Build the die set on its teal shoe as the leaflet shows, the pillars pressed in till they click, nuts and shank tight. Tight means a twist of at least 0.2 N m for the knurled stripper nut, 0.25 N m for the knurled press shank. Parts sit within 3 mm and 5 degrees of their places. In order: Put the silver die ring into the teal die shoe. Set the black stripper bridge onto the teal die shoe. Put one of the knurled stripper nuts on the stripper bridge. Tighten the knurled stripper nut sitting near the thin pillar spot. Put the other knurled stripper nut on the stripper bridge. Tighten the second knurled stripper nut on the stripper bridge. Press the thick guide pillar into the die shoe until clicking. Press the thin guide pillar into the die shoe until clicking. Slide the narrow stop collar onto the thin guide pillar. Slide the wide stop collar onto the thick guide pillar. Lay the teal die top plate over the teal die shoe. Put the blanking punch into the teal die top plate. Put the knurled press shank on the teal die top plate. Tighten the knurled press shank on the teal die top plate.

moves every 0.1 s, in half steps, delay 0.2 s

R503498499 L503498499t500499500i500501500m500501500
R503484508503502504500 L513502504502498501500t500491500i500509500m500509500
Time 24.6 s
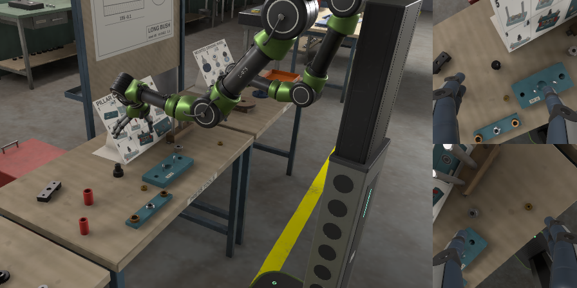C528 R503689665485598508595512530126t500425646i512574647m488574647e596634611 L428676595476594524586510549126t500575645i512426647m488426647e503621532

R504462524507506508500 L534506512508496502500t500488500i500512500m500512500
R509430546513510515500 L567518527520492509500t500489500i500511500m500511500
R516396568518514522500 L600526541534486521500t500489500i500511500m500511500
R527370579523516526500 L629534550544482528500t500489500i500511500m500511500
R536354583526518528500 L646536556551480529500t500489500i500511500m500511500
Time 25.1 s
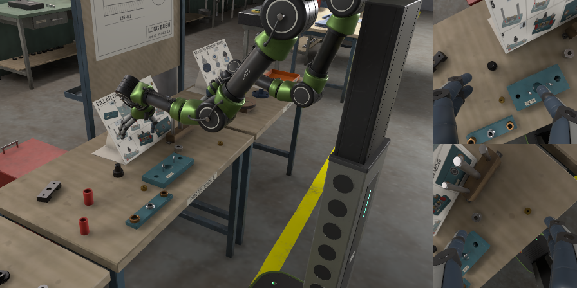C528 R503682669480597513595516527126t500425646i512574647m488574647e597634611 L433677597473592528585509552108t500563646i512438647m488438647e507624530

R545346581529518527500 L653536560548482516500t500489500i500511500m500511500
R552344576529518527500 L651538563540484499500t500489500i500511500m500511500
R557346567530518525500 L649538564532486484500t500489500i500511500m500511500
R561350558530518525500 L648540566528488474500t500489500i500512500m500512500
R558366545527516522500 L648542566524490469500t500496500i500503500m500503500
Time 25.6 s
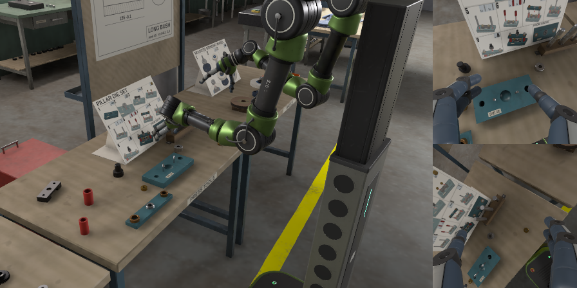C528 R511650687464587535593530520126t500425646i512574647m488574647e602635610 L464685611459577550576499565073t500545646i512456647m488456647e538636516

R552390531521514517500 L651542565523490466500t500485498i500511499m500511499
R538424518515510511500 L651540565521490466500t500498500i500502500m500502500
L651540565520490463500t500486497i500511498m500511498
R510482502 L647540563517492464500t500503500i500499500m500499500
L639538562515492463500
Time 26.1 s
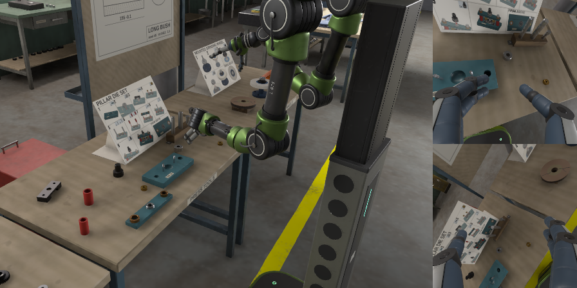C528 R520630694459577549591538516126t500425646i512574647m488574647e605636609 L493693625472576558568473568051t500534645i512466646m488466646e546637511

L616532553513494468500
L591524541511494477500
L561516525509496486500
hold
hold
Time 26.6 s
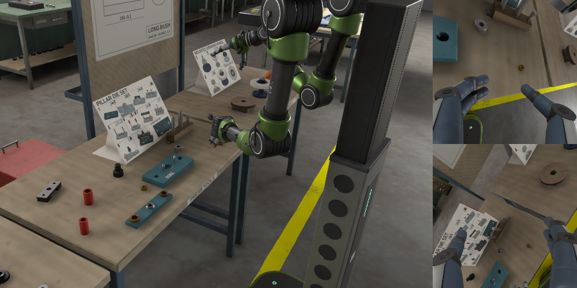C528 R520630695459576550591539516126t500425646i512574647m488574647e605636609 L515700635483575563557455569055t500536645i512465646m488465646e547637512

L504500500501500498500
hold
hold
hold
hold
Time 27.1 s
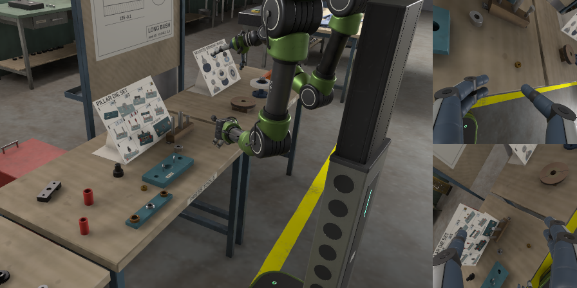C528 R520630694459576550591539516126t500425646i512574647m488574647e605636609 L517700636484575564556453568055t500536645i512465646m488465646e547637513

R502496496 L502498496
R503496495 L502496496
R503496495
hold
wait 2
B503501500
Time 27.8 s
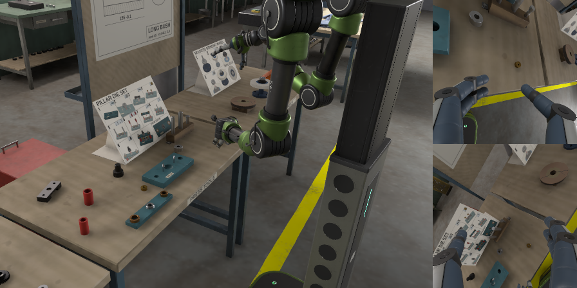C528 R521629694459576550591539516126t500425646i512574647m488574647e605636609 L517700636484575564556453568055t500536645i512465646m488465646e547637512

B512505500
B524510500
B535515500
B543518500
B550521500
B553522500
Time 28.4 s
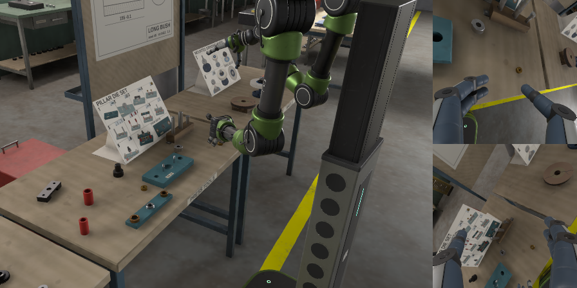C528 R510629697458576550591539516126t500425646i512574647m488574647e590636612 L507699638484575564557454568055t500536645i512465646m488465646e533637516

B552522500
B547520500
B541517500
B532513500
B522509500
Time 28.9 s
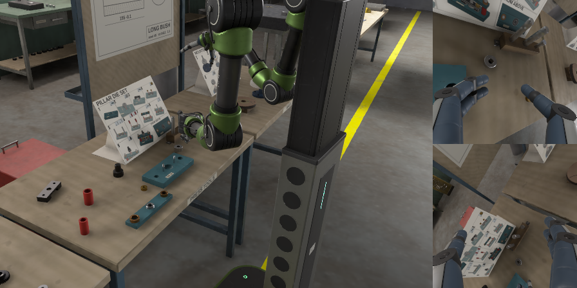C528 R483630704459576550591538516126t500425646i512574647m488574647e568636618 L479700645484575564556453568055t500536645i512465646m488465646e510637521

hold
hold
hold
hold
hold
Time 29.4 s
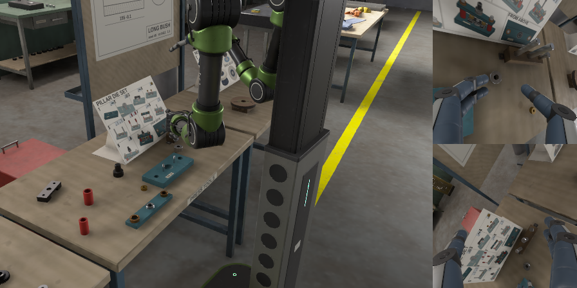C528 R473629706459576550591538516126t500425646i512574647m488574647e558636620 L469700647484575564556453568055t500536645i512465646m488465646e500637523

hold
hold
hold
hold
hold
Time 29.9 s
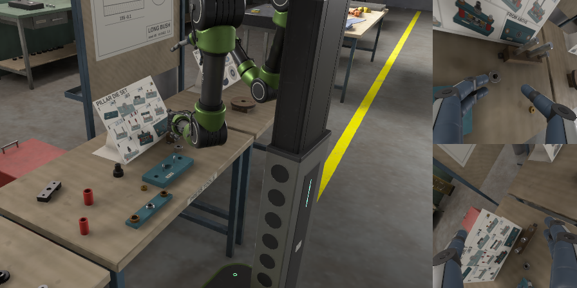C528 R473630706459576550591538516126t500425646i512574647m488574647e558636620 L469700648484575564556453568055t500536645i512465646m488465646e500637524

hold
R501498498
hold
hold
R501502498 L501502498
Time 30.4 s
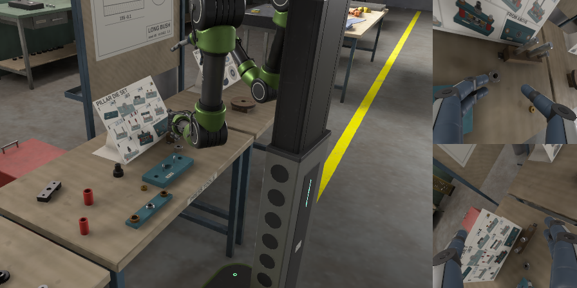C528 R474629706459576550591539516126t500425646i512574647m488574647e558636620 L470700647484575564556453568055t500536645i512465646m488465646e500637524

R502514496e500516500 L502514496e500516500
R504532497e500534500 L502532496e500534500
R502546496e499550502 L502546496e500550500
R501546498e499550502 L501548498e500552500
R501534498e499538502 L500536500e499540502
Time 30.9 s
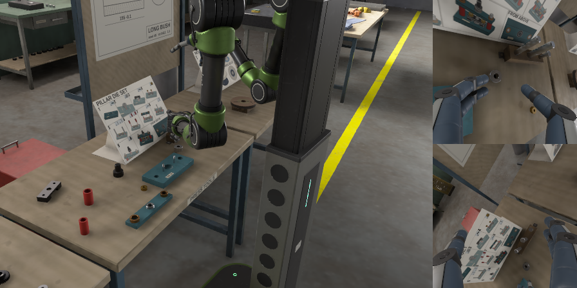C528 R474631706459576550591539516126t500425646i512574647m488574647e558638620 L470702647484575564556453568055t500536645i512465646m488465646e500639524

hold
R502506496 L501506498
hold
hold
hold
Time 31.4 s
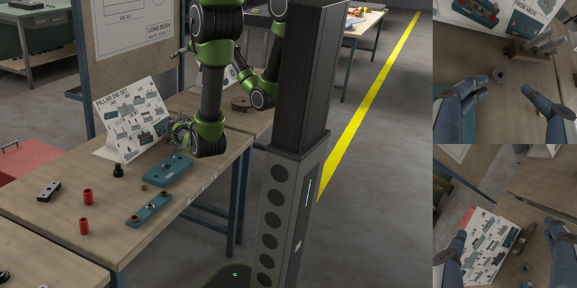C528 R474638706459576550591539516126t500425646i512574647m488574647e558645620 L470708647484575564556453568055t500536645i512465646m488465646e500646524

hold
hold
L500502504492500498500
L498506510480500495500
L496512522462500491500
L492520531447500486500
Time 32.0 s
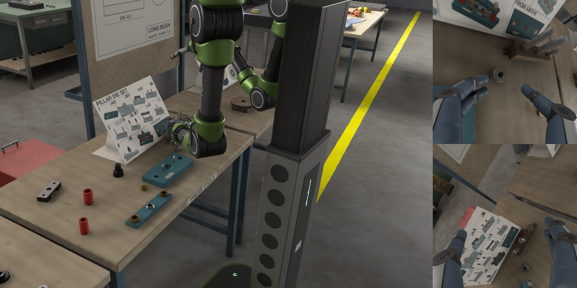C528 R474638706459576550591539516126t500425646i512574647m488574647e558645620 L470709648485576563556454569055t500536645i512465646m488465646e499646525

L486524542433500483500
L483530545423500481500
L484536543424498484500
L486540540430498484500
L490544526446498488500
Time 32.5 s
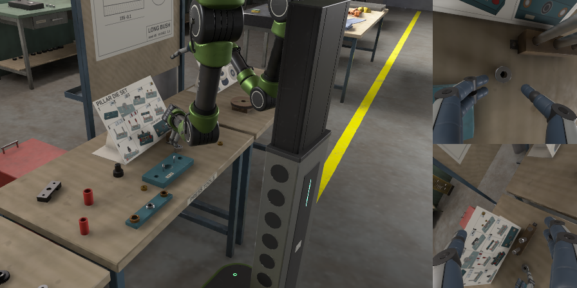C528 R474638706459576550591538516126t500425646i512574647m488574647e558645620 L469714653492594534554475580055t500536645i512465646m488465646e493643542

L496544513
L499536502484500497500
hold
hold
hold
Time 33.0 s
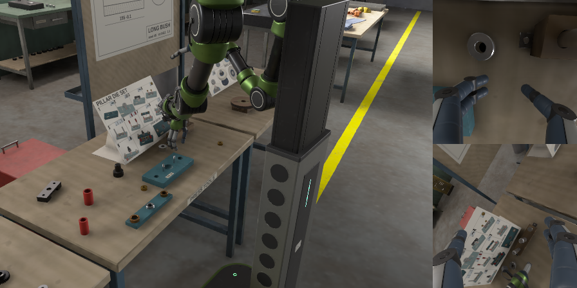C528 R474638706459576550591539516126t500425646i512574647m488574647e558645620 L466723658500600500552500585055t500536645i512465646m488465646e483628570

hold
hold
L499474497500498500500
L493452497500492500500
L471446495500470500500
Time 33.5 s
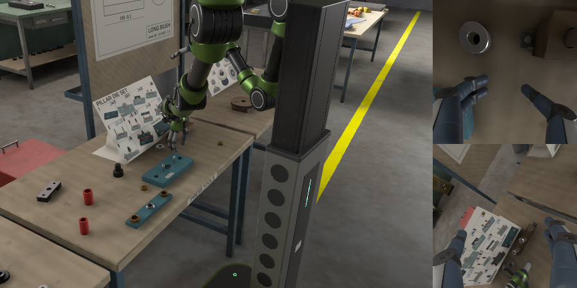C528 R474638706459576550591539516126t500425646i512574647m488574647e558645620 L466723658500600500552500585055t500536645i512465646m488465646e483628571

L447456495500444500500
L425476495500422500500
L416492495502410501500
L413508496502408501500
L421520498502414501500
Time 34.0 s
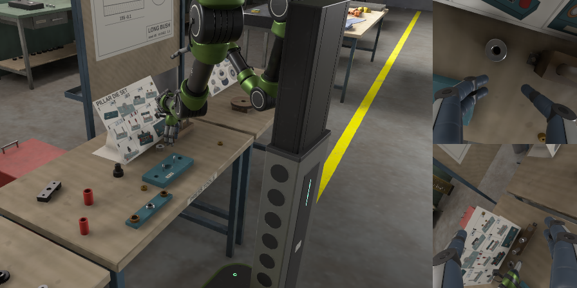C528 R474638706459576550591539516126t500425646i512574647m488574647e558645620 L458716658500600499525501597055t500536645i512465646m488465646e484631565

L441534498502436501500
L465544499502462501500
L485536499
L495522497
hold
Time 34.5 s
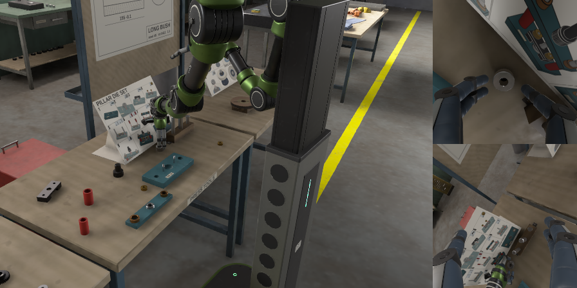C528 R474638706459576550591539516126t500425646i512574647m488574647e558645620 L445723658501600500478500597055t500536645i512465646m488465646e480627570

hold
L502498496
hold
L502498496t500496500i500504500m500504500
L500498496t500488500i500512500m500512500
L498500495499498502500
Lt500499500i500501500m500501500
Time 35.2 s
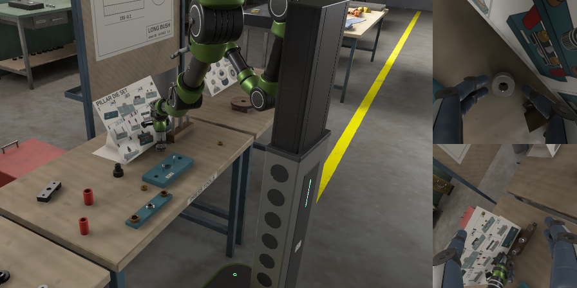C528 R474638706459576550591539516126t500425646i512574647m488574647e558645620 L445724658500600500477500597054t500536645i512465646m488465646e479627571

Lt500496499i500504499m500503499
Lt500490497i500508498m500507498
Lt500480494i500516496m500516496
hold
hold
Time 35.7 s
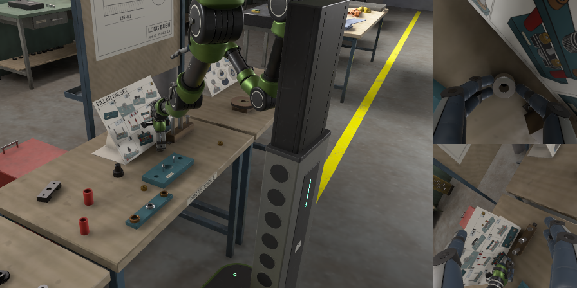C528 R474638706459576550591539516126t500425646i512574647m488574647e558645620 L445724658500600500476500597035t500526645i512474646m488474646e479627571

hold
hold
hold
L500496496
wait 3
L500474496502502501500
L495448491504506502500
L479420474511516505500
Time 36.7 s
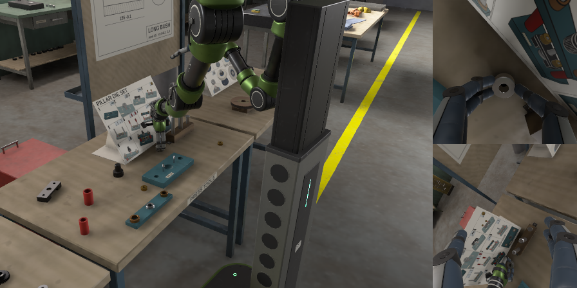C528 R474638706459576550591539516126t500425646i512574647m488574647e558645620 L445724657500600500476500597032t500524644i512476646m488475646e480627570

L461404457522530510500
L446394441534542521500
L438392431546548533500
L435394427554550545500
L434398429556548555500
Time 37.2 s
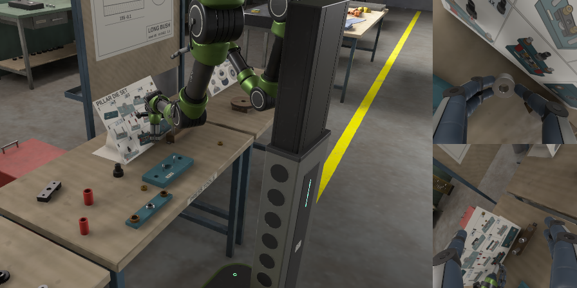C528 R474638706459576550591539516126t500425646i512574647m488574647e558645620 L438709652494599512493487599032t500524644i512475646m488475646e483636555

L432394428548546563500
L429388426538546569500
L434388411519548567500
L448398391498552561500
L483432372479554554500
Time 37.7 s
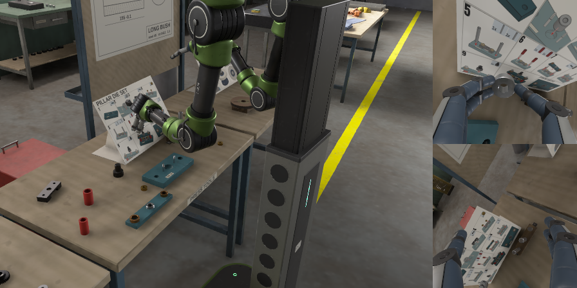C528 R474638706459576550591539516126t500425646i512574647m488574647e558645620 L425688638469582548535463586032t500524644i512475646m488475646e491645532

L524474361467554546500
L566526381460556532500
L593568416454558518500
L603594452447558499500
L602602477437554483500
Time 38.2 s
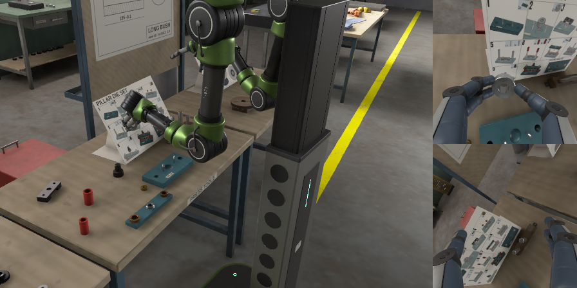C528 R473638706459576550591539516126t500425646i512574647m488574647e558645620 L425680615461577550572491569032t500524644i512475646m488475646e500646520

L596602490431552474500
L591600495427550467500
L594598494431550469500
L596598493438552473500
L588586491454548480500
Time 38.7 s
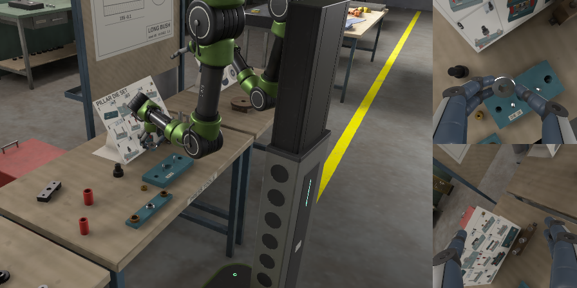C528 R473638706459576550591538516126t500425646i512574647m488574647e558645620 L447702611489597520594504535032t500524644i512475646m488475646e494645528

L571570491473538487500
L548544492487526494500
hold
hold
L504502497
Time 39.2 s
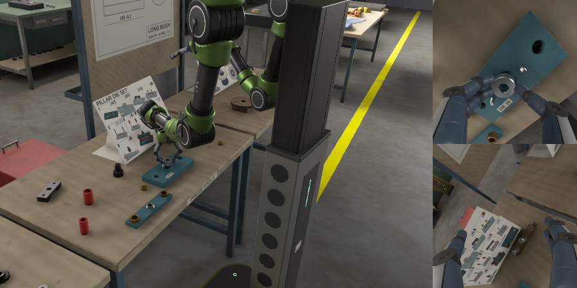C528 R474638706459576550591539516126t500425646i512574647m488574647e558645620 L460715609500600501599500510032t500524644i512475646m488475646e490644536

hold
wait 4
L500498500
hold
hold
hold
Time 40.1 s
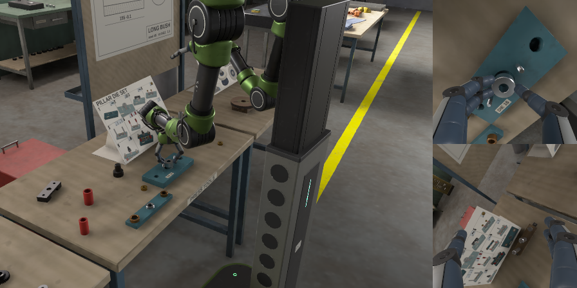C528 R474638706459576550591539516126t500425646i512574647m488574647e558645620 L460716609500600501600500509032t500524644i512475646m488475646e490644536

hold
L504502497
L504506497
L504512495498500499500
L502512496
L502514496
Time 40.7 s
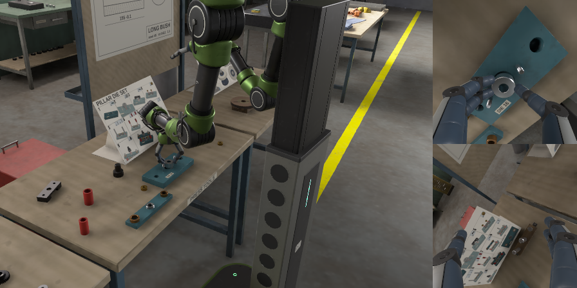C528 R474638706459576550591539516126t500425646i512574647m488574647e558645620 L461716609500600501600500510032t500524644i512475646m488475646e490644536

L501514498
L501514498
L502514496
L502516496i500514496m500514496
L502498496
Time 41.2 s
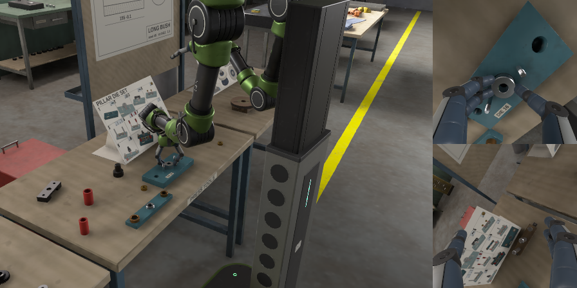C528 R474638706459576550591539516126t500425646i512574647m488574647e558645620 L461719609500600500600500510032t500523644i512475646m488475646e489643537

hold
hold
hold
hold
hold
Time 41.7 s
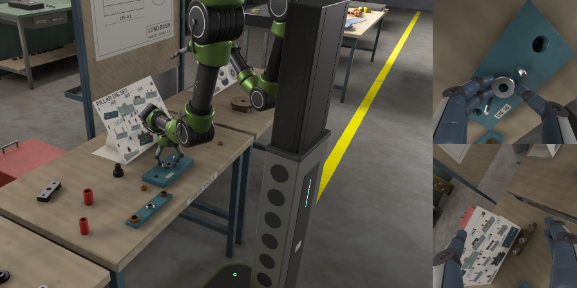C528 R473638706459576550591538516126t500425646i512574647m488574647e558645620 L461719609500600500600500510032t500524644i512475646m488475646e489643537

L502496496
L502492496
L502488496
L502488496
hold
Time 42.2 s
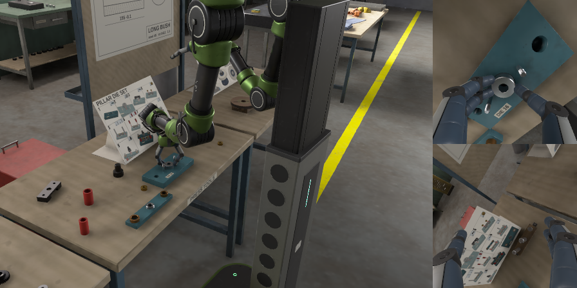C528 R473638706459576550591539516126t500425646i512574647m488574647e558645620 L461719609500600500600500509032t500524644i512475646m488475646e490643537

L501500498
L501506498
L501512498
L501512498
L502516496499500502500
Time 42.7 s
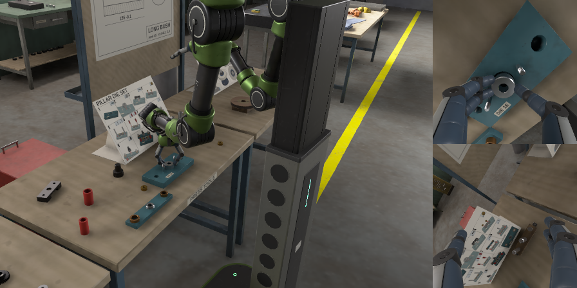C528 R474638706459576550591539516126t500425646i512574647m488574647e558645620 L461719609500600500600500510032t500523644i512475646m488475646e490643537

L502518496
L502496496500500500500
hold
hold
hold
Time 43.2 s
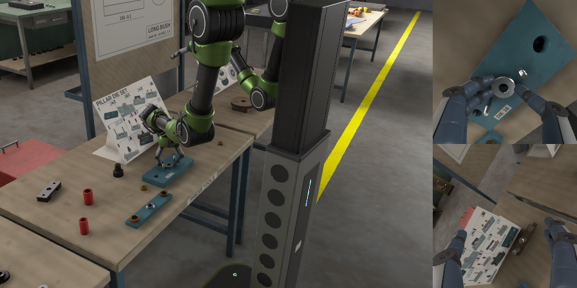C528 R474638706459576550591539516126t500425646i512574647m488574647e558645620 L461720609500600500600500510032t500524644i512475646m488475646e489643537

hold
hold
L502496496
L502492496
L502488496
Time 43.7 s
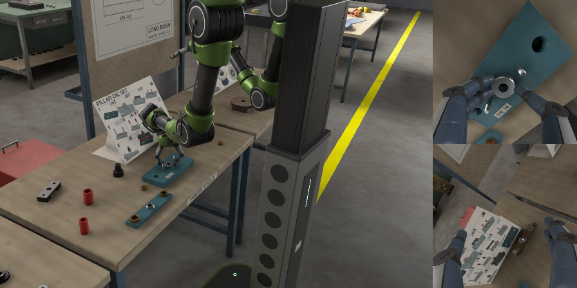C528 R474638706459576550591539516126t500425646i512574647m488574647e558645620 L461719609500600500600500510032t500524644i512475646m488475646e490643537

hold
L503496499
L503504499
L501510498
L500512500
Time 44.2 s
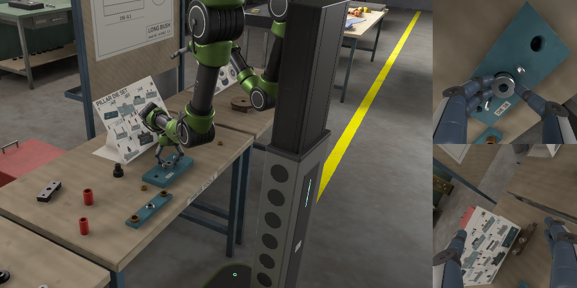C528 R474638706459576550591539516126t500425646i512574647m488574647e558645620 L461718609500600500600500510032t500524644i512475646m488475646e490643537

L501514498
L502516496
L501498498
L501492498
hold
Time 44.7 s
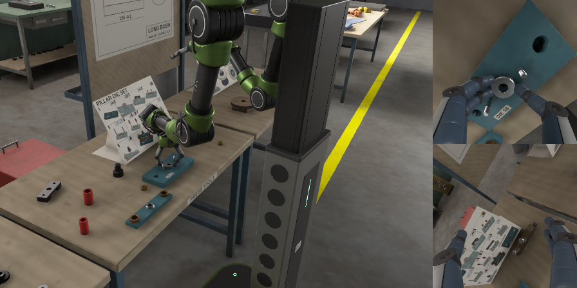C528 R474638706459576550591539516126t500425646i512574647m488574647e558645620 L461720609500600500600500510031t500524644i512475646m488475646e489643537

hold
hold
hold
hold
L502494496
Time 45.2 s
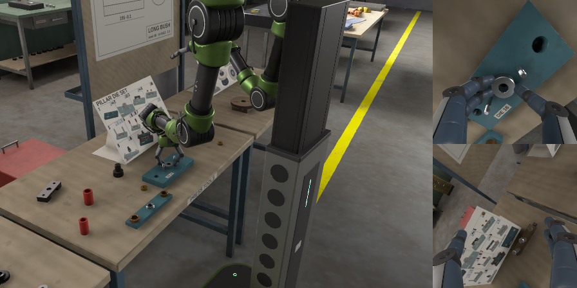C528 R474638706459576550591539516126t500425646i512574647m488574647e558645620 L461719609500600500600500510032t500523644i512475646m488475646e489643537

L504490497501500503500
L503486499
hold
hold
L501502498
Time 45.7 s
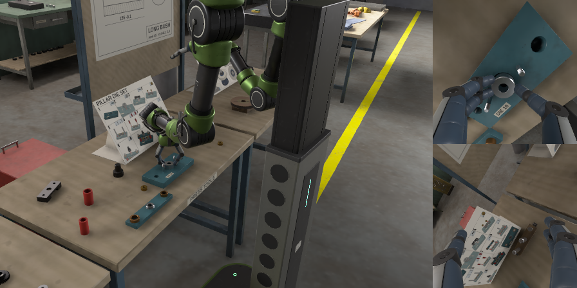C528 R474638706459576550591539516126t500425646i512574647m488574647e558645620 L461718609499600500600501510032t500524644i512475646m488475646e490644537

L501508498
L501512498
L501512498
L501514498
L501516498
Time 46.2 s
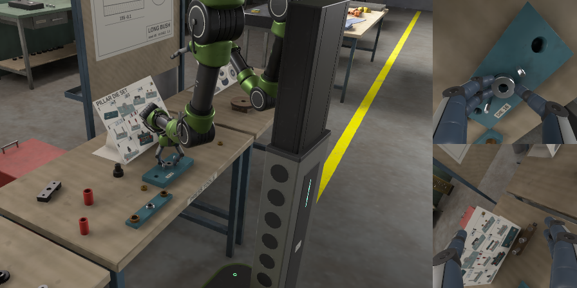C528 R473638706459576550591539516126t500425646i512574647m488574647e558645620 L461719609499600500600501510032t500523644i512475646m488475646e490643537

hold
L501498498
hold
hold
hold
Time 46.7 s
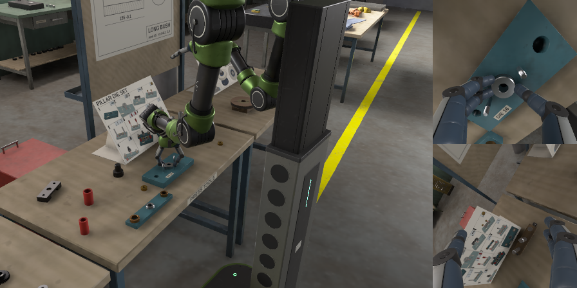C528 R474638706459576550591539516126t500425646i512574647m488574647e558645620 L461720609499600500600501510031t500524644i512475646m488475646e490643537

hold
hold
L503498499t500492498i500507499m500507499
L503496499t500501500i500501500m500501500
Lt500502500i500499500m500499500
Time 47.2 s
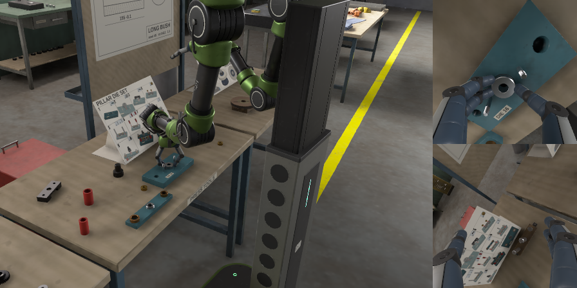C528 R474638706459576550591539516126t500425646i512574647m488574647e558645620 L461720609499600500600501510032t500524644i512475646m488475646e490643537

L501492498t500503500i500498500m500498500
L499472497t500503500i500496500m500497500
L490450493504496502500t500508501i500492500m500492500
L457440475513484510500t500517501i500484500m500484500
L417444456527468522500t500524501i500477500m500477500
L389456440544458532500t500528500i500473500m500473500
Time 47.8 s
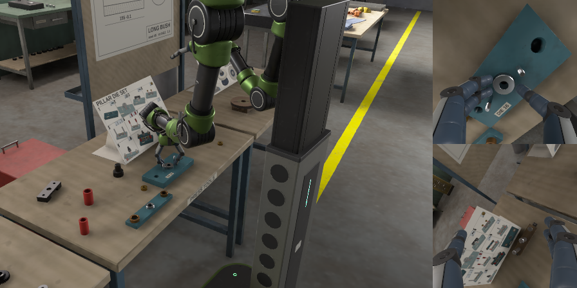C528 R474638706459576550591539516126t500425646i512574647m488574647e558645620 L460717609499600501600501510041t500528645i512471647m488471646e490644536

L377468433559452539500t500528500i500473500m500473500
L370476429568450543500t500523500i500478500m500477500
L362482427568450543500t500515500i500486500
L352486425555446537500i500492499m500493499
L344490423541444526500t500503500
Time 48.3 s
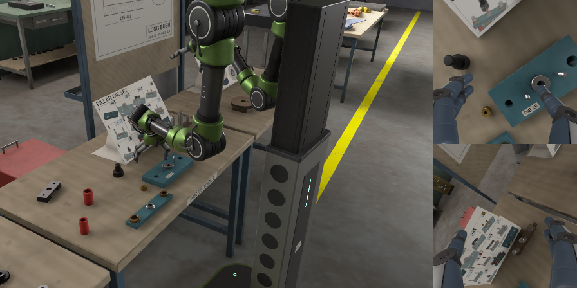C528 R473638706459576550591539516126t500425646i512574647m488574647e558645620 L440708600477594526592512537114t500566646i512435647m488435647e500646520

L337496424529442514500m500499500
L334500425522442506500
L332506424517442501500
L333508423517442497500
L335512424517444497500
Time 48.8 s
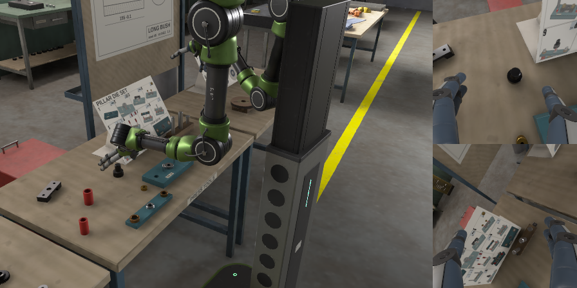C528 R474638706459576550591539516126t500425646i512574647m488574647e558645620 L409706586450578538570510571126t500574646i512427646m488427647e502646518

L334516425514444493500
L339518430503442484500
L348518434491444473500
L375514447490452475500
L408510461494464484500
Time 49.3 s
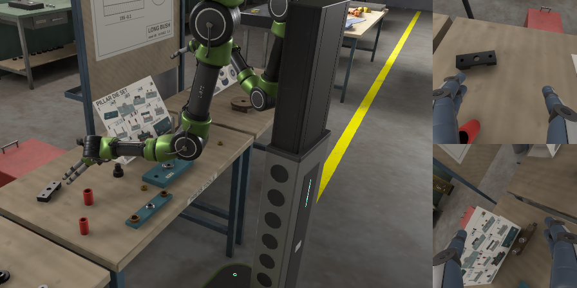C528 R474638705459576550591539516126t500425646i512574647m488574647e558645620 L373709570442579522535499594126t500574646i512427646m488427647e478643523

L448506475
hold
L494498495502496501500
hold
L500498500
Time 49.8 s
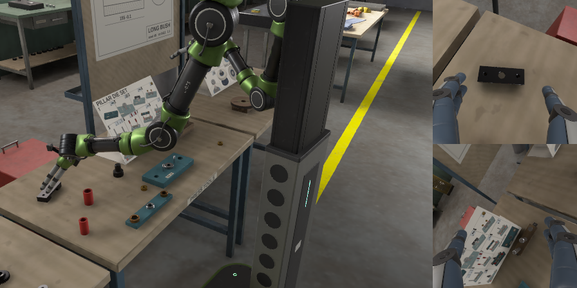C528 R473638705459576550591538516126t500425646i512574647m488574647e558645620 L358712563447584509516500599126t500574646i512427646m488427647e467639525

hold
L497500501
L484508501
L469518501499500502500
L458538500
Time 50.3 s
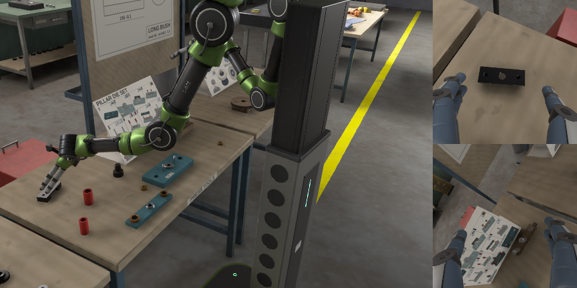C528 R473638706459576550591538516126t500425646i512574647m488574647e558645620 L358712563447584509515499599126t500574646i512427646m488427647e466639525

L461556499
L474562499
L487554498
L499536497
hold
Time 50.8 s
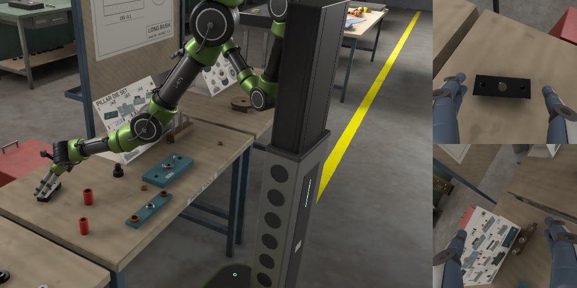C528 R473638705459576550591538516126t500425646i512574647m488574647e558645620 L351720564446584509515500599126t500574646i512427646m488427647e453632527

hold
hold
hold
hold
hold
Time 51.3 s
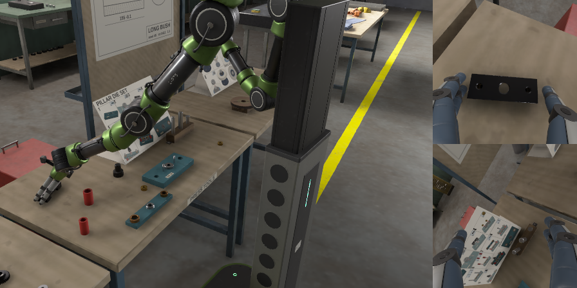C528 R473638705459576550591539516126t500425646i512574647m488574647e558645620 L350724563446584509515500599126t500574646i512427646m488427647e448628528

hold
L504496502
hold
hold
L504496500
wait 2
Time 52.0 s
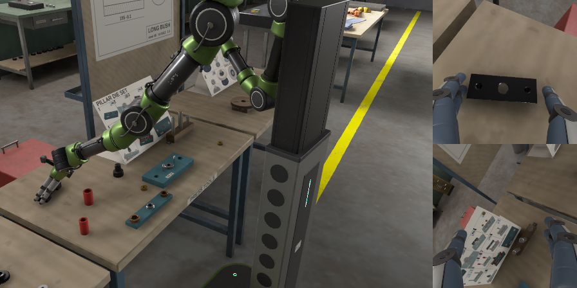C528 R473638705459576550591538516126t500425646i512574647m488574647e558645620 L350724564446584508515500599126t500574646i512427646m488427647e448628528

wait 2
L504498497t500492500i500509501m500508500
L504498497497500501500t500489500i500513501m500512500
L504500497t500489499i500512500
L504500497t500490499i500509499m500509499
L503500499500500500500t500495502i500503501m500503501
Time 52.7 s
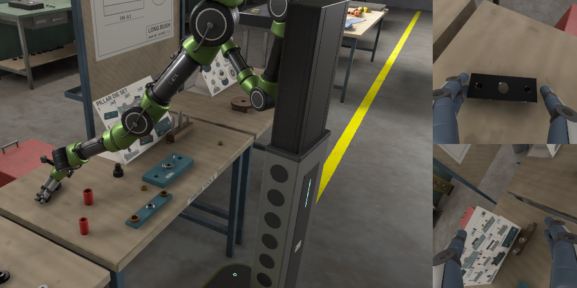C528 R473638705459576550591538516126t500425646i512574647m488574647e558645620 L351724563446584508515500599116t500568646i512434647m488434647e449629528

Lt500482504i500513503m500513503
Lt500468503i500524503m500523503
Lt500467502i500526503m500525503
Lt500465499i500529501m500527501
hold
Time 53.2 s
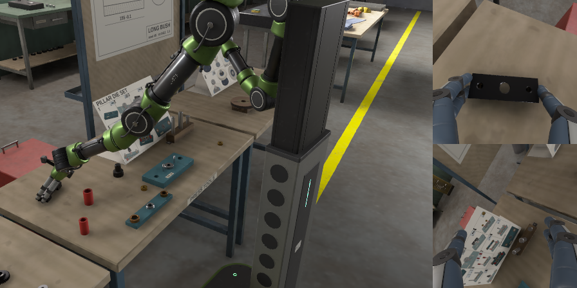C528 R474638705459576550591539516126t500425646i512574647m488574647e558645620 L351725563446584508515501599106t500561647i512438647m488439647e448629528

L503496499
L503480499t500467500m500528501
L503458499
L501422498
L503394499t500467500i500524501m500529501
L504378497i500517501m500532501
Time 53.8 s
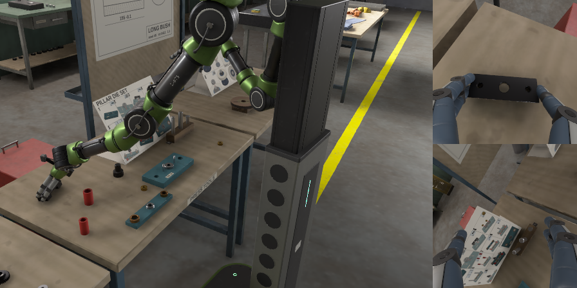C528 R473638705459576550591538516126t500425646i512574647m488574647e558645620 L351721563446584508515501599101t500559646i512446648m488438647e453632527

L505374498
L503394499
L503418499
L502450501
L503474499
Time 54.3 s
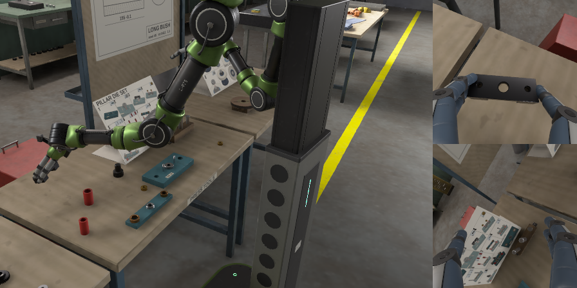C528 R473638705459576550591538516126t500425646i512574647m488574647e558645620 L351701563446584508515501599101t500559646i512445648m488437647e462637526

hold
L503492499
hold
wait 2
B497495500
B492486500
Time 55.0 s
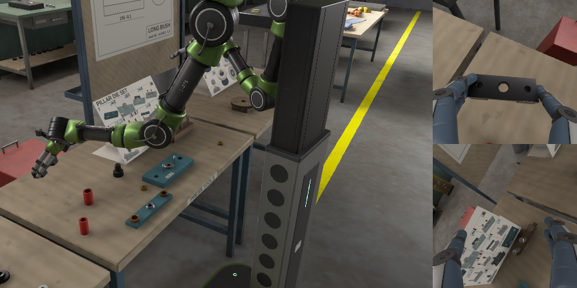C528 R473638705459576550591538516126t500425646i512574647m488574647e558645620 L351697563446584508515501599101t500559646i512445648m488437647e463637525

B486475500
B481465500
B477457500
B473450500
B470445500
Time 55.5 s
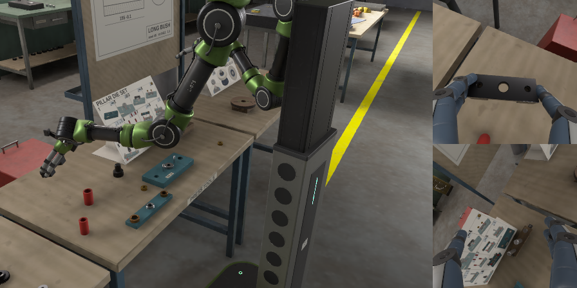C528 R482638709459576550591538516126t500425646i512574647m488574647e568645624 L359697567446584508515500599101t500559646i512445648m488437647e473637530

B468441500
B467441500
B467442500
B469444500
B472448500
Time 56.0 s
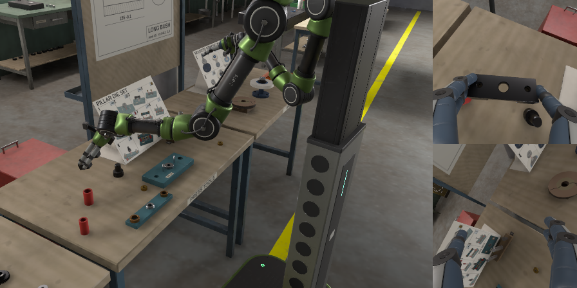C528 R516638725459576550591538516126t500425646i512574647m488574647e604645641 L394697583446584508515501599101t500559646i512445648m488437647e509637546

B475454500
B479462500
L497500496 B484471500
B490482500
B496492500
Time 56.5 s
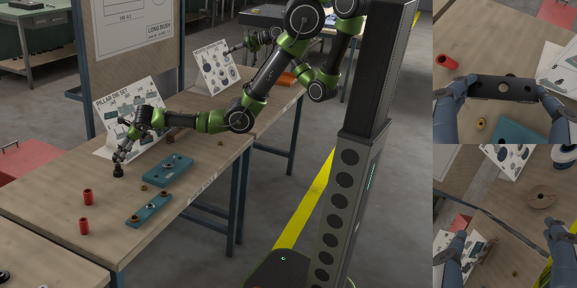C528 R540638737458576550591539516126t500425646i512574647m488574647e624645651 L418696594446584508515501599101t500559646i512445648m488437647e529637556

hold
hold
hold
hold
hold
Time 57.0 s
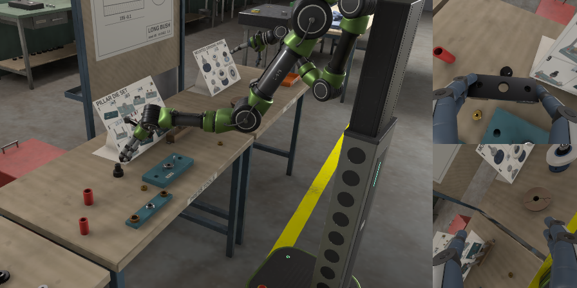C528 R544638738459576550591538516126t500425646i512574647m488574647e629645653 L421697596446584508515501599101t500559646i512445648m488437647e533637558

hold
hold
hold
hold
hold
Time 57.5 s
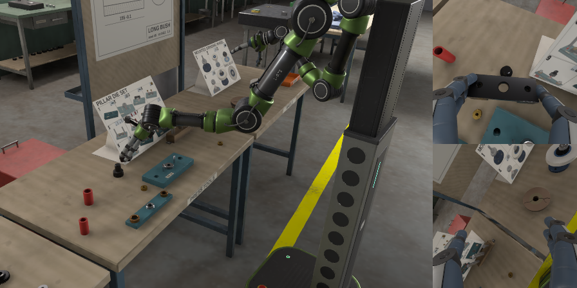C528 R545638738459576550591539516126t500425646i512574647m488574647e629645653 L422697596446584508515501599101t500559646i512445648m488437647e534637558

hold
hold
L522498506502504501500
L543504512503510504500
L576514521508520515500
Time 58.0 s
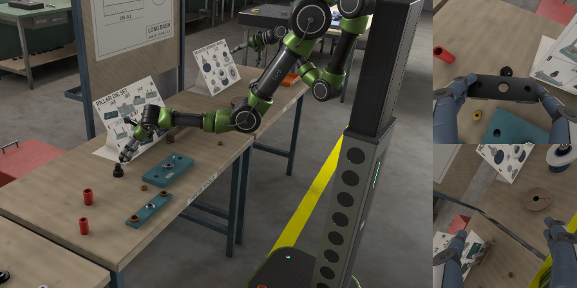C528 R544638738459576550591538516126t500425646i512574647m488574647e629645653 L422697596446584508515501599101t500559646i512445648m488437647e534637558

L605524530513528524500
L629530537511534523500
L639530542504534515500
L637526543493534497500
L625526540487532481500
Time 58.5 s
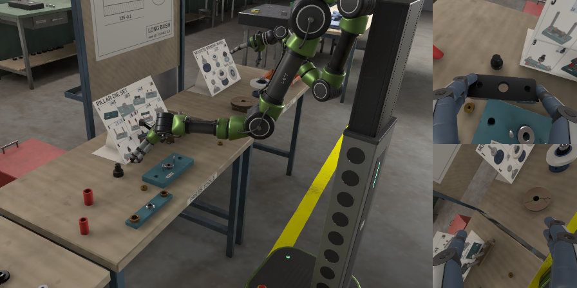C528 R544638738459576550591538516126t500425646i512574647m488574647e629645653 L436701601441578519528498596101t500559646i512445648m488437647e548643556

L600520532488526479500
L574516522492520485500
L545508513
hold
L511498501499502497500
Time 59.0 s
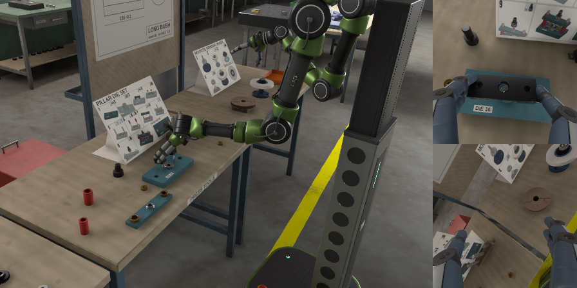C528 R544638739459576550591538516126t500425646i512574647m488574647e629645653 L460706609451583526548500588101t500559646i512445648m488437647e561645555

hold
hold
Lt500467500i500517500m500533501
hold
hold
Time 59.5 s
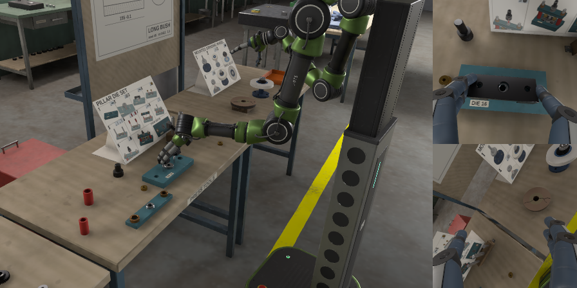C528 R545638738459576550591538516126t500425646i512574647m488574647e629645653 L461707609452584527549500587101t500559646i512445648m488437647e561645555

L503496499
L502500501
L501506503
L499510502
L499512502
L500510500
L503512499
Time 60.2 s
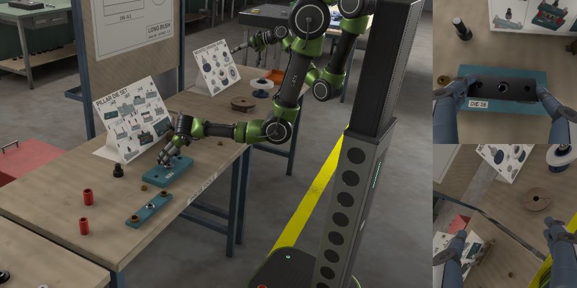C528 R545638738459576550591538516126t500425646i512574647m488574647e629645653 L461708609453584527549500587101t500559646i512445648m488437647e561645555

L505516498501500498500
L504520497
L501498498500500500500
L504496497501500498500
L501496498
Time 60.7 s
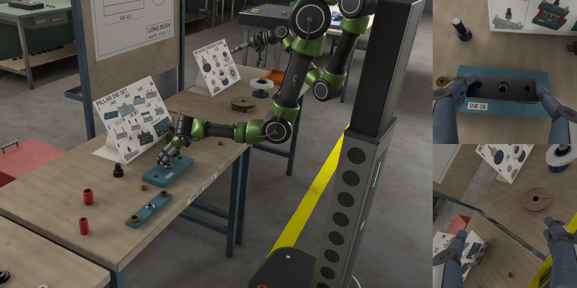C528 R545638738459576550591539516126t500425646i512574647m488574647e629645653 L461709610451583526549502587101t500559646i512445647m488437647e560645555

hold
hold
hold
L505492498501500498500
L505486498502500496500
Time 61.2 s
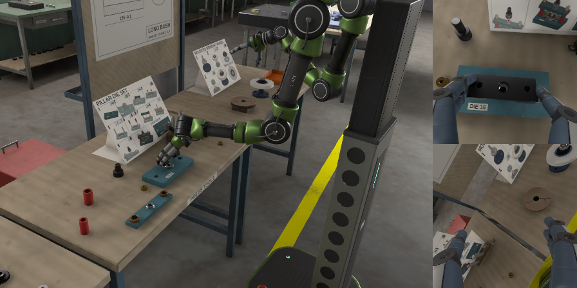C528 R544638738459576550591538516126t500425646i512574647m488574647e629645653 L460709610452584526549501587101t500559646i512445648m488437647e560645555

L505480498
hold
L503484499
hold
L503494499
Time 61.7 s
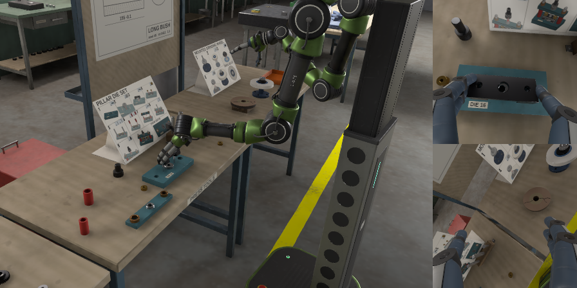C528 R545638738459576550591538516126t500425646i512574647m488574647e629645653 L461707610453584527549500587101t500559646i512445648m488437647e560645555

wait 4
L501496498
hold
Lt500468500i500516501
hold
hold
L503498499
L502502501499498502500
L504508502498498504500
L504510502
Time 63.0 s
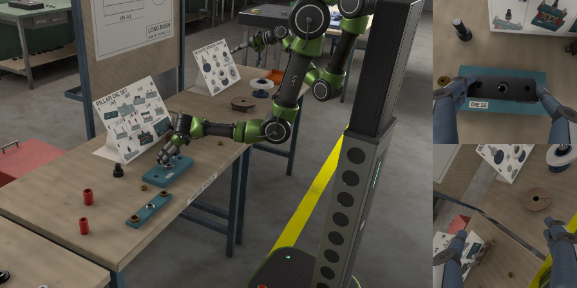C528 R545638738459576550591538516126t500425646i512574647m488574647e629645653 L461707610453584527549500587101t500559646i512445648m488437647e560645555

L503512499
L503510499
L504514497
L504518497
L504522497
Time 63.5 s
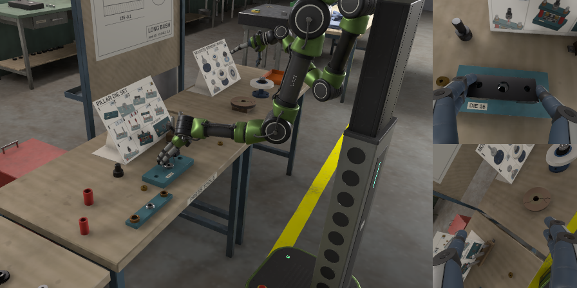C528 R545638738459576550591539516126t500425646i512574647m488574647e629645653 L461709610451584526548501587101t500559646i512445648m488437647e560645555

L505520498i500517501m500535501
L507514499
L505518498
L505524498
L503496499501500498500
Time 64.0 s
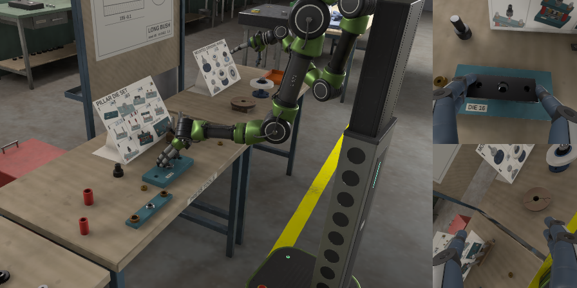C528 R545638738459576550591538516126t500425646i512574647m488574647e629645653 L460711610451583525549502587101t500558646i512444648m488437647e560645555

Li500522501m500529502
hold
hold
hold
hold
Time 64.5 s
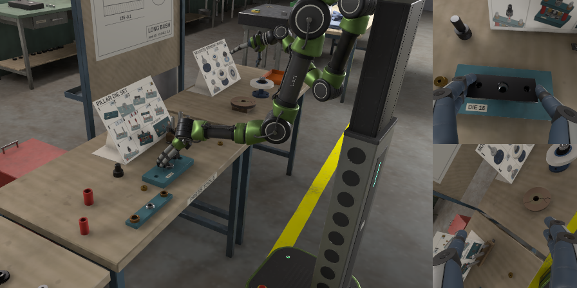C528 R544638739459576550591538516126t500425646i512574647m488574647e629645653 L460711610451583525549503587101t500558646i512444648m488436647e560645555

L504498500502500496500
L504504500
L507508499
L507514499502500496500
L507518499
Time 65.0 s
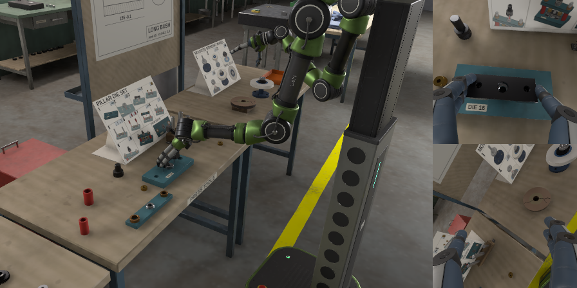C528 R545638738459576550591538516126t500425646i512574647m488574647e629645653 L460711610451583525549502587101t500558646i512444648m488436647e560645555

L507522499
L507528499
L501498498500500500500
L503496499502500496500
hold
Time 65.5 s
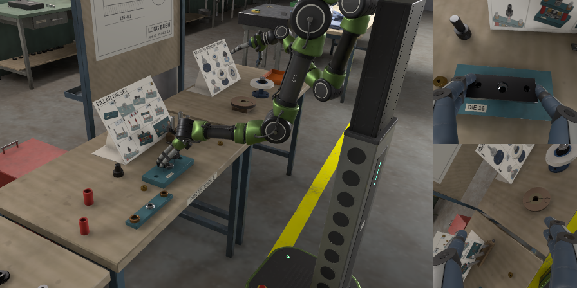C528 R545638738459576550591539516126t500425646i512574647m488574647e629645653 L460712610450583525549503587101t500558646i512443647m488436647e560645555

hold
hold
hold
L505488498503500495500
L505478498
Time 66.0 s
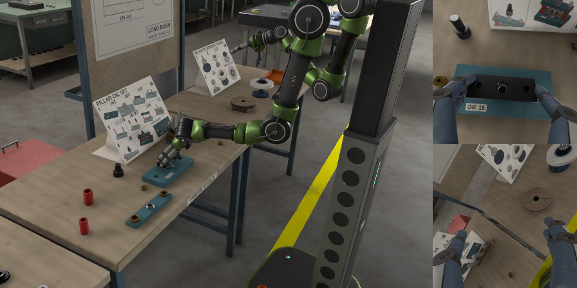C528 R544638738459576550591538516126t500425646i512574647m488574647e629645653 L461711610451583525549502587101t500558646i512444647m488436647e560645555

L504472500
L505468498
hold
hold
L501490498
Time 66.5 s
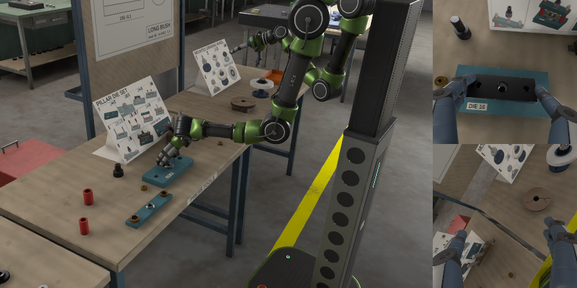C528 R544638738459576550591538516126t500425646i512574647m488574647e629645653 L460709610453584526549500587101t500558646i512444648m488436647e560645555

hold
hold
hold
L503496499
L504500500499500502500
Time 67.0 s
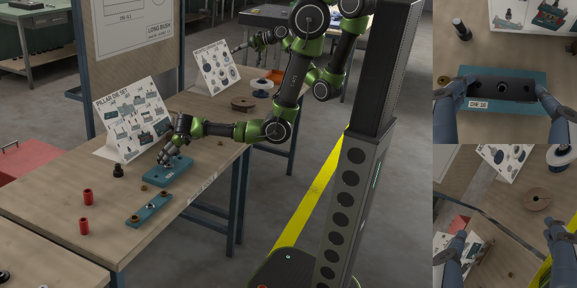C528 R545638738459576550591538516126t500425646i512574647m488574647e629645653 L461707610453584526549500587101t500558646i512444648m488436647e560645555

L504504502498500504500
L504510502
L502510501
L503512499
L503514499
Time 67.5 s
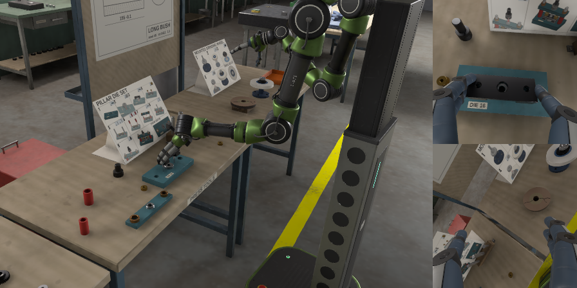C528 R545638738459576550591538516126t500425646i512574647m488574647e629645653 L461708610452584526549501587101t500558646i512444648m488436647e560645555

L504516497
L505516498
L505512498
L507516499
L507520499
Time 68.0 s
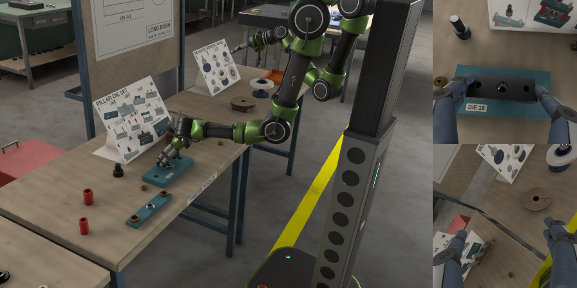C528 R544638738459576550591538516126t500425646i512574647m488574647e629645653 L460711610451583525549502587101t500557646i512443648m488435647e560645555

L505524498
L505528498
L501498498500500500500
hold
hold
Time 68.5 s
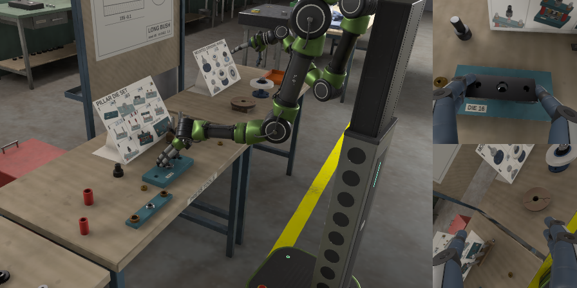C528 R545638738459576550591539516126t500425646i512574647m488574647e629645653 L460711610450583525549503587101t500557646i512443648m488435647e560645555

hold
hold
hold
L500500500
L500504500501500498500
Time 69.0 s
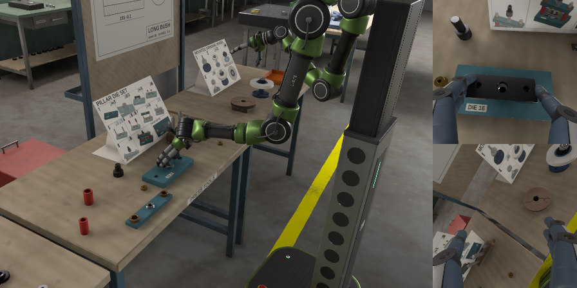C528 R545638738459576550591538516126t500425646i512574647m488574647e629645653 L460711610450583525549503587101t500557646i512444648m488435647e560645555

L500508500
L500514500
L500518500
L501524498
L503528499502500496500
L503532499
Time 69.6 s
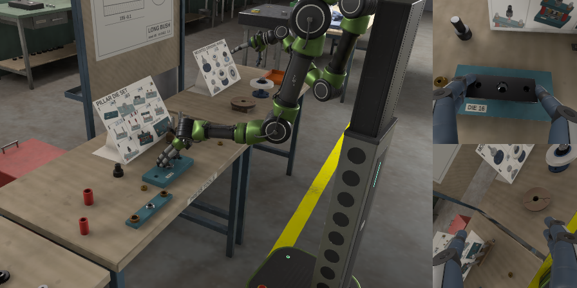C528 R545638738459576550591539516126t500425646i512574647m488574647e629645653 L460712610449583525548503587101t500557646i512443648m488435647e560645555

L503536499501500494500
L498500499501500498500
L498498499500500496500
hold
L498500499502500496500
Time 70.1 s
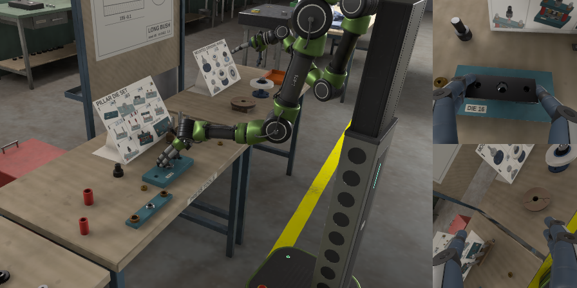C528 R546638738458576550591539516126t500425646i512574647m488574647e629645653 L460712610448582525548504587101t500557646i512443647m488435647e560645555

hold
hold
L498502499502500496500
L500504500
L500510500503500495500
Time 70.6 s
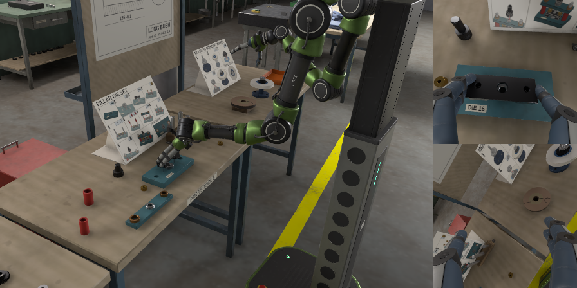C528 R545638738459576550591539516126t500425646i512574647m488574647e629645653 L460712610449583525548503587101t500557646i512443648m488435647e560645555

L501514498
L503520499
L503524499
L503528499
L503534499503500493500t500471500i500522501m500529502
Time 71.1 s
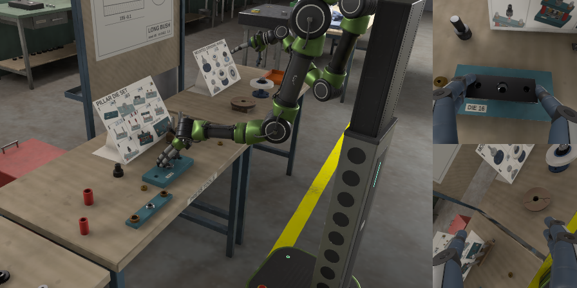C528 R545638738459576550591539516126t500425646i512574647m488574647e629645653 L460712610450583525548503587101t500557646i512443647m488435647e560645555

L503538499
L503542499
L505546498502500490500
L505550498503500488500t500473500i500520501m500528502
L505554498t500474501i500520502m500527503
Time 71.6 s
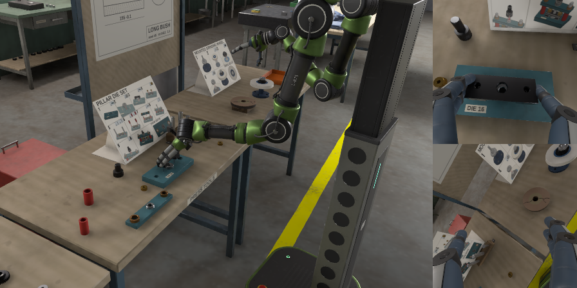C528 R546638738458576550591539516126t500425646i512574647m488574647e629645653 L460712610449582525548504587101t500557646i512443647m488435646e559645556

L495502497501500498500t500476501i500519503m500526503
L495500497t500478501i500518503m500525503
hold
hold
hold
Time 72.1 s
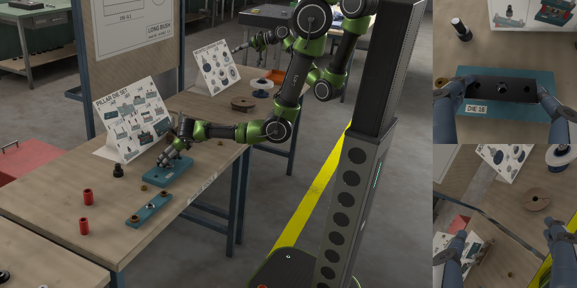C528 R545638739459576550591539516126t500425646i512574647m488574647e629645653 L460712610448582523549507587101t500557646i512443647m488435646e560645555

hold
hold
L496508498
L496512498
L498518499504500495500
L498522499
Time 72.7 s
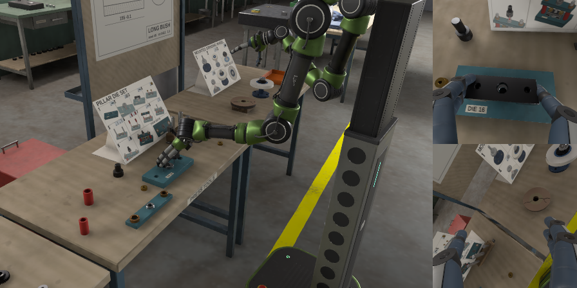C528 R545638739459576550591539516126t500425646i512574647m488574647e629645653 L460712610448582523548506587101t500558646i512443647m488436646e560645555

L498526499
L499532497504500491500
L499536497
L501540498505500489500
L501546498
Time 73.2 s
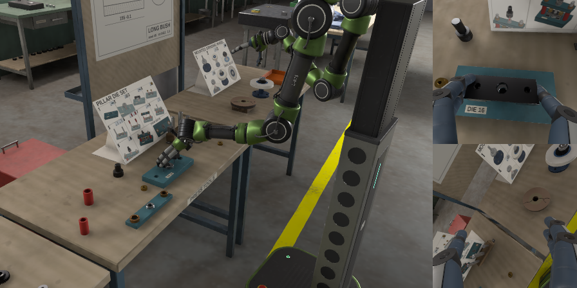C528 R546638738458576550591539516126t500425646i512574647m488574647e629645653 L460712610447582524548506587101t500558646i512443647m488436646e559645556

L501550498506500487500t500478501i500516502m500524503
R492502498 L502554496t500479501m500523503
L504558497507500486500t500480501i500515503m500522503
L494502499500500500500t500482501i500514503m500521503
hold
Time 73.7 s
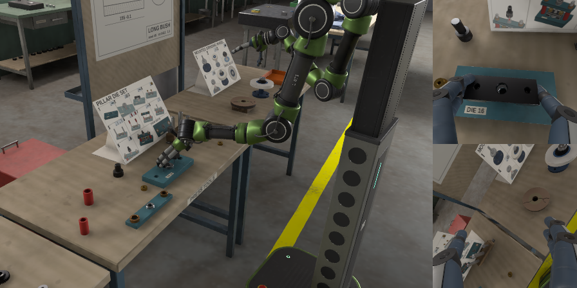C528 R546638738458576550591539516126t500425646i512574647m488574647e629645653 L460713610447581524548506587101t500557646i512442645m488435646e559645556

hold
hold
hold
hold
L496504500504500500500
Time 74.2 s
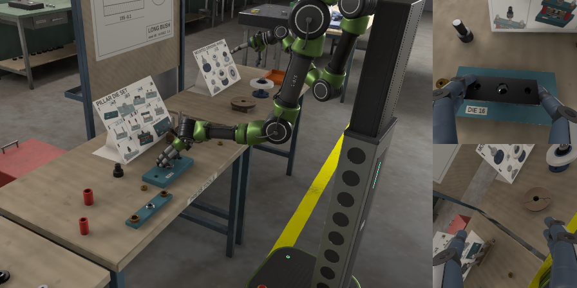C528 R545638738459576550591539516126t500425646i512574647m488574647e629645653 L460713610446581523548508587101t500558646i512444647m488436646e561645555

L496504498507500503500
L499504497510500511500
L502504496512500517500
L502504496515500520500
L502504496516500518500
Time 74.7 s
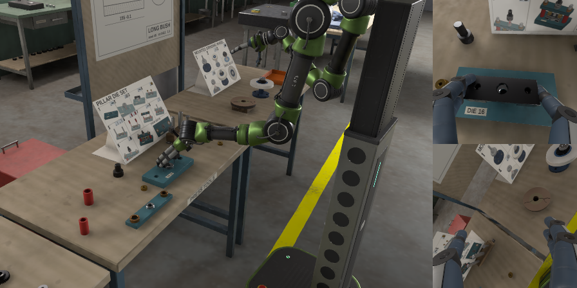C528 R545638739459576550591539516126t500425646i512574647m488574647e629645653 L460713610443578525548507587101t500558646i512444647m488436646e562645555

L502502496513500515500t500480502m500521503
L502500496510500511500
L501498498506500507500t500478502i500514502m500522503
Lt500476501i500516502m500524503
Lt500473500i500518501m500526502
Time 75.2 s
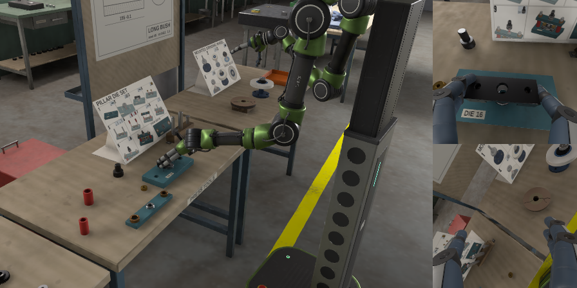C528 R545638738459576550591538516126t500425646i512574647m488574647e629645653 L460713610435569530547506588101t500558646i512444647m488436646e567646553

Lt500470500i500520501m500529502
Lt500469499i500521500
hold
Lt500470500
L499498497502500505500
L501498498502500510500t500472500i500520501m500528502
L502500496505500518500
L502502496505500522500
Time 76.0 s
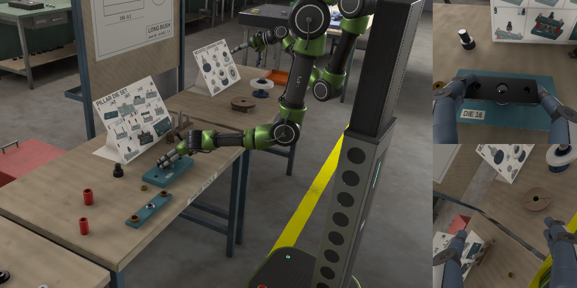C528 R545638738459576550591538516126t500425646i512574647m488574647e629645653 L460713610434568531547506588101t500557646i512444648m488436646e567646553

L502504496504500520500t500473501i500519501
L501506498
L501510498501500507500
L501514498
L500516500
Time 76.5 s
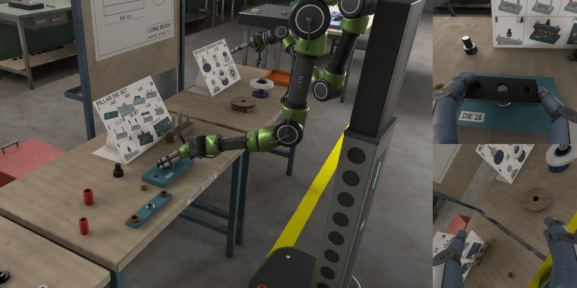C528 R545638738459576550591539516126t500425646i512574647m488574647e629645653 L461714610426559533546509588101t500558646i512444648m488436646e570646552

L500512500t500471500
L500512500
L499512497
L499512497
L499512497
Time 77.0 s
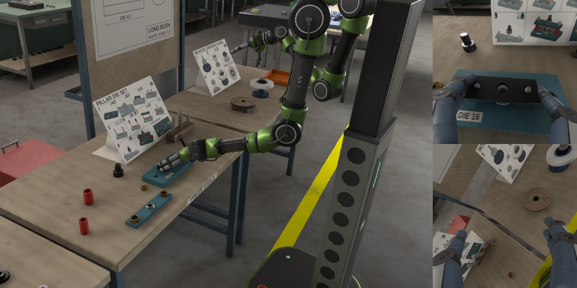C528 R545638738459576550591538516126t500425646i512574647m488574647e629645653 L461718610426559533546509588101t500558646i512444648m488436646e569646552

L500510500
L500506500
hold
hold
hold
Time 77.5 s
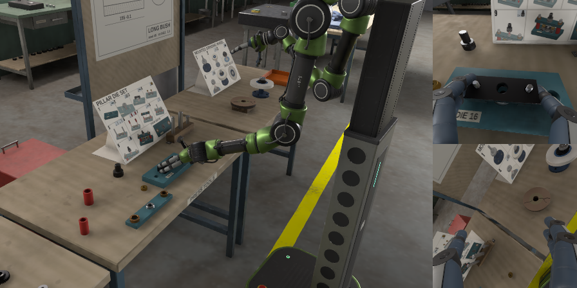C528 R545638738459576550591539516126t500425646i512574647m488574647e629645653 L461719610426559533546508588101t500558646i512444648m488436646e567646553

L498506499t500482501i500512501m500518503
Lt500496500i500503500m500504501
L498504499t500501500i500499500m500499500
L498500499t500502500i500497500m500498500
L501490498t500503501i500496501m500497501
L501476498t500506500i500493500m500495500
L504468497t500509500i500490499m500496500
L504464497m500500501
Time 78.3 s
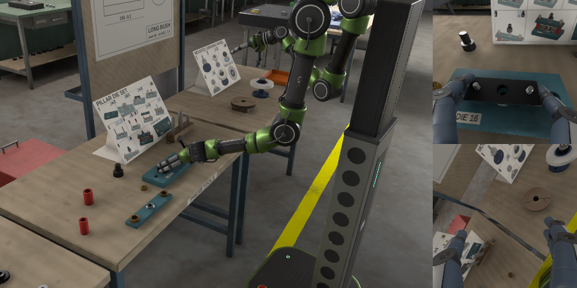C528 R545638739459576550591538516126t500425646i512574647m488574647e629645653 L460719610426559532546509588109t500562646i512441648m488432646e567646553

L504474497t500504499m500501500
L503484499m500502500
hold
hold
hold
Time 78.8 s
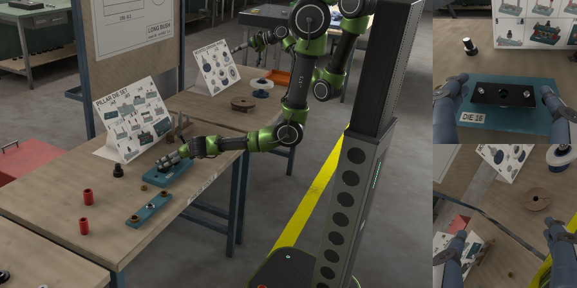C528 R545638738459576550591539516126t500425646i512574647m488574647e629645653 L460714610426559532546509588121t500569645i512432647m488431647e570646552

hold
L500490487507494494500t500495500i500503499m500505500
L495482473513484486500t500487500i500511499m500513500
L487470454520470472500t500487500i500511500
L479462437526460459500t500488500i500512500m500512500
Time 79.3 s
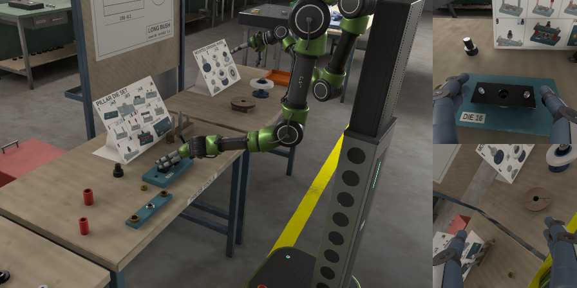C528 R545638738459576550591538516126t500425646i512574647m488574647e629645653 L460713609426559532545507589116t500567645i512434647m488434647e570646552

L473462421531448453500t500488500i500513500m500512500
L470468410534440452500t500487500i500512500m500513500
L468484400537432460500t500487500i500512500m500512500
L468498396541428471500t500488500i500512500m500512500
L469512397541428484500t500488500i500512500m500512500
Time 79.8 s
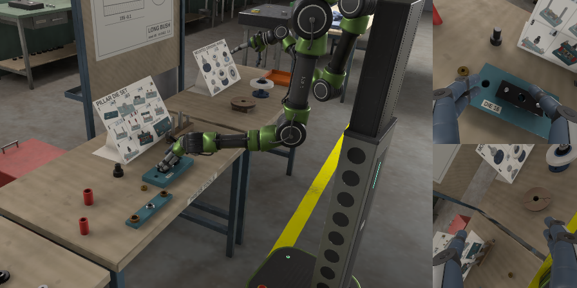C528 R545638738459576550591539516126t500425646i512574647m488574647e629645653 L456707595436573524514481597077t500547645i512453646m488454646e571646551

L475522404539432492500t500488500i500512500m500512500
L480524422530444497500t500489500i500512500m500512500
L487522443521458497500t500496500i500503500m500503500
L492514465512474497500t500487497i500511498m500510498
Lt500499500i500501500m500501500
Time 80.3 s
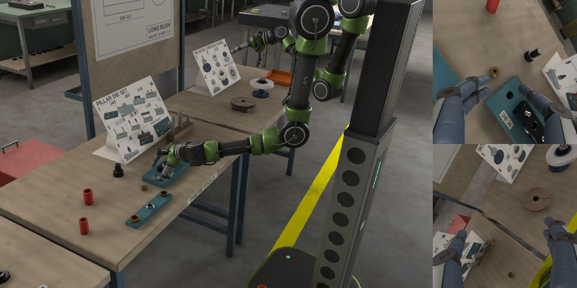C528 R545638738459576550591539516126t500425646i512574647m488574647e629645653 L450710577436575515469457585044t500530645i512469647m488470647e572646551

Lt500489497i500509498m500509498
Lt500504501i500500501m500499501
L503500499t500503501
Lm500497501
L503500499498500499500
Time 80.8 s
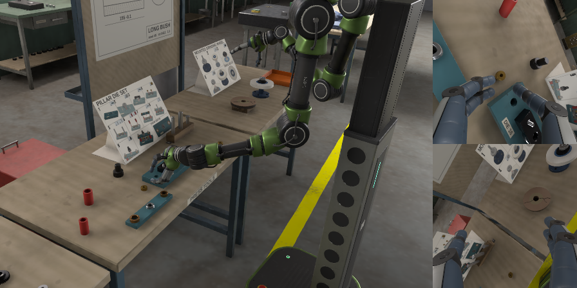C528 R545638738459576550591538516126t500425646i512574647m488574647e629645653 L449711574436576512462454580034t500525645i512475646m488475646e572646551

L496502500498500490500
L488506503496500480500
L477512507494500462500
L468518507490500447500
L457522506486500431500
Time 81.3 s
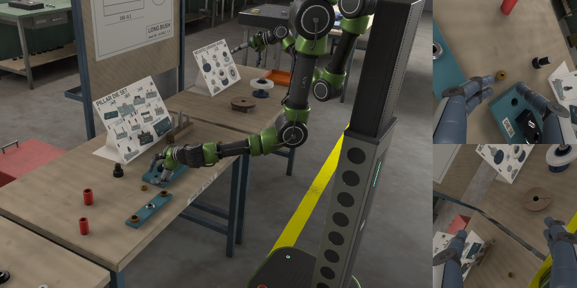C528 R545638738459576550591539516126t500425646i512574647m488574647e629645653 L448713574443581511458459581037t500527645i512474647m488473646e569646551

L454528504484500422500
L454536504484498422500
L459542503485498429500
L472544502489498448500
L487540500
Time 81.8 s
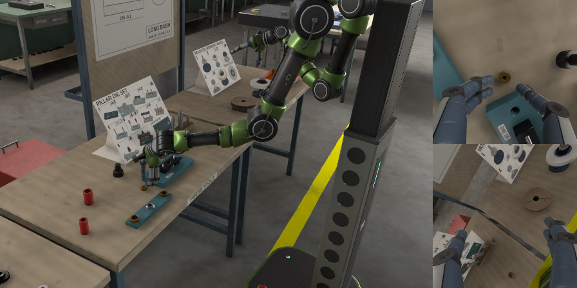C528 R545638738459576550591538516126t500425646i512574647m488574647e629645653 L441719576482598504447487584037t500527645i512474647m488473646e546642553

L500528500
hold
L504504500
hold
hold
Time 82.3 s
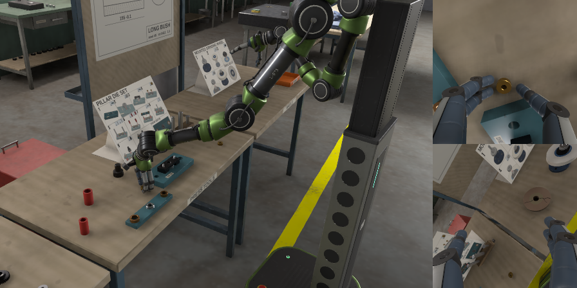C528 R545638738459576550591539516126t500425646i512574647m488574647e629645653 L438726576500600500445500583037t500527645i512474647m488473646e527634555

hold
L498500499t500496500i500504500m500504500
L497500501t500488500i500512500m500512500
Li500512500
Lt500498500i500501500m500501500
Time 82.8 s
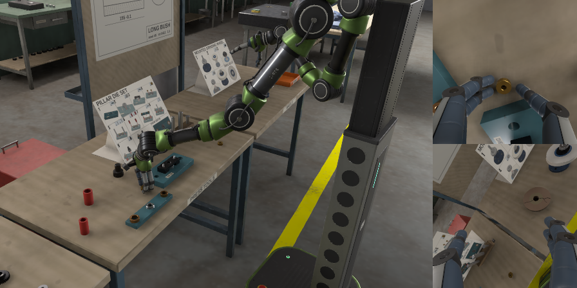C528 R545638738459576550591538516126t500425646i512574647m488574647e629645653 L438726576500600500445500583030t500524645i512477647m488477647e526633555

Lt500496499i500504499m500504499
Lt500492497i500506498m500506498
Lt500489496i500509497m500509497
hold
L503496499m500509497
L503478499500498500500
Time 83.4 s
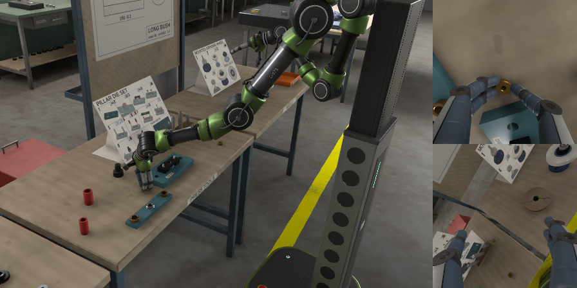C528 R545638738459576550591538516126t500425646i512574647m488574647e629645653 L438726576500600500445500583018t500517645i512483646m488482646e526633555

L505454504500496500500
L514418518500488500500
L528394535500478500500
L544388561500466500500
L560402584498458499500
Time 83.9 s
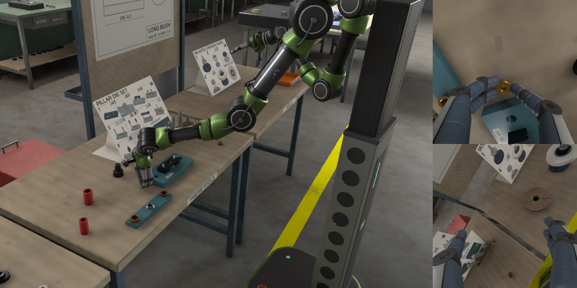C528 R544638738459576550591538516126t500425646i512574647m488574647e629645653 L438721577500600500443500582017t500517645i512483646m488482646e529635555

L570442600500456500500
L573482603500458500500
L562512587500466500500
L549522565500476500500
L528518538502486501500
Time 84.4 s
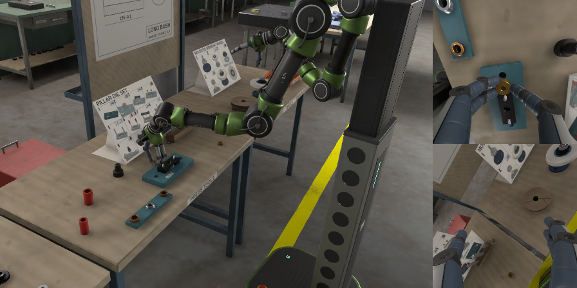C528 R545638738459576550591538516126t500425646i512574647m488574647e629645653 L450706594500600499423500563017t500517645i512483646m488482646e547642559

L516510518
hold
hold
hold
hold
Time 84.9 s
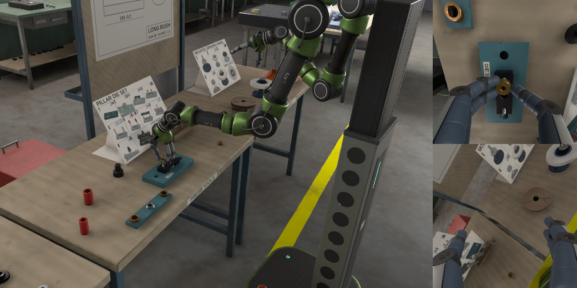C528 R545638738459576550591538516126t500425646i512574647m488574647e629645653 L455709601500600500418500557017t500517645i512483646m488482646e550643560

L501502498501500498500
L501508498
L499512497
L499514497
L501514498
L501514498
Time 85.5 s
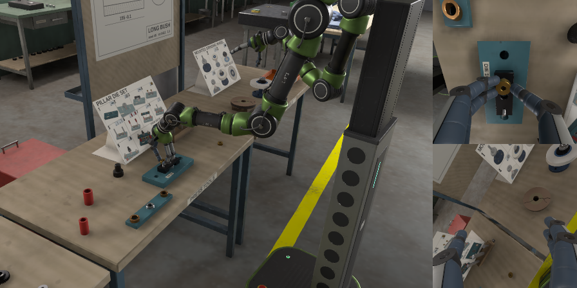C528 R545638738459576550591538516126t500425646i512574647m488574647e629645653 L454710600501600500418501557017t500517645i512483646m488482646e549642560

L503512499
L503514499
L503514499
L501512498
hold
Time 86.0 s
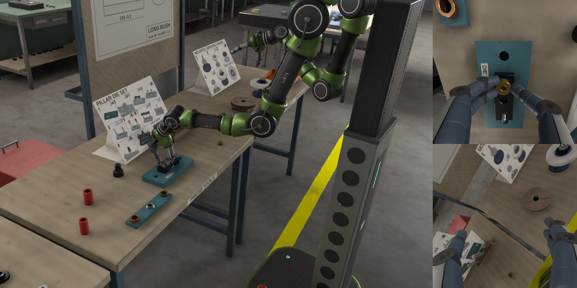C528 R545638738459576550591538516126t500425646i512574647m488574647e629645653 L454713600501600500418501557017t500517645i512483646m488482646e549642560

L503498499
hold
hold
hold
hold
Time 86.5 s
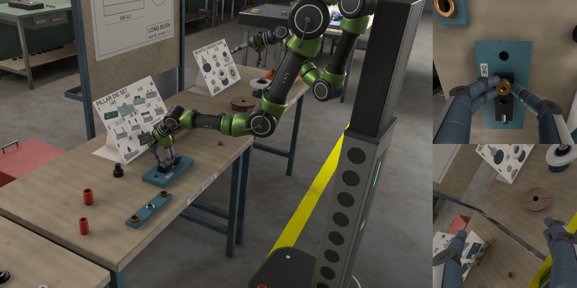C528 R545638738459576550591539516126t500425646i512574647m488574647e629645653 L454713600501600500418500557017t500517644i512483646m488482646e548642560

hold
L500498500499512502500t500489496i500509497m500510497
L499496502499528502500t500488496i500510497m500511497
L500496504499556502500t500490497i500508498m500509497
L499496506500580500500m500510497
L501496507500600500500t500490496i500510497
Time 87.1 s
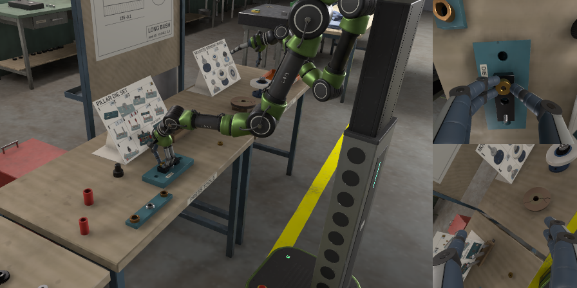C528 R545638738459576550591539516126t500425646i512574647m488574647e629645653 L454713601500600499425501566017t500516645i512483646m488482646e548642560

L502496505498614499500t500489496i500511496m500511496
L505496504498622499500t500488495i500512495m500513495
L507496503498628499500t500486494i500513495m500514495
L508496502500632500500
L509496500500632500500
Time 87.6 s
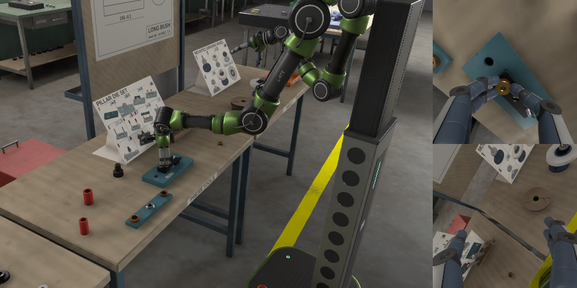C528 R545638738459576550591538516126t500425646i512574647m488574647e629645653 L455713601500600497481503598017t500516644i512483646m488482646e541640561

L510496498498632499500
L510496498499632497500
L509496495499632497500t500488496i500512496m500513496
L509496495499632497500t500487495i500513495m500514495
L507496494499632497500
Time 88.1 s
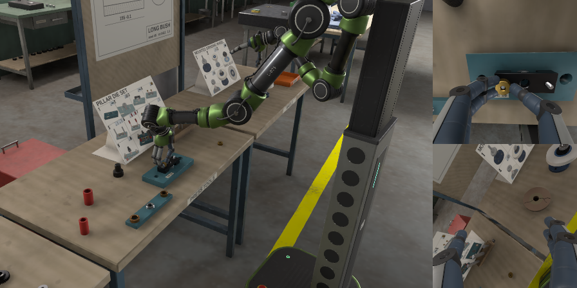C528 R545638738459576550591538516126t500425646i512574647m488574647e629645653 L456713601496600497565505576016t500516644i512483646m488482646e527633565

L505498494499632497500t500488495i500512495m500513495
L505498494499632497500t500490496i500511496m500511496
L503498493498632499500t500491497i500510497
L503496493498632499500
L502496492498632499500t500489496i500511496m500512496
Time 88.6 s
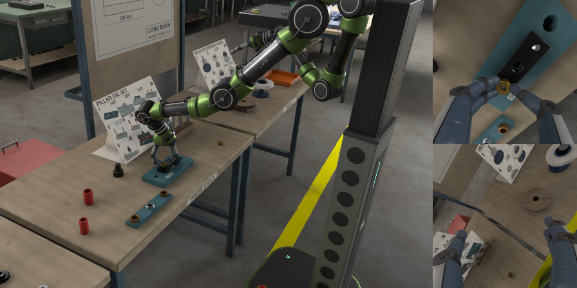C528 R545638739459576550591538516126t500425646i512574647m488574647e629645653 L456713600496600500600504496017t500516644i512483646m488482646e516624572

L502496492498632499500t500487495i500512495m500513495
L500496491498632499500t500488496i500511496m500512496
L499496493498632499500t500487495i500513495m500513495
L499496493497632501500t500486495m500514495
L498496495499632502500
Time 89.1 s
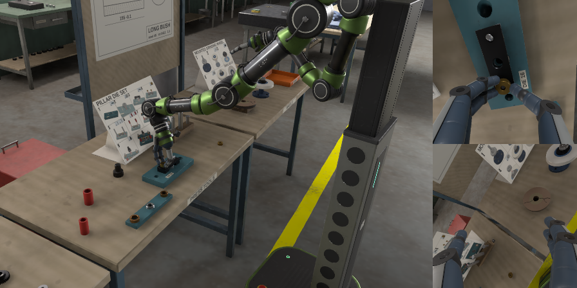C528 R545638739459576550591538516126t500425646i512574647m488574647e629645653 L456713600498600504552504414017t500516644i512483646m488482646e520626577

L496496494499632502500t500487495
L495496496499634502500
L495496497499634502500
L494496499499634502500
L494496499501632503500
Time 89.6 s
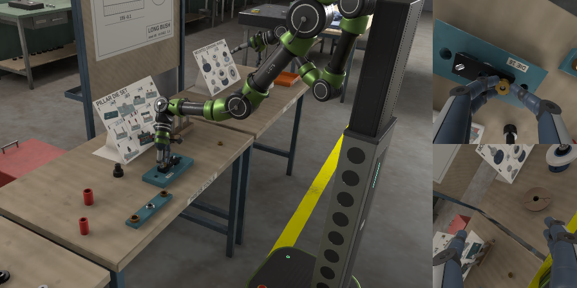C528 R545638739459576550591538516126t500425646i512574647m488574647e629645653 L455713599502600504474504404016t500516644i512483646m488482647e531633574

L493496501501628503500
L493496501503624504500
L494498504502618505500
L495498502503612504500
L499498502503608504500
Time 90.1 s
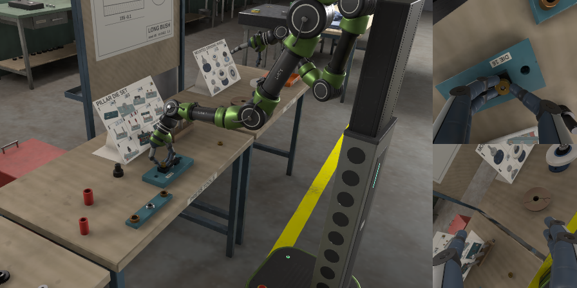C528 R545638738459576550591539516126t500425646i512574647m488574647e629645653 L454713600505600501409505459016t500516644i512483646m488482646e542639568

L504500502503602504500
L504500502503574504500
hold
hold
hold
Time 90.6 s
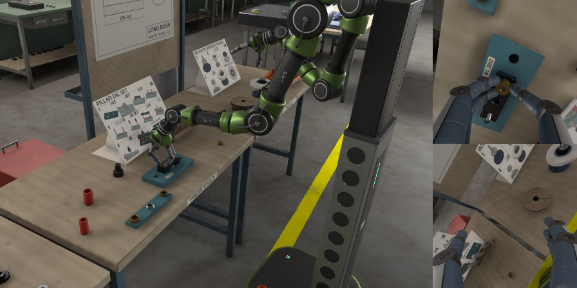C528 R545638739459576550591538516126t500425646i512574647m488574647e629645653 L454714600504600498403504523016t500516645i512484646m488482646e547642563

hold
hold
L502498501504494500500t500490496i500509497m500511496
L500498500505484498500t500497499i500503499m500504499
L497496501505458498500t500501500i500499500m500499500
L494496499503430499500t500502500i500498500m500498500
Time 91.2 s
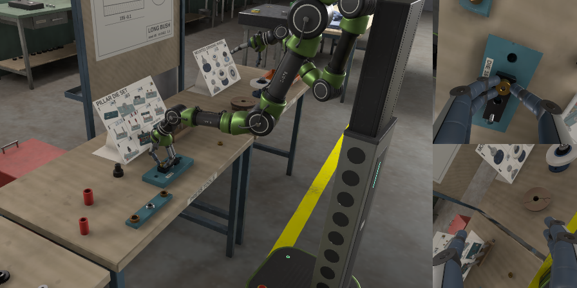C528 R545638738459576550591539516126t500425646i512574647m488574647e629645653 L454714600503600499404503526017t500517645i512484646m488482646e548642562

L495496497500408500500t500503500i500497500m500497500
L497494496500394500500t500504500i500496500m500496500
L500494496500382500500t500505500i500495500m500496499
L502494496500374500500i500495500
L505494494497364501500t500503500i500497500m500499500
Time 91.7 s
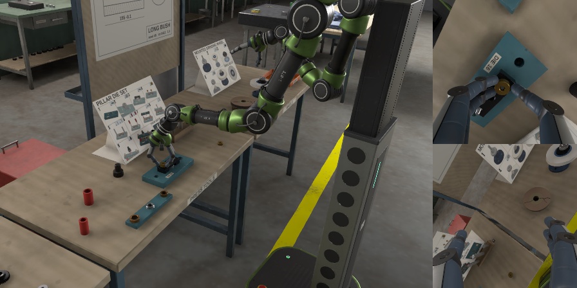C528 R545638738459576550591538516126t500425646i512574647m488574647e629645653 L454713600505600502403505476025t500521645i512480646m488478647e544640566

L507496494497358501500i500499500
L508496493498354499500
L507496494498352499500
L508496497499350497500
L508496497497350496500
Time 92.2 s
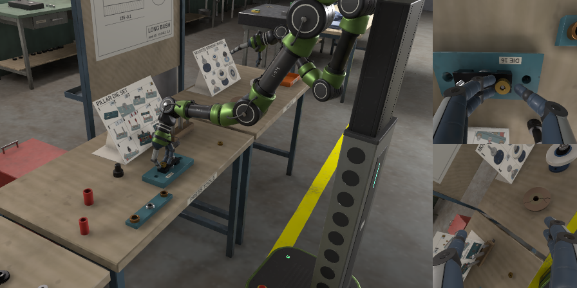C528 R545638738459576550591538516126t500425646i512574647m488574647e629645653 L455713599501600506462506408032t500524645i512476646m488476646e534635573

L509496500498350495500
L508496502500350496500
L507496503500350496500
L507498503500350496500
L507496503500350496500
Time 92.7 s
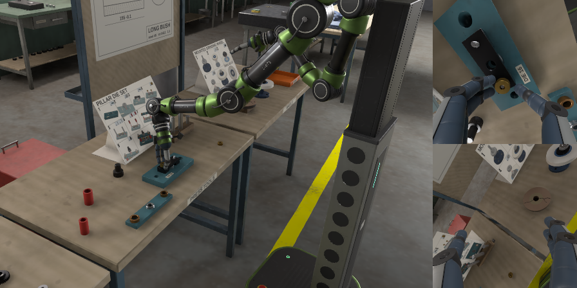C528 R545638738459576550591538516126t500425646i512574647m488574647e629645653 L456713600497600504559505419032t500524645i512476646m488476647e520625576

L507496503502350496500
L506496505502350496500
L506496507504348497500
L504496506504348497500
L501496507504348497500
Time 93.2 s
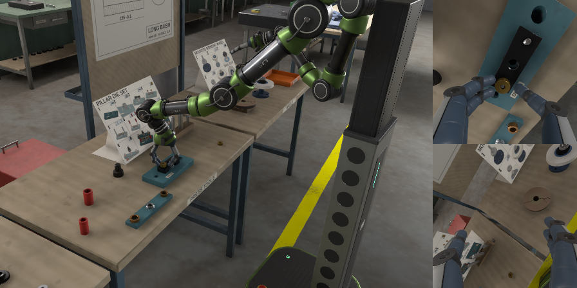C528 R545638738459576550591538516126t500425646i512574647m488574647e629645653 L456713600496600500600504497032t500524645i512476646m488476647e517624572

L497496505503350499500
L497498505503350499500
L496498505503350499500
L494498504504352500500
L495498502504358502500
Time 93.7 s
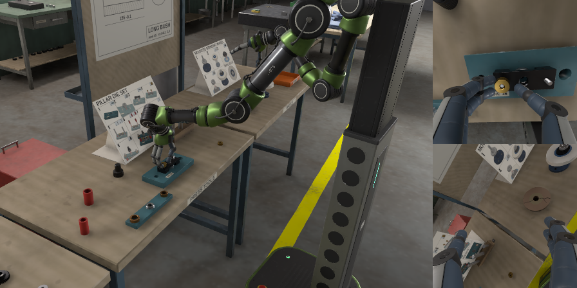C528 R545638738459576550591538516126t500425646i512574647m488574647e629645653 L456713601499600496546504589032t500524645i512476646m488476647e530635564

L496500500504368502500
L497500496501378503500
L498502495501392503500
L500500496501422503500
hold
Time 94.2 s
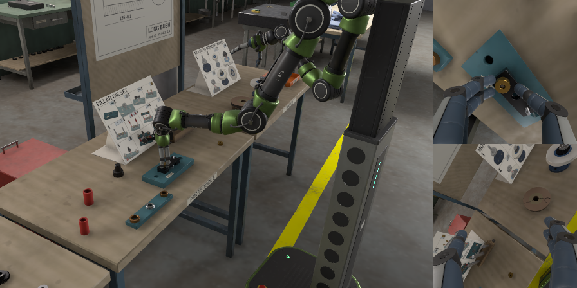C528 R545638738459576550591538516126t500425646i512574647m488574647e629645653 L455713601503600497457504590032t500524645i512476646m488476647e543640561

hold
hold
hold
hold
L501500498499504502500t500497500i500504500m500504500
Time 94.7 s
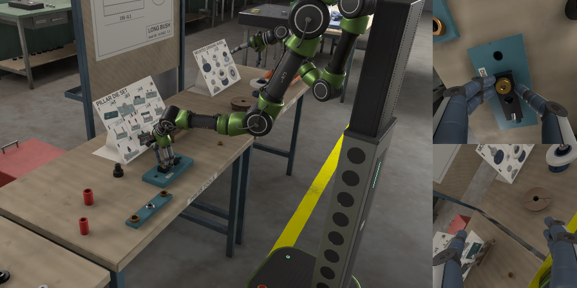C528 R545638738459576550591538516126t500425646i512574647m488574647e629645653 L455713601503600499435503576032t500524645i512476646m488476647e545641561

L501500498499510502500m500505500
L500498500499522502500t500496500i500504500
L499496502499538502500t500496500i500504500m500505500
L501496503499566502500i500504500m500505500
L503496504500592500500t500496501i500505500m500499500
L503496504500614500500t500500501i500501499m500501499
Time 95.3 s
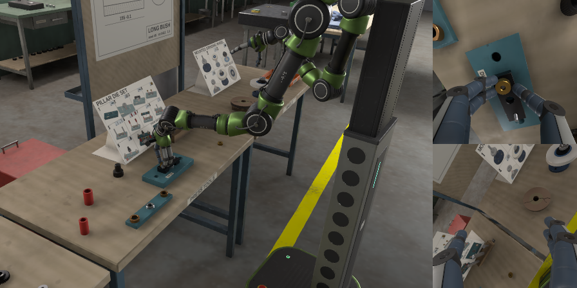C528 R545638738459576550591539516126t500425646i512574647m488574647e629645653 L455713601502600498443503582024t500521645i512480646m488480647e545641561

L504496502500626500500t500495498i500505498m500505498
L506496501500630500500t500489495i500510496m500511496
L507496499501632498500t500485493i500513496m500513496
L507494499501632498500t500487494i500512496m500512496
L507494499501632498500t500486495i500513496m500513496
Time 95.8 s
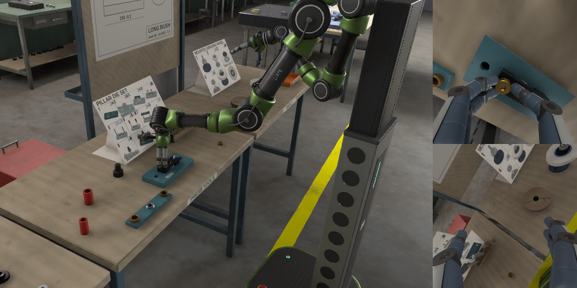C528 R545638738459576550591538516126t500425646i512574647m488574647e629645653 L455714601499600496511504599018t500517645i512482646m488483646e535637562

L506494496501632498500
L506494496501634498500
L506496496499634497500
L504496495499634497500
L504496495499632497500
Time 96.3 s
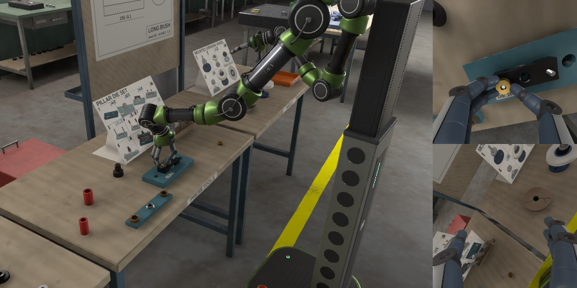C528 R545638738459576550591538516126t500425646i512574647m488574647e629645653 L456714600495600498584505554016t500517644i512483646m488484646e522629567

L503496495498632499500
L503496495498632499500
L503496495496632498500
L503496495496632500500
L501496494497632501500t500488495i500511496m500511496
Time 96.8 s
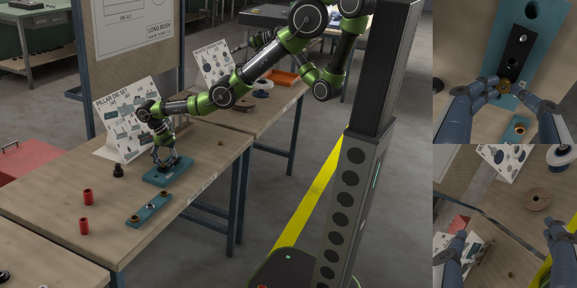C528 R545638738459576550591538516126t500425646i512574647m488574647e629645653 L456714600496600503594505467016t500517645i512483646m488484646e516623574

L501494494497632501500t500490496i500510497m500509497
L501494494497632501500t500488495i500511496m500511496
L501496494497632501500t500486494i500513495m500512495
L500496496497632501500t500487494m500513495
L497496496497632501500
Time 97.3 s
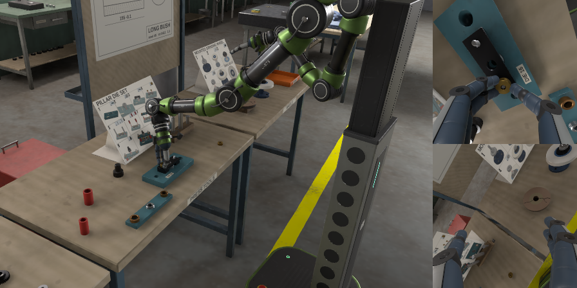C528 R545638739459576550591538516126t500425646i512574647m488574647e629645653 L455714600498600505533505406017t500517645i512482646m488484646e523628576

L497496496497632501500t500487495
L496496498498632504500
L496496498498630504500
L496496500500628504500
L496496500501624503500
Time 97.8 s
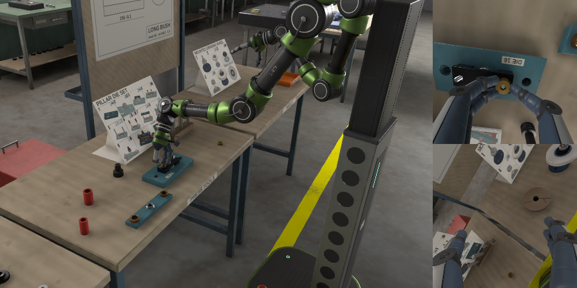C528 R545638739459576550591538516126t500425646i512574647m488574647e629645653 L455714600503600503440504420016t500516644i512482646m488484646e538637570

L496496500501618503500
L496496500501610503500
L500498500501606503500
L503498499503600504500
L503498499503574504500
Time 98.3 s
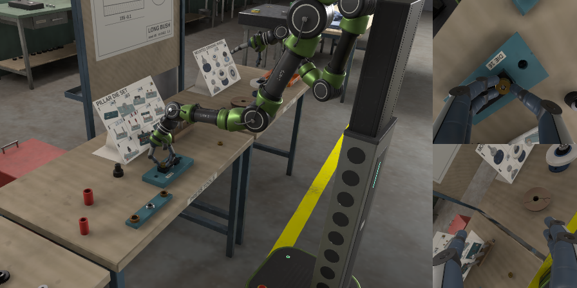C528 R545638739459576550591539516126t500425646i512574647m488574647e629645653 L454714600505600500402505482016t500516644i512482646m488484646e545641565

hold
hold
hold
hold
hold
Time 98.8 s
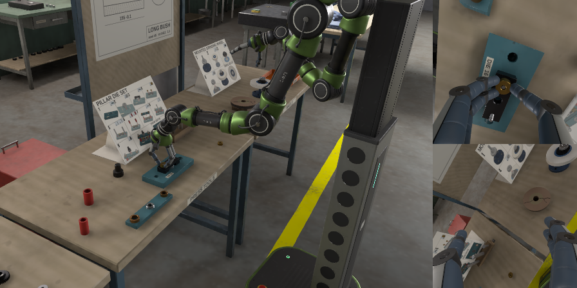C528 R545638739459576550591539516126t500425646i512574647m488574647e629645653 L455714601503600498404504527016t500517645i512483646m488484646e548642562

L499498497502494501500t500490496i500509496m500510496
L497496496503484499500t500497499i500503499m500503499
L495496496503458499500t500501500i500499500m500499500
L492494494503430499500t500502500i500498500m500498500
L494494495502406501500t500503500i500497500m500497500
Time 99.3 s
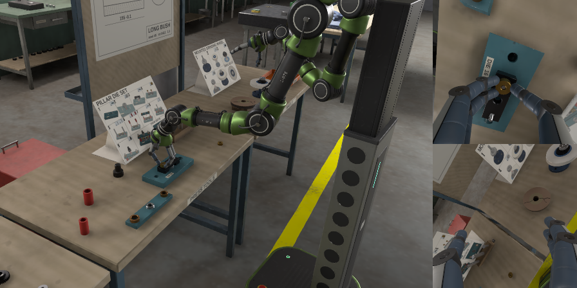C528 R545638739459576550591539516126t500425646i512574647m488574647e629645653 L454714600504600499402504521019t500518645i512482646m488482646e548642562

L496494494502392501500t500504500i500496500m500497500
L500496496502382501500t500505500i500495500m500497499
L503494495500374500500
L504496495500364500500i500498500
L505496494497358501500t500502501
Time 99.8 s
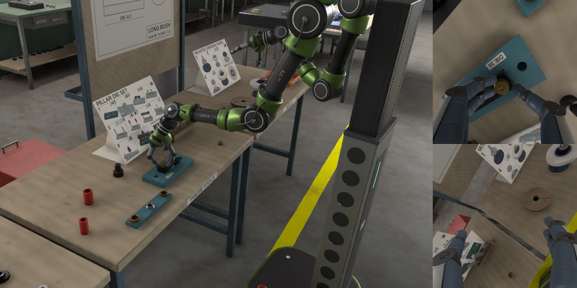C528 R545638738459576550591538516126t500425646i512574647m488574647e629645653 L454713599504600503408505461029t500522645i512477646m488476647e544640566

L508496493498352499500
L510496494498350499500m500500501
L511496496499350497500
L510496498497350496500
L509496500500350496500
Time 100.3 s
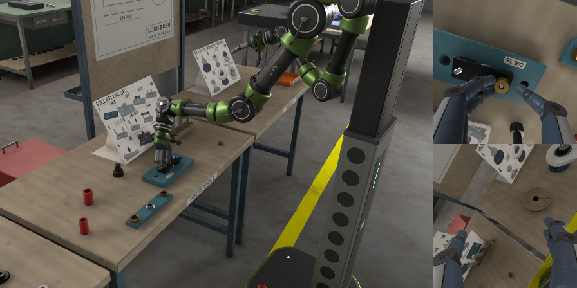C528 R545638738459576550591538516126t500425646i512574647m488574647e629645653 L455713599499600506491506401032t500525646i512476646m488476647e531633574

L508498502500350496500
L507498503500350496500
L507498503500350496500
L507496503502350496500
L507496503502350496500
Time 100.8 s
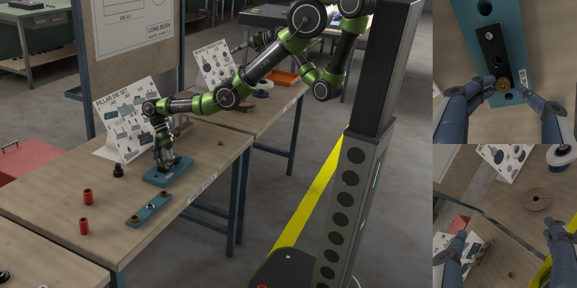C528 R545638738459576550591538516126t500425646i512574647m488574647e629645653 L456713599496600503573505432032t500525646i512476646m488476647e519625576

L506494505502348496500
L506494505504348497500
L504496506504348497500
L502496505504350497500
L499498506503350499500
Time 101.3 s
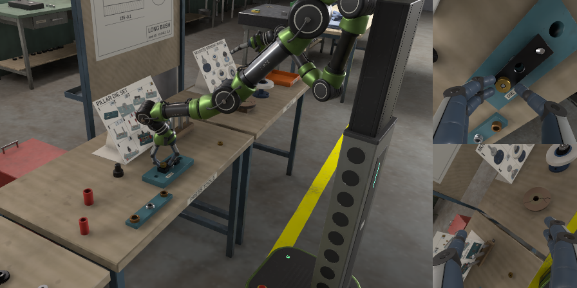C528 R545638738459576550591538516126t500425646i512574647m488574647e629645653 L456713600496600498593505537032t500525646i512476646m488476647e520627569

L497498505503350499500
L496498505504350500500
L494498504504352502500
L495500502504358502500
L496500500504366502500
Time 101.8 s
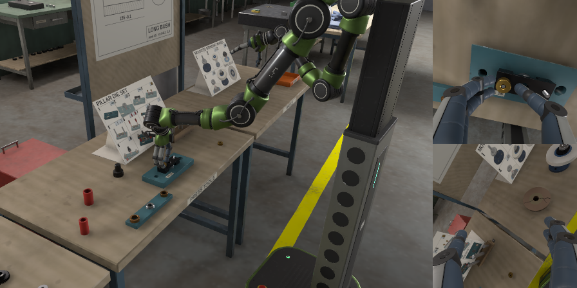C528 R545638738459576550591538516126t500425646i512574647m488574647e629645653 L455713601500600496517504598032t500525646i512476646m488476647e533636563

L497502496503376504500
L501502494503390504500
L503502495501424503500
L502500496501458503500
L500498500
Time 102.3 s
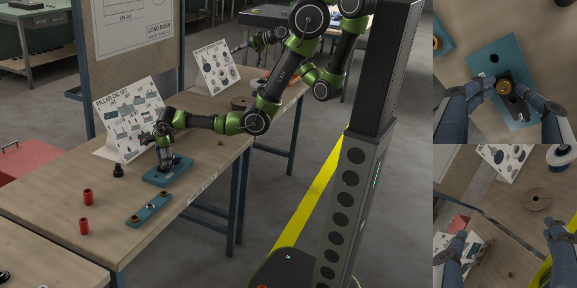C528 R545638738459576550591538516126t500425646i512574647m488574647e629645653 L455714600503600498445504583032t500525646i512476646m488476647e543641561

hold
hold
hold
L503498499500504500500t500495500i500503501m500505500
L503498499499510502500i500504501m500506500
L501498503499522502500t500494500i500504500
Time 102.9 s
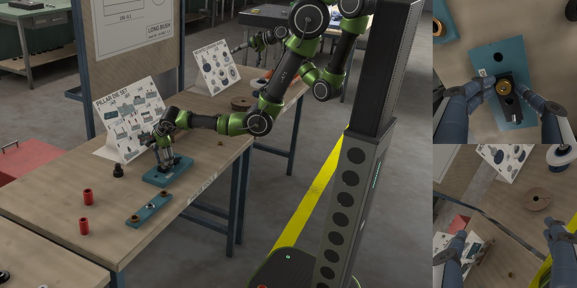C528 R545638738459576550591538516126t500425646i512574647m488574647e629645653 L454714601502600498435503576032t500525646i512476646m488476647e545641561

L500496504500538500500t500494500i500506500m500506500
L502496505500566500500t500498499i500502499m500502499
L503496504500592500500t500494498i500505499m500506498
L505496503500614500500t500489495i500509496m500510496
L505496503500624500500t500485493i500513495m500513495
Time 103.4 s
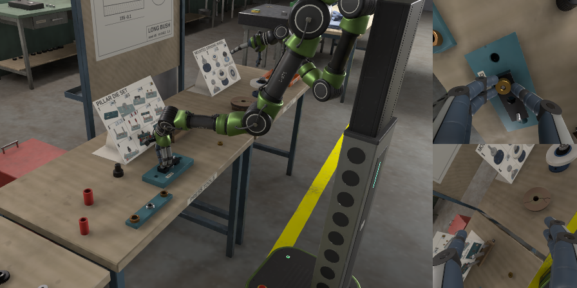C528 R545638738459576550591539516126t500425646i512574647m488574647e629645653 L455714601501600497450503587020t500518646i512481647m488481647e544641561

L506494501501630498500i500513495
L507494499501632498500t500486494i500514495m500513495
L507494499501632498500
L508494497501632498500
L506494496501632498500
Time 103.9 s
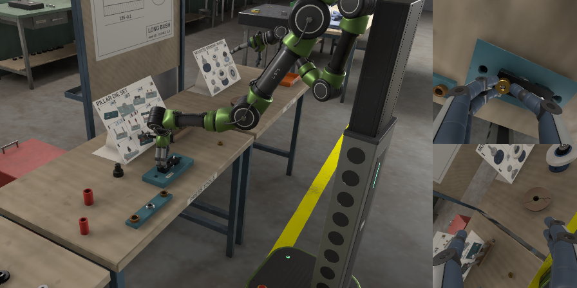C528 R544638738459576550591538516126t500425646i512574647m488574647e629645653 L456714601498600496528505596017t500516644i512482646m488483646e532636563

L506494496501632498500
L504494495499632497500
L504494495499632497500
L503496495499632497500
L503496495499632497500
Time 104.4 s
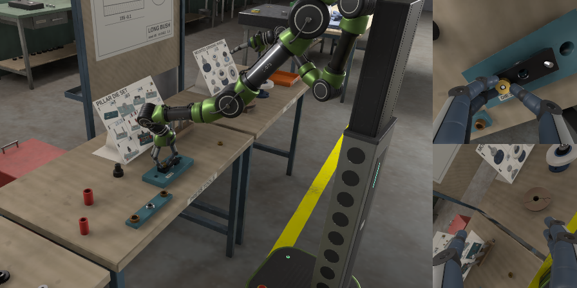C528 R545638738459576550591538516126t500425646i512574647m488574647e629645653 L456714600495600499592505538016t500516644i512482646m488483646e520627569

L503496495498632499500
L503494495498632499500
L503494495497632501500
L501494494497632501500
L501494494497632501500
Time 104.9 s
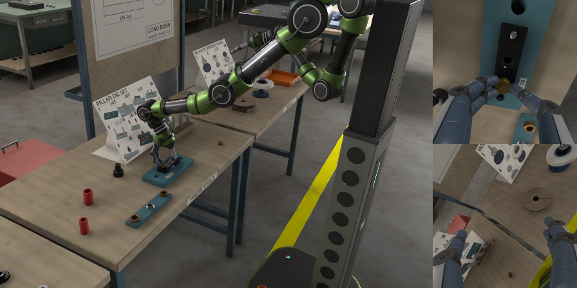C528 R545638738459576550591538516126t500425646i512574647m488574647e629645653 L456714600497600503583504444016t500516644i512482646m488483646e517623576

L500494496497632501500
L500494496497632501500
L500494496497634501500
L499494497499634502500
L496494498498632504500
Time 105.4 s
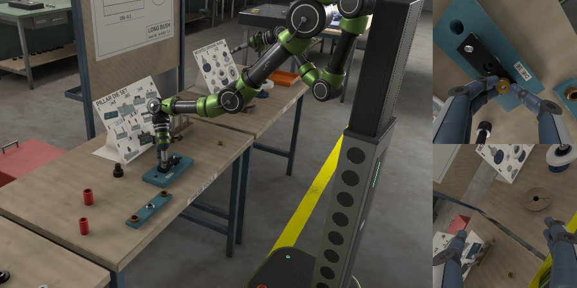C528 R545638738459576550591538516126t500425646i512574647m488574647e629645653 L455714599500600505508505400016t500516644i512482646m488483646e528631575

L496494498498632504500
L496494500498632504500
L496494500500628504500
L496494500501624503500
L496494500501618503500
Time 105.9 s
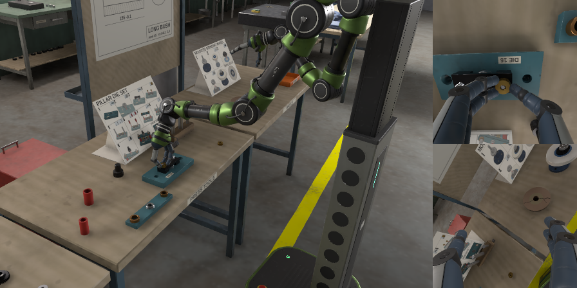C528 R545638739459576550591538516126t500425646i512574647m488574647e629645653 L454714600504600503434505425016t500516644i512482646m488483646e538637570

L497496501501612503500
L502496501503608504500
L504498500503600504500
L505498498503572504500
L504498497503542504500
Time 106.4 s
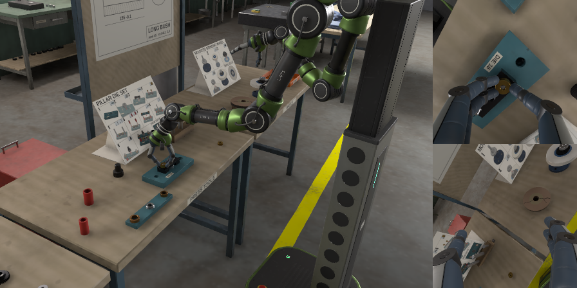C528 R545638739459576550591539516126t500425646i512574647m488574647e629645653 L454714600505600499400505503016t500516644i512482646m488483646e546641563

hold
hold
hold
hold
L500496496502494501500t500490496i500510496m500509497
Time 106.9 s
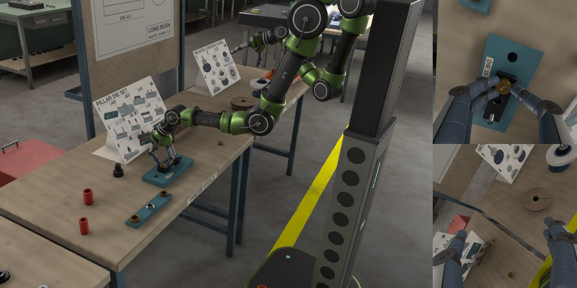C528 R545638739459576550591539516126t500425646i512574647m488574647e629645653 L454714601504600498404504528016t500517644i512483646m488484646e548642562

L499496497502484501500t500496499i500504499m500503499
L495494496502458501500t500501500i500499500m500499500
L494492495502430501500t500502500i500498500m500498500
L494492493502406501500t500503500i500497500m500497500
L496492494502392501500t500504500i500496500m500497500
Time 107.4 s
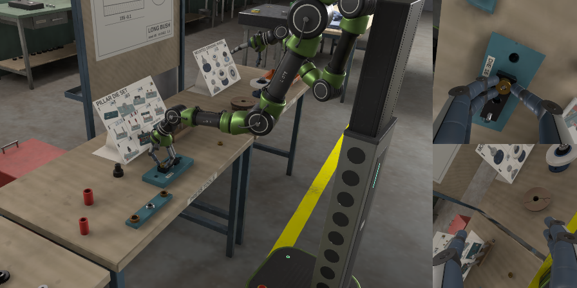C528 R545638739459576550591539516126t500425646i512574647m488574647e629645653 L454714600504600499401504516019t500518644i512482646m488482646e548642562

L498494495500382500500t500503500m500499499
L501494494499374502500
L503496493497366501500
L507496494497360501500
L510496494498354499500
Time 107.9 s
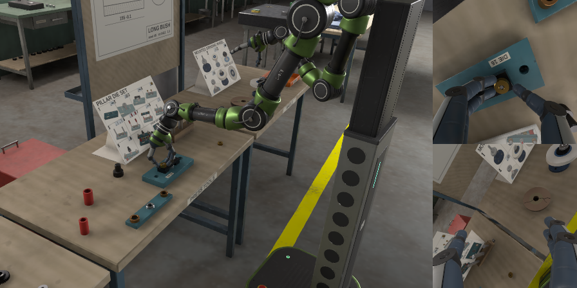C528 R545638738459576550591538516126t500425646i512574647m488574647e629645653 L454713599504600503417505444027t500522644i512478646m488477646e543640567

L509496495498350499500m500501499
L511496496498350499500m500501500
L510496498499350497500
L510496498499350497500t500501500m500499501
L509498500500350496500
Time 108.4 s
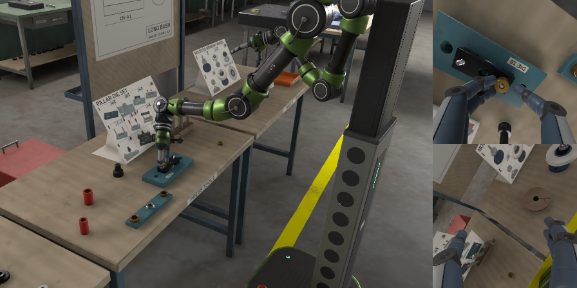C528 R545638738459576550591538516126t500425646i512574647m488574647e629645653 L455713599499600505501505400027t500522644i512477646m488478646e530633574

L508498502500350496500t500502501i500499500m500498500
L507498503502350496500t500502501m500499500
L506496505502350496500m500499500
L506496505502348496500
L506496505502348496500t500501500
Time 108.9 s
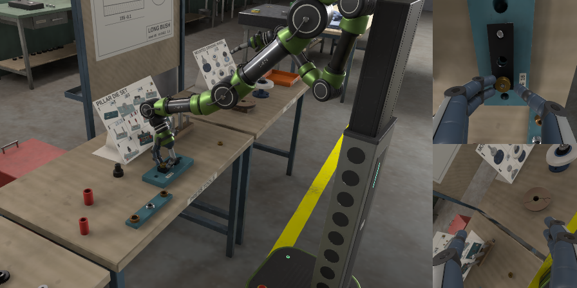C528 R545638738459576550591538516126t500425646i512574647m488574647e629645653 L456713600495600502586505449030t500524645i512477646m488477646e518624576

L506496505504348497500
L505496504503350499500
L504496506504350500500
L499498506504350500500
L499498506504348500500
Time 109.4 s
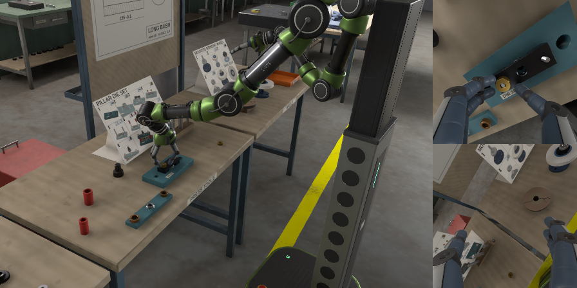C528 R545638738459576550591538516126t500425646i512574647m488574647e629645653 L456713600496600497583505555031t500525645i512476646m488477646e522629567

L496500505504350500500
L494500504504352500500
L494500504504358502500
L495500502504366502500
L497502496503376504500
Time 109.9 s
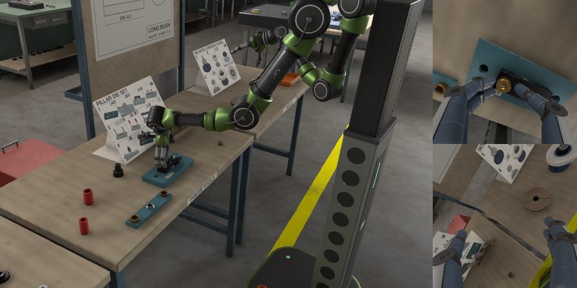C528 R545638738459576550591538516126t500425646i512574647m488574647e629645653 L455713601501600496508504600031t500525645i512476646m488477646e533636563

L501502494503390504500
L501502494503424504500
L501500498501458503500
hold
L503500499
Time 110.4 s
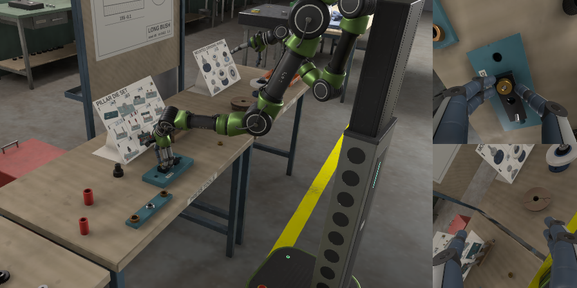C528 R545638738459576550591538516126t500425646i512574647m488574647e629645653 L455714600503600498438503579031t500525645i512476646m488477646e545641561

hold
hold
L503498499499504502500t500496500i500504500m500504500
L502498501499510502500t500495500
L501498503499522502500i500504500m500505500
L500498504500538500500t500495500i500504500m500505500
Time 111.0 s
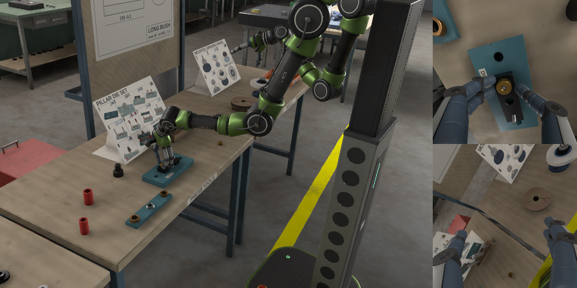C528 R545638738459576550591538516126t500425646i512574647m488574647e629645653 L455714601502600498435503576031t500524645i512477646m488477646e546641561

L500496504500566500500t500496500i500504500m500504500
L503496504500592500500t500499500i500501500m500501500
L504496502500612500500t500495498i500505498m500504498
L504496502500624500500t500489495i500510496m500509496
L504496500501628498500t500485493i500513495m500512495
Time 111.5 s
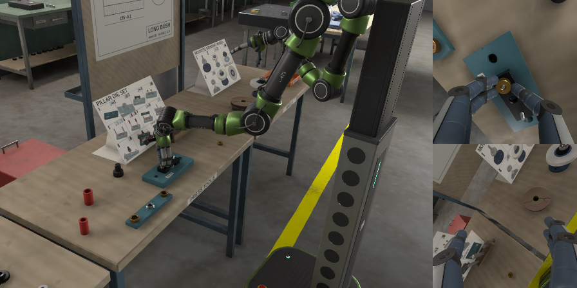C528 R545638738459576550591539516126t500425646i512574647m488574647e629645653 L455714601501600496468504595021t500519645i512480647m488482647e540640561

L506496501501628498500m500511496
L507494499501628498500i500513496
L505494498501626498500t500487495m500511497
L506494496501626498500
L506494496501626498500
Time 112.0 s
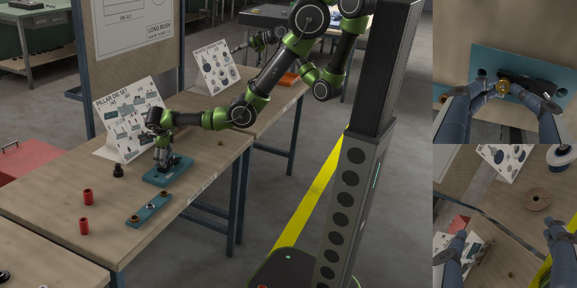C528 R545638738459576550591538516126t500425646i512574647m488574647e629645653 L456714601497600496551505586016t500516644i512482646m488484646e527633565

L504496495499626497500
L504496497499624497500
L504496497499624497500
L502496496499624497500
L502496496498624499500
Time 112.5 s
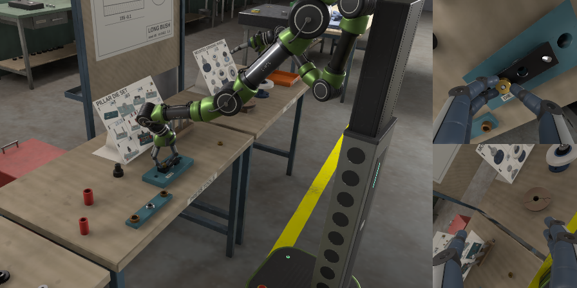C528 R545638738459576550591538516126t500425646i512574647m488574647e629645653 L456714600495600499596505527016t500516644i512482646m488484646e518626570

L502496496498622499500
L503496495497622501500
L503496495496622500500
L503496495496622500500
L503496495496622500500
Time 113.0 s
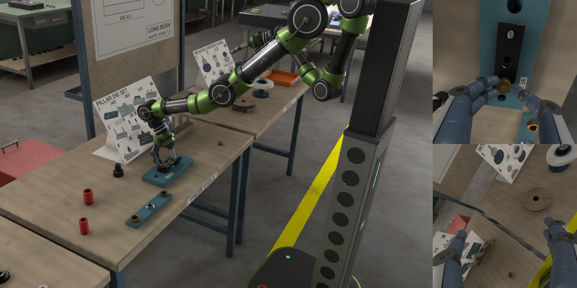C528 R545638738459576550591538516126t500425646i512574647m488574647e629645653 L456714600496600503580505441016t500516644i512482646m488484646e517623576

L502496496497620501500
L500496496497620501500
L500496496497620501500
L499496497497620501500
L499496497497618501500
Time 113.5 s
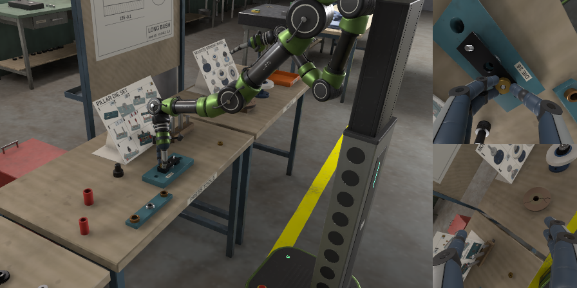C528 R545638738459576550591538516126t500425646i512574647m488574647e629645653 L455714599499600504520505402016t500516644i512482646m488484646e525629576

L499496497499618502500
L498496499499618502500
L498496499498618504500i500514495m500512495
L496496498498616504500
L496496498500616504500
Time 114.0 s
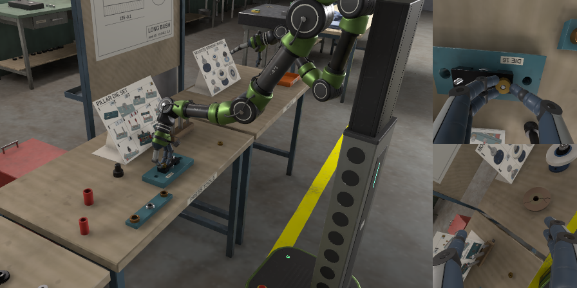C528 R545638739459576550591538516126t500425646i512574647m488574647e629645653 L454714600503600504443505418016t500516644i512482646m488484646e537636571

L496496500501612503500
L496496500501610503500
L500498500501608503500
L504498500502602505500
L504498497502574505500
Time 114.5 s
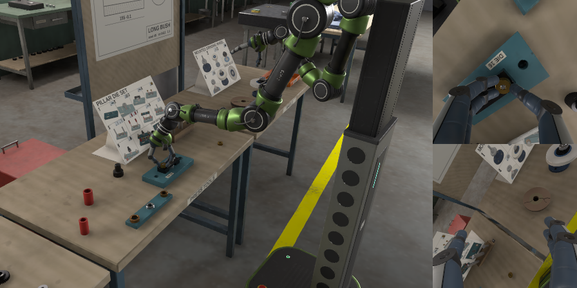C528 R545638739459576550591539516126t500425646i512574647m488574647e629645653 L454714600505600500402505481016t500516644i512482646m488484646e545641565

L504498497
hold
hold
hold
hold
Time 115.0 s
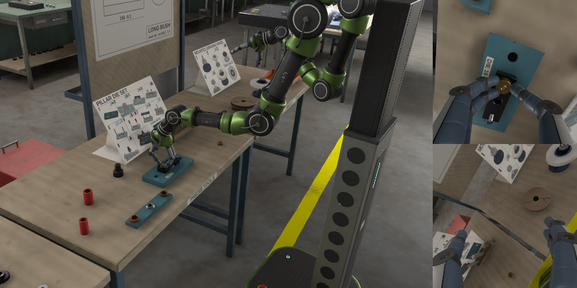C528 R545638739459576550591539516126t500425646i512574647m488574647e629645653 L455714601503600499404503527016t500517644i512483646m488484646e548642562

L500498496502494501500t500490496i500510496m500508497
L498496495503484499500t500497499i500503499m500503499
L494494493501458498500t500501500i500499500m500499500
L492492494500430500500t500502500i500498500m500498500
L493492492500406500500t500503500i500497500m500497500
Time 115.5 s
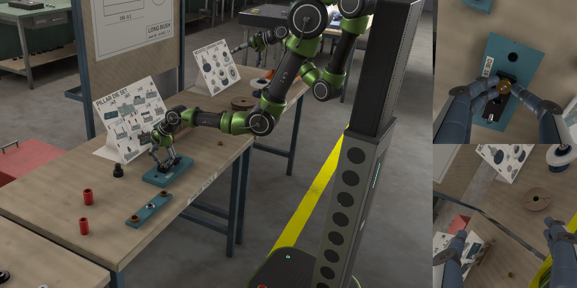C528 R545638739459576550591539516126t500425646i512574647m488574647e629645653 L455714600504600500402504520019t500518645i512482646m488483646e548642562

L494492493499392502500t500504500i500496500m500497500
L499494493499384502500t500503500m500499499
L501494494499374502500m500501499
L504494495499366502500
L505494494497358501500m500503499
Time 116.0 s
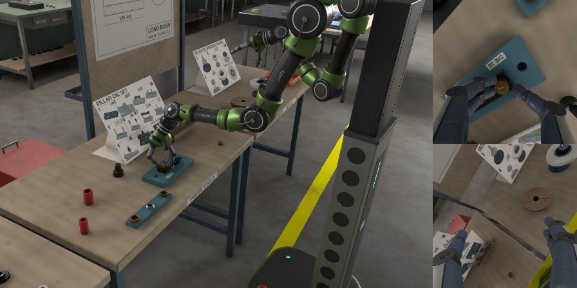C528 R545638738459576550591538516126t500425646i512574647m488574647e629645653 L454713599504600503412505452028t500522644i512478646m488477646e543640567

L507496494498352499500
L509496495498350499500
L509496495498350499500
L509496495496350498500m500501500
L510496498497350496500
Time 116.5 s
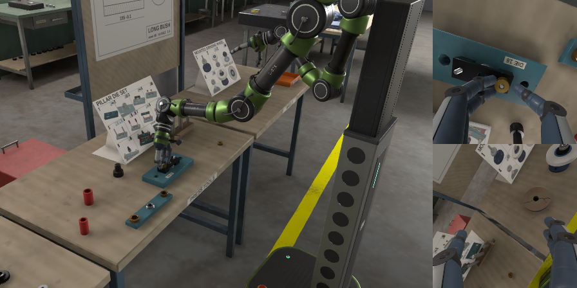C528 R545638739459576550591538516126t500425646i512574647m488574647e629645653 L455713599500600505481505402027t500522644i512477646m488479646e533634573

L509496500499348497500m500500501
L508498502499348497500m500499500
L507498503500348496500t500501500
L507496503502350496500t500502501i500499500m500498500
L506496505502350496500
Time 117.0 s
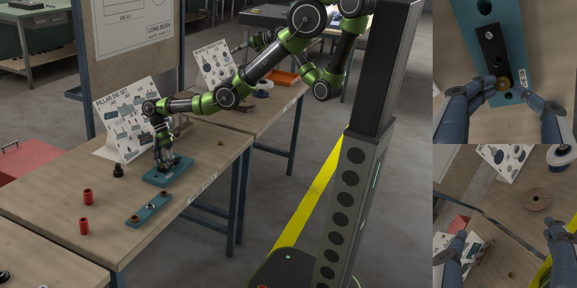C528 R545638738459576550591538516126t500425646i512574647m488574647e629645653 L456713599496600503574505433027t500522644i512477646m488479646e519625576

L508496506501350498500t500502501m500498501
L506496505504348497500
L506496505503348499500
L504496506503348499500
L499498506503350499500
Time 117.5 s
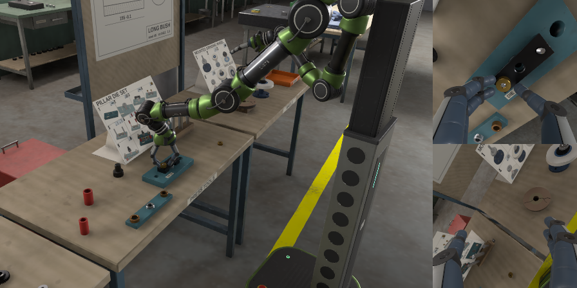C528 R545638738459576550591538516126t500425646i512574647m488574647e629645653 L456713600496600498593505537031t500524646i512476646m488477647e519627569

L497498507504350500500
L496500505504350500500
L494500504504352502500
L495500502504358502500
L495500502503366504500
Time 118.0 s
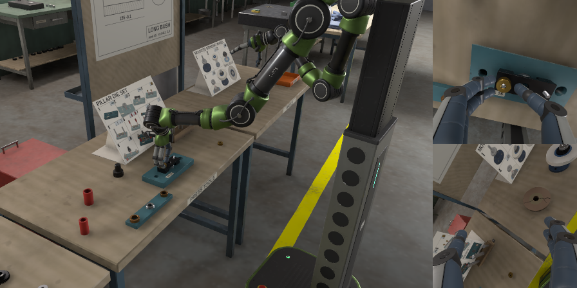C528 R545638738459576550591538516126t500425646i512574647m488574647e629645653 L455713601500600495517505598031t500524646i512476646m488476647e533636563

L499502497501378503500
L501504494501392503500
L503504495503424504500
L502502496503456504500
L501500498501482503500
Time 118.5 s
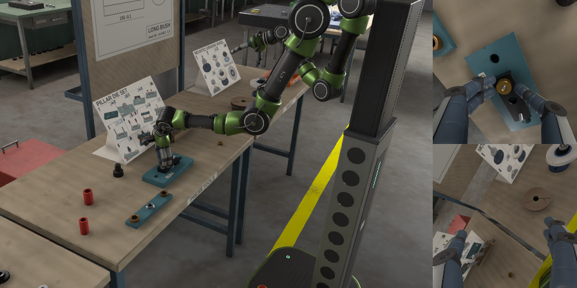C528 R545638738459576550591538516126t500425646i512574647m488574647e629645653 L455714600503600497441504581031t500524646i512476646m488476647e544641561

hold
hold
L503498499
Lt500496500i500504500m500504500
L504498502500504500500t500495500m500505500
L503498504499510502500t500495500i500505500m500505500
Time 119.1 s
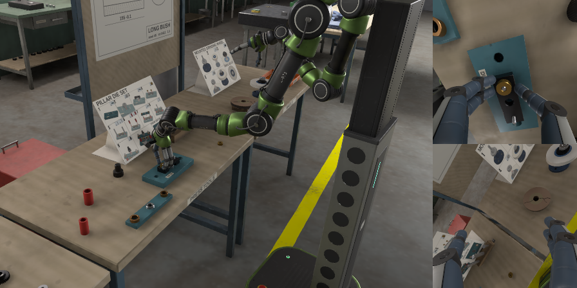C528 R545638738459576550591538516126t500425646i512574647m488574647e629645653 L455714600502600498435503576030t500524646i512477646m488477647e545641561

L502498505499524502500t500495500i500505500m500505500
L502496505500538500500t500500499i500505500m500504500
L503496504500562500500t500497499i500501500m500502499
L503496504500586500500t500493497i500504498m500505498
L503496504500602500500t500489496i500507497m500507497
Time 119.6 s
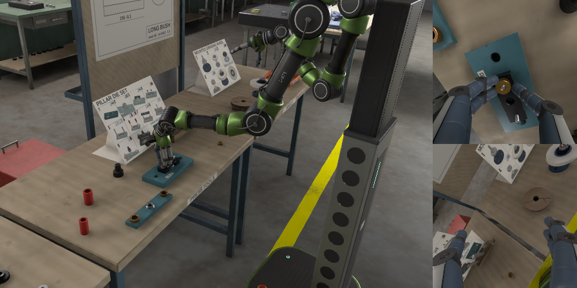C528 R545638738459576550591538516126t500425646i512574647m488574647e629645653 L455714601502600497449504586022t500520645i512481647m488482647e544641561

L504496502500610500500t500489496i500509497m500508497
L503496499501612498500i500510497m500509497
L504496500503612499500
L504496500503612499500
L504496500501612498500
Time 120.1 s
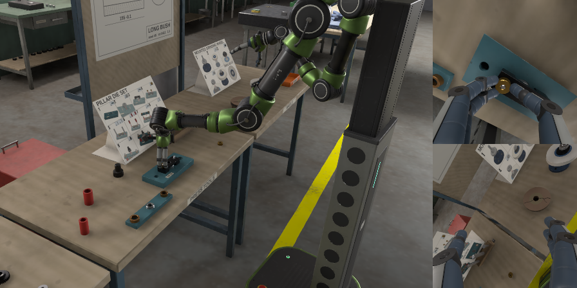C528 R545638738459576550591538516126t500425646i512574647m488574647e629645653 L455714601499600495511505599017t500516644i512481646m488483646e536638562

L504496500501612498500
L504496500501610498500
L504496497501610498500
L504496497501610498500
L504496497498610499500
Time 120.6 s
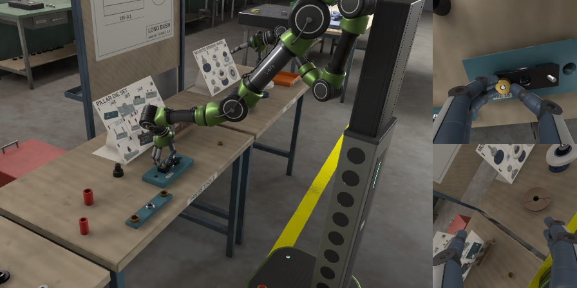C528 R545638738459576550591538516126t500425646i512574647m488574647e629645653 L456714601497600498576504565017t500516644i512481646m488483646e524631566

L503496499498608499500
L503496499498608499500
L501496498498608499500
L501496498498608499500
L501496498498608499500
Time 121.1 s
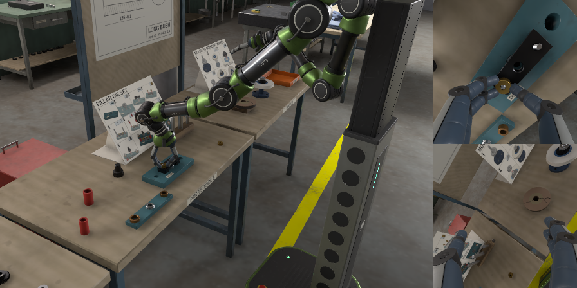C528 R545638738459576550591538516126t500425646i512574647m488574647e629645653 L456714600496600501599504491017t500517644i512482646m488484646e515622573

L501496498498608499500
L501496498498608499500
L501496498498606499500
L501496498497606501500
L502496496499604502500
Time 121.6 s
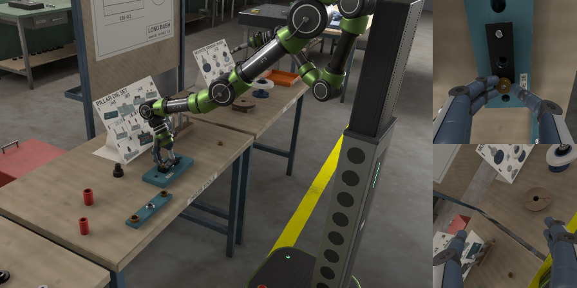C528 R545638738459576550591538516126t500425646i512574647m488574647e629645653 L455714600497600503573504432017t500517644i512482646m488484646e515622577

L501496498499604502500
L501496498499602502500
L501496498497602501500
L501496498497602501500
L501496498497600501500
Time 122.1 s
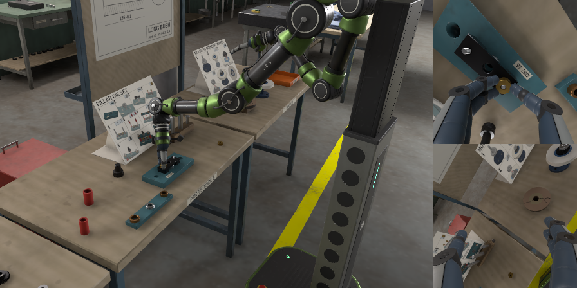C528 R545638738459576550591538516126t500425646i512574647m488574647e629645653 L455714600500600504513504401017t500517644i512482646m488484646e524628577

L501496498499600502500
L500496500499600502500
L502498501499602502500
L504498502499598502500
L504498502499572502500
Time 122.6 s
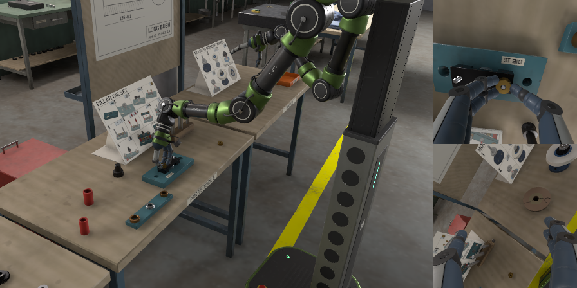C528 R545638739459576550591538516126t500425646i512574647m488574647e629645653 L454714600503600503448504415017t500517644i512482646m488484646e535635573

hold
L503498499501518503500
hold
hold
hold
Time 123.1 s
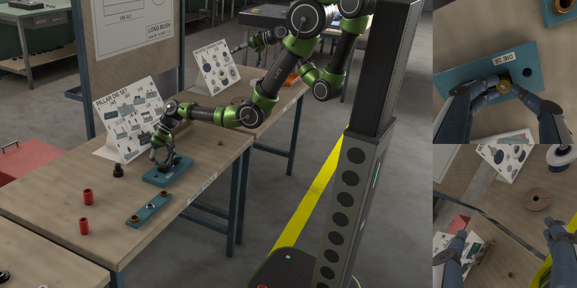C528 R545638738459576550591538516126t500425646i512574647m488574647e629645653 L454714600503600502420504440017t500517644i512482646m488485646e541639569

L504498497t500487495i500511496m500508497
L504498495500504500500t500479490i500518492m500515493
L504498495500514500500t500473486i500522490m500519491
L504496497500530500500m500520491
L504496497500546500500i500522490
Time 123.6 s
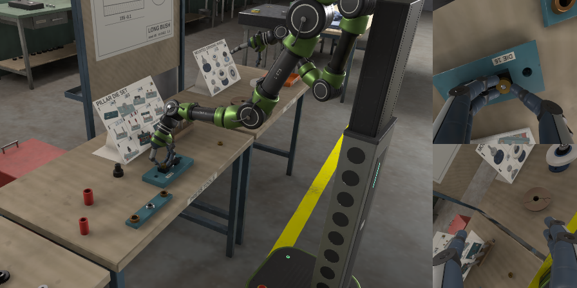C528 R545638738459576550591538516126t500425646i512574647m488574647e629645653 L454714600503600502419504442015t500516644i512483646m488485645e542639568

L502496496499558502500
L502496496499564502500
L502496496499566502500
L504496495499562502500
L504498495499554502500
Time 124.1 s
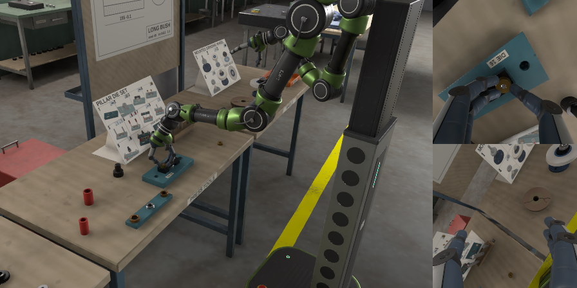C528 R545638739459576550591538516126t500425646i512574647m488574647e629645653 L454714601503600501405504469015t500516644i512482646m488487645e544640566

L505498494500538500500i500524490m500516493
L504498491500522500500
hold
Li500526489m500513494
hold
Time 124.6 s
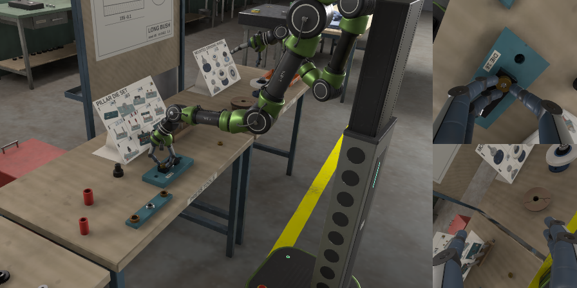C528 R545638739459576550591538516126t500425646i512574647m488574647e629645653 L454714601503600500400503497013t500515643i512481646m488490645e547641564

hold
L502496492500496500500t500480491i500520492m500509496
L500494491500488500500t500493498i500507498m500503499
L498492490500464500500t500501500i500499500m500499500
L498492490500436500500t500502500i500498500m500498500
L502496490499412502500t500503500i500497500m500498499
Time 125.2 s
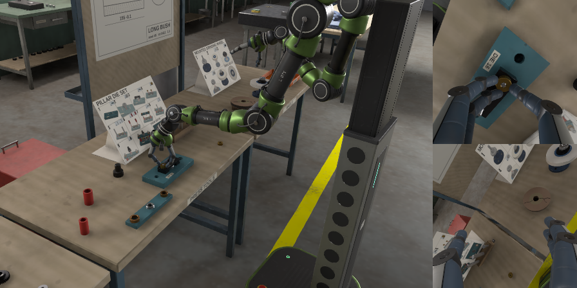C528 R545638739459576550591538516126t500425646i512574647m488574647e629645653 L454714601504600500400504496014t500516644i512480646m488490645e547641564

L503500493499404502500t500504500i500496500m500497499
L504500495499424502500t500506501i500497500m500492500
L502500496t500507501i500499500m500490500
L501498498t500504501m500489501
Lm500495501
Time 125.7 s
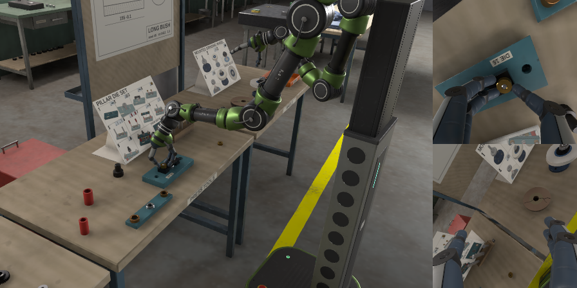C528 R545638738459576550591538516126t500425646i512574647m488574647e629645653 L455714600503600502417504445027t500522645i512476647m488482646e542639568

Lm500499501
hold
Lt500496500i500505500m500504500
Lt500489500i500511500m500512500
L502500496t500496500i500502500m500503500
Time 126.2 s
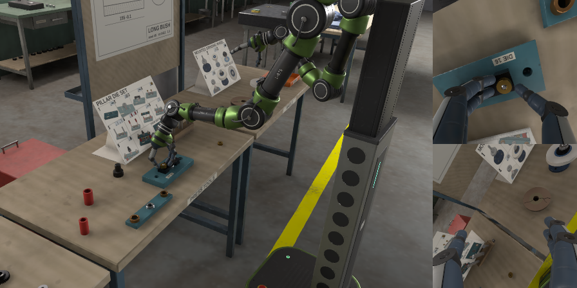C528 R545638738459576550591538516126t500425646i512574647m488574647e629645653 L455714600503600502419503441032t500525645i512477647m488476647e542639568

Lt500492498i500507498m500507498
Lt500483492i500514494m500513494
Lt500474486i500523490m500521491
Lt500474486i500523490m500520491
Lt500473486m500520491
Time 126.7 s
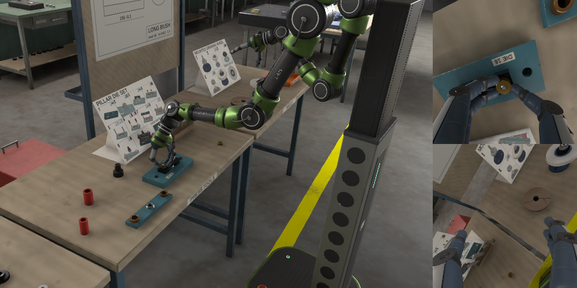C528 R545638738459576550591538516126t500425646i512574647m488574647e629645653 L455715600503600502419503441018t500518644i512483646m488484645e542639568

L503496499500502500500m500520492
L503496499500514500500
L501496498500528500500
L500496500500546500500
L499496502500558500500
L498496504500566500500i500520491m500522490
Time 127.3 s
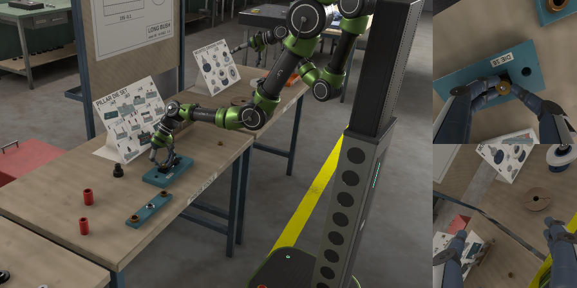C528 R545638738459576550591538516126t500425646i512574647m488574647e629645653 L455715599503600501414503450017t500517644i512484646m488483646e543640567

L497496505503570499500i500517493m500524490
L499496506503566499500i500513494m500526489
L501496507502558501500i500513494m500524490
L503498508504540502500i500506497
hold
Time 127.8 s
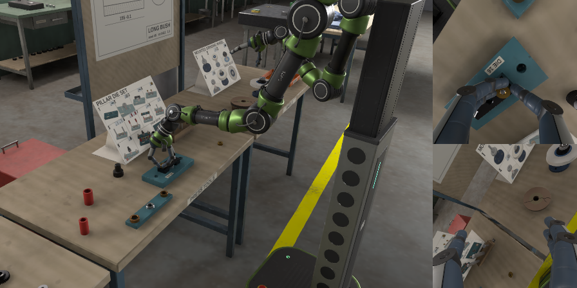C528 R544638738459576550591538516126t500425646i512574647m488574647e629645653 L455714598504600499401504485011t500517644i512499640m488480646e546641565

L506498507t500476487i500502500m500527489
hold
hold
hold
L506496507500496500500t500488495m500515496
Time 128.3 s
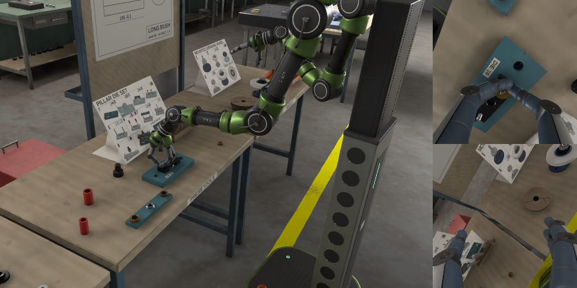C528 R544638738459576550591538516126t500425646i512574647m488574647e629645653 L454714599503600500400503498004t500513642i512504638m488479647e547642563

L504496506500488500500t500501500i500499500m500501500
L502494505501464498500t500502500i500498500m500499500
L500492504503436499500t500502500i500496501m500498500
L503496504503412499500t500502500i500495501m500497500
L506502501500404500500t500505500i500487503m500495499
L505504498499424502500t500508501i500478506m500497499
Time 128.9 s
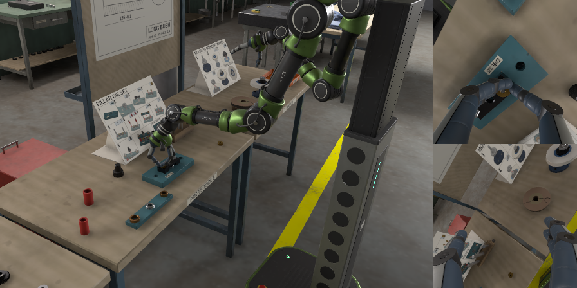C528 R545638738459576550591538516126t500425646i512574647m488574647e629645653 L454714600504600501401504484010t500516643i512502638m488478647e546641565

L505502498497454501500t500509502i500471509m500500499
Lt500504502i500468510m500502500
L505506498i500468509
Li500468508
Li500469507
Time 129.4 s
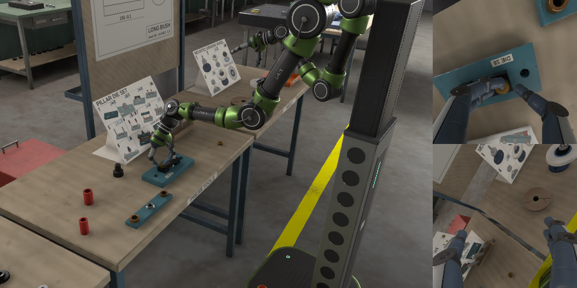C528 R545638738459576550591539516126t500425646i512574647m488574647e629645653 L454713600502600502418503442027t500525645i512488641m488475646e542639568

Li500469507
L505510504i500484503
L498498508i500511499
Li500518498
Li500516498
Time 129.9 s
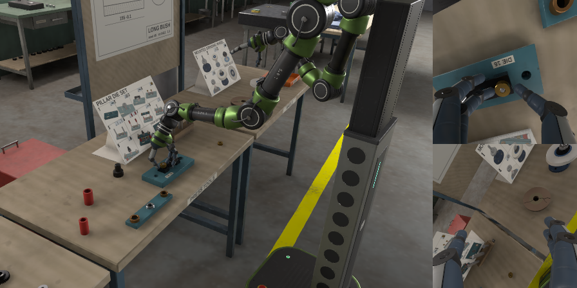C528 R545638739459576550591538516126t500425646i512574647m488574647e629645653 L455715600503600502419504442041t500525645i512457649m488476646e542639568

Li500510498
Li500511498
Li500511498
Li500512498
Lt500496500i500510498m500504500
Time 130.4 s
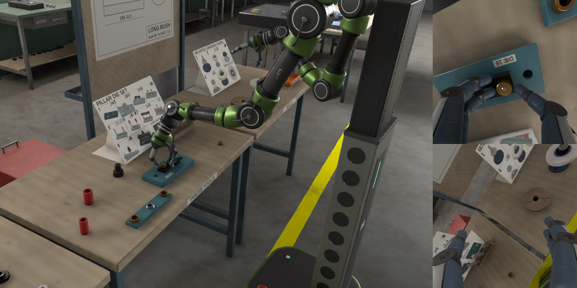C528 R545638738459576550591539516126t500425646i512574647m488574647e629645653 L455715600504600502419504442034t500525645i512470648m488477646e541639569

L495496502t500489500i500515499m500511500
L493496501
L491496500t500498500i500516499m500505500
Lt500494497i500510496m500504498
Lt500483492i500519493m500513495
Lt500472486i500528489m500521491
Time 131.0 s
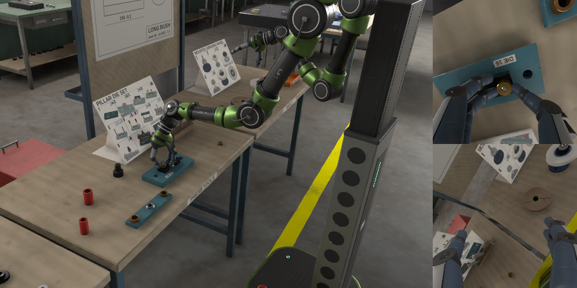C528 R545638738459576550591539516126t500425646i512574647m488574647e629645653 L455714600504600502419504442026t500520646i512472650m488482647e541639569

L493496501503498504500t500471484i500532487m500524489
L493496501503500504500t500472485
L492496503503512504500t500473486
L492494503501526503500
L492494503501542503500
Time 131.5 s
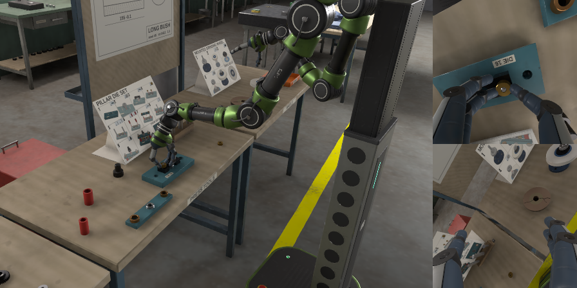C528 R545638738459576550591539516126t500425646i512574647m488574647e629645653 L455715600504600502418505443023t500516644i512472648m488482646e541639569

L491494505501556503500
L493494506503564504500i500524491m500526489
L496496505503566504500
L498496504501562503500
L501496503501554503500
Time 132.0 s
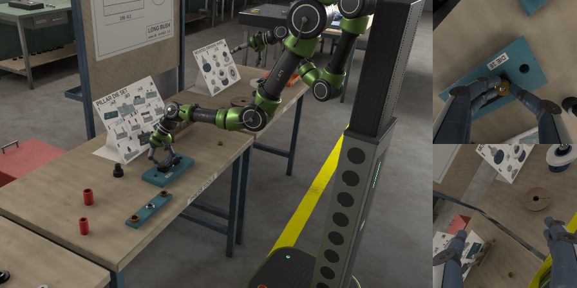C528 R544638738459576550591538516126t500425646i512574647m488574647e629645653 L454714601505600501404505471015t500515644i512484644m488482647e543640567

L502496501501536503500t500476488i500519492
L503498499501520503500
hold
hold
hold
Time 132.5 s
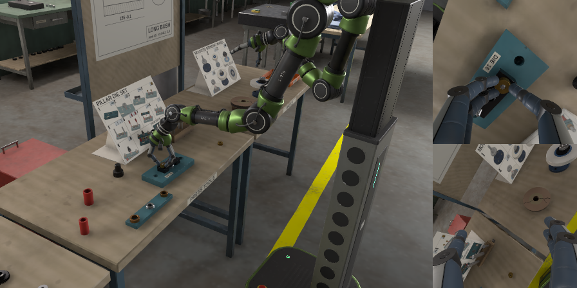C528 R545638739459576550591538516126t500425646i512574647m488574647e629645653 L454714601504600500400504499015t500515644i512482645m488484646e546641564

L502498496500502500500
Li500521491m500522489
hold
L503498495500504500500
L503498493500516500500
L504498491500530500500
L504498491498542499500
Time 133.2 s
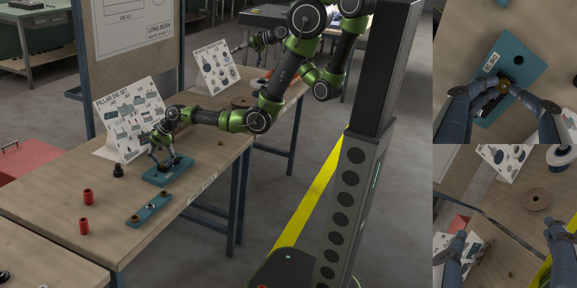C528 R545638739459576550591538516126t500425646i512574647m488574647e629645653 L454714602503600500400503501015t500515644i512482645m488485646e546641564

L506498492498544499500
L507498490500534500500
L507500490500522500500
L505500489
hold
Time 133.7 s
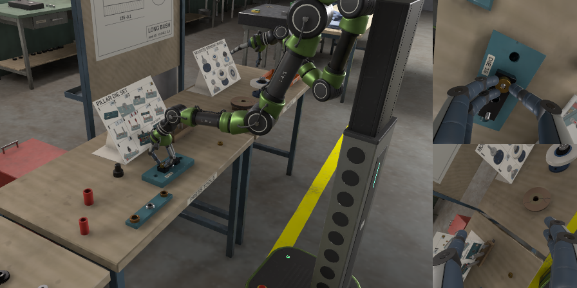C528 R545638739459576550591539516126t500425646i512574647m488574647e629645653 L454714602503600500403503523015t500515644i512482645m488486646e547642563

Li500516494m500518492
hold
hold
hold
L503502488496496498500t500480489i500517493m500518491
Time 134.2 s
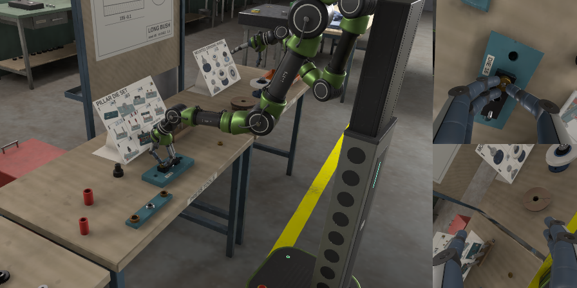C528 R545638739459576550591539516126t500425646i512574647m488574647e629645653 L454713602503600500404502526008t500510642i512484645m488487645e548642562

L501496489496486498500t500488494i500511496m500512495
L497494488497462496500t500502501i500501500m500499499
L495494487497436496500t500513504i500493502m500490501
L496496485496414498500t500516504i500492502m500489501
L498500490498400499500t500517504m500489502
L504506497497392501500t500507501m500495501
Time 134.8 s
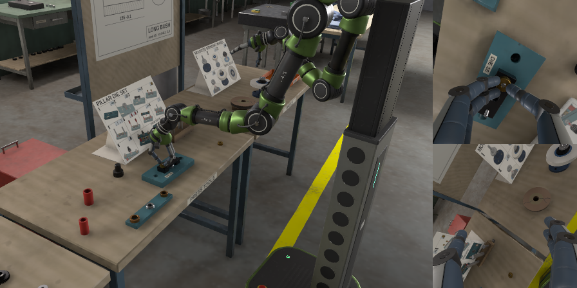C528 R545638739459576550591539516126t500425646i512574647m488574647e629645653 L454712601505600499400505505016t500515644i512482646m488482646e546641564

L506510501496392503500t500501500i500499500m500499500
L506508501496418503500
L504504500
L504500497
hold
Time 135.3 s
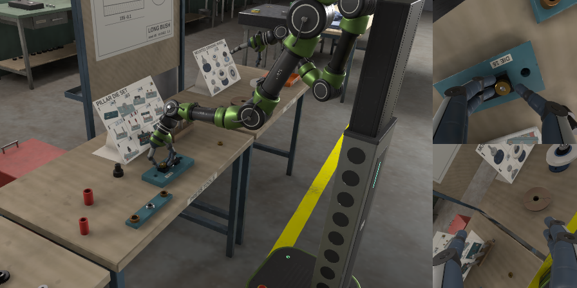C528 R544638739459576550591538516126t500425646i512574647m488574647e629645653 L454714600504600501418504443033t500526646i512476647m488476647e541638569

L502498496500498500500
hold
hold
L501500503502500501500t500495500i500504500m500504500
L502500505t500488500i500511500m500512500
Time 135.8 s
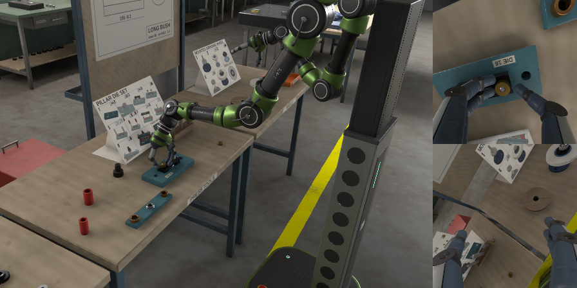C528 R545638738459576550591538516126t500425646i512574647m488574647e629645653 L454714600504600501421503439032t500525646i512476647m488476647e540638569

Lt500492498i500506499m500506499
L504500502502500501500t500497500i500502500m500502500
Lt500494498i500504499m500505499
Lt500482493i500512496m500513496
Lt500472486i500521491m500522491
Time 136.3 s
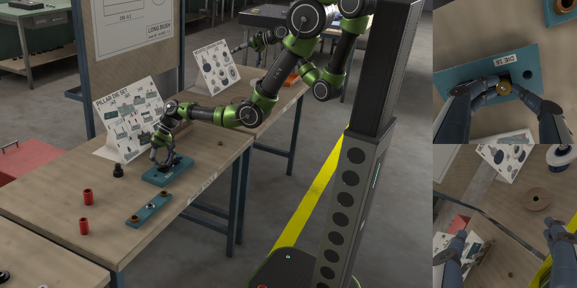C528 R545638738459576550591539516126t500425646i512574647m488574647e629645653 L455714601503600502421504439021t500519646i512482647m488481647e541638569

L500498500500502500500t500470484i500523490m500524490
L500498500500514500500i500521490
L500496500500528500500
L500496500500544500500m500523490
L499496502500556500500
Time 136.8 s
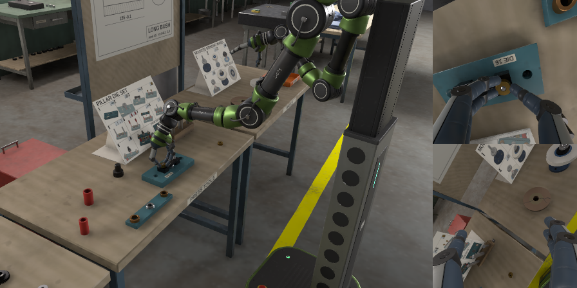C528 R545638738459576550591538516126t500425646i512574647m488574647e629645653 L454715600504600502418504443015t500516645i512485646m488483646e541639569

L499496502501564503500
L500496504501568503500i500519492m500525489
L499498506502566501500i500514494
L501498507502556501500i500512494m500526489
L503498508502540501500
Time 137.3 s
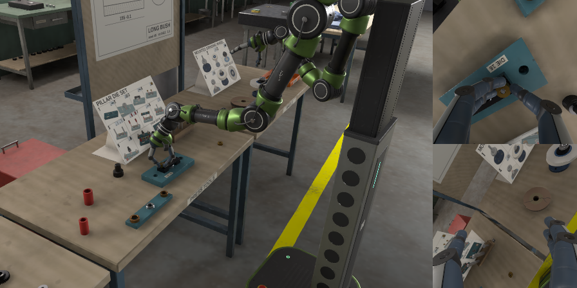C528 R545638738459576550591538516126t500425646i512574647m488574647e629645653 L454714600504600500403504474011t500517645i512496641m488480647e544640566

Li500502500
hold
Lt500474486i500499502m500526490
Lt500478489i500499501m500525491
Lt500481491i500497502m500523492
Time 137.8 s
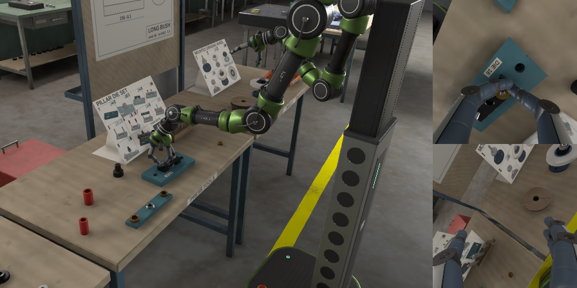C528 R544638738459576550591538516126t500425646i512574647m488574647e629645653 L454714600504600499400504495004t500512643i512504638m488479647e546641564

hold
hold
L504498506502496501500t500490496i500499500m500512497
L504496506502488501500t500499500i500502499m500501500
L503494504502462501500t500501500i500500499m500499500
L501492503502436501500t500502500i500498500m500498500
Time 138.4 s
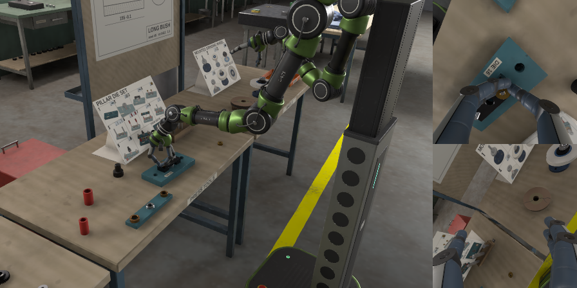C528 R545638738459576550591538516126t500425646i512574647m488574647e629645653 L454714600504600500400504494006t500513644i512502640m488478647e546641564

L504496502500412500500t500503499i500496500m500497499
L504500502500402500500t500507500i500486503m500494499
L504502500499424502500t500509500i500482505
L503502499499454502500t500508501i500478507m500499500
Lt500504501i500475508m500503500
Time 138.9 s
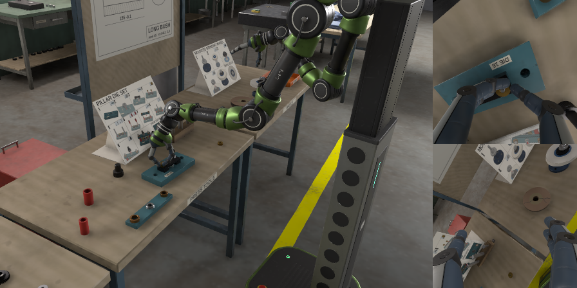C528 R545638739459576550591538516126t500425646i512574647m488574647e629645653 L454714601503600503416504446020t500521644i512496640m488473647e542639568

Li500474507
Li500487503
Li500499500
Li500504500m500501500
hold
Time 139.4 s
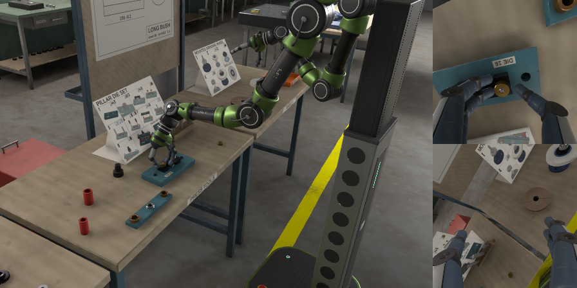C528 R545638739459576550591538516126t500425646i512574647m488574647e629645653 L454714601503600503421504439035t500525645i512471647m488475647e541639569

Li500504499
L502500496i500504499
hold
Li500501500
hold
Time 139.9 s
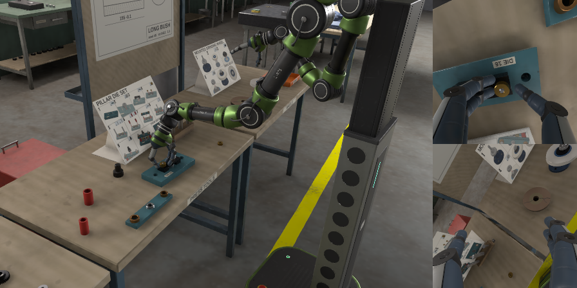C528 R545638738459576550591538516126t500425646i512574647m488574647e629645653 L454714601503600503421504439032t500525645i512476646m488476647e541639569

hold
L501498503
L500498509
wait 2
L501498503
hold
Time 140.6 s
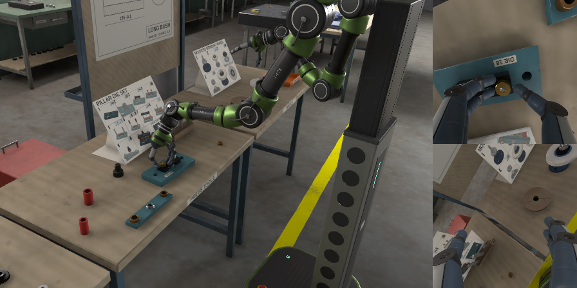C528 R545638738459576550591538516126t500425646i512574647m488574647e629645653 L454714602503600503421504439032t500525645i512477646m488476647e541638569

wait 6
L500498500
hold
hold
hold
L503498499498500499500t500496500i500504500m500504500
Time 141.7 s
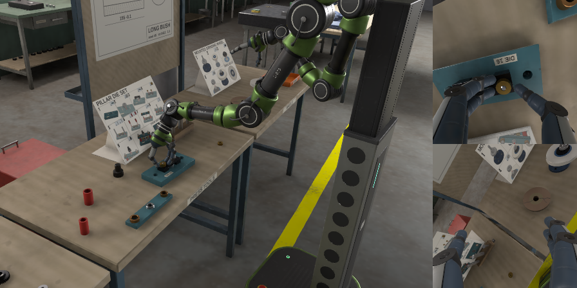C528 R545638738459576550591538516126t500425646i512574647m488574647e629645653 L454714602503600503421504439032t500525645i512477646m488476647e540638570

Lt500489500i500511500m500511500
Lt500494499i500505499m500506499
Lt500498500i500502500m500503500
Lt500495498i500504498m500505498
Lt500483493i500514495m500514495
Lt500473487i500522491m500522491
L501498498500502500500t500472485i500523491m500523490
L501496498500514500500
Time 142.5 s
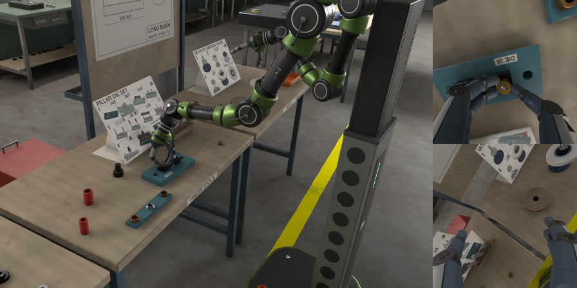C528 R545638738459576550591538516126t500425646i512574647m488574647e629645653 L454714602503600502421503439017t500517644i512484646m488483646e540638570

L501496498500528500500
L499496497500544500500i500522490
L499496497500556500500
L500496500500564500500
L500496500502568501500
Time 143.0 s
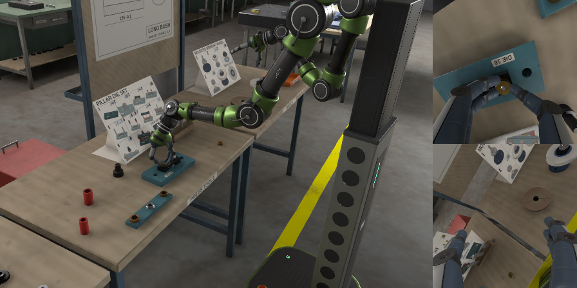C528 R545638738459576550591538516126t500425646i512574647m488574647e629645653 L454714602504600501412504452015t500516644i512484646m488484646e541639569

L503496499501562503500
L504498497501554503500
L504498495499538502500t500475487i500526488m500519491
hold
hold
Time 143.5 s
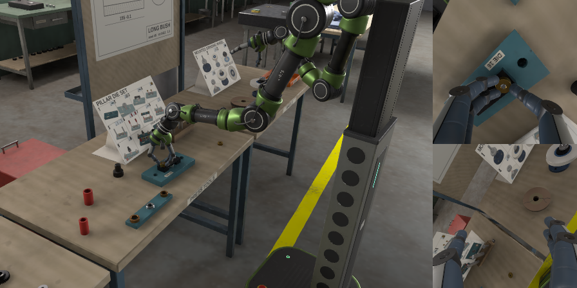C528 R545638739459576550591538516126t500425646i512574647m488574647e629645653 L454714603504600500400504492014t500516643i512482647m488487646e545641566

hold
Lm500516492
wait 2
L502496490500498500500t500487495i500514495m500508497
L502496490500488500500t500501500i500501500m500501500
L501494489500466500500t500502500i500499500m500498500
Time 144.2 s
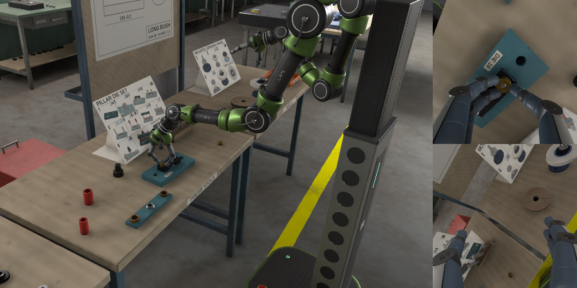C528 R545638739459576550591539516126t500425646i512574647m488574647e629645653 L454714603504600500400504496014t500516643i512482647m488488645e545641565

L499492488498440499500t500503500i500498500m500498500
L501496489498418499500t500503500i500497500m500497500
L503500493500410500500t500503500i500496500m500498499
L504502495499430502500t500501500
L503502499499458502500
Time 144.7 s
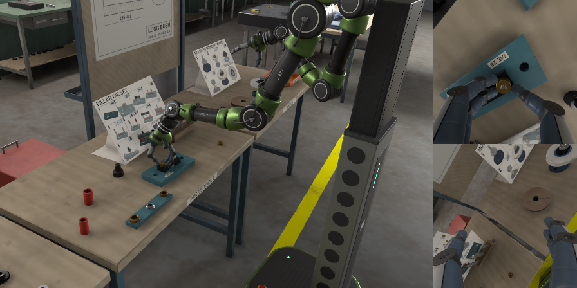C528 R545638738459576550591539516126t500425646i512574647m488574647e629645653 L454714602504600501407504465023t500520644i512479647m488482647e544640567

Lm500501499
Lm500502499
L501498498
Lm500502499
Lt500499502i500505500m500498501
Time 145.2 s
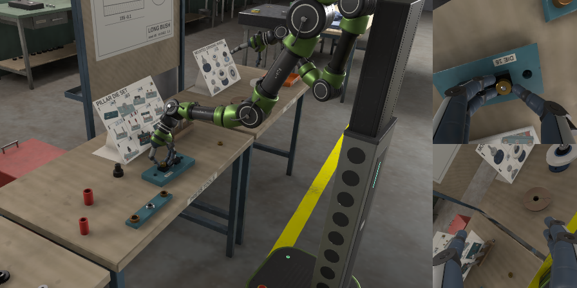C528 R545638738459576550591538516126t500425646i512574647m488574647e629645653 L454714602503600502418503443025t500521644i512476647m488481646e541638569

Lt500495502i500508500
Lt500496499i500506498m500504499
Lt500484493i500515495m500516495
Lt500475486i500521491m500524491
Lt500474486i500522491m500524491
hold
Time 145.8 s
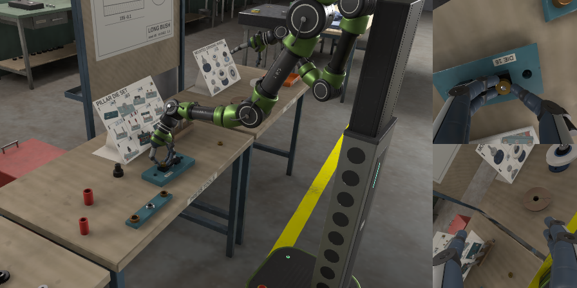C528 R545638738459576550591538516126t500425646i512574647m488574647e629645653 L454714602503600502418503443017t500517644i512483646m488482646e540638570

hold
L503496499500502500500
L501496498500514500500
L500496500500528500500
L498496499500544500500
L498496499500556500500
L500496500502564501500
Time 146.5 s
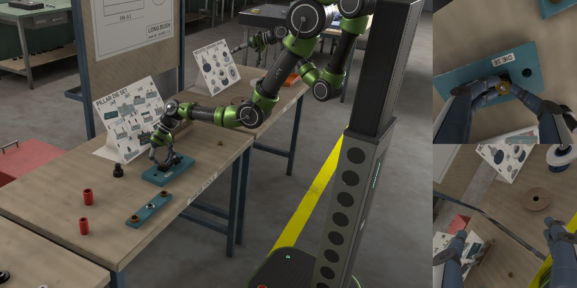C528 R545638738459576550591538516126t500425646i512574647m488574647e629645653 L454714602504600502414504450015t500516644i512484646m488483646e541639569

L500496500501568503500
L501498498501562503500
L504498497499554502500t500476488i500523490
L504498495500538500500i500525488m500519491
L505500494t500478490i500526488
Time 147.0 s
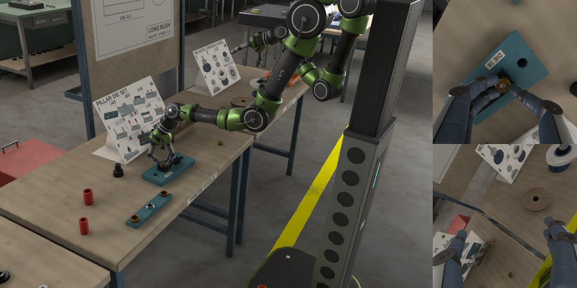C528 R545638739459576550591538516126t500425646i512574647m488574647e629645653 L453714603504600501401504488014t500514642i512481647m488486646e544640566

hold
Lt500481491i500524490m500518491
hold
hold
hold
L502506490498498499500
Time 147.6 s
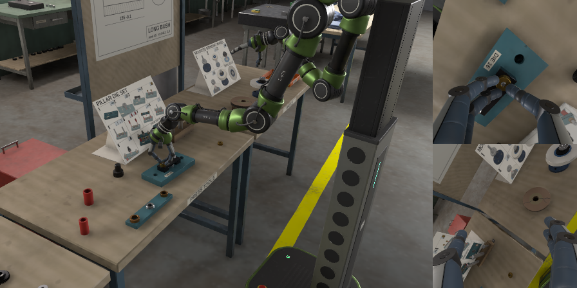C528 R545638739459576550591539516126t500425646i512574647m488574647e629645653 L454713604503600501400503501008t500510641i512482646m488489645e546641565

L502504492496492498500t500489495i500517494m500511495
L500502491497476496500t500503501i500504498m500498499
L498500490497456496500t500514504i500495500m500489501
L497502488499432497500t500516504i500494500m500487501
L498504490498412499500t500518505i500493501m500486502
L501504494499398502500t500508502i500496501m500489501
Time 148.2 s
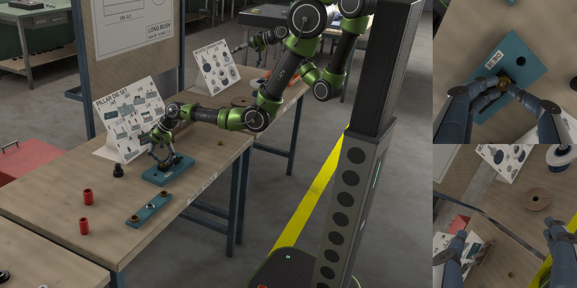C528 R545638739459576550591539516126t500425646i512574647m488574647e629645653 L453713603504600500401504487016t500516643i512480646m488484645e545640566

L504502497497394501500t500501500i500499500m500496500
L507504499497406501500m500501500
L506502501497426501500m500503500
L504500500497452501500m500503500
L503500499
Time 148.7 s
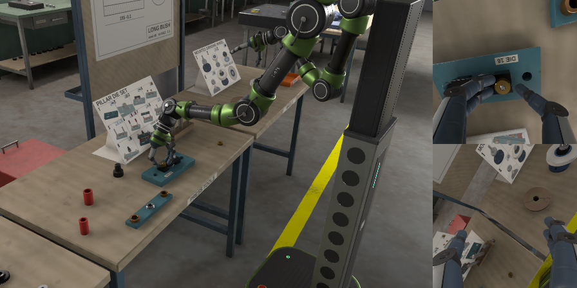C528 R545638738459576550591538516126t500425646i512574647m488574647e629645653 L454714602504600502429504429034t500526645i512476646m488474646e538637571

hold
Lm500501500
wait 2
L502500496501500503500t500492500i500508500m500508500
Lt500489500i500511500m500512500
Lt500491500i500508500m500508500
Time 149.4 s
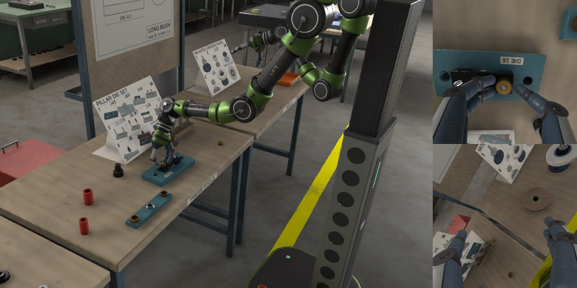C528 R545638738459576550591539516126t500425646i512574647m488574647e629645653 L454715602503600502441503419033t500526645i512476646m488476646e535635573

L504500497t500494498i500505499m500505499
Lt500484492i500513494m500511495
Lt500475486i500521491m500519491
Li500519491
Lt500481491i500516494m500515494
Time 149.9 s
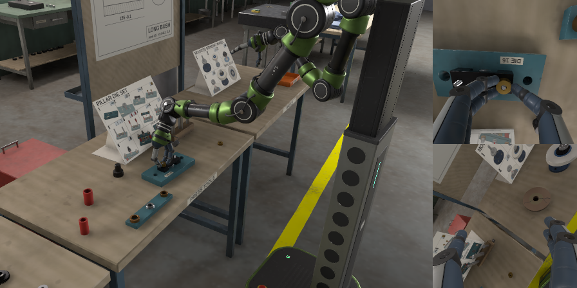C528 R545638739459576550591538516126t500425646i512574647m488574647e629645653 L454715602502600503441503419017t500517645i512483646m488484646e536636573

L504498497500502500500t500479490i500518493m500517493
L504496497500514500500t500477489i500520492m500519493
L504496497500526500500t500474486i500523490m500521491
L504496497502538501500
L504496497499542502500
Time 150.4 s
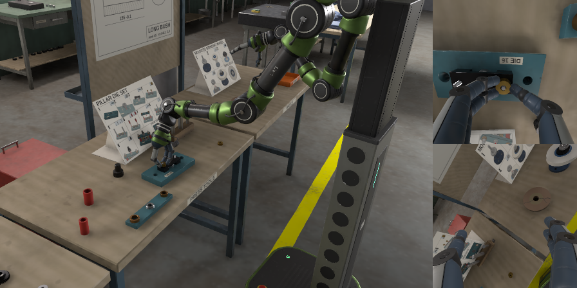C528 R545638739459576550591538516126t500425646i512574647m488574647e629645653 L454715602502600503437504423016t500516644i512483646m488484646e537636572

L504496495499538502500
L504496497499530502500
L504496497500520500500
hold
hold
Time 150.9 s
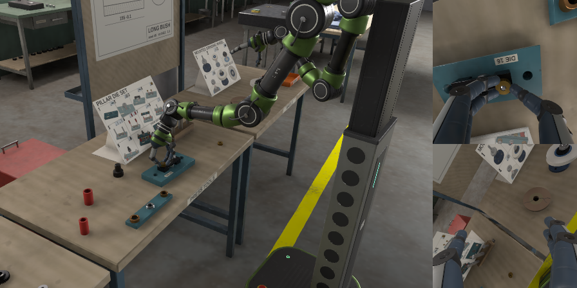C528 R545638738459576550591538516126t500425646i512574647m488574647e629645653 L454715602502600502421503438015t500516644i512483646m488485646e540638570

hold
hold
L505496494500514500500
L505496494500524500500
L507496494500532500500
L507496494500532500500
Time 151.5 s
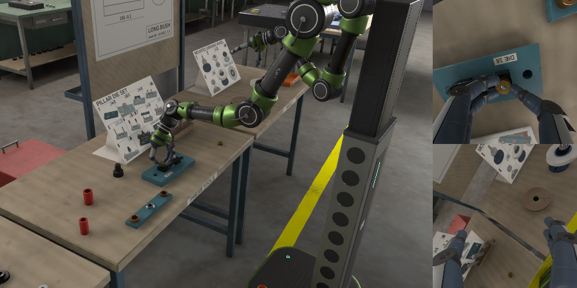C528 R545638739459576550591538516126t500425646i512574647m488574647e629645653 L454715602503600502420503440015t500516644i512483646m488485646e540638570

hold
hold
L506498492498508499500
hold
hold
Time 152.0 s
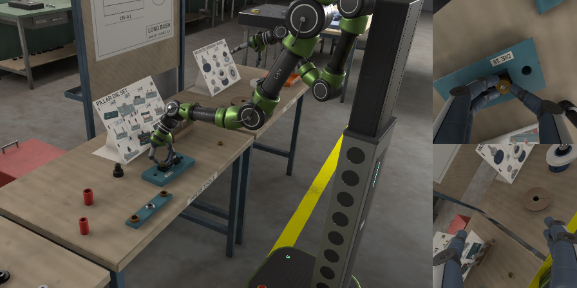C528 R544638739459576550591538516126t500425646i512574647m488574647e629645653 L454715603503600502411504454015t500516644i512483646m488485646e543639568

hold
L506496492t500480492i500518493m500515494
Lt500493498i500507498m500505498
L508494493t500501500i500499500m500499500
L508490493t500502500i500498500m500498500
L506470496500498500500t500503500i500497500m500498500
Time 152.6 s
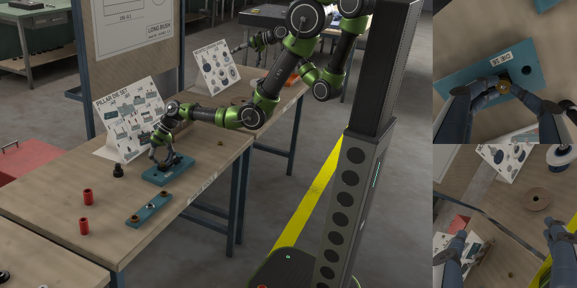C528 R545638739459576550591538516126t500425646i512574647m488574647e629645653 L454714603503600502411504455016t500517644i512483646m488485646e542639568

L508450502502492501500t500503499i500495500m500498499
L520446518506468505500t500507500i500493500m500492500
L537458533512444508500i500494500m500492500
L550476544518424513500t500505501
L556488549524414516500
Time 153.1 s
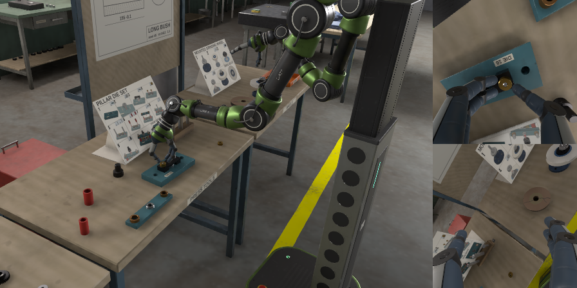C528 R545638738459576550591538516126t500425646i512574647m488574647e629645653 L456708603502600504415503448029t500523644i512477646m488478646e545640568

L558494550529410518500i500499500
L559498548535410519500
L559500548541412517500t500501500
L559500548544414514500
L558500550548416510500
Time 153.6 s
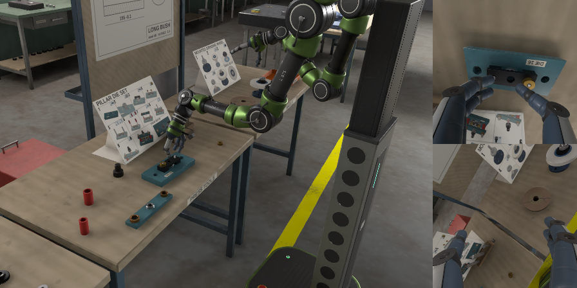C528 R545638739459576550591538516126t500425646i512574647m488574647e629645653 L467706613484597518457510410036t500527645i512474646m488474646e553643567

L559500548551416504500
L558500550554418499500
L558500550556420494500
L558502550558422485500
L558502550559422479500
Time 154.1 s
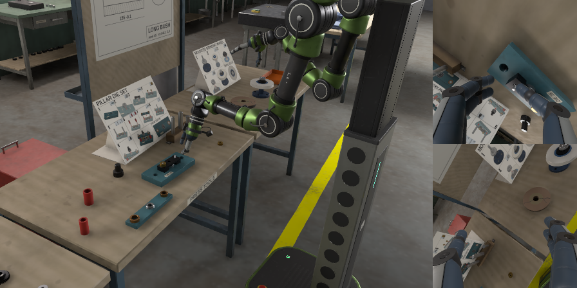C528 R545638739459576550591538516126t500425646i512574647m488574647e629645653 L478706624463587534510540409037t500528645i512474646m488474646e561645562

L558500550557424469500
L559500553555428464500
L557500552554430457500
L557502552552432452500
L555504553549432448500
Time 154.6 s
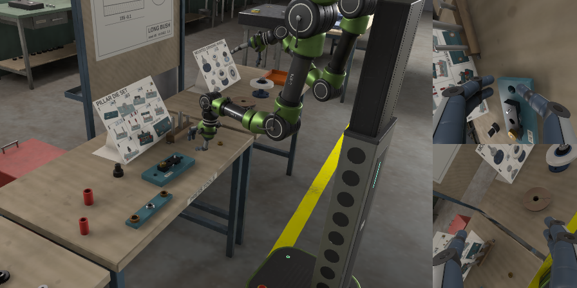C528 R545638738459576550591539516126t500425646i512574647m488574647e629645653 L489706635456578544558562447037t500528645i512474646m488474646e565645559

L556506551548432445500
L556508551546432445500
L556510551545432444500
L556510551544432441500
L555512553544432441500
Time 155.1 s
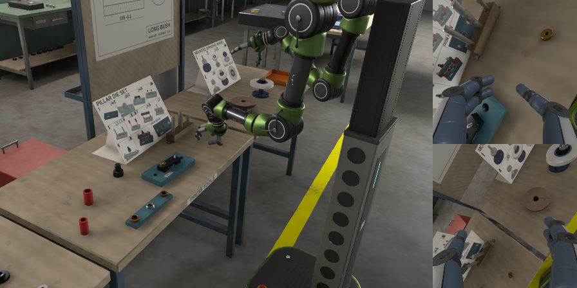C528 R545638739459576550591538516126t500425646i512574647m488574647e629645653 L500707645461578550590544501037t500528645i512474646m488474646e567646557

L553516552542432440500
L554518550539432441500
L554520550537430440500
L554522550536432439500
L550522548533434440500
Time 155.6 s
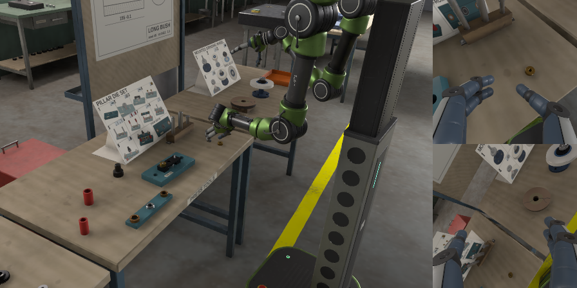C528 R545638739459576550591539516126t500425646i512574647m488574647e629645653 L510710655468578554589505546037t500528645i512474646m488474646e570646555

L546522542531440444500
L537518533526450455500
L527514522520462467500
L516508512513476482500
hold
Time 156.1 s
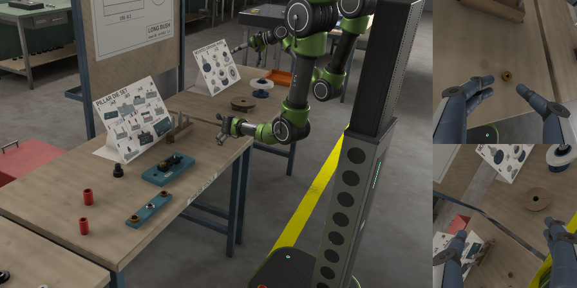C528 R545638739459576550591539516126t500425646i512574647m488574647e629645653 L520714665474577558555463574037t500528645i512474646m488474646e571646554

hold
hold
hold
hold
L498500504492500498500
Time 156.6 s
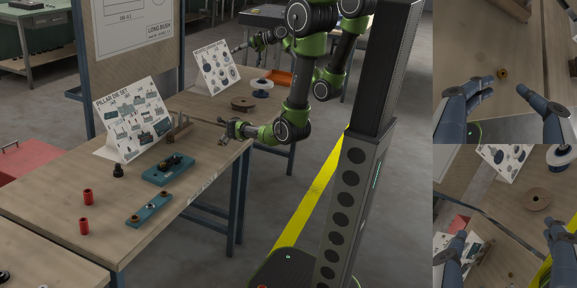C528 R545638739459576550591539516126t500425646i512574647m488574647e629645653 L522715667474576560544454577037t500528645i512474646m488474646e572646553

L496502509481500493500
L490504522465500485500
L486508529450500479500
L480510537436500472500
L475514539428498470500
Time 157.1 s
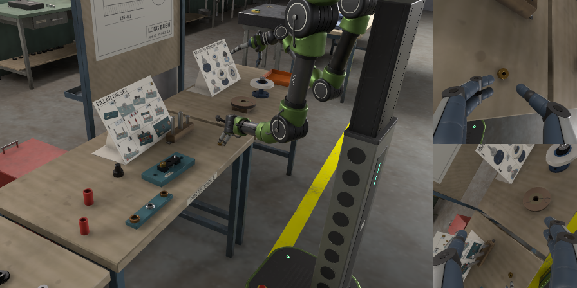C528 R545638738459576550591539516126t500425646i512574647m488574647e629645653 L521716669478583551542461582037t500528645i512474646m488474646e570646556

L473522538426496469500
L476530533433496473500
L485536522452498479500
L493538510472500489500
L500528500
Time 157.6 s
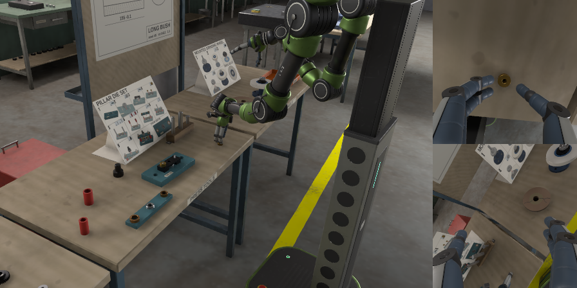C528 R545638739459576550591538516126t500425646i512574647m488574647e629645653 L517722675496600509537493593037t500528645i512474646m488474646e556640581

hold
hold
hold
hold
hold
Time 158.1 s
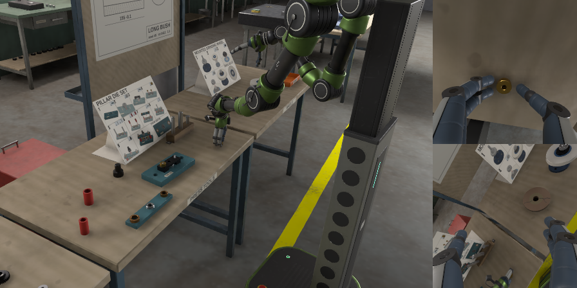C528 R545638738459576550591539516126t500425646i512574647m488574647e629645653 L516726676499600500537500593037t500528645i512474646m488474646e550634591

L500500500500498500500t500493500i500508500m500507500
L501502503499498497500t500489500i500512500m500511500
Lt500489500i500512500m500511500
Lt500499500i500502500m500501500
Lt500495499i500504499m500503499
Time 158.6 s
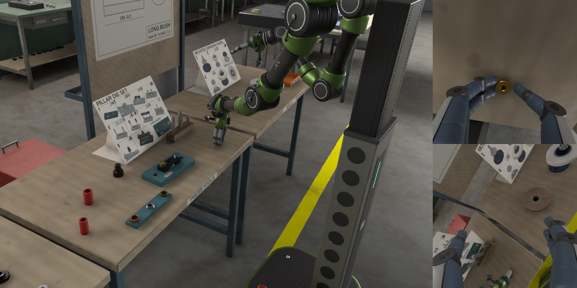C528 R545638739459576550591539516126t500425646i512574647m488574647e629645653 L516726677500600500537500593020t500519645i512482647m488481646e549633593

Lt500491496i500506497m500506497
Li500507497
Lt500491497i500508498m500508498
L500494496i500508498
L499474493502498501500
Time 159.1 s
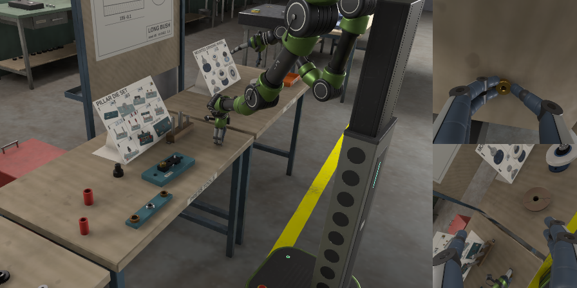C528 R545638739459576550591539516126t500425646i512574647m488574647e629645653 L516726677500600500536500593018t500517644i512483646m488482646e549633593

L491450487504492502500
L472428465514478507500
L451416439527462513500
L438416415544450519500
L427420401559444526500
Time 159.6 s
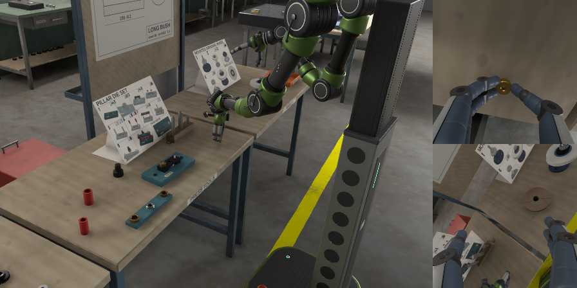C528 R545638739459576550591539516126t500425646i512574647m488574647e629645653 L513718673497600505528496596018t500518645i512484646m488483646e554639582

L418432388560438527500
L406446377557432525500
L393464371535428510500
L385482370511428492500
L386496377485430471500
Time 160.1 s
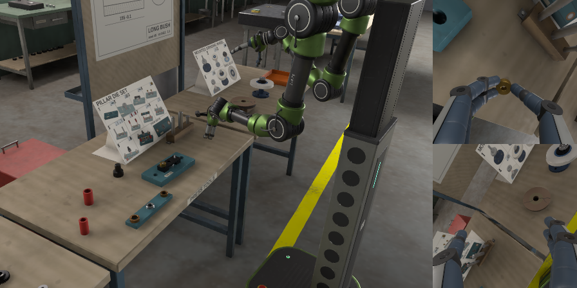C528 R545638738459576550591539516126t500425646i512574647m488574647e629645653 L498705655477591533495465593018t500518645i512484646m488483646e567646558

L389506385468434456500
L391512388461434448500
L393518389460436450500
L410518402470442461500
L428516419481454475500
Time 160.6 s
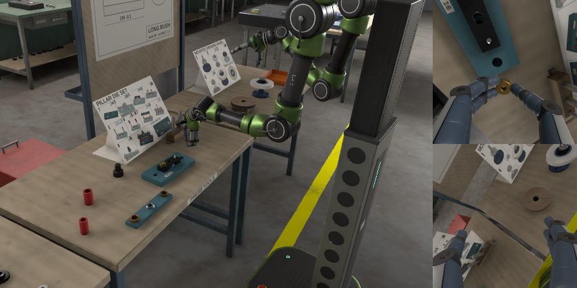C528 R545638739459576550591539516126t500425646i512574647m488574647e629645653 L475706630490599510444486582018t500518645i512484646m488483646e561645560

L455510445490470489500
L477504469495484496500
hold
hold
hold
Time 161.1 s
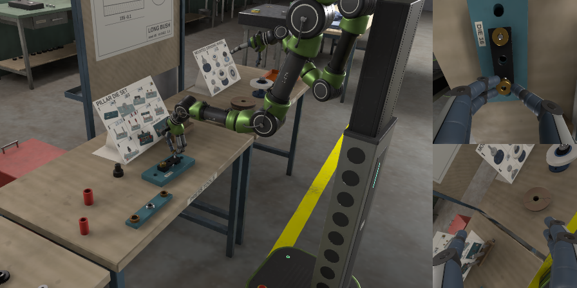C528 R545638738459576550591539516126t500425646i512574647m488574647e629645653 L465709619500600501428499569018t500518645i512484646m488483646e553643563

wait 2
L502502501
L501506503
L501510503
L499512502
L500514500
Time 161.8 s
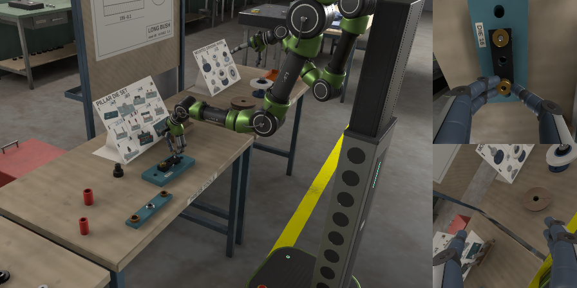C528 R545638738459576550591538516126t500425646i512574647m488574647e629645653 L465709619500600500427500569018t500518645i512484646m488483646e552643563

L500514500
L503514499
L501512498
L501512498
L501512498
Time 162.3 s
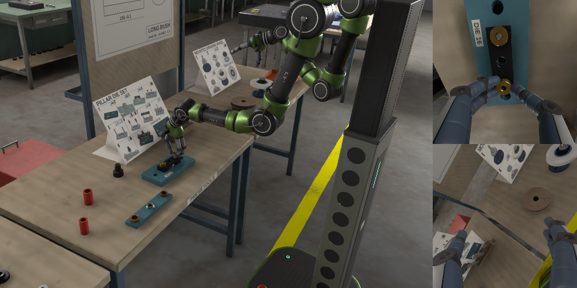C528 R545638738459576550591538516126t500425646i512574647m488574647e629645653 L465712620500600500427500569018t500518645i512484646m488483646e552643564

L501510498
L501498498
hold
hold
hold
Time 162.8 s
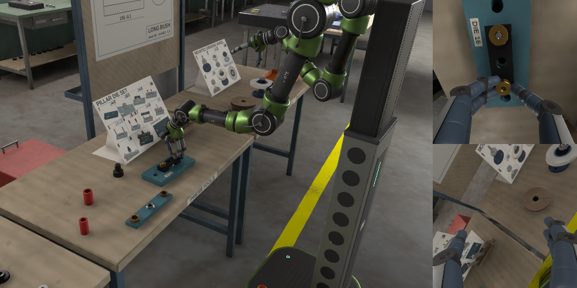C528 R545638738459576550591539516126t500425646i512574647m488574647e629645653 L465713620500600500427500569017t500518645i512484646m488483646e551643564

hold
hold
L499498502499512502500t500490496i500509497m500509497
L498498504497528501500t500486495i500512496m500512496
L499496506498556499500t500486494m500513495
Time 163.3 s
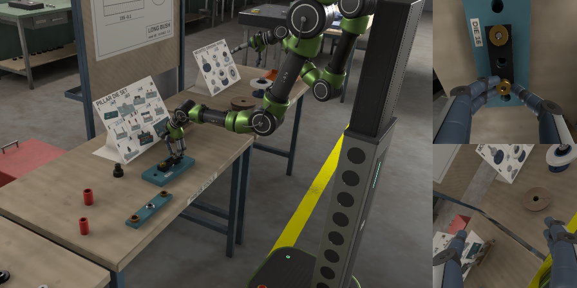C528 R545638738459576550591539516126t500425646i512574647m488574647e629645653 L465713620500600500428500570017t500517645i512484646m488483646e551643564

L499496506500580500500i500513495
L501494507501600498500
L502494505500614500500t500487495
L505494504498624499500
L505496503498630499500
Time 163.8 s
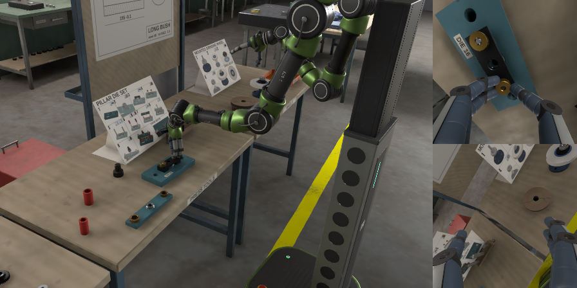C528 R545638738459576550591538516126t500425646i512574647m488574647e629645653 L465713620500600498472502596017t500516644i512483646m488483646e546641565

L506496501498632499500
L507496499499632497500
L508496497499634497500
L508496497499634497500
L508496497501634498500
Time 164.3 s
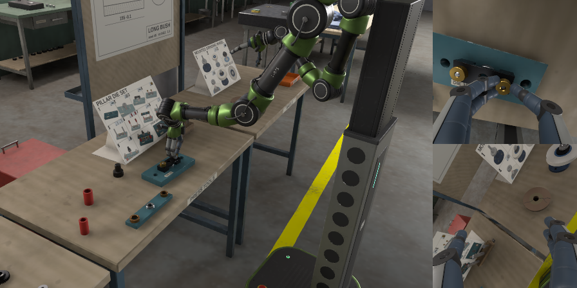C528 R545638738459576550591538516126t500425646i512574647m488574647e629645653 L466713620497600496556505583016t500516644i512483646m488483646e533635571

L507496494501632498500
L505496494499632497500
L505496494499632497500
L503496495497632496500
L501496494499632497500
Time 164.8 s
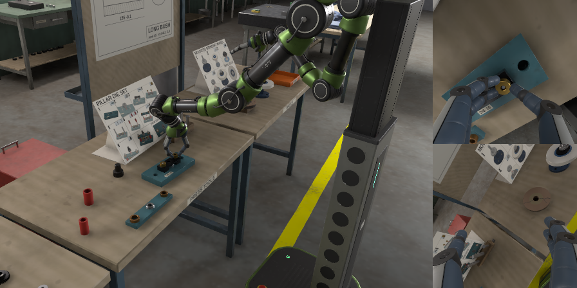C528 R545638739459576550591538516126t500425646i512574647m488574647e629645653 L466713619495600500600505507016t500517644i512483646m488483646e523626579

L501496494498632499500
L501496494498632499500
L499496493498632499500
L499496493496632498500
L497496492496632498500
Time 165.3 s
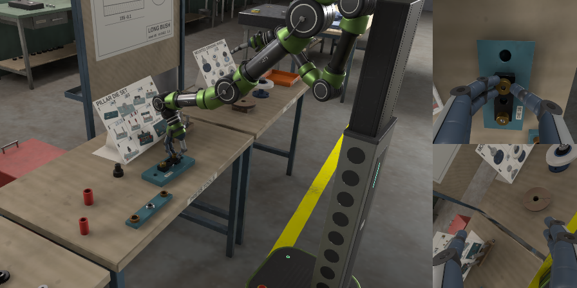C528 R545638739459576550591539516126t500425646i512574647m488574647e629645653 L466713619497600503568504426017t500517644i512483646m488483646e522623585

L497496492497632501500
L496496494497632501500
L496496494497632501500
L495496496497632501500
L495496497500632500500
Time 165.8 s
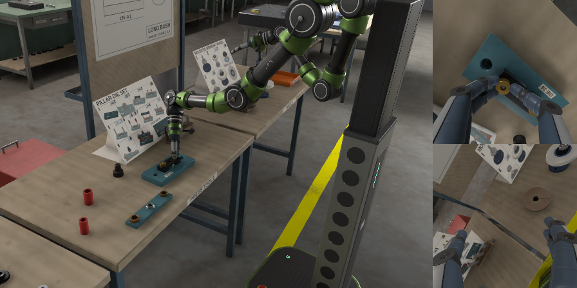C528 R545638739459576550591539516126t500425646i512574647m488574647e629645653 L466713619501600503494503400017t500516644i512483646m488483646e530629584

L494496499500632500500
L493496501500632500500
L493496501501630503500
L493496501501626503500
L493496501501618503500
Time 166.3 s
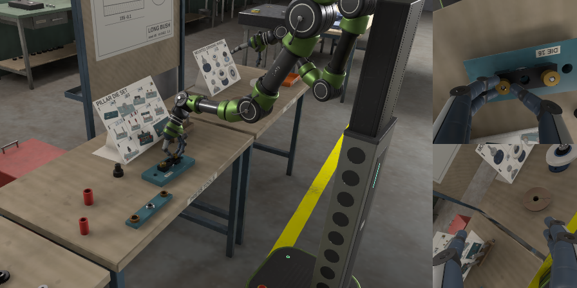C528 R545638739459576550591539516126t500425646i512574647m488574647e629645653 L465713619505600500413504450017t500516644i512483646m488483646e544638575

L495496502502612501500
L499498502504608502500
L502500501504600502500
L504500502504574502500
hold
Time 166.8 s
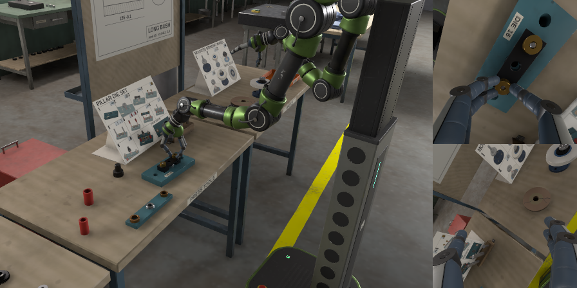C528 R545638739459576550591539516126t500425646i512574647m488574647e629645653 L465714619504600497402505518016t500516644i512483646m488482646e549641569

hold
hold
hold
hold
L501498498503494499500t500491497i500511496m500510497
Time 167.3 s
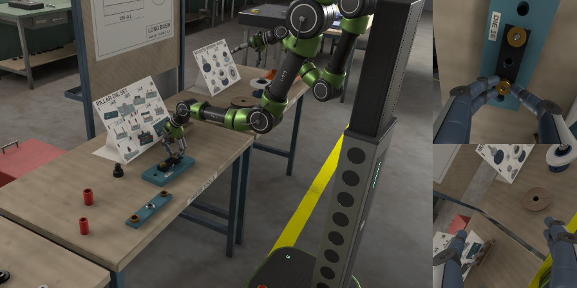C528 R545638738459576550591539516126t500425646i512574647m488574647e629645653 L465714620503600497409504542016t500516644i512483646m488482646e550642566

L499498497505486498500t500497499i500504499m500504499
L496496498505458498500t500501500i500499500m500499500
L495496497503432499500t500502500i500498500m500498500
L495496497501408498500t500503500i500496500m500497500
L495496496500394500500t500504500i500496500m500497500
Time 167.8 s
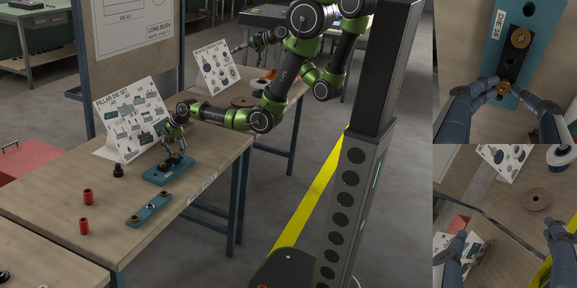C528 R545638738459576550591539516126t500425646i512574647m488574647e629645653 L465713619504600500405504531019t500518645i512482647m488481646e550642566

L498494495500382500500i500496500m500498499
L501496494497372501500
L503494493497364501500
L506496492497356501500t500501500i500499500
L508496493498352499500t500502501m500500501
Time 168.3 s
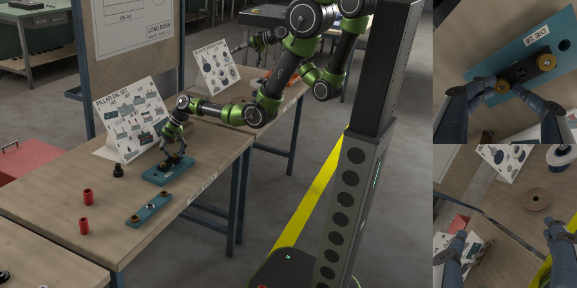C528 R545638739459576550591538516126t500425646i512574647m488574647e629645653 L464713619505600503409506458028t500522645i512477647m488477646e546640572

L508496493496350498500
L509496495497350496500t500502501m500500501
L509496495497350496500
L510498498497350496500t500501500
L509498500498350495500
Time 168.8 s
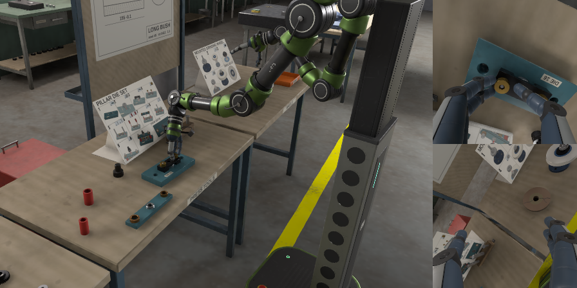C528 R545638739459576550591538516126t500425646i512574647m488574647e629645653 L465713618500600506496506400030t500524646i512477647m488477647e532631582

L509498500498350495500m500499500
L508496502498350495500
L508496502500350496500
L507496503500350496500
L507496503502350496500
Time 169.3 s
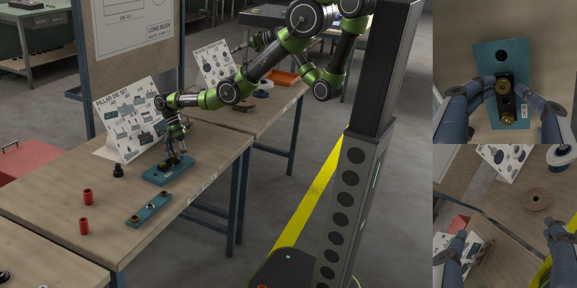C528 R545638738459576550591539516126t500425646i512574647m488574647e629645653 L466713619496600503577505436031t500525645i512477647m488476647e523624584

L507496503502350496500
L505496504502350496500
L503496504502348496500
L500496504504348497500
L499498506503348499500
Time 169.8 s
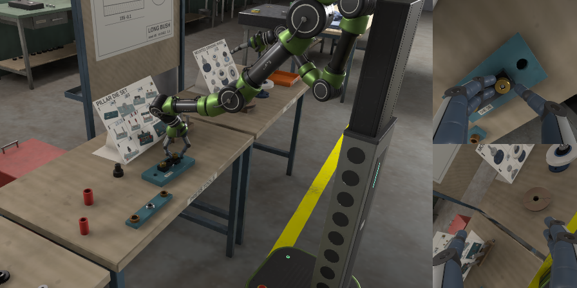C528 R545638738459576550591539516126t500425646i512574647m488574647e629645653 L467713620496600499595504532031t500525645i512477647m488476647e524628577

L497498505503352499500
L496500505503354499500
L495500502503360499500
L495500502502368501500
L496500498501378503500
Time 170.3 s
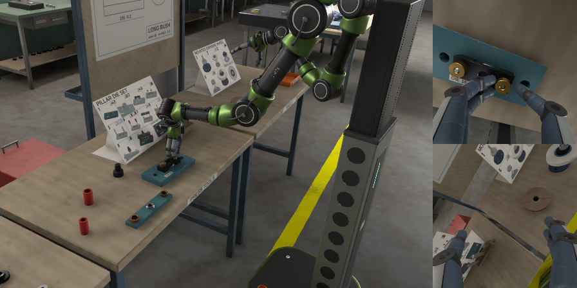C528 R545638738459576550591538516126t500425646i512574647m488574647e629645653 L466713620501600496514504599031t500525645i512477647m488476647e539638568

L498502495501392503500
L501502494503424504500
hold
L501498498501482503500
hold
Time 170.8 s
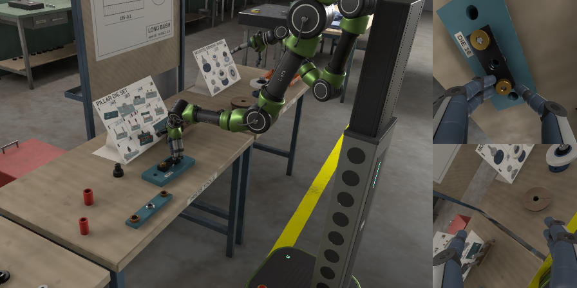C528 R545638738459576550591539516126t500425646i512574647m488574647e629645653 L465714620503600498450503587031t500525645i512477647m488476647e547641565

hold
hold
L503498499500504500500t500496500i500504500m500505500
L503498499499510502500t500495500i500505500
L502496501499524502500t500495500i500505500m500505500
L499496502499538502500t500495500i500505500m500506500
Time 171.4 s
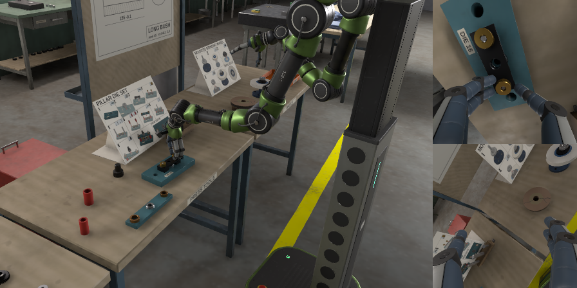C528 R545638738459576550591538516126t500425646i512574647m488574647e629645653 L465714620502600498448503585030t500524645i512477647m488476647e548642565

L501496503500566500500t500497499i500502499m500503499
L503496504500592500500t500493497i500506498m500506498
L504496502500614500500t500488495i500511496m500510496
L504496500500624500500t500485493i500513495m500512495
L506494501501630498500t500486494i500513495
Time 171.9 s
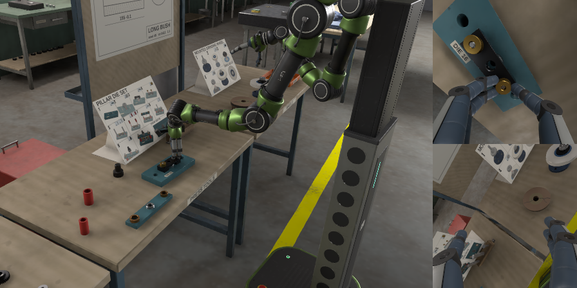C528 R545638738459576550591539516126t500425646i512574647m488574647e629645653 L466714620500600496484504599019t500517645i512481647m488482646e543640566

L507494499501632498500i500513495m500512496
L506494496501632498500
L506494496501632498500
L506494496501632498500
L506494496501632498500
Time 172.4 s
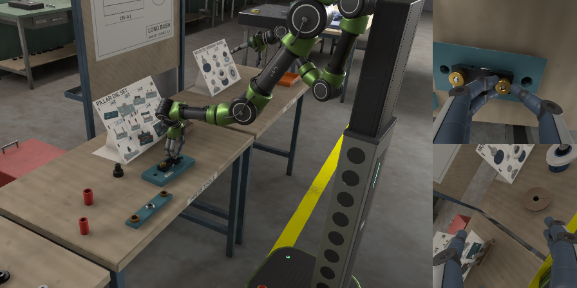C528 R545638738459576550591538516126t500425646i512574647m488574647e629645653 L466714620497600497565505576016t500516644i512482646m488483646e531633572

L504496495499632497500
L503496495499632497500
L503496495499632497500
L501496494498632499500
L501496494498634499500
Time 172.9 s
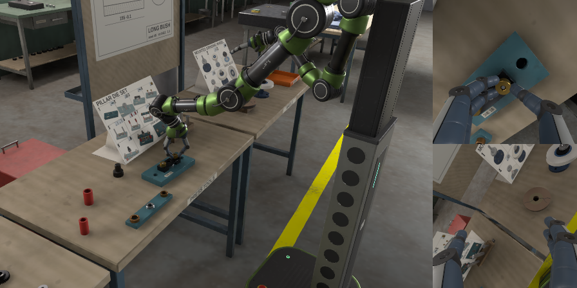C528 R545638738459576550591538516126t500425646i512574647m488574647e629645653 L466714619495600501600505496016t500516644i512482646m488484646e521625581

L501496494498634499500
L501494494497632501500
L501494494497632501500
L499494493497632501500t500488496i500512496m500510496
L499494493497632501500t500490497i500511497m500509497
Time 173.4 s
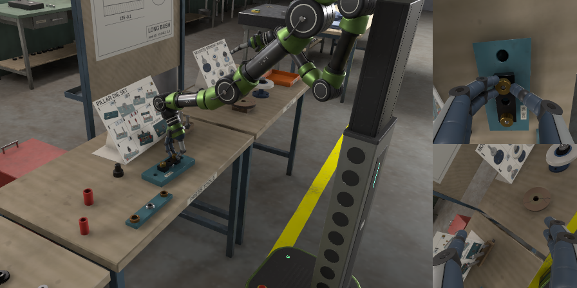C528 R545638739459576550591538516126t500425646i512574647m488574647e629645653 L466714619498600504559505420016t500516644i512482646m488484646e524625585

L498494495497632501500t500488496i500512496m500510496
L498496495497632501500t500487495i500514495m500512496
L497496496499632502500
L496496498499632502500
L496496498498632504500
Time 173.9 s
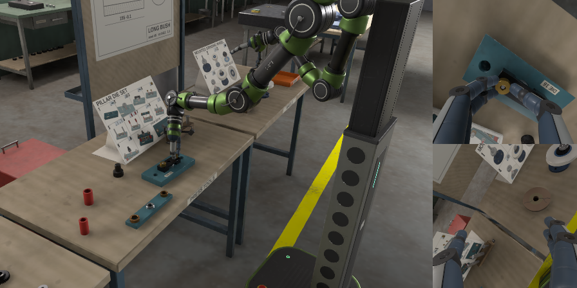C528 R545638739459576550591538516126t500425646i512574647m488574647e629645653 L465714619502600504474505403017t500516644i512482647m488483646e535633581

L496496500500630504500
L496496500501628503500
L496496500501624503500
L495496502501618503500
L497496501503612504500
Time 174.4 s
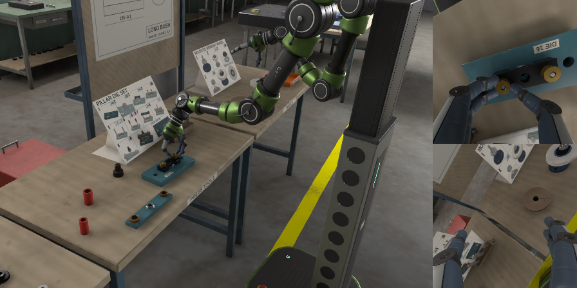C528 R545638739459576550591539516126t500425646i512574647m488574647e629645653 L465714619504600502413505451017t500516644i512482647m488483646e544638574

L500498500503606504500
L504498500504600502500
L504498497503572504500
L504498497504542502500
hold
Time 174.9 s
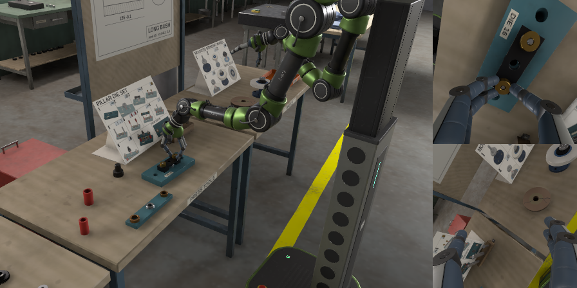C528 R545638739459576550591539516126t500425646i512574647m488574647e629645653 L465714620504600498405505531016t500516644i512483646m488483646e550642567

hold
hold
hold
L499498497503494499500t500490496i500510496m500509496
L497498496503484499500t500497499i500504499m500503499
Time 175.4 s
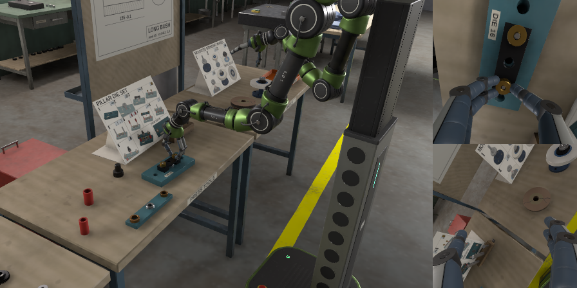C528 R545638739459576550591539516126t500425646i512574647m488574647e629645653 L465714620503600498410503543016t500516644i512483646m488483646e551642566

L495496496501458498500t500501500i500499500m500499500
L494494495501430498500t500502500i500498500m500498500
L494494495500406500500t500503500i500497500m500497500
L495496496500392500500t500504500i500495500m500497500
L498496495499382502500t500505500m500497499
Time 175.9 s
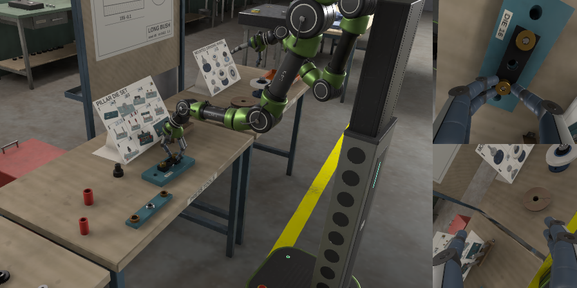C528 R545638738459576550591539516126t500425646i512574647m488574647e629645653 L465714619505600499402505521021t500518645i512481647m488480647e550642567

L501496494499372502500t500504501m500498499
L503496493499364502500t500503501
L506496492499358502500
L508496493498354499500
L508496493498350499500
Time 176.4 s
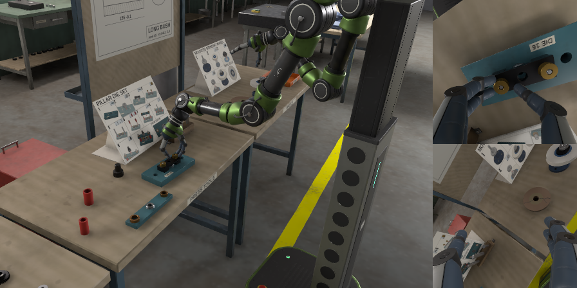C528 R545638738459576550591538516126t500425646i512574647m488574647e629645653 L464713618504600503419505442031t500524645i512477647m488476646e544639574

L509496495498350499500m500501500
L509498495496350498500
L510498498497350496500
L509498500500350496500
L508498502500348496500
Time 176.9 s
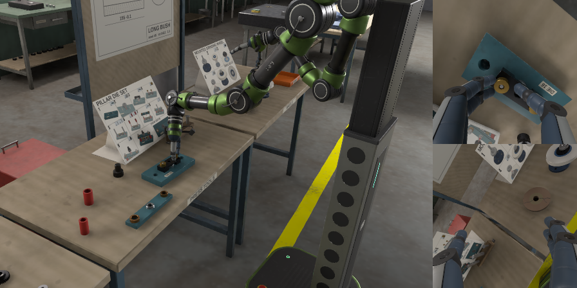C528 R545638739459576550591539516126t500425646i512574647m488574647e629645653 L465713618499600505506505400031t500524646i512477647m488476646e532631582

L508498502500348496500
L508496502500348496500
L509496504502350496500
L509496504502350496500
L506496505504350497500
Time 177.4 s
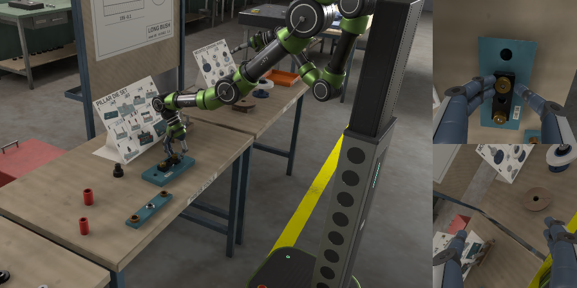C528 R545638738459576550591538516126t500425646i512574647m488574647e629645653 L466713619496600501593504463031t500524646i512477647m488477646e521623583

L505496504504348497500
L502496505503348499500
L501498507503348499500
L499498506503348499500
L497498505504350500500
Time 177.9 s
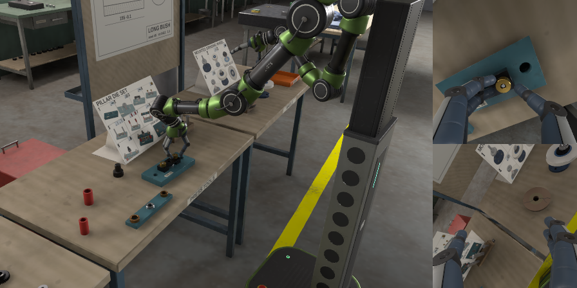C528 R545638738459576550591538516126t500425646i512574647m488574647e629645653 L466713619497600497580505559031t500524646i512477647m488477646e528632574

L494498504504354500500
L494500504504360502500
L495500502504368502500
L496502498503376504500
L498502495503390504500
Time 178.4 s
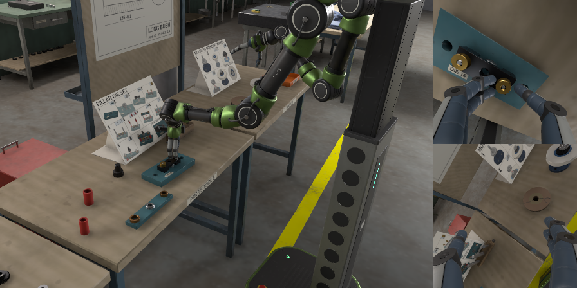C528 R545638738459576550591538516126t500425646i512574647m488574647e629645653 L465713620501600495505505600031t500524646i512477647m488477646e539638568

L500502496503422504500
L502500496
hold
hold
hold
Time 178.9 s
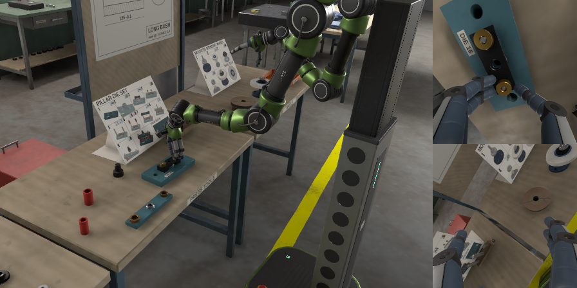C528 R545638738459576550591539516126t500425646i512574647m488574647e629645653 L465714619502600498448503586031t500524646i512477647m488477646e548641565

hold
L502498501500504500500t500496500i500504500m500503501
L502496501500510500500t500495500i500505500m500504501
L501496503500522500500t500495500i500505500m500504500
L500496504500538500500t500495500i500505500m500506500
L502496505500566500500t500498499i500502499m500503499
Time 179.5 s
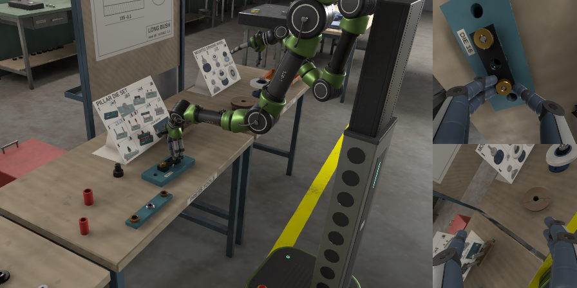C528 R545638738459576550591539516126t500425646i512574647m488574647e629645653 L465714620502600497450503587025t500521646i512480647m488479647e548642565

L505496504500592500500t500493497i500506498m500506498
L504496502500614500500t500488495i500511496m500510496
L504496502502626501500t500484493i500514495m500512495
L504494500503630499500t500486494
L505494498503632499500t500486494i500514495m500512496
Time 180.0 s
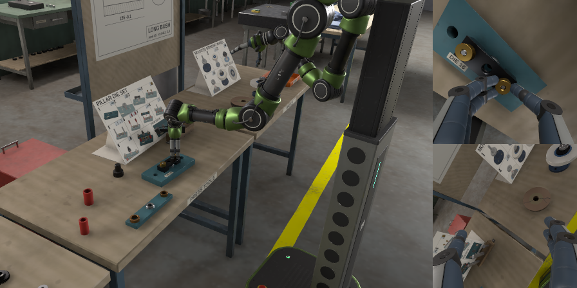C528 R545638738459576550591539516126t500425646i512574647m488574647e629645653 L466714620500600496500504600018t500516644i512482646m488483646e543640567

L506494496501632498500
L506494496501632498500
L506494496501632498500
L504494495499632497500
L504496495499634497500
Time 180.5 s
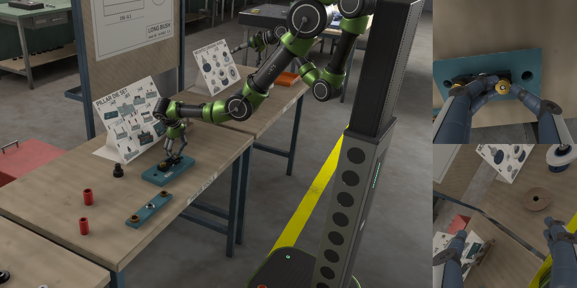C528 R545638738459576550591538516126t500425646i512574647m488574647e629645653 L466714620496600498583504556017t500516644i512482646m488483646e528631574

L503496495499634497500
L503496495499632497500
L500496496499632497500
L500496496498632499500
L501496494498634499500
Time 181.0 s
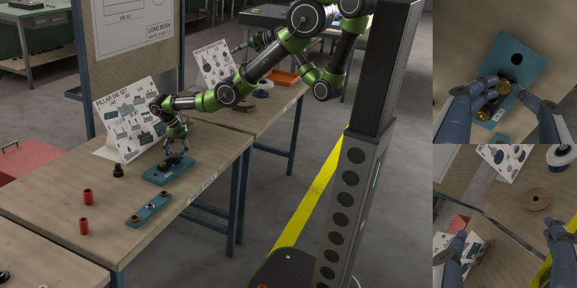C528 R545638738459576550591538516126t500425646i512574647m488574647e629645653 L466714619496600501598504479016t500516644i512482646m488483646e521624581

L501494494498634499500
L501494494497634501500
L499494493497632501500
L498494495497632501500
L498494495497632501500
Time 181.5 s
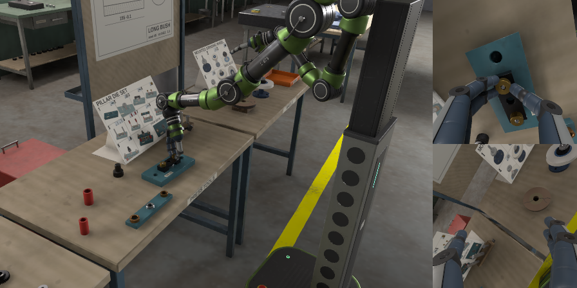C528 R545638739459576550591538516126t500425646i512574647m488574647e629645653 L466714619499600504544504411016t500516644i512482646m488483646e523624586

L497494496499634502500
L497494496499634502500
L496496498498634504500
L496496500498634504500
L496496500498632504500
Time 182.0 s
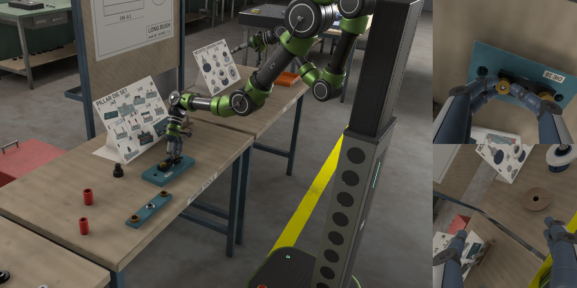C528 R545638739459576550591538516126t500425646i512574647m488574647e629645653 L465714619503600504458505409017t500516644i512482646m488483646e535633581

L496496500501628503500
L496496500501624503500
L495496502501618503500
L496496503503612504500
L500496500503608504500
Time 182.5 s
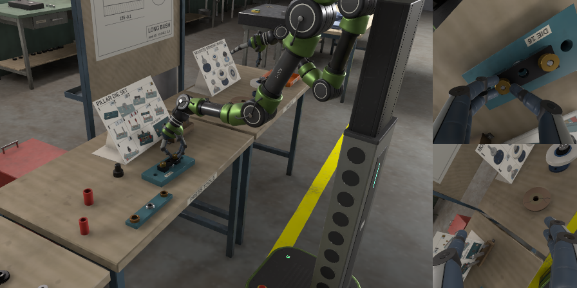C528 R545638739459576550591539516126t500425646i512574647m488574647e629645653 L465714619506600501404506474016t500516644i512482646m488483646e545639573

L503498499503602504500t500487496i500514495
L503498499503574504500
L504498497503544504500
hold
hold
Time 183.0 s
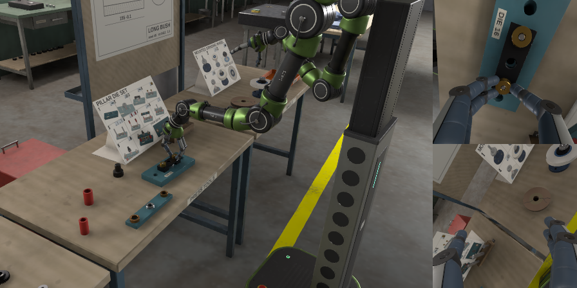C528 R545638739459576550591539516126t500425646i512574647m488574647e629645653 L465714620504600498408505538017t500516645i512482646m488483646e550642567

hold
hold
L499498497500494500500t500489496i500510496m500508497
L497498496500484500500t500496499i500504499m500503499
L494496495500458500500t500501500i500499500m500499500
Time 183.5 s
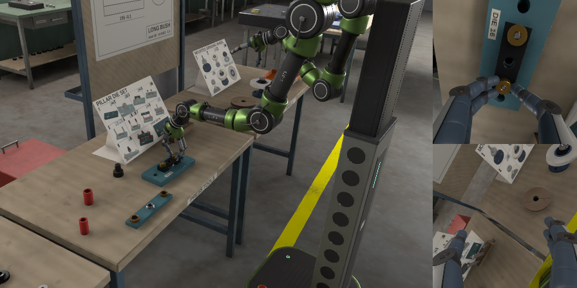C528 R545638739459576550591539516126t500425646i512574647m488574647e629645653 L465714620503600499410504543017t500517645i512483646m488484646e550642566

L492494494500430500500t500502500i500498500m500498500
L492494494499406502500t500504500i500497500m500497500
L494494495499394502500t500504500i500496500m500497500
L498494495499384502500t500505500i500495500m500497499
L501494494499374502500t500504500
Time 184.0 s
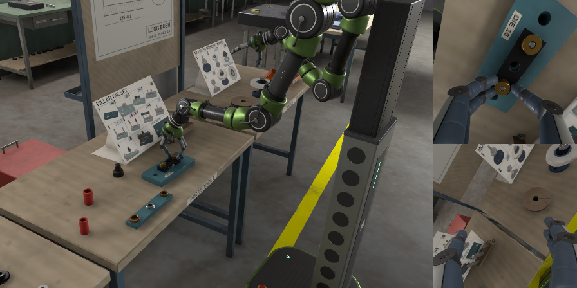C528 R545638738459576550591539516126t500425646i512574647m488574647e629645653 L464714619504600500400504499025t500520645i512479647m488477647e548641569

L503494493499364502500i500498500m500499499
L506494492497358501500
L508496493497354501500
L509496495497352501500m500501501
L509496495498350499500
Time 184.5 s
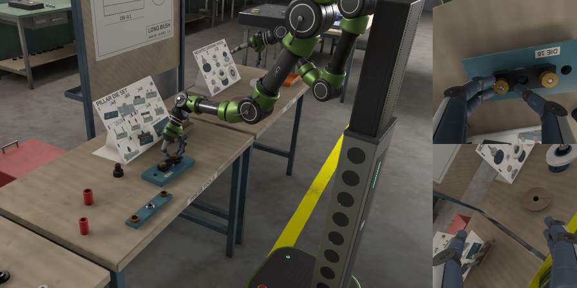C528 R545638739459576550591539516126t500425646i512574647m488574647e629645653 L465713618503600504432505427031t500524645i512476647m488476646e542638575

L509496495498350499500t500501500
L508496497499348497500
L509498500499350497500
L508498502499350497500
L508498502499350497500
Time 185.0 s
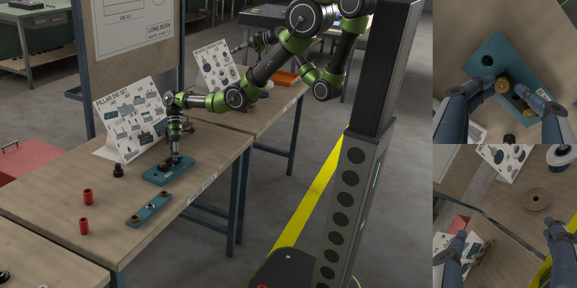C528 R545638739459576550591539516126t500425646i512574647m488574647e629645653 L466713618498600504526505404032t500525645i512476647m488476647e530629584

L508496502500350496500
L507496503502348496500
L507496503502348496500
L506496505503348499500
L506496505503350499500
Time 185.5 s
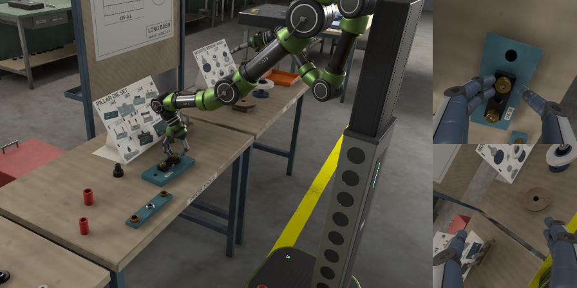C528 R545638738459576550591539516126t500425646i512574647m488574647e629645653 L466713619495600500598504482032t500525645i512476647m488477647e521624581

L502496505503350499500
L500496504503350499500
L497498505504350500500
L497500505504350502500
L496500505504354502500
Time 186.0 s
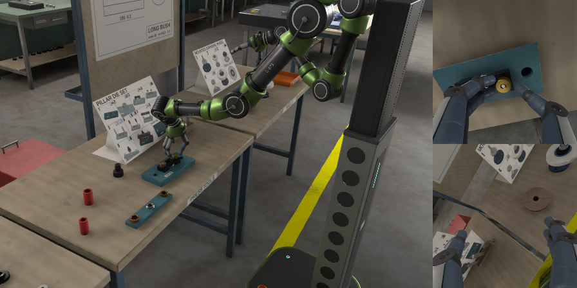C528 R545638738459576550591539516126t500425646i512574647m488574647e629645653 L466713620497600496574505567032t500525645i512476647m488477647e528631574

L495500502504360502500
L495500502503368504500
L497502496503376504500
L498502495503390504500
L500502496503422504500
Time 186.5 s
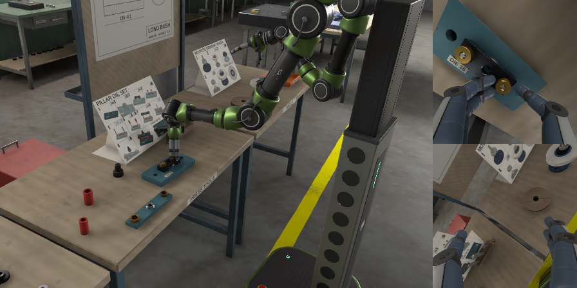C528 R545638738459576550591538516126t500425646i512574647m488574647e629645653 L465714620501600495487505599032t500525645i512476647m488477647e541639567

hold
hold
hold
hold
hold
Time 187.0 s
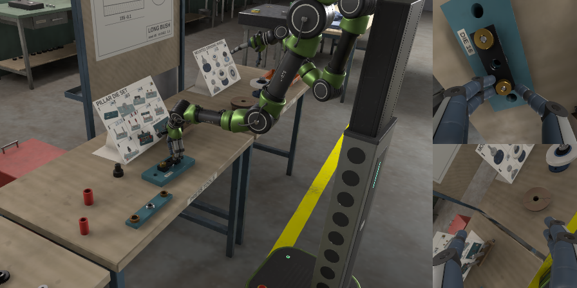C528 R545638738459576550591538516126t500425646i512574647m488574647e629645653 L465714620502600497448503585032t500525645i512476647m488477647e548641565

L503498499500504500500t500497500i500504500m500505500
L503498499500510500500t500496500i500505500m500506500
L502496501500524500500i500505500
L501496503500540500500t500496501i500505500m500505500
L503496504500566500500t500496501i500505500m500501500
L503496504500592500500t500497499i500502499m500504498
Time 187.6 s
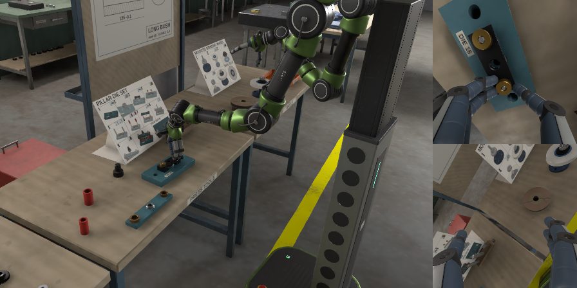C528 R545638738459576550591539516126t500425646i512574647m488574647e629645653 L465714620501600497454504589024t500522645i512480647m488481647e548641565

L504498502500612500500t500492496i500507497m500509496
L504498500501622498500t500492496m500508497
L504496500501626498500t500492497i500509497m500509497
L505494498501626498500t500492498m500509498
L505496498501626498500t500491497i500510497m500510497
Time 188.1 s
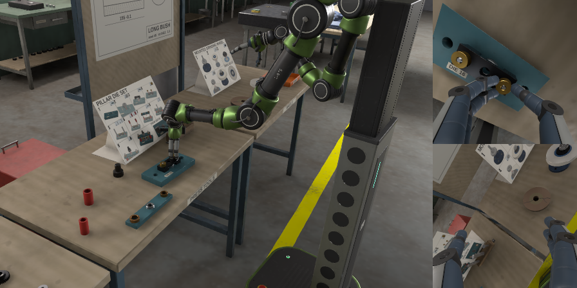C528 R545638738459576550591539516126t500425646i512574647m488574647e629645653 L466714620499600495517505598018t500518644i512482646m488484646e540639567

L506496496501626498500t500490497
L506496496501626498500t500489496i500510497m500510497
L506496496499626497500i500511496m500511496
L506496496499626497500t500488495i500512496m500512496
L504496495499624497500
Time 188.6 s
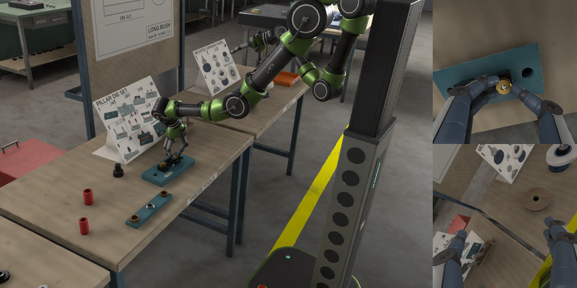C528 R545638738459576550591538516126t500425646i512574647m488574647e629645653 L466714619496600498586505551017t500517644i512482646m488485646e528632573

L504496495499624497500t500487494i500513495m500513495
L503496495496624498500
L503496495496624498500
L503496495496622498500
L503496495498622499500
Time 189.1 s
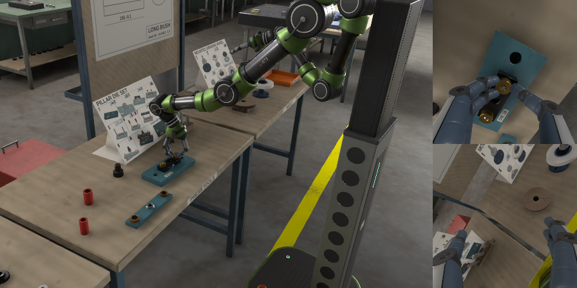C528 R545638738459576550591538516126t500425646i512574647m488574647e629645653 L466714619496600502593504462016t500517644i512483646m488485646e520623583

L503496495498622499500
L501496494497622501500
L501496494497622501500
L501496494497620501500
L501496494497620501500
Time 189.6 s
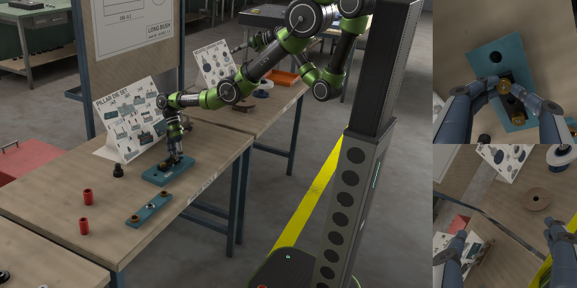C528 R545638738459576550591538516126t500425646i512574647m488574647e629645653 L466714619499600504543504410016t500517644i512483646m488485646e523624586

L501496494497620501500
L500496496499620502500
L500496496498618504500
L497496496498618504500
L497496496498618504500
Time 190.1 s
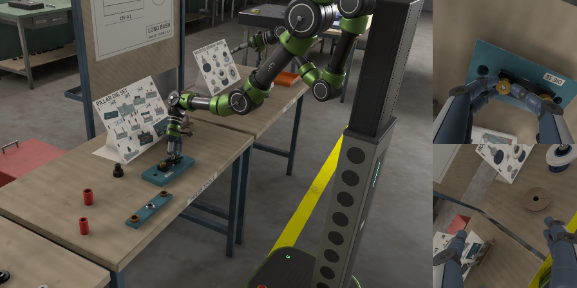C528 R545638739459576550591538516126t500425646i512574647m488574647e629645653 L465714619503600504464505407016t500517644i512483646m488485646e534632582

L496496498499618502500
L495496497501616503500
L495496497501616503500t500488496
L494496499501612503500
L496496500500610504500
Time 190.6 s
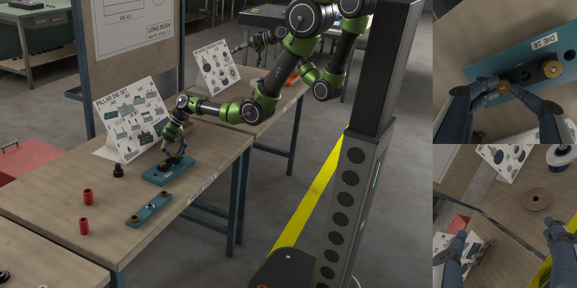C528 R545638739459576550591539516126t500425646i512574647m488574647e629645653 L465714619505600501406505467016t500517644i512483646m488485646e546639573

L498498499503608504500
L504500497503602504500
L502500496503574504500
hold
hold
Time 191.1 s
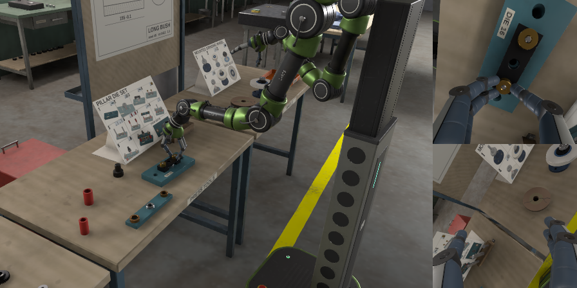C528 R545638739459576550591539516126t500425646i512574647m488574647e629645653 L465714620504600498405505531016t500517644i512483646m488485646e549641568

hold
hold
hold
L497498496502496501500t500490497i500509497m500510496
L495498496502486501500t500497499i500503499m500504499
L492496494501458498500t500501500i500499500m500499500
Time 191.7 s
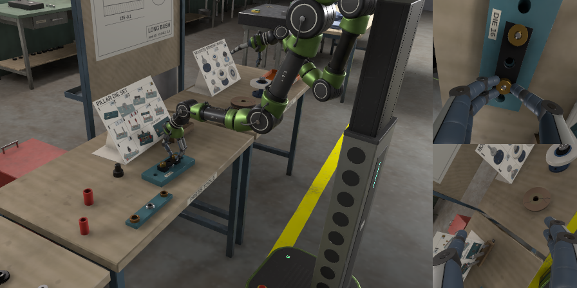C528 R545638739459576550591539516126t500425646i512574647m488574647e629645653 L465714620503600498409504542016t500517644i512483646m488485646e550642566

L490494493500430500500t500502500i500498500m500498500
L490494493500406500500t500503500i500497500m500497500
L492494494501392503500t500504500i500496500m500498499
L496494494501382503500t500502500
L499492493499372502500
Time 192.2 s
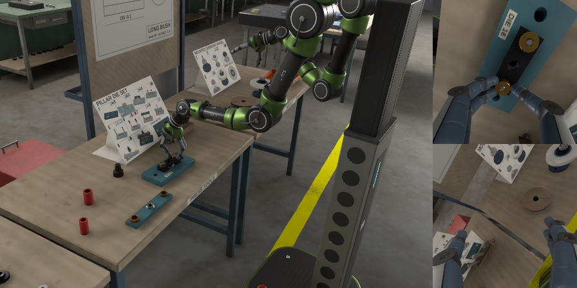C528 R545638739459576550591539516126t500425646i512574647m488574647e629645653 L464714619505600499401505514022t500519644i512481646m488480647e549641568

L503492495499364502500m500503499
L503494493497356501500
L505494494496352503500m500504499
L506496492497350501500m500504499
L507496494497350501500m500504499
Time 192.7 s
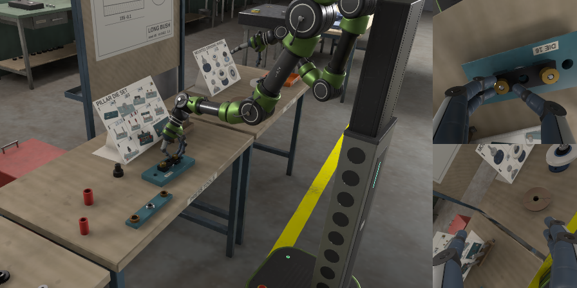C528 R545638738459576550591539516126t500425646i512574647m488574647e629645653 L465714618504600504425506435027t500521644i512478646m488477647e542638575

L507496494498348499500
L506496496496348498500
L505496498496348498500m500503499
L507498499497348496500
L506498501499350497500
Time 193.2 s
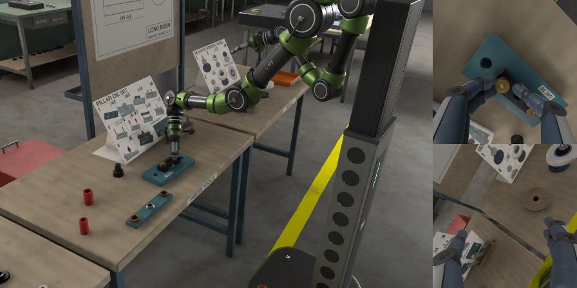C528 R545638739459576550591539516126t500425646i512574647m488574647e629645653 L466714618499600505516505401026t500521644i512478646m488480646e530629584

L508496502499350497500m500499501
L508496502501350498500
L507496503501348498500
L505496503501348498500t500501500m500496500
L505496504504348497500t500502501i500499500
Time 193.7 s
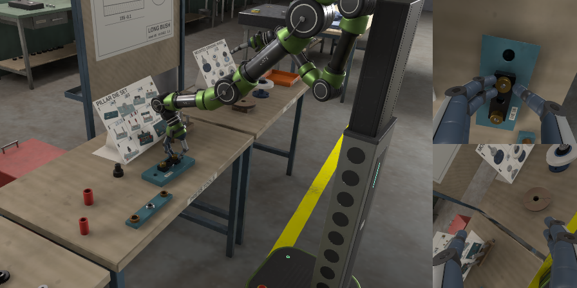C528 R545638738459576550591539516126t500425646i512574647m488574647e629645653 L466714619495600501592505462026t500521644i512478646m488480646e521623583

L503496504503350499500t500503501m500497500
L500498504503350499500
L497500505503350499500
L496500505504350500500
L494500504504354502500
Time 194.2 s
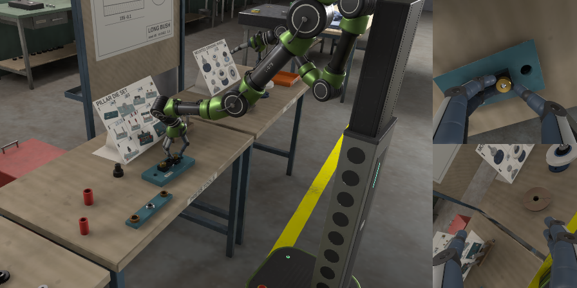C528 R545638738459576550591538516126t500425646i512574647m488574647e629645653 L466713619497600497581505559030t500524645i512477646m488477646e528632574

L495500502504360502500
L495500502504368502500
L497504496501378503500
L499504493501392503500
L501504494501424503500
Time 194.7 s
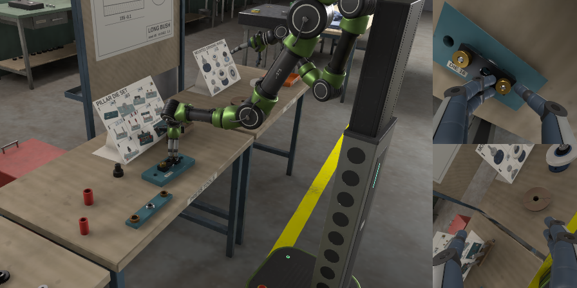C528 R545638738459576550591538516126t500425646i512574647m488574647e629645653 L465714620501600496496504600031t500524645i512477646m488477646e541639567

L502500496503456504500
hold
hold
hold
hold
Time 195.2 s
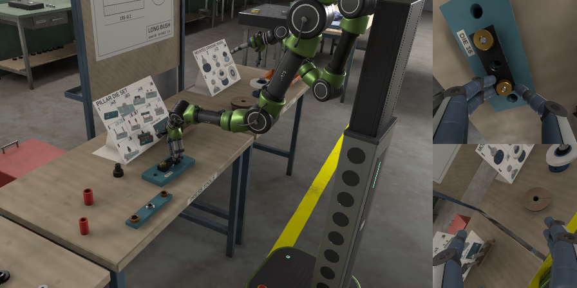C528 R545638738459576550591538516126t500425646i512574647m488574647e629645653 L465714619502600497449503586031t500524645i512477646m488477646e548641565

L502500501500504500500t500497500i500504500m500504500
L504500502499512502500t500496500
L503498504499524502500t500496500i500504500m500505500
L502498505500538500500t500496500i500504500m500499500
L500498504498562499500t500501500i500504500
L501498503500586500500t500498499i500501500m500503499
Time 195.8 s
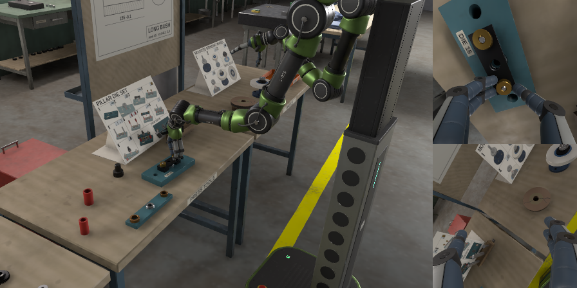C528 R545638738459576550591539516126t500425646i512574647m488574647e629645653 L465714620501600497452503588026t500522645i512480646m488478647e548641565

L503498499500602500500t500494498i500504498m500507498
L504498500501608498500t500493498i500505498m500508498
L505498498501610498500t500492497i500506498
L505496498501612498500t500493498i500507498m500506499
L505496498501612498500t500493498i500508498m500506499
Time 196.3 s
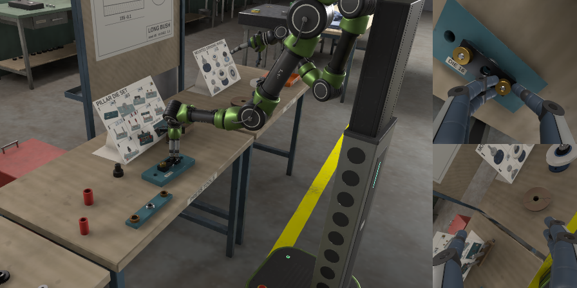C528 R545638738459576550591538516126t500425646i512574647m488574647e629645653 L466715620499600496505504600020t500519645i512482646m488481646e541639567

L505496498501610498500i500508498
L505496498501610498500t500491497i500509497m500507498
L504496495501610498500m500508497
L504498495499610497500
L504498495498608499500i500509497
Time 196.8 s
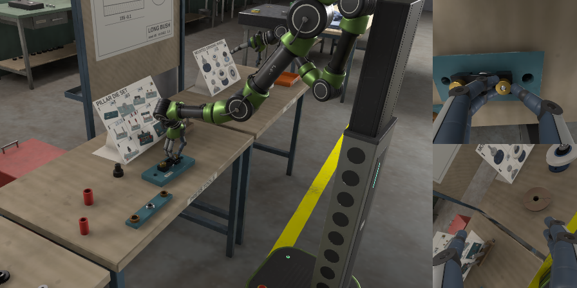C528 R545638738459576550591538516126t500425646i512574647m488574647e629645653 L466715620497600497572504570018t500517644i512482646m488483646e530633572

L503498495498608499500t500491497i500508498m500506498
L504498491498608499500t500489496m500509497
L502498486496608498500m500510497
L501500483496608498500
L500500482496608500500
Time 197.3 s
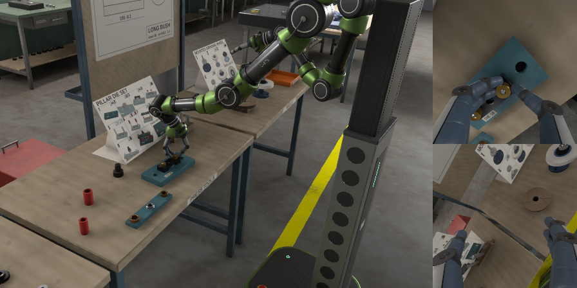C528 R545638739459576550591539516126t500425646i512574647m488574647e629645653 L466715621496600501600504496017t500519645i512490644m488480646e520623582

L498498486497608501500
L496498489497608501500
L494498490497606501500t500491497i500501500m500508498
L493496492497606501500i500502500
L494496493499606502500t500496499m500505499
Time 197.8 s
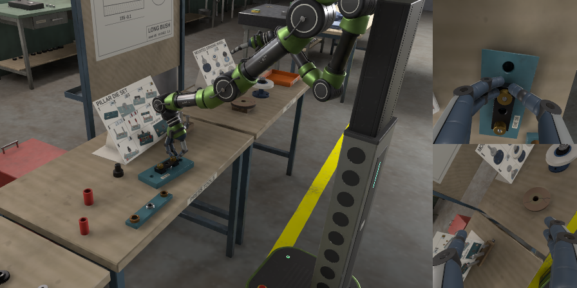C528 R545638738459576550591539516126t500425646i512574647m488574647e629645653 L467715619498600503577503436008t500513643i512490644m488486645e520621586

L493496492499604502500m500503500
L488496492501602503500t500498500m500501500
L487498496501602503500t500509504i500493503m500493503
L486498498500598504500t500511505m500493503
L486498498500574504500t500513505
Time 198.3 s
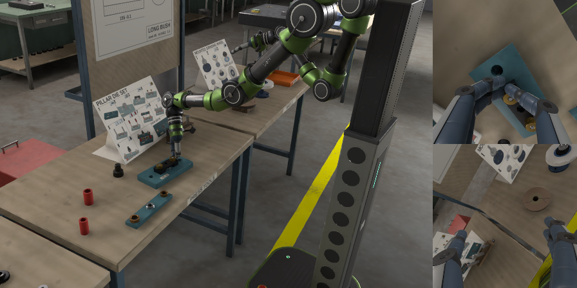C528 R545638739459576550591539516126t500425646i512574647m488574647e629645653 L467715619501600503517503402000t500508642i512492644m488492644e528627585

L488500497t500513505
Lt500513504
Lt500513504i500499500
Lt500514504
hold
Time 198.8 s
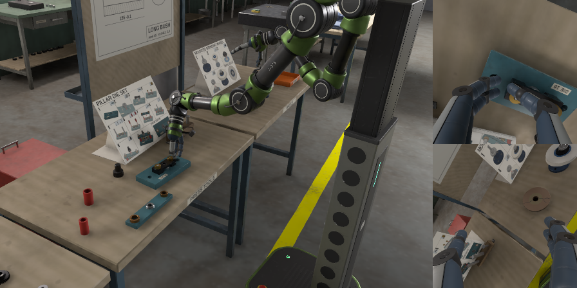C528 R545638739459576550591539516126t500425646i512574647m488574647e629645653 L467714619502600503472503404011t500513645i512486647m488485647e534632582

L499500497500500500500t500514504
Lt500514503
hold
hold
Lt500507501
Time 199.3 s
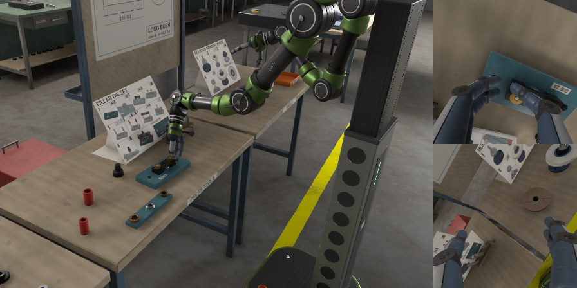C528 R545638739459576550591539516126t500425646i512574647m488574647e629645653 L467714619502600502472502404018t500520647i512485647m488485647e535632582

Lt500512500i500494500m500494500
L495500496t500517500i500491500m500491500
Lt500517500
L495496496t500514500
L497494496t500506499
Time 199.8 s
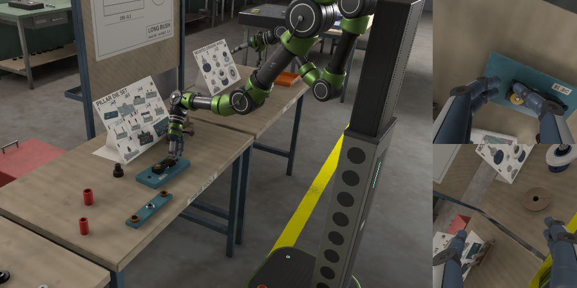C528 R545638739459576550591539516126t500425646i512574647m488574647e629645653 L467714619503600502472502404027t500525646i512481647m488481647e535632582

L501488498t500497499
L503484499t500490499m500499500
L503480499t500489500
L503482499t500492500
hold
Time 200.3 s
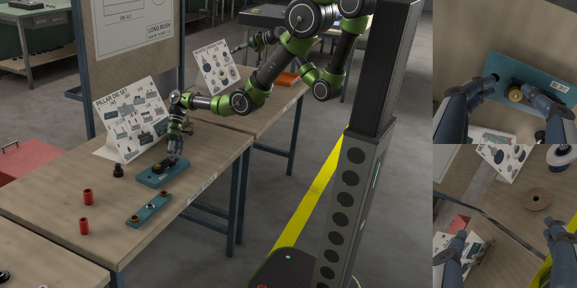C528 R545638738459576550591538516126t500425646i512574647m488574647e629645653 L466713618502600502472503404041t500534646i512476647m488476647e535632582

L501492498t500498500
hold
L501498498
hold
hold
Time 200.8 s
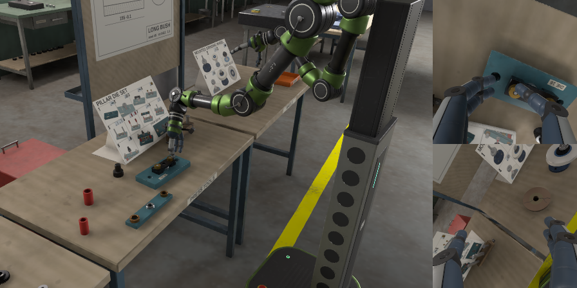C528 R545638738459576550591538516126t500425646i512574647m488574647e629645653 L466710618502600502472503404033t500526646i512476647m488475647e536633581

L478498481
L461498466501500503500
L459498465
hold
L490498489
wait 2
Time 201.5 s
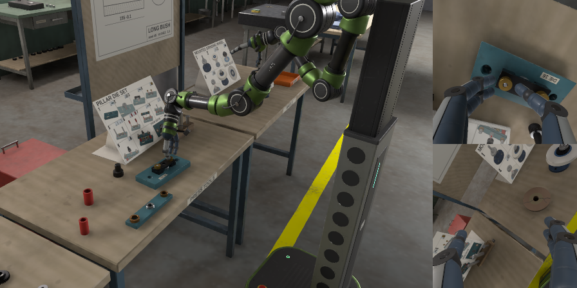C528 R545638738459576550591538516126t500425646i512574647m488574647e629645653 L461710614501600503472503404033t500526646i512476647m488475647e533632580

hold
L503504499500490500500t500499500m500501500
L503510499502480501500
L503514499502472501500
L503516499502470501500
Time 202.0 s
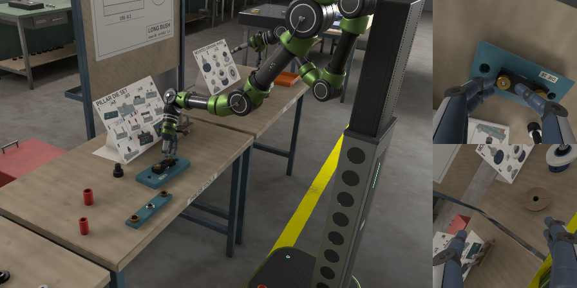C528 R545638738459576550591539516126t500425646i512574647m488574647e629645653 L461711614501600503472503404033t500526646i512476647m488476647e533632580

L504514497500470500500
L504512497500470500500
L503508499500468500500
L503506499500470500500
L503504499500478500500
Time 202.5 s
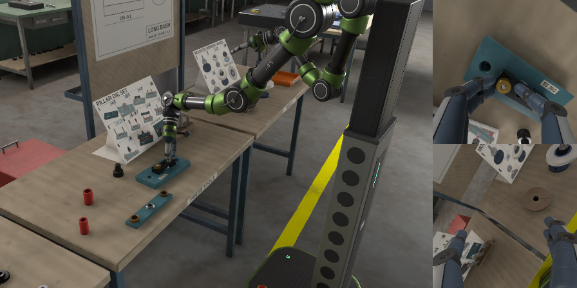C528 R545638738459576550591539516126t500425646i512574647m488574647e629645653 L461714614500600503494503400032t500525646i512476647m488476647e529629582

hold
hold
hold
Lt500501500
hold
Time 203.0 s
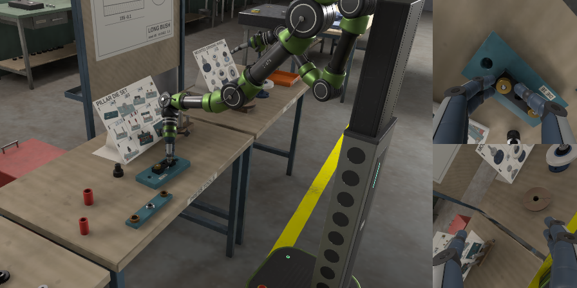C528 R545638738459576550591539516126t500425646i512574647m488574647e629645653 L460714614499600503505503400031t500524645i512476647m488476647e527627584

Lt500497500i500505500m500504500
L504504497501504498500t500496501m500505500
L506506496502508496500i500505500m500505500
L504506495502520496500t500496500i500505500m500505500
L504506497503534499500t500495500i500505500m500501500
L504506497503552499500t500497500i500501500
L502506496502568501500t500497499i500503499m500503499
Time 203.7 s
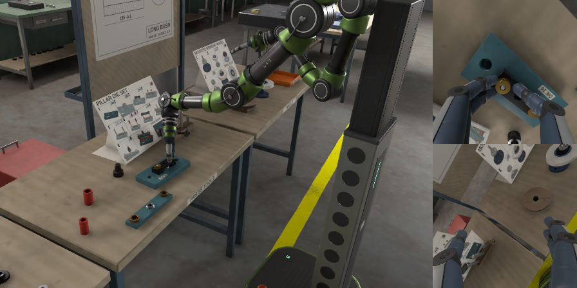C528 R545638738459576550591539516126t500425646i512574647m488574647e629645653 L461714614500600503500503400024t500521646i512481647m488480647e527628583

L502504496502580501500t500495498i500506498m500507498
L502504496502586501500t500491496i500509496m500510496
L501504498502590501500
L501504498500590500500t500491497i500509497m500510497
L503504499500590500500
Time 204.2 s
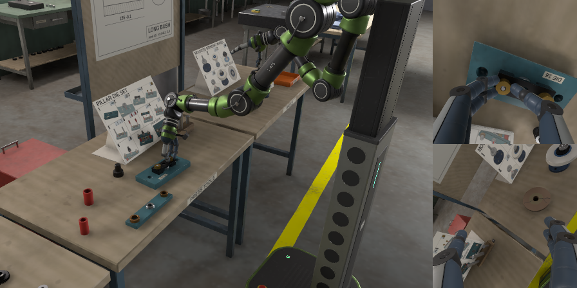C528 R545638739459576550591539516126t500425646i512574647m488574647e629645653 L461714614502600504460504408018t500517644i512483647m488482646e534633579

L504504500500586500500m500509498
L505504498500564500500
hold
L506504496502518501500i500510497m500506498
hold
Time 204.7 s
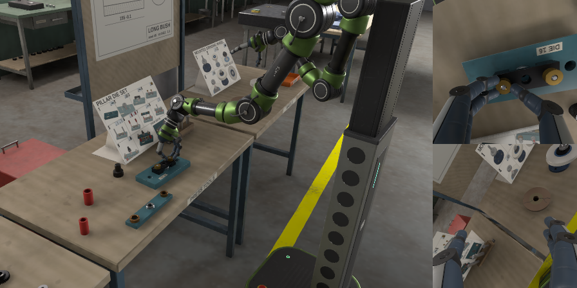C528 R545638739459576550591539516126t500425646i512574647m488574647e629645653 L460714614504600502418504443017t500517644i512483646m488485646e541637574

hold
hold
L507506494498502499500t500488496i500512496m500508497
L508506493496504498500t500479491i500519492m500515494
L508506493496516498500t500474487i500524489m500519491
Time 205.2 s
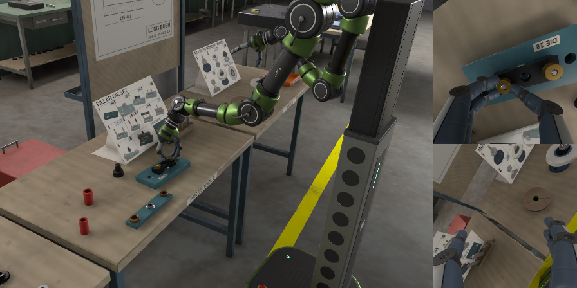C528 R545638738459576550591539516126t500425646i512574647m488574647e629645653 L460714614503600503414504449017t500517644i512483646m488485646e543638573

L506506492499532497500
L506504492499548497500t500474487
L505504494499560497500m500519491
L505504494498566499500
L506504492500568500500
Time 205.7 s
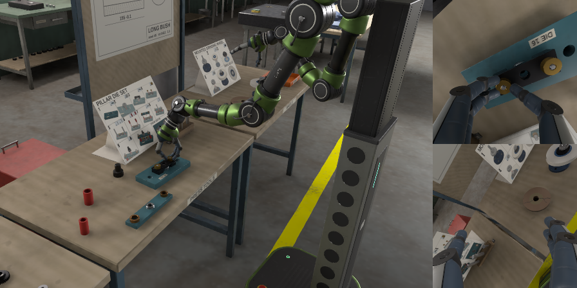C528 R545638739459576550591539516126t500425646i512574647m488574647e629645653 L460715615504600502407504463015t500516643i512483646m488485646e543639572

L509504491500564500500
L509506491500556500500i500525489m500517493
L507506490500540500500m500514494
hold
hold
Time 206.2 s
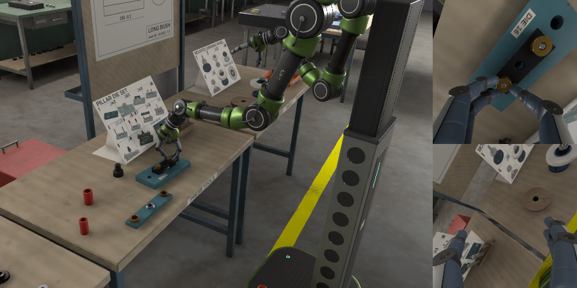C528 R545638739459576550591539516126t500425646i512574647m488574647e629645653 L460715615504600500400504502014t500516643i512482646m488489645e547641568

Li500527488
Lm500510495
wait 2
L503504488497498501500t500487495i500515495m500505498
L502502487497488501500t500501500i500501500m500501500
L500500487497464501500t500502500i500499500m500499500
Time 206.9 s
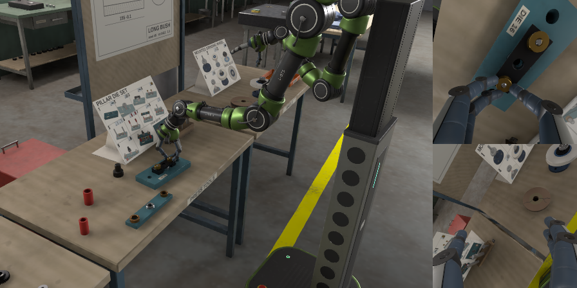C528 R545638739459576550591539516126t500425646i512574647m488574647e629645653 L461715615504600500400504508013t500516643i512481646m488491644e547641568

L498498486499438502500t500503500i500497500m500498500
L502502486499414502500t500503500i500496500m500497499
L504506487499406502500i500496500m500497499
L505506489497426501500t500502500i500498500
L506506492497456501500t500502500i500498500
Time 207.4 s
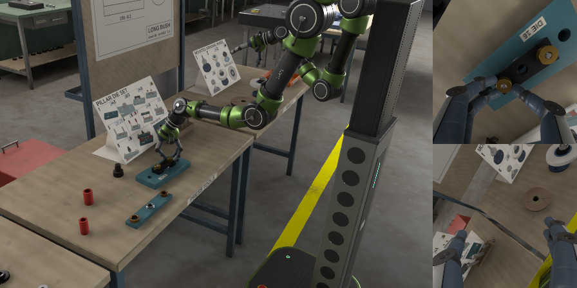C528 R545638739459576550591539516126t500425646i512574647m488574647e629645653 L460715614504600502405504469021t500520643i512478646m488485645e545640571

Lt500503500
hold
L503504495t500502501i500497501m500502499
Lt500502501
Lt500503503i500501501m500497501
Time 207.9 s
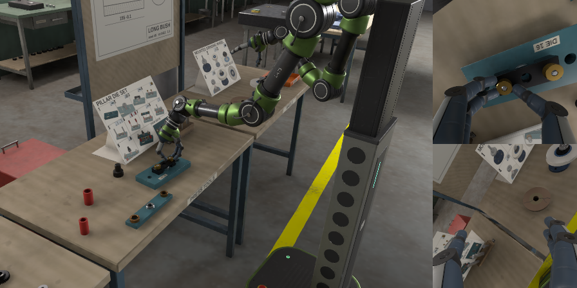C528 R545638738459576550591539516126t500425646i512574647m488574647e629645653 L461715614503600501413503451023t500521643i512478646m488484645e543639573

L500504496t500494503i500509501m500496502
Lt500493503
Lt500499500i500502499m500503500
Lt500488494i500511495m500515496
Lt500478487i500520490m500523491
Lt500476487i500521490m500523490
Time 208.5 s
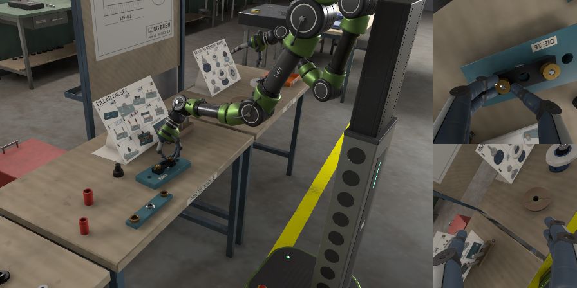C528 R545638738459576550591539516126t500425646i512574647m488574647e629645653 L460714614502600501413502451019t500518644i512482646m488482646e543638573

Lt500476488i500521491m500523491
L502504496500502500500
L501504498500514500500
L501502498498528499500
L499502497498544499500
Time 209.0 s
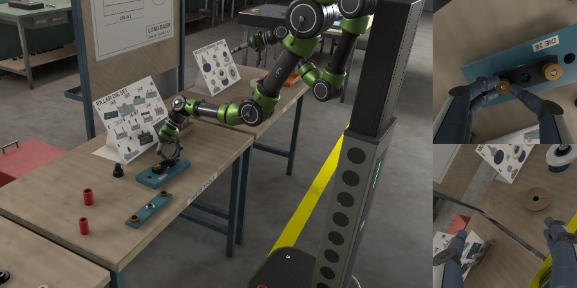C528 R545638738459576550591539516126t500425646i512574647m488574647e629645653 L460715614503600501413503451015t500516643i512483645m488484646e543638573

L499502497500556500500
L499502497500564500500
L501502498500568500500
L502504496499564502500i500523490m500519491
L503504495499556502500
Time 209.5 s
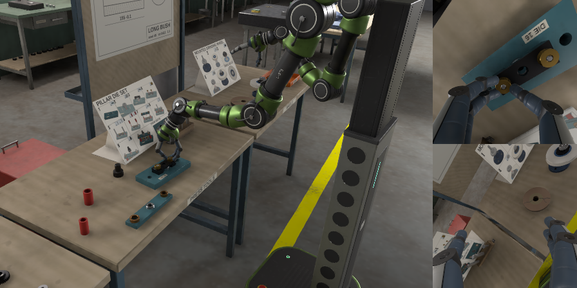C528 R545638739459576550591539516126t500425646i512574647m488574647e629645653 L460715615504600501402504481015t500516643i512482646m488487645e545640570

L502504490499538502500i500525490m500516493
L502504490
hold
Li500526489m500512494
L502504487500504500500
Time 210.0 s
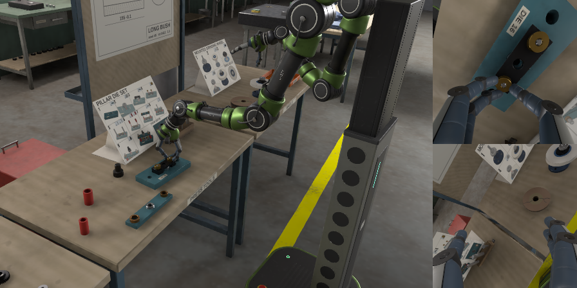C528 R545638739459576550591539516126t500425646i512574647m488574647e629645653 L460715615504600499400504509013t500516643i512481646m488491644e547641568

hold
hold
hold
L499502488499498502500t500482492i500520492m500509495
L497500488497488501500t500494498i500507498m500503499
L495498487497464501500t500501500i500499500m500499500
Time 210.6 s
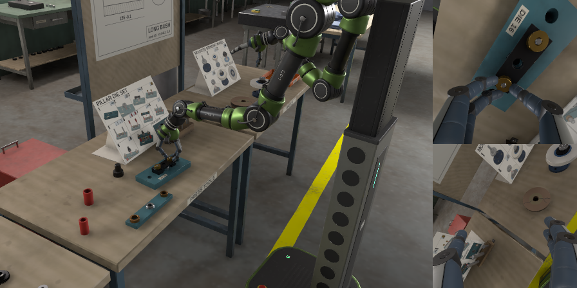C528 R545638739459576550591539516126t500425646i512574647m488574647e629645653 L460715615504600500401504510013t500516643i512481646m488491644e547641568

L496498485499438502500t500502500i500498500m500499500
L500500487499412502500t500503500i500497500m500499499
L503504488499404502500t500503500i500497500m500499499
L504504491497424501500t500503500
hold
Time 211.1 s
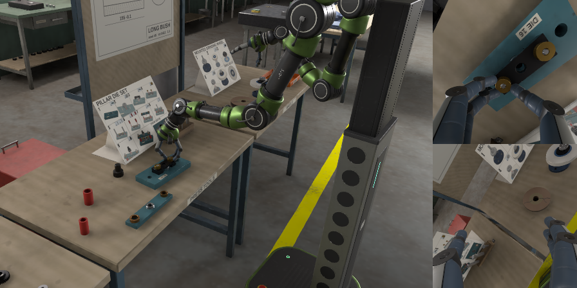C528 R545638739459576550591539516126t500425646i512574647m488574647e629645653 L460715615504600501402504482019t500518643i512478646m488485646e546640570

L503504493497480501500t500503500
Li500498500m500504498
Li500497500
Li500497501
Lt500503503i500501502m500498501
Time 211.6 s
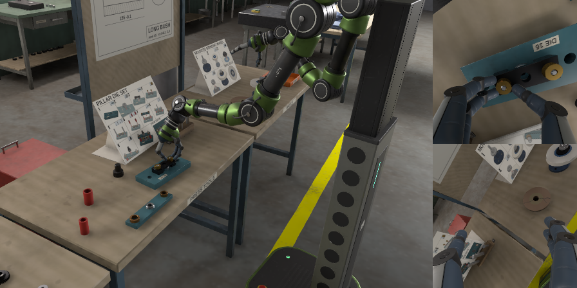C528 R545638738459576550591539516126t500425646i512574647m488574647e629645653 L460715614503600501413503451023t500521643i512478645m488483645e543638573

L500502496t500494503i500509501m500497501
Lm500497502
Lt500499500i500502499m500502500
Lt500490495i500509496m500512496
Lt500481489i500517492m500521492
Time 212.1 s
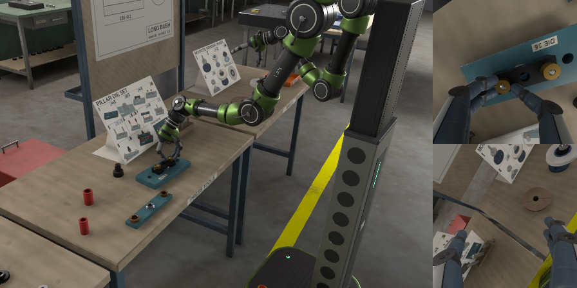C528 R545638738459576550591539516126t500425646i512574647m488574647e629645653 L460714614502600501413502450020t500518645i512480647m488480647e543638573

Lt500477488i500520492m500522491
Lt500477488i500521492m500523491
L502502496500504500500
L501502498500514500500
L499502497500528500500
L499502497499544502500
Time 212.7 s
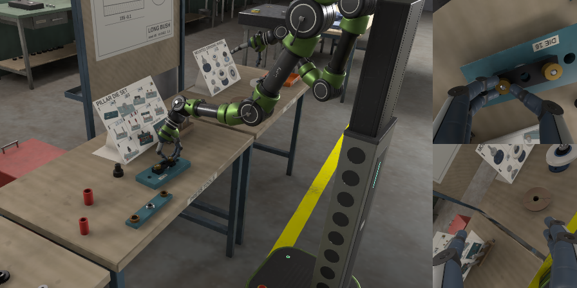C528 R545638738459576550591539516126t500425646i512574647m488574647e629645653 L460715614503600501413503451015t500516643i512482645m488484645e543638573

L499502497499558502500
L499502497499566502500
L500502496499568502500m500519492
L501502494499564502500t500478489i500523491
L502502492499554502500
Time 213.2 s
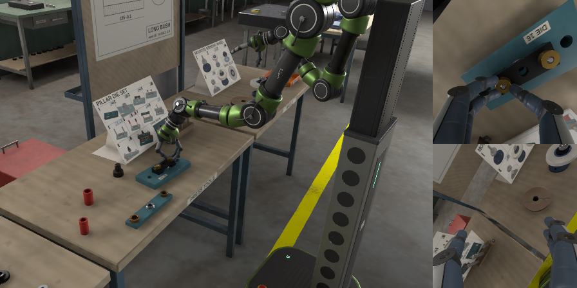C528 R545638739459576550591539516126t500425646i512574647m488574647e629645653 L460715615503600501403504477015t500515643i512481646m488487645e545640570

L502502492499538502500t500478489i500525490m500515493
hold
L501504489
hold
Li500526489m500512494
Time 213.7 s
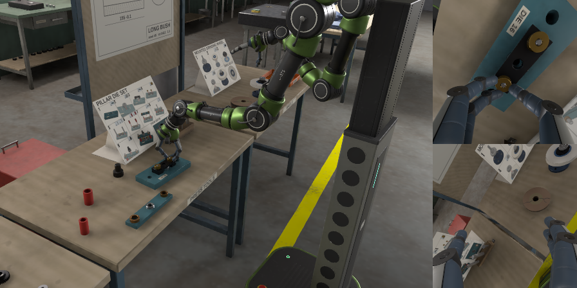C528 R545638739459576550591539516126t500425646i512574647m488574647e629645653 L460715616503600499400503508012t500515642i512480646m488491644e547641568

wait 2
L499502488500498500500t500488496i500514496m500506498
L497500488500490500500t500499500i500501500m500501500
L495498487500464500500t500501500i500499500m500499500
L495496487500438500500t500503500i500498500m500498499
L500500487500412500500t500503500i500497500m500498499
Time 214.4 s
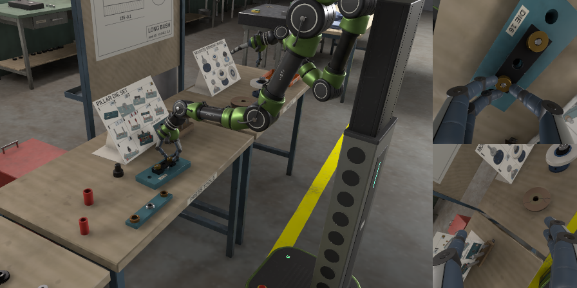C528 R545638739459576550591539516126t500425646i512574647m488574647e629645653 L460715615504600500400504506015t500516643i512479646m488489645e547641568

L503504488499404502500
L504504491497424501500
Lt500501500
Li500498500m500504498
hold
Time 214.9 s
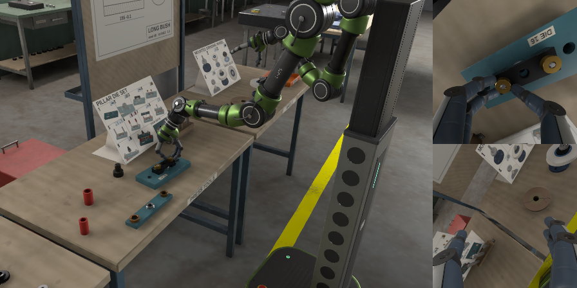C528 R545638738459576550591539516126t500425646i512574647m488574647e629645653 L460715614503600502409504459021t500519643i512477646m488484646e544639572

Li500497501m500505498
Lm500505498
Lt500502503i500501501m500498501
Lt500495503i500509501m500497501
L503502495i500510501
Lt500500501i500502499m500503499
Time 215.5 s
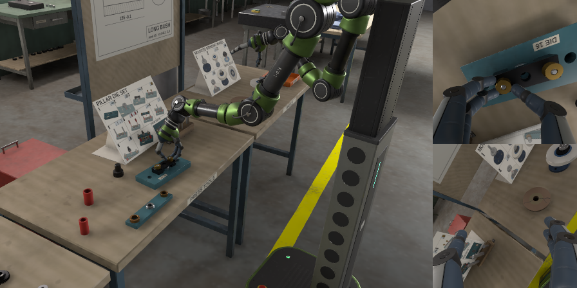C528 R545638738459576550591539516126t500425646i512574647m488574647e629645653 L460715614503600502413504451022t500519643i512477646m488484645e542638573

Lt500490495i500509496m500514496
Lt500479488i500517491m500522491
Lt500476486i500520491m500522490
Lt500475487i500521492m500523491
Li500521492m500522491
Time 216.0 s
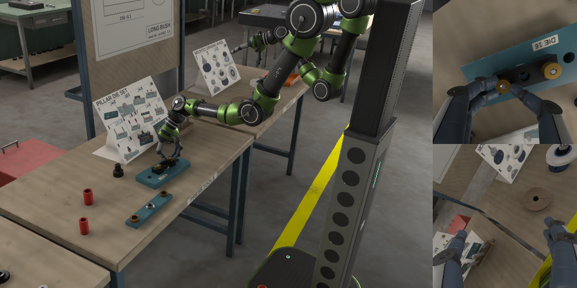C528 R545638739459576550591539516126t500425646i512574647m488574647e629645653 L460715614503600502413503451016t500516644i512481646m488484645e543638573

Lt500476488
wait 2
L504502495500502500500
L503502495500514500500
L502502496500528500500
L502500496500546500500
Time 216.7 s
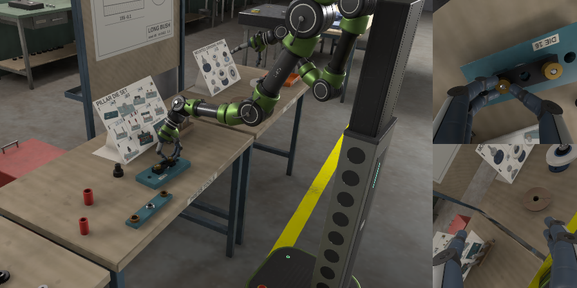C528 R545638739459576550591539516126t500425646i512574647m488574647e629645653 L460715614503600502413504452015t500515643i512481645m488485645e543638573

L502500496499558502500
L502502496499566502500
L503502495497568501500
L503502493497562501500i500523491m500518492
L504502491499554502500
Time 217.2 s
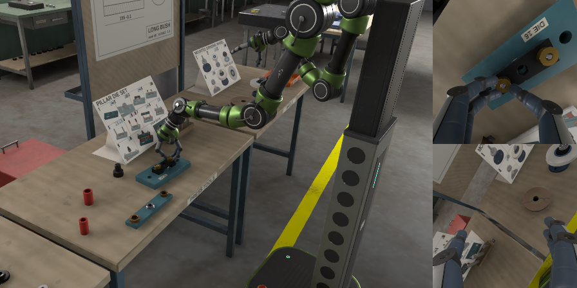C528 R545638739459576550591539516126t500425646i512574647m488574647e629645653 L460715615504600501402504482014t500515643i512480646m488488645e545640570

L502502490499538502500m500515493
L503502488
Li500524490m500512494
hold
hold
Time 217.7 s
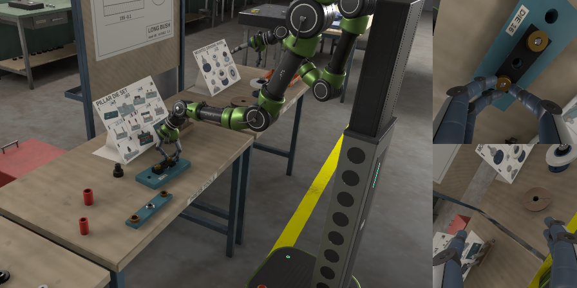C528 R545638739459576550591539516126t500425646i512574647m488574647e629645653 L460715615504600500401504510012t500514643i512480646m488492644e547641568

hold
L501502489500498500500t500488495i500513496m500506498
L499500488500488500500t500501500i500501500m500501500
L497498488497464501500t500502500i500499500m500499500
L495496487497436501500t500503500i500498500m500498499
L500500487497412501500t500503500i500497500m500497499
L503502488499404502500i500497500
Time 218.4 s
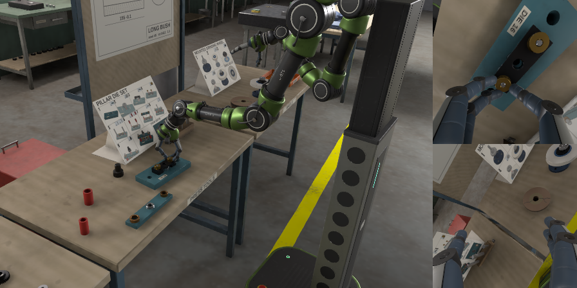C528 R545638739459576550591539516126t500425646i512574647m488574647e629645653 L460715615504600500400504500017t500517643i512478646m488489645e546640569

L504504491499424502500
hold
Lt500501500
Lm500503499
hold
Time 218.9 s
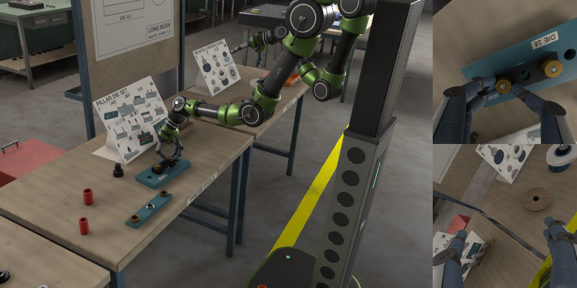C528 R545638738459576550591539516126t500425646i512574647m488574647e629645653 L460715614503600502412503453022t500519643i512476646m488484645e543639572

Lm500504498
Lt500502503i500501501m500497501
L503502493t500494503i500510501
L504502491m500496502
Lt500503501i500507500m500498501
Lt500493496i500506496m500509497
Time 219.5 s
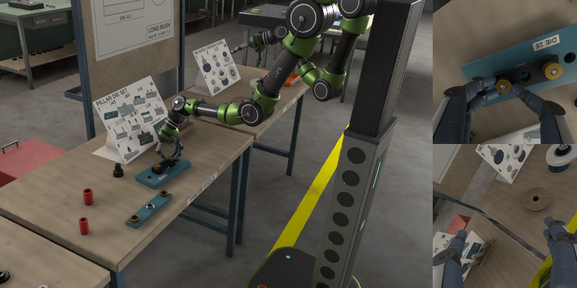C528 R545638738459576550591539516126t500425646i512574647m488574647e629645653 L460714614503600502413503451021t500518644i512478646m488482645e543638573

Lt500482490i500515493m500517494
Lt500473485i500520490m500522491
Lt500475487
L505502494498502499500t500475487i500520492m500521492
L505502494498514499500
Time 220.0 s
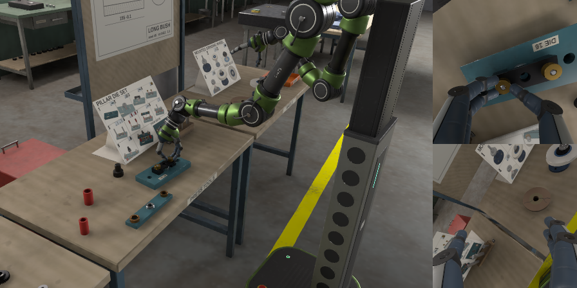C528 R545638739459576550591539516126t500425646i512574647m488574647e629645653 L460715614502600502413503451016t500516643i512482646m488484645e543639572

L503502495498528499500
L503500495498546499500
L503500495498558499500
L503500495500566500500
L503502495500568500500
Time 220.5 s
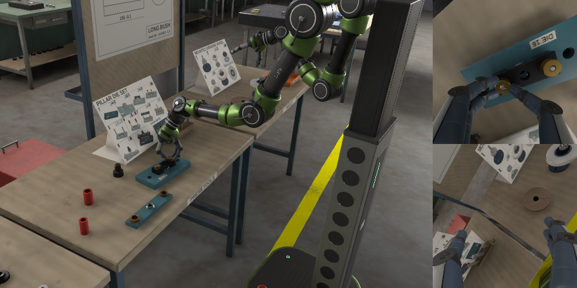C528 R545638739459576550591539516126t500425646i512574647m488574647e629645653 L460715614503600501408503461015t500515643i512482646m488484645e544639571

L503502493499564502500i500522491m500518492
L504502491499554502500
L505502489499538502500i500523490m500514493
hold
hold
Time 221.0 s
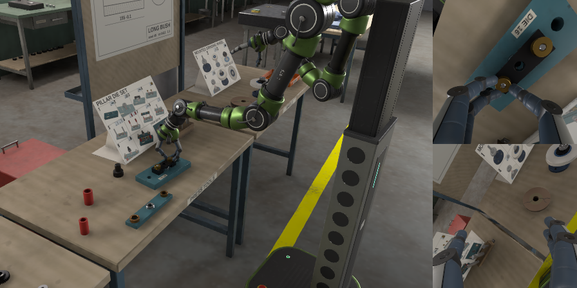C528 R545638739459576550591539516126t500425646i512574647m488574647e629645653 L460715615504600500400504504013t500515643i512480646m488489645e548641568

hold
Li500525490m500512495
hold
hold
L501502489500518500500
L501502489500534500500
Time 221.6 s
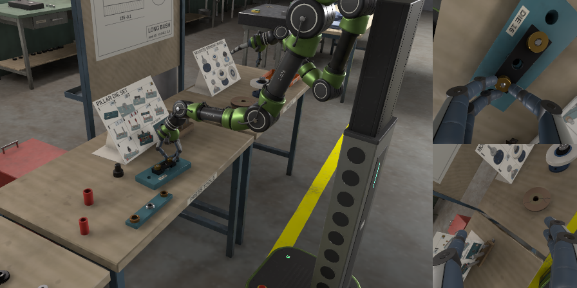C528 R545638739459576550591539516126t500425646i512574647m488574647e629645653 L460715615504600500401504510013t500514643i512480646m488490644e548641567

L501502489499546502500
L501502489499548502500
L502502487499536502500t500477488i500526489m500509496
hold
hold
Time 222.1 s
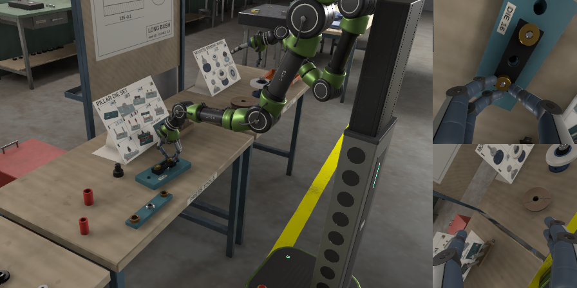C528 R545638739459576550591539516126t500425646i512574647m488574647e629645653 L461715615504600499405504531011t500513642i512479646m488493644e548642566

Li500527488m500506497
hold
L501502489499504502500
hold
hold
L498500490500498500500t500483492i500521492m500504498
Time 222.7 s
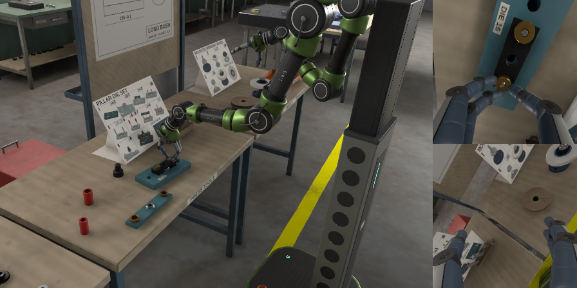C528 R545638739459576550591539516126t500425646i512574647m488574647e629645653 L461715615503600499407504536011t500513642i512479646m488493644e549642565

L496498489500488500500t500494498i500508498m500501499
L494496490499464502500t500501500i500499500m500499500
L492494489497440501500t500502500i500498500m500498500
L493492488499418502500t500503500i500497500m500498500
L495494487499404502500t500503500i500497500m500498500
L501500489499392502500t500503500m500499499
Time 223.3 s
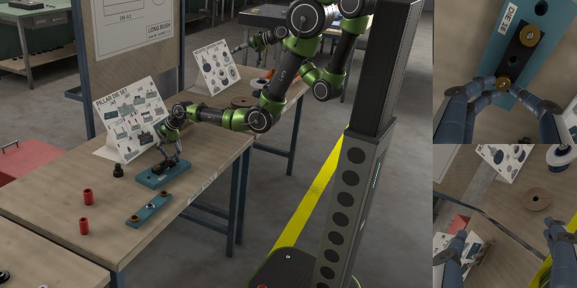C528 R545638739459576550591539516126t500425646i512574647m488574647e629645653 L461715614504600499402504522015t500516643i512477646m488490644e548641566

L504504491498392504500i500500499
L505504494498418504500i500503500m500502498
L504502495496452503500m500503498
L502502496m500504498
Lt500499500
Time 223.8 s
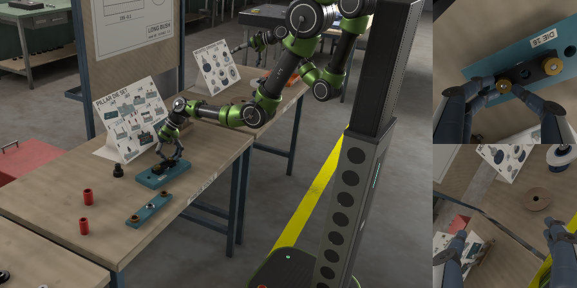C528 R545638738459576550591539516126t500425646i512574647m488574647e629645653 L461715613503600502410504457022t500519643i512475646m488485645e544639571

Li500501500m500505498
hold
Lt500505502i500503501m500496502
L501502494502500501500i500510501m500495502
L502502492t500495499i500506499m500503500
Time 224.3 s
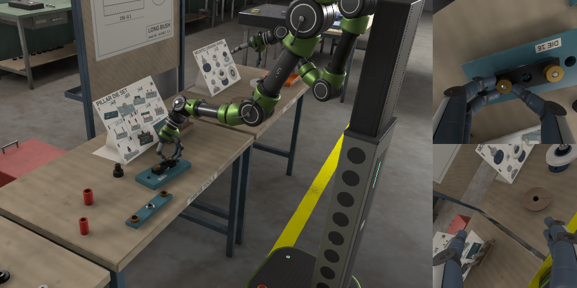C528 R545638739459576550591539516126t500425646i512574647m488574647e629645653 L461715613503600501414503448021t500520643i512477646m488485644e543638573

Lt500482493i500514495m500514495
Lt500472487i500519491m500523491
hold
Li500519492m500522491
L503502495500502500500t500477489
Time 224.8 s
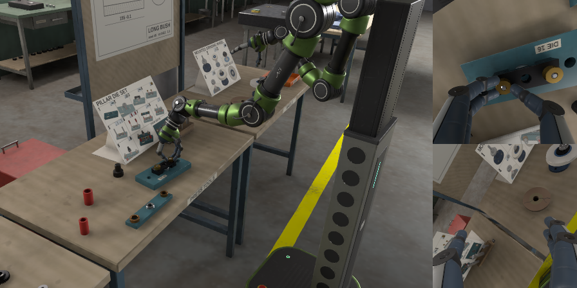C528 R545638739459576550591539516126t500425646i512574647m488574647e629645653 L461715613502600502415503448016t500517643i512483645m488485645e543639572

L502500496500504500500
L502500496500516500500
L500500496500530500500
L500500496500546500500
L500500496499558502500
L500500496499566502500
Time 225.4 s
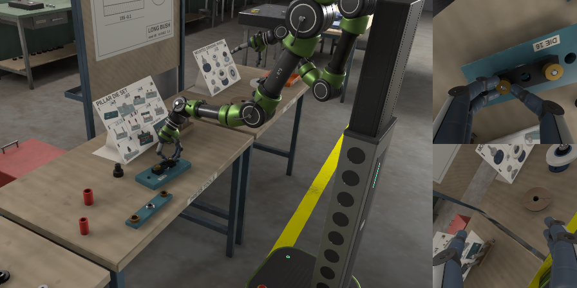C528 R545638739459576550591539516126t500425646i512574647m488574647e629645653 L461715613503600502410503456015t500516642i512483645m488485645e544639571

L500500496499568502500
L501500494499564502500
L502502492499556502500i500522491m500518492
L502502490499540502500
Lm500515493
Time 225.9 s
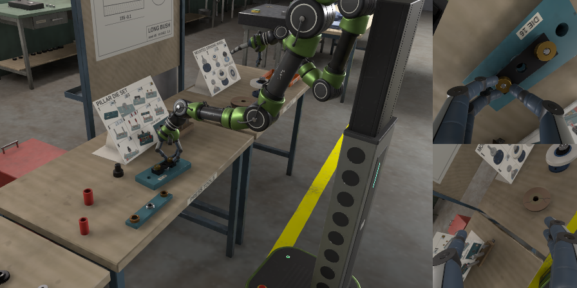C528 R545638739459576550591539516126t500425646i512574647m488574647e629645653 L461715614503600501400503495014t500516642i512481645m488489644e547641568

hold
hold
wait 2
L501500489500500500500t500489495i500512496m500507497
L499496488500494500500t500501500i500501500m500501500
L497494488498478499500t500501500i500499500m500498500
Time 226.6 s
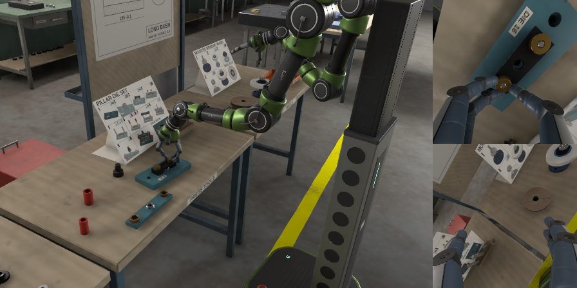C528 R545638739459576550591539516126t500425646i512574647m488574647e629645653 L461715614503600500400503507013t500516642i512481645m488490644e549641567

L497492488498458499500t500502500i500497500m500497500
L497492488498434499500t500502500i500497500
L497494488499414502500t500502500m500499499
L501496489499400502500i500499500
L502498492499396502500t500499500i500501500m500502498
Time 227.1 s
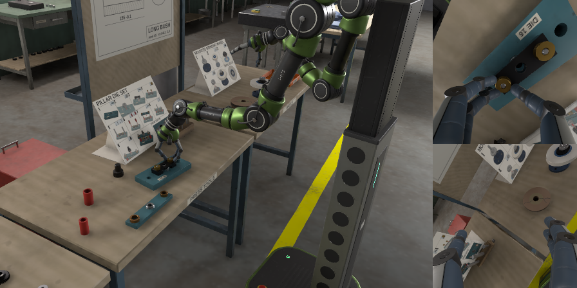C528 R545638739459576550591539516126t500425646i512574647m488574647e629645653 L460714613504600501401504488020t500518643i512478646m488486646e547641568

L504500495497408501500m500504498
L504502497497426501500m500506498
L501500498497452501500i500501500m500506498
Lm500507498
L501500498500490500500m500507497
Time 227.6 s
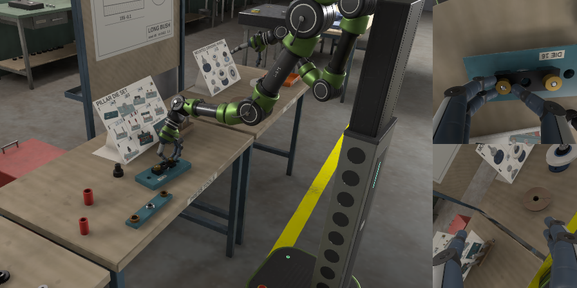C528 R545638738459576550591539516126t500425646i512574647m488574647e629645653 L461715612502600503430503428022t500519643i512478646m488482645e540637575

Lm500507497
Lm500508497
hold
L502498496t500505503i500502501m500499501
L503498495i500509501m500497502
L503498495501500498500t500495499i500506498m500505499
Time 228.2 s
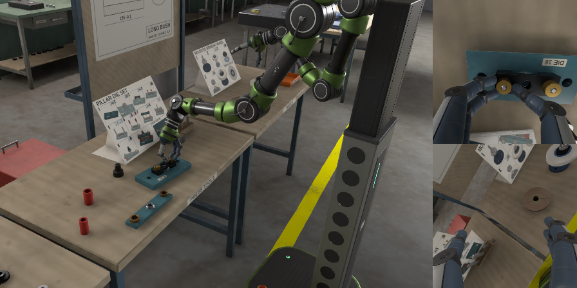C528 R545638738459576550591539516126t500425646i512574647m488574647e629645653 L461715612502600503436503424021t500519643i512478646m488484645e539636575

L503500495t500482493i500513495m500514495
L503500495t500473487i500519491m500522491
Lt500477488
Lt500476488i500520491m500523490
Lt500477489
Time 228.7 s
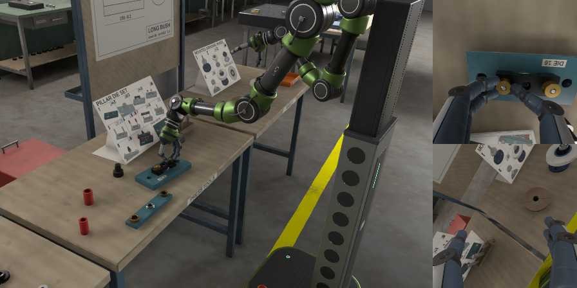C528 R545638739459576550591538516126t500425646i512574647m488574647e629645653 L461715612503600503436504424016t500517643i512483645m488484646e540637575

hold
L504498497500502500500
L504496497499514502500
L504496497499528502500
L504496495499538502500
L504496497499544502500
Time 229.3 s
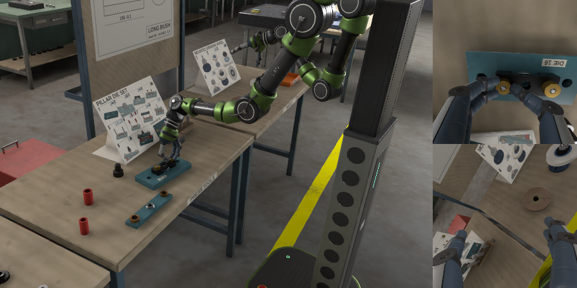C528 R545638739459576550591538516126t500425646i512574647m488574647e629645653 L461715612503600503433504426016t500516643i512483645m488484645e541637574

L504496497499546502500
L504496497500544500500
L502496496500534500500
hold
hold
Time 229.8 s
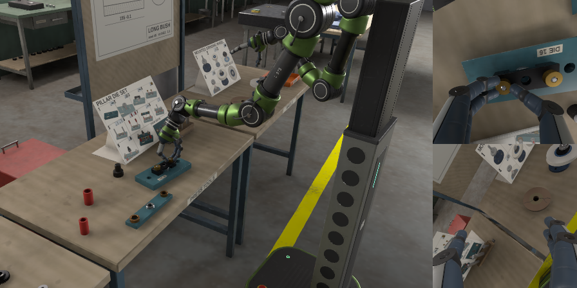C528 R545638739459576550591538516126t500425646i512574647m488574647e629645653 L461715612503600502417503445016t500516643i512484645m488484645e544639572

hold
hold
hold
L504498495498516499500
L504498495498528499500
L504498495498538499500
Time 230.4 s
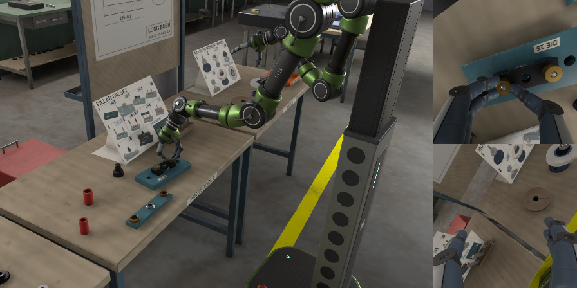C528 R545638739459576550591538516126t500425646i512574647m488574647e629645653 L461715612503600502413503452015t500516643i512484645m488484645e545639571

L505496494500538500500
L503496493499528502500
hold
hold
hold
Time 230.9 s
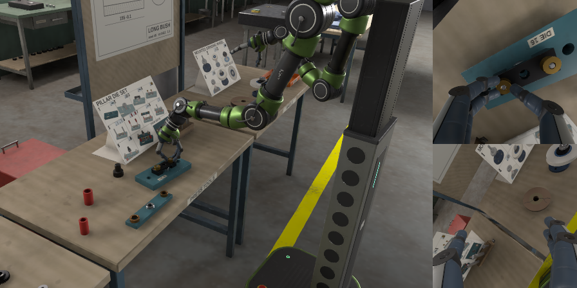C528 R545638739459576550591538516126t500425646i512574647m488574647e629645653 L461715612503600501405503470015t500516643i512483645m488486645e547641569

hold
Lt500482492i500515494m500516493
Lt500494498i500505499m500506498
L503494495t500501500i500499500m500499500
L503490495t500502500i500498500m500498500
L504470495500500500500t500503500i500497500m500497500
L507450499502492501500t500504500i500497500m500497500
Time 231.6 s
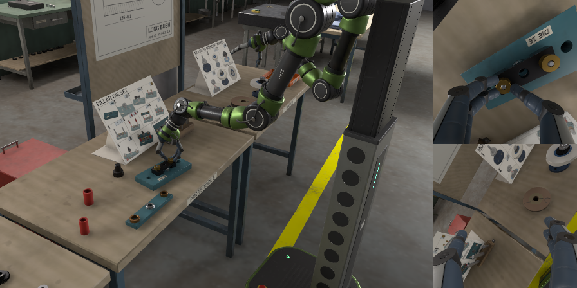C528 R545638739459576550591539516126t500425646i512574647m488574647e629645653 L461714612503600501404503471020t500519644i512481646m488483646e547641569

L513442510506468505500t500503500i500497500m500498499
L522446524510442507500t500503501i500497500m500495500
L528460533515422510500t500503501i500497500m500495500
L531470537519412511500t500504502i500497501m500495501
L533478538523410511500
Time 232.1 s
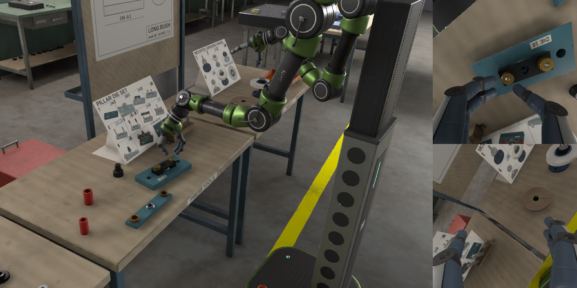C528 R545638738459576550591538516126t500425646i512574647m488574647e629645653 L463706613500600504411502454027t500522644i512478646m488479646e549641568

L534480536528408511500
L535482534531410508500i500499500
L535482534534410507500t500501500m500499500
L534484536538410505500
L533484538541412502500
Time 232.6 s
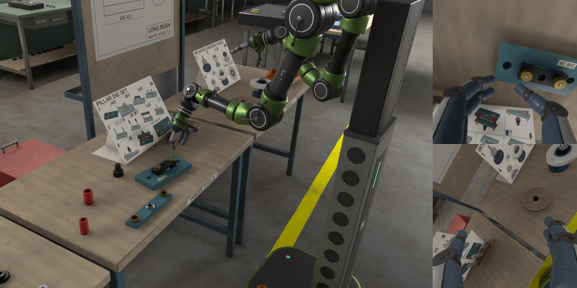C528 R545638738459576550591538516126t500425646i512574647m488574647e629645653 L469702622486597518453509412034t500526646i512475647m488475646e551641570

L534484536543412498500
L534484536545414495500
L535484534546416491500
L534484536550418488500
L534482536551418482500
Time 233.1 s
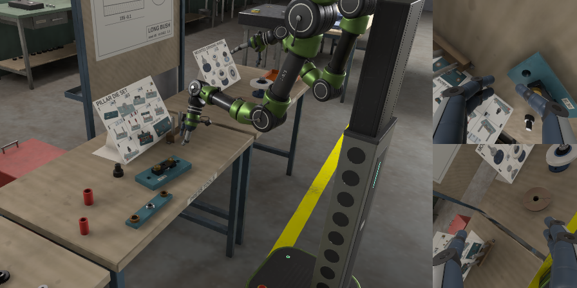C528 R545638739459576550591538516126t500425646i512574647m488574647e629645653 L475698629470590531510536407035t500527645i512475646m488475646e554642569

L533482538552420478500
L534484536552422474500
L534484536552424469500
L533482538552424465500
L533482538551426462500
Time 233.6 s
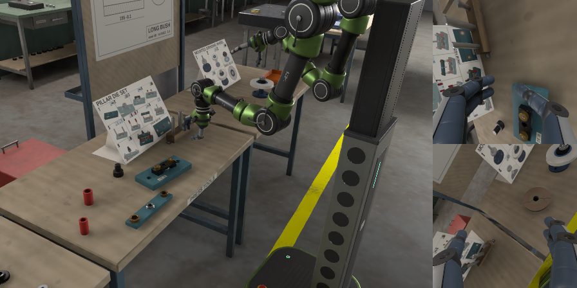C528 R545638739459576550591539516126t500425646i512574647m488574647e629645653 L482695637460582541559558443035t500527645i512475646m488475646e557643566

L533482538550426460500
L533482538549428457500
L533482538549428453500
L533482538546430449500
L533484538545430448500
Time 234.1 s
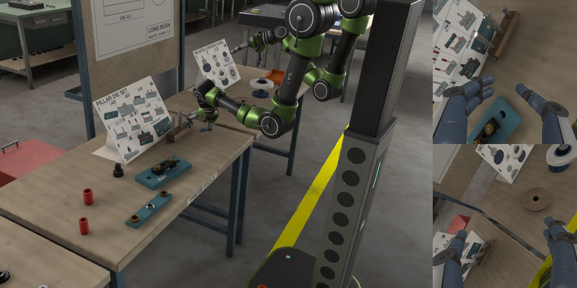C528 R545638738459576550591539516126t500425646i512574647m488574647e629645653 L488691646458577548589545507035t500527645i512475646m488475646e561645562

L533484538545432448500
L533482538541432446500
L533482538540432444500
L531482537539434446500
L528484533538438452500
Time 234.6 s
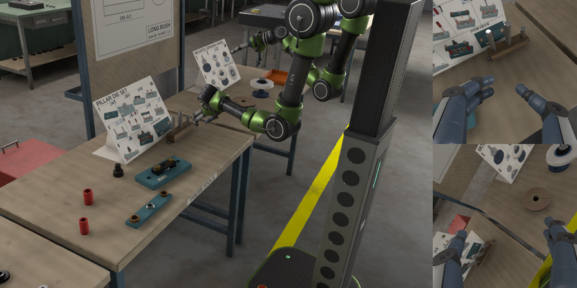C528 R545638738459576550591539516126t500425646i512574647m488574647e629645653 L495688654462577551582503556035t500527645i512475646m488475646e566646558

L526488525532450464500
L518490518525464476500
L512494508516478485500
hold
hold
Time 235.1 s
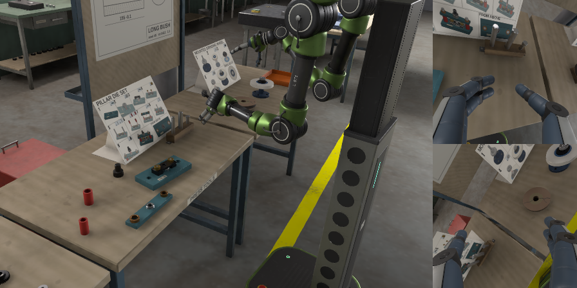C528 R545638739459576550591539516126t500425646i512574647m488574647e629645653 L499686660464576554558473577035t500527645i512475646m488475646e569646555

hold
hold
hold
B507499500
B518497500
B530494500
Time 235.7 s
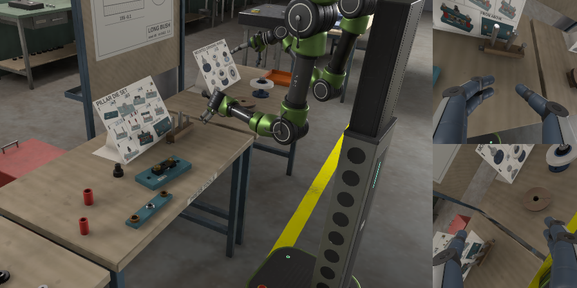C528 R545638739459576550591539516126t500425646i512574647m488574647e628645654 L499686660464576555555470578035t500527645i512475646m488475646e570646555

B540492500
B548491500
B551491500
L499502502 B550491501
B545491501
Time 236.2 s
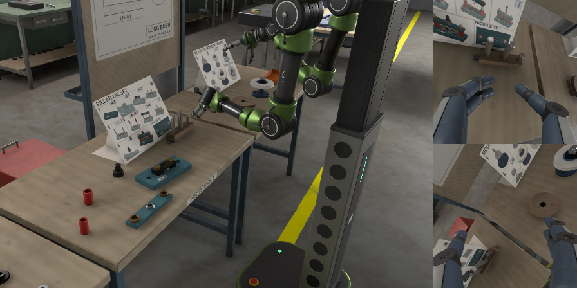C528 R534638750459576550591539516126t500425646i512574647m488574647e618645666 L488686672464575555555470578035t500527645i512475646m488475646e559646566

B538492500
B528495500
B515497500
hold
hold
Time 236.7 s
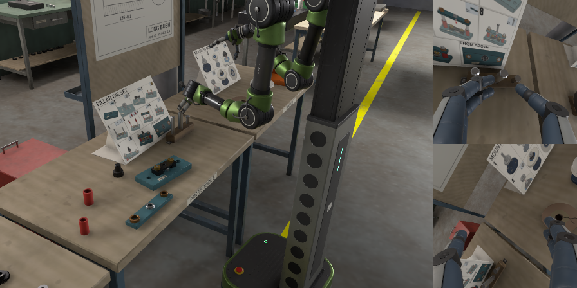C528 R518638768459576550591538516126t500425646i512574647m488574647e603645682 L472686689464576555555470578035t500527645i512475646m488475646e544646582

hold
hold
hold
hold
hold
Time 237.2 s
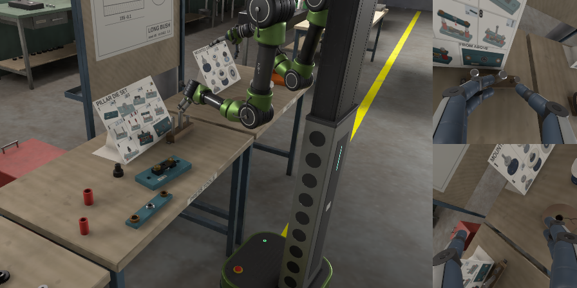C528 R518638767458576550591539517126t500425646i512574647m488574647e602645682 L473686689464575555555470578035t500527645i512475646m488475646e543646583

hold
hold
hold
hold
hold
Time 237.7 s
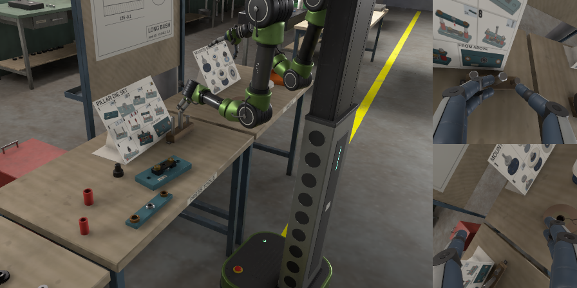C528 R517638768459576550591539516126t500425646i512574647m488574647e602645683 L472686689464576555555470578035t500527645i512475646m488475646e543646584

hold
L497500505490500493500
L495502511478500485500
L487506523461500475500
L479512530445500463500
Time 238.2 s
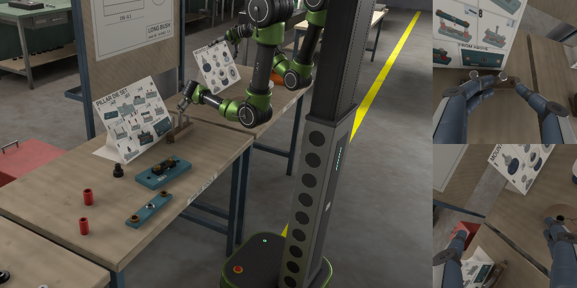C528 R517638768459576550591538516126t500425646i512574647m488574647e602645683 L472686690465577553555471578035t500527645i512475646m488475646e541646585

L473516538433498455500
L470520539426498451500
L475532534434498457500
L482544525448498469500
L492552512469500481500
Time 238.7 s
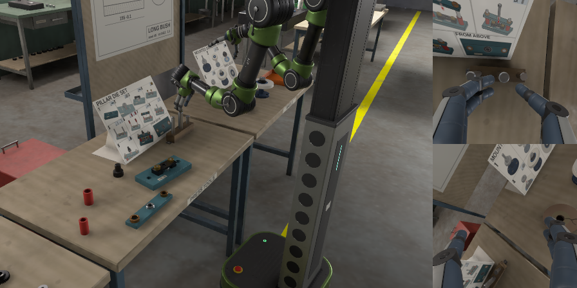C528 R517638768459576550591538516126t500425646i512574647m488574647e602645683 L468691696489598518549490586035t500527646i512475646m488475646e521638609

L498552504485500490500
L501538498
hold
hold
hold
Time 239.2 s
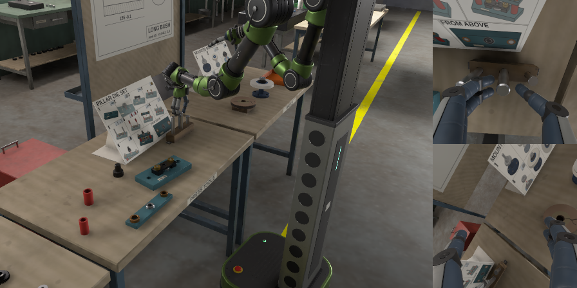C528 R517638768459576550591539516126t500425646i512574647m488574647e602645682 L466700698500600500548500588035t500527645i512475646m488475646e514632618

hold
hold
L502500496t500496500i500504500m500504500
L503500495t500495500i500505500
L503502495t500495500m500504500
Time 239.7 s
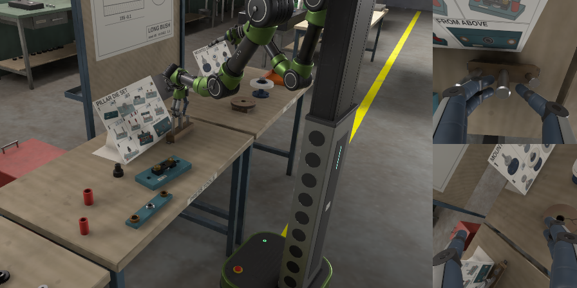C528 R517638768459576550591539516126t500425646i512574647m488574647e602645683 L466701698500600500548500588035t500527646i512475646m488475646e514632618

Lt500495500i500505500m500504500
Lt500495500i500505500m500504500
Lt500495500m500504500
Lt500495500i500505500m500504500
Lt500495500i500505500m500504500
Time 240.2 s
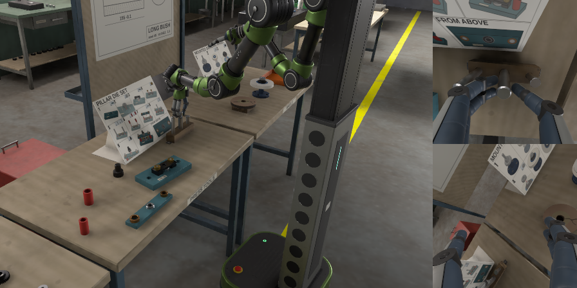C528 R517638768459576550591539516126t500425646i512574647m488574647e602645683 L466701698500600500548500588021t500519645i512482646m488481646e514633617

Lt500500499i500502500m500504500
Lt500499500i500501500m500500501
Lt500488495i500509497m500508497
Lt500476489i500517493m500516493
L503496499t500470483i500524489m500523489
L503476499
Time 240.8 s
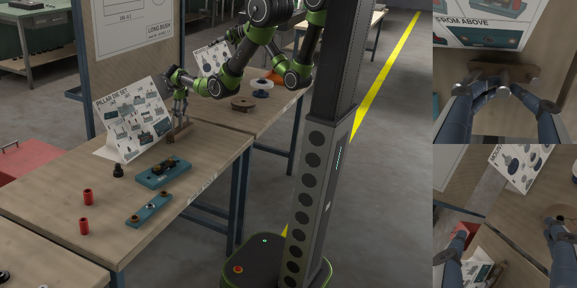C528 R517638768459576550591539516126t500425646i512574647m488574647e602645683 L466701698500600500548500588014t500515645i512485647m488484646e514633617

L504452497t500473485i500524489
L508426488502498501500
L520412472505496504500
L545430437517490510500
L570458400533486520500
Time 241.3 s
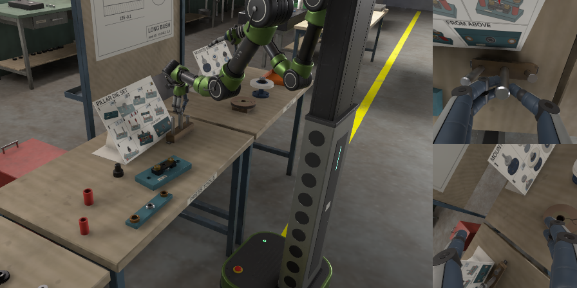C528 R517638768459576550591538516126t500425646i512574647m488574647e602645683 L467693696499600501548500588012t500514644i512485647m488484646e516634615

L585482372548484530500
L589492359561482536500
L575492347556480536500
L557492339545478530500
L527494336519478516500
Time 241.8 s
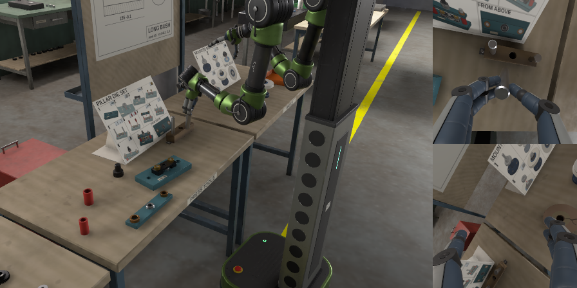C528 R517638768459576550591539517126t500425646i512574647m488574647e602645683 L480689678483595526541483590012t500514644i512485647m488484646e538645589

L501498339492478498500
L472502349466478477500
L448508358447478462500
L431510365445478454500
L422512370449480454500
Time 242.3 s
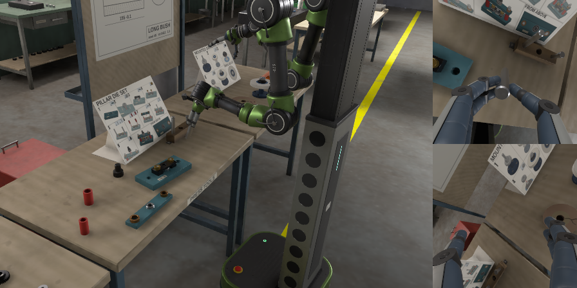C528 R517638768459576550591539516126t500425646i512574647m488574647e602645683 L483688647475593527528481594012t500514644i512485647m488484646e565644568

L432508388464482463500
L446504412478486476500
L469500443
hold
hold
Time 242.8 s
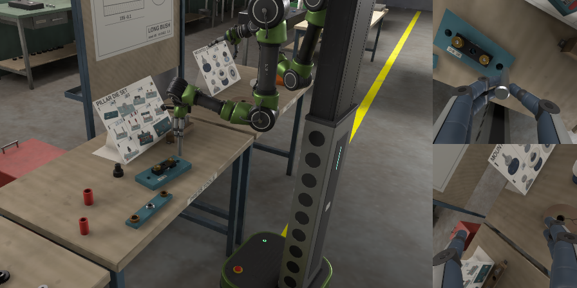C528 R517638768459576550591538517126t500425646i512574647m488574647e602645683 L470691623499600500514500599012t500514644i512485647m488484646e550646579

Lt500474487i500525488m500523489
L499498497
hold
hold
L501500498497500501500
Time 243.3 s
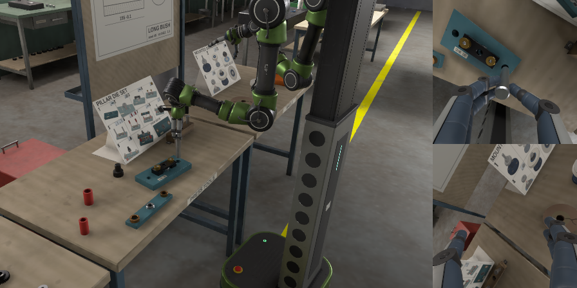C528 R517638768459576550591538516126t500425646i512574647m488574647e602645683 L469692622500600498513502599012t500514644i512485647m488485646e549646580

L502504501
L501508503497500501500
L501512503497500501500
L501512503496500500500
L501512503
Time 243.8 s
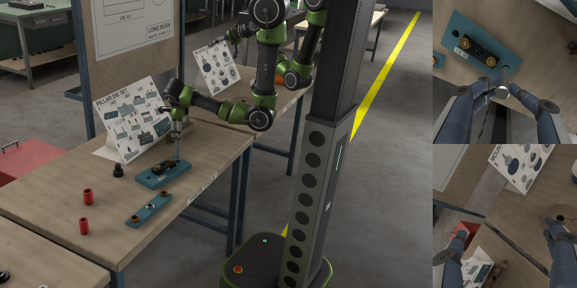C528 R517638768459576550591538516126t500425646i512574647m488574647e602645683 L469693622499600497513503599012t500514644i512485647m488485646e549646580

L502512501497500501500
L500512500497500501500
L501512498
L501512498
L503512499
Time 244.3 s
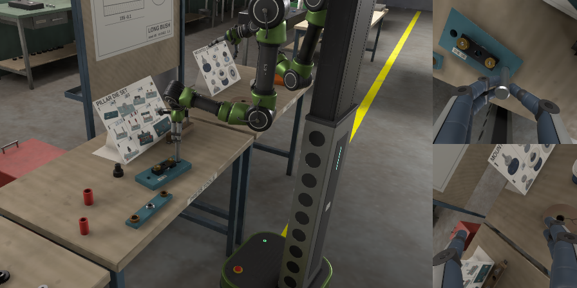C528 R517638768459576550591538516126t500425646i512574647m488574647e602645683 L469696622499600494513506599012t500514644i512485647m488485646e548646580

L503512499
L503514499
L501512498
L501512498
L501512498
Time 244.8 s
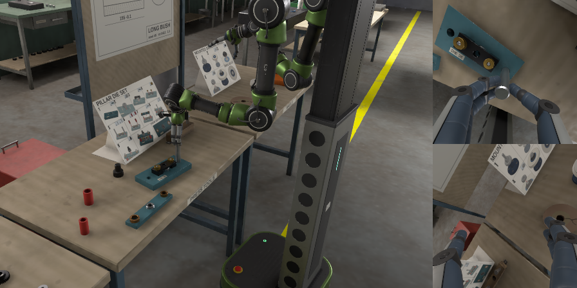C528 R517638768459576550591538516126t500425646i512574647m488574647e602645683 L469699622499600494513506599012t500514644i512485647m488485646e549646580

L503512499
L503512499
L503512499
L503516499
L501520498
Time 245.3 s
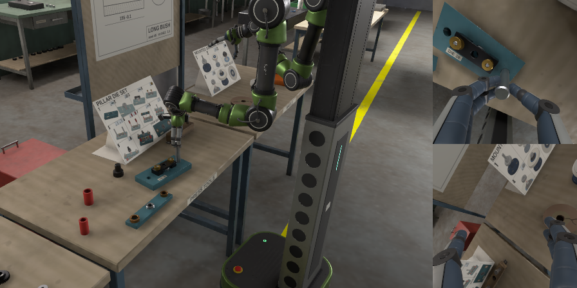C528 R517638768459576550591539516126t500425646i512574647m488574647e602645683 L469701622499600495513506599012t500514644i512485646m488485646e549646580

L502526496
L499528497t500473485i500523489m500522490
L498498499
R496500498 L499498497
L499498497
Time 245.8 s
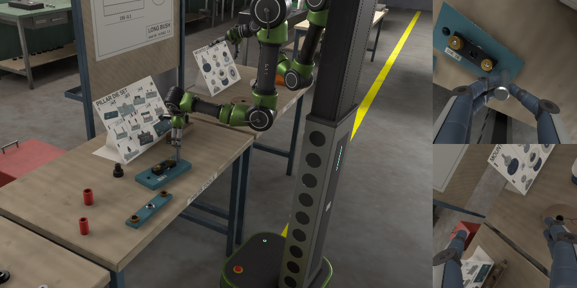C528 R518638768458576550591539516126t500425646i512574647m488574647e602645683 L469702623498600495513506599011t500513644i512485646m488484646e548646580

hold
hold
hold
L499500497t500480490i500518493m500518493
Lt500493497i500506498m500506498
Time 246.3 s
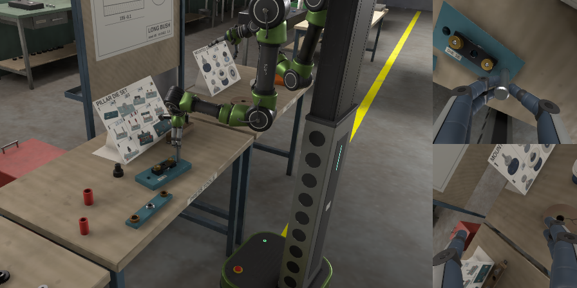C528 R517638768459576550591539516126t500425646i512574647m488574647e602645683 L469702623499600494513506599012t500513644i512485646m488484646e549646580

L499498497t500501500i500499500m500499500
L499494497t500502500i500498500m500498500
L499476497t500503500i500497500m500497500
L499456502502500501500t500503500i500496500m500496500
L499436520509504509500t500508501i500494500m500494500
L501432545518510518500m500493500
L501444573533516533500t500506501
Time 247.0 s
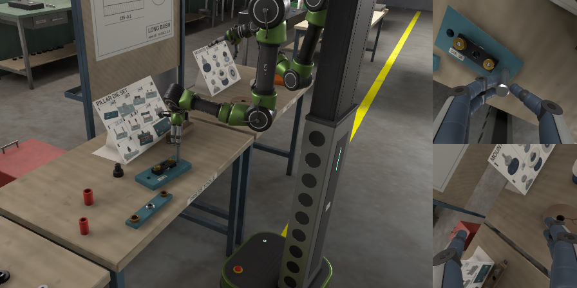C528 R517638768459576550591538516126t500425646i512574647m488574647e602645683 L468696623498600496513505599023t500518644i512480647m488478647e549646580

L498464597544522547500m500499500
L497480614550524557500m500502500
L494488624553526561500t500501500
L494490634548528556500
L490490642539528548500
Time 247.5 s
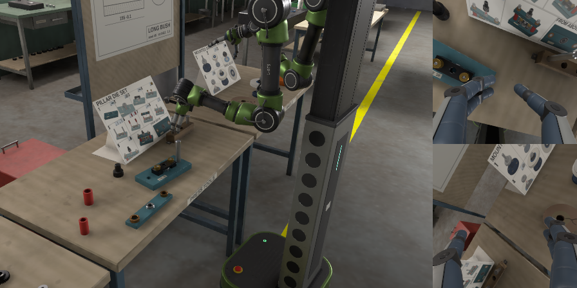C528 R517638768459576550591539516126t500425646i512574647m488574647e602645683 L467689642470593524529485595032t500524645i512476647m488475646e556645576

L488490645527528533500
L487490640515526520500
L490492615509522513500
L493492585508516511500
L498496550
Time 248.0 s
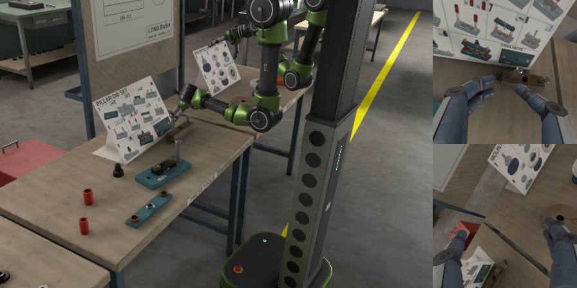C528 R517638768459576550591538516126t500425646i512574647m488574647e602645683 L464687670458578546549478584032t500525645i512476647m488476646e549646578

L500496522505506504500
hold
hold
hold
hold
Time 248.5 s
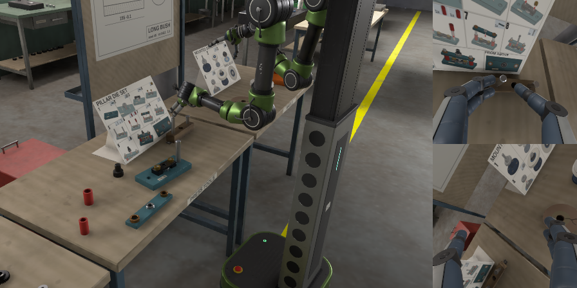C528 R517638768459576550591539516126t500425646i512574647m488574647e602645683 L464686676457575550554477581032t500525645i512476647m488476646e546646581

hold
L498502504490500493500
L494504508479500483500
L487506518464500469500
L479510525450500456500
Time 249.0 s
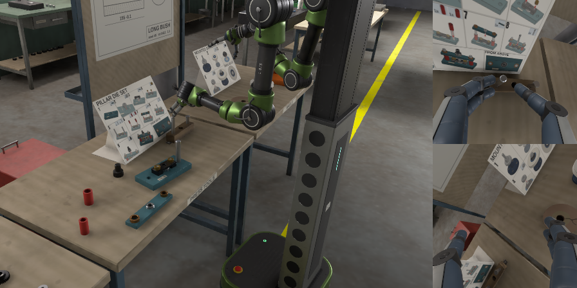C528 R517638768459576550591539516126t500425646i512574647m488574647e602645683 L463687677460579547553479582032t500525645i512476647m488476646e544646582

L474514532439500447500
L473520534432498443500
L476532526439498451500
L484544519452500462500
L493554510472500475500
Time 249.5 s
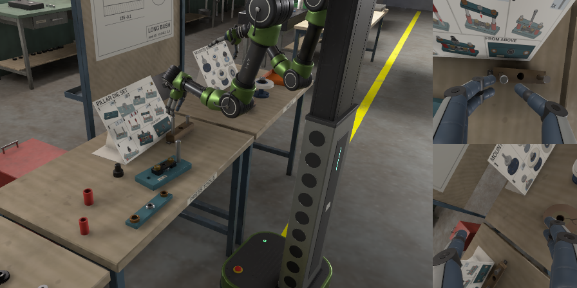C528 R517638768459576550591538516126t500425646i512574647m488574647e602645683 L459691682489599513549494587032t500525645i512476647m488476646e522640602

L498552504
L501538498
hold
hold
L501502498
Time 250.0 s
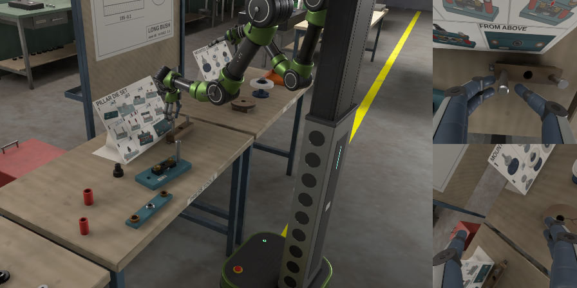C528 R517638768459576550591539516126t500425646i512574647m488574647e602645682 L458700683500600500548500588032t500525645i512476647m488476646e514635610

hold
hold
L504500497t500496500i500504500m500504500
L504502497i500505500m500505500
Lt500496500i500505500
L502502496t500496500i500505500m500505500
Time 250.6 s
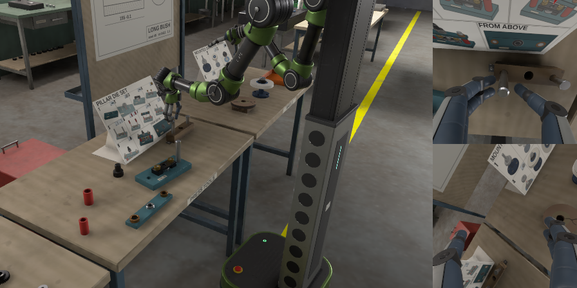C528 R517638768459576550591539516126t500425646i512574647m488574647e602645683 L458701683500600500548500588029t500523645i512478647m488477646e514635610

Lt500496500i500505500m500505500
Lt500496500i500505500
L501500498t500496500i500505500m500505500
Lt500496500i500505500m500505500
Lt500496500i500505500m500505500
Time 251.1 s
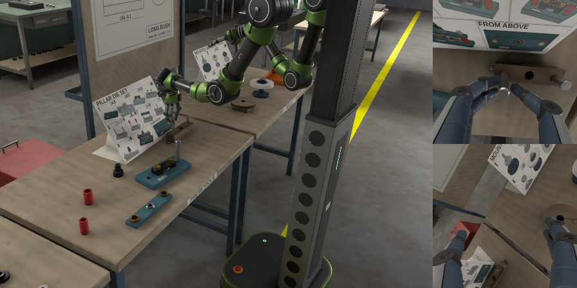C528 R517638768459576550591539516126t500425646i512574647m488574647e602645683 L458701683500600500548500588015t500517645i512485647m488485646e514636610

Lt500498500i500501500m500505500
Lt500501500m500502500
Lt500489496i500509496m500508497
L501496498t500480490i500517492m500514493
L501476498t500478489i500518492m500515492
L499452497t500480490m500515493
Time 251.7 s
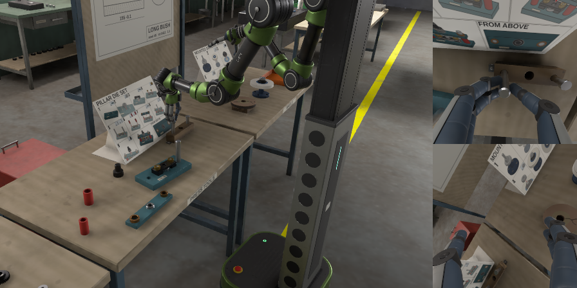C528 R517638768459576550591539516126t500425646i512574647m488574647e602645683 L459702683500600500548500588009t500514645i512488647m488489647e514635610

L494424490499498502500t500479489i500520491m500517492
L483408476503494504500t500476487i500522490m500519491
L457416442514484513500t500474485i500524488m500521489
L432436410527476526500
L419458386540470541500
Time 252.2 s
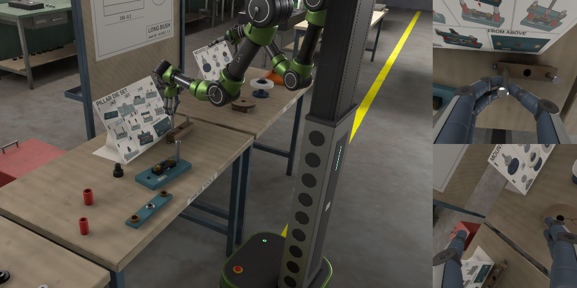C528 R517638768459576550591539516126t500425646i512574647m488574647e602645682 L457691681499600501547500588006t500512644i512489646m488490646e514636609

L420470375548470554500t500475486
L426476367550468563500
L436480359547466564500
L447484351536464555500
L456488342523464540500
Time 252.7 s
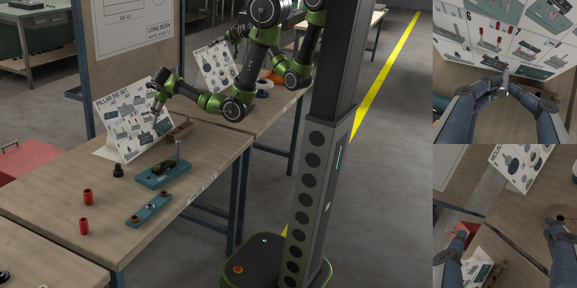C528 R517638768459576550591539517126t500425646i512574647m488574647e602645682 L441683660467591525531485594005t500512644i512489646m488490646e527644591

L467494336506462516500
L476502336494462490500
L491508343484464464500
L502514348477464442500
L514520354474466428500
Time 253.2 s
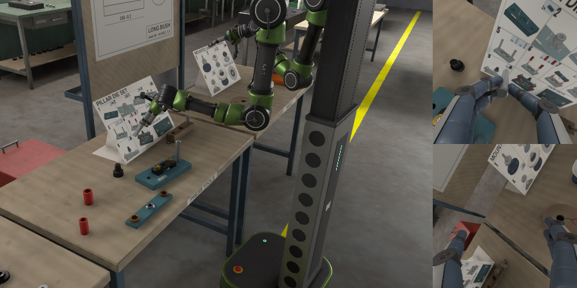C528 R517638768459576550591539516126t500425646i512574647m488574647e602645683 L432682626448583521508480598005t500512644i512489646m488490646e544646581

L523524358475466422500
L534528363480466426500
L540530369483468439500
L539528390489472457500
L532522418494480475500
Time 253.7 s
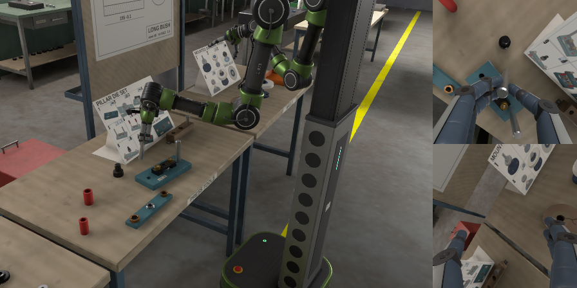C528 R517638768459576550591538517126t500425646i512574647m488574647e602645683 L437688598489599501480497598005t500512644i512489646m488490646e532645580

L521512450
hold
hold
L504498497498498499500
hold
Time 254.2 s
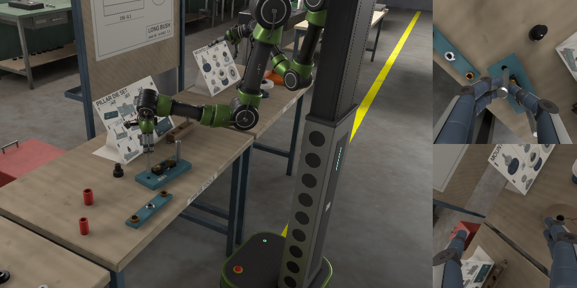C528 R517638768459576550591538516126t500425646i512574647m488574647e602645683 L441691587500600498472502596005t500512644i512489646m488490646e532645579

hold
Lt500476487i500525487
L502502501497500501500
L502506501
L504510502496500500500
L502512501496500500500
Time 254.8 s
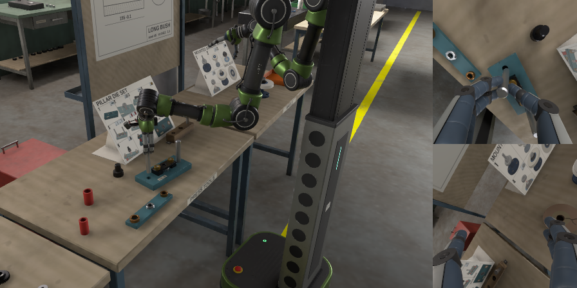C528 R517638768459576550591538517126t500425646i512574647m488574647e602645683 L441692587500600497471503596005t500512644i512489646m488490646e532645579

L503512499493500501500
L502512501
L502512501495500502500
L504514502496500500500
L503514499
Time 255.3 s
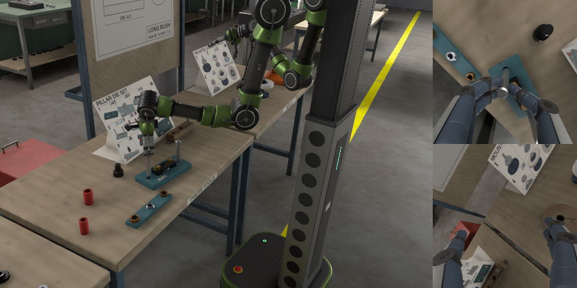C528 R517638768459576550591538516126t500425646i512574647m488574647e602645683 L441694587500600494471506595005t500512644i512489646m488490646e533645580

L503514499
L503512499
L503512499
L503512499
L503512499
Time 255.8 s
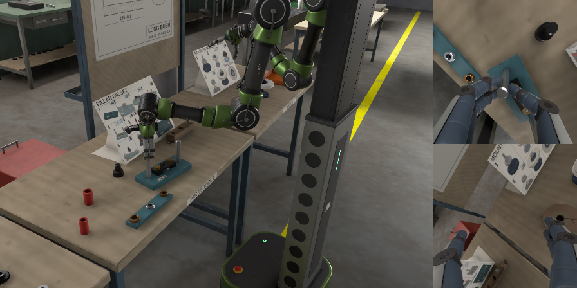C528 R517638768459576550591538516126t500425646i512574647m488574647e602645683 L442698587500600492471508595005t500512644i512489646m488490646e533645580

L502512501
L502512501
L502514501
L503514499
L503514499
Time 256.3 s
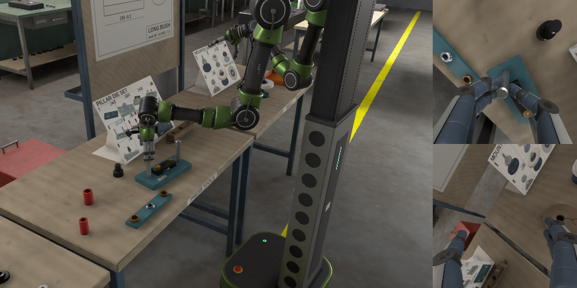C528 R517638768459576550591538516126t500425646i512574647m488574647e602645683 L441701588500600492471508595005t500512644i512489646m488490646e533645580

L503512499
L503516499
L503520499
L503524499
L503528499
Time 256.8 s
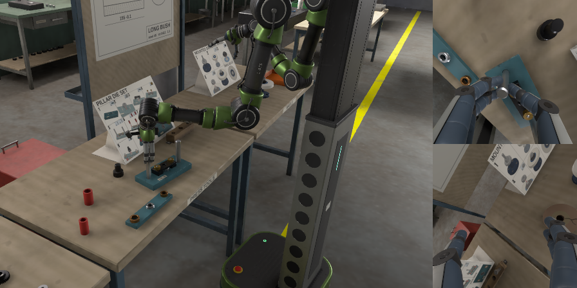C528 R518638768459576550591539516126t500425646i512574647m488574647e602645683 L441702588500600492471508595005t500511643i512489646m488490645e533645580

L501530498t500475486i500523489m500521490
L499500497
hold
hold
R499498497
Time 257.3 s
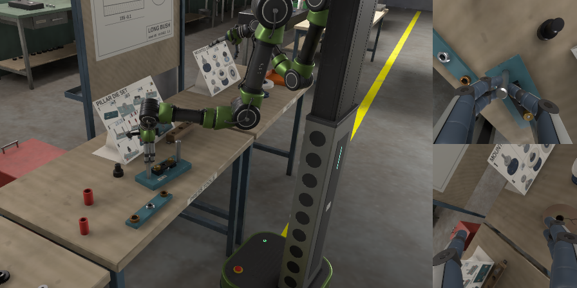C528 R518638768458576550591539516126t500425646i512574647m488574647e602645683 L442702588500600491471508595005t500511643i512488646m488490645e533645580

hold
hold
L501502498t500486493i500514494m500512495
L501500498t500499500i500501500m500501500
Lt500501500i500499500m500499500
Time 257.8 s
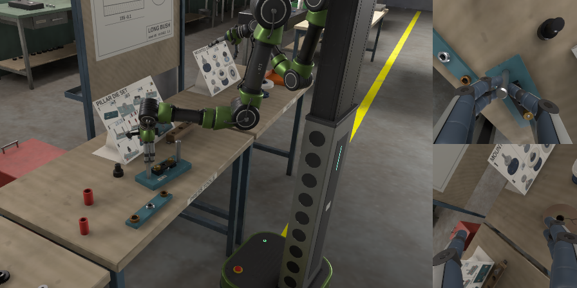C528 R517638768459576550591539516126t500425646i512574647m488574647e602645683 L442702588500600492471508595006t500512643i512488646m488489646e533645580

L501494498t500502500i500498500m500497500
L501474498t500503500i500497500m500497500
L499452493499500502500t500508500i500491500m500491500
L487436467498496514500t500518501i500483499m500483500
L472436433494492531500t500514502i500486500m500483500
L458456398495488553500i500491500m500490501
L445476374494486573500i500498500
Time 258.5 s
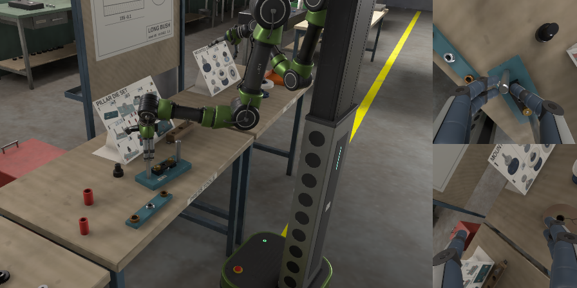C528 R517638768459576550591538516126t500425646i512574647m488574647e602645683 L441697586499600491470508595024t500520644i512479647m488480646e533645580

L437492357497484585500m500501500
L433500348496484587500m500501500
L430504340496480573500
L425508336496478556500
L421518336496476536500
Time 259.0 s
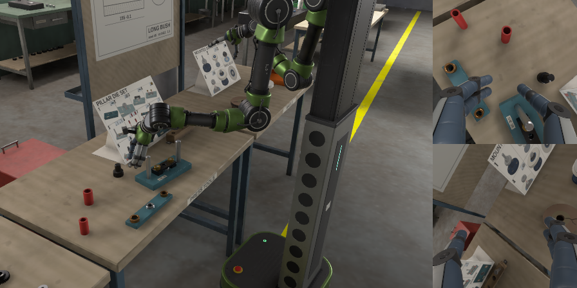C528 R517638768459576550591539517126t500425646i512574647m488574647e602645683 L427691560452587488461491592042t500530645i512471646m488471647e543646579

L420530338494474517500
L422544348485470495500
L428552362476468480500
L442548390477472483500
L458538420482478491500
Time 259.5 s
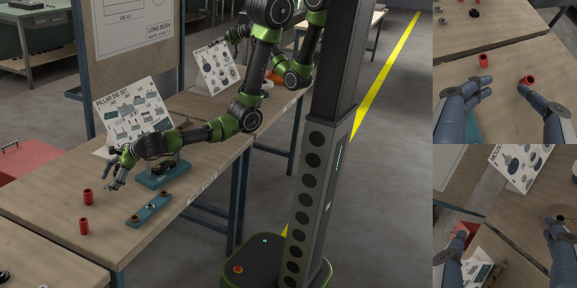C528 R517638768459576550591538517126t500425646i512574647m488574647e602645683 L413695532439576477450487585042t500530645i512471646m488471647e531644572

L476524453
hold
L498502490
hold
hold
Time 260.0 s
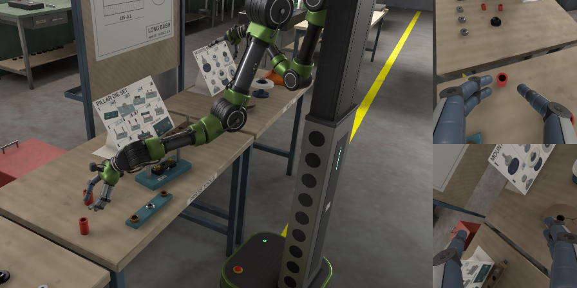C528 R517638768459576550591538517126t500425646i512574647m488574647e602645683 L405703515449577461438499579042t500530645i512471646m488471647e518640565

hold
L485512489
L472526475
L467550471
L472566475
L485572484
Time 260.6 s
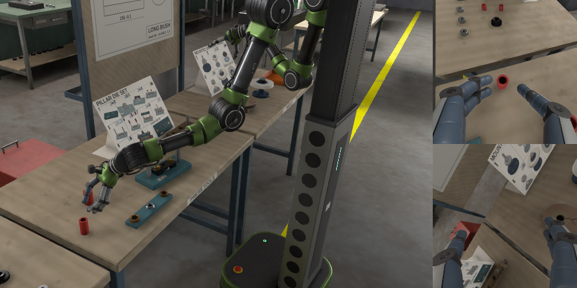C528 R517638768459576550591538516126t500425646i512574647m488574647e602645683 L403704514449576460438500578042t500530645i512471646m488471647e515639563

L495564491
L502542496
hold
hold
hold
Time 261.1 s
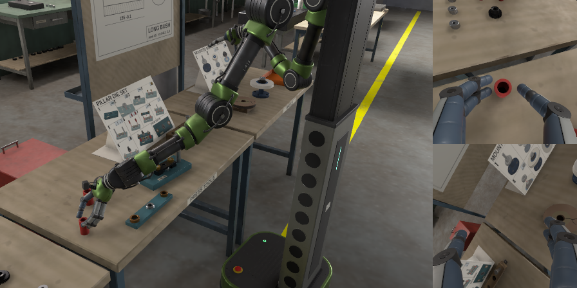C528 R517638767459576550591538517126t500425646i512574647m488574647e602645683 L399717510449576460438500578042t500530645i512471646m488471647e504633556

L502498501
L502498501
Lt500496500i500504500m500504500
Lt500488500i500512500m500512500
L504500502499500497500t500488500m500512500
Lt500498500i500501500m500502500
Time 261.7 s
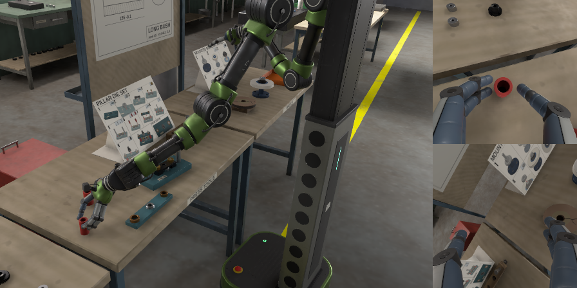C528 R517638768459576550591538517126t500425646i512574647m488574647e602645683 L399718510449576460438500578039t500528645i512473646m488472647e503632556

Lt500497498i500501499m500502499
Lt500493496i500505497m500505497
Lt500486495i500511497m500511497
Lm500511497
L503496499
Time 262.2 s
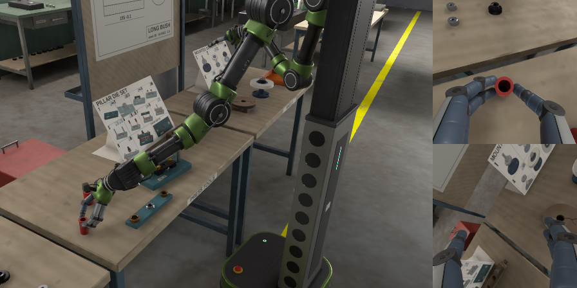C528 R517638768459576550591538517126t500425646i512574647m488574647e602645683 L399719511450577460438501578023t500520644i512479646m488479646e503632556

Li500510497
hold
hold
L504494500
hold
hold
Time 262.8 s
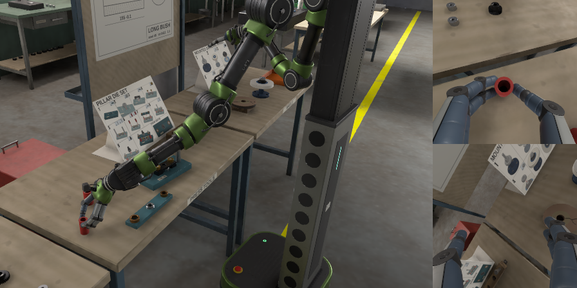C528 R517638768459576550591538517126t500425646i512574647m488574647e602645683 L399719510450577460438501578022t500519644i512480646m488480646e503632556

hold
hold
L503472504
L506444510503504504500
L523410531507516512500
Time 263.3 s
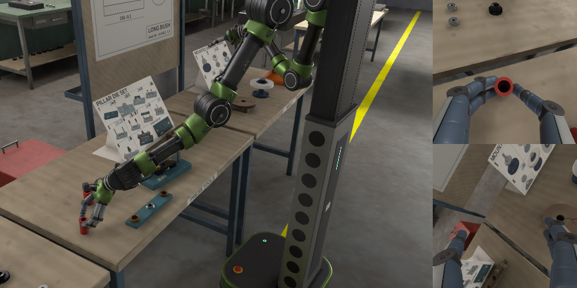C528 R517638768459576550591538517126t500425646i512574647m488574647e602645683 L399718510450577460438501578022t500519644i512480646m488480646e504633556

L541384553511530519500
L555366575507536514500
L562358589499538506500
L568366603492538498500
L574382615488538492500
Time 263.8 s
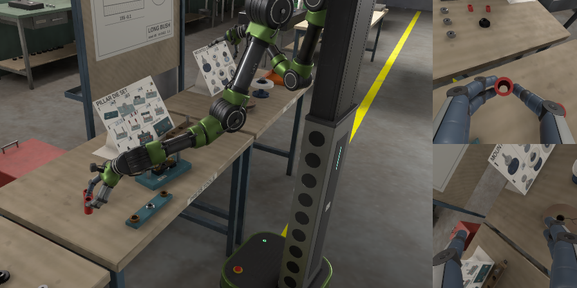C528 R517638768459576550591538516126t500425646i512574647m488574647e602645683 L405697521439574472452493587022t500519644i512480646m488480646e521641565

L583408628486538491500
L589432640489538490500
L594460647491538491500
L596482652494540493500
L596500652496540494500
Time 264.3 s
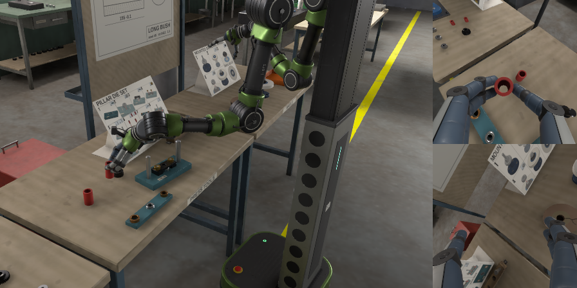C528 R517638768459576550591538516126t500425646i512574647m488574647e602645683 L419680543437576481473502596022t500519644i512480646m488480646e534645574

L595510654498540495500
L593518649504542497500
L587522639507540499500
L572522614510536502500
L555516584509528504500
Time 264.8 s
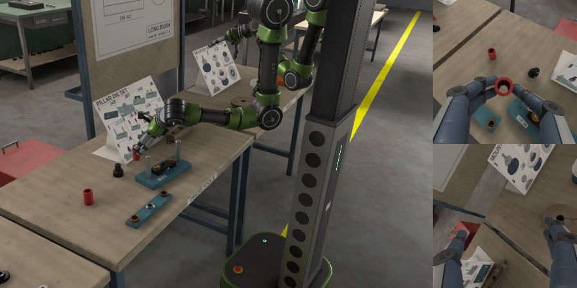C528 R517638768459576550591538516126t500425646i512574647m488574647e602645683 L437680573437578496499504600022t500519644i512480646m488480646e553646583

L533510551
hold
L506502510t500490497
L504500502
hold
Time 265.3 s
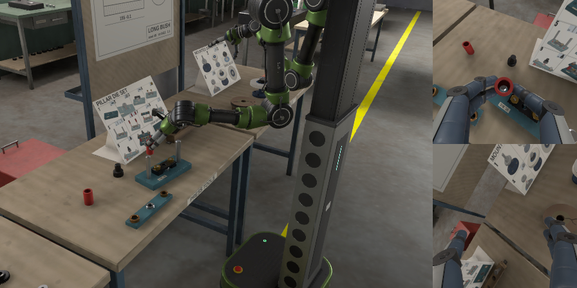C528 R517638768459576550591538516126t500425646i512574647m488574647e602645683 L446683587436576509514500599022t500519644i512480646m488480646e563645585

hold
hold
hold
L501500498
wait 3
L503500499
L498502499
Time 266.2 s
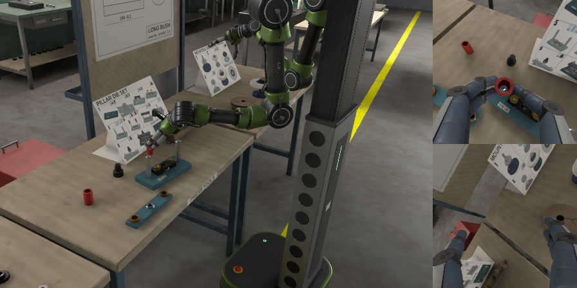C528 R517638768459576550591538516126t500425646i512574647m488574647e602645683 L446683587436576509514500599022t500519644i512480646m488480646e563645585

L494504499499500497500
L491506500498500495500
L489506499496500494500
L489508499
L492508498497500496500
L496512500
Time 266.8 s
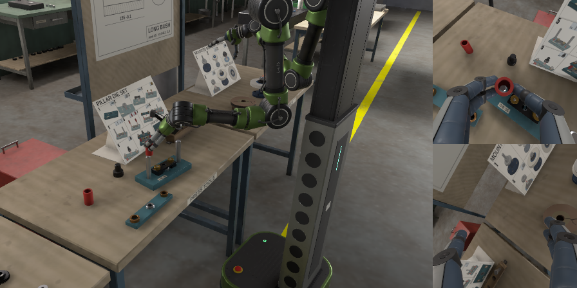C528 R517638768459576550591538516126t500425646i512574647m488574647e602645683 L444685587438578508514501599022t500519644i512480646m488480646e561645584

L500514500
L503514499
L503514499
L503514499
L503514499
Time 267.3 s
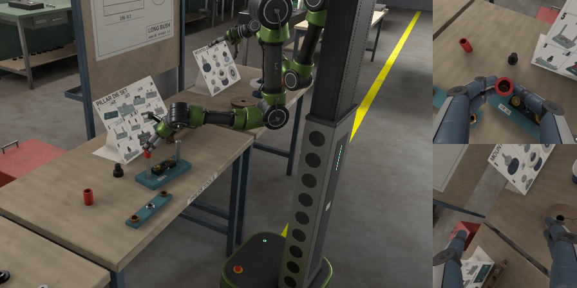C528 R517638768459576550591538516126t500425646i512574647m488574647e602645683 L443687587439579507514502599022t500519644i512480646m488480646e559645583

hold
hold
hold
hold
L501518498
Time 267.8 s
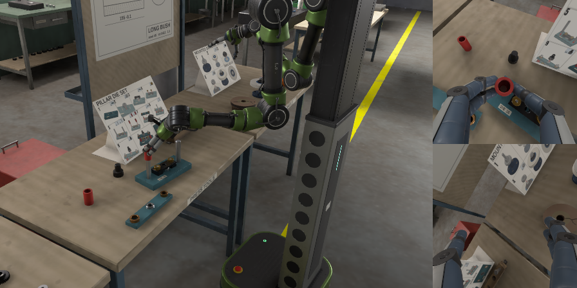C528 R517638768459576550591538516126t500425646i512574647m488574647e602645683 L443690587439579507514502599022t500519644i512480646m488480646e559645583

L501538498
L501566498
L501584498
L503588499
L503580499
L503564499
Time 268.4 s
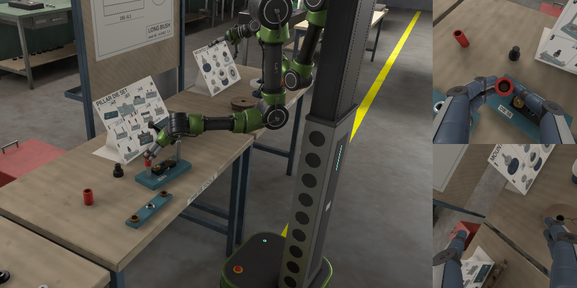C528 R517638768459576550591538516126t500425646i512574647m488574647e602645683 L443698587439579507514502599022t500519644i512480646m488480646e559645583

L503548499
L503528499
hold
hold
hold
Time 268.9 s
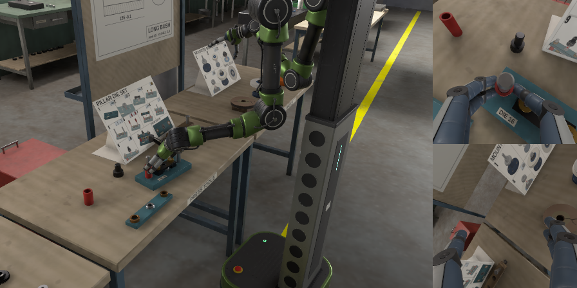C528 R517638768459576550591538516126t500425646i512574647m488574647e602645683 L443712587439579507514502599022t500519644i512480646m488480646e556646583

hold
Lt500495499i500505499m500505499
Lt500501500i500501500m500501500
L501496498t500501500i500498500m500498500
L501490498t500502500i500497500m500497500
L503474499t500503500i500496500m500496500
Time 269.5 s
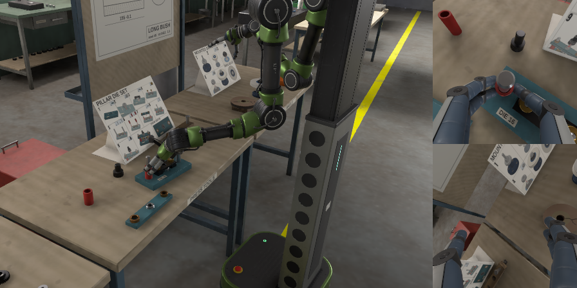C528 R517638768459576550591538516126t500425646i512574647m488574647e602645683 L443712587439579507514502599024t500521645i512480646m488480647e556646583

L503454499t500508500i500492500m500492500
L503430499t500511500i500492500m500491500
L499414497t500508500i500493500
L482404487497494501500
L461406470496486503500
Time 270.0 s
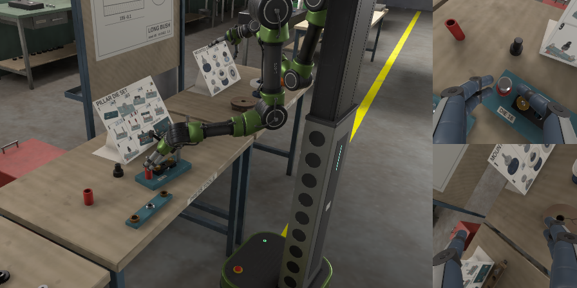C528 R517638768459576550591538516126t500425646i512574647m488574647e602645683 L443704587439579507514502599042t500530645i512472646m488471647e558645583

L429418449500476504500
L402436427504468506500
L382460413510464507500
L372482406513462506500
L372510406514462507500
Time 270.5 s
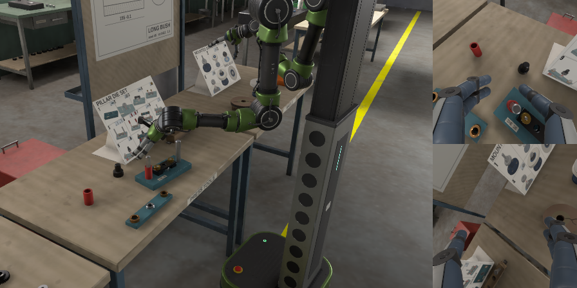C528 R517638768459576550591539516126t500425646i512574647m488574647e602645683 L432688579437578499501502600046t500532645i512469646m488469647e552646582

L377534408513460506500
L390560419502458501500
L407574431493458497500
L429570449487464494500
L451556463490474498500
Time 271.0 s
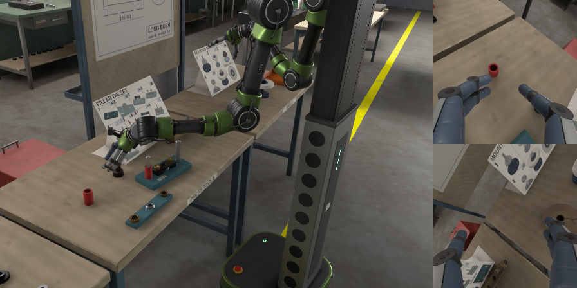C528 R517638768459576550591538517126t500425646i512574647m488574647e602645683 L405695559437577485472495596046t500532645i512469646m488469647e528644575

L472534480494484499500
L489518490
hold
hold
hold
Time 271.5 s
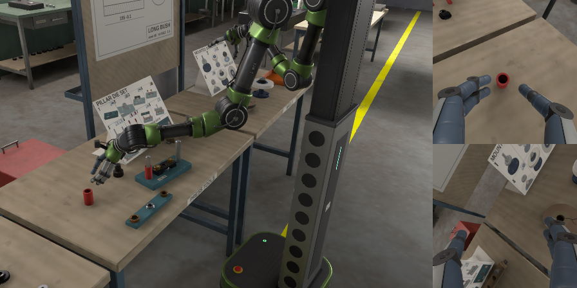C528 R517638768459576550591538517126t500425646i512574647m488574647e602645682 L398702554441577475461500592046t500532645i512469646m488469647e520642574

hold
L490506493
L477516487
L465534481
L463550480
L472560484
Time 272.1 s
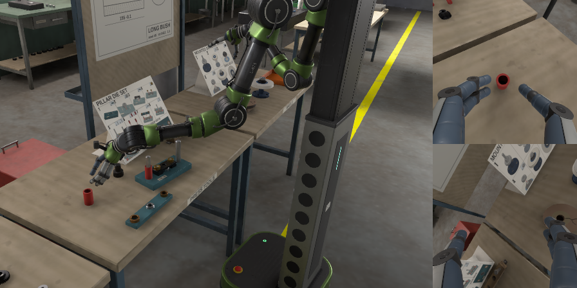C528 R517638768459576550591538516126t500425646i512574647m488574647e602645683 L397703554441577475460500592046t500532645i512469646m488469647e519642573

L485560490
L495554496
L501544498
L504528500
hold
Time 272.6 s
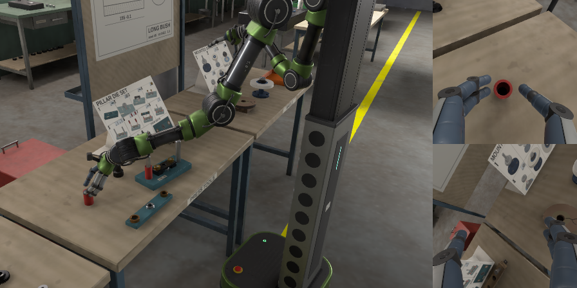C528 R517638768459576550591538517126t500425646i512574647m488574647e602645683 L391715551441577475461500592046t500532645i512469646m488469647e507637570

hold
L502500501
hold
hold
L502498501499498502500t500497500i500504500m500504500
L502500501t500489500i500512500m500512500
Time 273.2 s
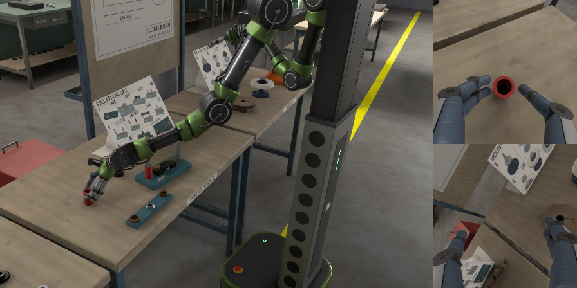C528 R517638768459576550591538517126t500425646i512574647m488574647e602645682 L392718551441577475460500592046t500532645i512469646m488469647e506636569

Lt500489500m500512500
Lt500499500i500501500m500501500
Lt500498499i500501499m500502499
Lt500493497i500504498m500505498
Lt500486496i500511497m500512497
hold
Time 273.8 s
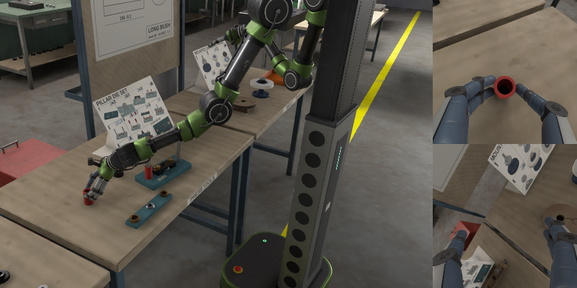C528 R517638768459576550591538517126t500425646i512574647m488574647e602645683 L391719551441576474460500592032t500525645i512476646m488476647e506636570

hold
hold
L504496502
hold
L504496502
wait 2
L503472504
L503446512502502501500
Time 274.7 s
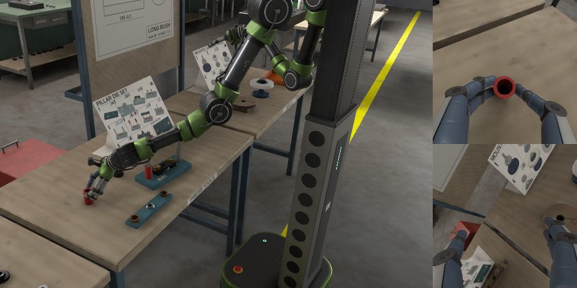C528 R517638768459576550591538517126t500425646i512574647m488574647e602645683 L392719551441576474460500592027t500522644i512478646m488478646e506637570

L505418545509506504500
L508402581516510508500
L509396615518510509500
L507394634517510506500
L507394643512508503500
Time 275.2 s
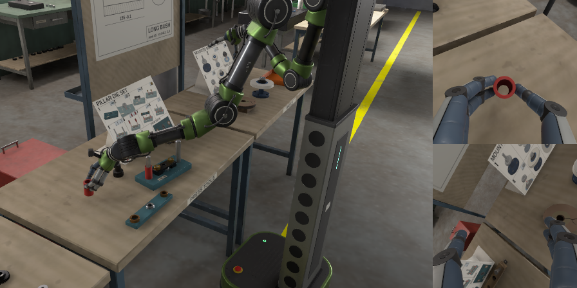C528 R517638767459576550591538517126t500425646i512574647m488574647e602645682 L392709557439576478462496592027t500522644i512478646m488478646e512639572

L511396645511508501500
L521402647509508500500
L539412647509508500500
L561426646509508500500
L583442642510508498500
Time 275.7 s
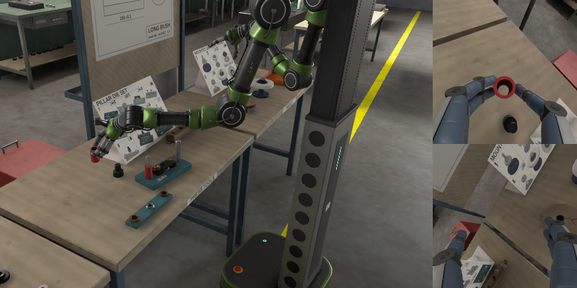C528 R517638768459576550591538516126t500425646i512574647m488574647e602645683 L393689584437577488467487594027t500522644i512478646m488478647e521643579

L605462634510508498500
L623478623508508497500
L640492606508508497500
L651498587506508496500
L662504564503506495500
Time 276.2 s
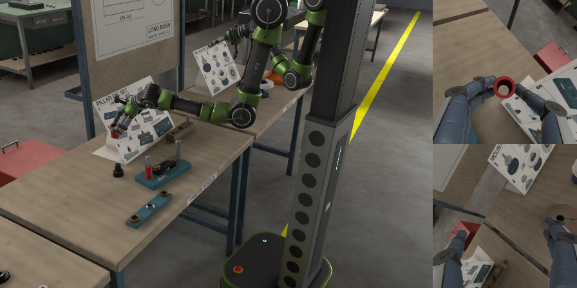C528 R517638768459576550591538516126t500425646i512574647m488574647e602645682 L409679612437578496472482594027t500522644i512478646m488478647e534645583

L671508541497502496500
L677514520486498498500
L677516505474496499500
L672514493471494501500
L659514487471494504500
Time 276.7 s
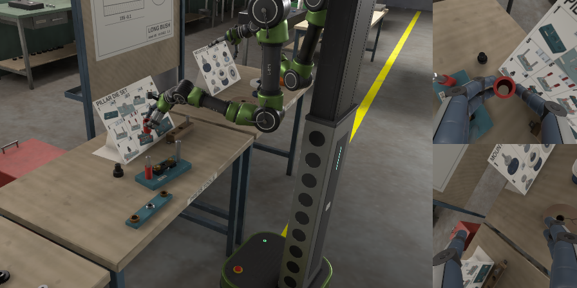C528 R517638768459576550591538516126t500425646i512574647m488574647e602645683 L444680625439579496474485595027t500522644i512478646m488478647e562644572

L629510484480496504500
L595506487
L558504490495500502500
hold
hold
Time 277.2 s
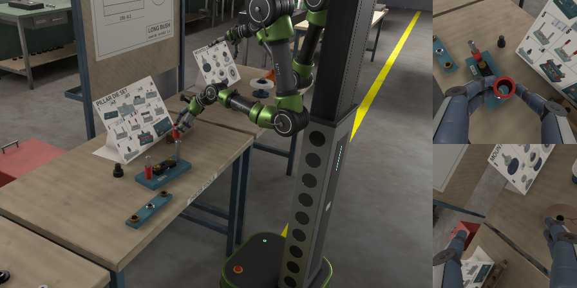C528 R517638768459576550591539516126t500425646i512574647m488574647e602645683 L470683623438577482471499596027t500522644i512478646m488478647e571640556

hold
hold
hold
hold
hold
L501500498
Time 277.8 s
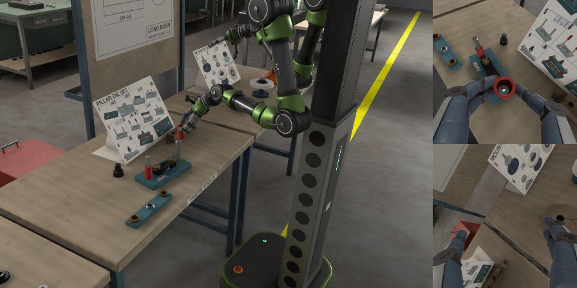C528 R517638768459576550591539516126t500425646i512574647m488574647e602645683 L473683623438576482471500596027t500522644i512478646m488478647e572638553

hold
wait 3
L497500496501500498500
L494502495
L489504495500500496500
L489506495
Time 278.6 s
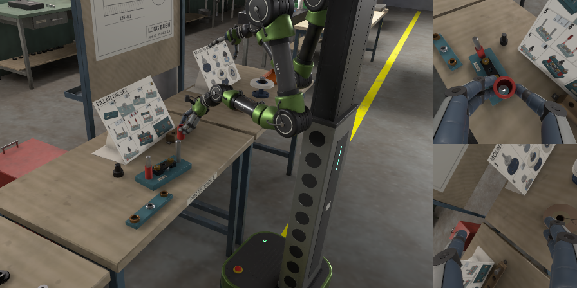C528 R517638768459576550591538516126t500425646i512574647m488574647e602645683 L473683623438576482471500596027t500522644i512478646m488478647e572638553

L489506495500500496500
L492508494
L492508494
L495510496501500498500
L499512497
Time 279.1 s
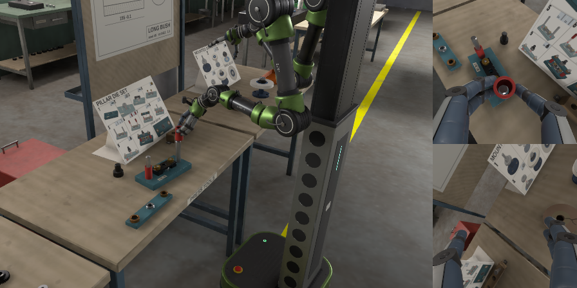C528 R517638768459576550591538516126t500425646i512574647m488574647e602645683 L471685622440578482471501596027t500522644i512478646m488478647e572639556

L501512498
L501514498
L501514498
L503514499
hold
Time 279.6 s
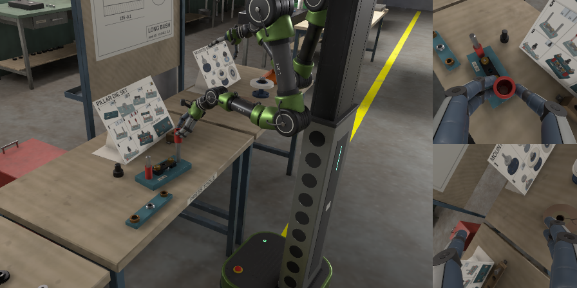C528 R517638768459576550591538516126t500425646i512574647m488574647e602645683 L470688622441579482471501596027t500522644i512478646m488478647e572639557

L503504499
hold
Lt500490497m500511496
hold
hold
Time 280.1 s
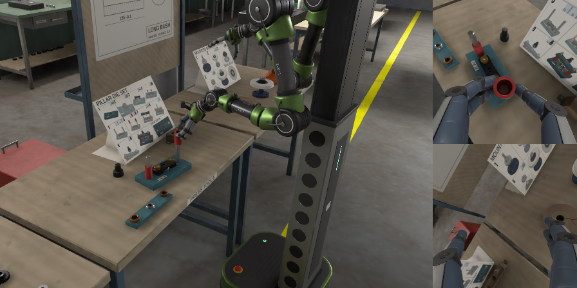C528 R517638768459576550591538516126t500425646i512574647m488574647e602645683 L470690622441579482471501596027t500522644i512478646m488478647e572640557

L501516498
L501538498
L501566498
L503586499
L503588499499500502500
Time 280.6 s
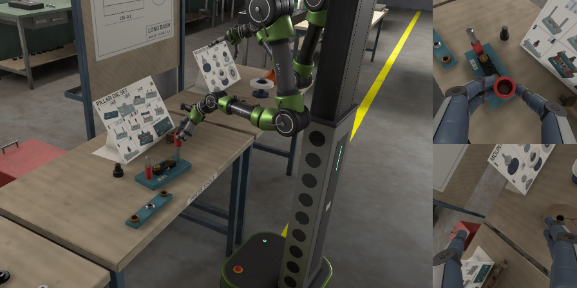C528 R517638768459576550591538516126t500425646i512574647m488574647e602645683 L470695622441579482471501596027t500522644i512479646m488478646e572640558

L503582499
L503564499
L503548499
L503528499
hold
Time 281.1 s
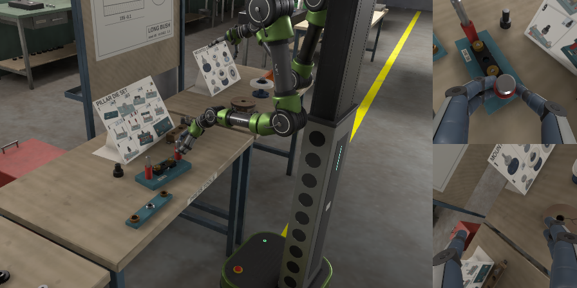C528 R517638768459576550591538516126t500425646i512574647m488574647e602645683 L470709622440578481471501596027t500522644i512479646m488478646e570641559

hold
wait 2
Lt500495499i500504499m500505499
L501496498t500501500i500501500m500501500
Lt500501500i500498500m500498500
L501490498t500502500i500497500m500497500
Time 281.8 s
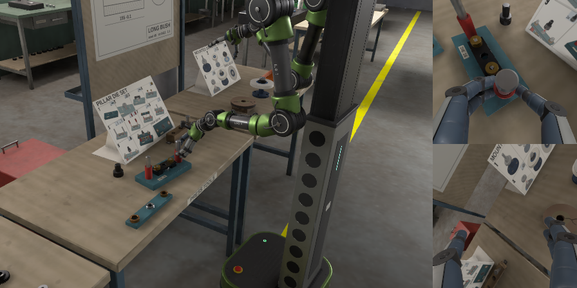C528 R517638768459576550591538516126t500425646i512574647m488574647e602645683 L470712622440578481471501596027t500523645i512479646m488478646e569641560

L501474498t500503500i500496500m500496500
L503452499t500508500i500492500m500492500
L504428497t500516500i500484500m500485500
L501408498
L501398498m500490500
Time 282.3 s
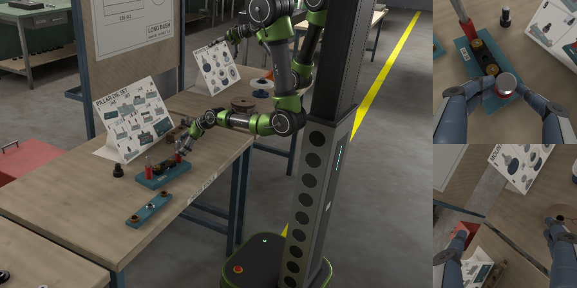C528 R517638768459576550591539516126t500425646i512574647m488574647e602645683 L470707622440578482471501596040t500529645i512472646m488472647e570640559

L501394498t500504500i500495500
L501390498498502499500
L501382498495506497500
L499366497486518491500
L498352495476532486500
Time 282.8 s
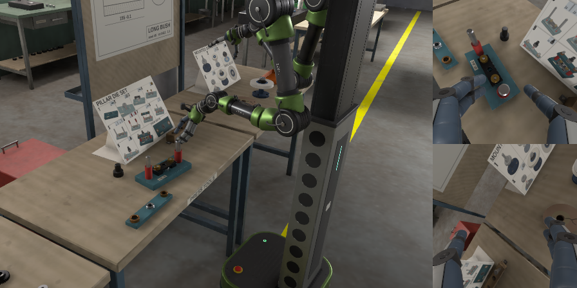C528 R517638768459576550591539516126t500425646i512574647m488574647e602645683 L470689622441578482471501596064t500541645i512460646m488460647e572639557

L494348475465548481500
L491356449459560478500
L484392408457566475500
L477432372458568476500
L472468345461562484500
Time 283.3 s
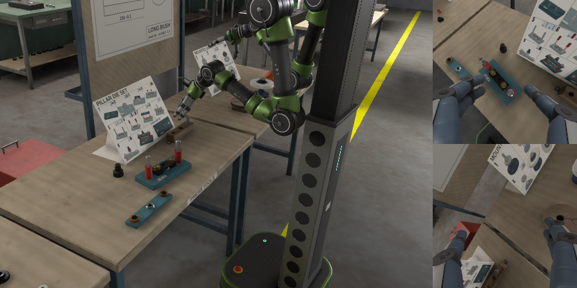C528 R517638768459576550591538516126t500425646i512574647m488574647e602645683 L469662619444580481493518598065t500541645i512460646m488460647e568642565

L469486332467554495500
L469496328465546512500
L472502327463540527500
L473506328451538532500
L475508333442538530500
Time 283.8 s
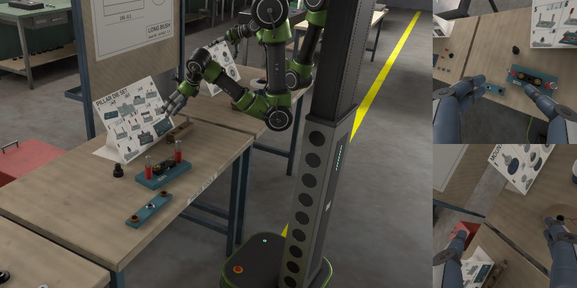C528 R517638768459576550591539517126t500425646i512574647m488574647e602645683 L463653591442580484534541585065t500541645i512460646m488460647e564644579

L476514347430542517500
L477524363426546502500
L480540384425548484500
L483556401430552471500
L487576421440554458500
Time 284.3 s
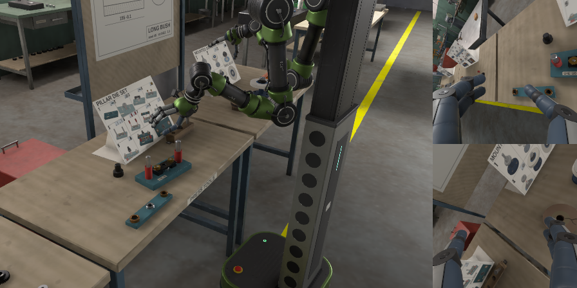C528 R517638768459576550591539516126t500425646i512574647m488574647e602645683 L457655558424561476546576546065t500541645i512460646m488460647e564644587

L488596437450554447500
L491622458461554437500
L494642475472552429500
L495658487482550427500
L497662492487548430500
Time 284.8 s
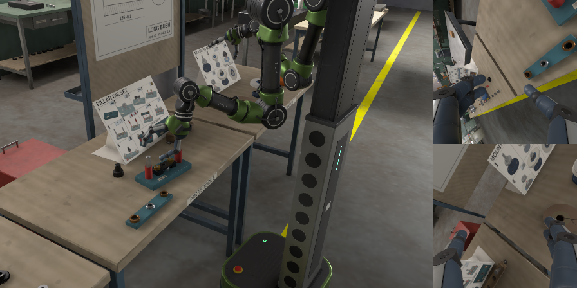C528 R517638768459576550591539517126t500425646i512574647m488574647e602645683 L454670545434571478573568500065t500541645i512460646m488460647e555646584

L499662497485550444500
L503652499482550463500
L504624500484544477500
L506592501488534488500
L504552500492522494500
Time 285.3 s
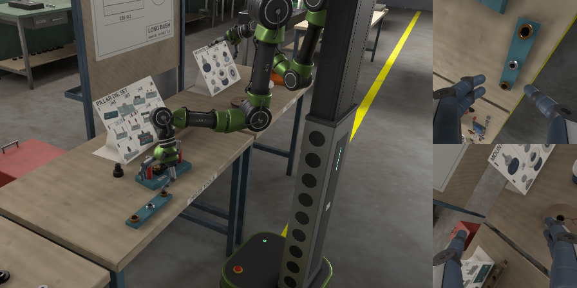C528 R517638768459576550591538517126t500425646i512574647m488574647e602645683 L453702543463592486588530465065t500541645i512460646m488460647e542646579

hold
hold
hold
hold
hold
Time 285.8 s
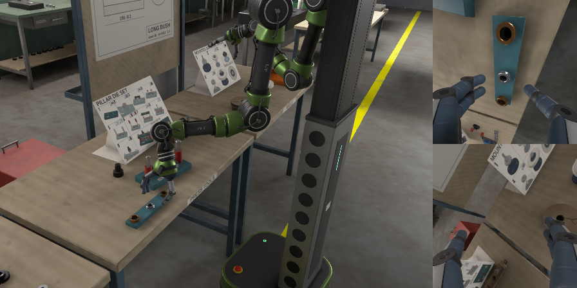C528 R517638768459576550591538516126t500425646i512574647m488574647e602645683 L454714543466593486583523449065t500541645i512460646m488460647e542646579

L498502499503500493500
L493506497508500484500
L484514492513500468500
L477522491518500458500
L474534490521500452500
L476544491520500454500
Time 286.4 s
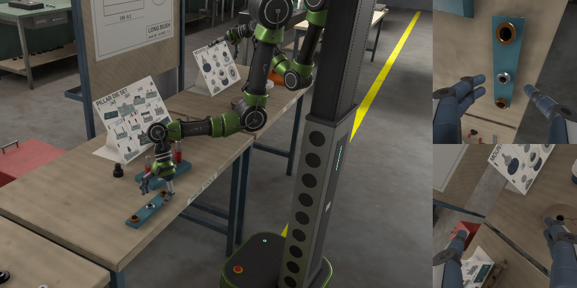C528 R517638768459576550591539516126t500425646i512574647m488574647e602645683 L453715543473596489585518450065t500541645i512460646m488460647e536646578

L486548493514500467500
L495544497
L503530499
hold
hold
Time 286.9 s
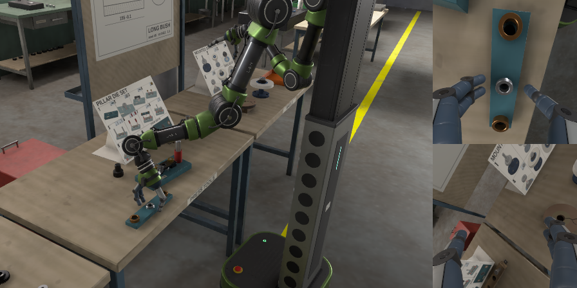C528 R517638768459576550591538517126t500425646i512574647m488574647e602645683 L449725542500600500587500451065t500541645i512460646m488460647e513640571

hold
L500498500
hold
hold
hold
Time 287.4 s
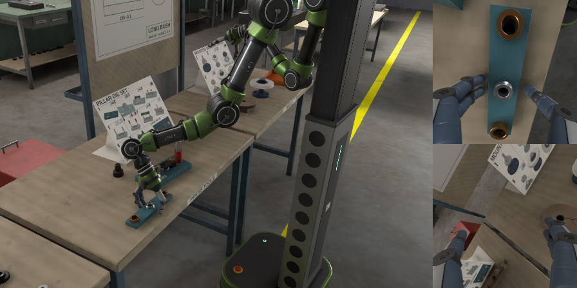C528 R517638768459576550591538516126t500425646i512574647m488574647e602645683 L450726542500600500587500451065t500541645i512460646m488460647e513639571

hold
L502498501
hold
L502498501
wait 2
Lt500492500i500508500m500508500
L503500499t500488500i500512500m500512500
L503502499t500488500i500512500m500512500
Lt500499500i500501500m500501500
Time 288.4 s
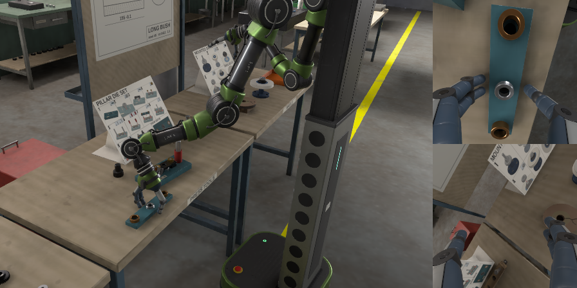C528 R517638768459576550591538517126t500425646i512574647m488574647e602645683 L450726542500600500587500451063t500540645i512460646m488461647e513639571

Lt500493499i500505499m500506499
Lt500481494i500514496m500515496
Lt500470489i500524493m500524493
L503500499
Lt500471489i500526493m500526493
hold
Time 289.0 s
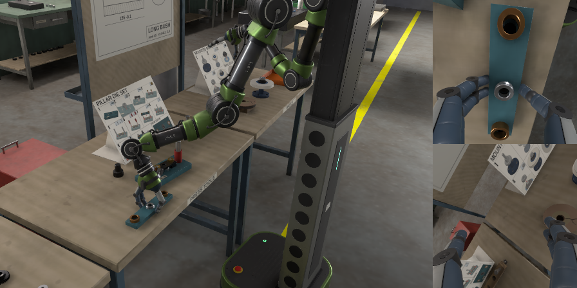C528 R517638768459576550591538517126t500425646i512574647m488574647e602645683 L450726542500600500587500451044t500529644i512468646m488469646e512639571

L502494501
L504476502500496500500
L505454504499490502500
L506434510498480513500
L507424517496470527500
L515420525495460538500
L518426526497454543500
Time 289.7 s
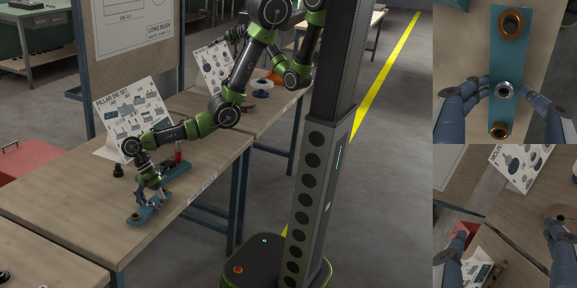C528 R517638767459576550591538517126t500425646i512574647m488574647e602645683 L450721542497600500590503456044t500529644i512469646m488469647e518642573

L518432526500448542500
L515442525505444540500
L512448526507440537500
L512452526511440532500
L513454524513438528500
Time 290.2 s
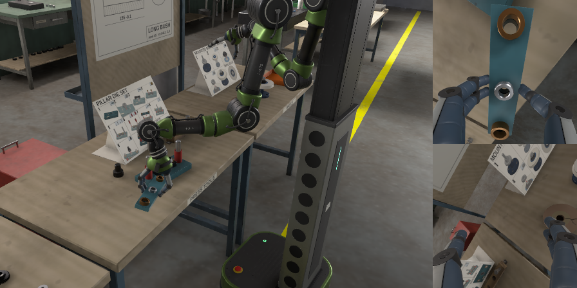C528 R517638768459576550591538516126t500425646i512574647m488574647e602645683 L452710547473596494595526484044t500530644i512469646m488469647e533645577

L513454524517438526500
L513456524521436521500
L511456523523436517500
L511458523524436514500
L511458523526438510500
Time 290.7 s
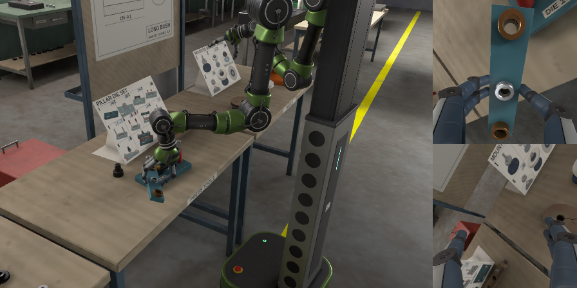C528 R517638768459576550591538517126t500425646i512574647m488574647e602645683 L453702552459590487585543531044t500530644i512470646m488470647e544646580

L510462525529438505500
L512464526530438501500
L511464528532438498500
L512466530532440493500
L512468535532440489500
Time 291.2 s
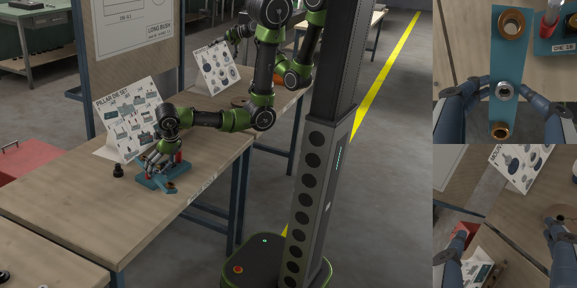C528 R517638768459576550591538517126t500425646i512574647m488574647e602645683 L454696557461591485560537570044t500530645i512470646m488470647e547646581

L512472539533442482500
L514474544531444477500
L516478550530446470500
L517482557524450463500
L519486562520450458500
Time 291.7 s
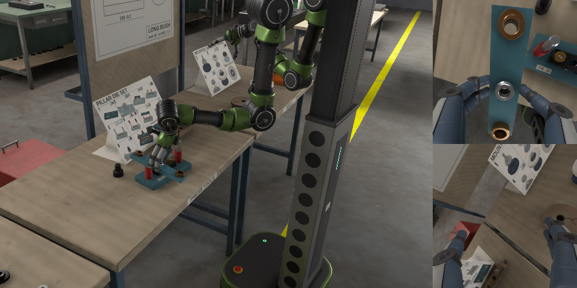C528 R517638768459576550591538517126t500425646i512574647m488574647e602645683 L456692563473596491532517593044t500530644i512470647m488470647e546646580

L519488562514448467500
L519490562510442478500
L522490561505436489500
L523490558504432495500
L523490558503432499500
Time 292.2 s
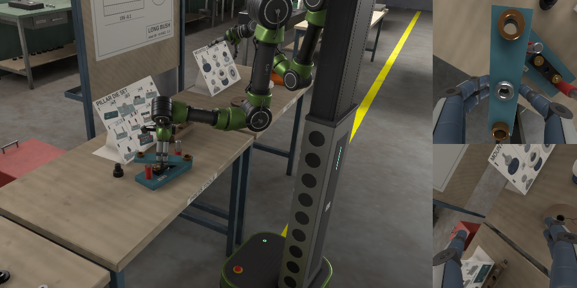C528 R517638768459576550591538517126t500425646i512574647m488574647e602645683 L459691575498600499498501600044t500530644i512469647m488469647e544646580

L522490557502430501500
L520490556499430502500
L518490555499430502500
L517490552499436502500
L517490548501442503500
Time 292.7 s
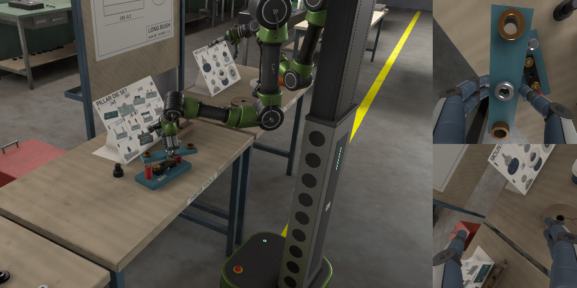C528 R517638768459576550591538516126t500425646i512574647m488574647e602645683 L463691587501600500449501586044t500530644i512469647m488469647e559645582

L515490538501454503500
L512490526501468503500
L507490514501482503500
hold
hold
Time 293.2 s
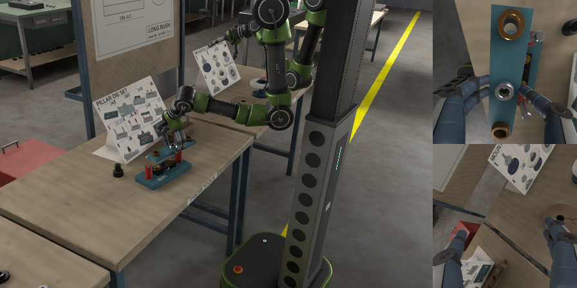C528 R517638768459576550591538516126t500425646i512574647m488574647e602645683 L466691595500600500424501565044t500530644i512469647m488469647e565644580

hold
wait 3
L505492498
hold
hold
hold
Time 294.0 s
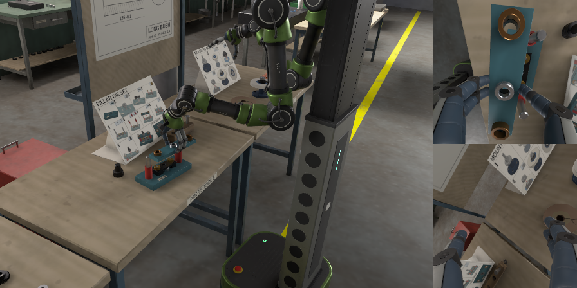C528 R517638768459576550591538517126t500425646i512574647m488574647e602645683 L466691596500600500422500563044t500530644i512469647m488469647e566644579

L491492509501500498500
L478494518499498497500
L460496532
L448498539
L450498540
L458496533500500500500
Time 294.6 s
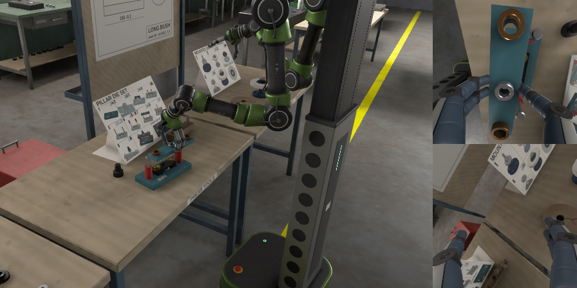C528 R517638768459576550591538516126t500425646i512574647m488574647e602645683 L463692598501600500422501562044t500530644i512469647m488469647e562645579

L474494521
L489490510500500500500
hold
hold
hold
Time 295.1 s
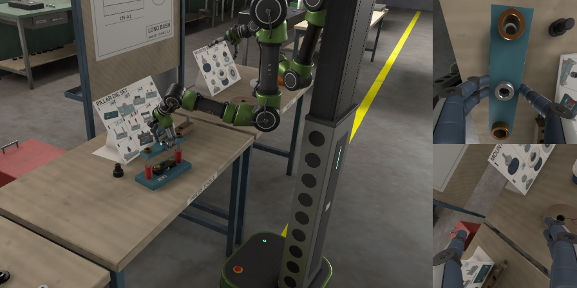C528 R517638768459576550591538517126t500425646i512574647m488574647e602645682 L455693604502600499421502562044t500530644i512469647m488469647e554646579

hold
hold
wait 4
L503494499
L503498499
L503502499
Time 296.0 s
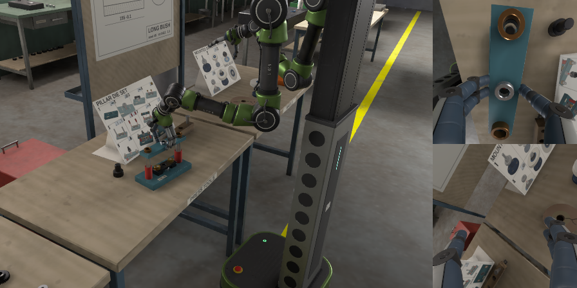C528 R517638768459576550591538517126t500425646i512574647m488574647e602645682 L455693604502600499421502562044t500530644i512469647m488469647e553646579

L503504499
L503506499
L503506499
L503506499
L503506499
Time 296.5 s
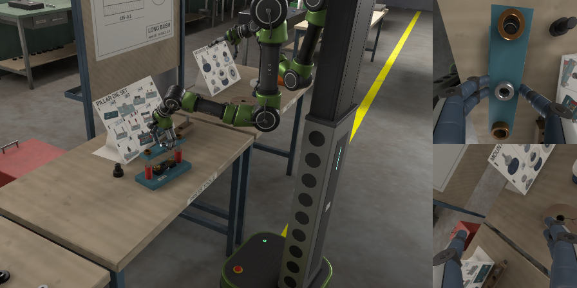C528 R517638768459576550591538516126t500425646i512574647m488574647e602645682 L455695604502600499421502562044t500530644i512469647m488469647e553646579

L503506499
L503506499
L503506499
L503506499t500471490i500525492m500525491
L503508499
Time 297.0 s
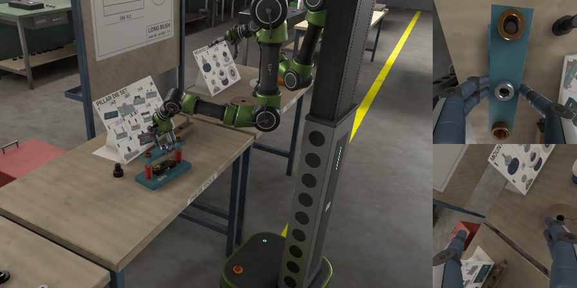C528 R517638768459576550591538516126t500425646i512574647m488574647e602645682 L455698604502600499421502562044t500530644i512469647m488469647e554646579

L503506499
L503506499
L503506499
L503508499
L503508499
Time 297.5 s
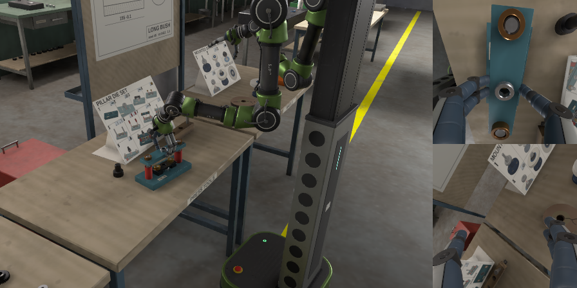C528 R517638768459576550591538516126t500425646i512574647m488574647e602645682 L455701604502600499422502562044t500530645i512470647m488470647e554646579

L503506499
L503506499
L503506499
L503506499
L503506499
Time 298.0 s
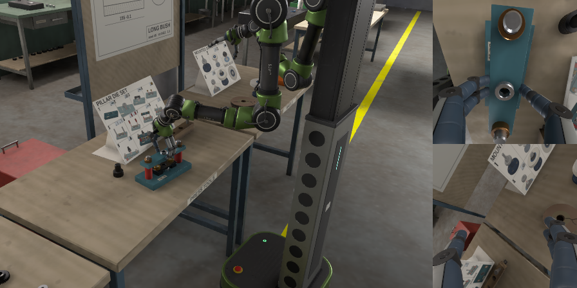C528 R517638768459576550591538516126t500425646i512574647m488574647e602645682 L455704604502600499421502562044t500530645i512470647m488470647e554646579

hold
L503500499
hold
L503500499500500500500
hold
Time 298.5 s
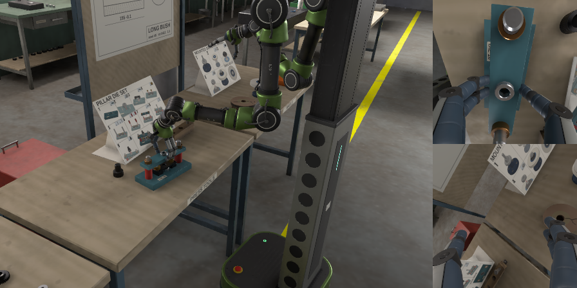C528 R517638768459576550591538516126t500425646i512574647m488574647e602645682 L455706604501600499421501562044t500530645i512470646m488470647e554646579

hold
L503498499t500476493i500520494m500520494
L503504499t500491498i500508498m500508498
L503502499t500501500i500499500m500499500
L503498499t500502500i500498500m500498500
L502478501t500503500i500497500m500497500
L499454506501502503500t500504500i500496500m500496500
L493432534509512513500t500506500i500495500m500495500
L484420566516522527500
L478424593523530544500t500503501
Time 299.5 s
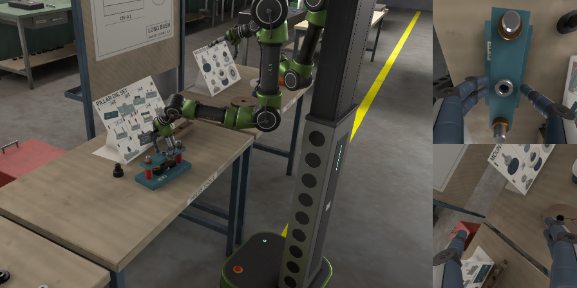C528 R517638768459576550591538516126t500425646i512574647m488574647e602645683 L455702604500600499422501562052t500535645i512465646m488465647e554646579

L473432611529536560500i500499500m500499500
L475442621530538572500
L481450628528538576500
L489456639523538568500
L498464648517540557500
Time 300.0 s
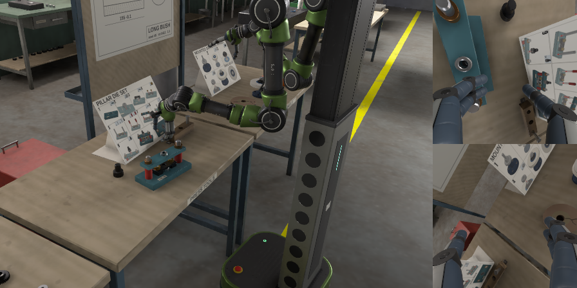C528 R517638768459576550591538516126t500425646i512574647m488574647e602645683 L450688625469593518443466575059t500539646i512463646m488463647e559645577

L507474656512542541500
L519484660506544525500
L532496661502546514500
L545506661499546511500
L558518656498546510500
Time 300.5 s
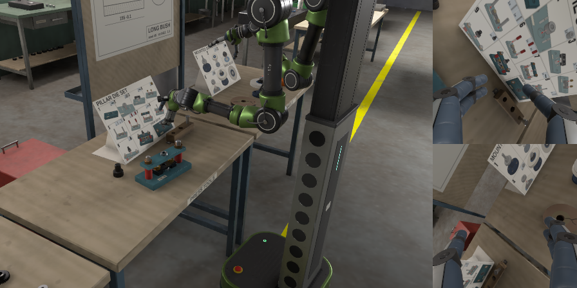C528 R517638768459576550591538516126t500425646i512574647m488574647e602645683 L450682655449578538479447582059t500539646i512463646m488463647e557645574

L570530651496546509500
L582542639496548509500
L591554630497546507500
L594560618497544505500
L591560606496542505500
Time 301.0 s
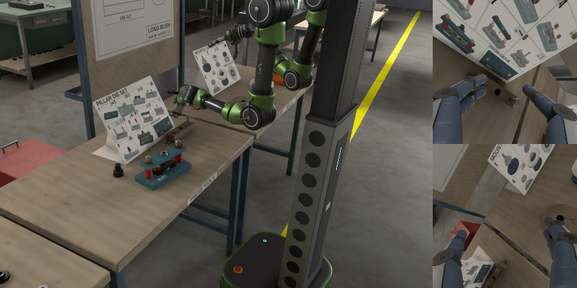C528 R517638768459576550591538516126t500425646i512574647m488574647e602645683 L463689687459576551512449585059t500539646i512463646m488463647e545646582

L576550583497534505500
L558538561501526507500
L535522534
L519510516
hold
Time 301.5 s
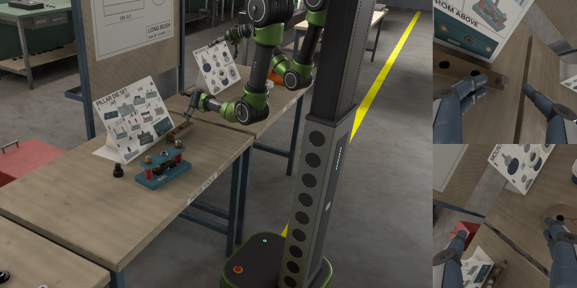C528 R517638768459576550591538516126t500425646i512574647m488574647e602645683 L477698704467575558532451581059t500539646i512463646m488463647e540646589

hold
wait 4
L499500497
hold
hold
hold
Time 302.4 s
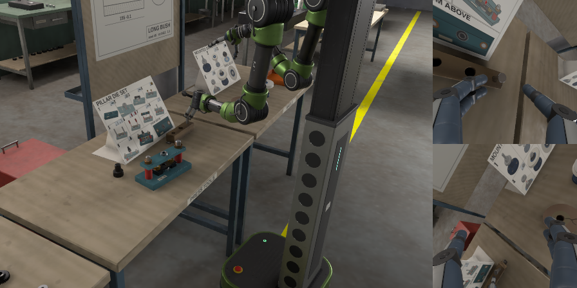C528 R517638768459576550591539516126t500425646i512574647m488574647e602645683 L478699705468574559533451581059t500539646i512463646m488463647e540646589

L498498504491500496500t500496500i500504500m500504500
L497500507480500491500t500488500i500512500m500512500
L492502516465500481500t500492499i500506500m500506500
L489506523451500472500t500498500i500502500m500502500
L484508530439500466500t500498500i500502500m500502500
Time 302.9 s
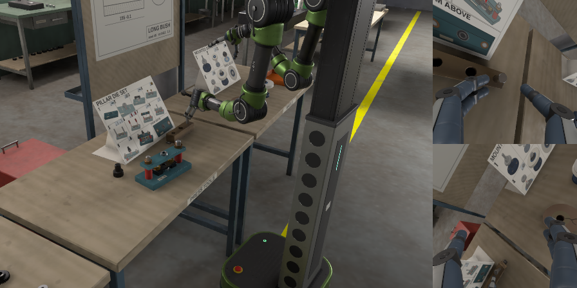C528 R517638768459576550591539516126t500425646i512574647m488574647e602645683 L478699705470578555532454583047t500532646i512468647m488468647e539645591

L481510531431500463500t500487497i500510498m500511498
L479518530429498464500t500497500i500503500m500504500
L483524527432498466500t500493498i500505499m500505499
L489534519450498474500t500503502i500499501m500499501
L496536509t500502501
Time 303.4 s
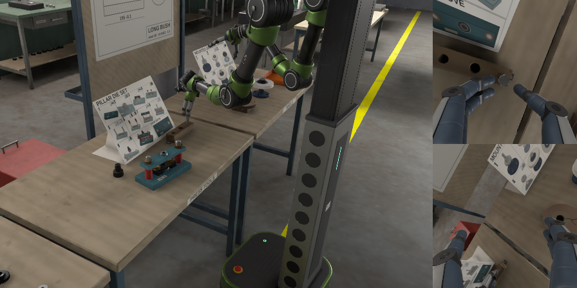C528 R517638768459576550591538516126t500425646i512574647m488574647e602645683 L475703711491598517525485596032t500524644i512475646m488475646e526639610

L500530500487500494500
hold
L500504496498500499500
hold
hold
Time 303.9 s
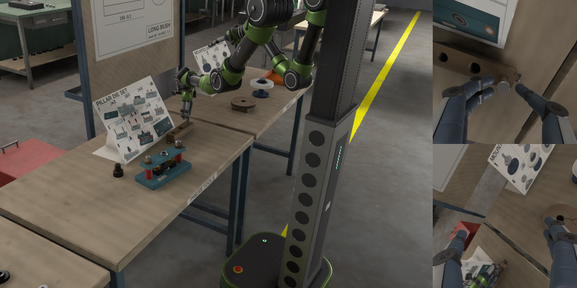C528 R518638768459576550591539516126t500425646i512574647m488574647e602645682 L474709712499600500524500597035t500526646i512474647m488475647e516629625

hold
L503500499t500496500i500504500m500505500
L503502499502500501500t500488500i500512500m500512500
Lt500488500i500512500m500513500
Lt500497500i500502500m500502500
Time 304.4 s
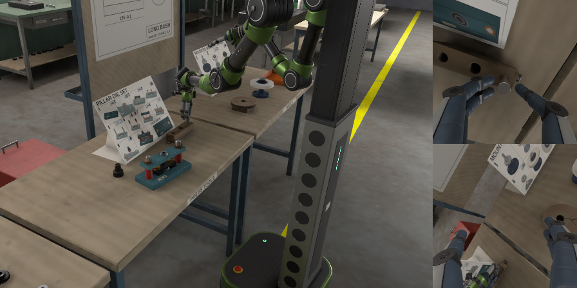C528 R517638768459576550591539516126t500425646i512574647m488574647e602645682 L474709712500600499524501597032t500525646i512475647m488476647e516629626

Lt500496499i500504499m500504499
Lt500492497i500505498m500507497
Lt500489496i500509497m500510497
hold
L502494496t500494498i500506499m500507498
L502474496
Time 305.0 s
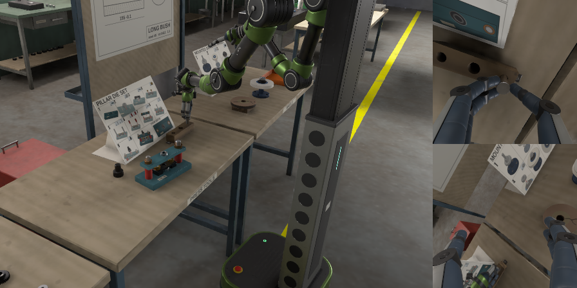C528 R517638768459576550591539516126t500425646i512574647m488574647e602645682 L474709712500600500524500597014t500515645i512484646m488485647e516629626

L500452496
L498426486503498499500i500505498
L496412467505496503500
L488422423518492509500t500492497i500506497
L482442379533488520500t500491496i500507497m500508497
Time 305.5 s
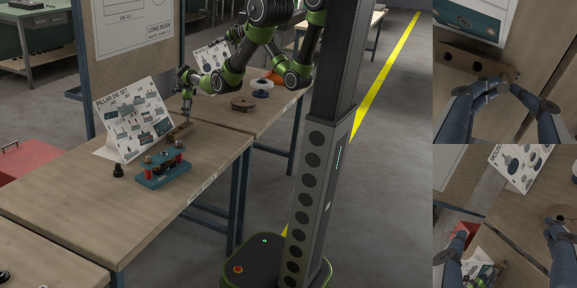C528 R517638768459576550591539516126t500425646i512574647m488574647e602645682 L474704712500600500524500597014t500516645i512484647m488485647e517631624

L480462347550484530500t500490496m500509497
L482470332560482542500
L482472328564480548500
L481472327558478550500
L476474327544476543500
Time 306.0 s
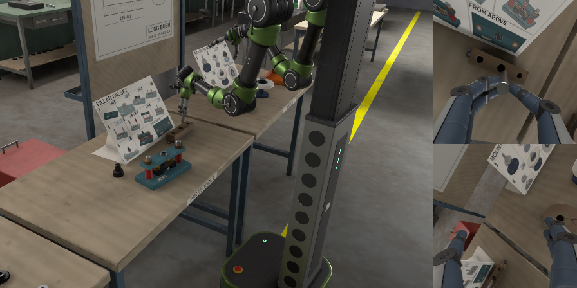C528 R517638768459576550591539517126t500425646i512574647m488574647e602645682 L470692688482595527517476596014t500515645i512484646m488485647e539646588

L473474330524476534500
L472474331505476518500
L470472335488476503500
L470472340471478482500
L468472343456478461500
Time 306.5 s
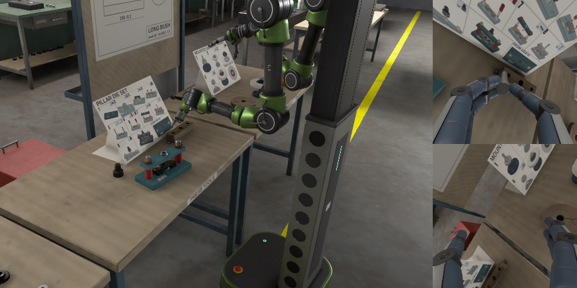C528 R517638768459576550591539516126t500425646i512574647m488574647e602645683 L465687656457580542511459590014t500515645i512484646m488485647e562644572

L466474344450478443500
L466474344450478434500
L466476344456478435500
L469474352468480442500
L477478376480484459500
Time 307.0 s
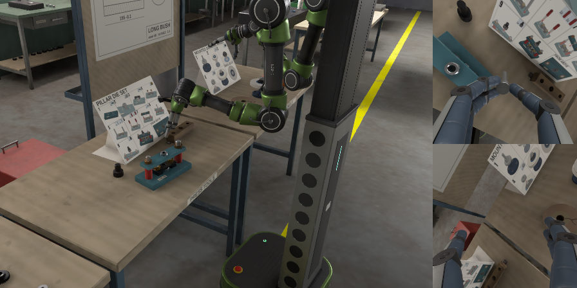C528 R517638768459576550591539516126t500425646i512574647m488574647e602645683 L459682625479597514491484598014t500515645i512484646m488485647e552646579

L485482406487488476500
L493488441
hold
hold
hold
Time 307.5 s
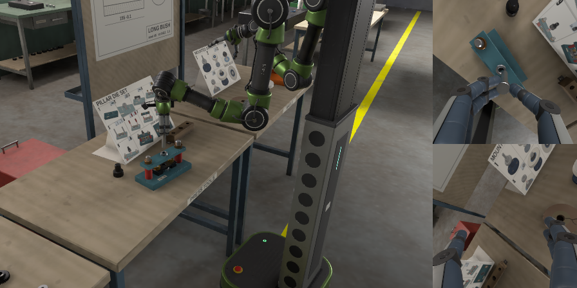C528 R517638768459576550591538517126t500425646i512574647m488574647e602645682 L455679605500600501480499598014t500515645i512484646m488485647e542646581

hold
hold
hold
L503504499
L502508501498500499500
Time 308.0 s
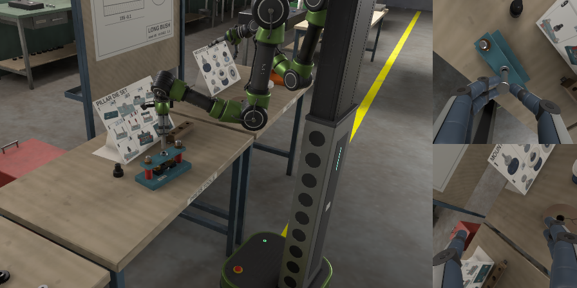C528 R517638768459576550591538516126t500425646i512574647m488574647e602645683 L455679604500600500480500598014t500515645i512484646m488485647e542646581

L501512503496500498500
L501512503
L501512503496500500500
L501512503
L502514501
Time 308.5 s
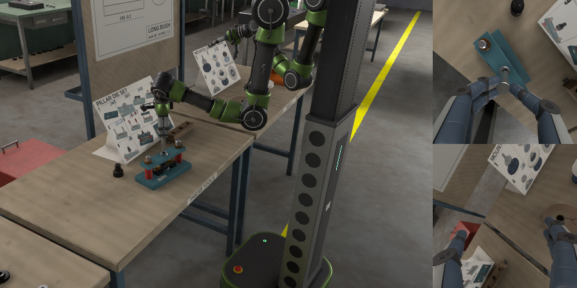C528 R517638768459576550591538516126t500425646i512574647m488574647e602645683 L455681604501600498480502598014t500515645i512484646m488485647e541646581

L502514501498500499500
L503514499
L503514499
L503514499
L503514499
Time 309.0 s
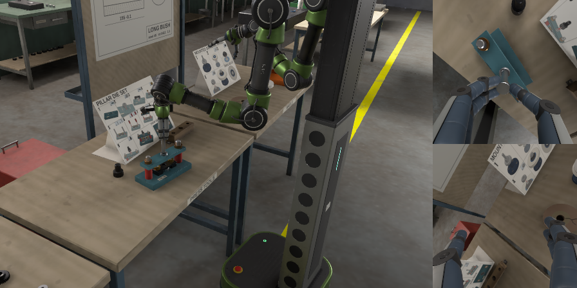C528 R517638768459576550591538516126t500425646i512574647m488574647e602645683 L455684605501600497480503598014t500515645i512484646m488485647e542646581

L503512499
L503508499
hold
hold
hold
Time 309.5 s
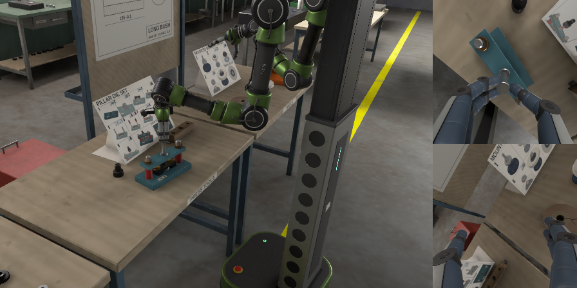C528 R517638768459576550591538516126t500425646i512574647m488574647e602645683 L455687605502600497480503598014t500515645i512484646m488485647e542646581

L500516500
L500534500
L503554499499500502500
L503562499
L503558499501500503500
L500544500t500492497i500508497m500510496
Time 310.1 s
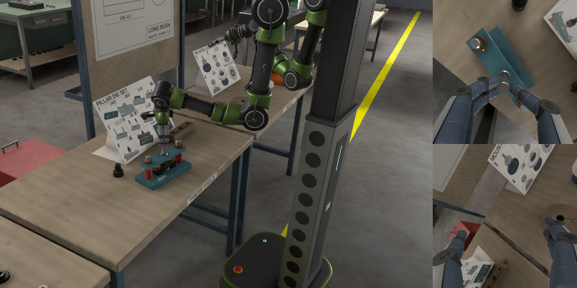C528 R517638768459576550591538516126t500425646i512574647m488574647e602645683 L455691605502600497480504598014t500515645i512484646m488485647e543646581

L500526500
hold
hold
L500500500
hold
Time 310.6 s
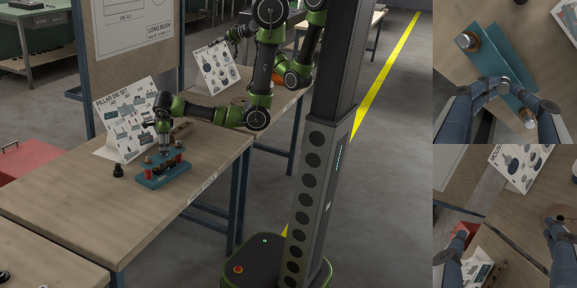C528 R517638768459576550591539517126t500425646i512574647m488574647e602645683 L455699605501600497480503598014t500515645i512485646m488485647e544646581

hold
Lt500496499i500504499m500505499
L500498500t500501500i500501500m500500501
L500496500t500502500i500498500m500498500
L500492500t500503500i500497500m500497500
L498476499t500503500i500496500m500496500
L496456498500498504500t500508500i500492500m500492500
L480438495504492520500t500516500i500484500m500483499
L462430491511482538500t500516500i500485500
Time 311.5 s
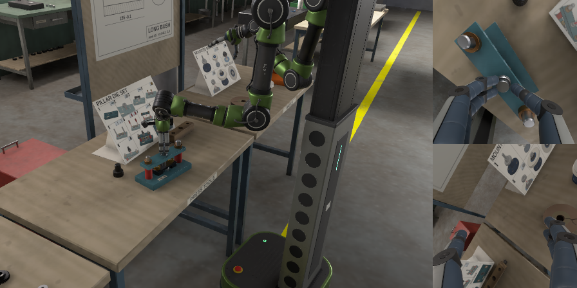C528 R517638768459576550591538516126t500425646i512574647m488574647e602645683 L454697605500600497480503598023t500520645i512480647m488480647e544646581

L442438486518476555500t500512500m500489500
L426452483522470566500m500495500
L407472480526466570500
L393490478529462569500
L386510474530460558500
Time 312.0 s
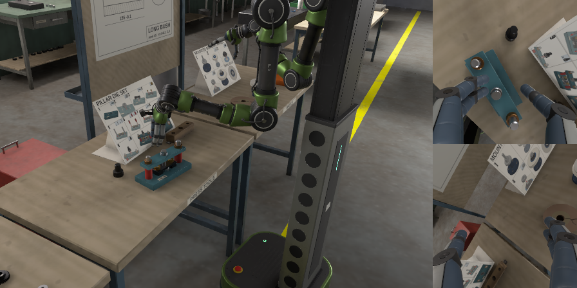C528 R517638768459576550591539516126t500425646i512574647m488574647e602645683 L444686603471596504469486594054t500536645i512465647m488465647e550646580

L389524473527460546500
L407530476524468534500
L433528483518476526500
L463518489
hold
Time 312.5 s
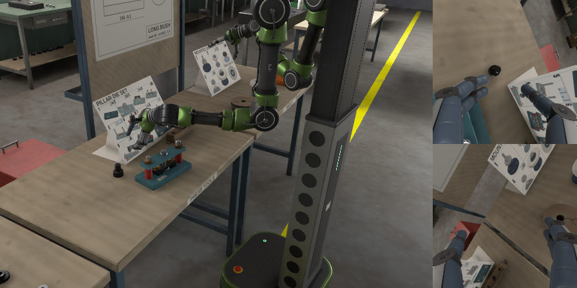C528 R517638768459576550591538516126t500425646i512574647m488574647e602645683 L422688600439579510457457579055t500536645i512465647m488464647e551646580

hold
hold
L500500500
hold
L500502500501500498500
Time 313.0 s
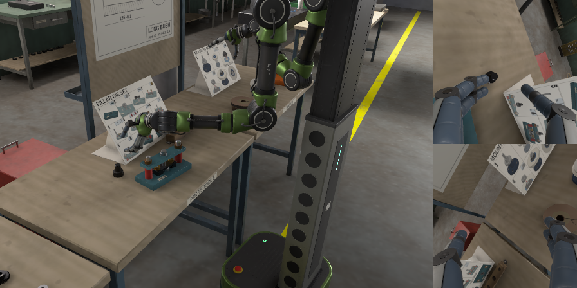C528 R517638768459576550591539516126t500425646i512574647m488574647e602645683 L419690599435575509456452576055t500536645i512465647m488464647e549646580

L496514500498500490500
L487530500498500477500
L474554503494500457500
L461576503492498438500
L452596504490498424500
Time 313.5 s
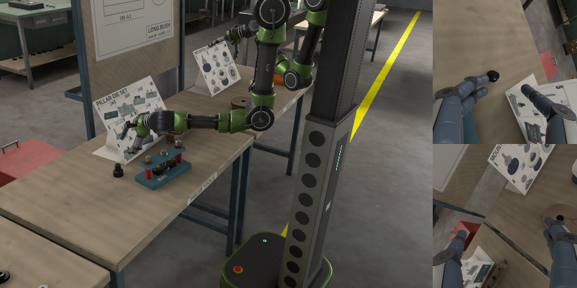C528 R517638768459576550591539516126t500425646i512574647m488574647e602645683 L418693599440580509453456576055t500536645i512465647m488464647e547646580

L445606503489498417500
L451608501488498423500
L462602502489498435500
L479586501492500456500
L493568501496500476500
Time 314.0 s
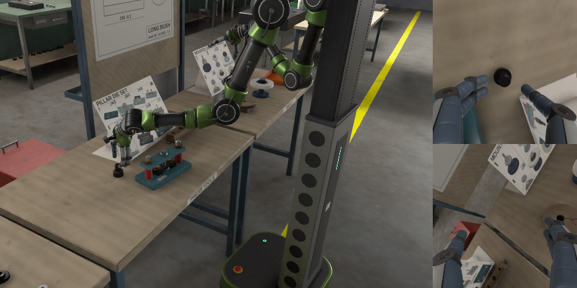C528 R517638768459576550591538517126t500425646i512574647m488574647e602645683 L409714600485599502438489578055t500536645i512465647m488464647e516641581

L503544499
hold
hold
hold
hold
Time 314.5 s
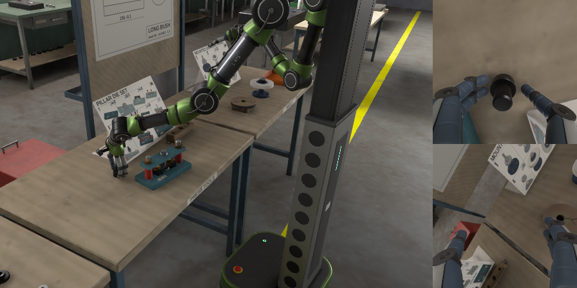C528 R517638768459576550591538517126t500425646i512574647m488574647e602645682 L407725600500600500437500578055t500536645i512465647m488464647e497632583

hold
hold
hold
L504498502
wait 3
Lt500497500i500503500m500503500
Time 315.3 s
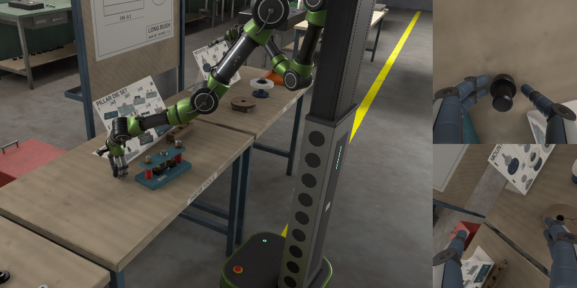C528 R517638768459576550591538517126t500425646i512574647m488574647e602645682 L407725600500600500437500578055t500536645i512465647m488464647e497632583

L504500500501500498500t500489500i500512500m500512500
Lt500488500
Lt500499500i500501500m500501500
Lt500496499i500503499m500503499
Lt500492497i500506498m500506498
Lt500486496i500512497m500512497
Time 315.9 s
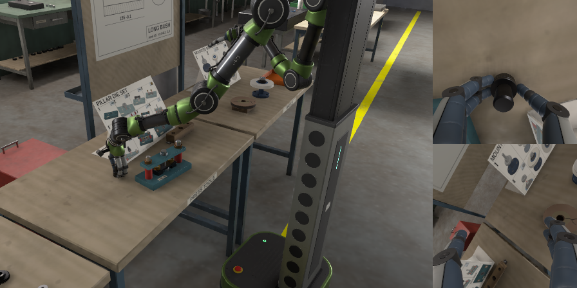C528 R517638768459576550591538517126t500425646i512574647m488574647e602645682 L408725600501600500437500578040t500529645i512472647m488472647e497632583

Lm500510498
L502494501
L502478501
L502454501
L503422499
L504392500
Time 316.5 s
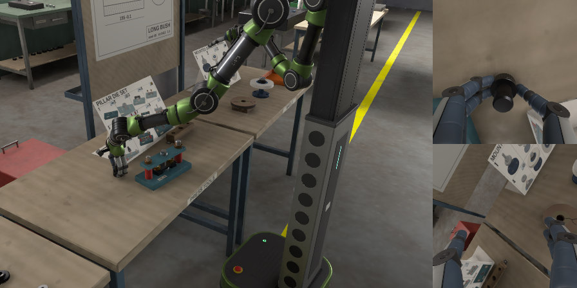C528 R517638768459576550591538517126t500425646i512574647m488574647e602645682 L408723600501600500437500578035t500526644i512474646m488474646e498633583

L504368500
L504356500
L504358500
L503368499
L503394499
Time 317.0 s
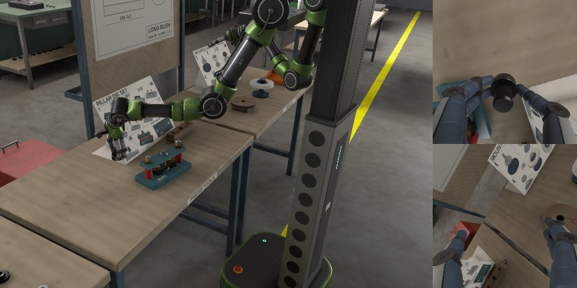C528 R517638768459576550591538516126t500425646i512574647m488574647e602645682 L408703600500600500437500578035t500526644i512474646m488474646e504636582

L503420499
L503452499
L503474499
hold
hold
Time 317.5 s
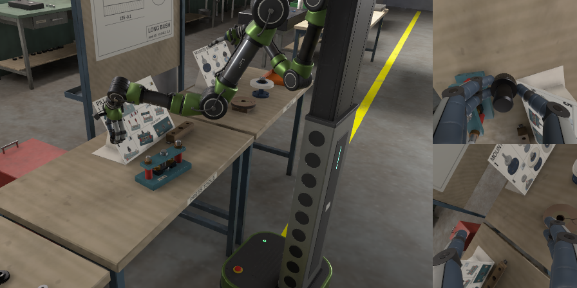C528 R517638768459576550591538517126t500425646i512574647m488574647e602645682 L408685600500600500437500578035t500526644i512474646m488474646e505637582

hold
hold
B498497500
B492490500
B483478500
B475467500
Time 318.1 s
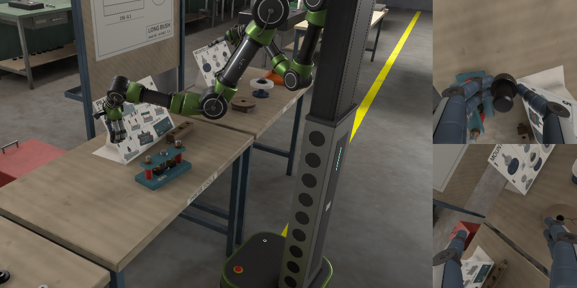C528 R517638768459576550591538517126t500425646i512574647m488574647e602645683 L408685600501600500437500578035t500526644i512474646m488474646e505637582

B468459500
B463453500
B461450500
B462451500
B465455500
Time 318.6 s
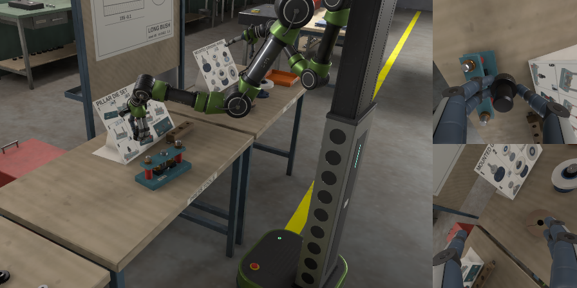C528 R543638775459576550591539516126t500425646i512574647m488574647e624645688 L433685607500600500437500578035t500526644i512474646m488474646e527637588

B470462500
B478471500
B486482500
B494492500
hold
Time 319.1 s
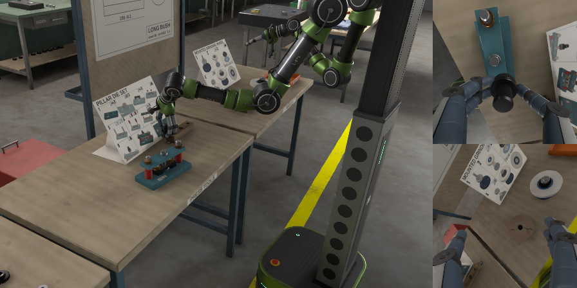C528 R569638783458576550591539516126t500425646i512574647m488574647e652645697 L459684615500600500437500578035t500526644i512474646m488474646e555636597

hold
hold
hold
hold
hold
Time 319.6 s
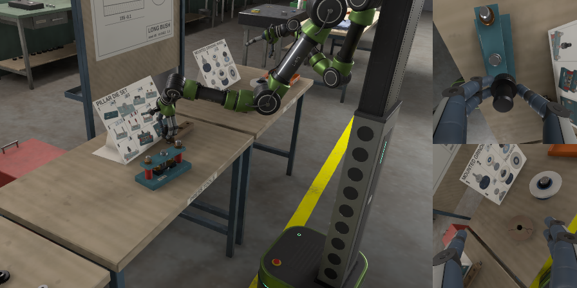C528 R567638782459576550591538517126t500425646i512574647m488574647e652645697 L458686614501600500437500578035t500526644i512474646m488474646e555637597

hold
hold
hold
hold
hold
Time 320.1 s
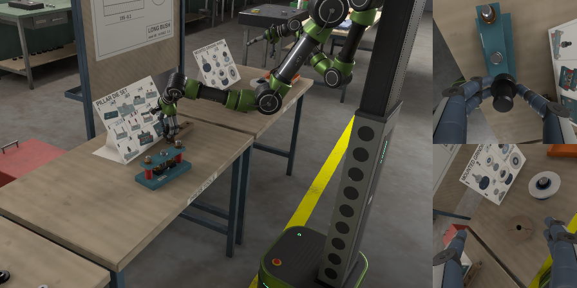C528 R568638782459576550591538517126t500425646i512574647m488574647e653645697 L458685615501600500437500578035t500526644i512474646m488474646e556637597

hold
L504496500500498500500
L501500494500490500500
L498508486500478500500
L492518474500458500500
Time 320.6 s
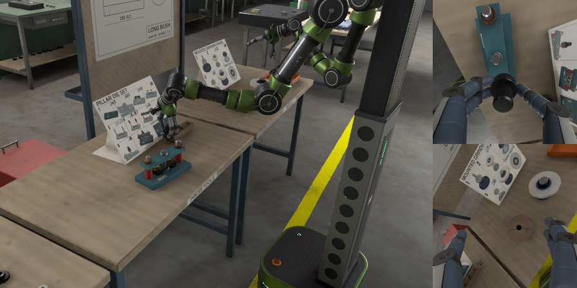C528 R568638782459576550591538517126t500425646i512574647m488574647e653645697 L459685614501600500437500578035t500526644i512474646m488474646e556637597

L489526464499442502500
L488530456499430502500
L489530457499430502500
L490524464499442502500
L494518475499456502500
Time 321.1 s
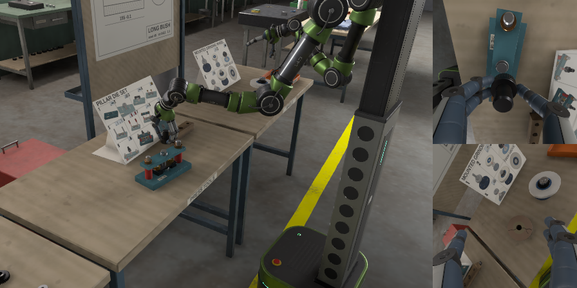C528 R568638782459576550591538517126t500425646i512574647m488574647e653645697 L456690608501600500415500553035t500526644i512474646m488474646e557637596

L496508485
hold
L502498496499496502500
hold
hold
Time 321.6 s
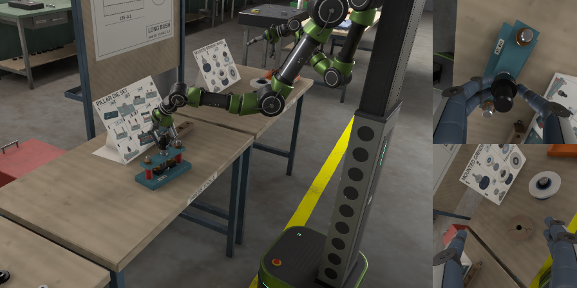C528 R568638782459576550591538517126t500425646i512574647m488574647e653645697 L455693604500600500405500531035t500526644i512474646m488474646e558638596

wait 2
L502502501
L503506499
L503510499
L503510499t500490498m500510497
L503512499
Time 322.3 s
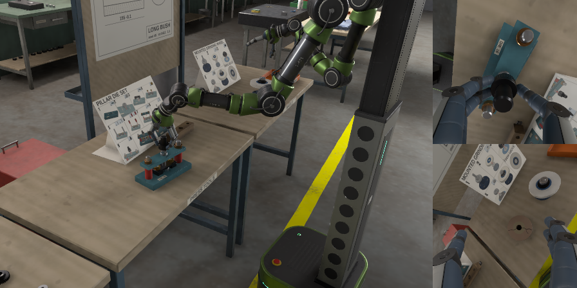C528 R568638782459576550591538517126t500425646i512574647m488574647e653645697 L455694604500600500405500531035t500526644i512474646m488474646e559638596

L503512499
L503512499
L503512499
L503512499
L503512499
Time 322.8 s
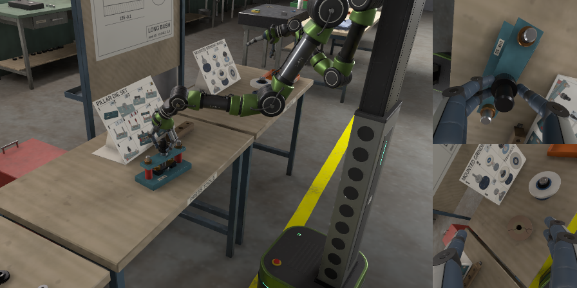C528 R568638782459576550591538517126t500425646i512574647m488574647e653645697 L455697604500600500405500531035t500526645i512475646m488475646e559638596

L504512500
L504512500
L503496499
hold
hold
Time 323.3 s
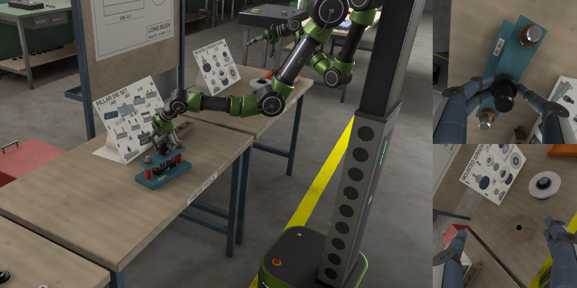C528 R568638782459576550591538517126t500425646i512574647m488574647e653645697 L455699604500600500405500531035t500526645i512475646m488475646e559638596

L502496501
hold
hold
L502496501500502500500
L499496502500512500500t500485496i500511497m500511497
L496494503500528500500t500485495m500512497
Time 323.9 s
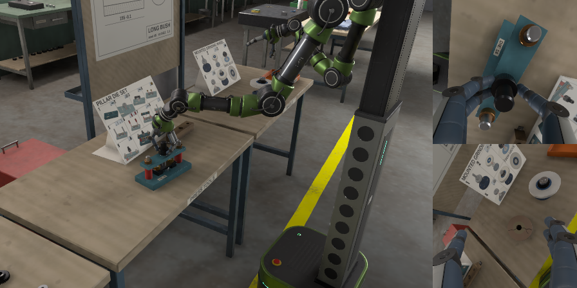C528 R568638782459576550591538517126t500425646i512574647m488574647e653645697 L455699604500600500405500531035t500526645i512475646m488475646e559638596

L496494505498554499500t500484495i500513497m500513497
L496492505498580499500t500485496
L497492505499600497500t500486496
L501492507499614497500
L504492506497626496500t500488496i500513496m500513496
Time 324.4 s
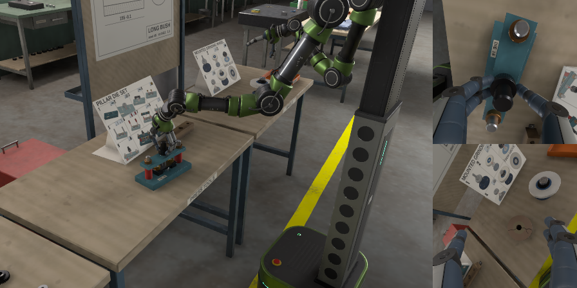C528 R568638782459576550591538517126t500425646i512574647m488574647e653645697 L455699604501600499419501558034t500525645i512474647m488474646e554636594

L506494507496634498500t500490497
L508494506495640497500i500512496m500512496
L511494505495642497500t500491498i500512497
L512494503496644498500
L512494503498644499500
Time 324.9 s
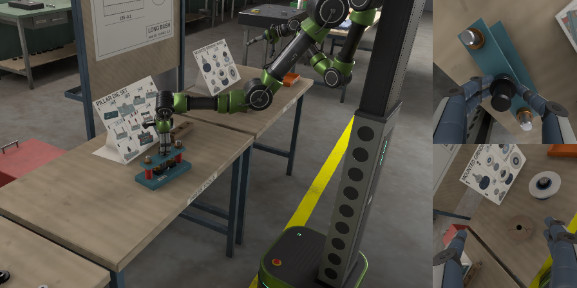C528 R568638782459576550591538517126t500425646i512574647m488574647e653645697 L455699605500600494491506599034t500524645i512473647m488473647e541628593

L511494501499644497500
L512494499499644497500
L510494498499644497500
L509494495499644497500
L507494494499644497500
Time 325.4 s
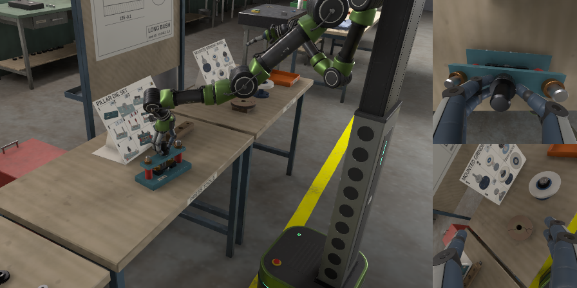C528 R568638782459576550591538517126t500425646i512574647m488574647e653645697 L456699604494600496577507564034t500524645i512473647m488473647e528616596

L507494494499644497500
L506494492498644499500
L506494492498644499500
L504494491498644499500
L503494493497642501500
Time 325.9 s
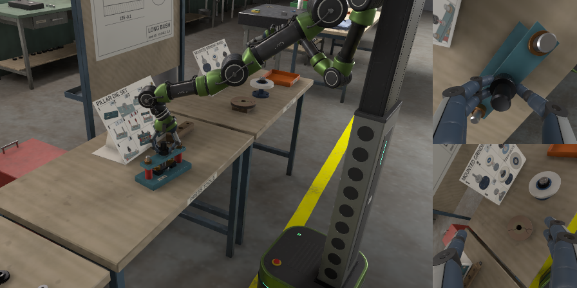C528 R568638782459576550591538516126t500425646i512574647m488574647e653645697 L456699604493600502598507482034t500525645i512474647m488473646e524611600

L501494494497642501500t500491498i500511497m500511497
L501494494497642501500
L498494495497644501500t500492498
L495494496500644500500
L495494497500642500500
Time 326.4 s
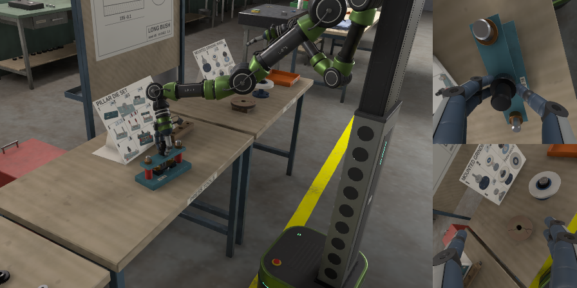C528 R568638782459576550591538516126t500425646i512574647m488574647e653645697 L456699603498600507541507409035t500525645i512473647m488473646e534621604

L494496499499638502500
L494496499501632503500
L496496500501626503500
L496496500501618503500
L495496502501612503500
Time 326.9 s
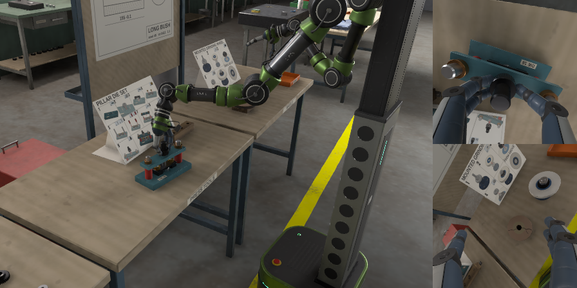C528 R568638782459576550591538516126t500425646i512574647m488574647e653645697 L455699603506600505442507419035t500525645i512473647m488473647e548632602

L499496502504608502500
L503498504504600502500
L504498502504572502500
L504498502502542501500
hold
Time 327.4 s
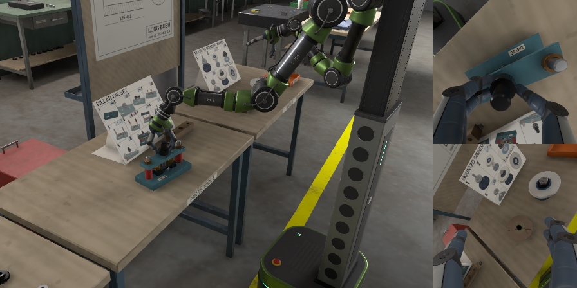C528 R568638782459576550591538517126t500425646i512574647m488574647e653645697 L455699604507600500402507479034t500525645i512474647m488473647e554636599

hold
hold
hold
L501498498503494499500t500494499i500508498m500508498
L499498497504484500500t500498499i500503499m500503499
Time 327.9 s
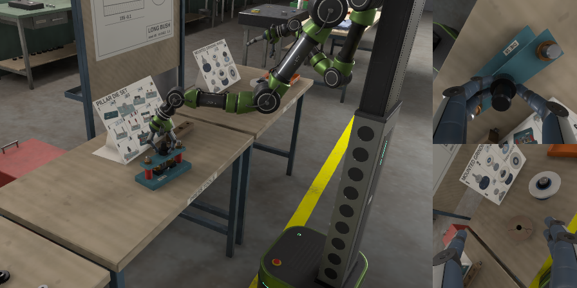C528 R568638782459576550591538517126t500425646i512574647m488574647e653645697 L455699604507600499401507491034t500525645i512474647m488474647e555636598

L497496496504458500500t500501500i500499500m500499500
L497496496503432499500t500502500i500498500m500498500
L498494495501408498500t500504500i500497500m500497500
L500496496498394499500t500505500i500496500m500497500
L503496495498384499500i500496500m500497500
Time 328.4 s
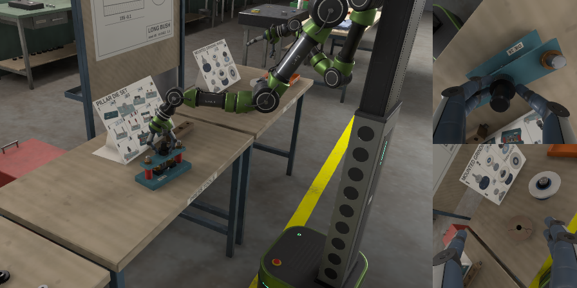C528 R568638782459576550591538517126t500425646i512574647m488574647e653645697 L454699603507600504408508463040t500527645i512471647m488470647e553635599

L504496495498376499500t500504501
L507496494498368499500i500499500m500499500
L509494495498360499500
L511494496496354498500m500501500
L512496497496352498500
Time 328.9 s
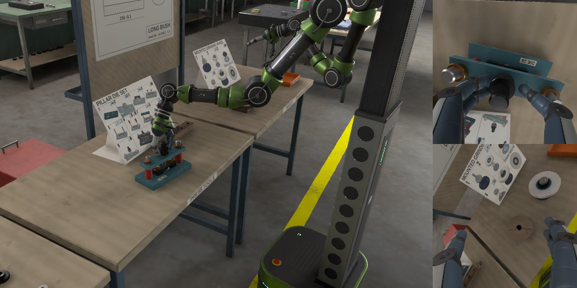C528 R568638782459576550591538517126t500425646i512574647m488574647e653645697 L455699603504600508458509410048t500532646i512468647m488468647e547631602

L512496499496352498500
L512496499497352496500
L510496502499350497500
L507496503499350497500
L506498505500350496500
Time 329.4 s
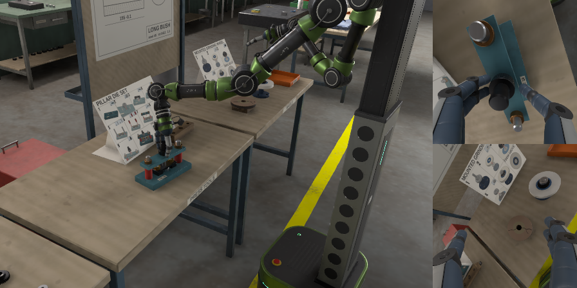C528 R568638782459576550591538517126t500425646i512574647m488574647e653645697 L456699603496600507554508416048t500533646i512468647m488468647e534622603

L506496505500350496500
L506496507502350496500
L507496508501350498500
L507496508501350498500
L506496507501350498500
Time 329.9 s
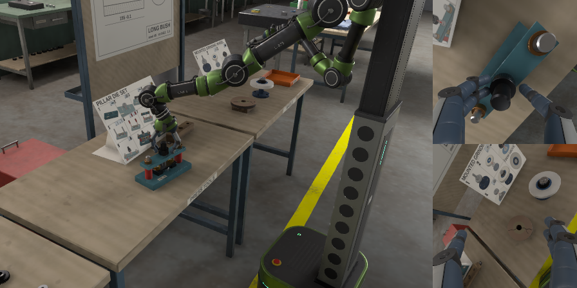C528 R568638782459576550591538517126t500425646i512574647m488574647e653645697 L456699604493600499599507512048t500533646i512468647m488468647e524612598

L501496507503350499500
L499496506503350499500
L497498505503350499500
L496498505502350501500
L496500498502354501500
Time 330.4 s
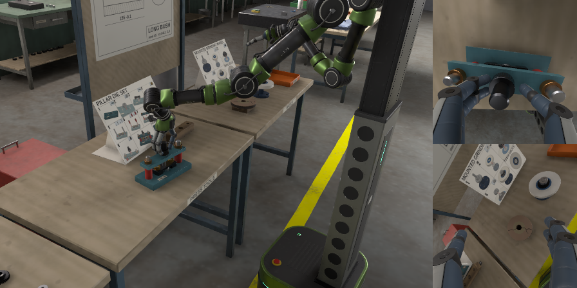C528 R568638782459576550591538517126t500425646i512574647m488574647e653645697 L456699605497600494551507586048t500533646i512468647m488468647e532620594

L496502494502362501500
L498502495502400501500
hold
L501498498501476503500
hold
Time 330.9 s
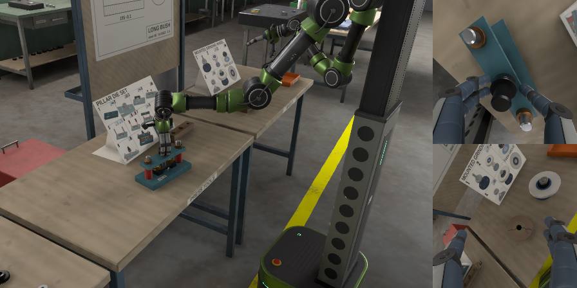C528 R568638782459576550591538517126t500425646i512574647m488574647e653645697 L455700604504600495463506593048t500533646i512468647m488468647e545631593

L503498499
hold
Lt500495500i500505500m500505500
L504498500499506502500i500506500
L504498502499512502500t500494500m500506500
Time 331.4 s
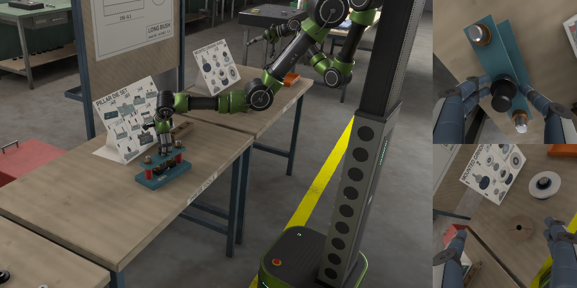C528 R568638782459576550591538517126t500425646i512574647m488574647e653645697 L455700604503600495460506591048t500533646i512468647m488468647e546631593

L504498502499524502500t500498499i500502499m500502499
L503496504499540502500t500492498i500506498m500506498
L505494504499572502500t500487496i500511497m500510497
L508494506500604500500t500483494i500515496m500514496
L509494504500628500500
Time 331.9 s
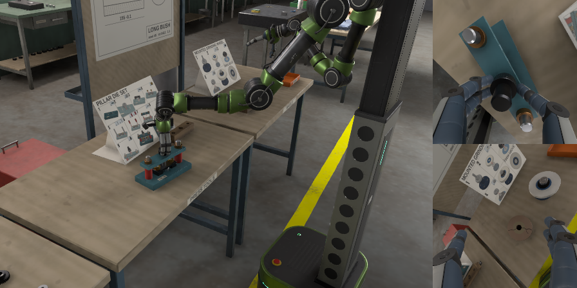C528 R568638782459576550591538517126t500425646i512574647m488574647e653645697 L455700605501600494479506598035t500526645i512473647m488474646e545630593

L512494503501640498500t500485495i500515496
L511492501501644498500
L511492501499644497500m500514497
L510494498499644497500
L510494498499644497500
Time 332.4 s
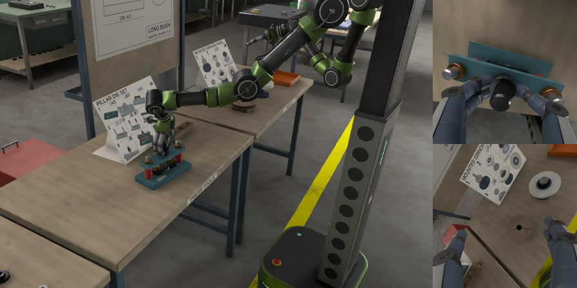C528 R568638782459576550591538517126t500425646i512574647m488574647e653645697 L456700604495600495564508576034t500524644i512473647m488474646e532620594

L508494497499646497500
L507494494499646497500
L507494494499646497500t500487496
L508494493498646499500
L508494493496646498500
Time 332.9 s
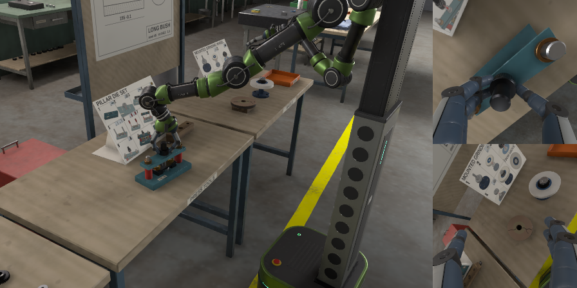C528 R568638782459576550591538517126t500425646i512574647m488574647e653645697 L456700604492600500600508499034t500524644i512473647m488474647e525612598

L506494492496646498500
L503494493496646500500t500488496i500514496m500513496
L503494495496646500500
L501494494496646500500t500488497
L498494495497646501500
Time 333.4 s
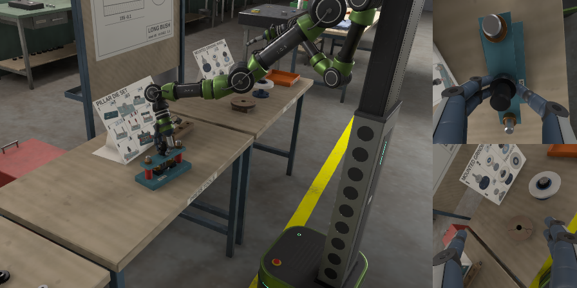C528 R568638782459576550591538516126t500425646i512574647m488574647e653645697 L456700603496600507554508416034t500524644i512473647m488474647e531619603

L497494496497646501500
L495494497496644503500m500512497
L496494498496640503500
L496496500498634504500t500489497i500512497
L496496500498626504500
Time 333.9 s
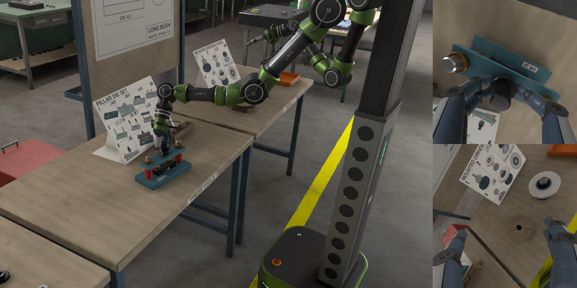C528 R568638782459576550591538516126t500425646i512574647m488574647e653645697 L455700603504600507461508408034t500525645i512473647m488474647e544629603

L496496500500618504500m500511497
L500496500500612504500t500490497
L504498502500602504500
L503498499500574504500i500511497m500510497
L503498499
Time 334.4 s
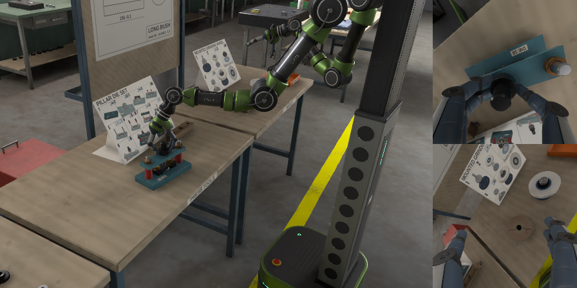C528 R568638782459576550591538517126t500425646i512574647m488574647e653645697 L455700604508600502406508467034t500525645i512473647m488475647e553635600

L501498498501518503500
hold
hold
hold
L500496496502494501500t500491498i500508498m500508498
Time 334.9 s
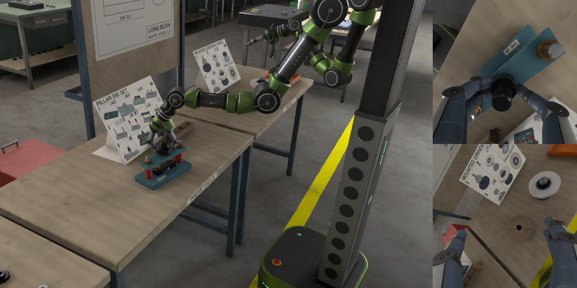C528 R568638782459576550591538517126t500425646i512574647m488574647e653645697 L455700604506600500401506492034t500525645i512474647m488475646e555636598

L498496495504484502500t500497499i500503499m500503499
L497494492502458501500t500501500i500499500m500499500
L495494491502430501500t500502500i500498500m500498500
L495494491500406500500t500504500i500497500m500497500
L496494494500394500500t500505500i500496500m500498500
L501494494500384500500t500504500i500496500m500499499
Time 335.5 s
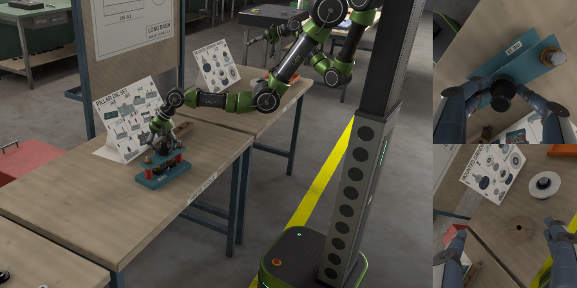C528 R568638782459576550591538516126t500425646i512574647m488574647e653645697 L455700603507600502403507475038t500527645i512472647m488472647e554636599

L503494495499376502500t500502500
L507494494499366502500
L509494495497360501500i500500499m500502500
L512494494498354499500i500501500m500501500
L512494494499352497500
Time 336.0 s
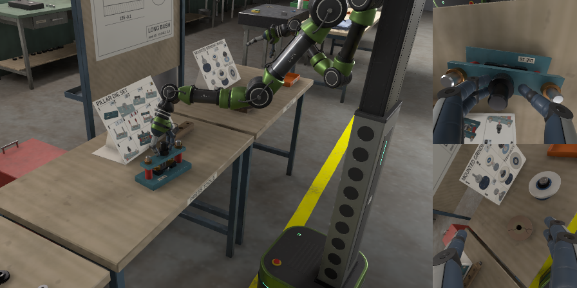C528 R568638782459576550591538517126t500425646i512574647m488574647e653645697 L455699603503600507449508415046t500531645i512468647m488468646e547632602

L512496497499350497500
L512496499499350497500
L510496502499350497500
L507496503500350496500m500501500
L506496505500350496500
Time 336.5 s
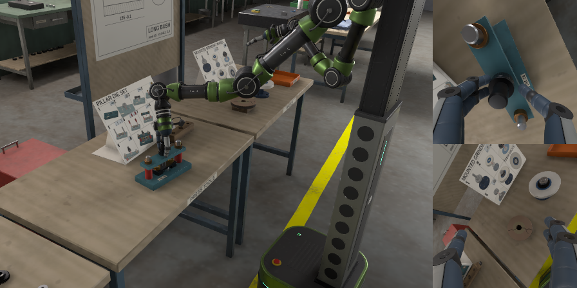C528 R568638782459576550591538517126t500425646i512574647m488574647e653645697 L456699602495600507553509416046t500531645i512468647m488469646e532620603

L506496505502350496500
L507496508502350496500t500501500m500499500
L507496508504350497500
L505496509503350499500
L506496507503350499500t500501501
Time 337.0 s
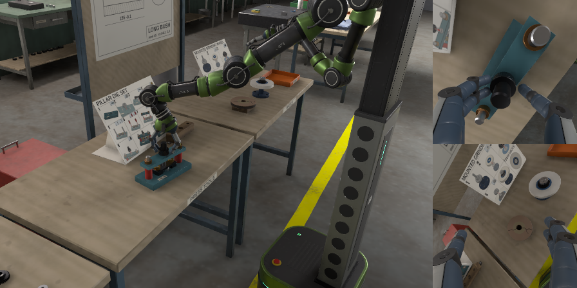C528 R568638782459576550591538517126t500425646i512574647m488574647e653645697 L456699603492600501599508491045t500531645i512469647m488469646e525613599

L503496508503350499500
L501496507503350499500
L497498505504350500500
L496500505504350500500
L496502498504352500500
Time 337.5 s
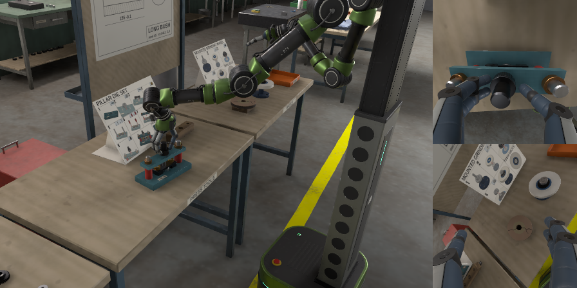C528 R568638782459576550591538517126t500425646i512574647m488574647e653645697 L456699604495600494560508579047t500533646i512469647m488468646e532621594

L496504494504362502500
L498502495504400502500
L499500497501442503500
hold
hold
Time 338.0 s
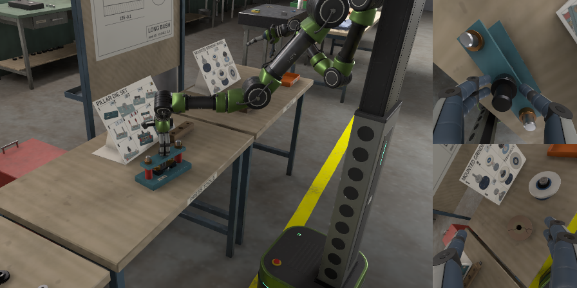C528 R568638782459576550591538517126t500425646i512574647m488574647e653645697 L455700604503600495466506594047t500533646i512469647m488468646e546631593

hold
hold
L504498500500504500500t500495500i500504500m500504501
L506498501500510500500t500494500i500505500
L505498503500524500500i500505500m500505500
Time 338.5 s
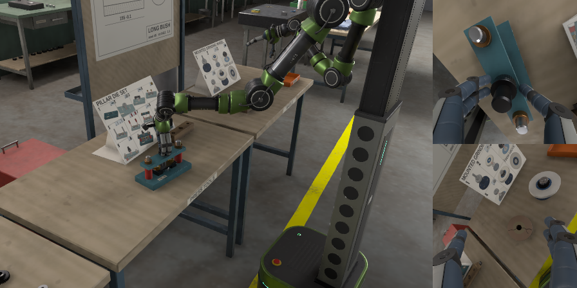C528 R568638782459576550591538517126t500425646i512574647m488574647e653645697 L455700604502600494461506592047t500533646i512469647m488468646e547632593

L505496504500540500500t500496500i500505500m500505500
L506496505500574500500t500495498i500503499m500504499
L508494506500604500500t500489497i500508498m500508498
L509494504500628500500t500484494i500513496m500511496
L512494503500640500500t500486496i500512497m500511497
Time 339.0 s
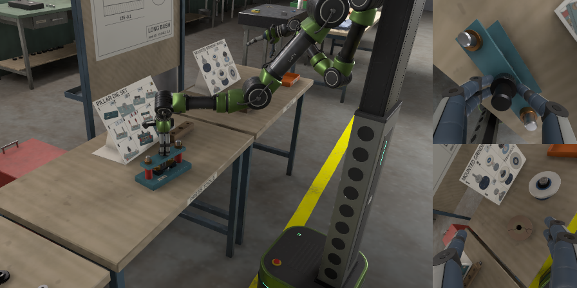C528 R568638782459576550591538517126t500425646i512574647m488574647e653645697 L456700604501600493486507599037t500526645i512473647m488473647e544630593

L511494501501644498500t500486496i500514497m500512497
L512494499501644498500t500487496
L510494498501644498500i500514496
L508496497501644498500t500488496i500513496
L507496494499646497500m500511497
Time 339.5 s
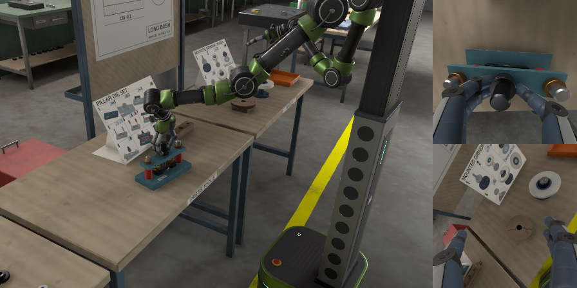C528 R568638782459576550591538517126t500425646i512574647m488574647e653645697 L456700604494600495572508569034t500524645i512473647m488474646e532620594

L507496494499646497500t500489497i500512497
L507494494498646499500
L508494493498644499500
L506494492498644499500
L506494492498644499500
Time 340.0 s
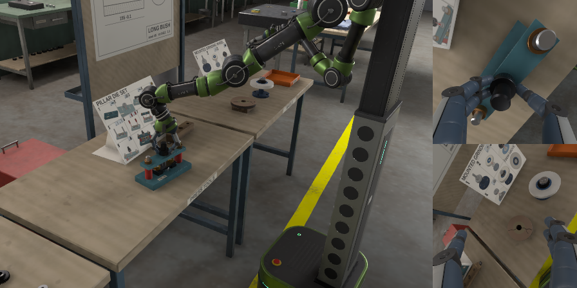C528 R568638782459576550591538517126t500425646i512574647m488574647e653645697 L456700604493600502597508479034t500525645i512473647m488474646e524612599

L503494493497644501500
L502494492497644501500
L501494494496644503500
L498494495496644503500t500490497
L497496496496644503500
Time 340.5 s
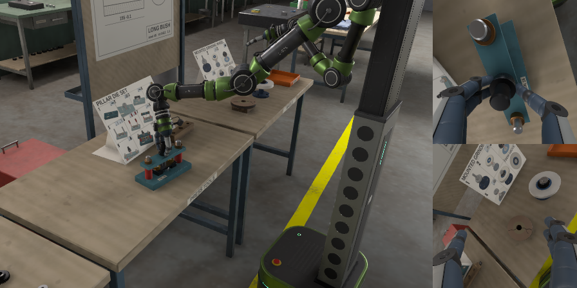C528 R568638782459576550591538516126t500425646i512574647m488574647e653645697 L456700603499600508528508404034t500524645i512473647m488473647e536623603

L495496497496644503500m500511497
L495496497498640504500
L496496500500634504500
L496496500500626504500
L497496501500618504500
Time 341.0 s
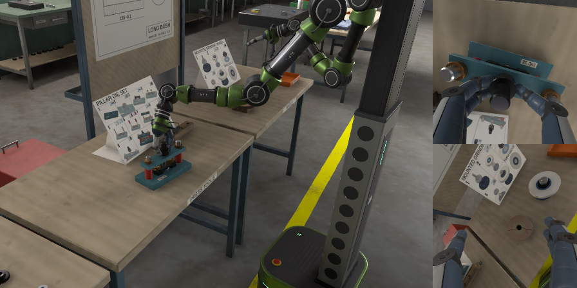C528 R568638782459576550591538516126t500425646i512574647m488574647e653645697 L455700603506600506445508417034t500524645i512473647m488473646e546631602

L499498502500612504500
L504498502502604505500
L504498500502576505500
hold
hold
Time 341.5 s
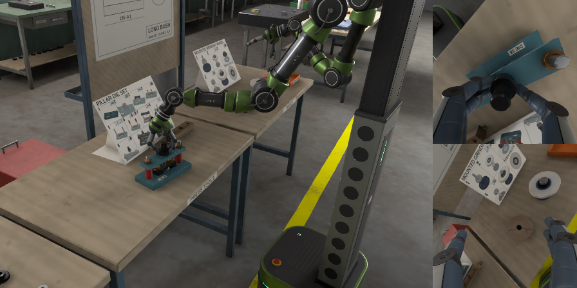C528 R568638782459576550591538517126t500425646i512574647m488574647e653645697 L455700604508600501403508479034t500525645i512474647m488474646e553635599

Lt500487497
Li500512497
hold
Lt500490497i500509497m500508498
L499498497502494501500t500497499i500503499m500503499
L497496496502484501500t500501500i500499500m500499500
L496494494502458501500t500502500i500498500m500498500
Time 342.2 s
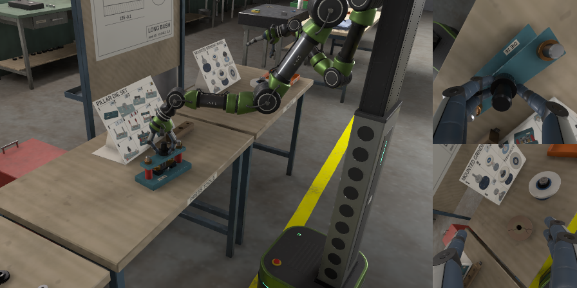C528 R568638782459576550591538516126t500425646i512574647m488574647e653645697 L455700604507600500401507492035t500526645i512474646m488474646e555636598

L494494493502430501500t500503500i500497500m500497500
L496492494502408501500t500504500i500496500m500496500
L498494495500394500500t500504500i500496500
L502494496500384500500
L503494495497376501500
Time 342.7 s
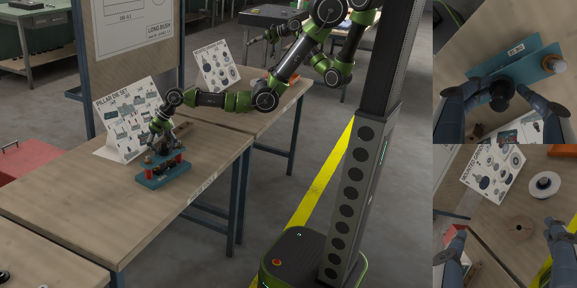C528 R568638782459576550591538517126t500425646i512574647m488574647e653645697 L455700603507600503408507463042t500529645i512471647m488469647e553635599

L507494494497368501500
L510494494497360501500
L512494494498356499500m500501500
L511494496498352499500t500501500
L512496499499352497500
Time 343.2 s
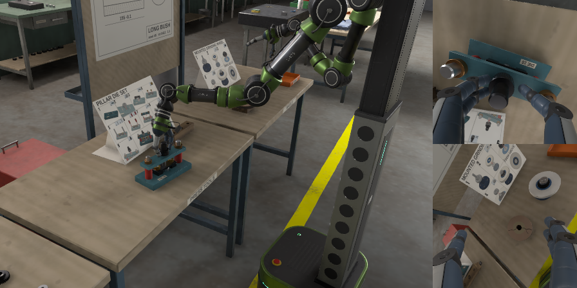C528 R568638782459576550591538517126t500425646i512574647m488574647e653645697 L455699602502600508466508406047t500532645i512468647m488468646e545630602

L511496501499350497500
L510496502499350497500
L509496504499350497500
L506496505501350498500
L506498505501350498500
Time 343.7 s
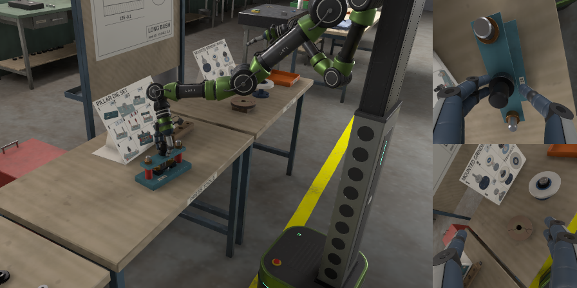C528 R568638782459576550591538517126t500425646i512574647m488574647e653645697 L456699603495600506562508422047t500532645i512468647m488469647e532619603

L506496507504350497500
L507496508504350497500
L505496509503350499500
L505496509503350499500
L503498508503350499500
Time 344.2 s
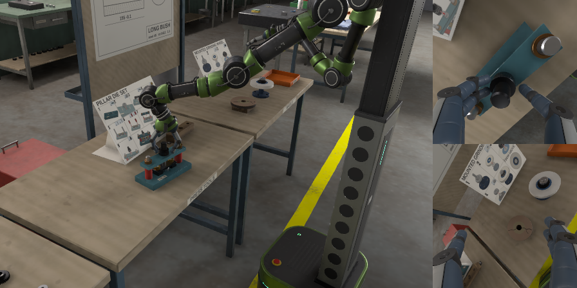C528 R568638782459576550591538517126t500425646i512574647m488574647e653645697 L456699604492600499599508511047t500532645i512468647m488469647e525613598

L499498506504350500500m500499500
L496498505504350500500
L494500504504350502500
L496502498502352501500
L498504495502362501500
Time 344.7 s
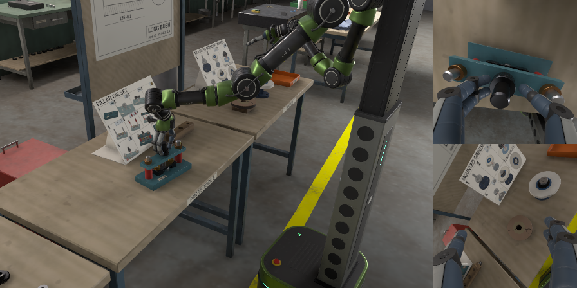C528 R568638782459576550591538517126t500425646i512574647m488574647e653645697 L456699605497600493543507590047t500532645i512468647m488468647e535623594

L498502495504400502500
L499500497503442504500
hold
hold
hold
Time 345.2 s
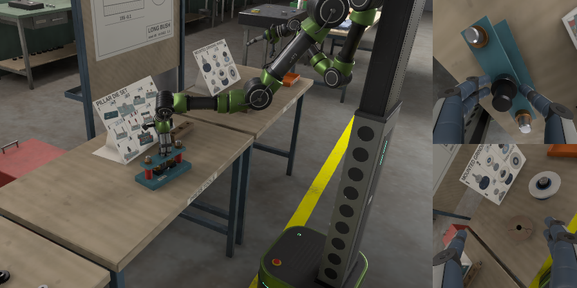C528 R568638782459576550591538517126t500425646i512574647m488574647e653645697 L455700604503600495462506592047t500532645i512468647m488468647e546631593

hold
L504498502500504500500t500496500i500504500m500504500
L504498502500510500500t500493500i500507500m500507500
L505498504500524500500t500495499i500504499m500504499
L505496504500540500500t500498500i500503500m500502500
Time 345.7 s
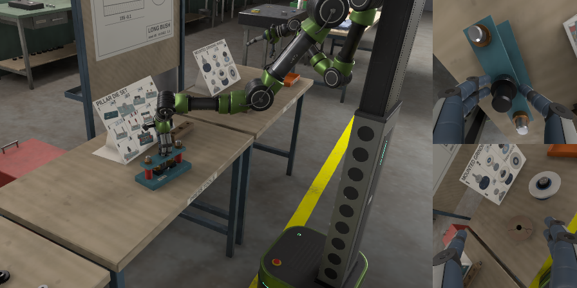C528 R568638782459576550591538517126t500425646i512574647m488574647e653645697 L455700604502600495461506592045t500531645i512469647m488469647e547632593

L506496505500570500500
L506496505500600500500t500493499i500506499m500506499
L507496503500622500500t500485496i500513497m500512497
L510496502500632500500t500480493i500517495m500516495
L511496501501636498500i500517495
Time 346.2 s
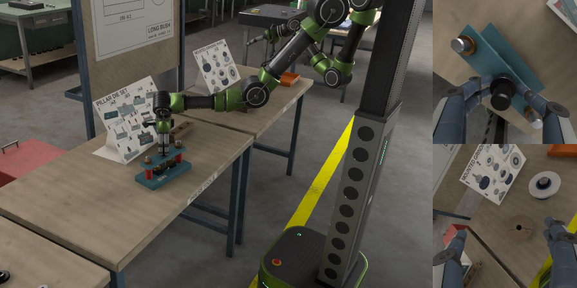C528 R568638782459576550591538517126t500425646i512574647m488574647e653645697 L456700605499600493509507599035t500525645i512472647m488473646e540627593

L509494500501636498500i500518495m500517496
L507494499499638497500
L508494497499638497500
L506496496499638497500
L504496495501638498500
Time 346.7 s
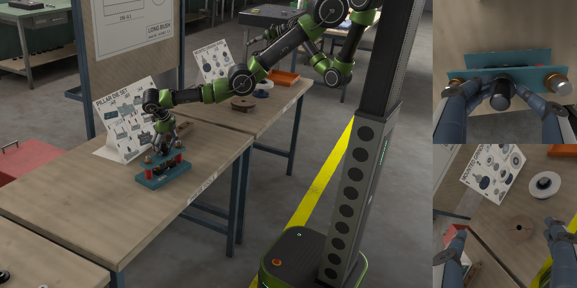C528 R568638782459576550591538517126t500425646i512574647m488574647e653645697 L456700604494600496579508560034t500524644i512473646m488474646e530618595

L504496495499638497500
L505496494499638497500
L505494494498636499500
L505494494498636499500
L505494494498636499500
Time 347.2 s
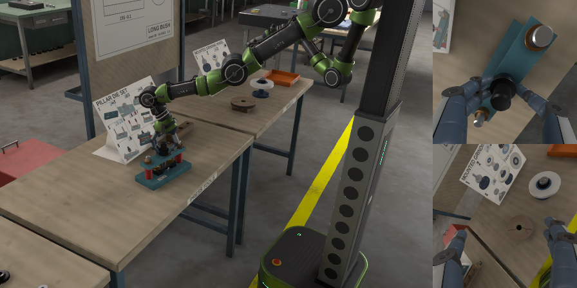C528 R568638782459576550591538517126t500425646i512574647m488574647e653645697 L456700603493600503593507464034t500524644i512473646m488474646e524612601

L503494495496636498500
L503496495497636501500
L500496496497636501500
L500496496497636501500
L497496496497636501500
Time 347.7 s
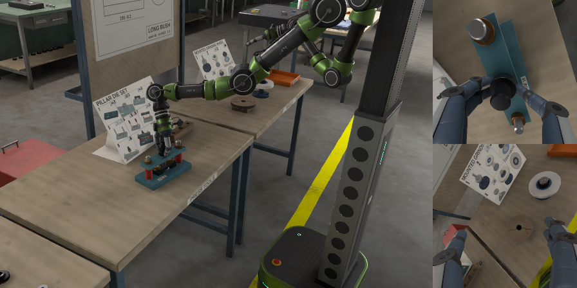C528 R568638782459576550591538516126t500425646i512574647m488574647e653645697 L456700603498600508536508407034t500524644i512473646m488474646e533620603

L496496498496636503500
L496496498496632503500
L498496499498624504500
L498496499498614504500
L498496499498606504500
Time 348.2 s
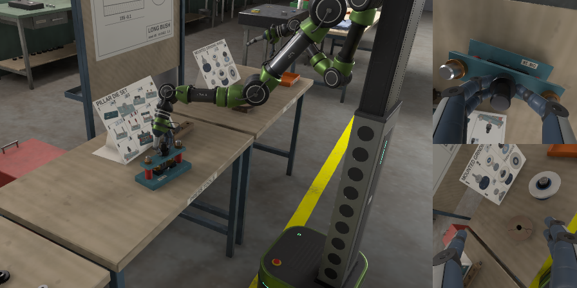C528 R568638782459576550591538516126t500425646i512574647m488574647e653645697 L455700603505600506442508419034t500524644i512473646m488474646e547632602

L498496499501602503500
L500498500501600503500
L502498501501596503500
L503498499500572504500
hold
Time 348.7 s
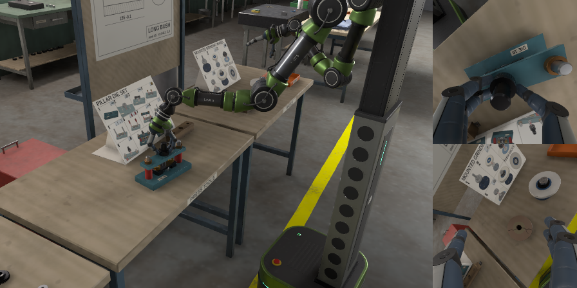C528 R568638782459576550591538516126t500425646i512574647m488574647e653645697 L455700604508600502404508473033t500524644i512473647m488476646e553635599

Li500519494m500511496
hold
hold
hold
L503498495t500487496i500515496m500507498
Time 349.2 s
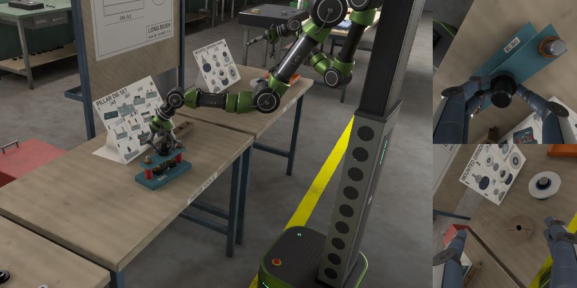C528 R568638782459576550591539516126t500425646i512574647m488574647e653645697 L455700605507600501401507491032t500524644i512472647m488478646e555636598

L503496499t500495499i500505499m500502499
L502496501t500501500i500499500m500499500
L503492499t500502500i500498500m500498500
L503474499500502500500t500503500i500497500m500497500
L503452499t500504500i500496500m500496500
L503428499t500507500i500496500m500490500
L509412500501500507500t500506501
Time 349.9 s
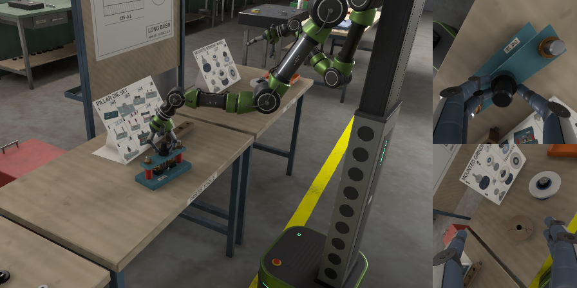C528 R568638782459576550591538517126t500425646i512574647m488574647e653645697 L455699605507600500401507491038t500527645i512470647m488476646e555636598

L527410499502500528500m500494501
L550418497503500550500
L571432494504500571500
L581440492506500580500
L581450492506500580500
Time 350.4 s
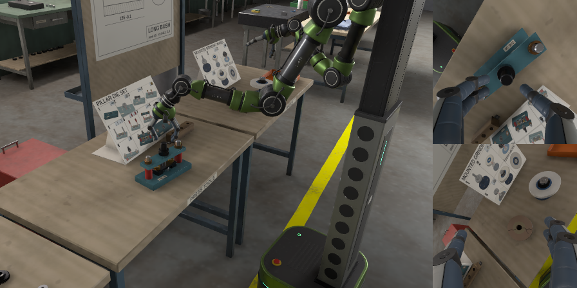C528 R568638782459576550591538517126t500425646i512574647m488574647e653645697 L458683605491600501401491492051t500534645i512467647m488467647e571642597

L573456495505500573500
L556468498503500559500
L540478499504500544500
L522488500
hold
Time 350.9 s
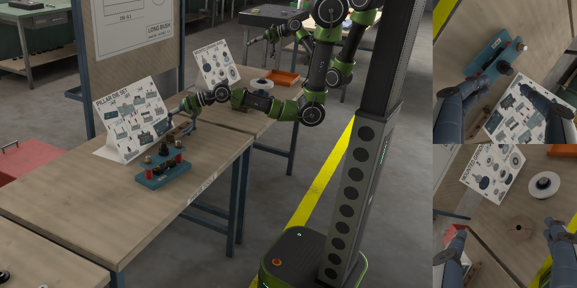C528 R568638782459576550591539516126t500425646i512574647m488574647e652645697 L471674604445584504416446490051t500534646i512466647m488467647e603646594

hold
hold
hold
L503498499
hold
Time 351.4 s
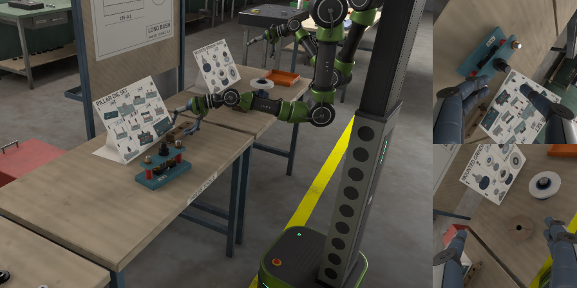C528 R568638782459576550591538517126t500425646i512574647m488574647e652645697 L472673604439579505421440490051t500534646i512466647m488467647e606646594

L503498499
hold
hold
hold
hold
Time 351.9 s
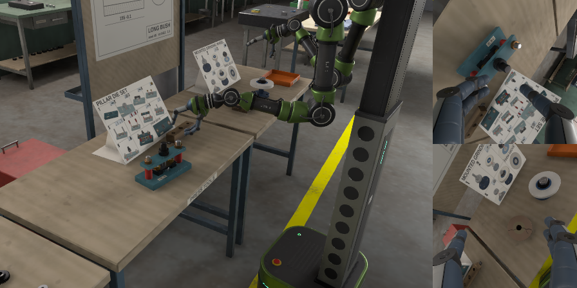C528 R568638782459576550591538517126t500425646i512574647m488574647e652645697 L473673604439579505421440490051t500534646i512466647m488467647e606646594

hold
hold
hold
hold
hold
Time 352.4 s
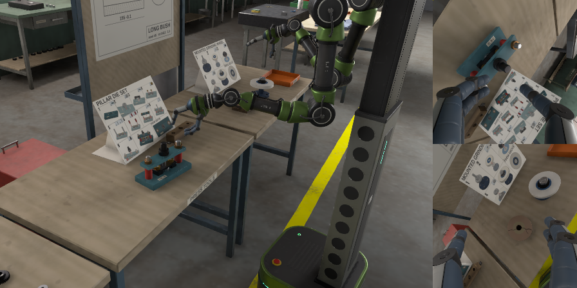C528 R568638782459576550591538516126t500425646i512574647m488574647e652645697 L473673604439579505421440490051t500534646i512466647m488467647e606646594

done
